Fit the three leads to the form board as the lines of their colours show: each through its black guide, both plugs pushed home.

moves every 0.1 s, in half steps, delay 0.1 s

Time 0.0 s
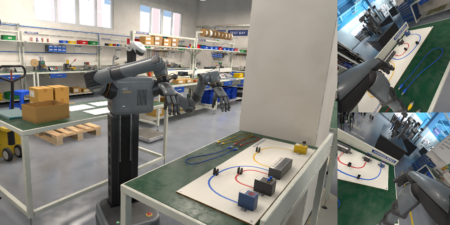C513 R505574573500600500546500411096t517487622i529606624m506607625r482607621e405544594 L585589675499600499454500589096t517513622i529394623m506393625r482393621e543603753

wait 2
Lr501511502
Lr504542495
Lr505563468
Lr503550450
Lr501522458
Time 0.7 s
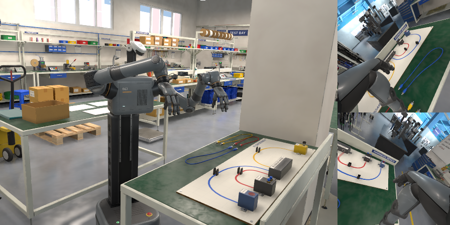C513 R505574573500600500546500411096t517487622i529606624m506607625r482607621e405544594 L585589675499600499454500589096t517513622i529394623m506393625r487451602e543603753

hold
Lr500501493
Lr500500495
R500496500 L500496500r500499496
R500488500e500488500 L500488500e500488500
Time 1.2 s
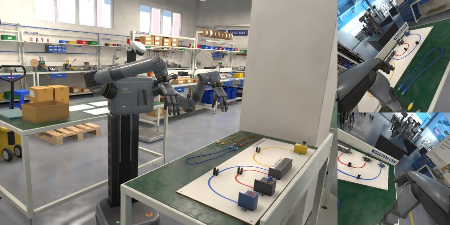C513 R505574573500600500546500411096t517487622i529606624m506607625r482607621e405544594 L585589675499600499454500589096t517513622i529394623m506393625r487461568e543603753

R500476500e500476500 L500476500e498476500
R498466500e500464500 L498466500e498466502
R498458502e500460500 L498458502e502458500
R500448502e502456502 L500448502e507454497
R500452500e502458500 L500452500e505456497
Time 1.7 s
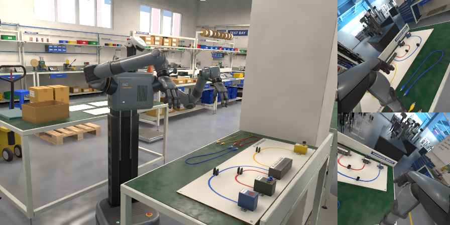C513 R505564573500600500546500411096t517487622i529606624m506607625r482607621e405534594 L585578675499600500454500589096t517513622i529394623m506393625r487460567e544593753

R500460500e500460500 L500460498e500460500
R500462498e500460500 L500462500e500460500
R500458498e500460500 L498458500e500460500
R500458500e500458500 L498458500e500458500
R500462502e498460500 L500460500e498460500
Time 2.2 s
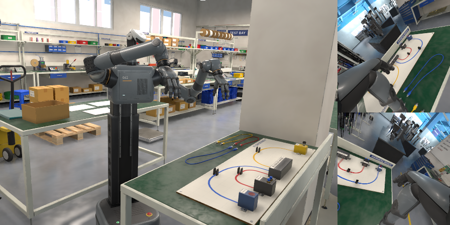C513 R505552573500600500546500411096t517487622i529606624m506607625r482607621e406522594 L585567675499600499454500589096t517513622i529394623m506393625r487460567e544582753

R498458500e498458500 L500458500e500458500
R498460500e500458500 L500460500e500460500
R500460500e500460500 L500460500e500460500
R500460500e500462500 L500462500e498462500
R500458500e500460500 L500458500e500460500
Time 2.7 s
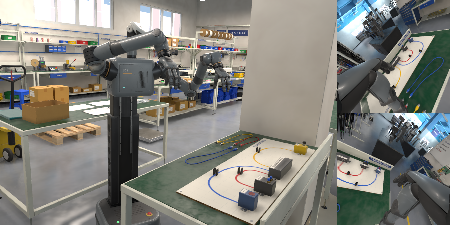C513 R505541573500600500546500411096t517487622i529606624m506607625r482607621e405511594 L585556675499600499454500589096t517513622i529394623m506393625r487460567e544571753

R500460500e500460500 L498458500e500460500
R500460500e500458500 L500458500e500460500
R500458500e500458500 L500460500e500458502
R498462500e498460500 L500462500e498460502
R498472500e498464498 L498470502e493466503
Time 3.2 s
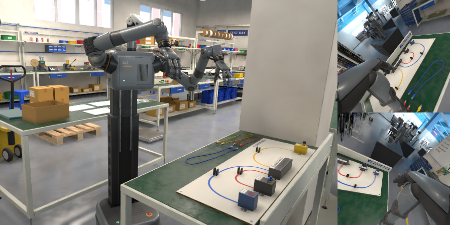C513 R505531573500600500546500411096t517487622i529606623m506607625r482607621e406502594 L585545675499600499454500589096t517513622i529394623m506393625r487460567e544561753

R500484500e498478498 L498484500e493478503
L500494500
hold
R500498500
hold
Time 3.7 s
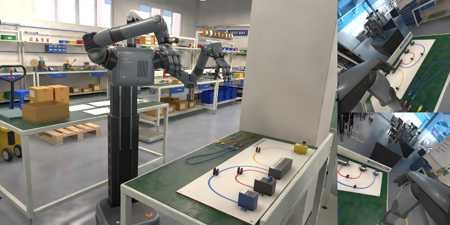C513 R505528573500600500546500411096t517487622i529606623m506607625r482607621e405497594 L585542675499600499454500589096t517513622i529394623m506393625r487460567e543556753

hold
L494514483500496500500t500496501i500503501m500504500
L489534462500490500500t500491502i499509501m500509500
L486552443500484500500t500490501i499511501m500512500
L482564431498480500500t500488501i499512500m500512500
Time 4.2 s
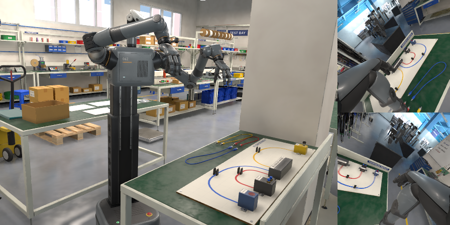C513 R505528573500600500546500411096t517487622i529606623m506607625r482607621e405497594 L583549668499600500448499586086t517505624i528403625m506402625r487460567e543557753

L476572428498476500500t500488500i499511500m500512500
L469576433498474500500t500489500i499511500m500512500
L461582446498472500500t500489500i499511500m500512500
L453586461498470500500t500488500i499511500m500512500
L446586482498468500500t500490500i499512500m500512500
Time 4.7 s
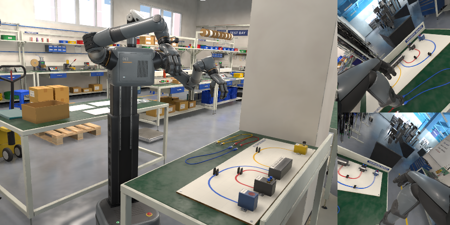C513 R505528573500600500546500411096t517487622i529606623m506607625r482607621e405497594 L575572651499600500428500570050t517487624i526421625m506421625r487460567e542560751

L441584502500466500500t500491500i499507500m500507500
L436580521500468500500t500492500i499506500m500505500
L434574537500470500500t500496499i500504499m500503499
L435568547498470500500t501480495i499513497m500512497r500500498
L436564553500470500500t500499500i500501500m500501500r500499500
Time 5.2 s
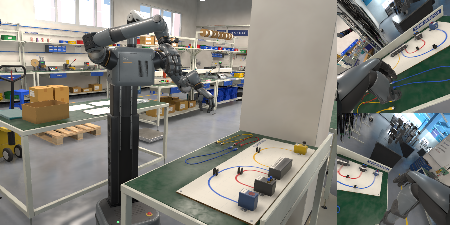C513 R505528573500600500546500411096t517487622i529606623m506607625r482607621e405497594 L557594658500600499411500545023t517473623i525434624m506433624r487460566e529567758

L437564556500472500500t501487497i500506499m500506499r500500499e447504543
L438564554500472500500t499508502i500494501m500495501r500500501e448500541
L440564552500472500500e444500536
L442560550502474500500m500496501e447500531
L454548540502480502500
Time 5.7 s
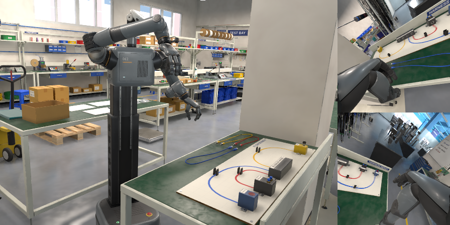C513 R505528573500600500546500411096t517487622i529606623m506607625r482607621e405497594 L540612673501600500402501520027t517474623i526431624m506431624r487460567e514568768

L468532526500486502500
L484516512
L495506503
hold
hold
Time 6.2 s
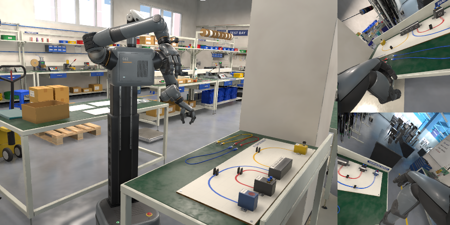C513 R505528573500600500546500411096t517487622i529606623m506607625r482607621e405497594 L535616676500600500401500514028t516475624i526431624m506431624r487460567e510567770

hold
B505500494
B514500485
B525499472
R502506488 B534499462
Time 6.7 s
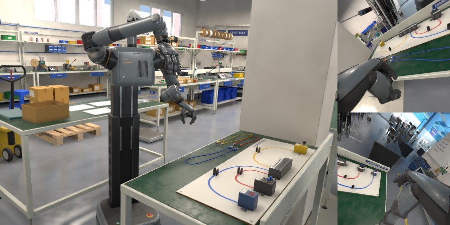C513 R501527567500600499542499409096t517487622i529606624m506607625r482607621e403497590 L536616668500600499402500519028t516475624i526431624m506431624r487460567e515567762

B543498453
R497504490 B551498446
L499500496 B557497439
R496500497 B561496434
B564496430
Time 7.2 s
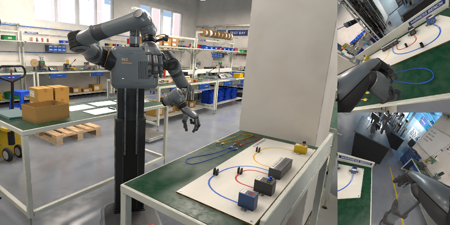C513 R480528528500600500522500402096t517487622i529606623m506607625r482607621e388497573 L535616619500600500408500539028t516475624i526431624m506431624r487460567e535568717

B566496430
B566496430
B565495430
B562496434
B557496441
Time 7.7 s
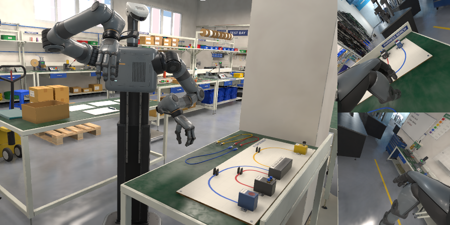C513 R441528488500600500495500400096t517487622i529606623m506607625r482607621e365497556 L520616561500600500422500562028t516475624i526431624m506431624r487460567e545568656

B551497448
B544498455
R503496507 B535498464
B526499472
B516499483
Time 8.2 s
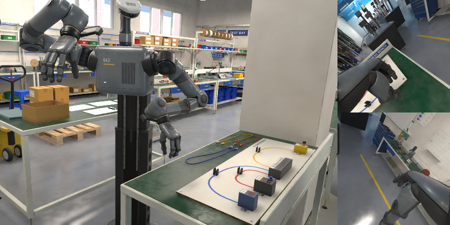C513 R413528468500600501478501402096t517487622i529606623m506607625r482607621e350497549 L502616528500600500433500574028t516475624i526431624m506431624r487460567e543568617

R505496509 L503498508 B506499494
B499499490
B494499477
R499496504 B491500458
L496498499 B488500443
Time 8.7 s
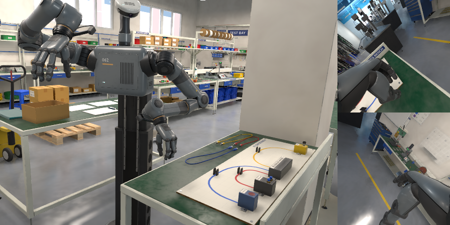C513 R405528472500600500472500404096t517487622i529606623m506607625r482607621e346497555 L497616526499600500438500578028t516475624i526431624m506431624r487460567e543567612

R490500501 B486500433
R493500503 B484500428
L500500502 B484500426
B484501428
B486500434
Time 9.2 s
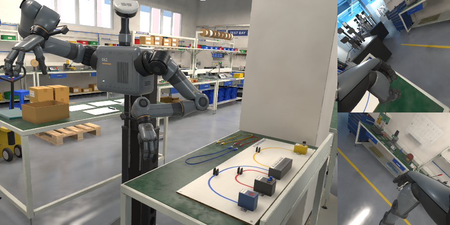C513 R371528495500600500449500414096t517487622i529606623m506607625r482607621e336497590 L475616523500600500460500591028t516475624i526431624m506431624r487460567e541568595

B488500445
B491500458
L500500498 B494500474
R503502496
R505500495 L504500499 B495500501
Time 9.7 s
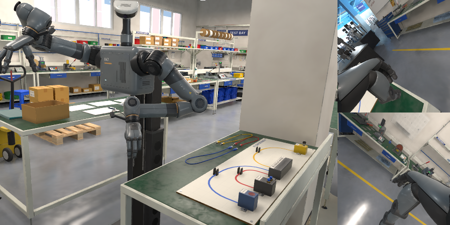C513 R356528510500600500438500422096t517487622i529606623m506607625r482607621e334497609 L463616524500600500472500596028t516475624i526431624m506431624r487460567e538568586

B490500504
B483500502
B477500499
B471500497
B466500497
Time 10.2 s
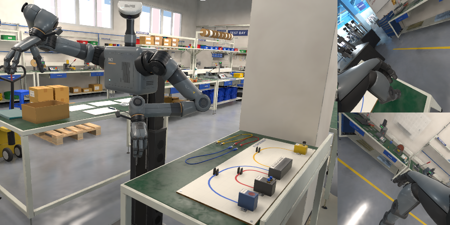C513 R365528516500600500439500421096t517487622i529606623m506607625r482607621e341497615 L471616532500600500471500596028t516475624i526431624m506431624r487460567e545567595

B460500497
B455500497
B450500498
B446500498
B442500499
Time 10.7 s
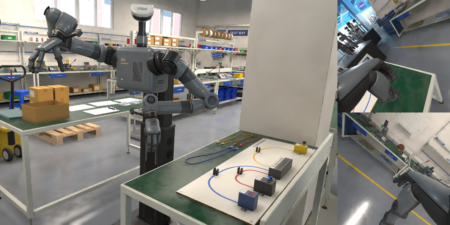C513 R380528536500600500439500421096t517487622i529606623m506607625r482607621e357497635 L486616552500600500471500596028t516475624i526431624m506431624r487460567e561567616

B438501499
B435501499
B433501500
B431500502
B429500502
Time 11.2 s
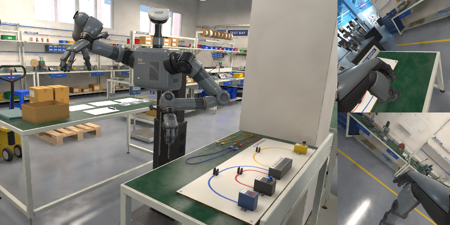C513 R403528564500600500439500421096t517487622i529606623m506607625r482607621e379497663 L509616581500600500471500596028t516475624i526431624m506431624r487460567e583567644

B428500502
B428500501
B427500502
B428500502
B430500502
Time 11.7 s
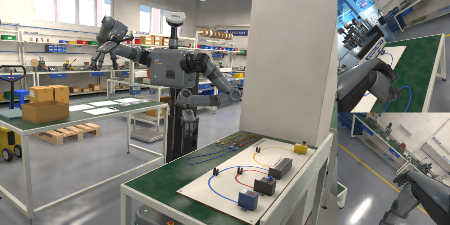C513 R425528593500600500439500421096t517487622i529606623m506607625r482607621e399497688 L531616609500600500471500596028t516475624i526431624m506431624r487460567e603567670

B432500501
B434500501
B437500501
B440500502
B443500501
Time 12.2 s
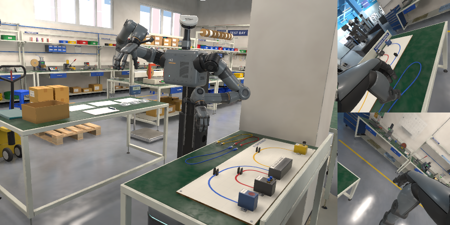C513 R450528624500600500440500420096t517487622i529606623m506607625r482607621e426497722 L556616641500600500470500595028t516475624i526431624m506431624r487460567e630567705

B447500501
B452500501
B458500501
B463500501
B468500501
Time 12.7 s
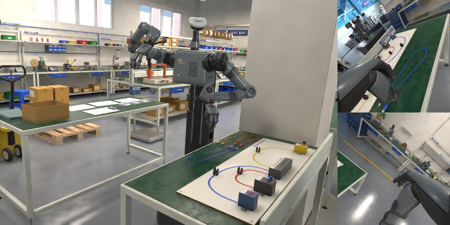C513 R466527644500600500440500420096t517487622i529606623m506607625r482607621e441497742 L572616661500600500470500595028t516475624i526431624m506431624r487460567e646567725

B474500501
B480500500
R498502498 B486500500
B493500500
hold
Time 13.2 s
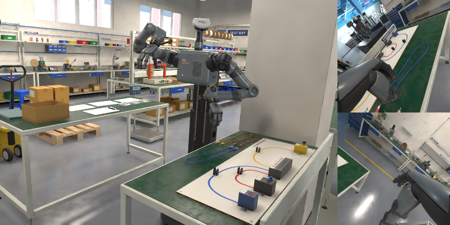C513 R473527652500600500440500420096t517487622i529606623m506607625r482607621e447497749 L578616669500600500470500595028t516475624i526431624m506431624r487460567e651567733

hold
hold
hold
hold
L521510507500492500500
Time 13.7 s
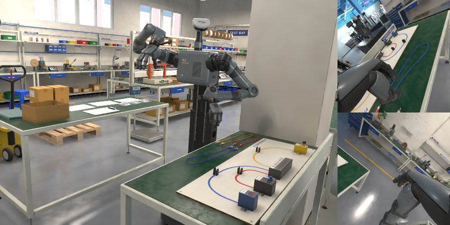C513 R472528651500600500440500420096t517487622i529606623m506607625r482607621e447497750 L578616669500600500470500595028t516475624i526431624m506431624r487460567e652567733

L543522510500484500500
L567532514500476500500
L582540518500472500500
L590544521500470500500e520456556
L592544523500468500500e515458551
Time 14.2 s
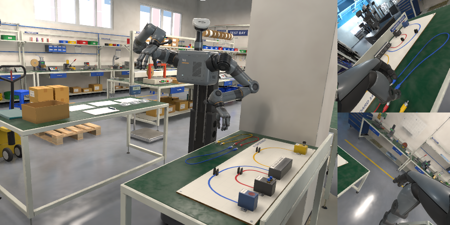C513 R472528651500600500440500420096t517487622i529606623m506607625r482607621e447497750 L596625673499600500449499586028t516475624i526431624m506431624r487460567e656559747

R500500502 L594544522498470498500e511460548
L594540520498472498500e507462546
R498500500 L592536522500474500500e504464541
L586534521500478500500e503468535
L568526516500484498500
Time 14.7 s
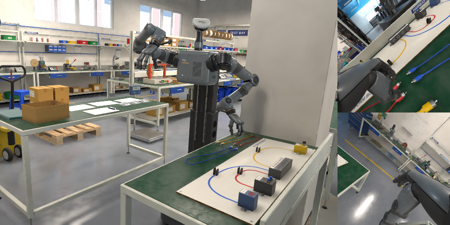C513 R472528651500600500440500420096t517487622i529606623m506607625r482607621e447497750 L622636680499600500429500570028t516475624i526431624m506431624r487460567e658548758

L545516511500490498500
L523508505500494500500
L508502501
L502500500
hold
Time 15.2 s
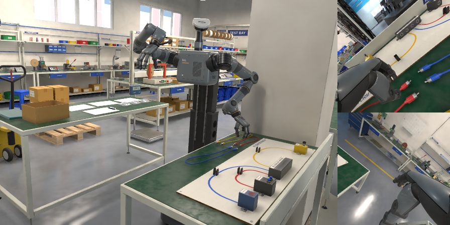C513 R472528651500600500440500420096t517487622i529606623m506607625r482607621e447497750 L628638681500600500425500566028t516475624i526431624m506431624r487460567e658546761

hold
L499508496500494500500
L499518492500488500500
L498526488500484498500
L498534488500484498500
L499534492500490500500e488530484
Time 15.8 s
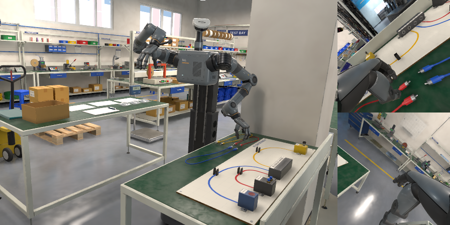C513 R472528651500600500440500420096t517487622i529606623m506607625r482607621e447497750 L628641680500600500420500560028t516475624i526431624m506431624r487460567e655552760

L501528496
L500516498500498500500
L500506500
hold
hold
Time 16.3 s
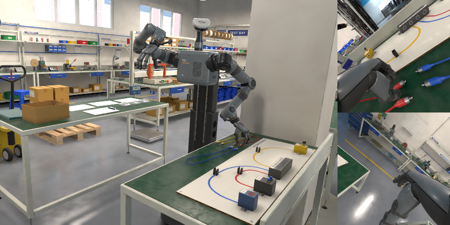C513 R472528651500600500440500420096t517487622i529606623m506607625r482607621e447497750 L628648678500600500417500556028t516475624i526431624m506431624r487460567e653557757

hold
L496504499
R500500500 L494508499
L496510499
L498510500
L500510500
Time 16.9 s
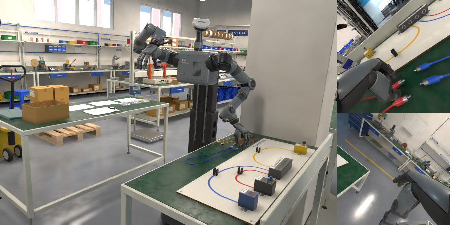C513 R472528651500600500440500420096t517487622i529606623m506607625r482607621e447497750 L628649678501600500417501556028t516475624i526431624m506431624r487460567e652558757

L500512500
L500512500
L500510500
L500500500
Lt501500500
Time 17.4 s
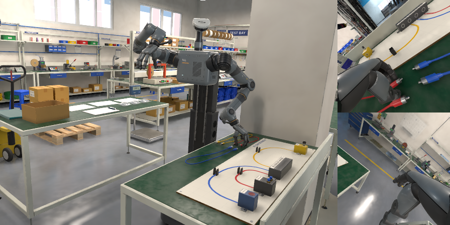C513 R472528651500600500440500420096t517487622i529606623m506607625r482607621e447497750 L627651678500600500417500556028t516475623i526431624m506431624r487460567e652559757

hold
hold
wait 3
L500502500
L500504500t500497500i500502500m500502500
Lt500495500i500504500m500505500
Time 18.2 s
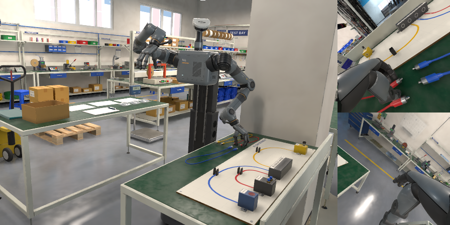C513 R472528651500600500440500420096t517487622i529606623m506607625r482607621e447497750 L628652678500600500417500556028t516475623i526431624m506432624r487460567e652559757

hold
Lt500495500i500504500m500505500
Lt501494500i500504500m500499500
Li500504500
Lt501492499i500504500
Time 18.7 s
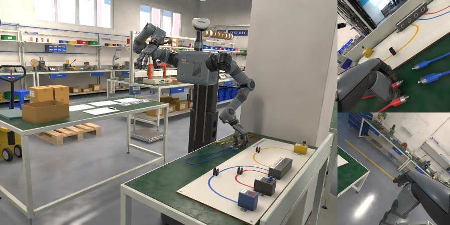C513 R472528651500600500440500420096t517487622i529606623m506607625r482607621e447497750 L627651678500600500417500556021t516473624i525438624m506435624r487460567e652559757

Lt501491499i500504500
Li500504500
Lt501491499i500505500
Lt501492499i500505500
Lt501490497i500503499m500503499
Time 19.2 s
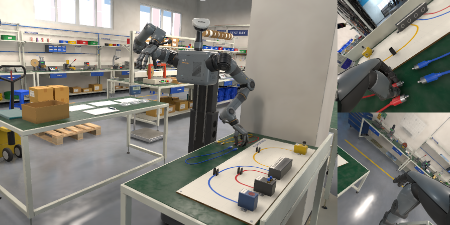C513 R472528652500600500440500420096t517487622i529606623m506607625r482607621e447497750 L627651678500600500417500556016t516470625i524442625m506434624r487460567e652559757

Lt503476491i499509496m500509496r500500498
Lt505464483i499516492m500515493r500500497
Lt506463481i498520490m500515493r500500497
L502494500t506464482i498521490r500500497
L502482500t506465483m500514494r500500497
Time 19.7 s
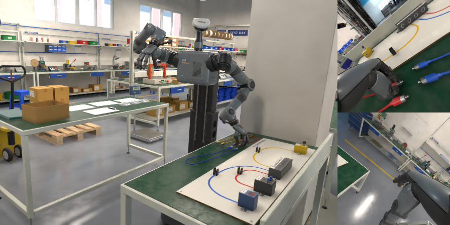C513 R472528651500600500440500420096t517487622i529606623m506607625r482607621e447497750 L627651678500600500417500556009t515465623i525441625m506438623r487460563e652559757

L502468500r500500497
L502458500r500500497
L500452500e513478506
L500452500r500499497
L500470500
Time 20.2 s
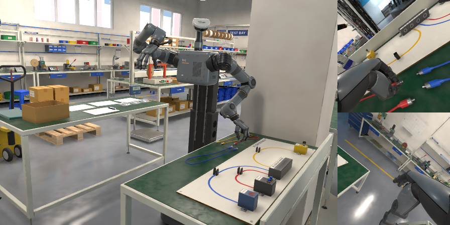C513 R472528651500600500440500420096t517487622i529606623m506607625r482607621e447497750 L628640678500600500417500556009t515465623i525441625m506437623r487459559e654554759

hold
Lt507465483r500499499
hold
L502500498
L507498491500494500500
L513496480500486500500
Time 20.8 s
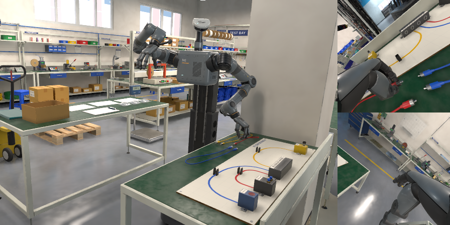C513 R472528651500600500440500420096t517487622i529606623m506607625r482607621e447497750 L628639678500600500417500556009t515465623i525441625m506437623r487458557e655554759

L521494467500476500500
L528494460502472500500e485534476
L528492458502470500500e486534470
L526492459500472500500e486534470
L521494469500478500500
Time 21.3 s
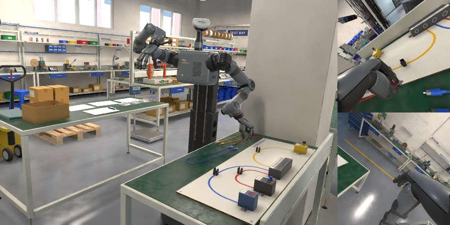C513 R472528651500600500440500420096t517487622i529606623m506607625r482607621e447497750 L634637668500600500406500534009t515465623i525441625m506437623r487458557e650563753

L515496480500484500500
L505496491
L503498496500498498500
L500500500
hold
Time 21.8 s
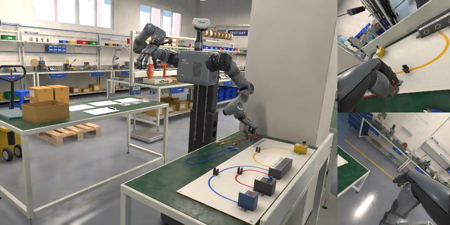C513 R472528651500600500440500420096t517487622i529606623m506607625r482607621e447497750 L637636664500600500403500525009t515465623i525441625m506437623r487458557e649566750

B501500500
Lt508466483i498522490r500499500 B507500500
B518500499
B531500498
B542500497
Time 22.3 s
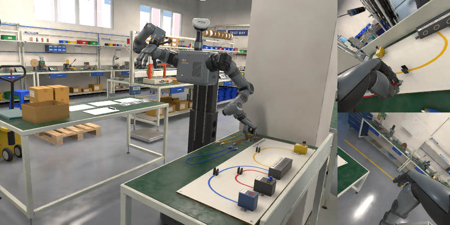C513 R471527650500600500440499420096t517487622i529606623m506607625r482607621e445497747 L636636662500600500403500525009t516465623i525441625m506438623r486457557e647566748

B551500496
B558500496
B562500496
B562500496
B560500495
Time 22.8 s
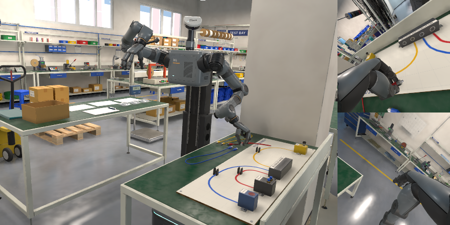C513 R449528624500600500439500421096t517487622i529606623m506607625r482607621e423497721 L614636635500600500403500526009t517465623i525441625m506438623r486457557e625566718

B555500496
B547500496
B538500497
B526500498
B513500500
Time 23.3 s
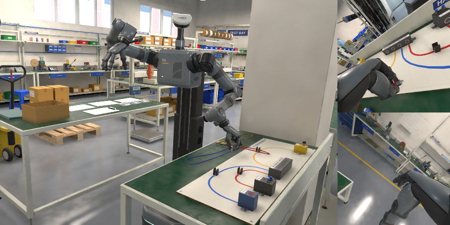C513 R430529604500600500438501422096t517487622i529606623m506607625r482607621e408497704 L596637613500600501404500527009t517465623i525441625m506438623r486457557e610566698

hold
hold
hold
hold
hold
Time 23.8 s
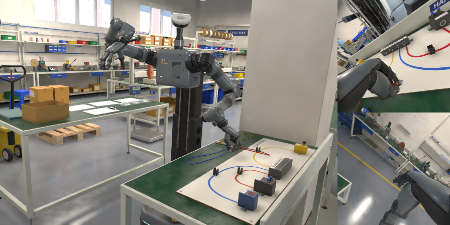C513 R431527604500600500438500422096t517487622i529606623m506607625r482607621e408497703 L596636612500600500404500527009t517465623i525441625m506438623r486457557e610566698

Lt506466483i498523489
hold
hold
hold
hold
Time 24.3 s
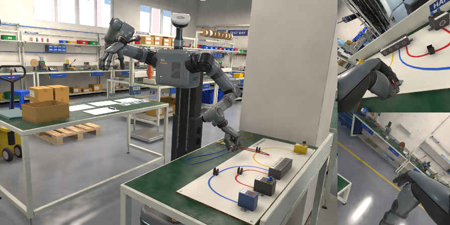C513 R430528604500600500438500422096t517487622i529606623m506607625r482607621e408497703 L595636612500600500404500527009t516465623i525441625m506438623r486457557e610566698

L500500498500498500500
L503498492500492500500
L508496487500484500500
L513494482500476500500
L514492476500468500500
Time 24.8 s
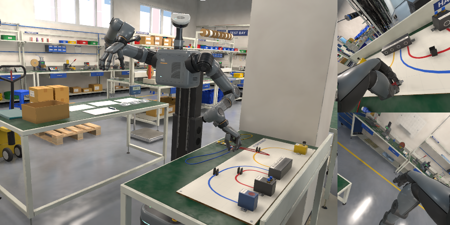C513 R430528604500600500438500422096t517487622i529606623m506607625r482607621e408497703 L596636611500600500402500521009t516465623i525441625m506438623r486457557e608568697

L516492472500464500500
L516494470500464500500
L516492470500464498500e476526454
L516492472500464498500e479522452
L516492472500464500500
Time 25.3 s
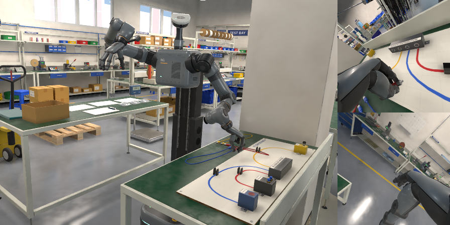C513 R430528604500600500438500422096t517487622i529606623m506607625r482607621e407497703 L601634602500600500401500485009t516465623i525441625m506438623r486457557e600578684

L516492472500464500500
L518494470500464500500
L521496467500464500500e461522450
L523498467498464498500t506467484i498524489e396548450
L520508475500466498500e380546448
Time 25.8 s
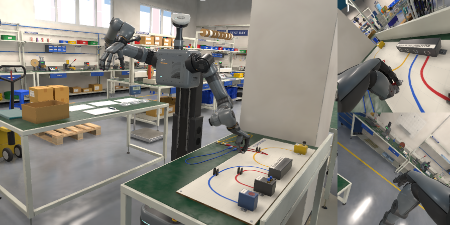C513 R430528604500600500438500422096t517487622i529606623m506607625r482607621e407497703 L606632595500600500411499455009t516465623i525441625m506438623r486457557e593583674

L517520480504468501500e427518443
L524522473502466498500
L529524468500466498500
L529524470500468500500
L522520477498474500500
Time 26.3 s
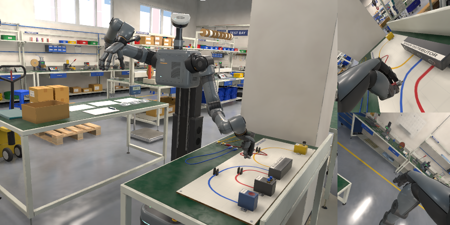C513 R430528604500600500438500422096t517487622i529606623m506607625r482607621e407497703 L613637586499600501432500427009t516465623i525442625m506438623r486457557e575586653

L512512486498482498500
L505506493500490498500
L503502496500496500500
L502500498
hold
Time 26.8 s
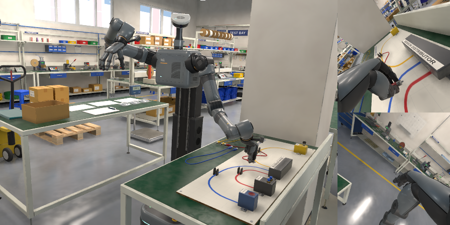C513 R430528604500600500438500422096t517487622i529606623m506607625r482607621e408497703 L616640584500600501441500419009t516465623i525442625m506438623r486457557e574584648

hold
L500500500
L500500500500498500500
hold
hold
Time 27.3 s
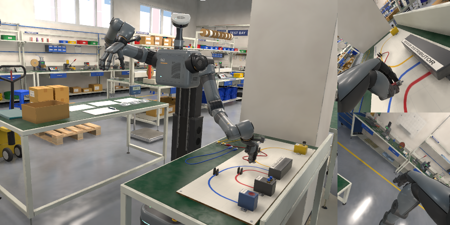C513 R430528604500600500438500422096t517487622i529606623m506607625r482607621e408497703 L616640583499600501442500419009t516465623i525442625m506438623r486457557e574584648

L510504489500498500500
L524508477500494500500
L538512463500492498500
L545518452500490498500
L540514459500492500500
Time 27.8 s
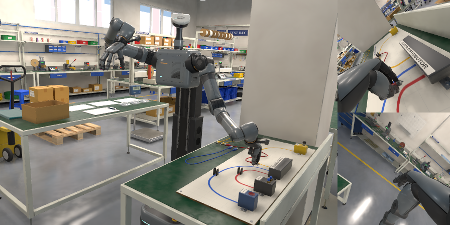C513 R430528604500600500438500422096t517487622i529606623m506607625r482607621e408497703 L622643578500600501446501416009t516465623i525442625m506438623r486457557e576577636

L528506474500496500500
L516502484498498500500
L509498493
L504498499
L500500498
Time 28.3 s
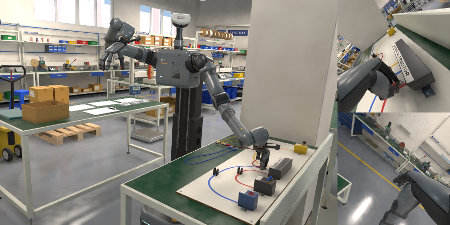C513 R430528604500600500438500422096t517487622i529606623m506607625r482607621e408497703 L628644572500600501449500414009t516465623i525442625m506438623r486457557e577570628

hold
Li498524487m500513494
hold
hold
hold
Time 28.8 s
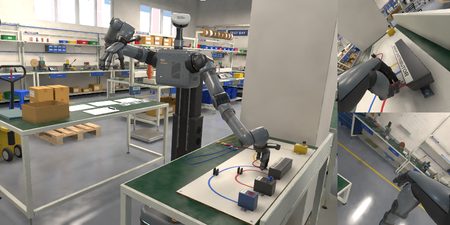C513 R430528603500600500438500422096t517487622i529606623m506607625r482607621e408497703 L628644572500600500449500414009t516465623i525442624m506438623r486457557e577570627

L502498502500494498500
L504498503500492498500
L504498501500494500500
L507498497
L507498495
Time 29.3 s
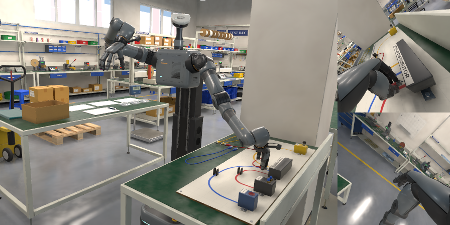C513 R430528603500600500438500422096t517487622i529606623m506607625r482607621e408497703 L629644572500600501452501412009t516465623i525442624m506438623r486457557e577569626

L507498495
L505500495
L507500493
L505500493
L507498491
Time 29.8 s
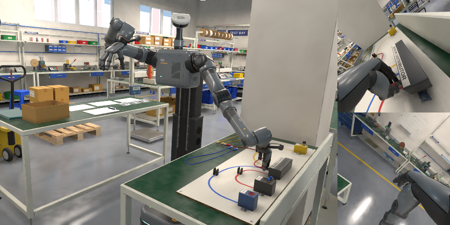C513 R430528604500600500438500422096t517487622i529606623m506607625r482607621e408497703 L630644571500600501453501412009t515465623i525442624m506438623r486457557e577562620

hold
hold
hold
L495500495500502500500
L491498505
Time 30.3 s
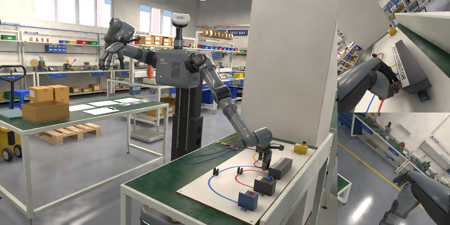C513 R430528604500600500438500422096t517487622i529606623m506607625r482607621e408497703 L630644571500600501453501412009t515465623i525442624m506438623r486457557e576561619

L490498515500500500500e499554546
L489498519e495542538
L492498513e495520520
Le499504506
hold
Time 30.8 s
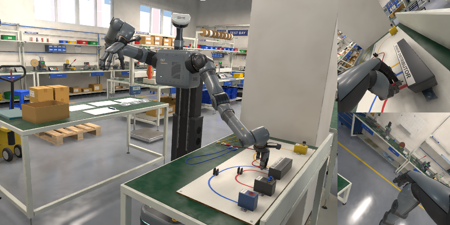C513 R430528604500600500438500422096t517487622i529606623m506607625r482607621e408497703 L628644573500600501452501412009t515465623i525442624m506438623r486457557e576570627

hold
hold
hold
hold
hold
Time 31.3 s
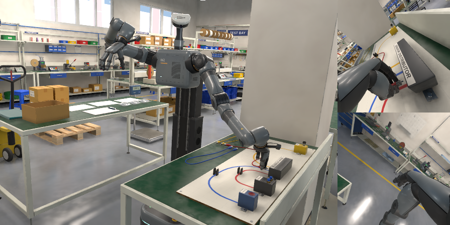C513 R430528603500600500438500422096t517487622i529606623m506607625r482607621e408497703 L628644573500600501452501412009t515465623i525442624m506438623r486457557e576570627

hold
L503498492
L506496487
L506494489t508467485i498524488
L505498493
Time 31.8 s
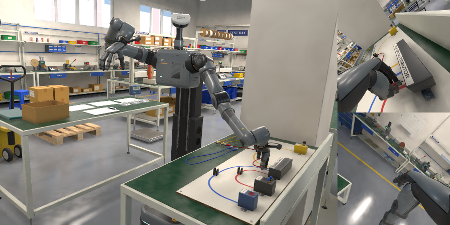C513 R430528604500600500438500422096t517487622i529606623m506607625r482607621e408497703 L629643572500600501452501412009t515465623i525442624m506438623r486457557e576567624

L505500495
L507500495
L507500493
L505498491498500500500
L504498486e500476484
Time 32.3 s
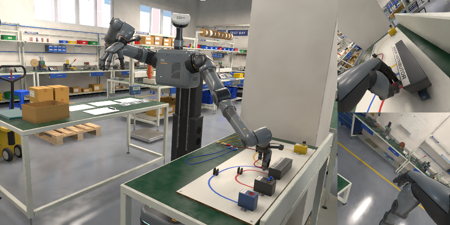C513 R430528604500600500438500422096t517487622i529606623m506607625r482607621e408497703 L630643571500600501453501412009t516465623i525442624m506439623r486457557e576561619

L506500487498502500500e504478486
L511500494e505490491
Le502498498
L509498493
L509498493500500498500
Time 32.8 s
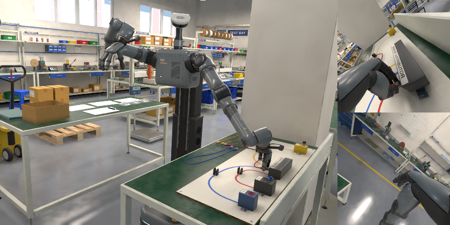C513 R429528604500600500438500422096t517487622i529606623m506607625r482607621e407497703 L630644570500600501452500412009t514465623i524443624m506439623r486457557e576558617

L507498493e504498501
Lt511466484e504496501
hold
hold
L489502492498504502500e503524521
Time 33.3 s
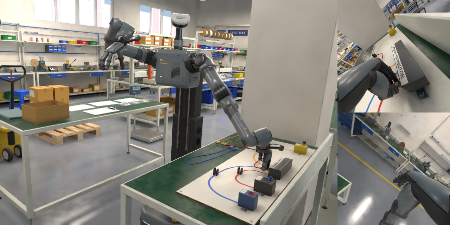C513 R430528604500600500438500422096t517487622i529606623m506607625r482607621e408497703 L631643570500600501453501412008t514465623i524443624m506439623r486457557e576558617

L491496505498502500500e506550541
L499494520500496498500e504552545
L497496522500496498500e501540536
L492498513
L495498505
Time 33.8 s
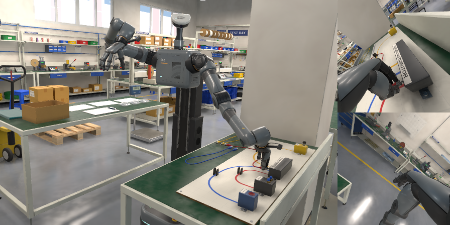C513 R430528603500600500438500421096t517487622i529606623m506607625r482607621e408497703 L629643572500600501452501412008t516466624i524443624m506440622r486457557e577568626

hold
hold
hold
Li498524488m500510496
hold
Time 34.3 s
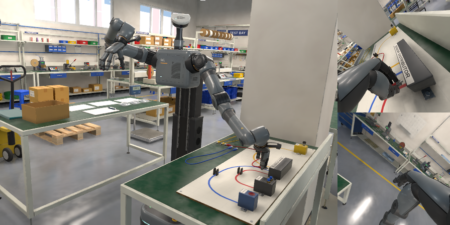C513 R430528603500600500438500422096t517487622i529606623m506607625r482607621e408497703 L628643572500600501452501412008t516466624i524443624m506440622r486457557e577569626

hold
L502502502500504500500
L504506503500508500500
L503508505500508500500
L502506502500506502500
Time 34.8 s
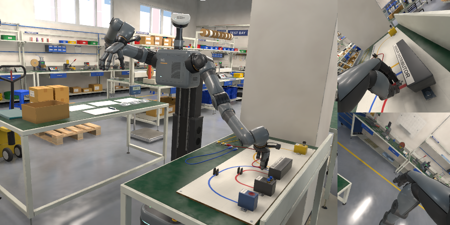C513 R430528604500600500438500422096t517487622i529606623m506607625r482607621e408497703 L628644573500600501450501414008t516466624i524443624m506440623r486457557e577570628

L502502502
L502500500500502500500
L500500500
hold
hold
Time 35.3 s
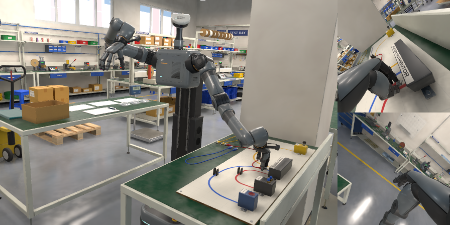C513 R430528604500600500438500422096t517487622i529606623m506607625r482607621e408497703 L629645573500600501447501415008t516466624i524443624m506440623r486457557e577571629

hold
L502498500
L505498495
L509500491
L509500491
L509500491
L507498493
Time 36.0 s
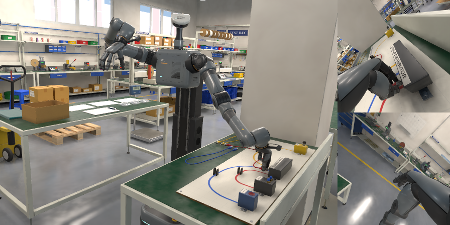C513 R430528604500600500438500422096t517487622i529606623m506607625r482607621e408497703 L631645571500600501447501415008t516466624i524442624m506440623r486457557e578567624

L505498495
hold
hold
hold
L496498501
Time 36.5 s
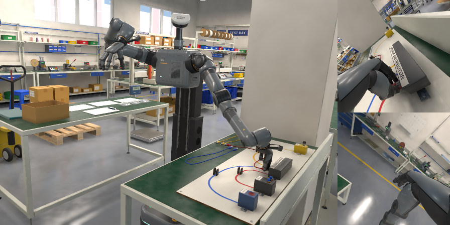C513 R430528604500600500438500422096t517487622i529606623m506607625r482607621e408497703 L631645571499600501447501415008t516466624i524442624m506441622r486457557e577565623

L489498508
L484498514
L484498514
L490500511
L497500504
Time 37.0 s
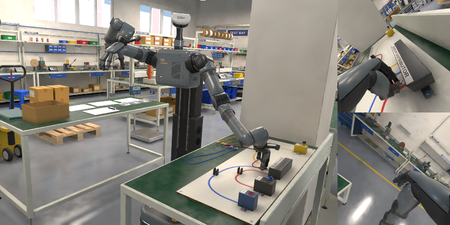C513 R430528604500600500438500422096t517487622i529606623m506607625r482607621e408497703 L628644573500600501447501415008t517466624i524442624m506441622r486457557e577572630

hold
hold
hold
Li498525487m500508496
hold
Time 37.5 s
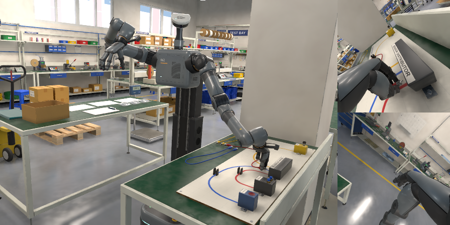C513 R430528604500600500438500422096t517487622i529606623m506607625r482607621e408497703 L628645573500600501447501415008t517466624i524442624m506441622r486457557e577572630

hold
hold
L504500499498504500500
L508502497498508500500
L511502496
L509500495
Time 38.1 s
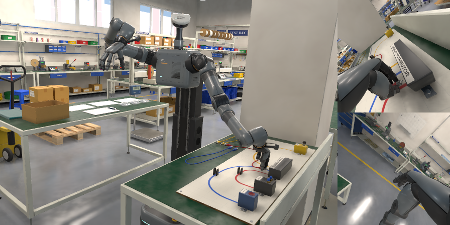C513 R430528604500600500438500422096t517487622i529606623m506607625r482607621e408497703 L629645573500600500444500417008t517466624i524442624m506441622r486457557e578572630

L505500495
L505500495
L507498493
L509498495
L507498495
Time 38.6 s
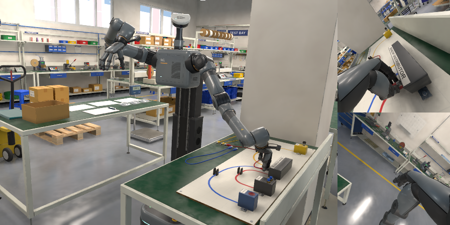C513 R430528604500600500438500422096t517487622i529606623m506607625r482607621e408497703 L631645572500600500444500417008t516466624i524442624m506441622r486457557e578569627

L507498493
hold
hold
hold
L505498495
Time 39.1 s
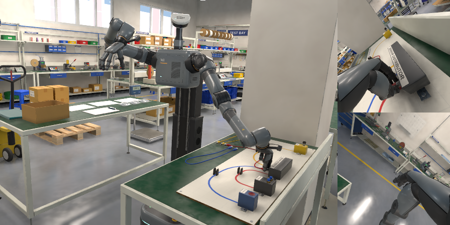C513 R430528604500600500438500422096t517487622i529606623m506607625r482607621e408497703 L632645571500600500444500417008t516466624i524442624m506440622r486457557e578567625

Le508496499
L503498494e517498507
L503500494e523498509
Le523496509
L501500494e525496510
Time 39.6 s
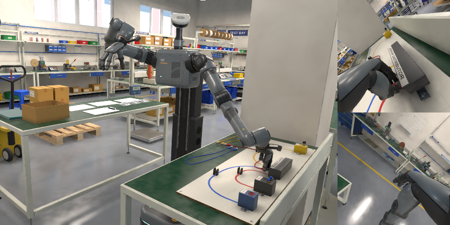C513 R430528604500600500438500422096t517487622i529606623m506607625r482607621e408497703 L632645571500600500444500417008t516466624i524442624m506440622r486457557e582567627

L501500496500502500500e527492508
Le527488506
L501502496e524488501
L503504492500498502500e500484484
L502506488500496502500e475480464
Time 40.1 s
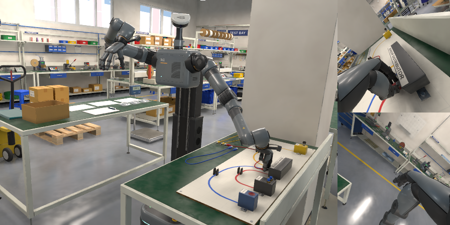C513 R430528604500600500438500422096t517487622i529606623m506607625r482607621e408497703 L632645571501600500444501417008t516466624i524442624m506440622r486457557e587564628

L496510485502496502500e463470452
L504504484500496502500e465468452
L512498486498496500500t507467484i498527486m500507497e478478471
hold
Lt510470486m500508497
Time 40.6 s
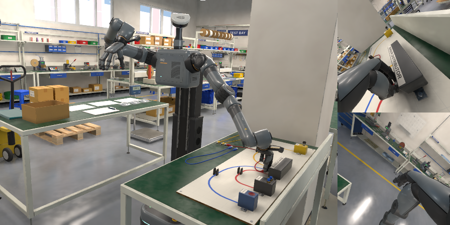C513 R429528604500600500438500422096t517487622i529606623m506607625r482607621e408497703 L633645570500600501448501414006t514463623i525441624m506441622r486457557e581559619

hold
L499506494500502500500
L492508499e523514524
L498498500498502500500t508478491i498520491m500506498e541526540
L504496501496500499500t501493498i499506498m500502499
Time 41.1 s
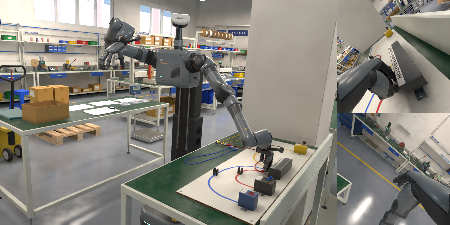C513 R430528604500600500438500422096t517487622i529606623m506607625r482607621e408497703 L632645570500600501448501415006t516463623i525441624m506441623r486457557e585561624

L504498499t498500500i500499500m500499500
Lt499501500m500498500
Lt500501500i500498500m500498500
Lt501502500i500498500m500497500
Lt501508500i500496500m500494501r500501502
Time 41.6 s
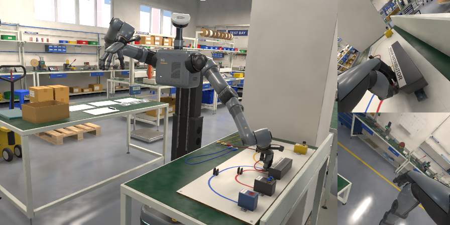C513 R430528604500600500438500422096t517487622i529606623m506607625r482607621e408497703 L633644570500600500448500415011t513465623i525438625m506438623r486457557e586562625

L500500500t502507500i500495499m500492501r500502505
Lt502505500i500497499m500492501r500503507
Li500499500m500496501r500502506
L495502503500502500500m500501501r500501504
L484508514500508500500t501500500m500504500r500500503
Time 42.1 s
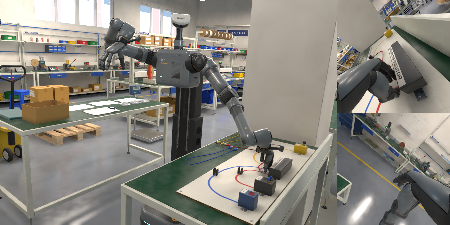C513 R430528604500600500438500422096t517487622i529606623m506607625r482607621e408497703 L633644570500600500448500415025t516472623i525434624m506429624r487460564e587563626

L472512526500514500500m500505500
L469514532500516500500m500503500
L471512530500514502500
L481508517500508502500t500495499i500503499m500502499
L493506507t501489498i500506499m500505498r500500497
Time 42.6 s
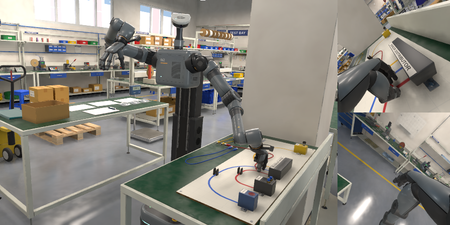C513 R430528604500600500438500422096t517487622i529606623m506607625r482607621e408497703 L626647575500600500438500421022t517472623i525434625m506434625r487460567e595569639

L498504500t501486496i499507498m500506497
Lt501491498r500500497
Lt500500501i500499500m500500501r500500497
Lt499511504i500495502m500495503r500500503
Lt499505503i500499502m500500502
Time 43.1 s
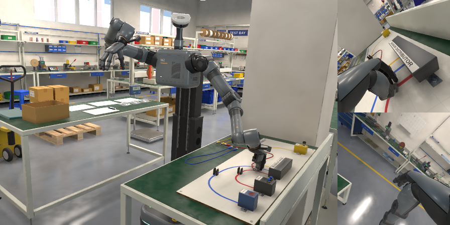C513 R430528603500600500438500422096t517487622i529606623m506607625r482607621e408497703 L625648576500600500437500422006t518461621i525440623m506439623r487460562e595569640

Lt499500501m500503501
Lt500495500i500504500
Lt500495500i500505500m500505500
Lt500496500i500505500m500505500
Lt500496500i500505500m500505500
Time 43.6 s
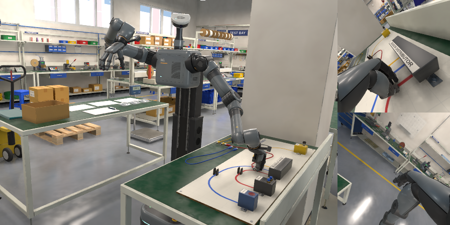C513 R430528603500600500438500422096t517487622i529606623m506607625r482607621e408497703 L625648576500600500437500422004t517462623i524442625m506442625r487460566e595569640

Lt500496500i499505500m500505500
Lt500499500i500501500m500501500
Lt502486495i499508497m500507497r500500499
Lt504469484i499517492m500515491r500500497
L502500498t505466481i498519491m500516490
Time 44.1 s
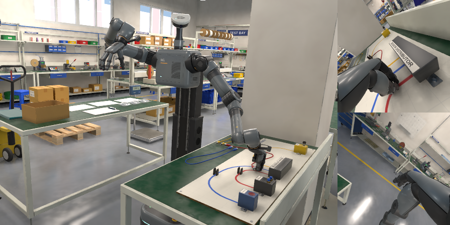C513 R430528604500600500438500422096t517487622i529606623m506607625r482607621e408497703 L625648576500600500437500422000t517457623i524446625m506448624r487460566e595569640

L505500495t504475487i499515493m500511494r500500497
L509500491t503484492i499511495m500506497r500500497
L512500488t501492496i499506497m500502499r500500497
L512500484t500500499i500502499m500498501r500500497
L514500484t500502500i500501500m500497501r500500497
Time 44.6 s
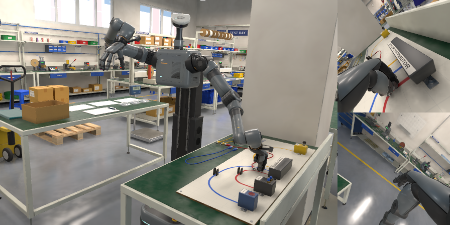C513 R430528604500600500438500422096t517487622i529606623m506607625r482607621e408497703 L628648574500600500438500422000t516455622i524446624m506450623r487460561e593568636

L512500490i500501500m500498501r500499498
Lr500498500
Lr500499501
Lr500500502
hold
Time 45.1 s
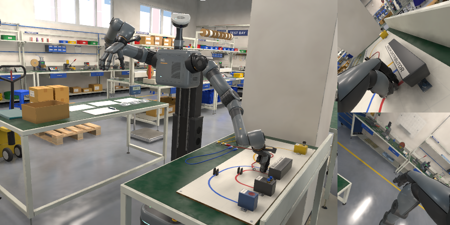C513 R430528604500600500438500422096t517487622i529606623m506607625r482607621e408497703 L629648572500600500438500422000t516457622i524446625m506448624r487458559e592567634

L496486501t500502500i500499500m500498500r500500502
L493466505t500509501i501493501m500491501r500501503
L488456510500508500500t500517501i501486501m500485501r500501505
L479460517500520500500t500516501i501486500m500486501r500501505
L475474521500528500500
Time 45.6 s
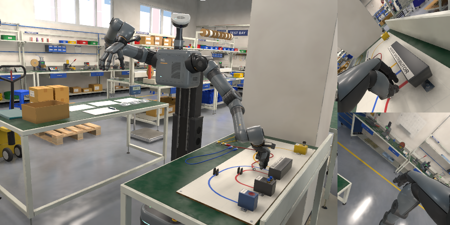C513 R430528603500600500438500422096t517487622i529606623m506607625r482607621e408497703 L627641573500600500434500425017t516469623i525436626m506436625r487460565e599568642

L473488518500532500500m500497500
L471496516500536500500i500499500
L471498516500536500500i500501499m500500499
L473498516500534500500
L473496516502534500500t500499500i500501500
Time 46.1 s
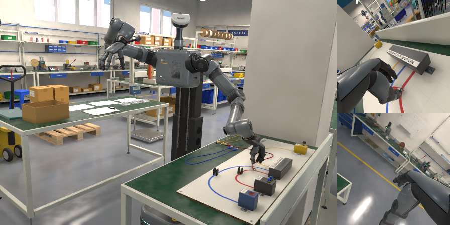C513 R430528603500600500438500422096t517487622i529606623m506607625r482607621e408497703 L620638577501600499415500447029t516476623i526430625m506431625r487460567e605568652

L473496516502534500500e526484528
L473498516500532502500
L480498513500526502500
L487498508500520500500
L491498505500512500500
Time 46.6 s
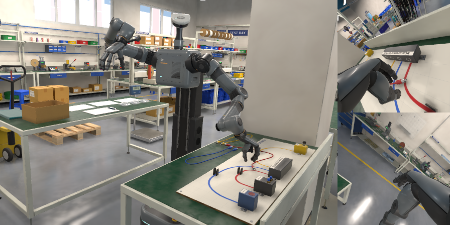C513 R430528604500600500438500422096t517487622i529606623m506607625r482607621e408497703 L613637582500600500403500477028t516475623i525431625m506431624r487460567e611565660

hold
hold
L502500500500502500500
L506504501500508500500
L512508502500512500500
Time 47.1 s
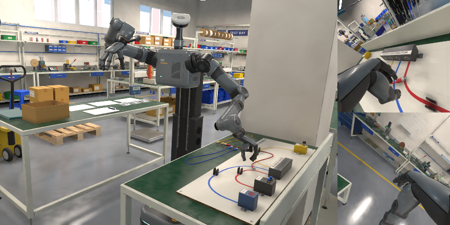C513 R430528604500600500438500422096t517487622i529606623m506607625r482607621e408497703 L612637582500600500402500481028t516475623i525431625m506431624r487460567e612564661

L520512505500520500500
L525516506500526500500
L527520506500526500500
L528522504500524502500
L518526503500518502500
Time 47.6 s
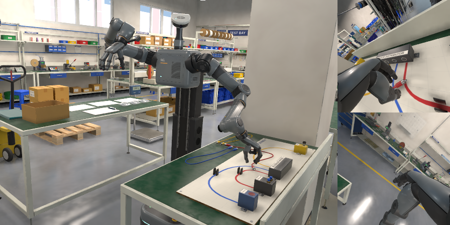C513 R430528604500600500438500422096t517487622i529606623m506607625r482607621e408497703 L619642583500600500400500502028t516475623i525431625m506431624r487460567e616560666

L508528501
L500520500498502500500
L498508500
hold
hold
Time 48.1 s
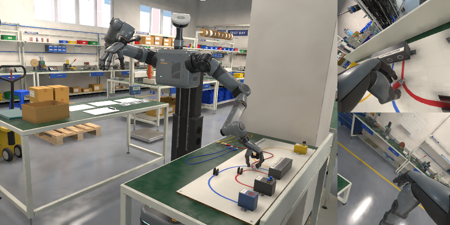C513 R430528603500600500438500422096t517487622i529606623m506607625r482607621e408497703 L620647583500600500400500509028t516475623i525431625m506431624r487460567e616561666

hold
hold
L502504500e503496494
L504506499
L504508499
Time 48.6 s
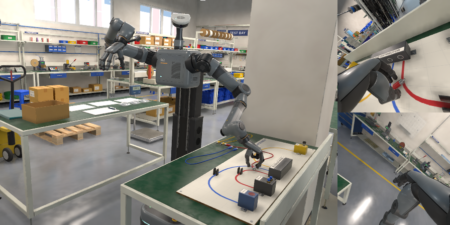C513 R430528604500600500438500422096t517487622i529606623m506607625r482607621e408497703 L620647583500600500400500509028t516475623i525431625m506431624r487460567e616560666

L502510498
L500512500
L500500500i500499500
Lt501500500
hold
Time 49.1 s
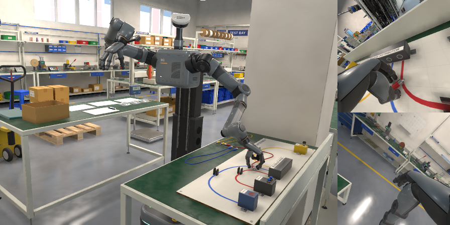C513 R430528604500600500438500422096t517487622i529606623m506607625r482607621e408497703 L621648583500600499400500508028t516475623i526431625m506431624r487460567e616561665

L500500500
hold
hold
L500502500
L500504500t500498500i500502500m500502500
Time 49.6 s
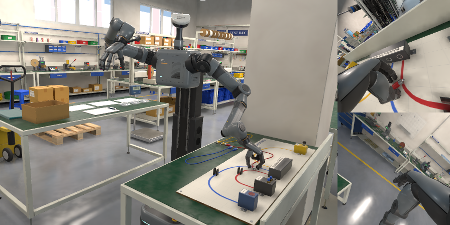C513 R430528604500600500438500422096t517487622i529606623m506607625r482607621e408497703 L621648583500600500400500508028t517475623i526431625m506431624r487460567e616561665

Lt500496500i500504500m500504500
Li500505500m500504500
Lt500496500i500505500m500504500
Lt500496500i499505500m500504500
Li499506500m500504500
Lt500496500i499507499m500505500
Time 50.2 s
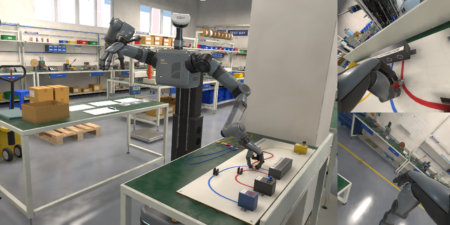C513 R430528604500600500438500422096t517487622i529606623m506607625r482607621e408497703 L621648583500600499400500508017t517470623i525435625m506437624r487460567e616561665

Lt500496500i499507499m500505500
Lt500501500i499506499m500502500
Lt500493498i500504499m500503499
Lt502479492i499510496m500509495r500500498
Lt504466484i499516493m500515492r500500497
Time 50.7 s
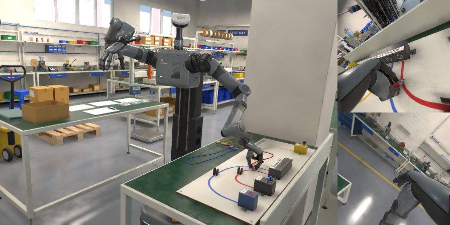C513 R430528604500600500438500422096t517487622i529606623m506607625r482607621e408497703 L621648583500600499400500508012t517469624i525441625m506441625r487460567e616561665

L500502500t505464483i499518492m500516491r500500497
L500494500i498519492m500517491r500500497
L500482500r500500497
L500468500r500500497
L500458502r500500497
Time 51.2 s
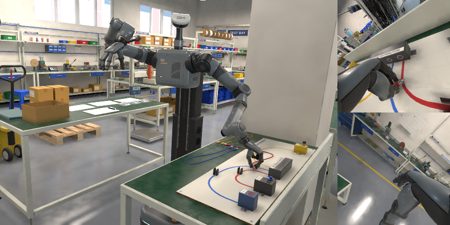C513 R430528604500600500438500422096t517487622i529606623m506607625r482607621e408497703 L621647583500600500400500508008t516466623i525441624m506441624r487460562e616560666

L500450502
L500452500r500499497
L500472500
L500492500
Lt506466483r500499499
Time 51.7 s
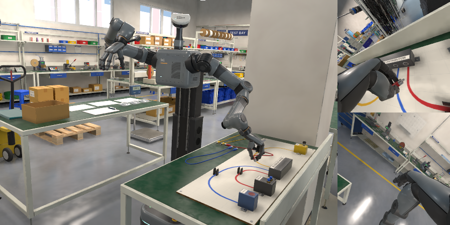C513 R430528604500600500438500422096t517487622i529606623m506607625r482607621e408497703 L621636583500600500400500509008t516466623i525441625m506441624r487459557e619556668

hold
hold
L500500500500492500500e497500490
L498502500500482500500
L496504497500474498500
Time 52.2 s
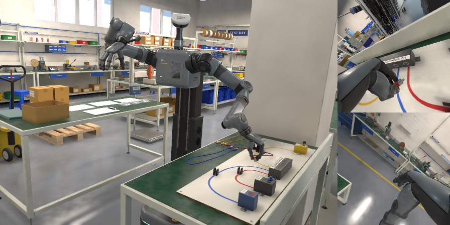C513 R430528604500600500438500422096t517487622i529606623m506607625r482607621e408497703 L621636583500600500400500506008t517465623i525441625m506441624r487458557e619556667

L496506499502468500500
L496506499502464500500
L498504498500464498500
L496504497500464500500
L496506499500462500500
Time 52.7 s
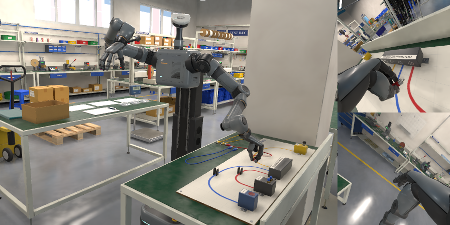C513 R430528604500600500438500422096t517487622i529606623m506607625r482607621e408497703 L620637583500600500404500473008t517465623i525441625m506441624r487458557e612564661

L496506499502462500500e476518472
L496506497502464500500
L496504497500464498500
L496506499500464498500
L498506500500464500500
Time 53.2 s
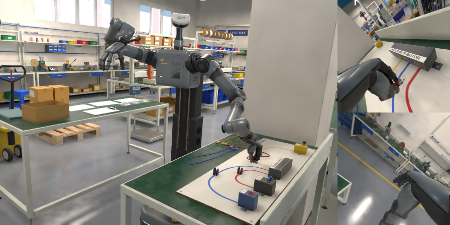C513 R430528603500600500438500422096t517487622i529606623m506607625r482607621e408497703 L619639582500600500419500441008t517465623i525441625m506441624r487458557e605569654

L501508496500464500500
L519516481500472500500
L537526465502482500500
L537522465
L528512474500498498500
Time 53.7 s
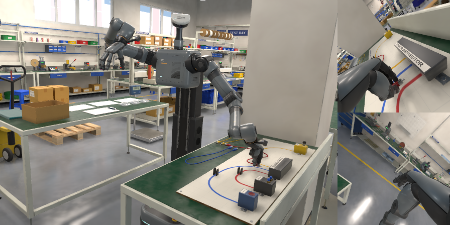C513 R430528604500600500438500422096t517487622i529606623m506607625r482607621e408497703 L624644578499600501437501422008t517465623i525441625m506441624r487458557e597569642

L518504485
L509500493
L504500499
hold
hold
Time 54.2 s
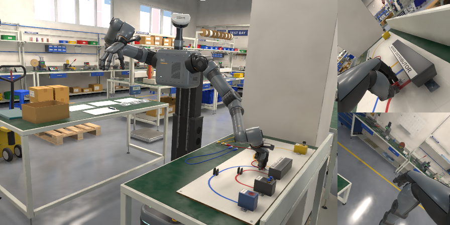C513 R430528604500600500438500422096t517487622i529606623m506607625r482607621e408497703 L628645575500600501437501422008t517465623i525441625m506441624r487458557e595568638

hold
hold
hold
L505496495
L510494489
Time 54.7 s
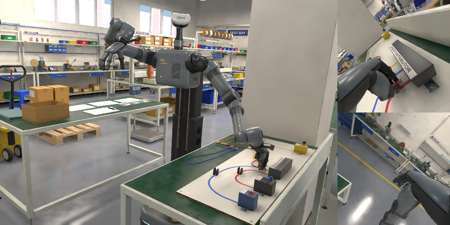C513 R430528604500600500438500422096t517487622i529606623m506607625r482607621e408497703 L628645574500600501437501422008t517465623i525441625m506441624r487458557e595568638

L509496491
L507498493
L505500495
L505500495
L507500495
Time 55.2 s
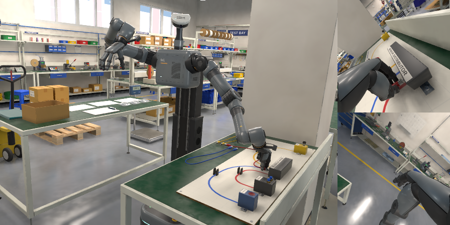C513 R430528604500600500438500422096t517487622i529606623m506607625r482607621e408497703 L630644572500600501437501422008t517465623i525441625m506441624r487458557e593567635

L507498493
L507498493t507466483r500499500
L509498491
hold
hold
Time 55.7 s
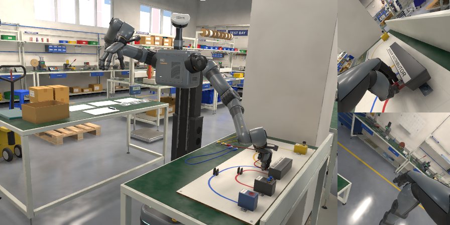C513 R429528604500600500438500422096t517487622i529606623m506607625r482607621e408497703 L631644572500600501437501422008t516465623i525441625m506441624r486457557e592566633

hold
L500500498
L493500505
L488500510
L486500514
hold
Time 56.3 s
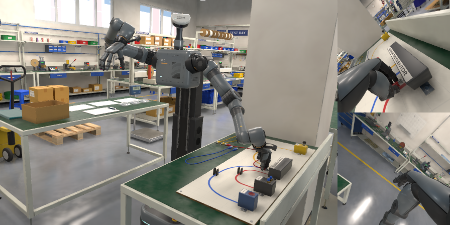C513 R430528603500600500438500422096t517487622i529606623m506607625r482607621e408497703 L629644573500600501437501422008t517465623i525441625m506441624r486457557e595568637

L495498503
hold
hold
hold
hold
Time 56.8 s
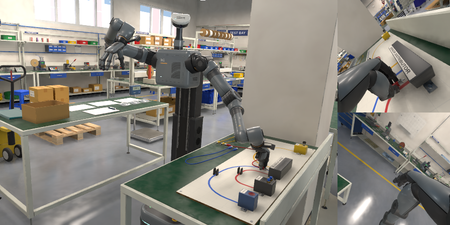C513 R430528604500600500438500422096t517487622i529606623m506607625r482607621e408497703 L628644574500600501437501422008t517465623i525441625m506442624r486457557e595568638

hold
hold
hold
L502496498
L505492495
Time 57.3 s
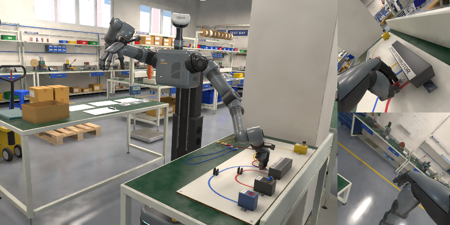C513 R430528604500600500438500422096t517487622i529606623m506607625r482607621e408497703 L628644574500600501437501422008t517465623i525441625m506442624r486457557e595568638

L505494495
L505498495
L505498495
L507498495
L507500495
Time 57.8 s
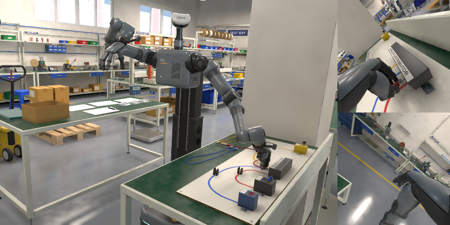C513 R430528604500600500438500422096t517487622i529606623m506607625r482607621e408497703 L630643572500600501437501422008t517465623i525441625m506442624r486457557e594567636

L507500493
L507500493
L507500493
Lt508466483
L505500495
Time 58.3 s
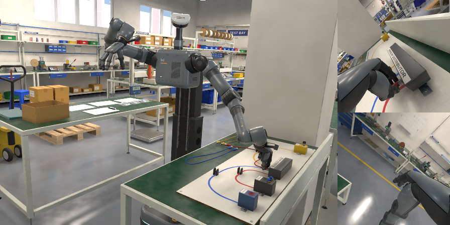C513 R430528604500600500438500422096t517487622i529606623m506607625r482607621e408497703 L631643571500600501437501422008t516465623i525441625m506441624r486457557e593566634

hold
hold
L505500491498498500500
L508500489498496500500
hold
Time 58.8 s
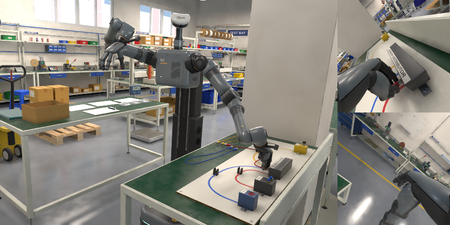C513 R430528604500600500438500422096t517487622i529606623m506607625r482607621e408497703 L631643571500600501438501422008t517465623i525441625m506442624r486457557e592566633

hold
hold
L510500485500498500500
L513500482500494500500
L511500481
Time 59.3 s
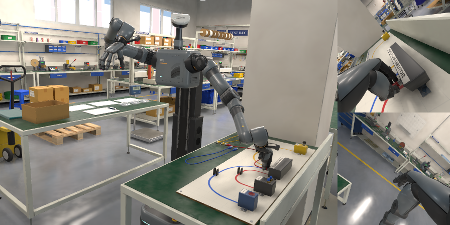C513 R430528604500600500438500422096t517487622i529606623m506607625r482607621e408497703 L631643571499600502440501420008t516465623i525441625m506442624r486457557e589564629

Lt505466483
hold
L512500486
hold
hold
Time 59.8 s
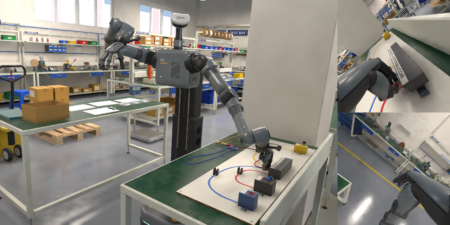C513 R430528604500600500438500422096t517487622i529606623m506607625r482607621e408497703 L632643570499600502442501419007t514465622i525441625m506442624r486457557e588564628

L509500483498498498500
L511500481
hold
L506502487498500500500t507471486i498520491m500518491
Lt504485493i499515494m500511495
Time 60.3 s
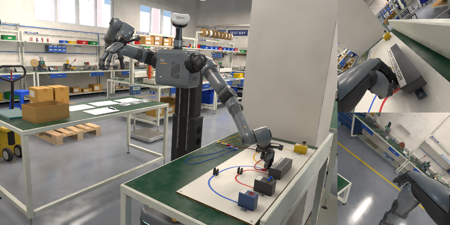C513 R430528604500600500438500421096t517487622i529606623m506607625r482607621e408497703 L633642569500600502443501418000t516451618i524444624m506447622r486457557e586562625

L501510494t504490496i499512496m500508497
Lt503493498i499510497m500507498r500501501
L498506498t503497500i499508498m500505499r500501502
L497502504500500502500t502499501i499507498m500504499r500501502
L497500504t501503501i500502499m500499499r500501503
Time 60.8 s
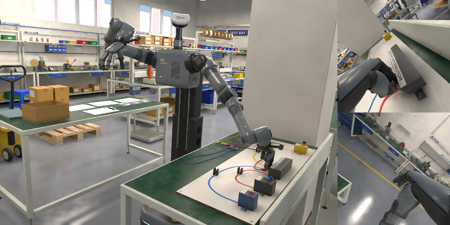C513 R429528604500600500438500422096t517487622i529606623m506607625r482607621e408497703 L633642569501600501443501418000t516453620i524445624m506447623r487458558e587563626

L495498503t501513503i501493500m500491501r500501505
L489490508498508500500t501519503i501487500m500486501r500501506
L486482514498516502500t500517502i501487500m500488501r500500506e549512554
L492484511498512502500i501492500r500500504e537504538
Li500498500
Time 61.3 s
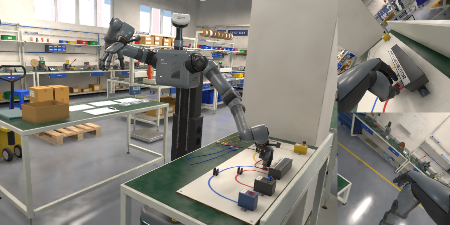C513 R430528604500600500438500422096t517487622i529606623m506607625r482607621e408497703 L631639571500600500438500422023t517472623i525433624m506433624r487459566e596565636

hold
hold
hold
hold
hold
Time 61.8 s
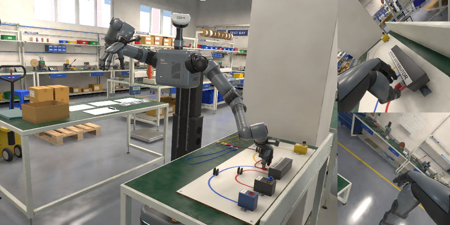C513 R430528603500600500438500422096t517487622i529606623m506607625r482607621e408497703 L631639570499600500437499422026t516474623i525432624m506432624r487459567e596565636

hold
L502500502
hold
hold
hold
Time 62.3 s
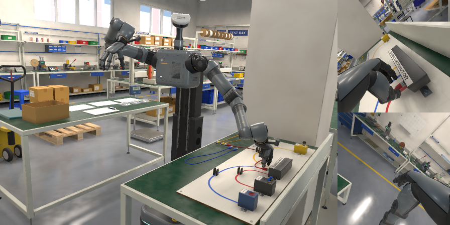C513 R430528603500600500438500422096t517487622i529606623m506607625r482607621e408497703 L631639571499600500437499422026t516474623i525432624m506432624r487459567e597565636

hold
L488506510
L477514521
L476520523500500498500
L479522517
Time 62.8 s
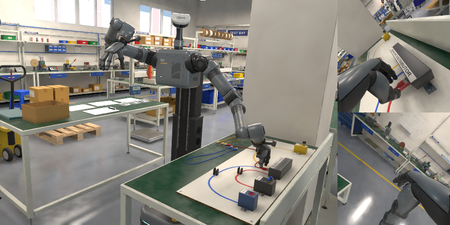C513 R430528604500600500438500422096t517487622i529606623m506607625r482607621e408497703 L627642574500600500437500422026t517474623i525432624m506432624r487459567e597568640

L489522508
L495522503
L498514500
hold
hold
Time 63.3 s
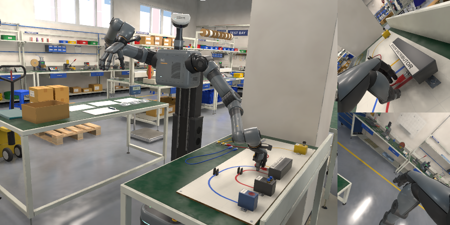C513 R430528604500600500438500422096t517487622i529606623m506607625r482607621e408497703 L626646575500600500437500422026t517474623i525432624m506432624r487459567e595569640

hold
Lt500496500i500504500m500504500
hold
Li500504500m500505500
Lt500497500i500504500m500505500
Lt500497500i500504500m500505500
Lt500497500i500504500m500505500
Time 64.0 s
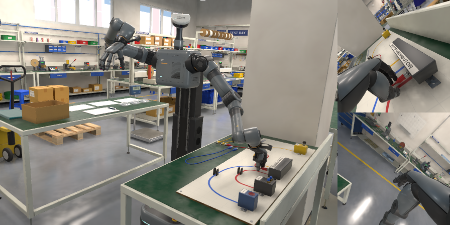C513 R430528604500600500438500422096t517487622i529606623m506607625r482607621e408497703 L626646575500600500437500422015t517469623i525438624m506438625r487459567e595569640

L500500500t500497500i500504500m500505500
Lt500497500i500504500m500506499
Lt500497500i500505500m500506499
Lt500497500i500505500m500506499
L500500500t500497500i500505500m500505500
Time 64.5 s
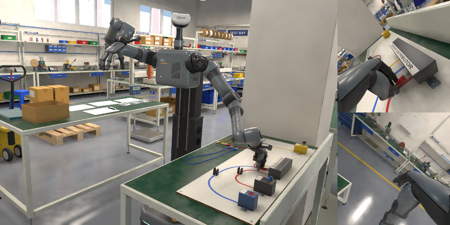C513 R430528604500600500438500422096t517487622i529606623m506607625r482607621e408497703 L626646575500600500437500422005t517465623i524444625m506444625r487459567e595569640

Lt500496500i500500499m500506499
Lt500495500i500499499m500507499
Lt500494500
Lt502484495i499509498m500509495r500500498
Lt503472488i499516495m500515491r500500497
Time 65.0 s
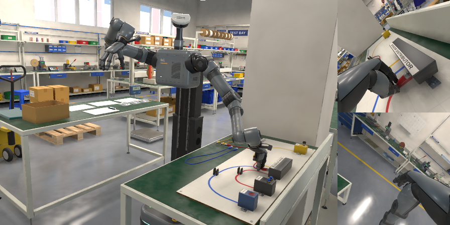C513 R430528604500600500438500422096t517487622i529606623m506607625r482607621e408497703 L626646575500600500437500422003t517465625i524444624m506447627r487459567e595569640

Li499516495m500515491r500500497
Lt503471487i499516494m500516491r500500497
Lt504469486i499517493m500516491r500500497
Lt504468485i499517493m500515491r500500497
L500500498t504466484i499518492r500500497
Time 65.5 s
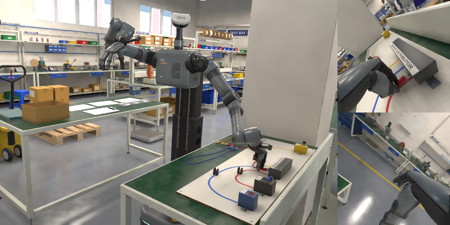C513 R430528604500600500438500422096t517487622i529606623m506607625r482607621e408497703 L626646575500600500437500422000t517464624i524447625m506451625r487459562e595569640

L505502495m500516490r500500497
L510502489t505464483i498519492
L512500484t506460479i498522490m500518488r500499498
L519498479t507455474i498524488m500520486r500499498
L524498475t508451470i498527486m500522484
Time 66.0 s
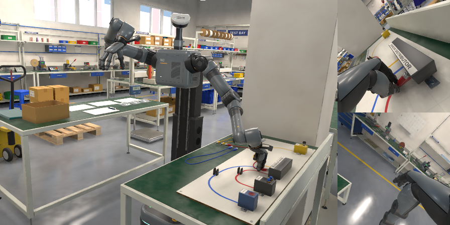C513 R429528604500600500438500422096t517487622i529606623m506607625r482607621e408497703 L626646574499600501437500422000t516465625i524447625m506452624r487459558e593569637

L526496473t509448465i498529484m500524482r500499499
R509500493 L529492478m500523483
R511500492 Li498530484
L529490482
Lt510448466
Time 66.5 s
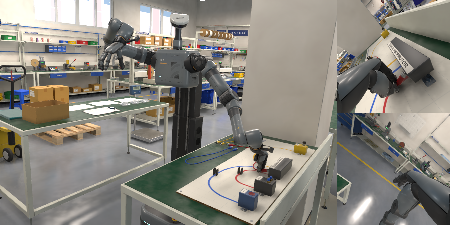C513 R429528604500600500438500422096t517487622i529606623m506607625r482607621e408497703 L626647574498600501437500422000t516464624i524448625m506454624r486458557e592568635

Lt510447465
hold
L527488480
L527486480
L528486478
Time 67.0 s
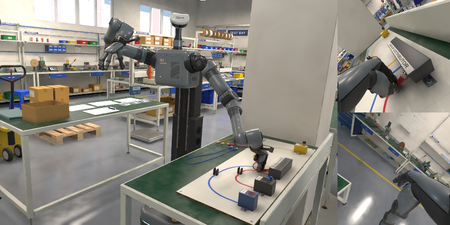C513 R429528604500600500438500422096t517487622i529606623m506607625r482607621e408497703 L626647574498600501438500422000t516464624i524448625m506455624r486458557e592568635

R507498497 L526484477
hold
R509500493
hold
hold
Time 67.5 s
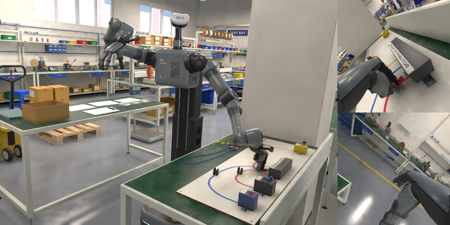C513 R429528605500600500438500422096t517487622i529606623m506607625r482607621e408497703 L626647574498600501438500422000t516464624i524448625m506455624r486458557e592568635

L529492480
L531496482
L531498482
L529498482
hold
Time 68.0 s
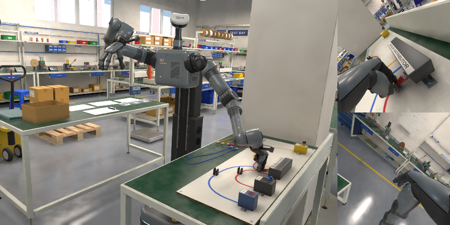C513 R429528604500600500438500422096t517487622i529606623m506607625r482607621e408497703 L627647574498600501438500422000t515464624i524448625m506455624r486458557e592568635

hold
hold
L528490478
L528488476
R509500493 L528486474
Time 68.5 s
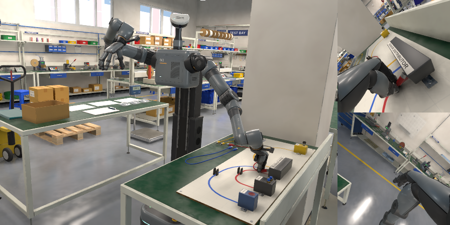C513 R429528604500600500438500422096t517487622i529606623m506607625r482607621e408497703 L627648574498600501438500422000t515464624i524448625m506455624r486458557e591568635

L530484472
hold
hold
L528482472
L529480470
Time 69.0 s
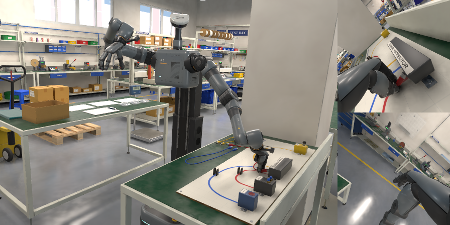C513 R429528605500600500438500422096t517487622i529606623m506607625r482607621e408497703 L627648574498600502438500422000t515464624i524448626m506455624r486458557e591568634

L529480470
L529480470
L530480472
hold
hold
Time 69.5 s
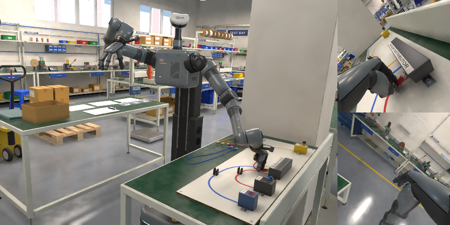C513 R428528605501600500438500422096t517487622i529606623m506607625r482607621e408497703 L626646573498600501438500422000t515464624i524448625m506455624r486458557e591568634

hold
L534492475
L536498477
L536502477
L536502477
hold
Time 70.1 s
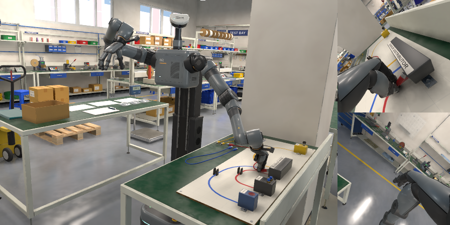C513 R429528605501600500438500422096t517487622i529606623m506607625r482607621e408497703 L627648574498600501438500422000t515464624i524448625m506455624r486458557e590568634

hold
hold
hold
L520494487
L511494496
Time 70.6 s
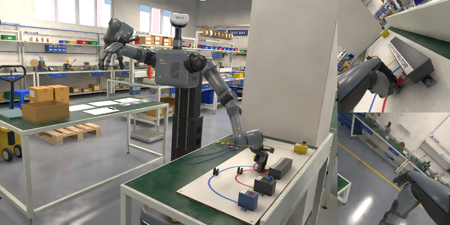C513 R428528605501600500438500422096t517487622i529606623m506607625r482607621e408497703 L627648574499600500438500422000t515464624i524448625m506455624r486458557e591568635

L506490499
L504482503
L505476505
R497500504 L504476503
L502484498
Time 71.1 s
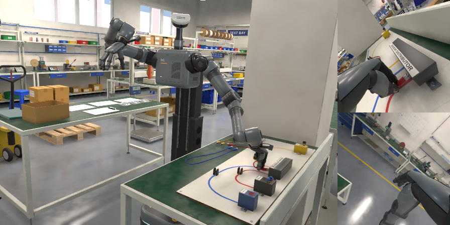C513 R430528604500600500438500421096t517487622i529606623m506607625r482607621e408497702 L627645576500600500438500422000t515463624i524448625m506455624r486458557e595569640

L503494496
hold
hold
hold
hold
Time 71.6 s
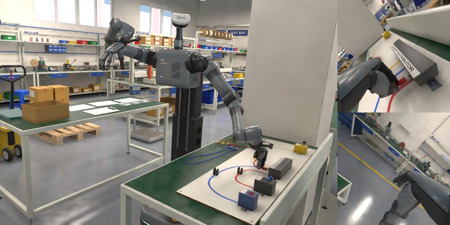C513 R430528604500600500438500422096t517487622i529606623m506607625r482607621e407497703 L626644575500600500437500422000t515463624i524448625m506455624r486458557e596569641

L509496493
R503498496 L513496492
L516494488
L520494485
L523496483
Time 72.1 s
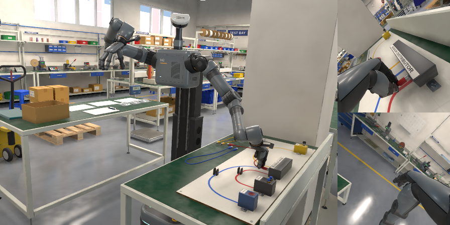C513 R429528604500600500438500422096t517487622i529606623m506607625r482607621e408497703 L627643575499600501437500422000t515463624i524448626m506455624r486458557e596569640

L523498481
L519498483
R507500495 L518494485
L518494485
hold
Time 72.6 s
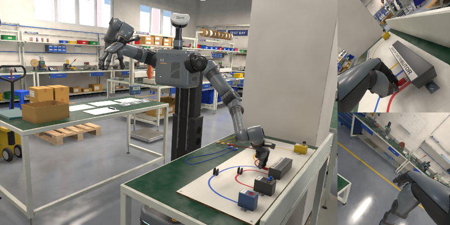C513 R429528604500600500438500422096t517487622i529606623m506607625r482607621e408497703 L628643575499600501437500422000t514463624i524447626m506455624r486458557e595568638

L516494486t511450468i498529484m500520484
L509496491t509455475i498526488m500517488e510494501
L502498498t507461481i498522490m500514490r500499499
R505500497 L498498502t507465483i498520491m500512491
L495498503t506467485i498518492m500511492
L495498505t506469487i499517493m500510493
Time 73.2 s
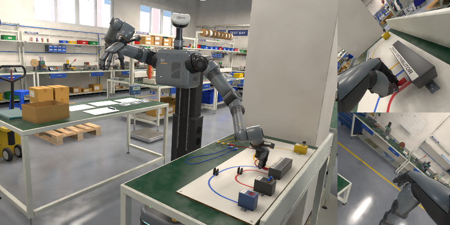C513 R430528603500600500438500421096t517487622i529606623m506607625r482607621e408497703 L628644575500600500437500422000t515463624i524448625m506455624r486457556e597568640

Lt505474490i499515494m500508495
R495500503 L495498503
Lt505472489i499516494m500509495
L500498502500500500500 B500500500
Lm500509494r500500501
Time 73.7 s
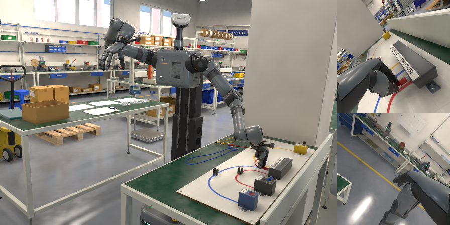C513 R430528603500600500438500421096t517487622i529606623m506607625r482607621e408497703 L628643575501600500437500422000t515464625i524448626m506455624r486457556e597568641

hold
hold
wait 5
Lt504476491i499511496m500504496r500501501
Lt503492496i500497499m500491499r500502504
Lt502509499i501485500m500478501r500501506
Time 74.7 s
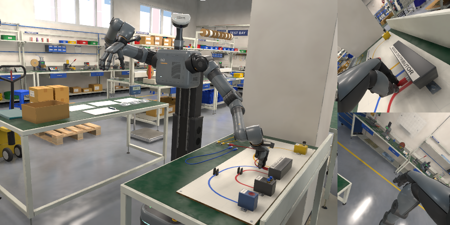C513 R430528603500600500438500421096t517487622i529606623m506607625r482607621e408497703 L628643575500600499437500422000t515463624i524447626m506452624r487458558e597568641

L500498500t501515499i502482500m500477501r500503507
Lt500517500i502483499m500480501r500501506
Lt500509500i501492499m500491500r500501504
Lt500503500m500497500
Lm500501500
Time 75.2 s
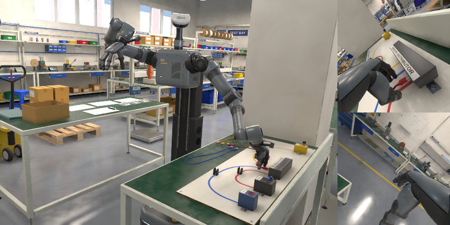C513 R430528603500600500438500421096t517487622i529606623m506607625r482607621e408497703 L628643575500600500437500422036t517479624i526428624m506427625r487460567e597568641

Lt500499500
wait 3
L498492502
L495478503
L493464505
L493454507
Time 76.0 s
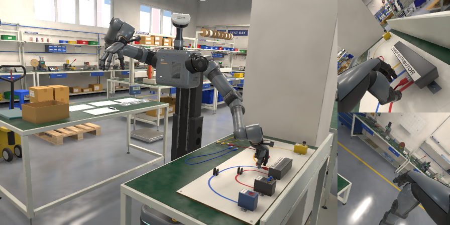C513 R430528603500600500438500421096t517487622i529606623m506607625r482607621e408497703 L627640576501600500437500422034t517478624i526428624m506428625r487460567e599568643

L495456507
L495464503
L498478502
R500500500
hold
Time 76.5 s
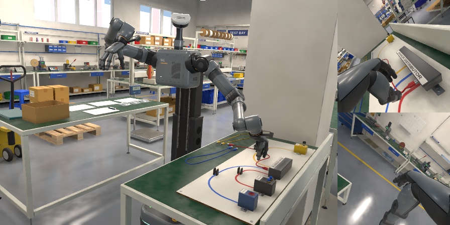C513 R430528604500600500438500421096t517487622i529606623m506607625r482607621e408497703 L626631577500600499437500422034t517478624i526428624m506428625r487460567e602567646

hold
hold
B495500500
B482500500
B467500499
B459500499
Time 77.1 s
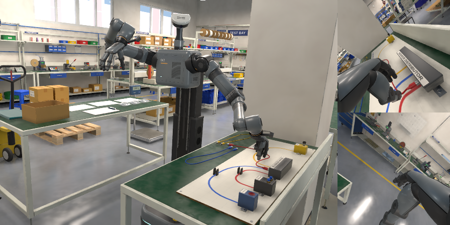C513 R431529605500600501438501422096t517487622i529606623m506607625r482607621e409497705 L627631578501600500437501422034t517478624i526428624m506428625r487460567e604567648

B461500500
B473500500
hold
hold
hold
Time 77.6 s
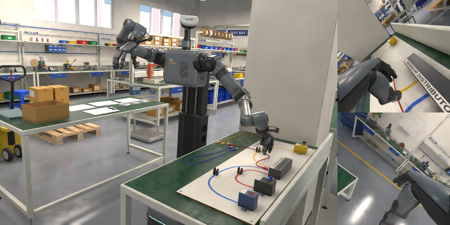C513 R444526622499600499438499422096t517487622i529606623m506607625r482607621e420497718 L639630594500600499437499422034t517478624i526428624m506428625r487460567e614567661

hold
hold
hold
hold
hold
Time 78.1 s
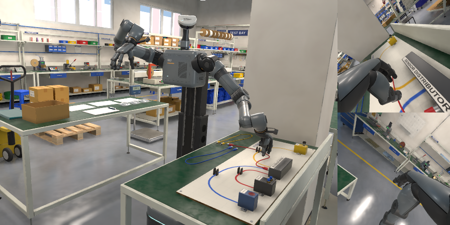C513 R442527620500600500438500422096t517487622i529606623m506607625r482607621e419497718 L638631592500600499437500422034t517478624i526428624m506428625r487460567e614567660

hold
hold
B498500500
B490500500
B476500500
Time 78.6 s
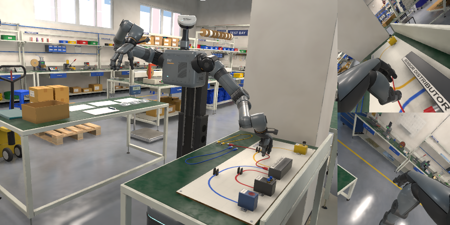C513 R441528619500600500438500422096t517487622i529606623m506607625r482607621e420497719 L637631591500600500437500422034t517478624i526428624m506428625r487460567e615567661

B462500501
B452500501
B445500501
B441500501
B442500501
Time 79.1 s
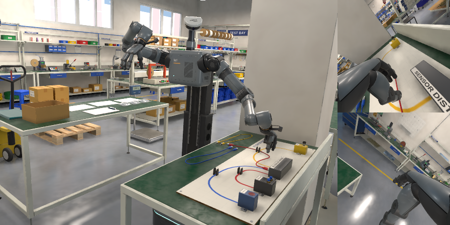C513 R455528635500600500438500422096t517487622i529606623m506607625r482607621e433497734 L650631608500600500437500422034t517478624i526428624m506428625r487460567e627567677

B448500500
B457500500
B469500500
B483500500
hold
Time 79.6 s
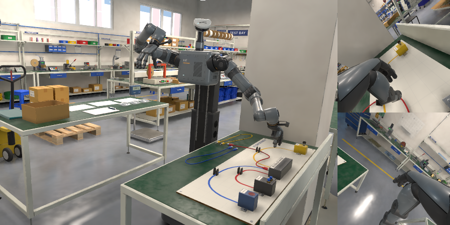C513 R473527657500600500438499421096t517487622i529606623m506607625r482607621e450497756 L668631630500600499437499422034t517478624i526428624m506428625r487460567e644567699

hold
hold
hold
hold
hold
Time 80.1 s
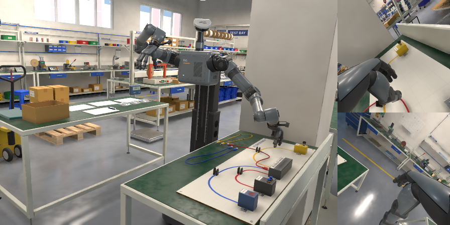C513 R471528656500600500438500422096t517487622i529606623m506607625r482607621e450497756 L667631629500600500437500422034t517478624i526428624m506428625r487460567e644567698

hold
hold
hold
hold
L495500507500508500500
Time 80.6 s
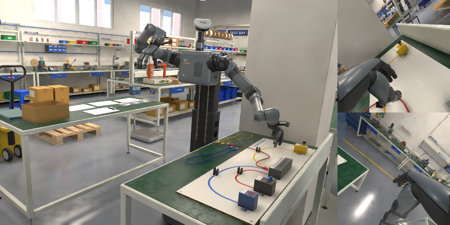C513 R472528656500600500438500422096t517487622i529606623m506607625r482607621e450497756 L668631629500600500437500422034t517478624i526428624m506428625r487460567e644567698

L490500513500518500500t500494499i500502500m500503499r500500499
L483500518500528500500t500498500m500502500r500499500
L479500519500534500500t500496500m500502500
L477500521500536500500t501490498i500505499m500505499r500500498
L477500521500536502500t500499500i500501500m500501500r500501500
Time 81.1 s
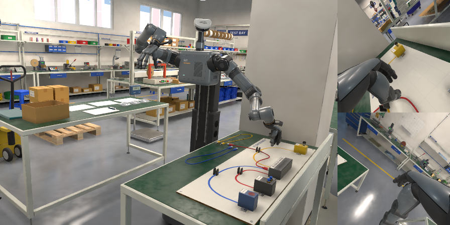C513 R472528656500600500438500422096t517487622i529606623m506607625r482607621e450497756 L664631633501600500421500439028t517474623i526430624m506431624r487459566e649568708

L477500521500538502500t500503501
L476500523500538500500i500499501r500500501e529482537
L477500521500538500500
L477500521500538500500
L477500521500536500500
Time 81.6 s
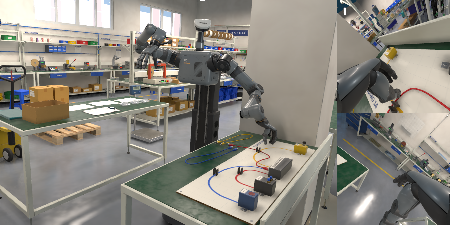C513 R472528656500600500438500421096t517487622i529606623m506607625r482607621e450497756 L657631638500600500404500471027t517475624i526431625m506431624r487460566e656563718

L477500521500536502500
L477500521500538502500
L477500521500538500500
L477500521500538500500e523468524
L477500521500536500500e523464522
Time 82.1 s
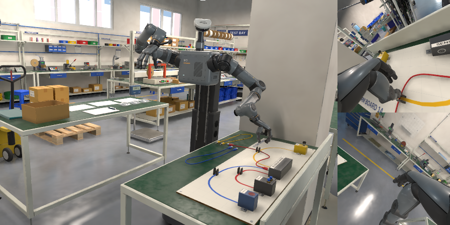C513 R472528656500600500438500421096t517487622i529606623m506607625r482607621e450497756 L651632644500600500400500507027t517475624i526431625m506431624r487460566e662556726

L477502521500536500500
L477500521500538502500
L477500521500538502500
L479500521500536500500
L479500521500536500500e516464512
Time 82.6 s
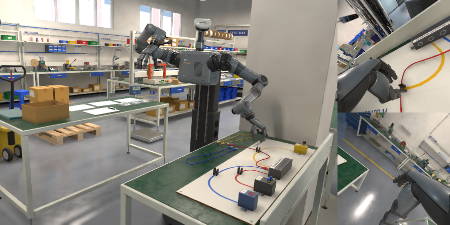C513 R472528656500600500438500422096t517487622i529606623m506607625r482607621e450497756 L644632650500600500409500541028t517475624i526431625m506431624r487460566e667548732

L477500521500538500500e517462511
L477500521500538502500e514462512
L477502521500538502500
L477500521498538500500
L477500519498536500500
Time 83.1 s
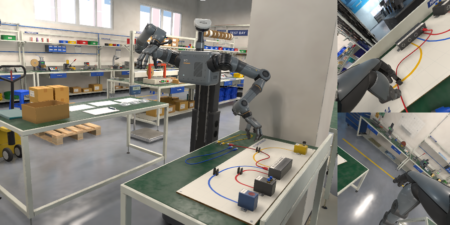C513 R472528656500600500438500422096t517487622i529606623m506607625r482607621e450497756 L638632655500600500430500571028t517475624i526431625m506431624r487460566e670538735

L477502521500536502500
L477502521500538500500e508468503
L477504521500538500500e508468501
L474506523500538500500e505476505
L474506525500538500500e500494526
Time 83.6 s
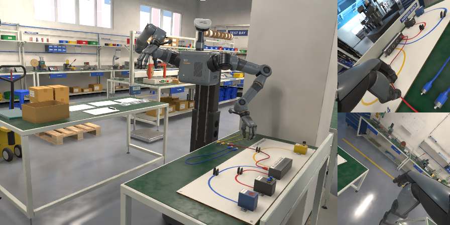C513 R472528656500600500438500422096t517487622i529606623m506607625r482607621e450497756 L631633661500600500459500591028t517475624i526431625m506431624r487460566e672531736

L472506522500536502500e488526565
L474508523500536502500e477544588
L472508524498538500500e469546588
L472508524498538500500e464542580
L472510524500538500500e462538569
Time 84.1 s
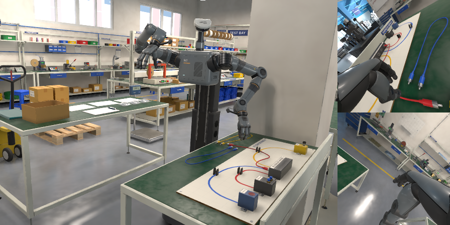C513 R472528657500600500438500422096t517487622i529606623m506607625r482607621e450497756 L624635667500600500491500600028t517475624i526431625m506431624r487460566e668538752

L472512524500538500500e465528558
L472510524500538500500e469522546
L474510525500536500500e475516535
L476508523500534500500e480512523
L481506517500528498500e488508512
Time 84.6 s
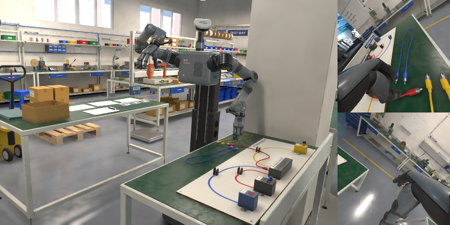C513 R472528656500600500438500422096t517487622i529606623m506607625r482607621e450497756 L616638674500600500526500597028t517475624i526431625m506431624r487460566e658546767

L486504512500520498500e495504505
L491502505500510500500e500500502
L498502502500504500500
hold
hold
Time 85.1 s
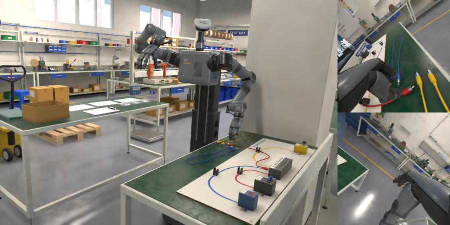C513 R472528656500600500438500421096t517487622i529606623m506607625r482607621e450497756 L613639677500600500541500591028t517475624i526431625m506431624r487460566e657547768

hold
L498518512500504500500t500499500i500502500m500501501
L497536522502510500500
L497542518m500501500
L499536510500504500500
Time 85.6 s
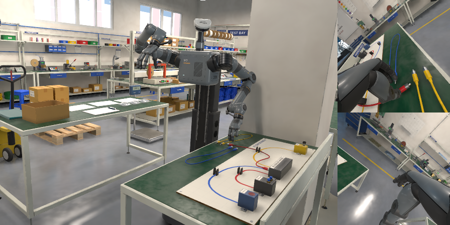C513 R472528656500600500438500422096t517487622i529606623m506607625r482607621e450497756 L613644680500600500545499589026t517474624i525433625m506432625r487460566e656548768

L499524504
L500510502
hold
hold
hold
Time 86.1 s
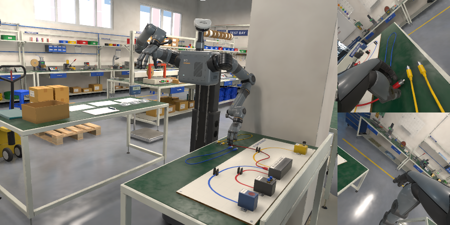C513 R472528656500600500438500422096t517487622i529606623m506607625r482607621e450497756 L612649681500600500546500589025t517474624i525433625m506433625r487460566e655550768

L500502500
L500506500
L500510500
L500510500
L498510500
L498510500
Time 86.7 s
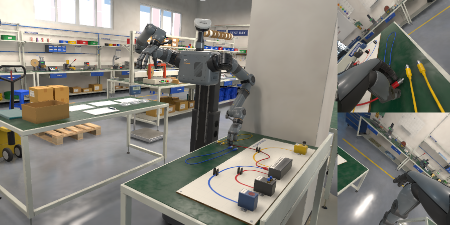C513 R472528656500600500438500422096t517487622i529606623m506607625r482607621e450497756 L612651681500600500546500589025t517474624i525433625m506433625r487460566e655552767

L500512500
L500500500
L502500502
hold
hold
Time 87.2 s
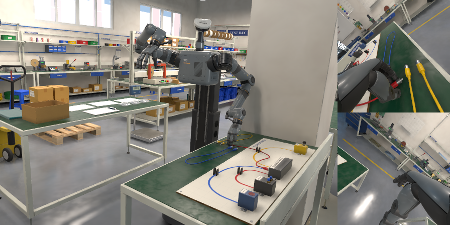C513 R472528656500600500438500421096t517487622i529606623m506607625r482607621e450497756 L612651681500600500546500589025t517474624i525433625m506432625r487460566e654552767

hold
hold
L500502500
L500504500t500497500i500504500m500503500
Lt500494500i499506500m500505500
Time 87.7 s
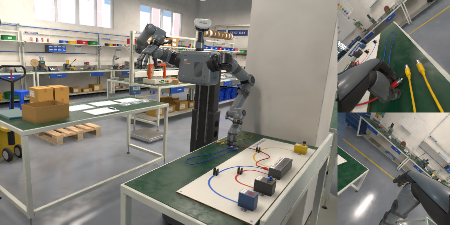C513 R472528657500600500438500422096t517487622i529606623m506607625r482607621e450497756 L612651681500600500546500589025t517474624i525433625m506433625r487460566e654552767

Li499506500m500505500
Lt500493500i499506500m500505500
Lt500492499i499506500m500505500
Lt500491499i499506500m500505500
Lt500490499i499507500m500506500
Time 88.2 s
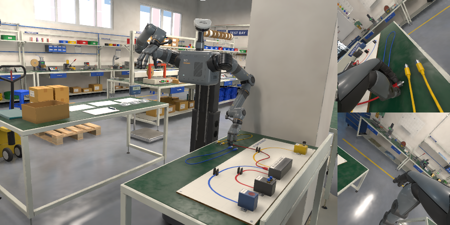C513 R472528657500600500438500421096t517487622i529606623m506607625r482607621e450497756 L612651681500600501546499589014t517471625i524442625m506440625r487460566e654552767

Lt501488497i500505498m500503498
Lt503473491i499511495m500509495r500500498
Lt505461482i499517491m500514491r500500497
L500504498t506458479i498519491m500516491r500500497
L501494496t506458479i498521490m500517491r500500497
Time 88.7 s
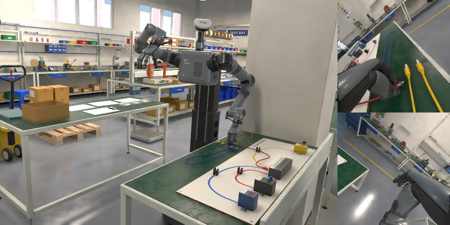C513 R472528657500600500438500421096t517487622i529606623m506607625r482607621e450497756 L612651681500600501546499589009t516469624i524444625m506443624r487460564e655552767

L501484496r500500497
L500468498r500500497
L500458500r500500497e506476511
L504458501e463506549
L502460500r500499498e429528570
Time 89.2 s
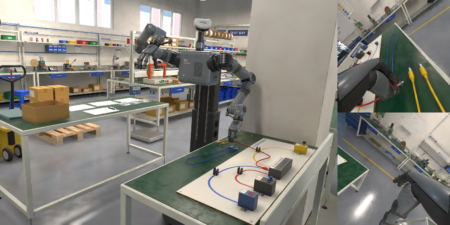C513 R472528656500600500438500422096t517487622i529606623m506607625r482607621e450497756 L613643680500600500545500589008t516468624i524444625m506443624r487460559e653549772

L498466502e440522552
L498482502e472508522
Lr500499499e493502505
hold
hold
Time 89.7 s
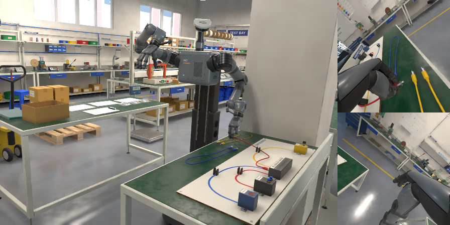C513 R472528656500600500438500422096t517487622i529606623m506607625r482607621e450497756 L612639681500600500546500589008t516468624i524444625m506443624r487458557e645552779

hold
hold
L498500500
hold
hold
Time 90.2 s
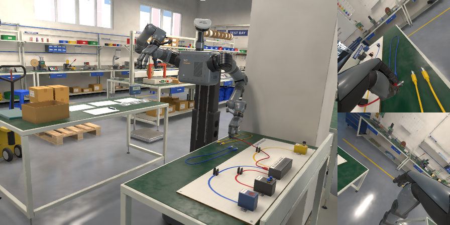C513 R472528657500600500438500422096t517487622i529606623m506607625r482607621e450497756 L612639680500600500546500589008t516468624i524444625m506443624r487458557e645552779

L509492493500492500500
L520480485500482500500e489504508
L530470476500474500500e489504506
L539464469500466500500e478514509
L541460466498462500500
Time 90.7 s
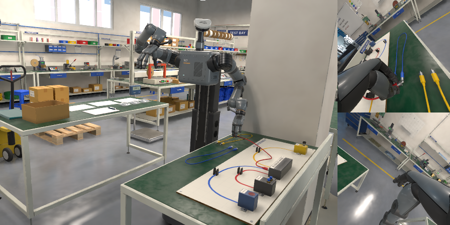C513 R472528657500600500438500422096t517487622i529606623m506607625r482607621e450497756 L618633676499600500528500596008t516468624i524444625m506442624r487458557e641554780

L541460468500462500500
L537462469500462498500
L535466471500462498500
L530468474500462500500
L526472475500462500500e476530486
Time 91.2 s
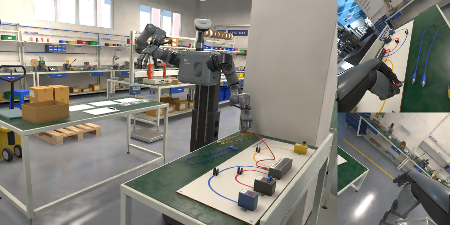C513 R472528656500600500438500422096t517487622i529606623m506607625r482607621e450497756 L628623667499600500492500600008t516468624i524444625m506442624r487458557e631563780

L521474479500462498500t508460480r500499499e488524482
L519476481498464498500e487526480
L517478480498464500500e497522477
L517476480500462500500e518514470
L517476482500462500500e532508464
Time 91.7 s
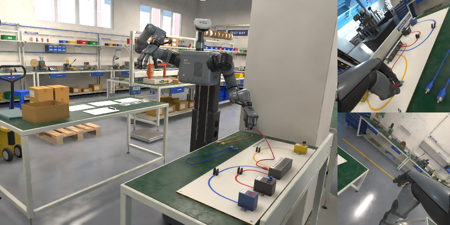C513 R472528656500600500438500422096t517487622i529606623m506607625r482607621e450497756 L634616661499600500458500591008t517468624i524444625m506443624r486457556e631569774

L517478482500462500500e536506463
L515480482500464500500e532508458
L514480484500466500500e524510457
L512484488500472500500e519508464
L507488491500482500500e514504474
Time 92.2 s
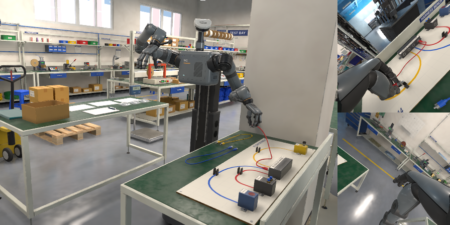C513 R472528656500600500438500422096t517487622i529606623m506607625r482607621e450497756 L638611657499600500431500572008t517468624i524444625m506443624r486457556e639571764

L505492495500492498500e506502485
Le501502494
hold
L498500502
hold
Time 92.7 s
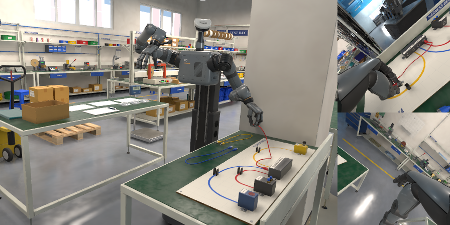C513 R472528656500600500438500422096t517487622i529606623m506607625r482607621e450497756 L638610656500600500428500570008t517468624i524444625m506443624r486457556e639572762

B504500500
B511500500
B520500500
L497502495502498500500 B527500500
B535500500
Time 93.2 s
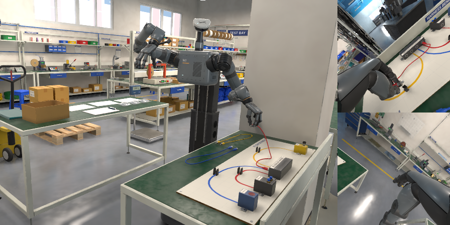C513 R469527653500600500438500421096t517487622i529606623m506607625r482607621e447497752 L635610652500600499428500570008t517468624i524444625m506443624r486457556e636572759

B542500500
L498500498 B548500500
B553500499
B558500499
B562500500
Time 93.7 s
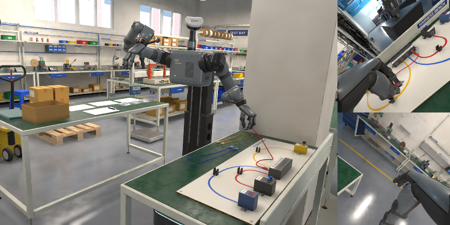C513 R450528630500600500438500422096t517487622i529606623m506607625r482607621e428497728 L617610629500600500428500569008t517468624i524444625m506443624r486457556e617572734

B566500500
B569500500
Li498523489m500516492 B570500500
B570500500
B570500500
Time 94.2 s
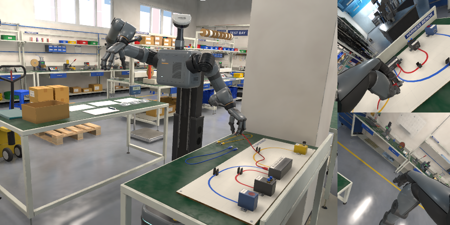C513 R426528600500600500438500422096t517487622i529606623m506607625r482607621e404497699 L593610599500600500428500569008t517468624i524444625m506443624r486457556e594572705

B569500499
B566500499
B563500500
B558500500
B554500500
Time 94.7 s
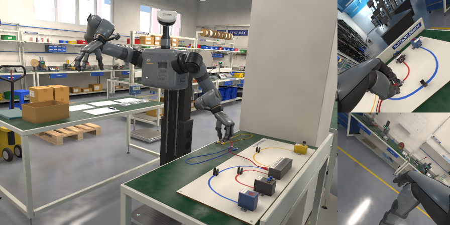C513 R404528571500600500438500422096t517487622i529606623m506607625r482607621e382497671 L570610571500600500428500569008t517468624i524444625m506443624r486457556e572572677

B549500500
B543500500
B536500500
B528500500
B520500500
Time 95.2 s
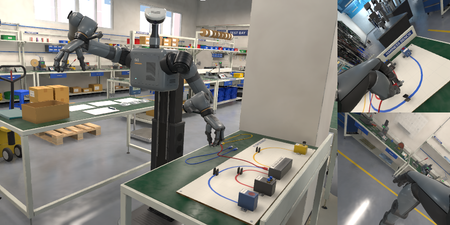C513 R391528555500600500438500422096t517487622i529606623m506607625r482607621e370497656 L557610554500600501428500569008t517468624i524444625m506443624r486457556e560572662

B513500500
hold
hold
hold
hold
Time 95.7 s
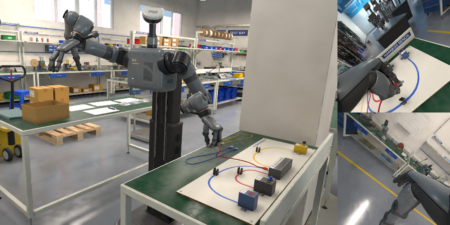C513 R388528552500600500438500422096t517487622i529606623m506607625r482607621e366497651 L555610551500600500428500569008t517468624i524444625m506443624r486457556e556572657

hold
hold
hold
hold
hold
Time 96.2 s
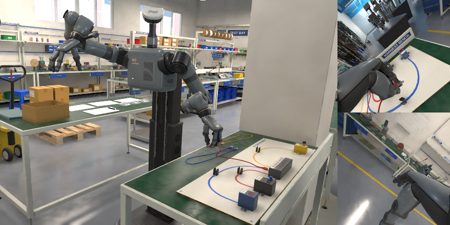C513 R388528552500600500438500422096t517487622i529606623m506607625r482607621e366497651 L554610551500600500428500569008t517468624i524444625m506443624r486457556e556572657

L506504501500492500500
L510512499500482500500e504502488
L516518498500474500500e513500482
L523520497500468500500e501510478
L525522498500464500500e485524476
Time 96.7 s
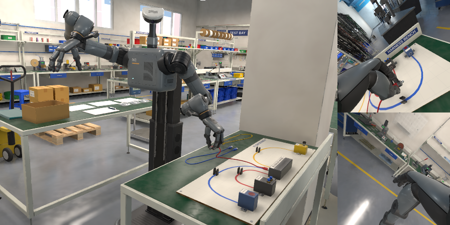C513 R388528552500600500438500422096t517487622i529606623m506607625r482607621e366497651 L558614551500600500416500555008t517468624i524444625m506443624r486457556e556573654

L527524498500464500500e477526474
L525524498500464500500e484520473
L523522497500462500500e492516471
L525522498500462498500t506460480e496514469
L527524498500464498500e494514469
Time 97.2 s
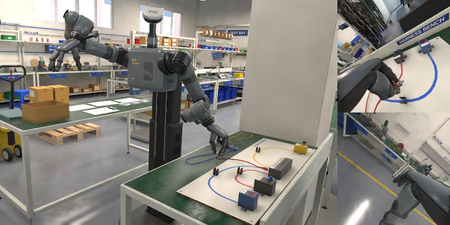C513 R388528552500600500438500422096t517487622i529606623m506607625r482607621e366497651 L564619551500600500403500525008t517468624i524444625m506443624r486457556e553578648

L527524498500464500500e488516470
L525522498500464500500e482518469
L522522499500464500500e479518467
L525524498500464500500e479518467
L525524498500464500500e481516465
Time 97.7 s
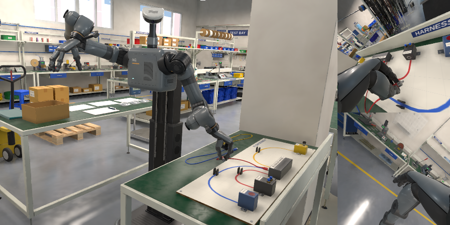C513 R388528552500600500438500422096t517487622i529606623m506607625r482607621e366497651 L572626550500600500400500490008t517468624i524444625m506443624r486457556e549583640

L525522498502462500500
L527520496500464498500
L527522492500464498500e474514456
L527520492500464500500
L526520490500464500500
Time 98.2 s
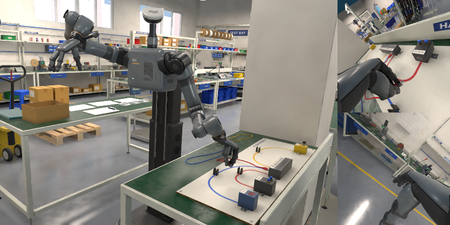C513 R388528552500600500438500422096t517487622i529606623m506607625r482607621e366497651 L579632549500600500410500456008t517468624i524444625m506443624r486457556e544587629

L528518488500464500500
L528518486500464500500
L528518486502464500500
L531518482502464498500
L543526472500474498500
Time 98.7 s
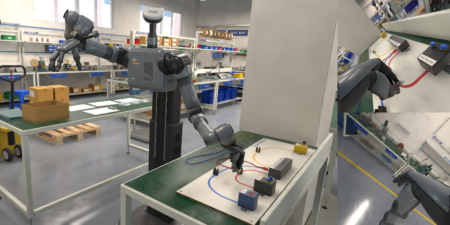C513 R388528552500600500438500422096t517487622i529606623m506607625r482607621e366497651 L588638545499600501433500425008t517468624i524444625m506443624r486457556e540587611

L552532461498484500500
L548524465500492500500
L532512474
L518504485
L509502493
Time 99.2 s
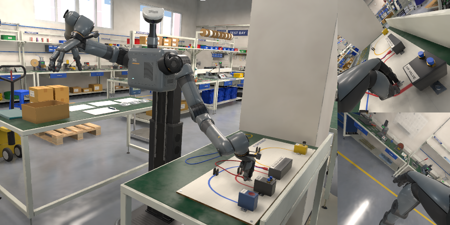C513 R388528552500600500438500422096t517487622i529606623m506607625r482607621e366497651 L598643537499600501439500420008t517468624i524444625m506443624r486457556e543581597

L505500497498500500500
hold
L500500500
hold
hold
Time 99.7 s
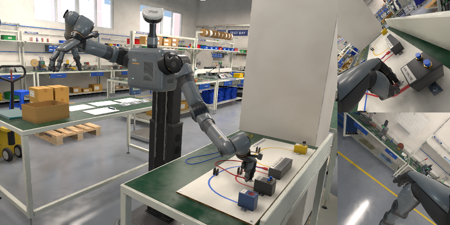C513 R388528552500600500438500422096t517487622i529606623m506607625r482607621e366497651 L599643537499600500440500420008t517468624i524444625m506443624r486457556e544580596

hold
L496502497500496500500
L495506493500492498500
hold
L498500498498498500500
L500498500
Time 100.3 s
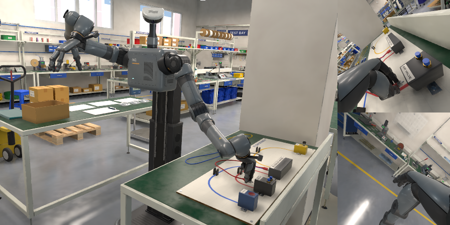C513 R388528552500600500438500422096t517487622i529606623m506607625r482607621e366497651 L598644536500600500442500418008t517468624i524444625m506443624r486457556e543580595

hold
hold
hold
hold
hold
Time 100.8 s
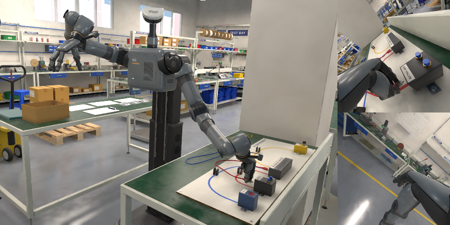C513 R388528552500600500438500422096t517487622i529606623m506607625r482607621e366497651 L598644536500600500443500418008t517468624i524444625m506443624r486457556e543580595

hold
L502500500
hold
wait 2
L505498497
L509498493
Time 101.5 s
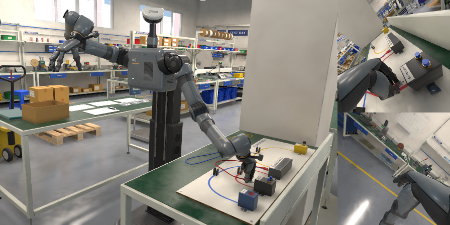C513 R388528552500600500438500422096t517487622i529606623m506607625r482607621e366497651 L599644535500600500443500418008t517468624i524444625m506443624r486457556e543580594

L511500492
L511502492i498524488m500516492
L509500491
L507498491
L507498493
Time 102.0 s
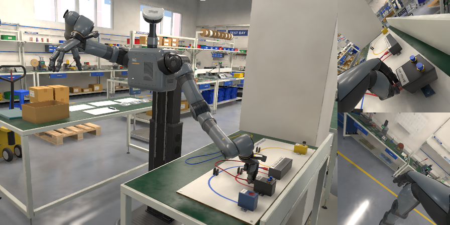C513 R388528552500600500438500422096t517487622i529606623m506607625r482607621e366497651 L601644533500600500443500418008t516468624i524444625m506442625r486457556e544577590

L507500493
L507500493
hold
hold
L508500487500494500500
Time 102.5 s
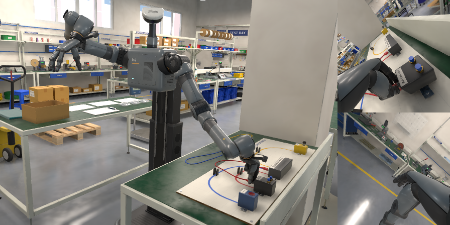C513 R388528552500600500438500422096t517487622i529606623m506607625r482607621e366497651 L601644533500600500443500418008t515468624i524444625m506442625r486457556e544576589

L513500482500490500500
L511500481
hold
hold
L503500494498502498500t509463482i498522489m500516492
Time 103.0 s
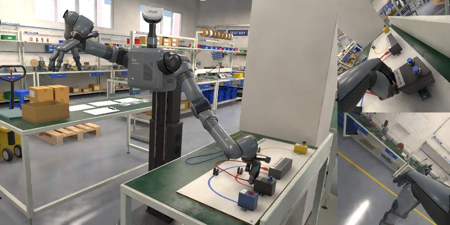C513 R388528553500600500438500422096t517487622i529606623m506607625r482607621e366497651 L602644532499600501447500415008t515467624i524444625m506442625r486457556e544573584

L500500500498506498500t508466485i498520490m500514493
L500500502t507469487i498519491m500513494
L497498504498504500500t507471489i499518492m500511495
L497498504t506472489
L497500504500500500500t505473490i499517493m500510496
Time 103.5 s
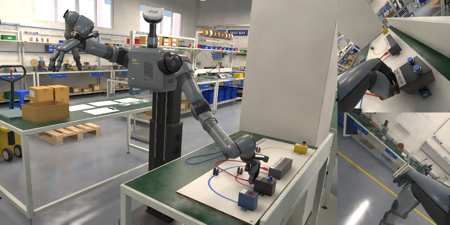C513 R388528552500600500438500422096t517487622i529606623m506607625r482607621e366497651 L602644532500600500443500418009t517468624i524444625m506442625r486457556e544576589

Lt505473490m500509496
Lt505474490i499516493
Lt503480494i499512495m500507497
Lt501493498i500504498m500502499
Lt500501500i500499500m500499500
Lt500501500i500499500
Lt500501500i500498500m500498500
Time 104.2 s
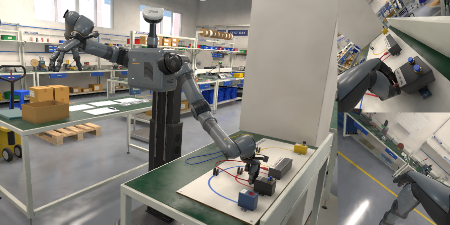C513 R388528552500600500438500422096t517487622i529606623m506607625r482607621e366497651 L602644533500600500444500417013t517471625i524442625m506441625r486457556e544576589

Lt500501500i500498500m500498500
Lt500504500i501493500m500495500r500501502
Lt500508499i501489500m500490500r500501505
Lt500508499i501488500m500489500r500501505
Lt500504499r500501505
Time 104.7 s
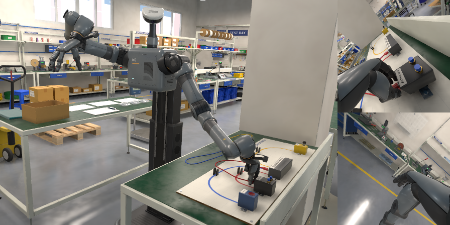C513 R388528552500600500438500422096t517487622i529606623m506607625r482607621e366497651 L602644533500600500444500417030t517478624i525431625m506431625r487458561e544576589

Lr500501505
L500498500r500501504
Lr500501503
hold
L500498500
L500486502
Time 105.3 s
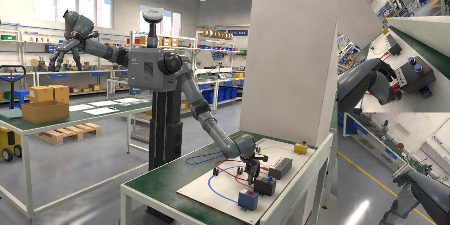C513 R388528552500600500438500422096t517487622i529606623m506607625r482607621e366497651 L602644533500600500444500417035t517479624i526428625m506428625r487460566e544576589

L497470504
L495456505
L493450507e511506520
L493458505
L497470504
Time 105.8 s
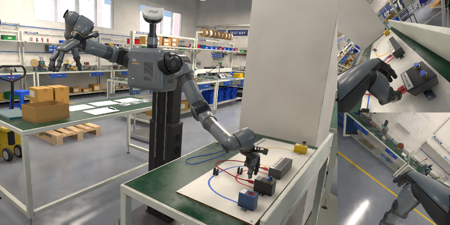C513 R388528552500600500438500422096t517487622i529606623m506607625r482607621e366497651 L601635533500600500444500417035t517479624i526428625m506428625r487460567e545578593

L498484502
hold
hold
hold
B499500500
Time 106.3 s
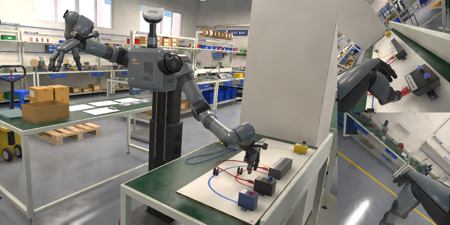C513 R388528552500600500438500422096t517487622i529606623m506607625r482607621e366497651 L600631534500600500444500417035t517479624i526428625m506428625r487460567e546578594

B491500500
B477500500
B462500500
B452500500
B447500500
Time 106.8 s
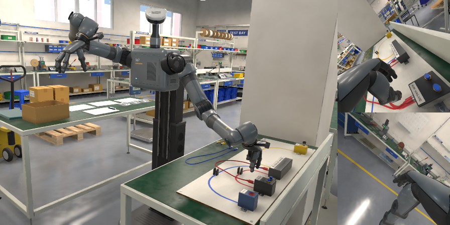C513 R397529563500600501438501422096t517487622i529606623m506607625r482607621e375497663 L609631545500600500444500417035t517479624i526428625m506428625r487460567e555578605

L505498507 B449500500
B458500500
B472500500
B488500500
hold
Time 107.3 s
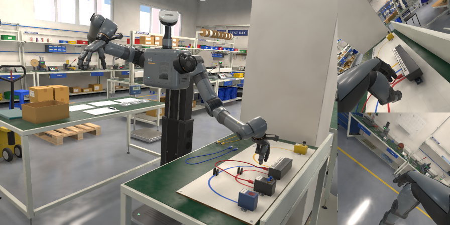C513 R411527580500600499438499422096t517487622i529606623m506607625r482607621e387497677 L622631561499600499444499417035t517479624i526428625m506428625r487460567e567578620

hold
hold
hold
hold
hold
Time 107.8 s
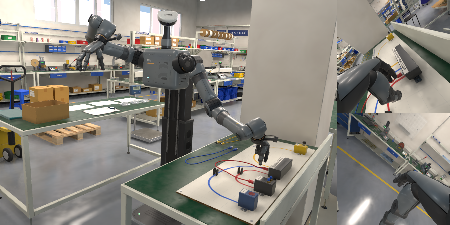C513 R409528578500600500438500422096t517487622i529606623m506607625r482607621e387497678 L621631560500600500444500417035t517479624i526428625m506428625r487460567e567578620

hold
hold
L493500503500508500500t500496500i500504499m500504499
L491498509500518500500t500495499
L486498514500528500500t500498500i500503500
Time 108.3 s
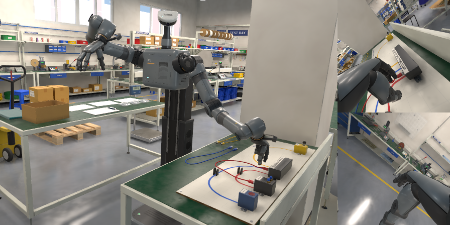C513 R409528578500600500438500422096t517487622i529606623m506607625r482607621e387497678 L620631561500600500438500421029t517476623i526431624m506430624r487460567e567580623

L479498517500534500500t500498500i500501500
L477498517500536500500t501490498i500504499m500504499r500500498
L478498515500538500500t500499500i500501500m500501500r500499500
L478498515500538500500t500493498i500505499m500504499r500500499
L478498515500538502500t499504501i500499501m500499501r500500501
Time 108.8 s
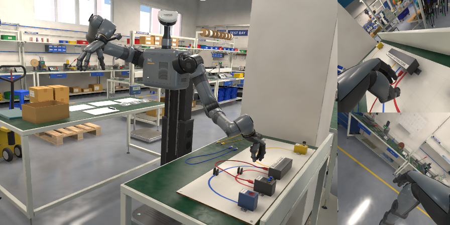C513 R409528578500600500438500422096t517487622i529606623m506607625r482607621e387497678 L615631565500600500417500444021t517471623i525433624m506433624r487460566e568584636

L479498517500536502500m500498501
L479498517500536500500e516498557
L478498515500538500500
L478498515500538500500i500499500
L477498517500538500500t500501500
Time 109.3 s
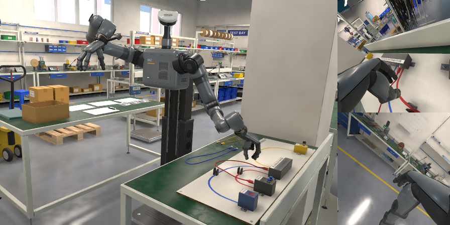C513 R409528578500600500438500422096t517487622i529606623m506607625r482607621e387497678 L608630569500600500402500481025t517474623i525432625m506432625r487460566e571584655

L477500517500538500500
L475498519500538502500
L473498520500536502500
L471498522500538500500e514478555
L469500522500538500500e516474555
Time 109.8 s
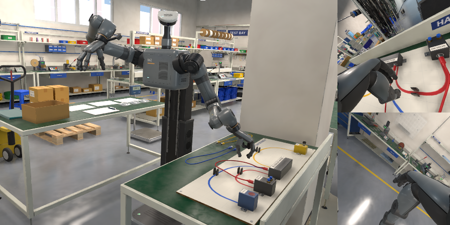C513 R409528578500600500438500422096t517487622i529606623m506607625r482607621e387497678 L601630574500600500401500517026t516474623i525432625m506432625r487460566e574580670

L469500522500536500500e513474552
L471500522500534500500e511474548
L477500519500526502500
L484500512500518502500
L491500505500510500500
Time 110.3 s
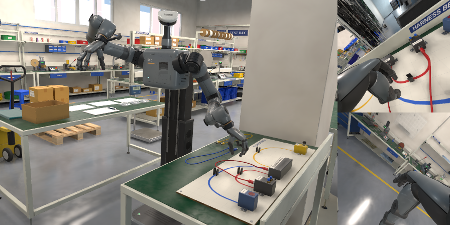C513 R409528579500600500438500422096t517487622i529606623m506607625r482607621e387497678 L594630579500600500410500543026t516474623i525432625m506432625r487460566e576574681

hold
L500500500
hold
hold
L494502501500492500500e501502494
L486506500500484500500e502506488
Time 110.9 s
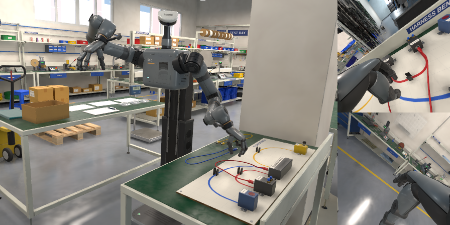C513 R409528579500600500438500422096t517487622i529606623m506607625r482607621e387497678 L593630580500600500410500543026t516474623i525432625m506432625r487460566e577573681

L480510499500476500500e499512480
L476512500500470502500e486522474
L474514500500466500500e474530472
L472514500500464500500e477526466
L470514500500464500500e485520465
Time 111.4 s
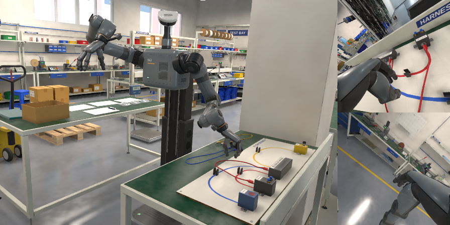C513 R409528578500600500438500422096t517487622i529606623m506607625r482607621e387497678 L586634579500600500401500515026t516474623i525432625m506432625r487460566e573579674

L472514500500464500500e483520465
L474514500500464500500e481520465
L471514502502466502500e485516465
L472514500502466502500e477518466
L472512500500466500500e464522468
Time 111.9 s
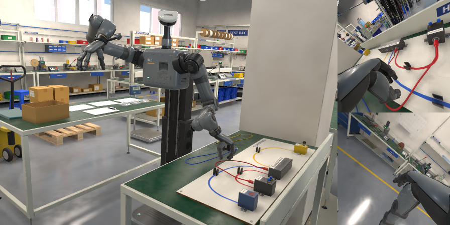C513 R409528578500600500438500422096t517487622i529606623m506607625r482607621e387497678 L579637579499600500402499482026t516474623i525432625m506432625r487460566e568584664

L474512500500466500500e460522472
L476512500500468500500
L480510501500476500500
L488506500500484500500
L494504499500492500500
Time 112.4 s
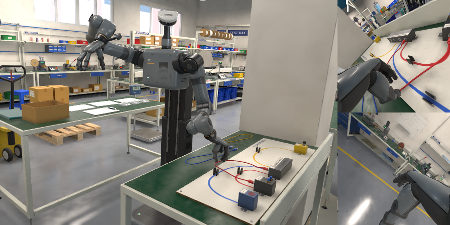C513 R409528578500600500438500422096t517487622i529606623m506607625r482607621e387497678 L573640579500600499410500457026t516474623i525432625m506432625r487460566e559588659

L498502500500496500500
hold
hold
L503520494
L503540490502498498500
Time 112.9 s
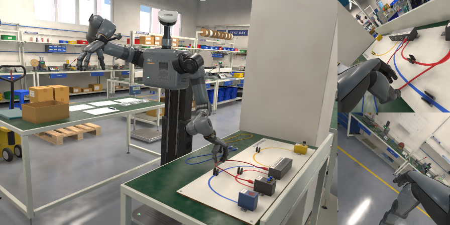C513 R409528579500600500438500422096t517487622i529606623m506607625r482607621e387497678 L573642579500600500410500455026t516474623i525432625m506432625r487460566e558589658

L503544490
L501538494
L500524500
hold
Lt501496501i499506500m500505500
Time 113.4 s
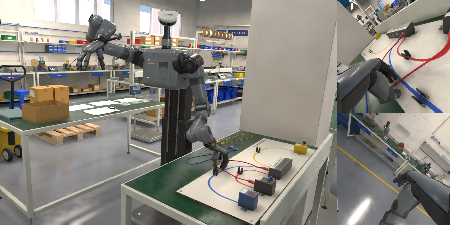C513 R409528579500600500438500422096t517487622i529606623m506607625r482607621e387497678 L573649578501600500411501455026t516474623i525432625m506432625r487460566e556589655

hold
Lt500495500i499506500m500505500
Lt500494500i499506500m500505500
Lt500493500i499506500m500505500
Li499507500m500505500
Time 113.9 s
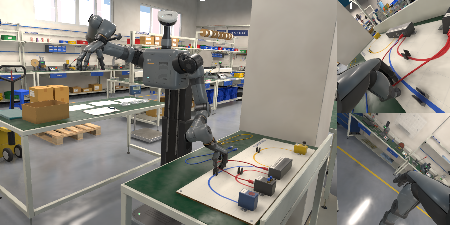C513 R409528579500600500438500422096t517487622i529606623m506607625r482607621e387497678 L573649577500600499411500455015t517471625i525441625m506440625r487460566e556589655

Lt500491499i499507500m500505500
Lt500490499i499507500m500505500
Lt500489499i499508499m500506500
Lt500490499m500506500
Lt501489499i500503499m500506500
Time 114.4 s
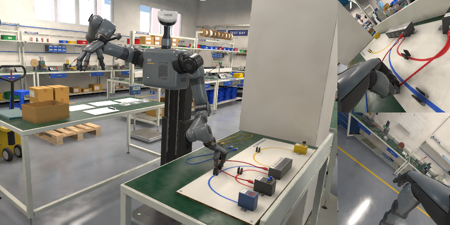C513 R409528579500600500438500422096t517487622i529606623m506607625r482607621e387497678 L573649577500600499411500455001t516466625i524451625m506447625r487460566e556589655

Lt501488498
Lt501488497m500503498
Lt502481494i499506498m500507496r500500498
Lt503474491i499510496m500511494r500500497
Lt503473490i499511495r500500497
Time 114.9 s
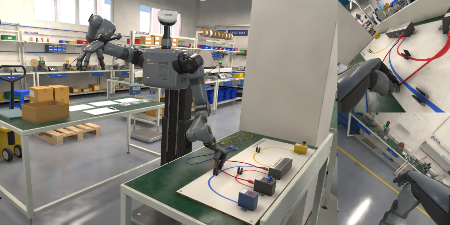C513 R409528579500600500438500422096t517487622i529606623m506607625r482607621e387497678 L573649577500600499411500455000t516464625i524450625m506450625r487460565e556589655

L504496503r500500497
L503474505i499510496r500500497e510496503
L506446501500504500500r500500497e517494507
L510428499500512500500r500500497e523492509
L518440499500520500500m500511494e531488513
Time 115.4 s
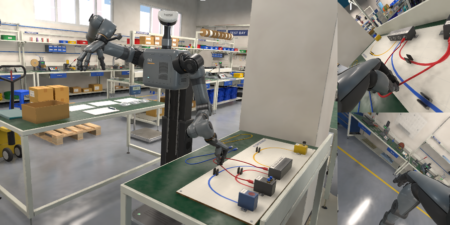C513 R410528578500600500438500422096t517487622i529606623m506607625r482607621e387497678 L574639578500600500409500458000t516461625i524452624m506450626r487460560e560588657

L527474496500528500500r500499498e540484518
L533498495500534500500r500499498
L535504493500538498500
L533504493500538500500r500499499
L533504493500536500500
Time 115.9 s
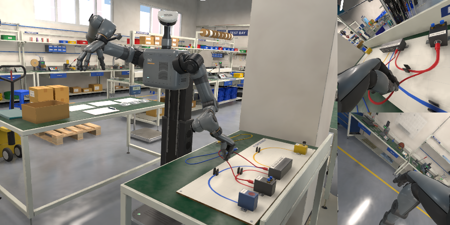C513 R410528578500600500438500422096t517487622i529606623m506607625r482607621e387497678 L583636576500600500401500489000t515460624i524452624m506451625r487458557e571583663

L533504495500536500500r500499499
L533504495500536500500
L533504493498536500500e543464524
L533504493498538500500
L535504493500538500500
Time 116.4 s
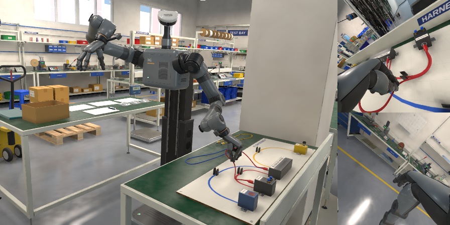C513 R409528578500600500438500422096t517487622i529606623m506607625r482607621e387497678 L591637575501600500402501520000t515460624i524453624m506452625r486457556e579576668

L533504495500536500500
L533502495498534500500
L531502494498534500500
L527504496500530500500
L521502497500520500500
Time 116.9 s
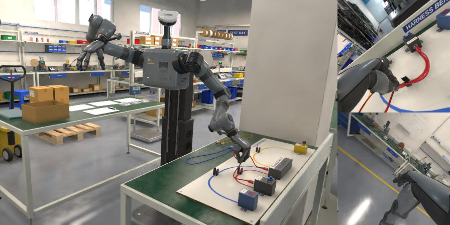C513 R409528578500600500438500422096t517487622i529606623m506607625r482607621e387497678 L600638573501600500414501552000t515460624i524453624m506452625r486457556e588567673

L512500498498512502500
L507500497
L502502498500502500500
hold
hold
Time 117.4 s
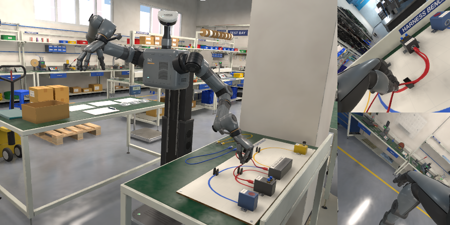C513 R409528578500600500438500422096t517487622i529606623m506607625r482607621e387497678 L602639573500600500419500559000t515460624i524452624m506452625r486457556e591564675

hold
L507508495500496500500
L511516492500494500500e500508484
L507526493500496500500e498510486
L503536496e492512489
L500536498
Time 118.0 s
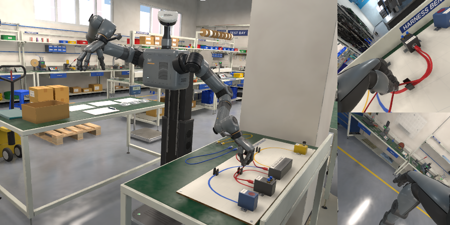C513 R409528578500600500438500422096t517487622i529606623m506607625r482607621e387497678 L604643572500600500417500556000t515460624i524453624m506452625r486457556e590566672

L500530500
L500520500
hold
L500502500
hold
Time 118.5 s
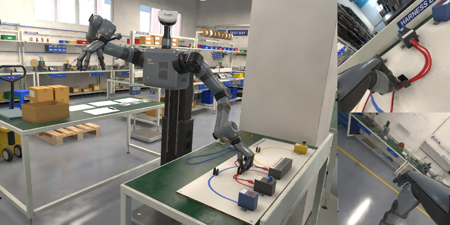C513 R409528579500600500438500422096t517487622i529606623m506607625r482607621e387497678 L604649572500600500417500556000t515459624i523453624m506452625r486457556e588568671

hold
Lt504481493i500506498m500507496r500500501
Lt502498498i501492501m500493499r500501504
Lt502517500i502477502m500478500r500503507
Lt502523500i502476501m500478500r500501506
Lt501520500i502474499m500481500r500500506
Lt500512499i501487499r500500504
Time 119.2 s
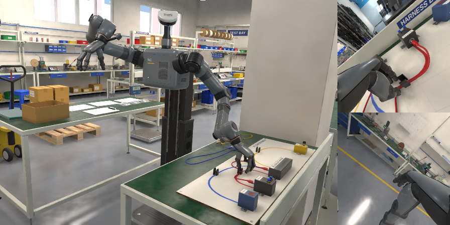C513 R409528578500600500438500422096t517487622i529606623m506607625r482607621e387497678 L604649572500600500417500556034t517479624i526429625m506429625r487459564e588568671

Lt500504499i500495499m500495500
hold
hold
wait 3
L492500497500502500500
L479498489500508500500
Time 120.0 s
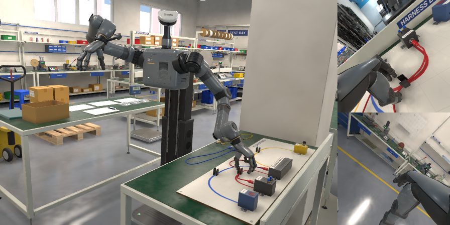C513 R409528578500600500438500422096t517487622i529606623m506607625r482607621e387497678 L604649572500600500417500556043t517483623i526424624m506424625r487460567e588568671

L472490484500510500500
L474478486500510500500
L481462489
L491444493500502500500e518480503
L495442495e520478503
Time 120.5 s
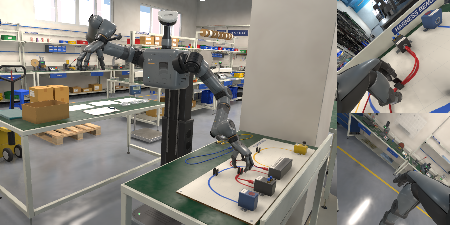C513 R409528578500600500438500422096t517487622i529606623m506607625r482607621e387497678 L598642568500600500422500562043t517483623i526424624m506424625r487460567e590566670

L496454497
L498472498
hold
L500498500
hold
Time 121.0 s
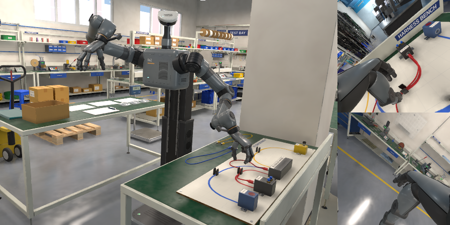C513 R409528578500600500438500422096t517487622i529606623m506607625r482607621e387497678 L597634567500600500422500562043t517483623i526424624m506424625r487460567e592564670

hold
B497500500
B489500500
B478500500
B467500500
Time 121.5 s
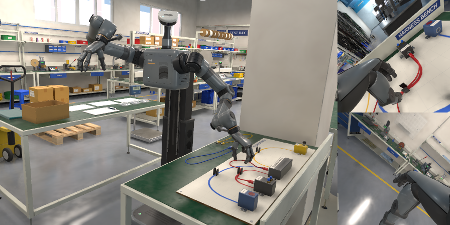C513 R410529580500600500438501422096t517487622i529606623m506607625r482607621e388497679 L599634569501600500422500562043t517483623i526424624m506424625r487460567e594564672

B456500500
B448500500
B441500501
B437500501
B436500500
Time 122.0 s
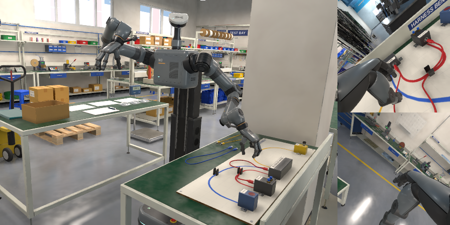C513 R431528605500600500438500422096t517487622i529606623m506607625r482607621e408497704 L619634594500600500422500562043t517483623i526424624m506424625r487460567e613564697

B436500500
B438500500
B442500500
B449500500
B458500500
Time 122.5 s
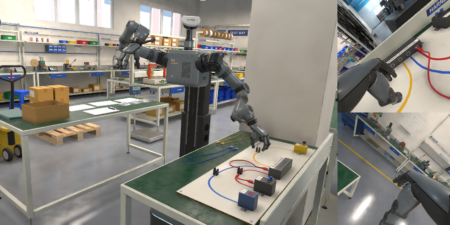C513 R450527629500600500438500422096t517487622i529606623m506607625r482607621e425497725 L638634618500600500422500562043t517483623i526424624m506424625r487460567e630564718

B468500500
B479500500
B490500500
hold
hold
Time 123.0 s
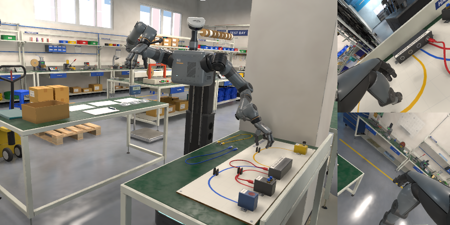C513 R458527639500600500438500422096t517487622i529606623m506607625r482607621e435497737 L646634628500600500422500562043t517483623i526424624m506424625r487460567e640563731

hold
hold
hold
hold
hold
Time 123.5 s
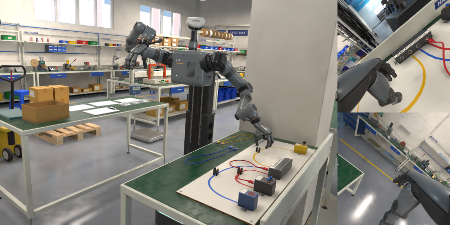C513 R458528638500600500438500422096t517487622i529606623m506607625r482607621e435497737 L645634627500600500422500562043t517483623i526424624m506424625r487460567e640564730

hold
hold
hold
Le520480491
Le542452478
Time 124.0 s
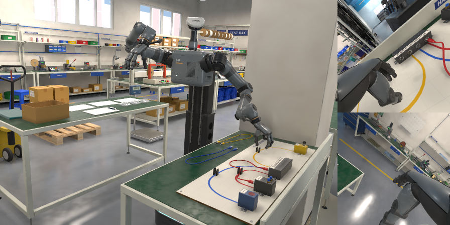C513 R457528638500600500438500422096t517487622i529606623m506607625r482607621e435497737 L645634627500600500421500562043t517483623i526424624m506424625r487460567e640564730

L500500500e549438469
L498502500e544436462
Le538436459
L498500502e535432455
Le529432452
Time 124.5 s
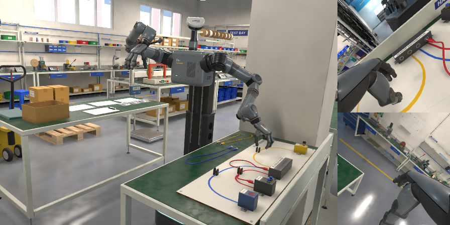C513 R457528638500600500438500422096t517487622i529606623m506607625r482607621e435497737 L645634627501600500421501562043t517483623i526424624m506424625r487460567e651548722

L500500502e522436449
L500502502e516434444
Le510436443
L495500509502502502500t500496500i500504500m500505500e504448456
L480502527t500495500e502474486
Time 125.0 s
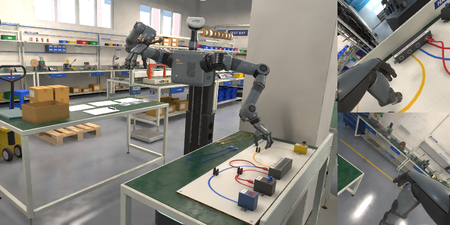C513 R457528638500600500438500422096t517487622i529606623m506607625r482607621e435497737 L645634627501600499421501562042t517483623i526424624m506424625r487460567e657530707

L465502547500502500500t500495500i500504500m500505500e502494512
L449504569500504500500t500496500i500504500m500503500e504502531
L438504580500506500500t501500500i500499500m500501500e503506535
L435506585500506500500t500495499i500502500m500503499r500500499e501510535
L435508585500506502500t500498500m500501500r500500501e499514536
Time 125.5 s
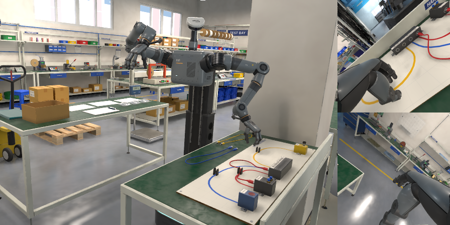C513 R457528638500600500438500422096t517487622i529606623m506607625r482607621e435497737 L632635644501600500424500565032t517477623i526429624m506430625r487460567e658527710

L433508585500506502500t500495499m500503499r500500499e497518532
L433508587500506500500t500502500i500500501m500499500r500500501e498516516
L433508587500506500500t500498500i500501500m500501500r500500499e497520510
L435508585502506502500t500502501i500501500m500498501r500500501e493528521
L437508584502506502500e489534531
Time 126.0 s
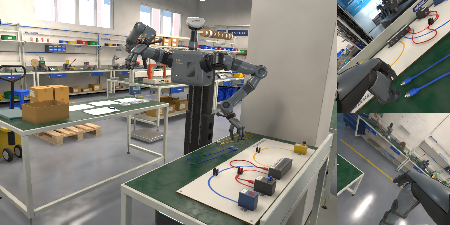C513 R457528638500600500438500422096t517487622i529606623m506607625r482607621e435497737 L612638670500600500429500570026t517474623i526431625m506432624r487460566e657534719

L445506575m500499500e487536531
L457504556500504500500e491528523
L473504534
L488502516
L495502505
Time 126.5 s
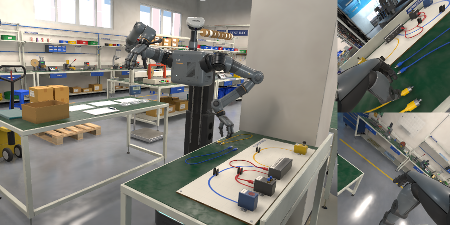C513 R457528638500600500438500422096t517487622i529606623m506607625r482607621e435497737 L602639684501600499431501572028t517476624i525431625m506431624r487460567e654541724

hold
hold
hold
L495520503
L489538504
L492542503502502500500
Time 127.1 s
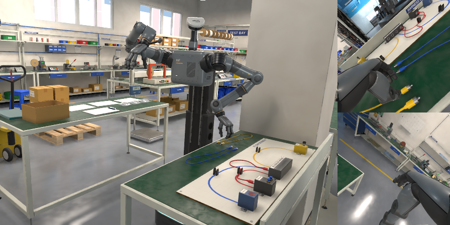C513 R457528638500600500438500422096t517487622i529606623m506607625r482607621e435497737 L601642684500600500431500572028t517476624i525431625m506431624r487460567e652545725

L496536501
L498522500500500502500
L500508500
L500502500500500500500
hold
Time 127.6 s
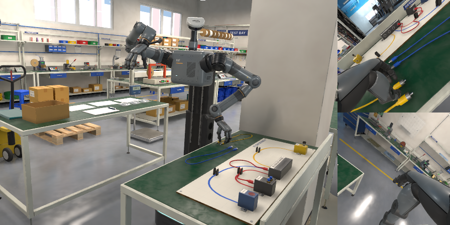C513 R457528638500600500438500422096t517487622i529606623m506607625r482607621e435497737 L600649684499600500431500573028t517476624i525431625m506431624r487460567e651548725

hold
hold
L502504500e501500492
L502508498
L500510498
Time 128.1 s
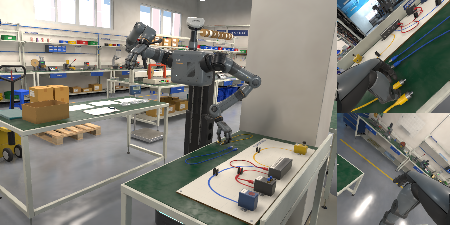C513 R457528638500600500438500422096t517487622i529606623m506607625r482607621e435497737 L600649684500600500431500573028t517476624i525431625m506431624r487460567e651548725

L500510500
L500510500
L500510500
L500512502
L500500500
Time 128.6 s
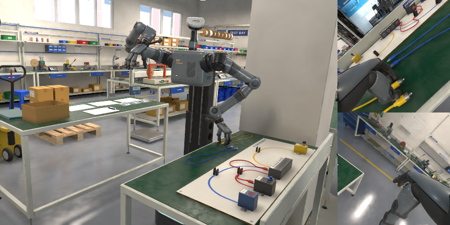C513 R457528638500600500438500422096t517487622i529606623m506607625r482607621e435497737 L600652684500600500431500573028t517476624i525431625m506431624r487460567e650550724

hold
hold
hold
Li500499500
hold
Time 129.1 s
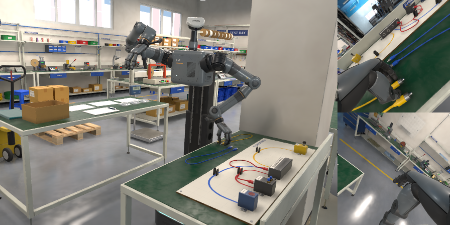C513 R457528638500600500438500422096t517487622i529606623m506607625r482607621e435497737 L600652684500600500431500573028t517476624i525432625m506431624r487460567e650550725

hold
L500502500
L500504502t500496500i500503500m500503500
Lt500495500i500504500m500504500
Lt500495500i500505500m500505500
L502504500t500495500i500505500m500505500
Lt500494500i500505500m500505500
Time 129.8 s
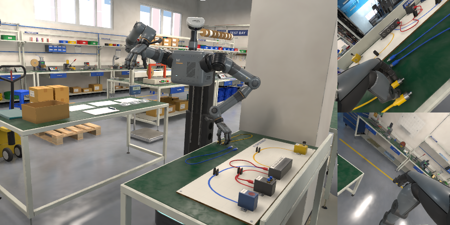C513 R457528638500600500438500422096t517487622i529606623m506607625r482607621e435497737 L600652684499600500431499573023t517474624i525434625m506435624r487460567e650550725

Lt500494500i500505500m500505500
Lt500492499i500505500m500505500
Lt500491499i500505500m500505500
Lt500490499i500505500m500505500
Lt500492499i499505500m500499500
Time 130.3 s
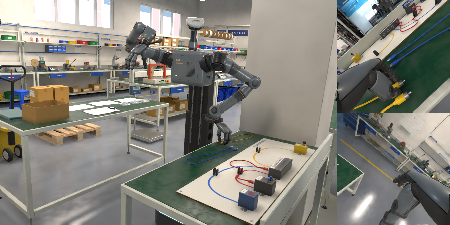C513 R457528638500600500438500422096t517487622i529606623m506607625r482607621e435497737 L600651684499600500431499573013t516472625i524442625m506442625r487460567e650550725

Lt501491498i500502499m500502499r500500499
Lt502476492i499508496m500509495r500500498
Lt504463484i499515493m500516492r500500497
Lt506458479i499518491m500518490r500500497
L504502499r500500497
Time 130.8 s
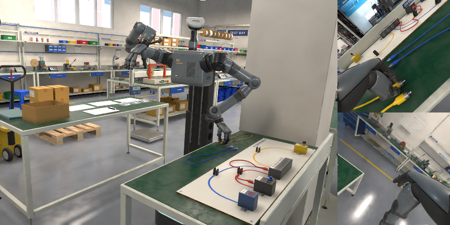C513 R457528638500600500438500422096t517487622i529606623m506607625r482607621e435497737 L600651684499600501431499573009t516469624i524444624m506444624r487460565e650550725

L504494499t506460480i498519491r500500497
L504480499r500500497
L502464498m500519490r500500497
L500456500
L498452502r500499497e513470496
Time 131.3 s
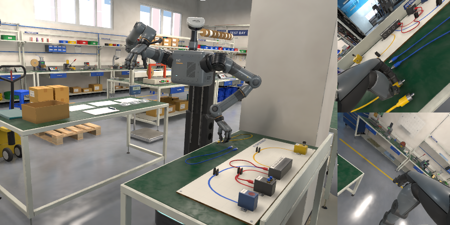C513 R457528638500600500438500422096t517487622i529606623m506607625r482607621e435497737 L600646684500600500431499573008t516467624i524443624m506443625r487460560e652545725

L500456500
L500476498
Lt506461481r500499499
L500500500
hold
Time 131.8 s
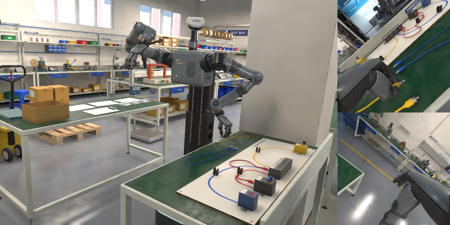C513 R457528638500600500438500422096t517487622i529606623m506607625r482607621e435497737 L600639684500600500431499573008t516467624i524443624m506443625r487458557e654542725

L504500499500498500500
L515498494500490500500
L528496488500480500500
L541494480500472500500
L552494477500466498500e503488510
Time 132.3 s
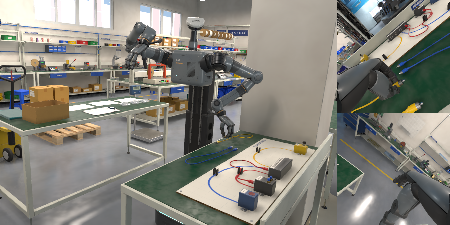C513 R457528638500600500438500422096t517487622i529606623m506607625r482607621e435497737 L605638682499600500424499565008t516467624i524443624m506443625r487458557e654541726

L556492476500464498500e503488510
L556492474500464500500e500490514
L554492474500462500500e497498518
L554492474500462498500e496504516
L554492474500462498500
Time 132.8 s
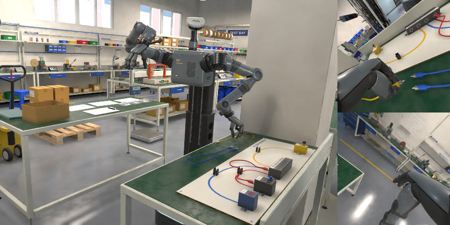C513 R457528638500600500438500422096t517487622i529606623m506607625r482607621e435497737 L621636674499600500405499531008t516467624i524443624m506443625r487458557e654538731

L556492474500464498500e485520532
L560494478500464498500e472536551
L563494483500462498500e466542550
L567496487498462498500e466542539
L572502492498464498500e467540532
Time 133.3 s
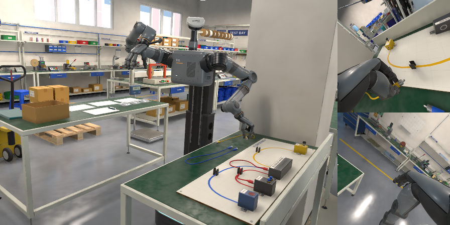C513 R457528638500600500438500422096t517487622i529606623m506607625r482607621e435497737 L638634669500600500400500495008t516467624i524443624m506443625r487458557e647547742

L575504497500464498500e466542523
L579506499500464500500e467540517
L582508506500462500500e477532505
L584510508500462498500
L584510508500464498500
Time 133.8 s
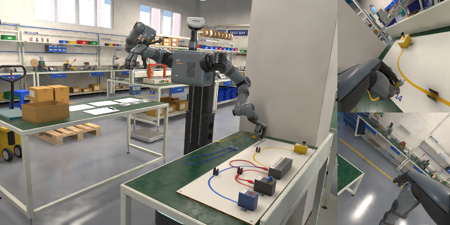C513 R457528638500600500438500422096t517487622i529606623m506607625r482607621e435497737 L660636670500600500408500461008t516467624i524443624m506443625r487458557e640556745

L584510508502464498500
L584508508502464500500
L584508508500464500500e507512469
L586510508500462498500e509510463
L585512502500466498500e509512451
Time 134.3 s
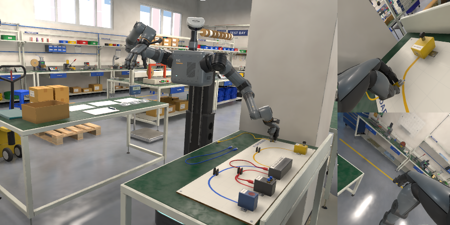C513 R457528638500600500438500422096t517487622i529606623m506607625r482607621e435497737 L683639672499600500428500431008t516467624i524443624m506443625r487458557e641560737

L581522484500476498500e509514437
L573526470500486498500
L551520467
L530510476
L516504486
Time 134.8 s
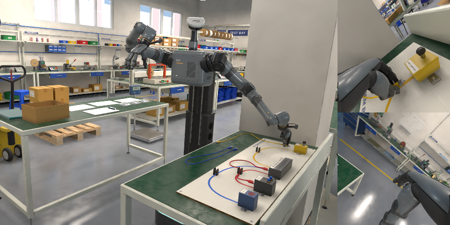C513 R458528638500600500438500422096t517487622i529606623m506607625r482607621e435497737 L700644667499600500437500422008t516467624i524443624m506443625r487458557e643563722

L507500493
L502500498500500500500
hold
L500500498
hold
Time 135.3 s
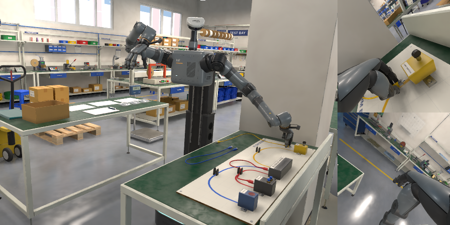C513 R457528638500600500438500422096t517487622i529606623m506607625r482607621e435497737 L701644666500600500437500422008t516467624i524443624m506443625r487458557e643563720

hold
L506498503500498498500t507461481i498520491m500520489r500499499
L511496506500494498500
L510498503
hold
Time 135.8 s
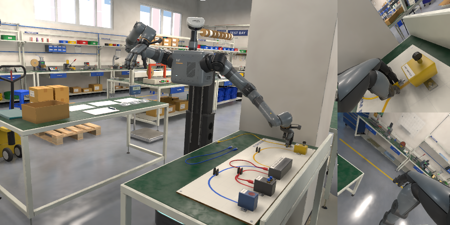C513 R457528638500600500438500422096t517487622i529606623m506607625r482607621e435497737 L703644666500600500439501421008t517468624i524443625m506443625r486457556e643563719

hold
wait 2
L502498498
L507498495
L511500492
L511500492
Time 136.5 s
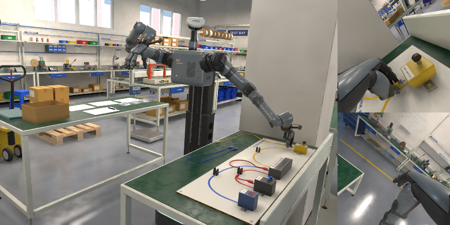C513 R457528638500600500438500422096t517487622i529606623m506607625r482607621e435497737 L704644666500600500439501421008t517468624i524443625m506443625r486457556e643563717

L509500491
L507500493
L507500493
L507500493
L507500493
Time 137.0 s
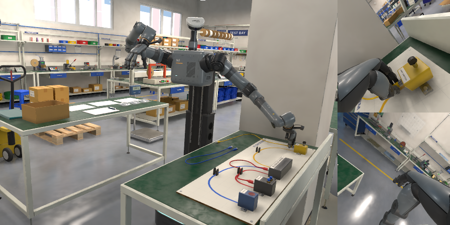C513 R457528638500600500438500422096t517487622i529606623m506607625r482607621e435497737 L706644664500600501439501420008t516468624i524444625m506443625r486457556e643563715

hold
hold
hold
L508500487498496500500
L511500483498492500500
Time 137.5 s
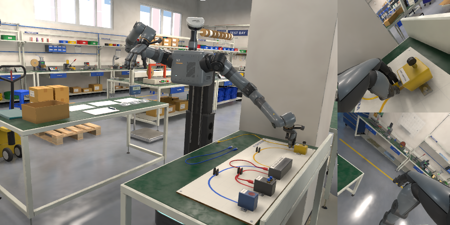C513 R457528638500600500438500422096t517487622i529606623m506607625r482607621e435497737 L706644664500600501440501420008t516468624i524444624m506443625r486457556e643563714

L511498483
hold
hold
L503500494t507464483i498519491m500518489
L500498500498504498500t507467486i499517493m500517491
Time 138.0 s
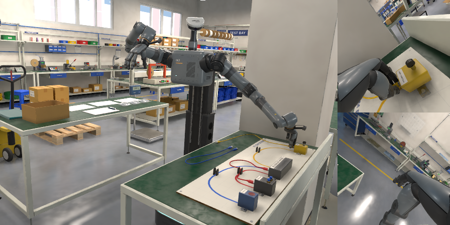C513 R457528638500600500438500422096t517487622i529606623m506607625r482607621e435497737 L707644663500600500442500418008t516468624i524444625m506443625r486457556e643563712

L498498502500506500500t506470488i499516493m500515492
L497500504500504500500t505472489i499515494
L497500504t504473490i499514494m500514493
Lt504474490m500513493
Lt503475491i499513495
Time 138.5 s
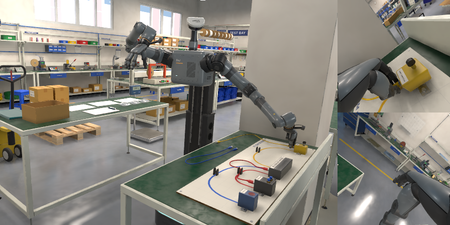C513 R457528638500600500438500422096t517487622i529606623m506607625r482607621e435497737 L706644663501600500440500420009t517468624i524443625m506443624r486457556e643563714

Lm500512494
Lt502481494i499510496m500509495
Lt501494499i500503499m500503499
Lt500501500i500499500m500499500
Li500499500m500499500
Lt500501500i500498500m500498500
Lt500502500i500498500m500498500
Lt500504499i501494500m500495500r500501502
Lt500508499i501490500m500490500r500501505
Li501489500m500489500r500501505
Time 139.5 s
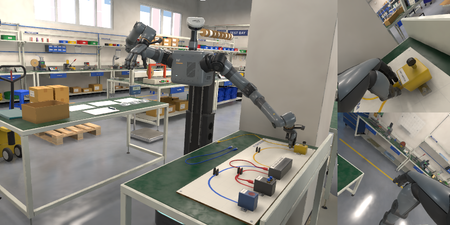C513 R457528638500600500438500422096t517487622i529606623m506607625r482607621e435497737 L706644664501600500440500420019t517473624i525437625m506438625r486458557e643563714

Lm500492500r500501505
Lr500501505
Lr500501504
Lt499500500r500501503
hold
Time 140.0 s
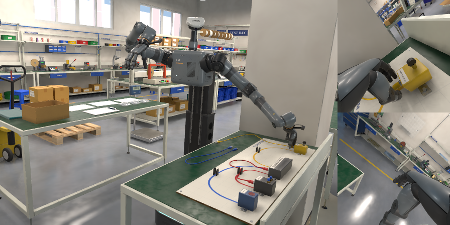C513 R457528638500600500438500422096t517487622i529606623m506607625r482607621e435497737 L706644664501600500440500420035t517479624i526428625m506428625r487460566e643563714

L500494502
L497474504
L491454507t500497500i500503500m500503500e514480530
L468444513500502500500t501494499i500504499m500503499
L441446520500506500500t500497500i500502500m500502500
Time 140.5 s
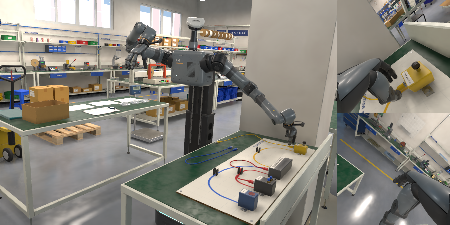C513 R457528638500600500438500422096t517487622i529606623m506607625r482607621e435497737 L703635665501600500439500420030t517476624i526430625m506430624r487460566e645560721

L418466524500508500500t500494499i500504499m500503499
L401490528500508500500t500501500i500499500m500499500
L395502527500510502500i500499500m500499500e477504559
L395502527500510502500m500499501e478500553
L393504527500510502500e475504547
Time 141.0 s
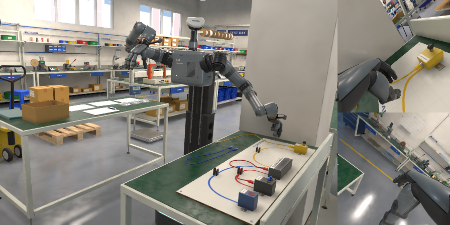C513 R457528638500600500438500422096t517487622i529606623m506607625r482607621e435497737 L680631671501600500433500426028t517475623i526431624m506431624r487460566e641560736

L393504527500508502500e474506543
L395502527500508502500e474504537
L395502527500510502500e471508534
L395502527502510500500e455522534
L395502525500510500500e453522530
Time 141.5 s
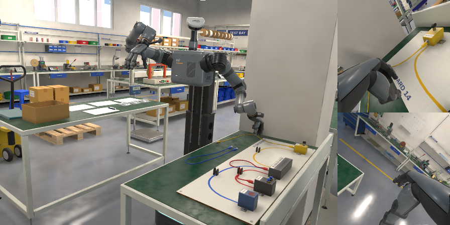C513 R457528638500600500438500422096t517487622i529606623m506607625r482607621e435497737 L648632679501600500426501433029t517476623i526431624m506431625r487460566e631563749

L395502525500510502500e468510526
L399502528500512502500e479504519
L405504525500522502500e490498515
L414506522500530502500e503490508
L437506515500534500500
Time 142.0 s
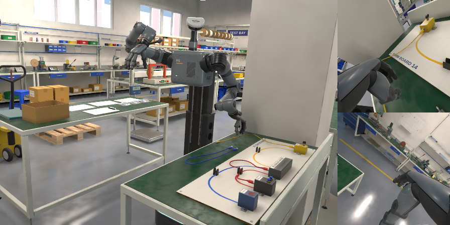C513 R457528638500600500438500422096t517487622i529606623m506607625r482607621e435497737 L621633685500600499415500448029t517476623i526431624m506431625r487460566e626563755

L460506510502534500500e509486505
L475506506502536502500e502486512
L479506505500536502500e497484518
L481506505500536500500e500482516
L481506505500538500500e513478508
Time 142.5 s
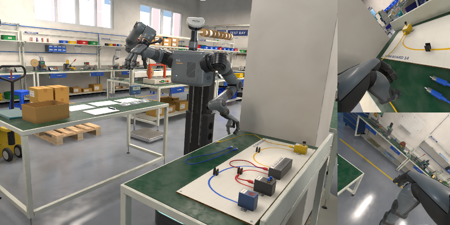C513 R457528638500600500438500422096t517487622i529606623m506607625r482607621e435497737 L613635687500600500402500479029t517476623i526431624m506431625r487460566e627559757

L481506505500538500500e527474498
L481504503498536500500e532474490
L481506503500536500500
L479506505500536500500
L479506505500536502500e541474472
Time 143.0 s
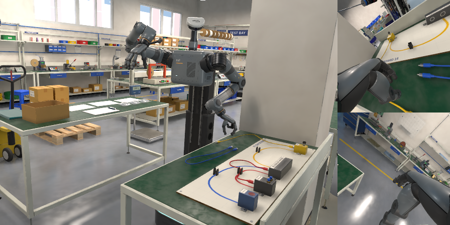C513 R457528638500600500438500422096t517487622i529606623m506607625r482607621e435497737 L607636689501600500401501515029t517476623i526431624m506431625r487460566e635553755

L479506505500538502500e541474466
L481504505500538500500e530478472
L481506505500536500500e526480477
L481506505500536500500e524482475
L479506505500536500500e524484473
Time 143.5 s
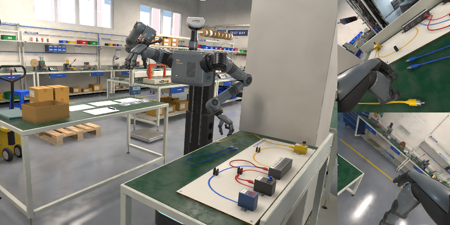C513 R457528638500600500438500422096t517487622i529606623m506607625r482607621e435497737 L602638690501600500413501549029t517476623i526431624m506431625r487460566e644547747

L479506505500536500500
L479506505500536502500e526484457
L479504507500536502500e534484436
L481504505500534500500e530488434
L487504504500526500500e520492446
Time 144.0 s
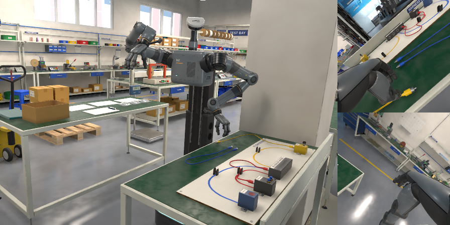C513 R457528638500600500438500422096t517487622i529606623m506607625r482607621e435497737 L596639691501600499434501575029t517476623i526431624m506431625r487460566e651544734

L492504503500516500500e512496461
L494502501500508500500e508498471
L496500501502504500500e505498477
hold
hold
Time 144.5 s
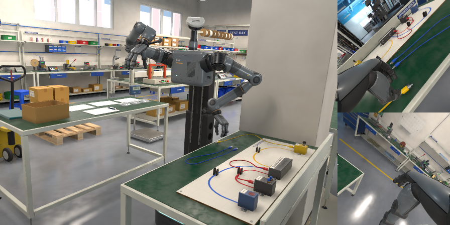C513 R457528638500600500438500422096t517487622i529606623m506607625r482607621e435497737 L595640692501600500441500581029t517476623i526431624m506431625r487460566e653543727

hold
L494518501500494502500
L487536504500490502500
L488540502500492500500
L494536501500496500500
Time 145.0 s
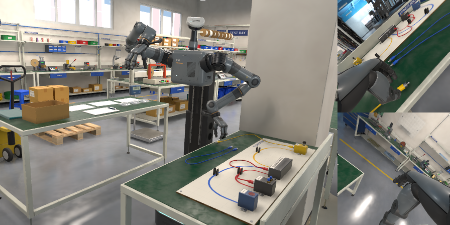C513 R457528638500600500438500422096t517487622i529606623m506607625r482607621e435497737 L593646692500600500437500577029t517476623i526431624m506431625r487460566e650549729

L498522502
L500508500
L500502500
hold
hold
L500500500
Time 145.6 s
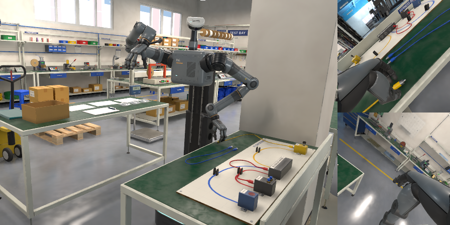C513 R457528638500600500438500422096t517487622i529606623m506607625r482607621e435497737 L593649692500600500436500577029t517476623i526431624m506431625r487460566e649551730

L500504498
L503508496
L502510498
L502510500
L500510500e499508494
L498510500e499508494
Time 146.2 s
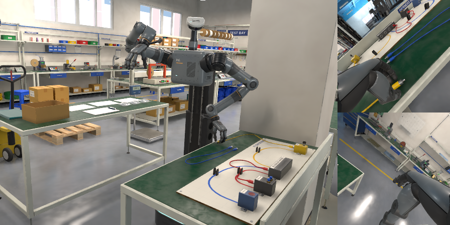C513 R457528638500600500438500422096t517487622i529606623m506607625r482607621e435497737 L593651692500600500436500577029t517476623i526431624m506431625r487460566e648553729

L500512500e496508497
R500500500 L500500500
hold
hold
hold
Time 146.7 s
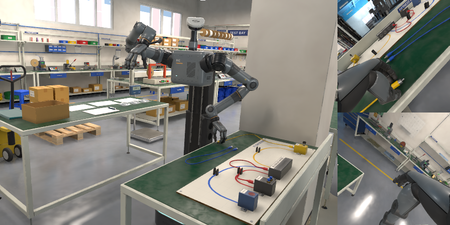C513 R457528638500600500438500422096t517487622i529606623m506607625r482607621e435497737 L594652692500600500436500577028t517476623i526431624m506431625r487460566e648553729

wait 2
L498502500
L500504500t500498500i500502500m500503500
Lt500496500i500504500m500505500
Li500504500
Lt500496500i500504500m500505500
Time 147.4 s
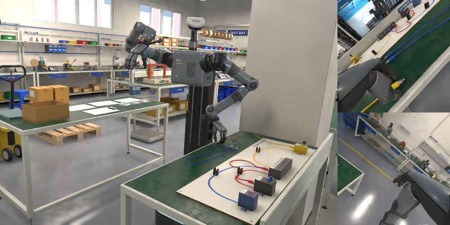C513 R457528638500600500438500422096t517487622i529606623m506607625r482607621e435497737 L594652691500600499436501577023t517473623i525434624m506433625r487460566e648553729

L498504502t500497500i500504500m500506500
Lt500496500i500504500
Li500504500m500506499
Lt500496500i500505500m500506499
Lt500496500i500505500m500506499
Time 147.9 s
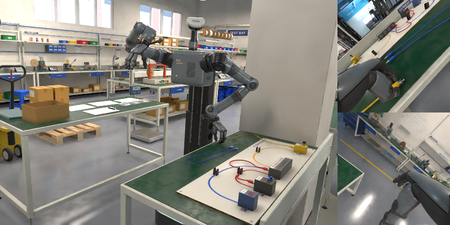C513 R457528638500600500438500422096t517487622i529606623m506607625r482607621e435497737 L593652691500600499436501577014t517469623i525439625m506438625r487460566e648553729

Lt500501500i500501500m500501500
Lt501488496i499507497m500505497r500500499
Lt503474489i499514494m500512494r500500497
L500502502t505464483i498519492m500516492
L502494500t505466483r500500497
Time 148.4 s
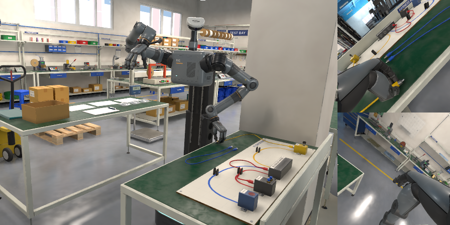C513 R457528638500600500438500422096t517487622i529606623m506607625r482607621e435497737 L593652692500600499436500577009t516466623i525441624m506441624r487460564e648553729

L502482500t505466483i498519492m500516492r500500497
L502468500r500500497
L502458500r500500497
L500452500
L500454502t506467484r500499497e512474498
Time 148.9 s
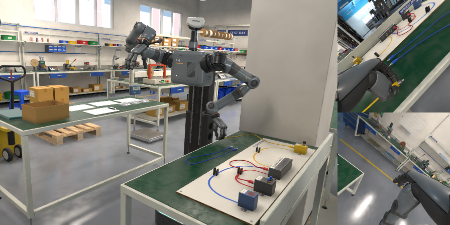C513 R457528638500600500438500422096t517487622i529606623m506607625r482607621e435497737 L593643692499600500436500577008t516465622i525441624m506441624r487460559e650547730

L500472500
L500490500
Lr500499499
hold
L502500498500498500500
L514500486500492500500
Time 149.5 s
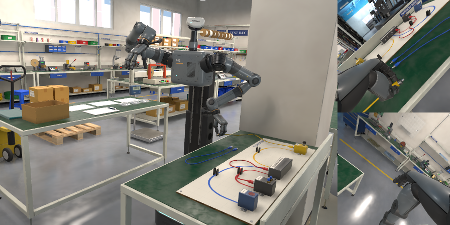C513 R457528638500600500438500422096t517487622i529606623m506607625r482607621e435497737 L593639692500600500436500577008t516465623i525441624m506441624r487458557e652545729

L529498470500486500500
L543496452500480500500e507484491
L554496437500476500500e508484487
L561496430500472498500e508488489
L565496429500470498500e505492493
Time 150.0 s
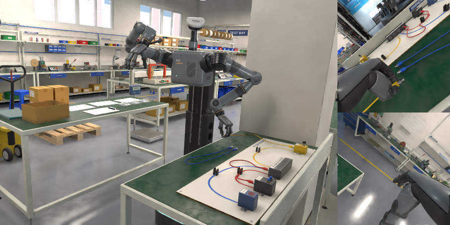C513 R457528638500600500438500422096t517487622i529606623m506607625r482607621e435497737 L604638680499600500424500565008t516465623i525441624m506441624r487458557e653542727

L565494429500470498500e501498492
L563494430500470498500e499506492
L560494432500472500500e497510492
L556496437500474500500e498512488
L543496452500480498500e498512486
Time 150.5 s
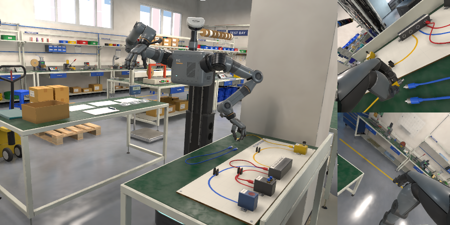C513 R457528638500600500438500422096t517487622i529606623m506607625r482607621e435498737 L620637662499600500410499543008t516465623i525441624m506441624r487458557e654542726

L529496466498486498500e498510488
L515498482498492498500
hold
hold
hold
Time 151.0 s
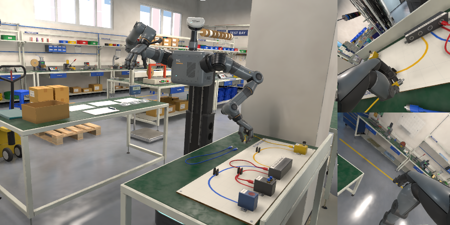C513 R457528638500600500438500422096t517487622i529606623m506607625r482607621e435497737 L627636654500600500405500532008t516465623i525441624m506441624r487458557e653544723

B501500500
B509500500
B523500500
B537500499
B548500499
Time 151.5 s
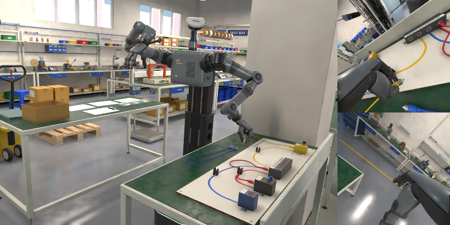C513 R455527635499600499438499422096t517487622i529606623m506607625r482607621e429497730 L624636650500600499405500532008t516465623i525441624m506441624r487458557e648544716

B553500499
L497500495 B553500499
B546500499
B534500500
B518500500
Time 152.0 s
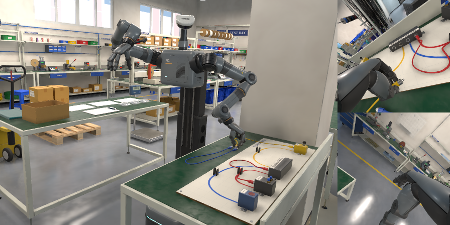C513 R436529613500600501438501422096t517487622i529606623m506607625r482607621e415498713 L607636628501600500405501532008t516465623i525441624m506441624r487458557e634544698

hold
hold
hold
hold
hold
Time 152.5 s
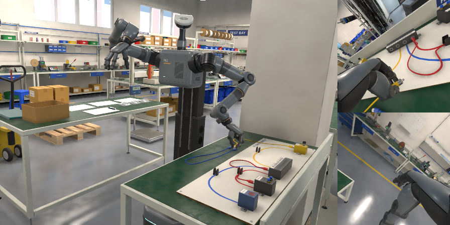C513 R435527611500600500438500422096t517487622i529606623m506607625r482607621e413497710 L605636626500600499405500532008t516465623i525441624m506441624r487458557e631544695

hold
hold
hold
hold
hold
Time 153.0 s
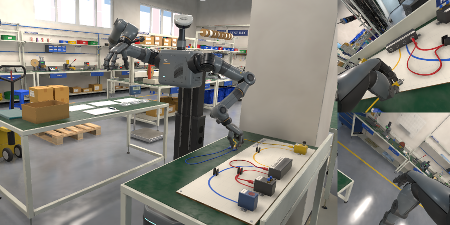C513 R434528610500600500438500422096t517487622i529606623m506607625r482607621e412498710 L605636626500600500405501532008t516465623i525441624m506441624r487458557e631544695

hold
hold
hold
L507498497500492500500
L514496490500484500500
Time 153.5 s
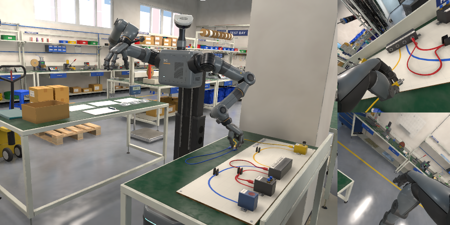C513 R434528610500600500438500422096t517487622i529606623m506607625r482607621e412497710 L605636626500600500405501531008t516465623i525441624m506441624r487458557e630544695

L519494483500474500500
L521494479500468500500
L522494477500466500500e488528488
L526492477502464500500e488528484
L526492477502464500500e486532484
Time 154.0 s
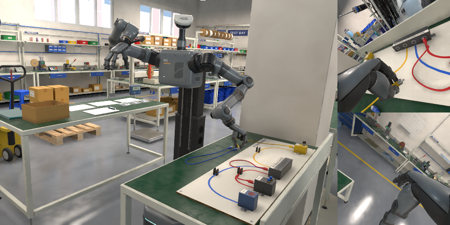C513 R434528610500600500438500422096t517487622i529606623m506607625r482607621e412497710 L610634620500600499400500504008t516465623i525441624m506441624r487458557e627552693

L526492477500464498500e484532484
L526492477500464498500e483530479
L524494477500464500500t507467484i498520491r500499500e483528479
L524494475500464500500
L526496475500464500500
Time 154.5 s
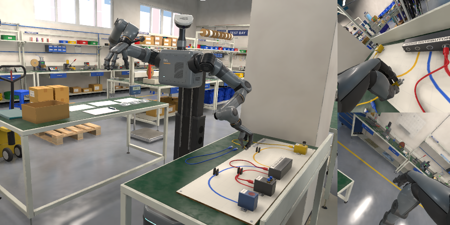C513 R434528610500600500438500422096t517487622i529606623m506607625r482607621e412497710 L617633614500600500405500470008t517465623i525441624m506441624r486457557e623560687

L528500474500464500500
L532506472502466500500
L535514471502466500500
L535520467500464498500
L537524465500464498500e480516446
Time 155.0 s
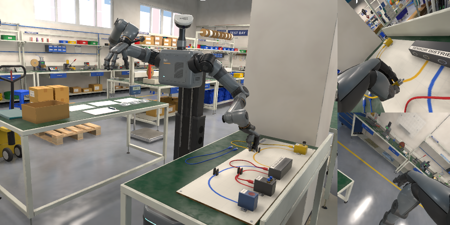C513 R434528610500600500438500422096t517487622i529606623m506607625r482607621e412497710 L625634608499600501418500442008t517465623i525441624m506441624r486457557e618566680

L542528464500466500500
L551532457500476500500
L555534454500486500500
L546524462
L530514474
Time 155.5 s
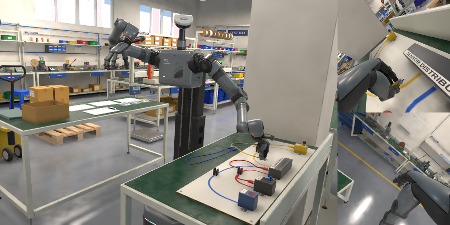C513 R434528610500600500438500422096t517487622i529606623m506607625r482607621e412497710 L639643596499600501437500422008t517465623i525441624m506441624r486457557e611568661

L518506485
L509500493
hold
L502500500
hold
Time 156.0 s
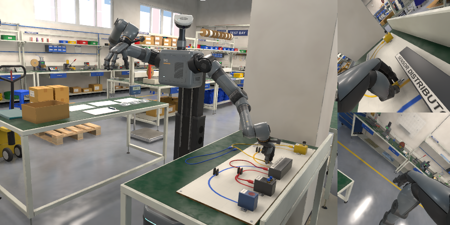C513 R434528610500600500438500422096t517487622i529606623m506607625r482607621e412498710 L642644593499600500437500423008t517465623i525441624m506441624r486457557e610568658

Lt505467484
hold
hold
L507498497498496498500
L513500494
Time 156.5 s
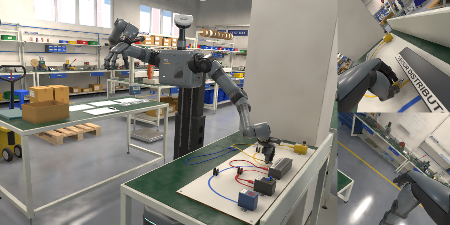C513 R434528610500600500438500422096t517487622i529606623m506607625r482607621e412498710 L643644593500600500437500422008t517465623i525441624m506441624r486457557e610568657

L513500494
L507500495500498500500
L505500495
L505500495
L507498495
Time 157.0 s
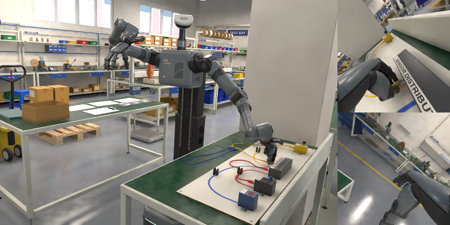C513 R435528610500600500438500422096t517487622i529606623m506607625r482607621e412498710 L645644591500600500439500421008t517465623i525441624m506441624r486457557e609567655

L507498493
L507500493
L507500493
L507500493
hold
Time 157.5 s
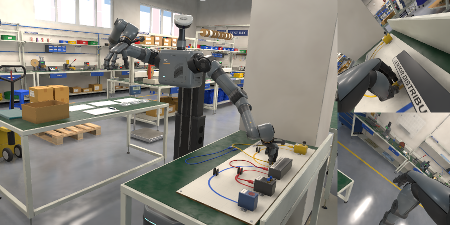C513 R434528611500600500438500422096t517487622i529606623m506607625r482607621e412498710 L647644590500600500439500421008t516465623i525441624m506441624r486457557e608567653

hold
L505500491500498498500
L508500487500496498500
L511498483498494500500
L511500483498494500500
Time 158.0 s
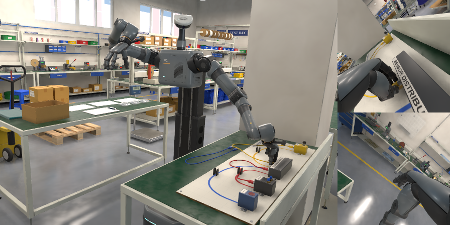C513 R434528611500600500438500422096t517487622i529606623m506607625r482607621e412498710 L647644590500600501441501419008t516465622i525441624m506441624r486457557e607567650

L510500485
hold
hold
L503500494498504500500t507470486i498519492m500515493
L500500500498506500500t506473489i499517493m500513494
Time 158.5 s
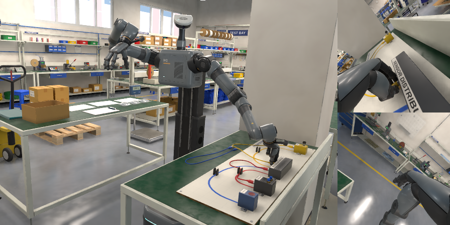C513 R434528611500600500438500422096t517487622i529606623m506607625r482607621e413498710 L648644589500600500443500418008t516465622i525441624m506441624r486457557e606566649

L498500502500506500500t505476490i499516493m500512495
L497498504500504500500t504478491i499515494m500510495
L497498506t504479492i499514494m500509496
Lt503480493i499514495
Li499513495m500508496
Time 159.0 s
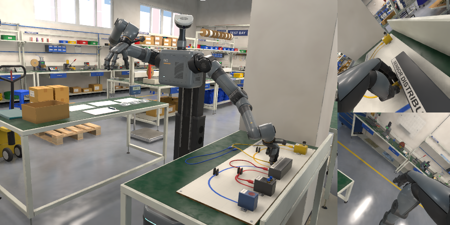C513 R435528610500600500438500422096t517487622i529606623m506607625r482607621e412498710 L648644590500600500439500420009t517466623i525441624m506441624r486457557e608567653

Lt503480493
L500498502500500500500t503481493m500508497
hold
L498498502
hold
L500498500
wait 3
Lt502482494i499512496m500507497
Lt501491497i500506498m500504498
Lt501500500i500500499m500501500
Lt500501500i500499500m500499500
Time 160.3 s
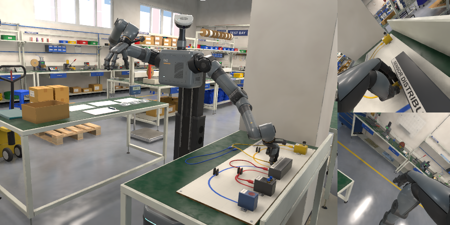C513 R435528610500600500438500422096t517487622i529606623m506607625r482607621e412498710 L648643590500600500439500420010t517467623i525441625m506441624r486457557e608567653

Lt500501500i500498500m500498500
Lt500501500i500498500m500498500
Lt500503500i500497500m500497500
Lt500509500i501491500m500491500r500502504
Lt500509500i501490500m500490500r500502506
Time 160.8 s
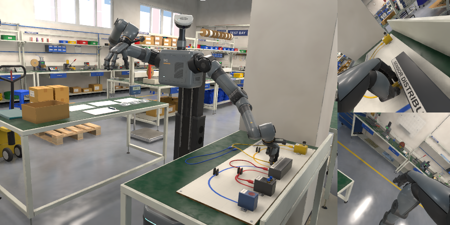C513 R434528610500600500438500422096t517487622i529606623m506607625r482607621e412498710 L648643590501600500439500420017t517471623i525437625m506437625r486457557e608567653

L500500502r500502507
Lr500501505
Lr500500504
hold
hold
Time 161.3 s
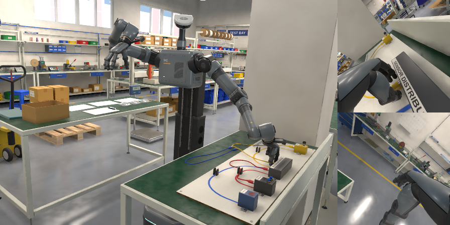C513 R434528610500600500438500422096t517487622i529606623m506607625r482607621e412498710 L648643590501600500439500420034t517478623i526428624m506428625r487460565e609567653

hold
L498492502
L495478503
L493464505
L493452507
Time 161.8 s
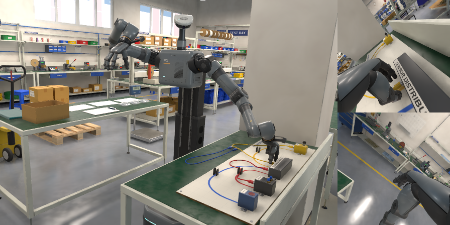C513 R434528610500600500438500422096t517487622i529606623m506607625r482607621e412498710 L647639590501600500439500420034t517479623i526428624m506428625r487459566e611566655

L495454507
L497464504
L498478502
hold
hold
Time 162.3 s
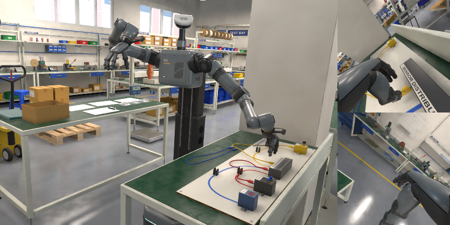C513 R434528610500600500438500422096t517487622i529606623m506607625r482607621e412498710 L646631591500600500439500421034t517479623i526428624m506428625r487459566e613565659

hold
hold
B499500500
B491500500
B478500500
B465500500
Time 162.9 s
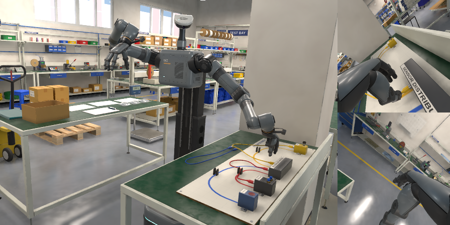C513 R436529612500600501438501422096t517487622i529606623m506607625r482607621e415498713 L647631594501600500439501421034t517479623i526428624m506428625r487459566e616565662

B454500500
B445500500
B441500500
B441500500
B446500500
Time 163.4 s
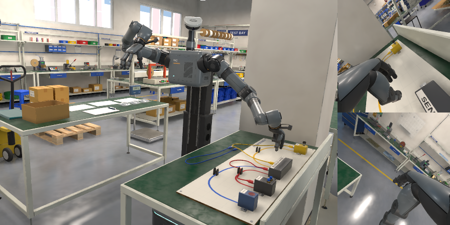C513 R454528635500600500438500422096t517487622i529606623m506607625r482607621e430498731 L665631615500600500439500421034t517479623i526428624m506428625r487459566e630565680

B453500500
B464500500
B476500500
hold
hold
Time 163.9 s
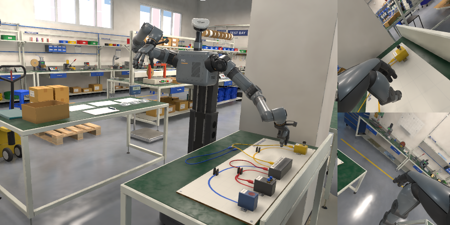C513 R467527651500600500438499422096t517487622i529606623m506607625r482607621e444497749 L678631632500600499439499421034t517479623i526428624m506428625r487459566e645565698

hold
hold
hold
hold
hold
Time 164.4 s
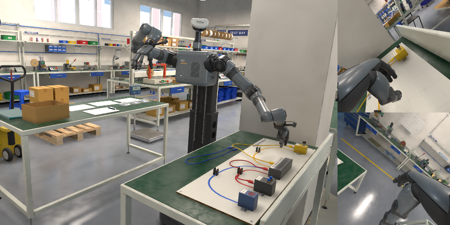C513 R466528650500600500438500422096t517487622i529606623m506607625r482607621e444498749 L677631631500600500439500421034t517479623i526428624m506428625r487459566e645565698

hold
hold
hold
L495498505500508500500t500498500i500502500m500503500
L490498515500516500500i500501500m500501500
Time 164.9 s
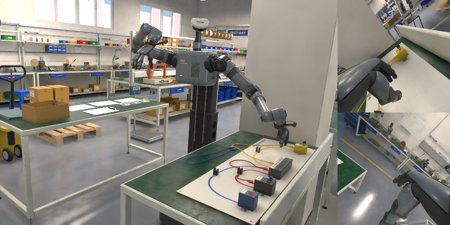C513 R466528649500600500438500422096t517487622i529606623m506607625r482607621e444498749 L677631630500600500439500421034t517479623i526428624m506428625r487459566e645565698

L483498522500524500500t500491499i500504500m500504499r500500499
L476498523500532500500t500497500m500502500r500500501
L472498524500534500500t500494499i500503499m500504499r500500499
L472498524500534502500t500502500i500501500m500500501r500500501
L472498524500536502500
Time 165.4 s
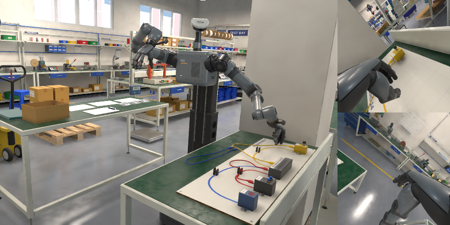C513 R466528650500600500438500422096t517487622i529606623m506607625r482607621e444498749 L670630636500600500418500443023t517472623i525432624m506433624r487459566e650564711

L472500526500536500500t500503501m500499500
L474498525500536500500e522476542
L474498525500534500500e523472538
L474498525500534500500
L472498524500536500500
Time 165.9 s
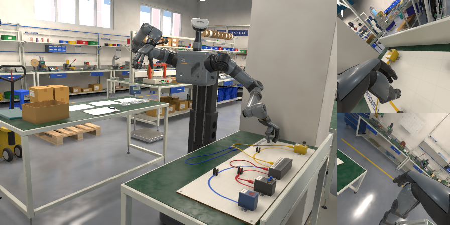C513 R466528650500600500438500422096t517487622i529606623m506607625r482607621e444497749 L663630643501600500403501474026t517475624i525432624m506432624r487459567e656558723

L472496526500536502500
L470498528502534502500
L469498530500534500500
L467498532500536500500
L463500533500536500500e516462531
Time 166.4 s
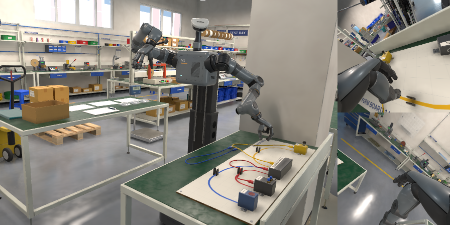C513 R466528650500600500438500422096t517487622i529606623m506607625r482607621e444497749 L654630651500600500400500508026t517475624i525432624m506432624r487459567e659551733

L461500535500534502500e514462526
L461498535500534502500e510464526
L463498533500532500500e509468524
L472500526500524500500e506476517
L481500519500516502500e502484512
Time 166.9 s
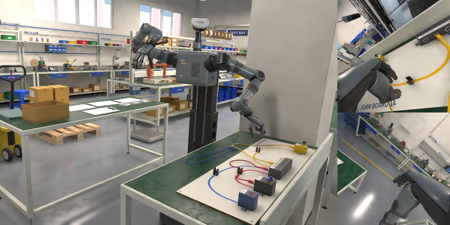C513 R466528650500600500438500422096t517487622i529606623m506607625r482607621e444498749 L644630660501600500407500537026t517475624i525432624m506432624r487459567e662542739

L491500509e503488507
L495502503500502500500
hold
hold
hold
L490502499500492500500
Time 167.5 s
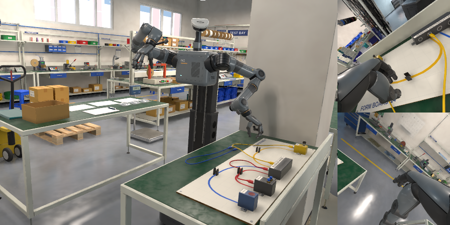C513 R466528650500600500438500422096t517487622i529606623m506607625r482607621e444497749 L643630661500600500409500541026t517475624i525432624m506432624r487459567e662540740

L476508497500482500500
L465514493500474500500
L455518491500466500500
L451518489502462500500
L451518489502462500500e461572464
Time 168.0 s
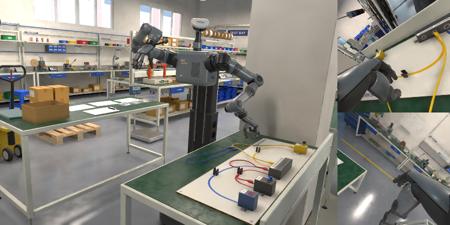C513 R466528650500600500438500422096t517487622i529606623m506607625r482607621e444497749 L636633659500600500403500523026t517475624i525432624m506432624r487459567e658552736

L451518491500464500500e457566465
L451518491500464500500e450564470
L453518491500464502500e447560472
L455518491500466502500e447554474
L465514493500472500500e457540479
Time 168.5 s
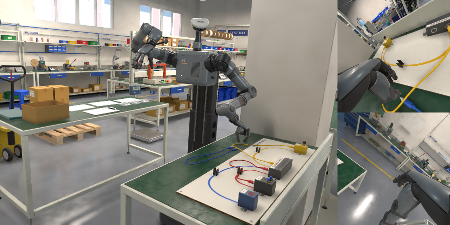C513 R466528650500600500438500422096t517487622i529606623m506607625r482607621e444497749 L622638656500600500401500488026t517475624i525432624m506432624r487459567e645571727

L477508495502482500500
L488504498502490500500
L496502499500496500500
hold
hold
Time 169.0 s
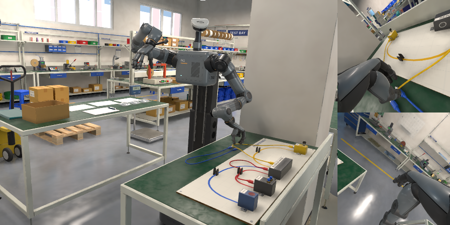C513 R466528650500600500438500422096t517487622i529606623m506607625r482607621e444497749 L616640655500600500404500472026t517475624i525432624m506432624r487459567e638577723

hold
L505518497
L507536493498500498500
L505540493
L503536496
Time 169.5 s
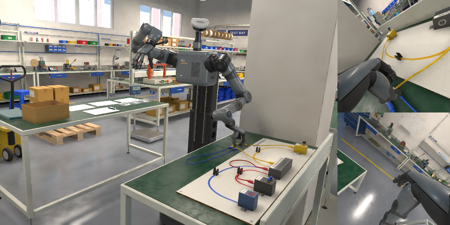C513 R466528650500600500438500422096t517487622i529606623m506607625r482607621e444497749 L617646654501600500404501472026t517475624i525432624m506432624r487459567e637578722

L500522500
L500506502500500500500
hold
Lt500497500i500502500m500502500
L500500500t500494500i500504500m500504500
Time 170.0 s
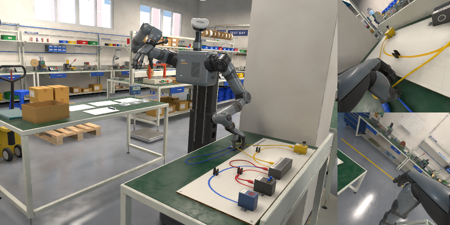C513 R466528650500600500438500422096t517487622i529606623m506607625r482607621e444497749 L618649654501600500404501472025t517474624i525433624m506432624r487459567e636579722

Li500504500m500504500
Lt500495500i500504500m500504500
Lt500496500i500504500m500504500
Lt499496500i500505500m500504500
Lt499495500i500505500m500505500
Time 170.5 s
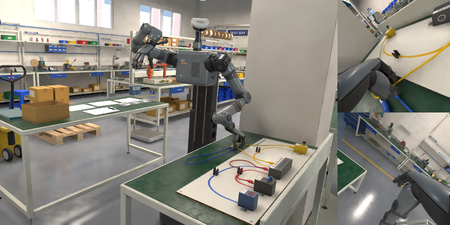C513 R466528650500600500438500422096t517487622i529606623m506607625r482607621e444497749 L617649654501600500404501472013t517467624i525439625m506438624r487459567e636579722

Lt500495500i500505500m500505500
Lt500495500i500505500m500505500
Lt500495500i500505500m500505500
Lt500494500i499506500m500505500
Lt500493499i499507499m500506499
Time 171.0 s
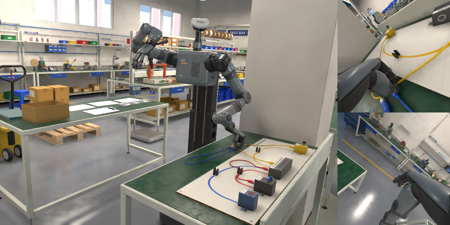C513 R466528650500600500438500422096t517487622i529606623m506607625r482607621e444497749 L618649654501600500404501472002t517463625i524445626m506445625r487459567e636579722

Lt500497499i499508498m500507499
Li500504499m500507499
Lt501486496i499507498m500504497r500500499
Lt502478493i499510496m500506495r500500497
Lt503473490i499512495m500509494
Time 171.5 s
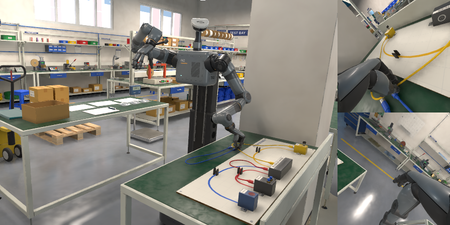C513 R466528650500600500438500422096t517487622i529606623m506607625r482607621e444497749 L618649654501600500404501472000t516464625i524447626m506448625r487459566e636579722

Lr500500497
L500496500m500509495r500500497
L500478500t503475491r500500497
L502458500500502500500r500500497e514490500
L510442501500506500500r500500497e526482504
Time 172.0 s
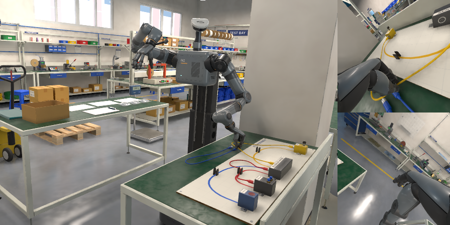C513 R466528650500600500438500422096t517487622i529606623m506607625r482607621e444497749 L618644654501600499404501473000t516462625i524446626m506448625r487459561e638578722

L520438501500512500500e533474509
L532462501500522500500r500499497
L542490502500532500500
L548502503500534498500
L548502501500534500500r500499499
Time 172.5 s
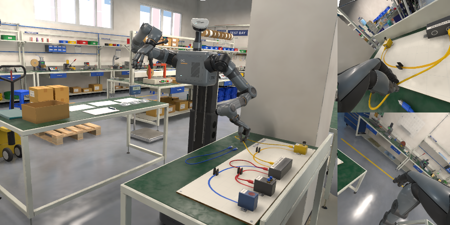C513 R466528650500600500438500422096t517487622i529606623m506607625r482607621e444498749 L627636654501600500400501495000t517462625i524446626m506448625r487458557e649568727

L548504501500534500500
L546504501500534500500
L546504501500534500500e538440518
L548504503498534500500e534438517
L548502501498534500500e530438518
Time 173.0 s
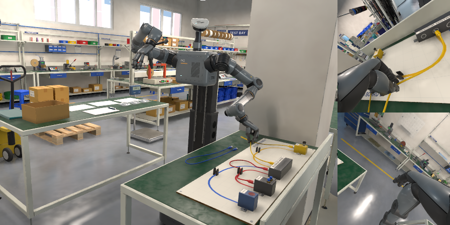C513 R466528650500600500438500422096t517487622i529606623m506607625r482607621e444498749 L639637655501600500403501524000t517462625i524445626m506448624r486457556e657556731

L546502501500534500500
L544504502500532500500
L542504502500530500500
L532502503498522500500
L520500503498514500500
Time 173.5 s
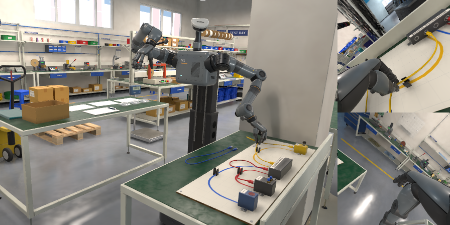C513 R466528650500600500438500422096t517487622i529606623m506607625r482607621e444497749 L651638655501600500414501552000t517462625i524445626m506449624r486457556e663541736

L510500501500508500500
L504500499500504500500
hold
L502500500
hold
hold
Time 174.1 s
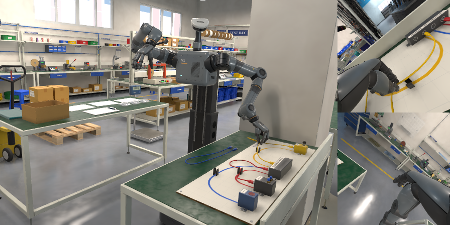C513 R466528650500600500438500422096t517487622i529606623m506607625r482607621e444497749 L653638655501600499417501556000t517462625i524445626m506449624r486457556e664538737

hold
L498514500
L498528502e497514492
L500532502
L500532500
L500530500
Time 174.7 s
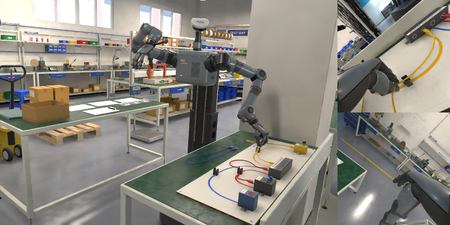C513 R466528650500600500438500422096t517487622i529606623m506607625r482607621e444497749 L653644655501600499417501556000t517462625i524445626m506449624r486457556e662542735

L500524500
L498514500
L500506500
L500502500
hold
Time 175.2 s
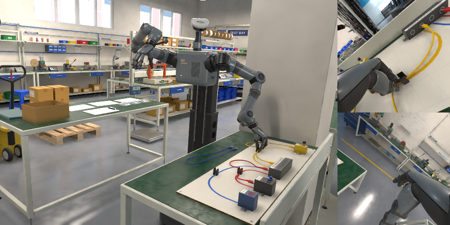C513 R466528650500600500438500422096t517487622i529606623m506607625r482607621e444497749 L653648655501600499417501556000t517462625i524445626m506449624r486457556e662545735

hold
Li499514495
Lt501487495i500506498m500500498r500501502
Lt500506498i501488500m500486500r500502506
Lt500519499i502481499m500477501r500502507
Lt500522499i502479499m500477501r500502507
Lt500520499m500487500r500500505
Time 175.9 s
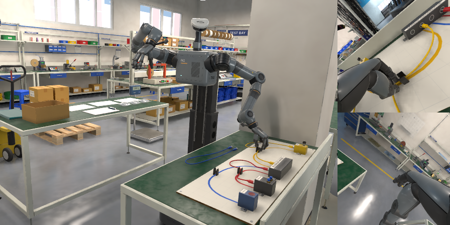C513 R466528650500600500438500422096t517487622i529606623m506607625r482607621e444497749 L653648655501600499417501556015t517468624i525436626m506436624r487460562e661545735

Lt500514499i500495500m500496500
Lt499510499i500499500
Lt499505500
L500500502t499501500
L498500500t499499501
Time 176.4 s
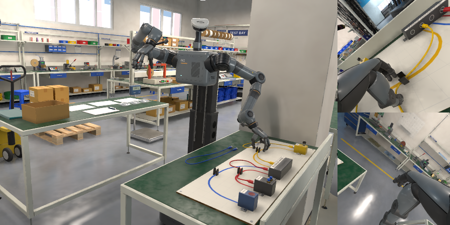C513 R466528650500600500438500422096t517487622i529606623m506607625r482607621e444497749 L653648655501600499417501556048t518488623i526424625m506424625r487460567e661545735

L489498490500504500500t498498501
L481496479500506500500t498498501
L479484477500506500500t500497501e505496480
L483470481t501497500e509484483
L490452486
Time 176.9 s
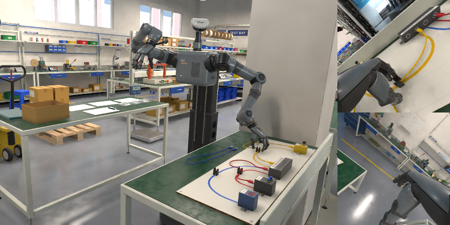C513 R466528649500600500438500422096t517487622i529606623m506607625r482607621e444498749 L649645651501600499419501559044t516484624i526424625m506424625r487460567e662544732

L495440493t500498500
L498448498t500499500
L498462498
L498480498
Le503492494
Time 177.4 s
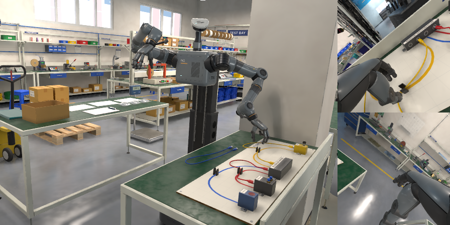C513 R466528650500600500438500422096t517487622i529606623m506607625r482607621e444498749 L648633650501600499419501559042t517483624i526424625m506424625r487460567e664538733

hold
hold
hold
Rr500499500
Rr502480501
Rr504449488
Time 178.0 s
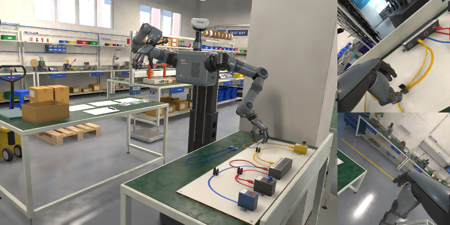C513 R466528650500600500438500422096t517487622i529606623m506607625r482605621e444498749 L648633649501600499419501559042t517482624i526424625m506424625r487460567e664538732

Rr505439458
Rr503460449
Rr500486462
hold
Rr500500495
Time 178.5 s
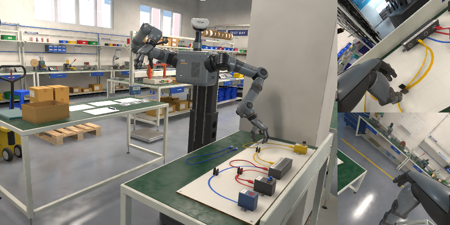C513 R466528650500600500438500422096t517487622i529606623m506607625r487540570e444498749 L648634649501600499419501559042t517482624i526424625m506424625r487460567e664538732

R499502504t500503501i500498501m500497500 L498496500500502500500
R491514517500508500500t500508502i499492501m500492500 L484482502500504500500e499500508
R483530536500516500500t500512502i499489501m500488500 L463464503502508500500e494512525
R471548558500524500500t500510501i499488500m500488500 L437450503502512500500e485534536
R463560573500532500500t500511500i499489500m500488500 L417448504500516500500e477550533
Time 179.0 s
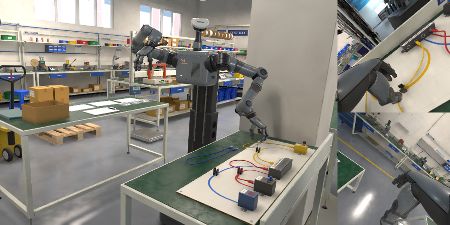C513 R464532655500600500432500427083t517497624i528596625m506597625r487540567e440499755 L642629649500600500422500563042t517482624i526424625m506424625r487460567e663541737

R460564579500534500500t500509500i499488500m500488500 L400462506500518500500e483544508
R462566579500534500500t500510500i499488500m500488500 L392482506500520500500e489534476
R464566578502534500500t500510500i499489500m500488500 L390492504500522500500e492532458
R466566578502534500500t500509500i499488500m500488500 L393496502500522502500e489536452
R464566578502534500500t500509500i500495500m500489500 L392498504502522502500e483540447
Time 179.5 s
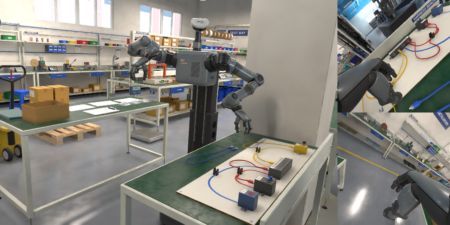C513 R453550676500600499412500453049t517512624i526577625m506578625r487540567e434504770 L614622651501600500435501576042t517482624i526424625m506424625r487460567e659552731

R462566579502536498500t500509500i499494500m500495500 L390496506502522502500e476544442
R460566579500536500500t500499500i500498500m500499500 L388494506500522502500e468550441
R462566579500534500500t501512497i499490498m500493498r500500498 L388494506500522500500e462552442
R462566579502534500500t500503500i500498500m500499500r500500499 L390492506500522500500e454552441
R462566579502534500500t500508498i500497499m500497499 L392490506502524502500e450548442
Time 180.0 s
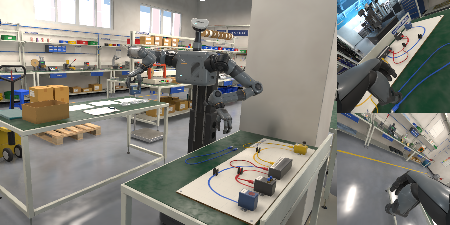C513 R443567696500600499402500481032t517521624i525568624m506569624r487540567e432508782 L586620651501600500451501587042t517482624i526424625m506424625r487460567e652563718

R464566580502534500500t501520494i499492498m500491497r500500498 L394486505502524502500
R464564578500534500500t499500500i500502500m500502500r500500501 L400484506502522502500
R462566579500534500500 L421486505500518502500
R462566579502534500500t499489503m500506502 L445490504500514500500
R464564580502534500500m500502501 L473496502
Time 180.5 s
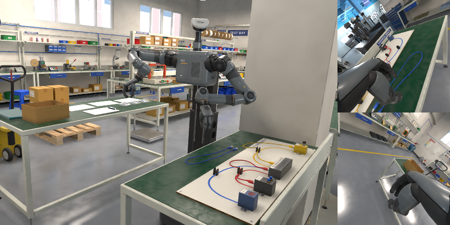C513 R432587720500600500401500517024t517527623i525567624m506568624r487540567e432512798 L558617652500600500471500596042t517482624i526424625m506424625r487460567e636576703

R464564580500534500500
R464564580500534500500 L502500500
R464566580500536500500
R462566579500536500500
R462566579500534500500
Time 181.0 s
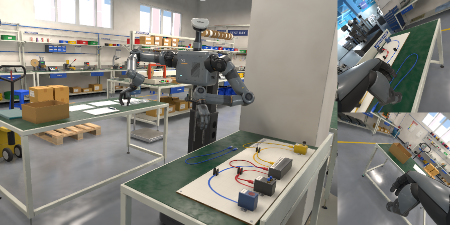C513 R423603740500600500411500545028t517525623i525568624m506569624r487540567e434515806 L556616653500600500473500596042t517482624i526424625m506424625r487460567e635576702

R465562576500532500500
R467558572500532500500
R473546559502526500500
R480532540502516500500
R491516519500508502500
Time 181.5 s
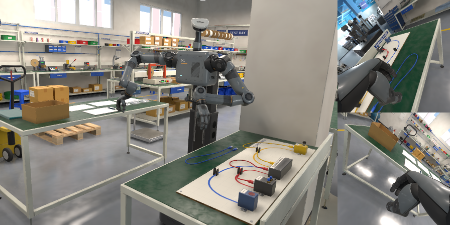C513 R412621760500600500429500571028t517525623i525568624m506569624r487540567e435519812 L556616653500600500472500596042t517482624i526424625m506424625r487460567e635576702

R497504506
hold
hold
hold
B504500500
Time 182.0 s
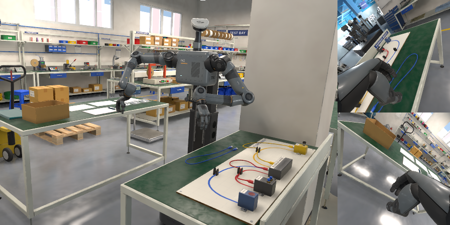C513 R412622762500600500431500572028t517525623i525568624m506569624r487540567e435519812 L556617652500600500472500596042t517482624i526424625m506424625r487460567e635576702

B510500501
B517500502
B524500502
B531500503
B538500503
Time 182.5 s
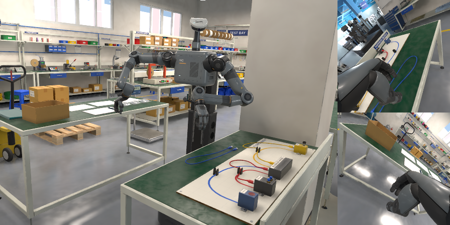C513 R406622755499600500430500572028t517525623i525568624m506569624r487540567e429519803 L551616646500600500472500596042t517482624i526424625m506424625r487460567e629576695

B544500504
B549500504
B553500505
B558500505
B563501506
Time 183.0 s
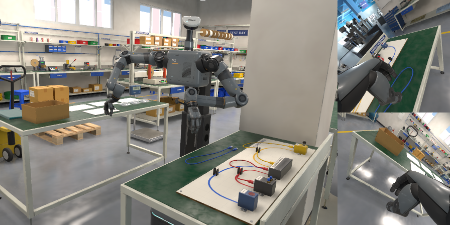C513 R390622732500600500429500571028t517525623i525568624m506569624r487540567e411519780 L536616625500600500471500596042t517482624i526424625m506424625r487460567e613576674

B566501506
B568500505
B570500503
B571500505
B572501507
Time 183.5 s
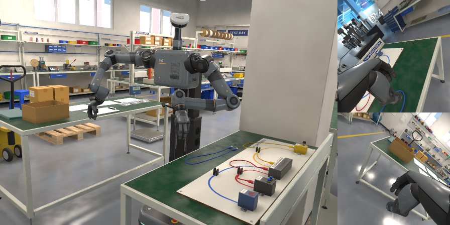C513 R368622699500600500428500569028t517525623i525568624m506569624r487540567e387519747 L516617595500600500469500595042t517482624i526424625m506424625r487460567e592576645

B571501506
B570500505
B568500503
B566500505
B563500506
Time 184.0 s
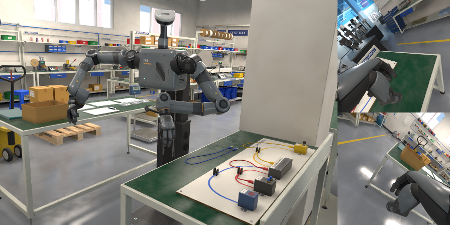C513 R348622668500600500427500568028t517525623i525568624m506569624r487540567e369519720 L498617567500600500467500594042t517482624i526424625m506424625r487460567e574576621

B559500505
B555500505
B550501505
B544500504
B538500502
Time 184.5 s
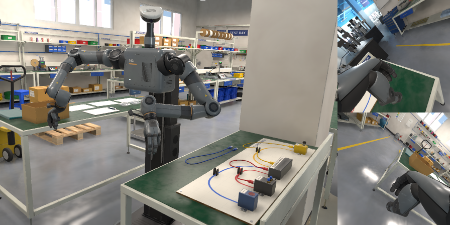C513 R328622636500600500425500566028t517525623i525568624m506569624r487540567e347519687 L481617539500600500465500594042t517482624i526424625m506424625r487460567e555576593

B532500501
B525500502
B518500502
B512500501
hold
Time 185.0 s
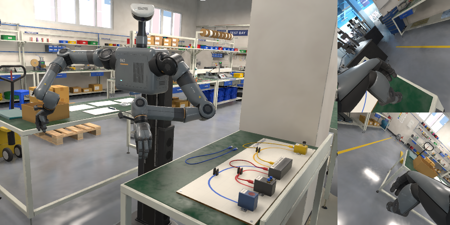C513 R320622624500600500425500566028t517525623i525568624m506569624r487540567e340519676 L473617527500600500464500593042t517482624i526424625m506424625r487460567e548576583

B500500502
B499500505
B500500509
B500500514
B500500518
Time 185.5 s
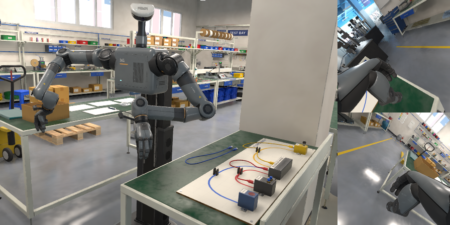C513 R321622622500600500424500565028t517525623i525568624m506569624r487540567e339519674 L475616527500600500463500593042t517482624i526424625m506424625r487460567e549576584

B500500521
R502500498 B500500524
B499500528
B499500532
B500500535
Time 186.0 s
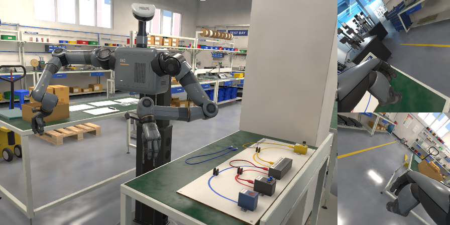C513 R324622607500600500418500557028t517525623i525568624m506569624r487540567e337519660 L486616528500600500454500589042t517482624i526424625m506424625r487460567e555576594

B500500538
B499500541
L502500500 B499500545
B500500548
B500500551
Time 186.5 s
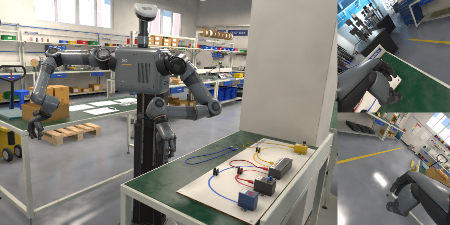C513 R331622585500600500410500544028t517525623i525568624m506569624r487540567e336519638 L504617533500600500441500581042t517482624i526424625m506424625r487460567e562576609

B499500554
R500500498 B499500557
B499500560
B499500563
B499500565
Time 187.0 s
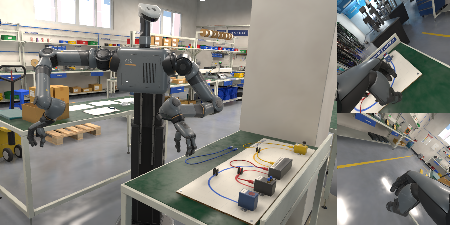C513 R347622558500600500403500523028t517525623i525568624m506569624r487540567e341519610 L527617544500600500425500566042t517482624i526424625m506424625r487460567e568576631

B500500568
B500500570
B499500573
B499500575
L502500502 B499500577
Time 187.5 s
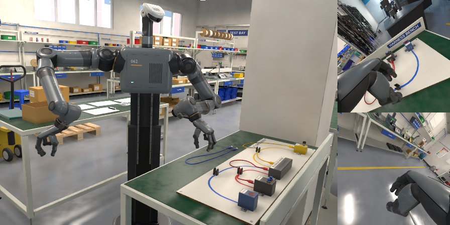C513 R371622532500600500400500500028t517525623i525568624m506569624r487540567e351519584 L550617560500600500412500547042t517482624i526424625m506424625r487460567e569576653

R502498500 L502500502 B499500578
B499500580
B499500582
B499500584
B499500585
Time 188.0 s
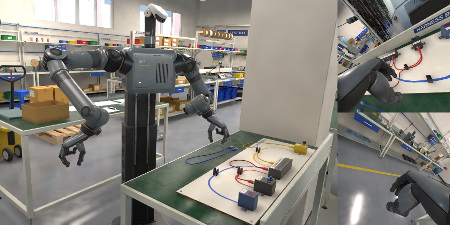C513 R409622509500600500405500470028t517525623i525568624m506569624r487540567e375519553 L571617589500600500402500518042t517482624i526424625m506424625r487460567e562576683

B499500586
B499500586
B499500587
B499500588
B499500588
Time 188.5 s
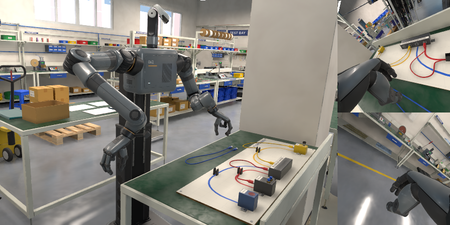C513 R456622498500600500419500441028t517525623i525568624m506569624r487540567e409519528 L583617626500600500401500486042t517482624i526424625m506424625r487460567e545576712

B499500588
B498500588
B498500588
B499500588
B499500588
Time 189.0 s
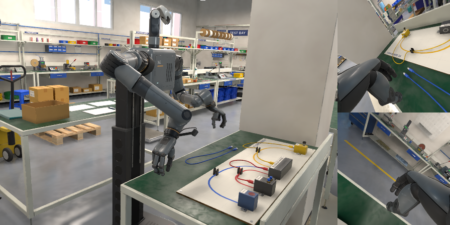C513 R509622504500600500446500416028t517525623i525568624m506569624r487540567e459519515 L582617669500600500413500451042t517482624i526424625m506424625r487460567e512576737

B499500587
B499500586
B499500585
B499500584
B499500582
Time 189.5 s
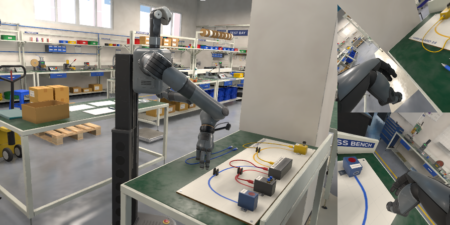C513 R553622525500600500476500403028t517525623i525568624m506569624r487540567e501519520 L568617705500600500433500426042t517482624i526424625m506424625r487460567e481576747

B499500581
B499500580
B499500578
B499500576
B499500573
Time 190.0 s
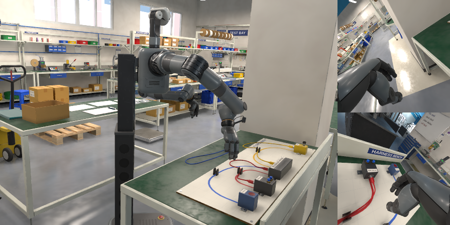C513 R585622557500600500506500400028t517525623i525568624m506569624r487540567e537519536 L546617733500600500458500409042t517482624i526424625m506424625r487460567e450576747

B499500571
B499500569
B499500567
B499500564
B499500562
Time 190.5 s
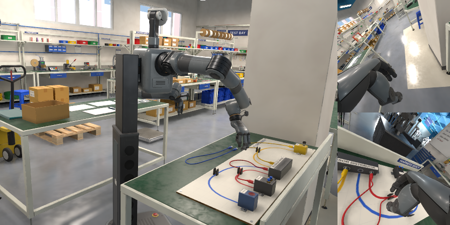C513 R602622588500600500529500404028t517525623i525568624m506569624r487540567e558519553 L522617750500600500481500402042t517482624i526424625m506424625r487460567e429576741

R498500498 B499500559
B500500555
B500500552
B499500549
B499500546
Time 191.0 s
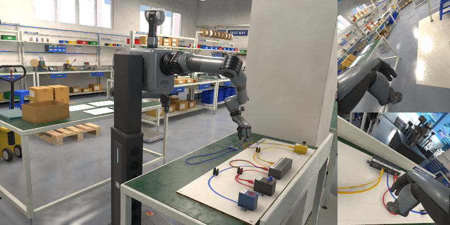C513 R612622622500600500551500414028t517525623i525568624m506569624r487540567e579519580 L496617760500600500505500400042t517482624i526424625m506424625r487460567e405576728

L500500498 B499500543
B500500540
B500500536
B500500532
B499500529
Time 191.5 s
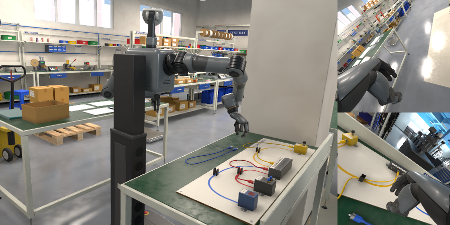C513 R614622644500600500564500423028t517525623i525568624m506569624r487540567e587519597 L478617763500600500521500402042t517482624i526424625m506424625r487460567e394576718

R500500498 B499500526
B500500522
L500498500 B500500518
R500500498 B500500514
L502500500 B500500511
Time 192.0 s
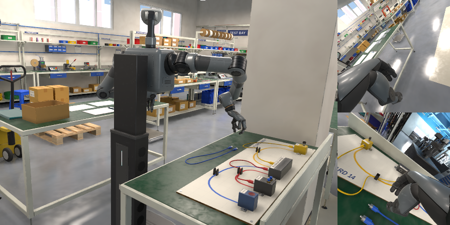C513 R613622656500600500570500429028t517525623i525568624m506569624r487540567e590519605 L468617764500600500528500404042t517482624i526424625m506424625r487460567e389576713

B500500507
B500500504
hold
hold
hold
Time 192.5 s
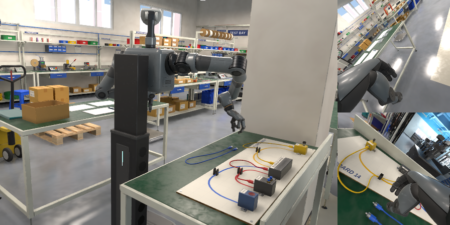C513 R613622660500600500572500430028t517525623i525568624m506569624r487540567e591519608 L465617764500600500531500405042t517482624i526424625m506424625r487460567e388576711

R499520494
R496540487500502500500
R494558483500504500500
R495568481500504500500
R494558483500504500500
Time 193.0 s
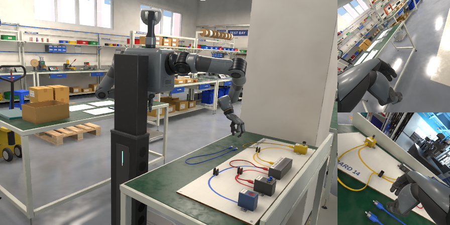C513 R612632656500600500570500429028t517525623i525568624m506569624r487540567e592525610 L466617764500600500531500405042t517482624i526424625m506424625r487460567e388576711

R496538487
R499520494
R498510498
hold
hold
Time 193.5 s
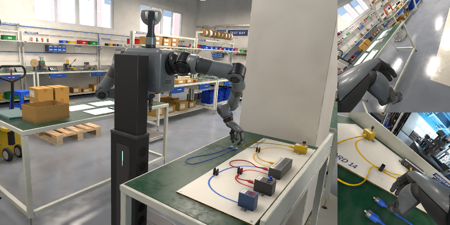C513 R612639654500600500569500428028t517525623i525568624m506569624r487540567e591528611 L466617764500600500531500405042t517482624i526424625m506424625r487460567e388576711

hold
R501518508500504500500
R502536516500506500500
R500540516
R501534508500502500500
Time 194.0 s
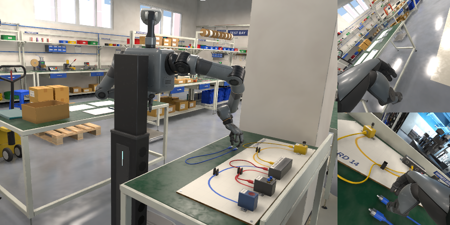C513 R612646657500600500567500426028t517525623i525568624m506569624r487540567e591534615 L466617764500600500531500405042t517482624i526424625m506424625r487460567e388576711

R500522502
R500510500
hold
hold
hold
R500502500
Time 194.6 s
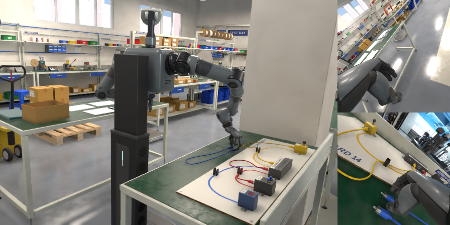C513 R612649657500600500567500426028t517525623i525568624m506569624r487540567e591536617 L466617764500600500531500405042t517482624i526424625m506424625r487460567e388576711

R500506500
R500508500
R500510500
R498512500
R498512500
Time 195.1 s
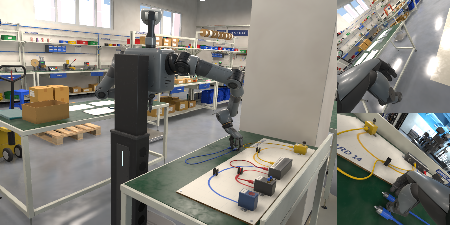C513 R612650657500600500567500426028t517525623i525568624m506569624r487540567e591537617 L466617764500600500531500405042t517482624i526424625m506424625r487460567e388576711

R500500500
hold
hold
hold
hold
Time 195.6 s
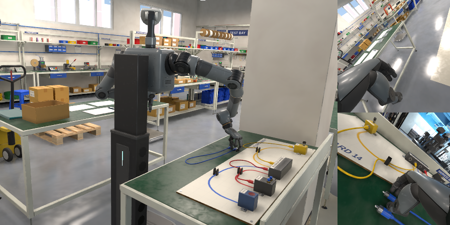C513 R612651657500600500567500426028t516525623i525568624m506569624r487540567e591538617 L466617764500600500531500405042t517482624i526424625m506424625r487460567e388576711

hold
R500502500
R500504500t501503500i500499500m500497500
Rt501505500i500497500m500495500
Rm500495500
Rt500505500i500497500m500495500
Ri500497500m500495500
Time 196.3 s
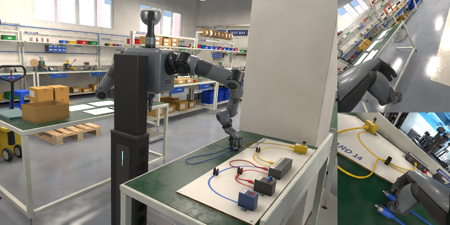C513 R611651657500600500567500426021t516527624i525565624m506563625r487540567e591538617 L465617764500600500531500405042t517482624i526424625m506424625r487460567e388576711

Rt501505500i500497501m500495500
Rt501506500i500497501m500495500
Rt501507500i500495500m500501500
Rt501508500i499493500m500502500
Rt501510499i499494500
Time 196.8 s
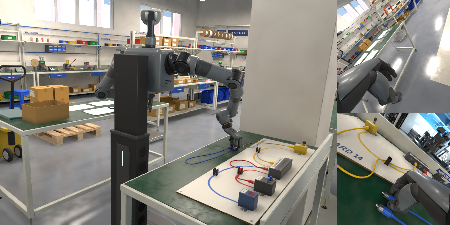C513 R611651658500600500567500426015t516529625i525560625m506560625r487540567e591538617 L465617764500600500531500405042t517482624i526424625m506424625r487460567e388576711

Rt501511499i499494500
Rt501508498i500497499m500499500
Rt503521493i499490496m500492497r500500498
Rt505534485i499484492m500486493r500500497
R503504494t507542479i498479490m500483491r500500497
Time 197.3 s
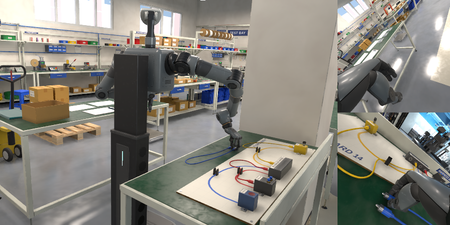C513 R612651658500600501567500426009t516533624i524557625m506559624r487540565e591538617 L465617764500600500531500405042t517482624i526424625m506424625r487460567e388576711

R503496494r500500497
R501484496t507540480i498478490r500500497
R500468500t506534485i498481492m500486493r500500497
R500458500t505529488i499483493m500488494r500500497
R500452502r500500497
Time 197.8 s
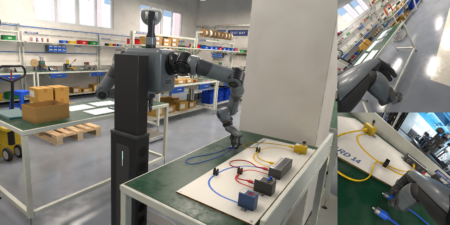C513 R612645657500600500567500426008t515534624i524557625m506559624r487540560e591533615 L466617764500600500531500405042t517482624i526424625m506424625r487460567e388576711

R500452500
R500472500r500501498
R500492500
hold
Rt506530488r500501499
R498498498
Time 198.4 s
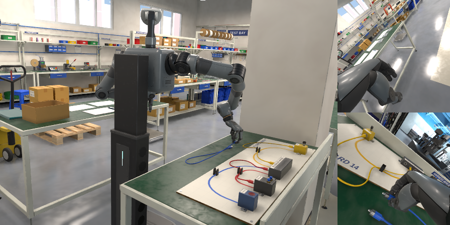C513 R612639657500600500567500426008t515534624i524557625m506559624r487541557e592529613 L466617764500600500531500405042t517482624i526424625m506424625r487460567e388576711

R487496480500504500500
R472496457500510500500
R457494435500514500500
R447490420500518500500
R440490412500520502500
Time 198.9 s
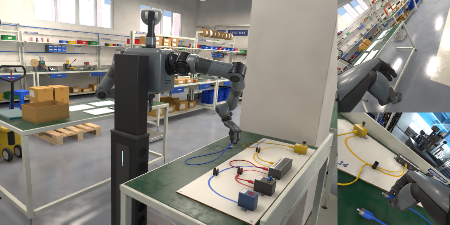C513 R605637646500600500561500421008t516533624i524557625m506559624r487542557e590524605 L466617764500600500531500405042t517482624i526424625m506424625r487460567e388576711

R438490410500520502500t506531487i499482492m500487494r500501500
R440490410500520500500
R440488410500520500500t506530487m500488494
R440488410500520502500t506533485i498481492m500486493
R440490410500520502500t506532486i499482492m500487493r500500499
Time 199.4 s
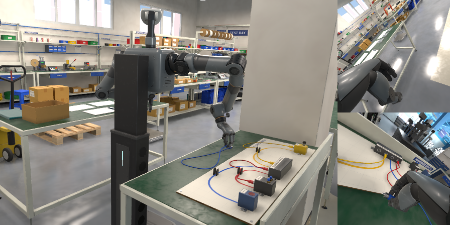C513 R589634621500600500545500410008t515533624i524557625m506559624r486543557e585514594 L466617764500600500531500405042t517482624i526424625m506424625r487460567e388576711

R440490410500520500500t506533485
R441490408500520500500t507536483i498479490m500485492
R443490409498520502500t508539480i498477489m500483491
R447490407498522502500
R451492404500526500500
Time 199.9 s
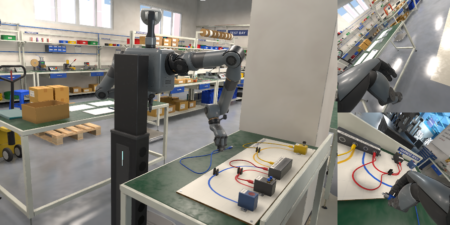C513 R573631596500600500526500404008t515534624i524557625m506559624r486543556e579504588 L466617764500600500531500405042t517482624i526424625m506424625r487460567e388576711

R456496403500528500500t507536483i498479490m500485492
R460498399500530500500t506530488i499482492m500488494
R464498398500534500500t506529488
R467498396500536502500
R471500395500536502500t506531487m500487494
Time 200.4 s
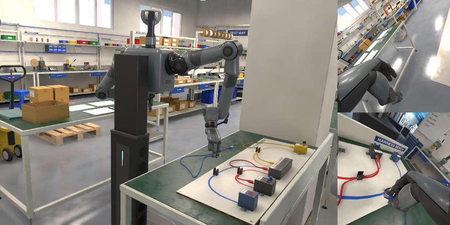C513 R563630571500600501501501400008t515533624i524557625m506559624r486543556e576498586 L466617764500600500531500405042t517482624i526424625m506424625r487460567e388576711

R473502395500536500500
R475502395500536500500
R475504397500538502500t507535484i498480491m500486493
R476506400500536502500t507538482i498478490m500484492
R490508416500530500500t508539480i498477489m500483491
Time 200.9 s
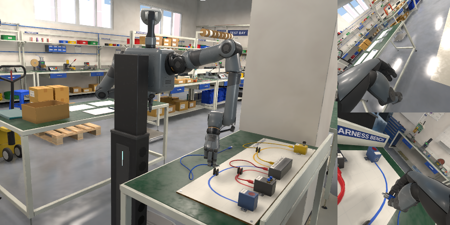C513 R555631542499600500466500406008t516534624i524557625m506559624r486543556e575499584 L466617764500600500531500405042t517482624i526424625m506424625r487460567e388576711

R502512434500524500500
R506514442500520500500t508536483i498479490m500484492
R513518439500520500500t508537482i498478490
R524526435502522500500t508539481i498477489m500483491
R530532432502524500500
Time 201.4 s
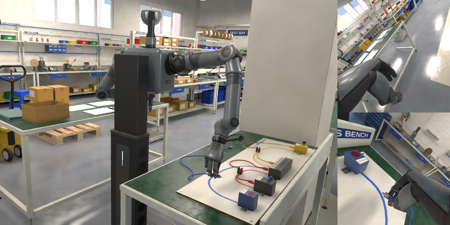C513 R557635520499600500443499418008t516534624i524557625m506559624r486543556e574510579 L466617764500600500531500405042t517482624i526424625m506424625r487460567e388576711

R540536433500518498500
R551538439500510498500
R547528454500506500500
R533514470
R520504485
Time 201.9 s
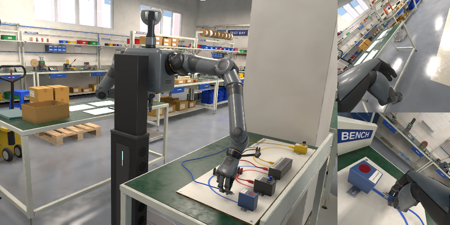C513 R568644505498600501433500425008t516534624i524557625m506559624r486543556e569525573 L466616764500600500531500405042t517482624i526424625m506424625r487460567e388576711

R511500494
R505500497t507537483i498478490m500484492
Rt506530487i498481492m500488494
Rt506529488i499482492
hold
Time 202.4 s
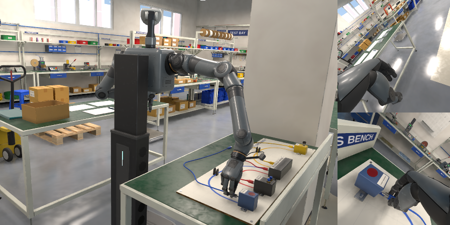C513 R570645503499600501433500425008t516534624i524557625m506559624r486543556e569526573 L466617764500600500531500405042t517482624i526424625m506424625r487460567e388576711

hold
R498498500498502500500
R494496497498506500500
R492496497500508500500
R492498497500506500500
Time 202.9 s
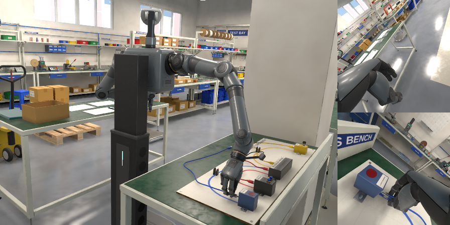C513 R569644503499600500432499427008t516533624i524557625m506559624r486543556e569526573 L466617764500600500531500405042t517482624i526424625m506424625r487460567e388576711

hold
hold
hold
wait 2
R503498496
R505498493
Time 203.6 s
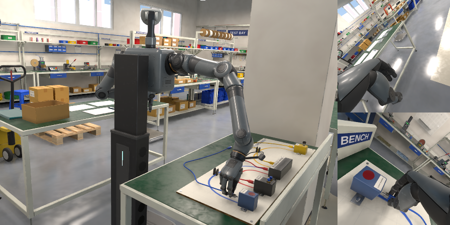C513 R569644502499600500430499429008t516533624i524557625m506559624r486543556e569526573 L466617764500600500531500405042t517482624i526424625m506424625r487460567e388576711

R507500491
R509500491
R509500493
R509500493
R509500493
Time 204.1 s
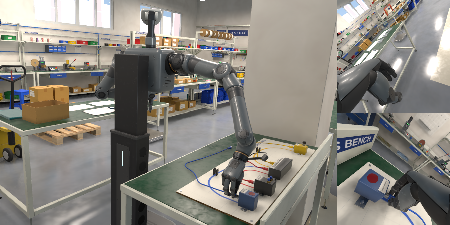C513 R571644500499600500430499429008t516533624i524557625m506559624r486543556e568527572 L466617764500600500531500405042t517482624i526424625m506424625r487460567e388576711

R509500495t506531487i498481491
Rt506534485i498479490m500486493
R507500497498500500500t507537482i498477489m500484492
Rt508539481m500483491
hold
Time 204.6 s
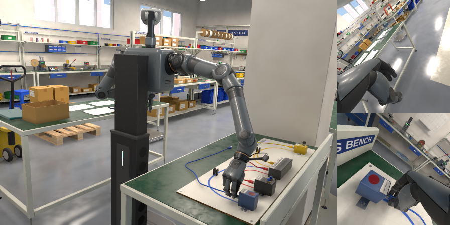C513 R571644500498600499430498429008t515534624i524557625m506559624r486543556e568529572 L466617764500600500531500405042t517482624i526424625m506424625r487460567e388576711

R507500497
R511500496500502500500
R517500496500506500500
R519500495500506498500
R521500493500504498500
R519500493
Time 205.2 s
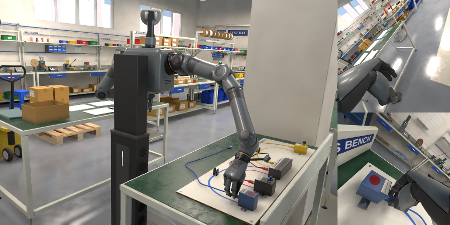C513 R572644499498600500427498432008t515534624i524557625m506559624r486543556e567531572 L465617764500600500531500405042t517482624i526424625m506424625r487460567e388576711

R515500494498500498500
R515500496498500498500
hold
hold
R507500497498496498500t509536483i498478490m500484492
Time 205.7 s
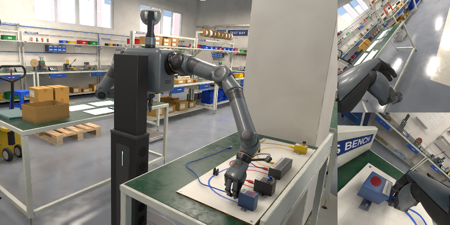C513 R573644499498600500426498433008t515534624i524557625m506559624r486543556e567531572 L465617764500600500531500405042t517482624i526424625m506424625r487460567e388576711

R500500498498494498500t508532486i498480491m500486493
R496500499500494498500t507530488i498482492m500488494
R496500501t506528489m500489495
R496500501500498500500t505524491i499483493m500491496
Rt504519494i499486494m500494497
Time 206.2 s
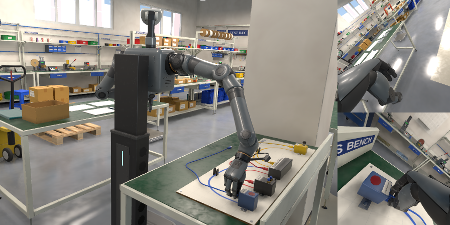C513 R572644499499600499429499430008t517533624i524557625m506558624r486543556e567529572 L466617764500600500531500405042t517482624i526424625m506424625r487460567e388576711

Rt504518494
R496500499t504519494
Rt503516495i499489496m500495498
Rt501506499i500497499m500498500 L500500500
Rt500499500i500501500m500501500
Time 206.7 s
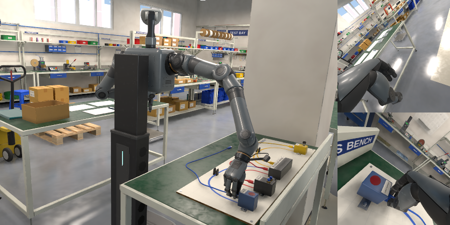C513 R572644499499600499429499430010t517532625i524557625m506558624r486543556e567529572 L466617764500600500531500405042t517482624i526424625m506424625r487460567e388576711

Ri500502500m500502500
R500500502t500499500i500502500m500503500
Rt500499499i500503500m500503500
Rt500495499i501506500m500506500r500499502
Rt500492499i501511500m500511500r500499505
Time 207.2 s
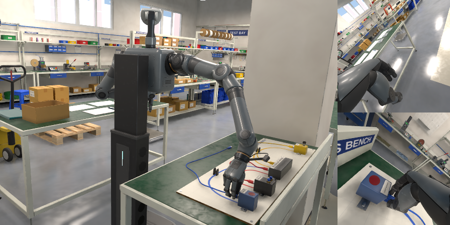C513 R572644499499600499429499430017t517528624i525562625m506563624r486543556e567529572 L466617764500600500531500405042t517482624i526424625m506424625r487460567e388576711

Rt500492500i501511500m500510501r500499505
Rt500495500m500505501r500499505
Rt500498500r500499505
Rr500499505
hold
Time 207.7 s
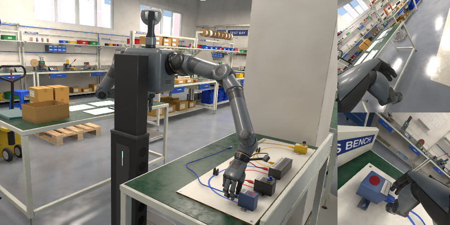C513 R572644499499600499429499430035t517521624i526572625m506572625r487541565e567529572 L466617764500600500531500405042t517482624i526424625m506424625r487460567e388576711

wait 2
Rt500501500
R500496500
R498484502
R497472504
R495458503
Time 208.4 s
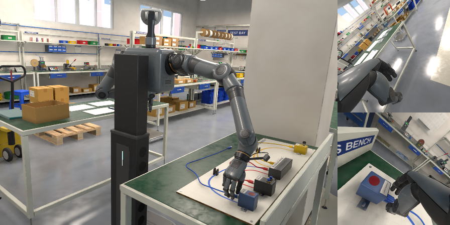C513 R572642499499600499429499430034t517522624i526572625m506572625r487541566e568525573 L466617764500600500531500405042t517482624i526424625m506424625r487460567e388576711

R493450505
R495456505
R497470504
R498484502
hold
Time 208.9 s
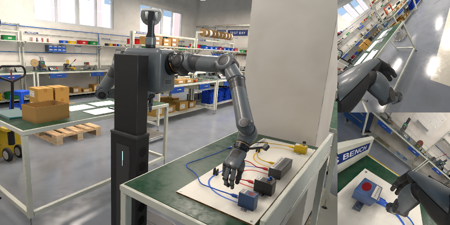C513 R570631501499600499429499430034t517522624i526572625m506572625r487541566e571516574 L466617764500600500531500405042t517482624i526424625m506424625r487460567e388576711

hold
B501500500
B510500498
B525500495
B539500492
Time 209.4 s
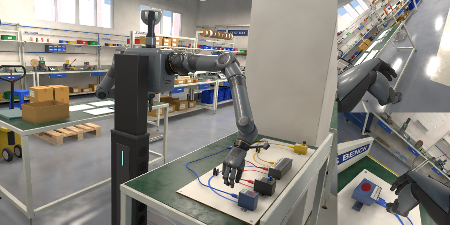C513 R571631501499600500429499430034t517522624i526572625m506572625r487541566e571516576 L466616764500600500531500405042t517482624i526424625m506424625r487460567e389576713

B545500490
B544499490
B535500492
L493496493 B519500496
hold
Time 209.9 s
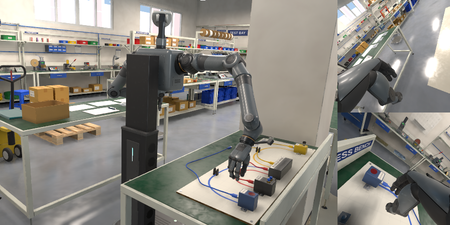C513 R581631518498600499427498432034t517522624i526572625m506572625r487541566e583516590 L486617784499600499528499404042t517482624i526424625m506424625r487460567e405576733

hold
hold
hold
hold
hold
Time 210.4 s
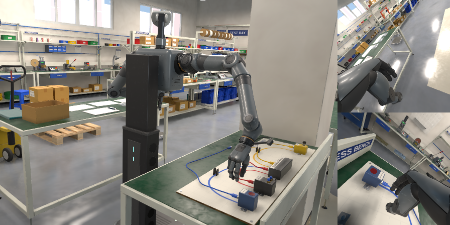C513 R580631516499600500426499432034t517522624i526572625m506572625r487541566e583516590 L484616782500600500527500404042t517482624i526424625m506424625r487460567e405576733

hold
hold
hold
R501500504500498500500t500502500i500499500m500498500
R506500525500492500500t500503499i500498499m500498499
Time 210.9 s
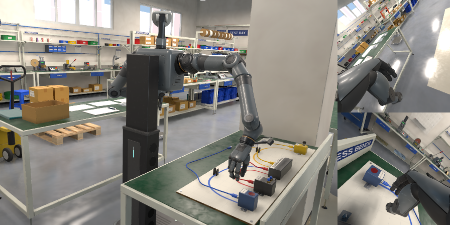C513 R580631516499600500426499432034t517522624i526572625m506572625r487541566e583516590 L484616783500600500527500404042t517482624i526424625m506424625r487460567e405576733

R509500548500484500500t501510498i500495499m500495498r500500499
R512498570500476500500t500503500i500498500m500498500r500500501
R515500589500470500500t500508498i500496499m500496499r500500499
R516500601500466500500t499496501i500500501m500501501r500500501
R517502604500466502500
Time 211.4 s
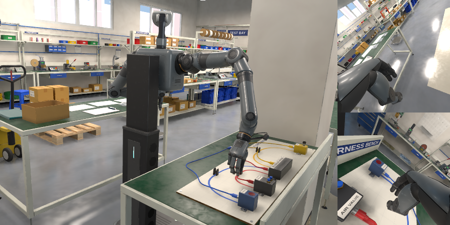C513 R583631534499600499442499418020t517530622i525568624m506567624r487541566e587505597 L485617783500600500527500404042t517482624i526424625m506424625r487460567e405576733

R517502602500466502500
R518502600500464500500m500501500
R518500600500464500500
R517500602500464500500
R520500600500464500500
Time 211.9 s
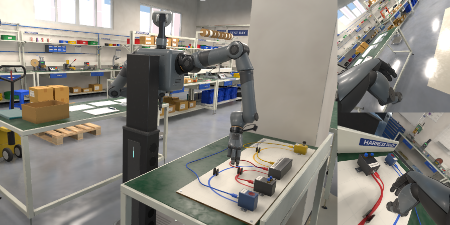C513 R588632563499600499472499404028t516525624i526569625m506569625r487541567e588498601 L485617783500600500527500404042t517482624i526424625m506424625r487460567e405576733

R520502600500466500500
R519502602500466500500
R517502604500464500500
R517502602500464500500
R517502602500466500500
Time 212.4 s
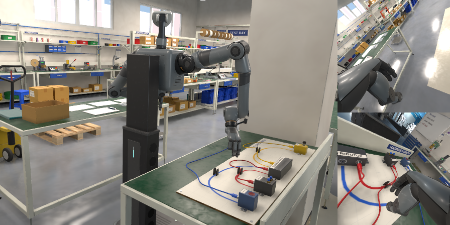C513 R592632588500600499503499400028t516525624i526569625m506569625r487541567e589498602 L485617783500600500527500404042t517482624i526424625m506424625r487460567e405576733

R517502602500466500500
R517502602500466500500
R519502602500466500500
R517504604500466500500
R517506602502466500500
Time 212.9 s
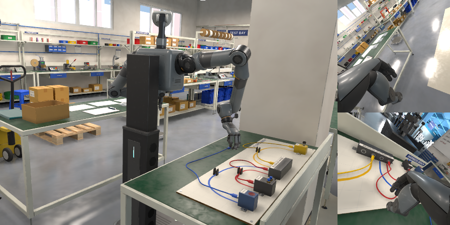C513 R598632619500600499538499408028t516525624i526569625m506569625r487541567e593509603 L485617783500600500527500404042t517482624i526424625m506424625r487460567e405576733

R517510602502468500500
R517514602500472498500e523560526
R517518602500476498500
R518520598500478500500
R515522589500482500500
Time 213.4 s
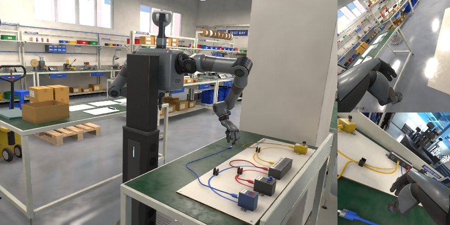C513 R602635644500600500560499420028t516525624i526569625m506569625r487541567e598522609 L485616783500600500527500404042t517482624i526424625m506424625r487460567e405576733

R512518568502486500500
R507512546502492500500
R503506523500496500500
R501502508
hold
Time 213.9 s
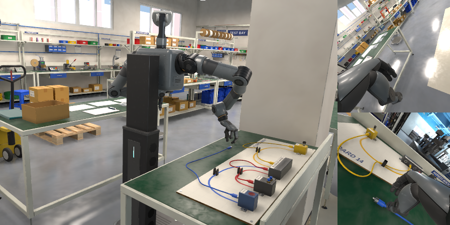C513 R604639661500600499569500427028t516525624i526569625m506569625r487541567e600533616 L485617783500600500527500404042t517482624i526424625m506424625r487460567e405576733

R500500500
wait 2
R499516510500498500500
R499532518
R500536516502498500500
R501532510
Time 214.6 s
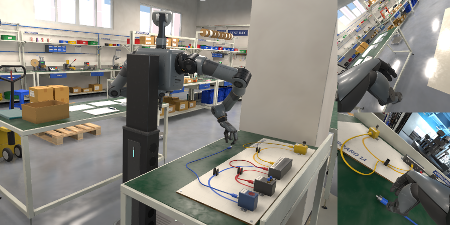C513 R604644664500600500570500428028t516525624i526569625m506569625r487541567e600538618 L485617783500600500527500404042t517482624i526424625m506424625r487460567e405576733

R497520504
R498508500
hold
R500500500
hold
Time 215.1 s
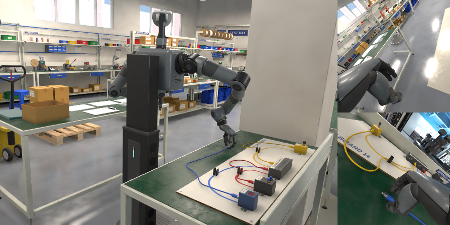C513 R604648664500600500570501428028t516525624i526569625m506569625r487541567e600540619 L485617783500600500527500404042t517482624i526424625m506424625r487460567e405576733

hold
R500502500
R500506500
R498508500
R498510500
R500512500
R500512500
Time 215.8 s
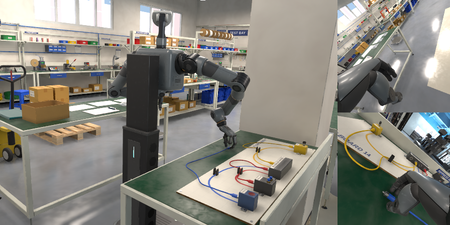C513 R604650664500600500570500428028t516525624i526569625m506569625r487541567e599542620 L485617783500600500527500404042t517482624i526424625m506424625r487460567e405576733

R500510500
R500510500
R500500500
Ri500500499
hold
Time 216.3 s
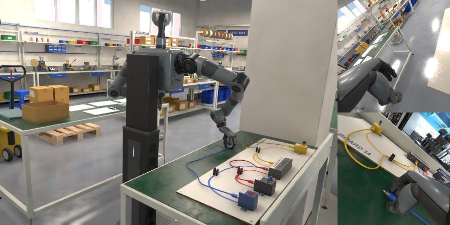C513 R604651664500600501570500428028t516525624i525569625m506569625r487541567e599542620 L485617783500600500527500404042t517482624i526424625m506424625r487460567e405576733

hold
Rt501500500
hold
hold
R500502500
R500504500t500506500i500497501m500495500
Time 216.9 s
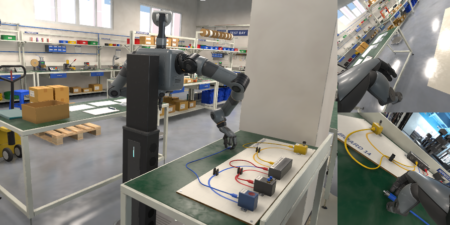C513 R604651664500600501570501428028t517525624i526569624m506569625r487541567e599542620 L485617783500600500527500404042t517482624i526424625m506424625r487460567e405576733

hold
Ri500496500m500495500
Rt501507500i499494500m500495500
Ri499494500m500495500
Rt501508499i499494500m500499500
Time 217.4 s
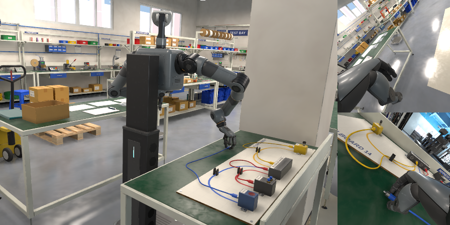C513 R604651665500600501570501429019t516528625i525563625m506562625r487541567e599542620 L484617783500600500527500404042t517482624i526424625m506424625r487460567e405576733

R503504496498500498500t501510499i499493500m500501500
Ri499494500
Rt501508498i500496499m500497499
Rt503522492i499490495m500490496r500500498
Rt505535484i499483492m500484493r500500497
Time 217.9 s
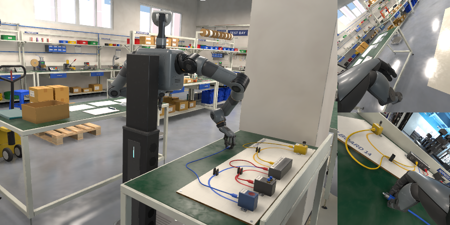C513 R604651665500600501570501429010t516532624i524558625m506559624r487541566e599542620 L484617783500600500527500404042t517482624i526424625m506424625r487460567e405576733

Rt506539480i498480490m500484491r500500497
R503500496i498479491m500484492r500500497
R503490496i498479490r500500497
R500476498t506537481r500500497
R500462502i498478490m500483491r500500497
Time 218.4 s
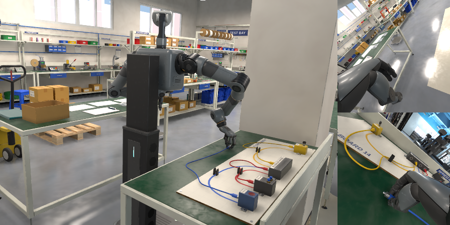C513 R604648664500600500570500429008t516534623i524558625m506559624r487541561e600541620 L485617783500600500527500404042t517482624i526424625m506424625r487460567e405576733

R500456500
R498452500r500501497
R498460500
R500480500
Rr500501499
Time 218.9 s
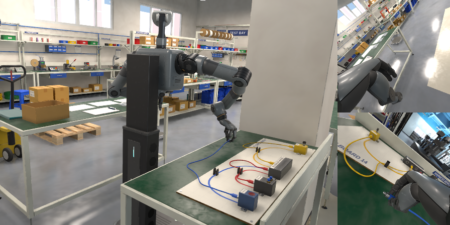C513 R604638664501600500570500429008t516534623i524558625m506559624r487542558e601534617 L485617783500600500527500404042t517482624i526424625m506424625r487460567e405576733

hold
hold
R502498486500508500500
R504494470500516500500
R504492456500524500500
R506492444500532502500
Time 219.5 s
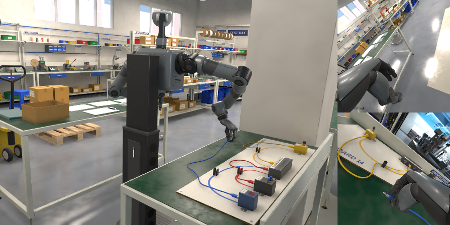C513 R605637660500600500564500423008t516534623i524558625m506559624r486542557e600531615 L485617783500600500527500404042t517482624i526424625m506424625r487460567e405576733

R507490440500536502500
R507490438500536500500
R507490438500534500500
R507490438500534500500
R507490436500536500500
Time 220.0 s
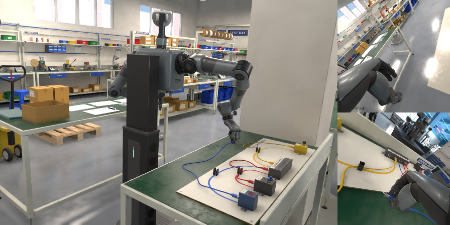C513 R606635645500600500538500408008t516534623i524558625m506559624r486542557e598524610 L485617783500600500527500404042t517482624i526424625m506424625r487460567e405576733

R507488436500536502500
R507488438500536502500
R507490438500536500500
R507490436500534500500
R509492437498534502500
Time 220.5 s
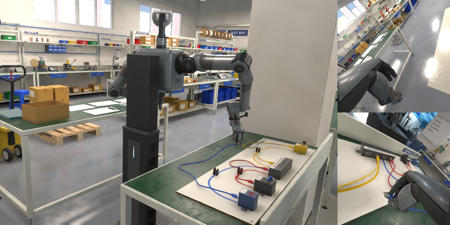C513 R609632628500600500505500400008t516534623i524558625m506559624r486542557e595514605 L485617783500600500527500404042t517482624i526424625m506424625r487460567e405576733

R511496437500536502500
R515502438500536500500
R521508438500536500500
R527512437500534500500
R531518438500534500500
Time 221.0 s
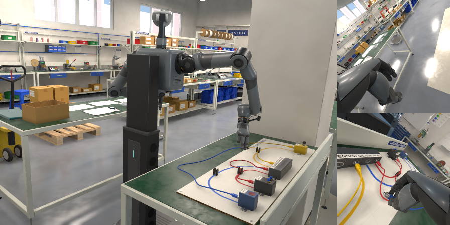C513 R614633609500600500468500405008t516534623i524558625m506559624r486542557e593509603 L485617783500600500527500404042t517482624i526424625m506424625r487460567e405576733

R533522438500536500500
R536526436500536500500
R540528437502532500500
R547530440502524500500
R552532445500514500500
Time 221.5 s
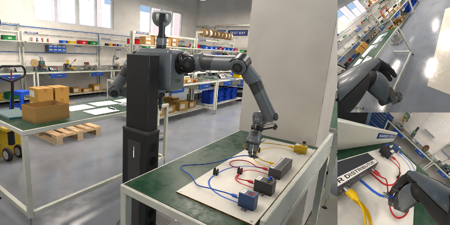C513 R623639593499600500441500419008t516534623i524558625m506559624r486542557e593517602 L485617783500600500527500404042t517482624i526424625m506424625r487460567e405576733

R545524458t507536482
R530510474
R518502486
R509500493
hold
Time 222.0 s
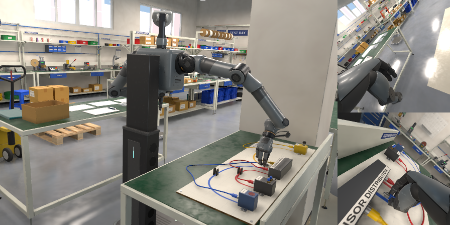C513 R633644583499600501436500423008t516534624i524558625m506559624r486542557e593529603 L485617783500600500527500404042t517482624i526424625m506424625r487460567e405576733

R502500498
hold
hold
hold
R505500497498504500500
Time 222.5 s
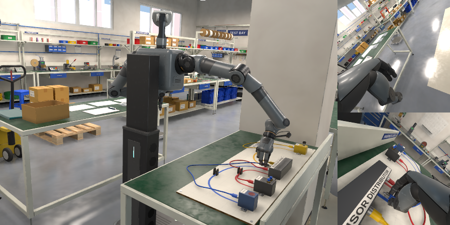C513 R634644583499600500436500423008t516534624i524558625m506559624r486542557e593529603 L485617783500600500527500404042t517482624i526424625m506424625r487460567e405576733

R511500494498506500500
R516500490
R514500490500502500500
R509500493
R509500495
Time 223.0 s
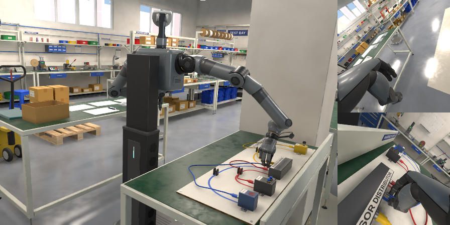C513 R636644581499600499434499425008t516534624i524558625m506559624r486542557e594532604 L485617783500600500527500404042t517482624i526424625m506424625r487460567e405576733

R509498493
R509498493
hold
R509500495
hold
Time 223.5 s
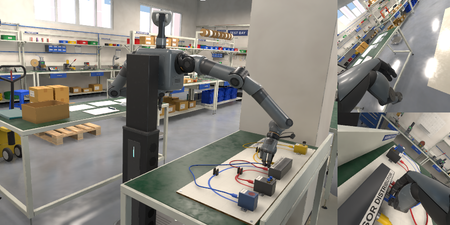C513 R637644581498600500434499425008t516534623i524558625m506559624r486542557e594534605 L484617783500600500527500404042t517482624i526424625m506424625r487460567e405576733

Ri498477489
hold
R511500496498502498500
R515498494498504498500
hold
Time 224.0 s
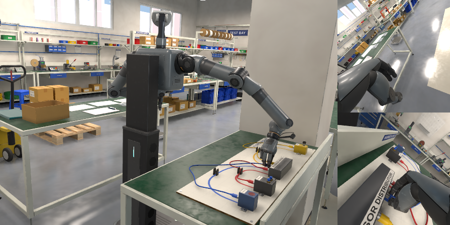C513 R637644581498600499433498426008t516534623i524558625m506559624r486542557e594535605 L484617783500600500527500404042t517482624i526424625m506424625r487460567e405576733

hold
hold
R519500493500504498500
R524500491500506498500
R522498491499504496500
Rt507537481i498479491
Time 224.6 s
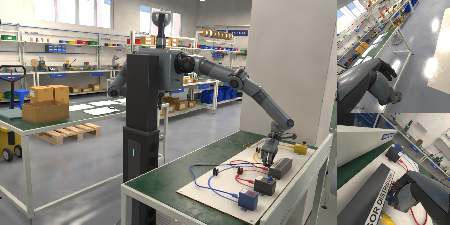C513 R638644580498600500430498428008t515534623i524558625m506559624r486542557e594537606 L484617783500600500527500404042t517482624i526424625m506424625r487460567e405576733

hold
hold
R507500497
R498500502t505529488i499483494m500487494
R498500502t501510497i500494498m500495498
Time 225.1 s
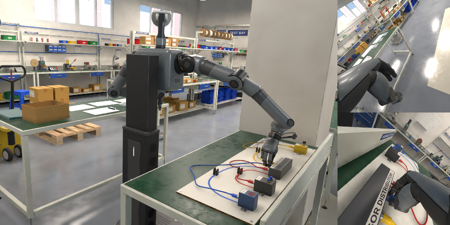C513 R638644580499600499430499429008t515535623i525559625m506559624r486542557e594536606 L484617783500600500527500404042t517482624i526424625m506424625r487460567e405576733

Rt499500500i500501500m500501500
R498498502t500499500i500502500m500501500
Rt500499500i500502500m500501500
Rt500498499i500502499m500502499
Rt500495499i501506499m500505499r500499501
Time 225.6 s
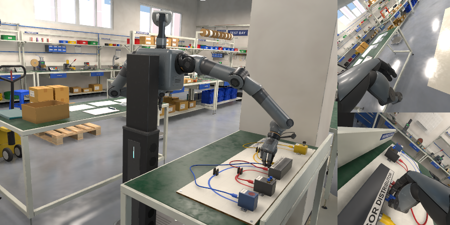C513 R638644581500600499430499428013t515532624i525562626m506562625r486542557e594534605 L485617783500600500527500404042t517482624i526424625m506424625r487460567e405576733

Rt501494500m500507500r500499505
Rt502496501i500503500m500505501r500498506
Rm500501501r500499506
R498500502t501500500m500498500r500499505
R489504508502496500500
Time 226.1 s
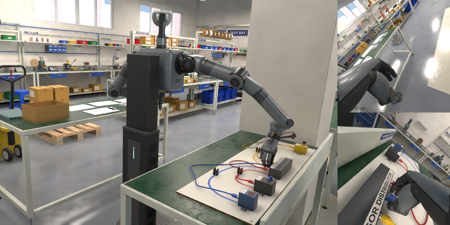C513 R638644581500600499430499428024t516527624i525566625m506568625r487540564e594534605 L485617783500600500527500404042t517482624i526424625m506424625r487460567e405576733

R480510515502490500500r500500502
R475512519500486498500
R475512521500488498500
R484506512
R493502503500498500500
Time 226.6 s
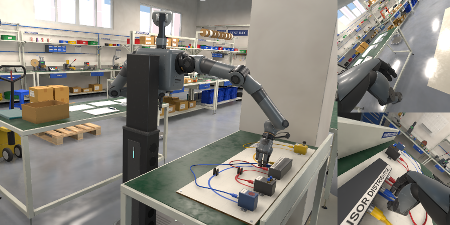C513 R633646585501600500436500423023t516527623i525566625m506566625r487540567e593530603 L485617783500600500527500404042t517482624i526424625m506424625r487460567e405576733

hold
hold
R498500502t500505500i499494500m500495500
hold
Ri499494500m500495500
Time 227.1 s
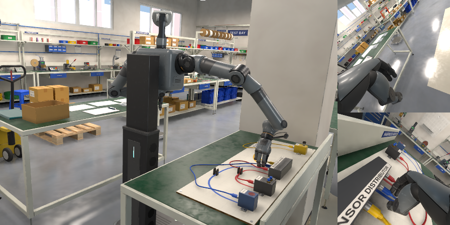C513 R632647585501600500437500422018t516529623i525563625m506564625r487540567e593530603 L485617783500600500527500404042t517482624i526424625m506424625r487460567e405576733

Rt500504500i499494500m500495500
R502500498t500504500i499494500m500495500
R507500495t500504500i499493499m500495500
R511500494t500504500i499493499m500495500
R516498490t500504500i500499500m500495500
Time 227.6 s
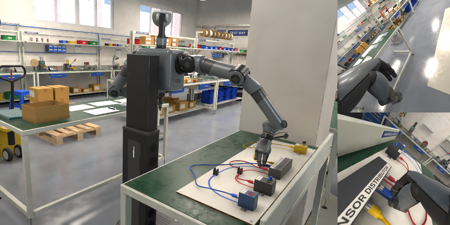C513 R632647585501600500437500422005t516535623i524555625m506557625r487540567e593530603 L485617783500600500527500404042t517482624i526424625m506424625r487460567e405576733

R518498488t500504500m500495500
R522498487t501500500m500494500
R513502494t501502500i500496499m500499500
Rt504521492i499486495m500492495r500500499
Rt506538480i498477489m500485489r500500497
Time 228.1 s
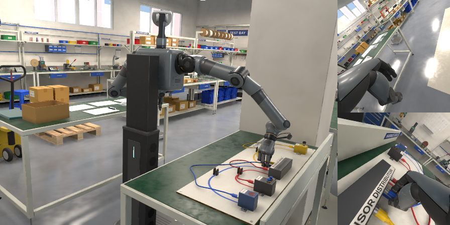C513 R636647582500600500437500422000t516536624i524556626m506549625r487540567e593533604 L485617783500600500527500404042t517482624i526424625m506424625r487460567e405576733

Rt509546470i498471484m500481485
Rt509544470i498470484m500482486r500500497
Rt508542472m500483488r500500497
Rt506533481i498477489m500487491r500500498
Rt502512495i499491497m500496497r500500501
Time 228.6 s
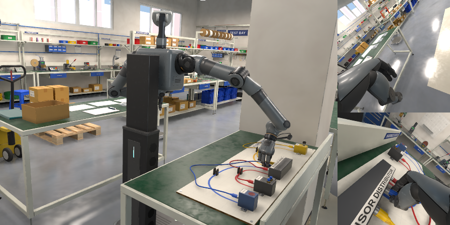C513 R636647582500600500437500423000t516543622i524555625m506545621r487540562e593533604 L485617783500600500527500404042t517482624i526424625m506424625r487460567e405576733

Rt500499500i500500499m500501500r500500502
Rt500499500i500501500m500501500
Rt500499500m500501500
Rt499499500i500501500m500502500
Rt499495500i500504499m500507500r500500501
R500498500t500489501i501510499m500515502r500500502
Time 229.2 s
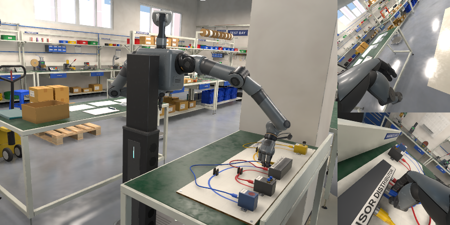C513 R636647582501600500437500422000t517539622i525559626m506549622r487540564e593533604 L485617783500600500527500404042t517482624i526424625m506424625r487460567e405576733

Ri501509499m500515502r500500502
Ri500504500m500512502r500500502
Rt500497500m500505501
hold
Ri500499500
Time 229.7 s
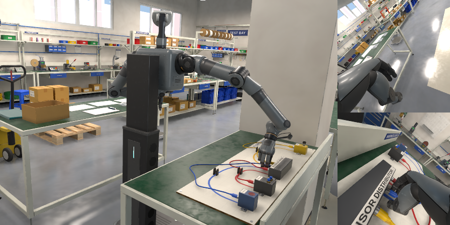C513 R636647582501600500437500422022t517528623i525567625m506566624r487540566e594533604 L485617783500600500527500404042t517482624i526424625m506424625r487460567e405576733

R491500505
R482500512
R480498513
R480498511
R487500508
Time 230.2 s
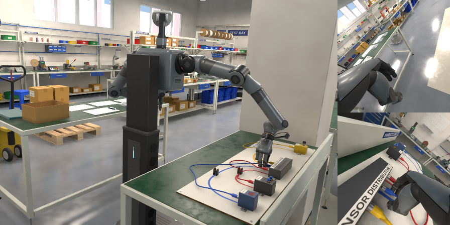C513 R632647585501600500437500422022t517528623i525566625m506566624r487540566e593530603 L485617783500600500527500404042t517482624i526424625m506424625r487460567e405576733

hold
R500500500
hold
Rt500501500i500497500m500498500
Rt500503500i500495500m500495500
Ri500495500
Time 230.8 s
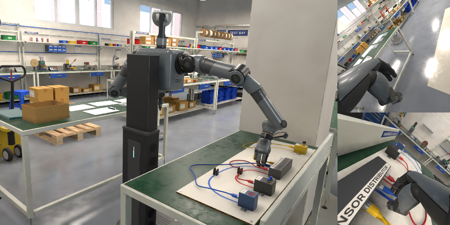C513 R632647585501600500437500422020t517529623i525565625m506565624r487540566e593530603 L485617783500600500527500404042t517482624i526424625m506424625r487460567e405576733

Rt500503500i499495500m500495500
Rt500503500i499495500m500495500
Ri499494500m500495500
Rt500503501i499494500m500495500
Rt500503501i499494500m500495500
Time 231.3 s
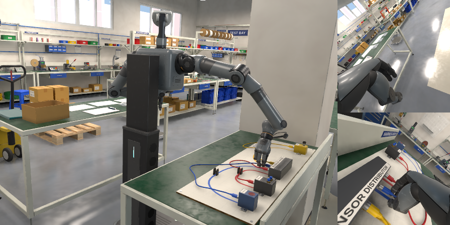C513 R632647585501600500437500422007t517533623i524556625m506557625r487540566e593530603 L485617783500600500527500404042t517482624i526424625m506424625r487460567e405576733

Rt500504500i499493499m500495500
Rt500506500i500499499m500495500
Rt500506500m500494500
Rt500506500
Rt500506499m500495499
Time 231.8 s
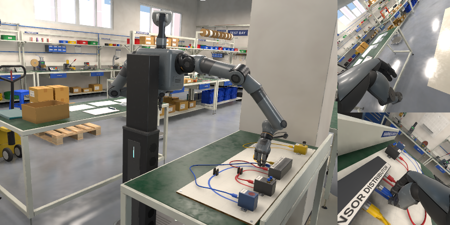C513 R632647585501600500437500422000t517537625i524554625m506552626r487540566e593530603 L485617783500600500527500404042t517482624i526424625m506424625r487460567e405576733

R505500497t502522492i499489497m500489494r500500499
R509500493t505534484i498482493m500482489r500500497
R514498490t505531486i499483493m500484490
R520498487t506534483i499482492m500482489r500500497
R527498482t507538479i498479490m500480487r500500497
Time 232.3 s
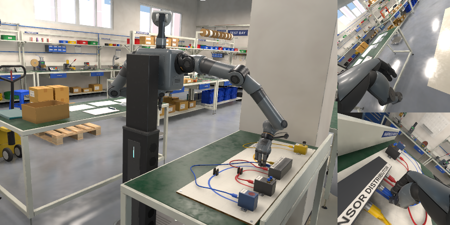C513 R632647585500600500437500422000t515541624i524552625m506550625r487540563e593531604 L484617783500600500527500404042t517482624i526424625m506424625r487460567e405576733

R529498478t508542475i498477488m500478485r500500497
R527498480t510544471i498474486m500476483r500500497
Rt512546467i498472484m500474482r500500497
Rt512545468
Rr500501498
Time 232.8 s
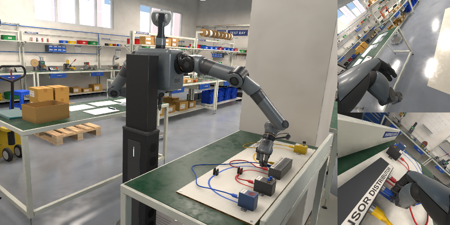C513 R634647584499600500437500423000t513544622i524552625m506550625r487540559e593533604 L484617783500600500527500404042t517482624i526424625m506424625r487460567e405576733

R520496487t511543471i498474486m500475483
R511498492t510537478i498477489m500478486r500501499
R502498498t508531483i498480491m500481488r500501499
R498500502t507528486i499482492m500483490r500501499
R495500503t507526488i499483493m500484491r500501499
R493500503t506524489i499485493m500485491
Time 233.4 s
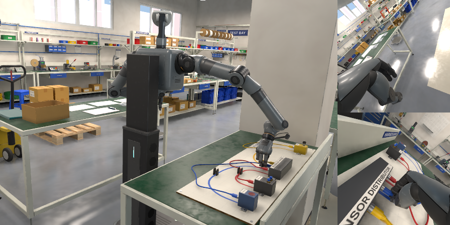C513 R633647584501600500437500423000t514544622i524553625m506550626r486542556e593531603 L485616783500600500527500404042t517482624i526424625m506424625r487460567e405576733

Rt506523490i499485494m500486492
Rt505522490i499486494
Rt505521491m500487492
Rt505520492i499487495m500487493
Rt504511495i500494497m500495495r500499502
Rt503492500i501508500m500511499r500499505
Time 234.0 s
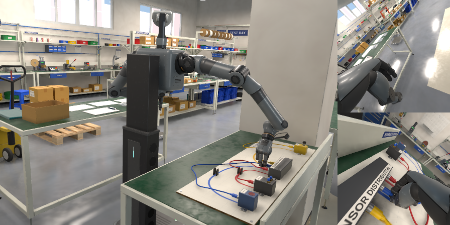C513 R633647584501600500437500422000t515544623i524553625m506550625r486542557e593531603 L485617783500600500527500404042t517482624i526424625m506424625r487460567e405576733

Rt502479501i502517500m500520499r500496507
Rt501476502i502518500m500521500r500498507
Rt500484501m500513501r500500506
Rt500494500i500504499m500504500
Rt500499500i500501500
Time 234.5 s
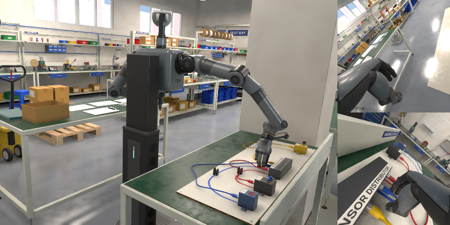C513 R633647584501600500437500422035t517521624i526572625m506572625r487540566e593531603 L485617783500600500527500404042t517482624i526424625m506424625r487460567e405576733

hold
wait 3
R500496500
R500480502
R497462504
R493444505
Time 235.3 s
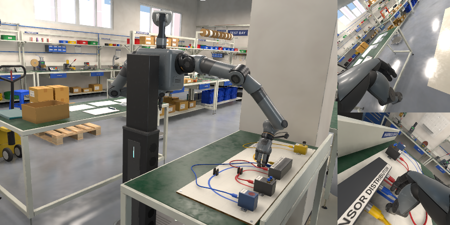C513 R633644585501600500437500422035t517521624i526572625m506572624r487541567e593526602 L485617783500600500527500404042t517482624i526424625m506424625r487460567e405576733

R493432505
R493440505
R495458503
R498480502
R500494500
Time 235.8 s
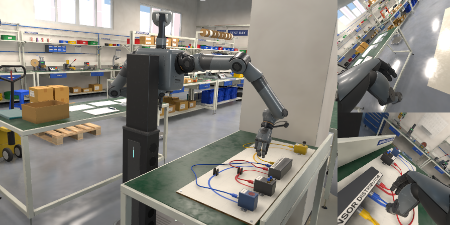C513 R631630586501600500437500422035t517521624i526572625m506572624r487541567e593513601 L484617783500600500527500404042t517482624i526424625m506424625r487460567e405576733

hold
hold
hold
R500500500 B495500500
B485500500
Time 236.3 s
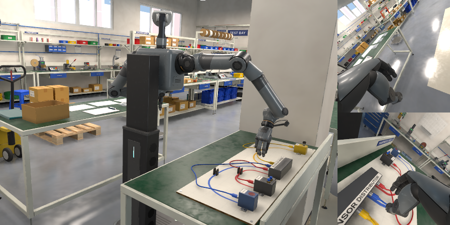C513 R631630586501600500437500422035t517521624i526572625m506572624r487541567e592513601 L485617783500600500527500404042t517482624i526424625m506424625r487460567e404576733

B475500500
B465500501
B456500501
B448500501
B443500501
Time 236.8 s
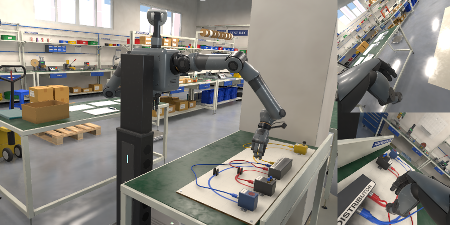C513 R620630571500600500437500422035t517521624i526572625m506572624r487541567e579513585 L474617769500600500527500404042t517482624i526424625m506424625r487460567e392576717

B439500501
B435500501
B433500501
B433500501
B435500501
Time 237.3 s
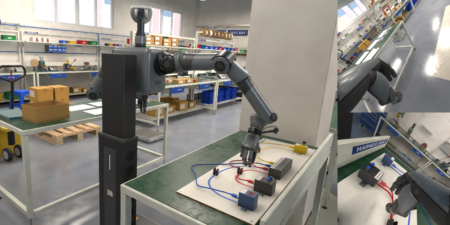C513 R598630544501600500437500422035t517521624i526572625m506572624r487541567e557513557 L451617742500600500527500404042t517482624i526424625m506424625r487460567e369576689

B438500500
B444500500
B450500500
B458500500
B466500500
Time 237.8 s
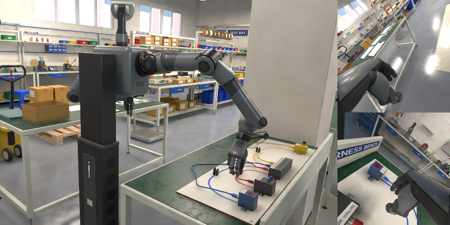C513 R579630522501600500437501422035t517521624i526572625m506572624r487541567e541513538 L433616719500600500528500404042t517482624i526424625m506424625r487460567e353576669

B476500500
B487500500
hold
hold
hold
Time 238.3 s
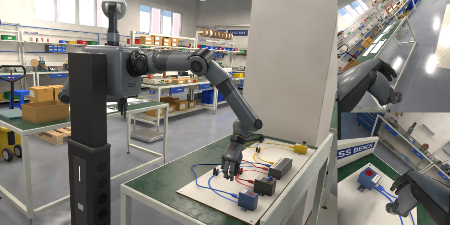C513 R573630513501600500437501422034t517521624i526572625m506572624r487541567e534513529 L426616710500600500528500404042t517482624i526424625m506424625r487460567e346576660

hold
hold
hold
hold
hold
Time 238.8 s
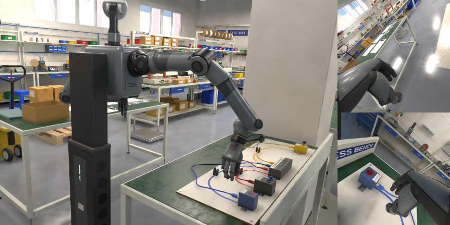C513 R573630513501600500437500422034t517521624i526572625m506572624r487541567e534513529 L426616710500600500528500404042t517482624i526424625m506424625r487460567e346576660

hold
hold
R495500507500492500500t500504500i500496500m500496500
R491498517500484500500t500506499i500496499m500498499r500500499
R488498529500474500500t500503500i500497500m500499500r500499500
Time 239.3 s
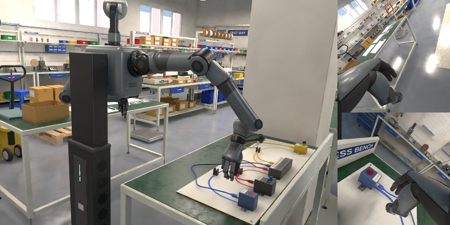C513 R572630514501600500439500421033t517522624i526571625m506571624r487541567e534513529 L426617711500600500528500404042t517482624i526424625m506424625r487460567e346576661

R487498534500468500500t500504500i500498500m500498500
R484498538500466500500t501511498i500494499m500495499r500500498
R484498538500464500500t500501500i500499500m500499500r500501500
R484498538500464500500t499496500i500502500
R484498538500464500500t499494501r500500501
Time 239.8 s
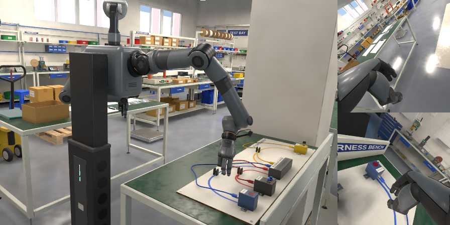C513 R568630523501600500465500406018t518532623i525565624m506566624r487540566e534507530 L426617711500600500528500404042t517482624i526424625m506424625r487460567e346576661

R484498538498464500500
R484498538498464500500
R484498538500464502500
R482498538500466502500
R482498540500466500500
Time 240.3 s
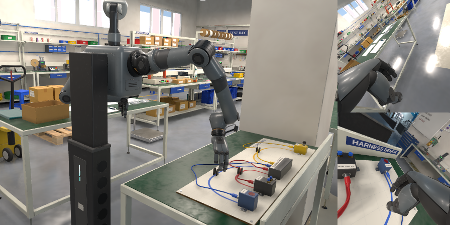C513 R564629535500600500503500400026t517526624i525568624m506568624r487540567e534504531 L426617711500600500528500404042t517482624i526424625m506424625r487460567e346576661

R482498542500464500500
R481498546500464500500
R481500550500464500500
R478500551500464500500
R476500553500466500500
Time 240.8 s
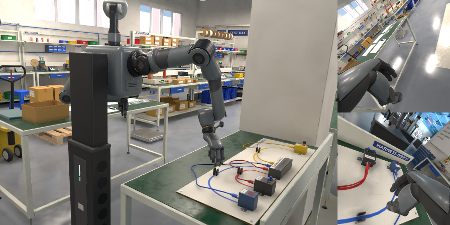C513 R559629546500600500533500406026t517526624i525568624m506568624r487540567e534504531 L426617711500600500528500404042t517482624i526424625m506424625r487460567e346576661

R476500555500466500500
R476502553500468500500
R482502540500476500500
R490500527500484500500
R494500515500490500500
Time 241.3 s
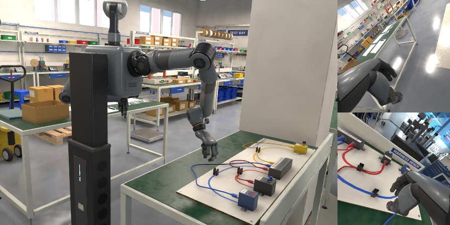C513 R552629560500600500561500420026t517526624i525568624m506568624r487540567e535508532 L426617711500600500528500404042t517482624i526424625m506424625r487460567e346576661

hold
hold
hold
R493506519500508500500
R488516543500518500500
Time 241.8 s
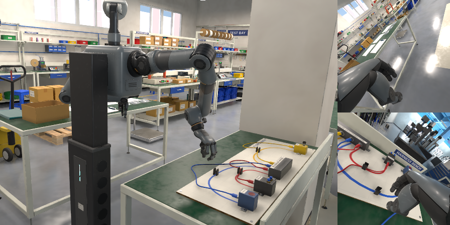C513 R551629563500600500561500421026t517526624i525568624m506568624r487540567e536510532 L426617711500600500528500404042t517482624i526424625m506424625r487460567e346576661

R485524564500528500500
R480530580500534500500
R477532586500536500500
R478530582500534500500
R481524562500526500500
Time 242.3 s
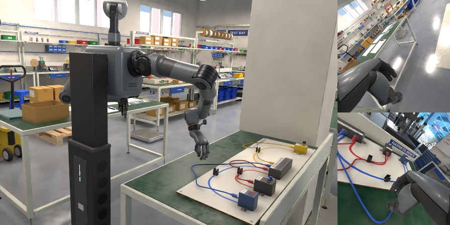C513 R546637583500600500534500406026t517526624i525568624m506568624r487540567e540534540 L426617711500600500528500404042t517482624i526424625m506424625r487460567e346576660

R488516543500518500500
R493508523
R497504508502504500500
hold
R500500500500500500500
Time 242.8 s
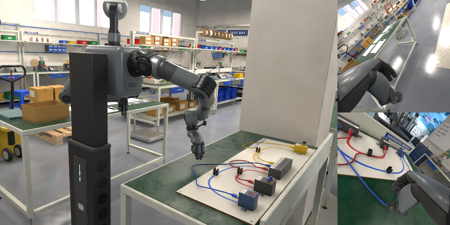C513 R544639589500600500526500403026t517526624i525568624m506568624r487540567e540541544 L426617711500600500528500404042t517482624i526424625m506424625r487460567e346576660

hold
hold
R506514501
R508528503
R507536505
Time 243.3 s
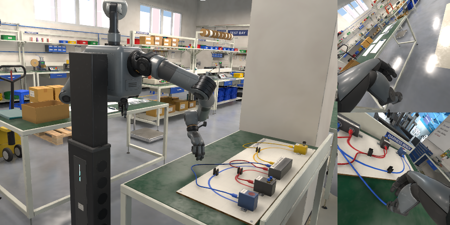C513 R545642590500600500526500403026t517526624i525568624m506568624r487540567e539543545 L426617711500600500528500404042t517482624i526424625m506424625r487460567e346576661

R505540505
R504536501
R502528500
R500516500
hold
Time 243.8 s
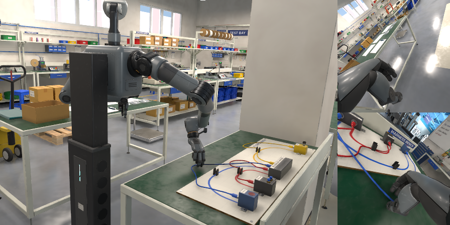C513 R546651590500600500526500403026t517526624i525568624m506568624r487540567e538548548 L426617711500600500528500404042t517482624i526424625m506424625r487460567e346576661

hold
R500498500500498500500t500504500i500498500m500498500
Rt500506500i500496500m500496500
Ri500496500m500496500
Rt500505500i500496500m500496500
Rt500504500i500496500m500496500
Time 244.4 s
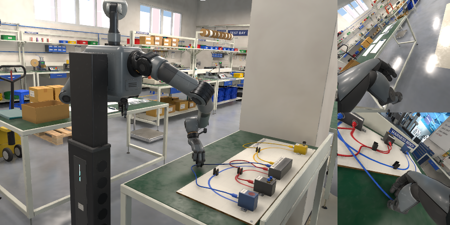C513 R546651590500600500527500404017t517531624i525565624m506564624r487540567e538548548 L426617711500600500528500404042t517482624i526424625m506424625r487460567e346576661

Rt500504500i500496500m500496500
Rt500504500i500496500m500496500
Rt500504500i500495500m500496500
Rt500505500i500495500m500496500
Rt500505500i500495500m500495500
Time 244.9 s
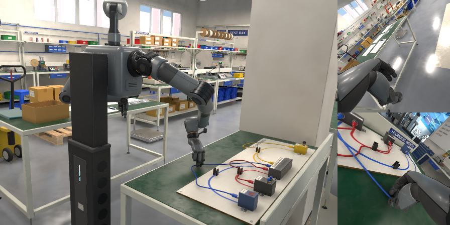C513 R546650590500600500527500404006t517537624i525559625m506559624r487540567e538548548 L426617711500600500528500404042t517482624i526424625m506424625r487460567e346576661

Rt500505500i500495500m500495500
Rt500506500i499494500m500495500
Rt500508499i499493499m500495500
Ri499492498m500494499
Rt501509497i500494498m500497498
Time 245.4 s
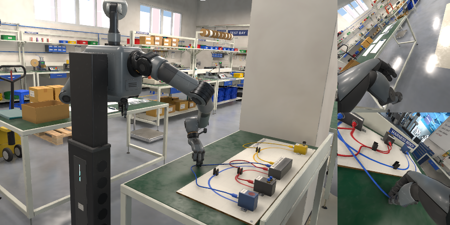C513 R546650590500600500527500404000t516539625i524554626m506553626r487540567e538548548 L426617711500600500528500404042t517482624i526424625m506424625r487460567e346576661

Rt502517495i499491497m500493496r500500498
Rt503524491i499487495m500490494r500500497
Rt503526491i499486495m500489494r500500497
Rt503525491r500500497
Rr500500497
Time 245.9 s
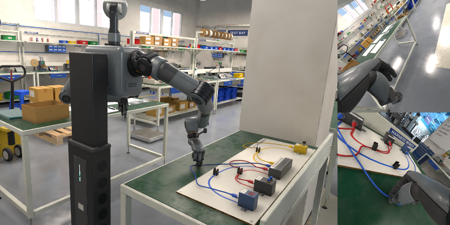C513 R546650590500600500527500404000t516541625i524553626m506552625r487540563e538548548 L426617711500600500528500404042t517482624i526424625m506424625r487460567e346576661

Rr500500497
R498500500r500500497
hold
Rr500501497
R500496500
R500478500
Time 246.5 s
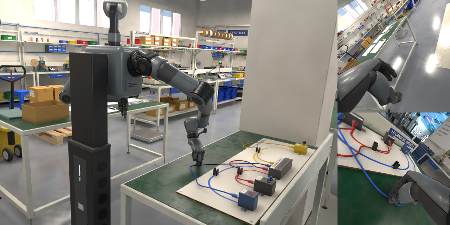C513 R546650590500600500527500404000t516541625i524552626m506552625r487541558e538548547 L426617711500600500528500404042t517482624i526424625m506424625r487460567e346576661

R500456500r500501499
R503434494500498500500
R504426486500494500500r500501499
R514448462500482500500
R523480439500472500500
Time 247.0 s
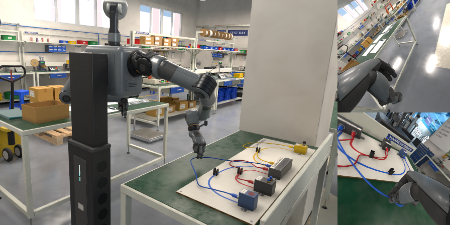C513 R547636588500600500531500405000t516541625i524552625m506551625r486542556e540535541 L426617711500600500528500404042t517482624i526424625m506424625r487460567e346576660

R527498427500468500500
R529504423500466500500
R529506423498466500500
R529506425498466500500
R527504429500466500500
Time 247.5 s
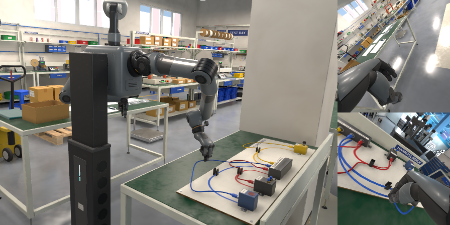C513 R555636568500600500558500419000t516542625i524550625m506551624r486543556e537519533 L426617711500600500528500404042t517482624i526424625m506424625r487460567e346576661

R526504435500470500500
R519502450500478500500
R513502468500484500500
R507502481
R503500490500496500500
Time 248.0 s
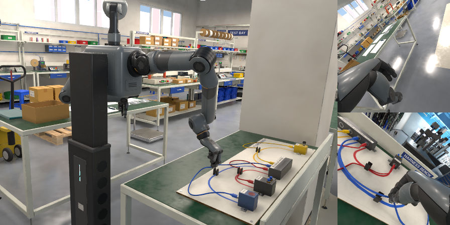C513 R560637554500600500575500434000t516542625i524550625m506551624r486543556e535511531 L426617711500600500528500404042t517482624i526424625m506424625r487460567e346576661

hold
hold
R500500500
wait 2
R500500500
R500502500
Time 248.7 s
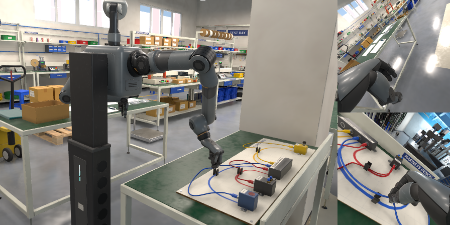C513 R560637554500600500576500435000t516542625i524550625m506551624r486543556e535511531 L426617711500600500528500404042t517482624i526424625m506424625r487460567e346576660

R500514500
R498528500
R498536500
R500536500
R500532500
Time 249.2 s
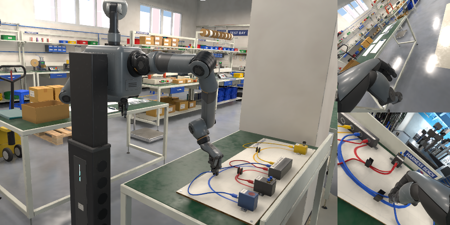C513 R560644554500600500576500435000t516542625i524550625m506551624r486543556e536518531 L426617711500600500528500404042t517482624i526424625m506424625r487460567e346576660

R500528500
R500518500
hold
R500502500
hold
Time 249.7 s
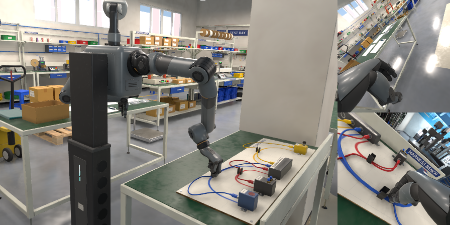C513 R560648554500600500576500435000t516542625i524550625m506551624r486543556e536522531 L426617711500600500528500404042t517482624i526424625m506424625r487460567e346576661

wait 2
Rt503520493i499492497m500494497r500500501
Rt502503498i501506500m500506499r500499505
Rt501483499i502519501m500520500r500498508
Rt501475499i502522500m500524500r500500507
Rt500475499i502520499m500518501r500499505
Rt500487499r500499503
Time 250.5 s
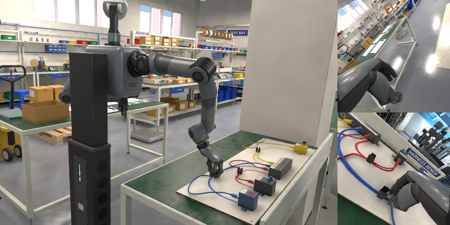C513 R560648554500600500576500435029t517525624i526569625m506572624r487541564e536522531 L426617711500600500528500404042t517482624i526424625m506424625r487460567e346576661

Rt500496500i500504500r500499502
Ri500501500
hold
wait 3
R503498508
R507498521498496500500
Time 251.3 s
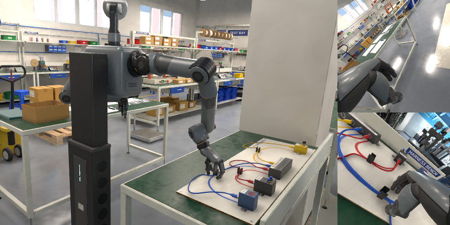C513 R560648554500600500576500435042t517517624i526576625m506576625r487540567e536522531 L426617711500600500528500404042t517482624i526424625m506424625r487460567e346576661

R510490530498494498500
R512478530
R509462522500498500500
R506446511
R503442507
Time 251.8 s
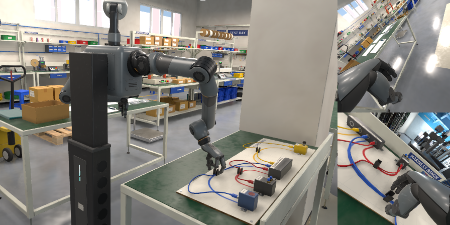C513 R563642561501600499578499437042t517517624i526576625m506576625r487540567e536517532 L426617711500600500528500404042t517482624i526424625m506424625r487460567e346576661

R501454504
R502472502
R502488500
hold
hold
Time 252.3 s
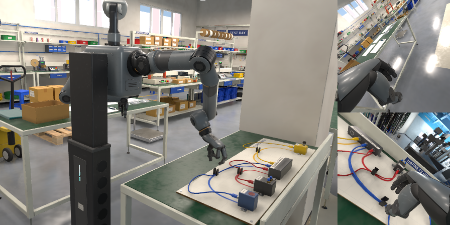C513 R563633561501600499578499437042t517517624i526576625m506576625r487540567e536511532 L426617711500600500528500404042t517482624i526424625m506424625r487460567e346576661

hold
R491482505
R482462514t500498500i500502500m500503500
R468448528t500492500i501508500m500508500
R454442540t500487500i501513500m500513500
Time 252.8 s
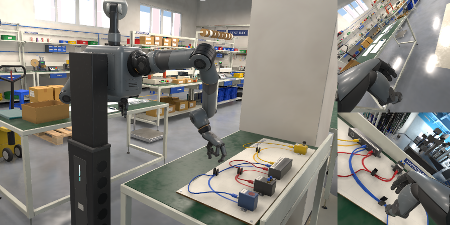C513 R561628563501600499578499437045t517516624i526577625m506578625r487540567e535505532 L426617711500600500528500404042t517482624i526424625m506424625r487460567e346576661

R445448546t500489500i501511500
R443460546
R452474537
R468484528m500501500
R484492516
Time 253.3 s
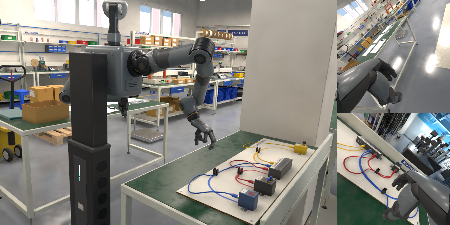C513 R547616574501600499578499437069t517504624i527590625m506589625r487540567e535503533 L426617711500600500528500404042t517482624i526424625m506424625r487460567e346576661

hold
hold
hold
hold
hold
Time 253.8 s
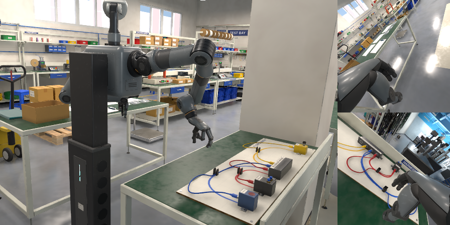C513 R546616575501600499578499437070t517504624i527590625m506590625r487540567e535504533 L426617711500600500528500404042t517482624i526424625m506424625r487460567e346576661

hold
hold
hold
hold
hold
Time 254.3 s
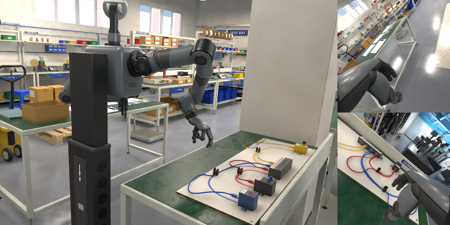C513 R546616575501600499578499437070t517504624i527590625m506590625r487540567e535504533 L426617711500600500528500404042t517482624i526424625m506424625r487460567e346576661

done
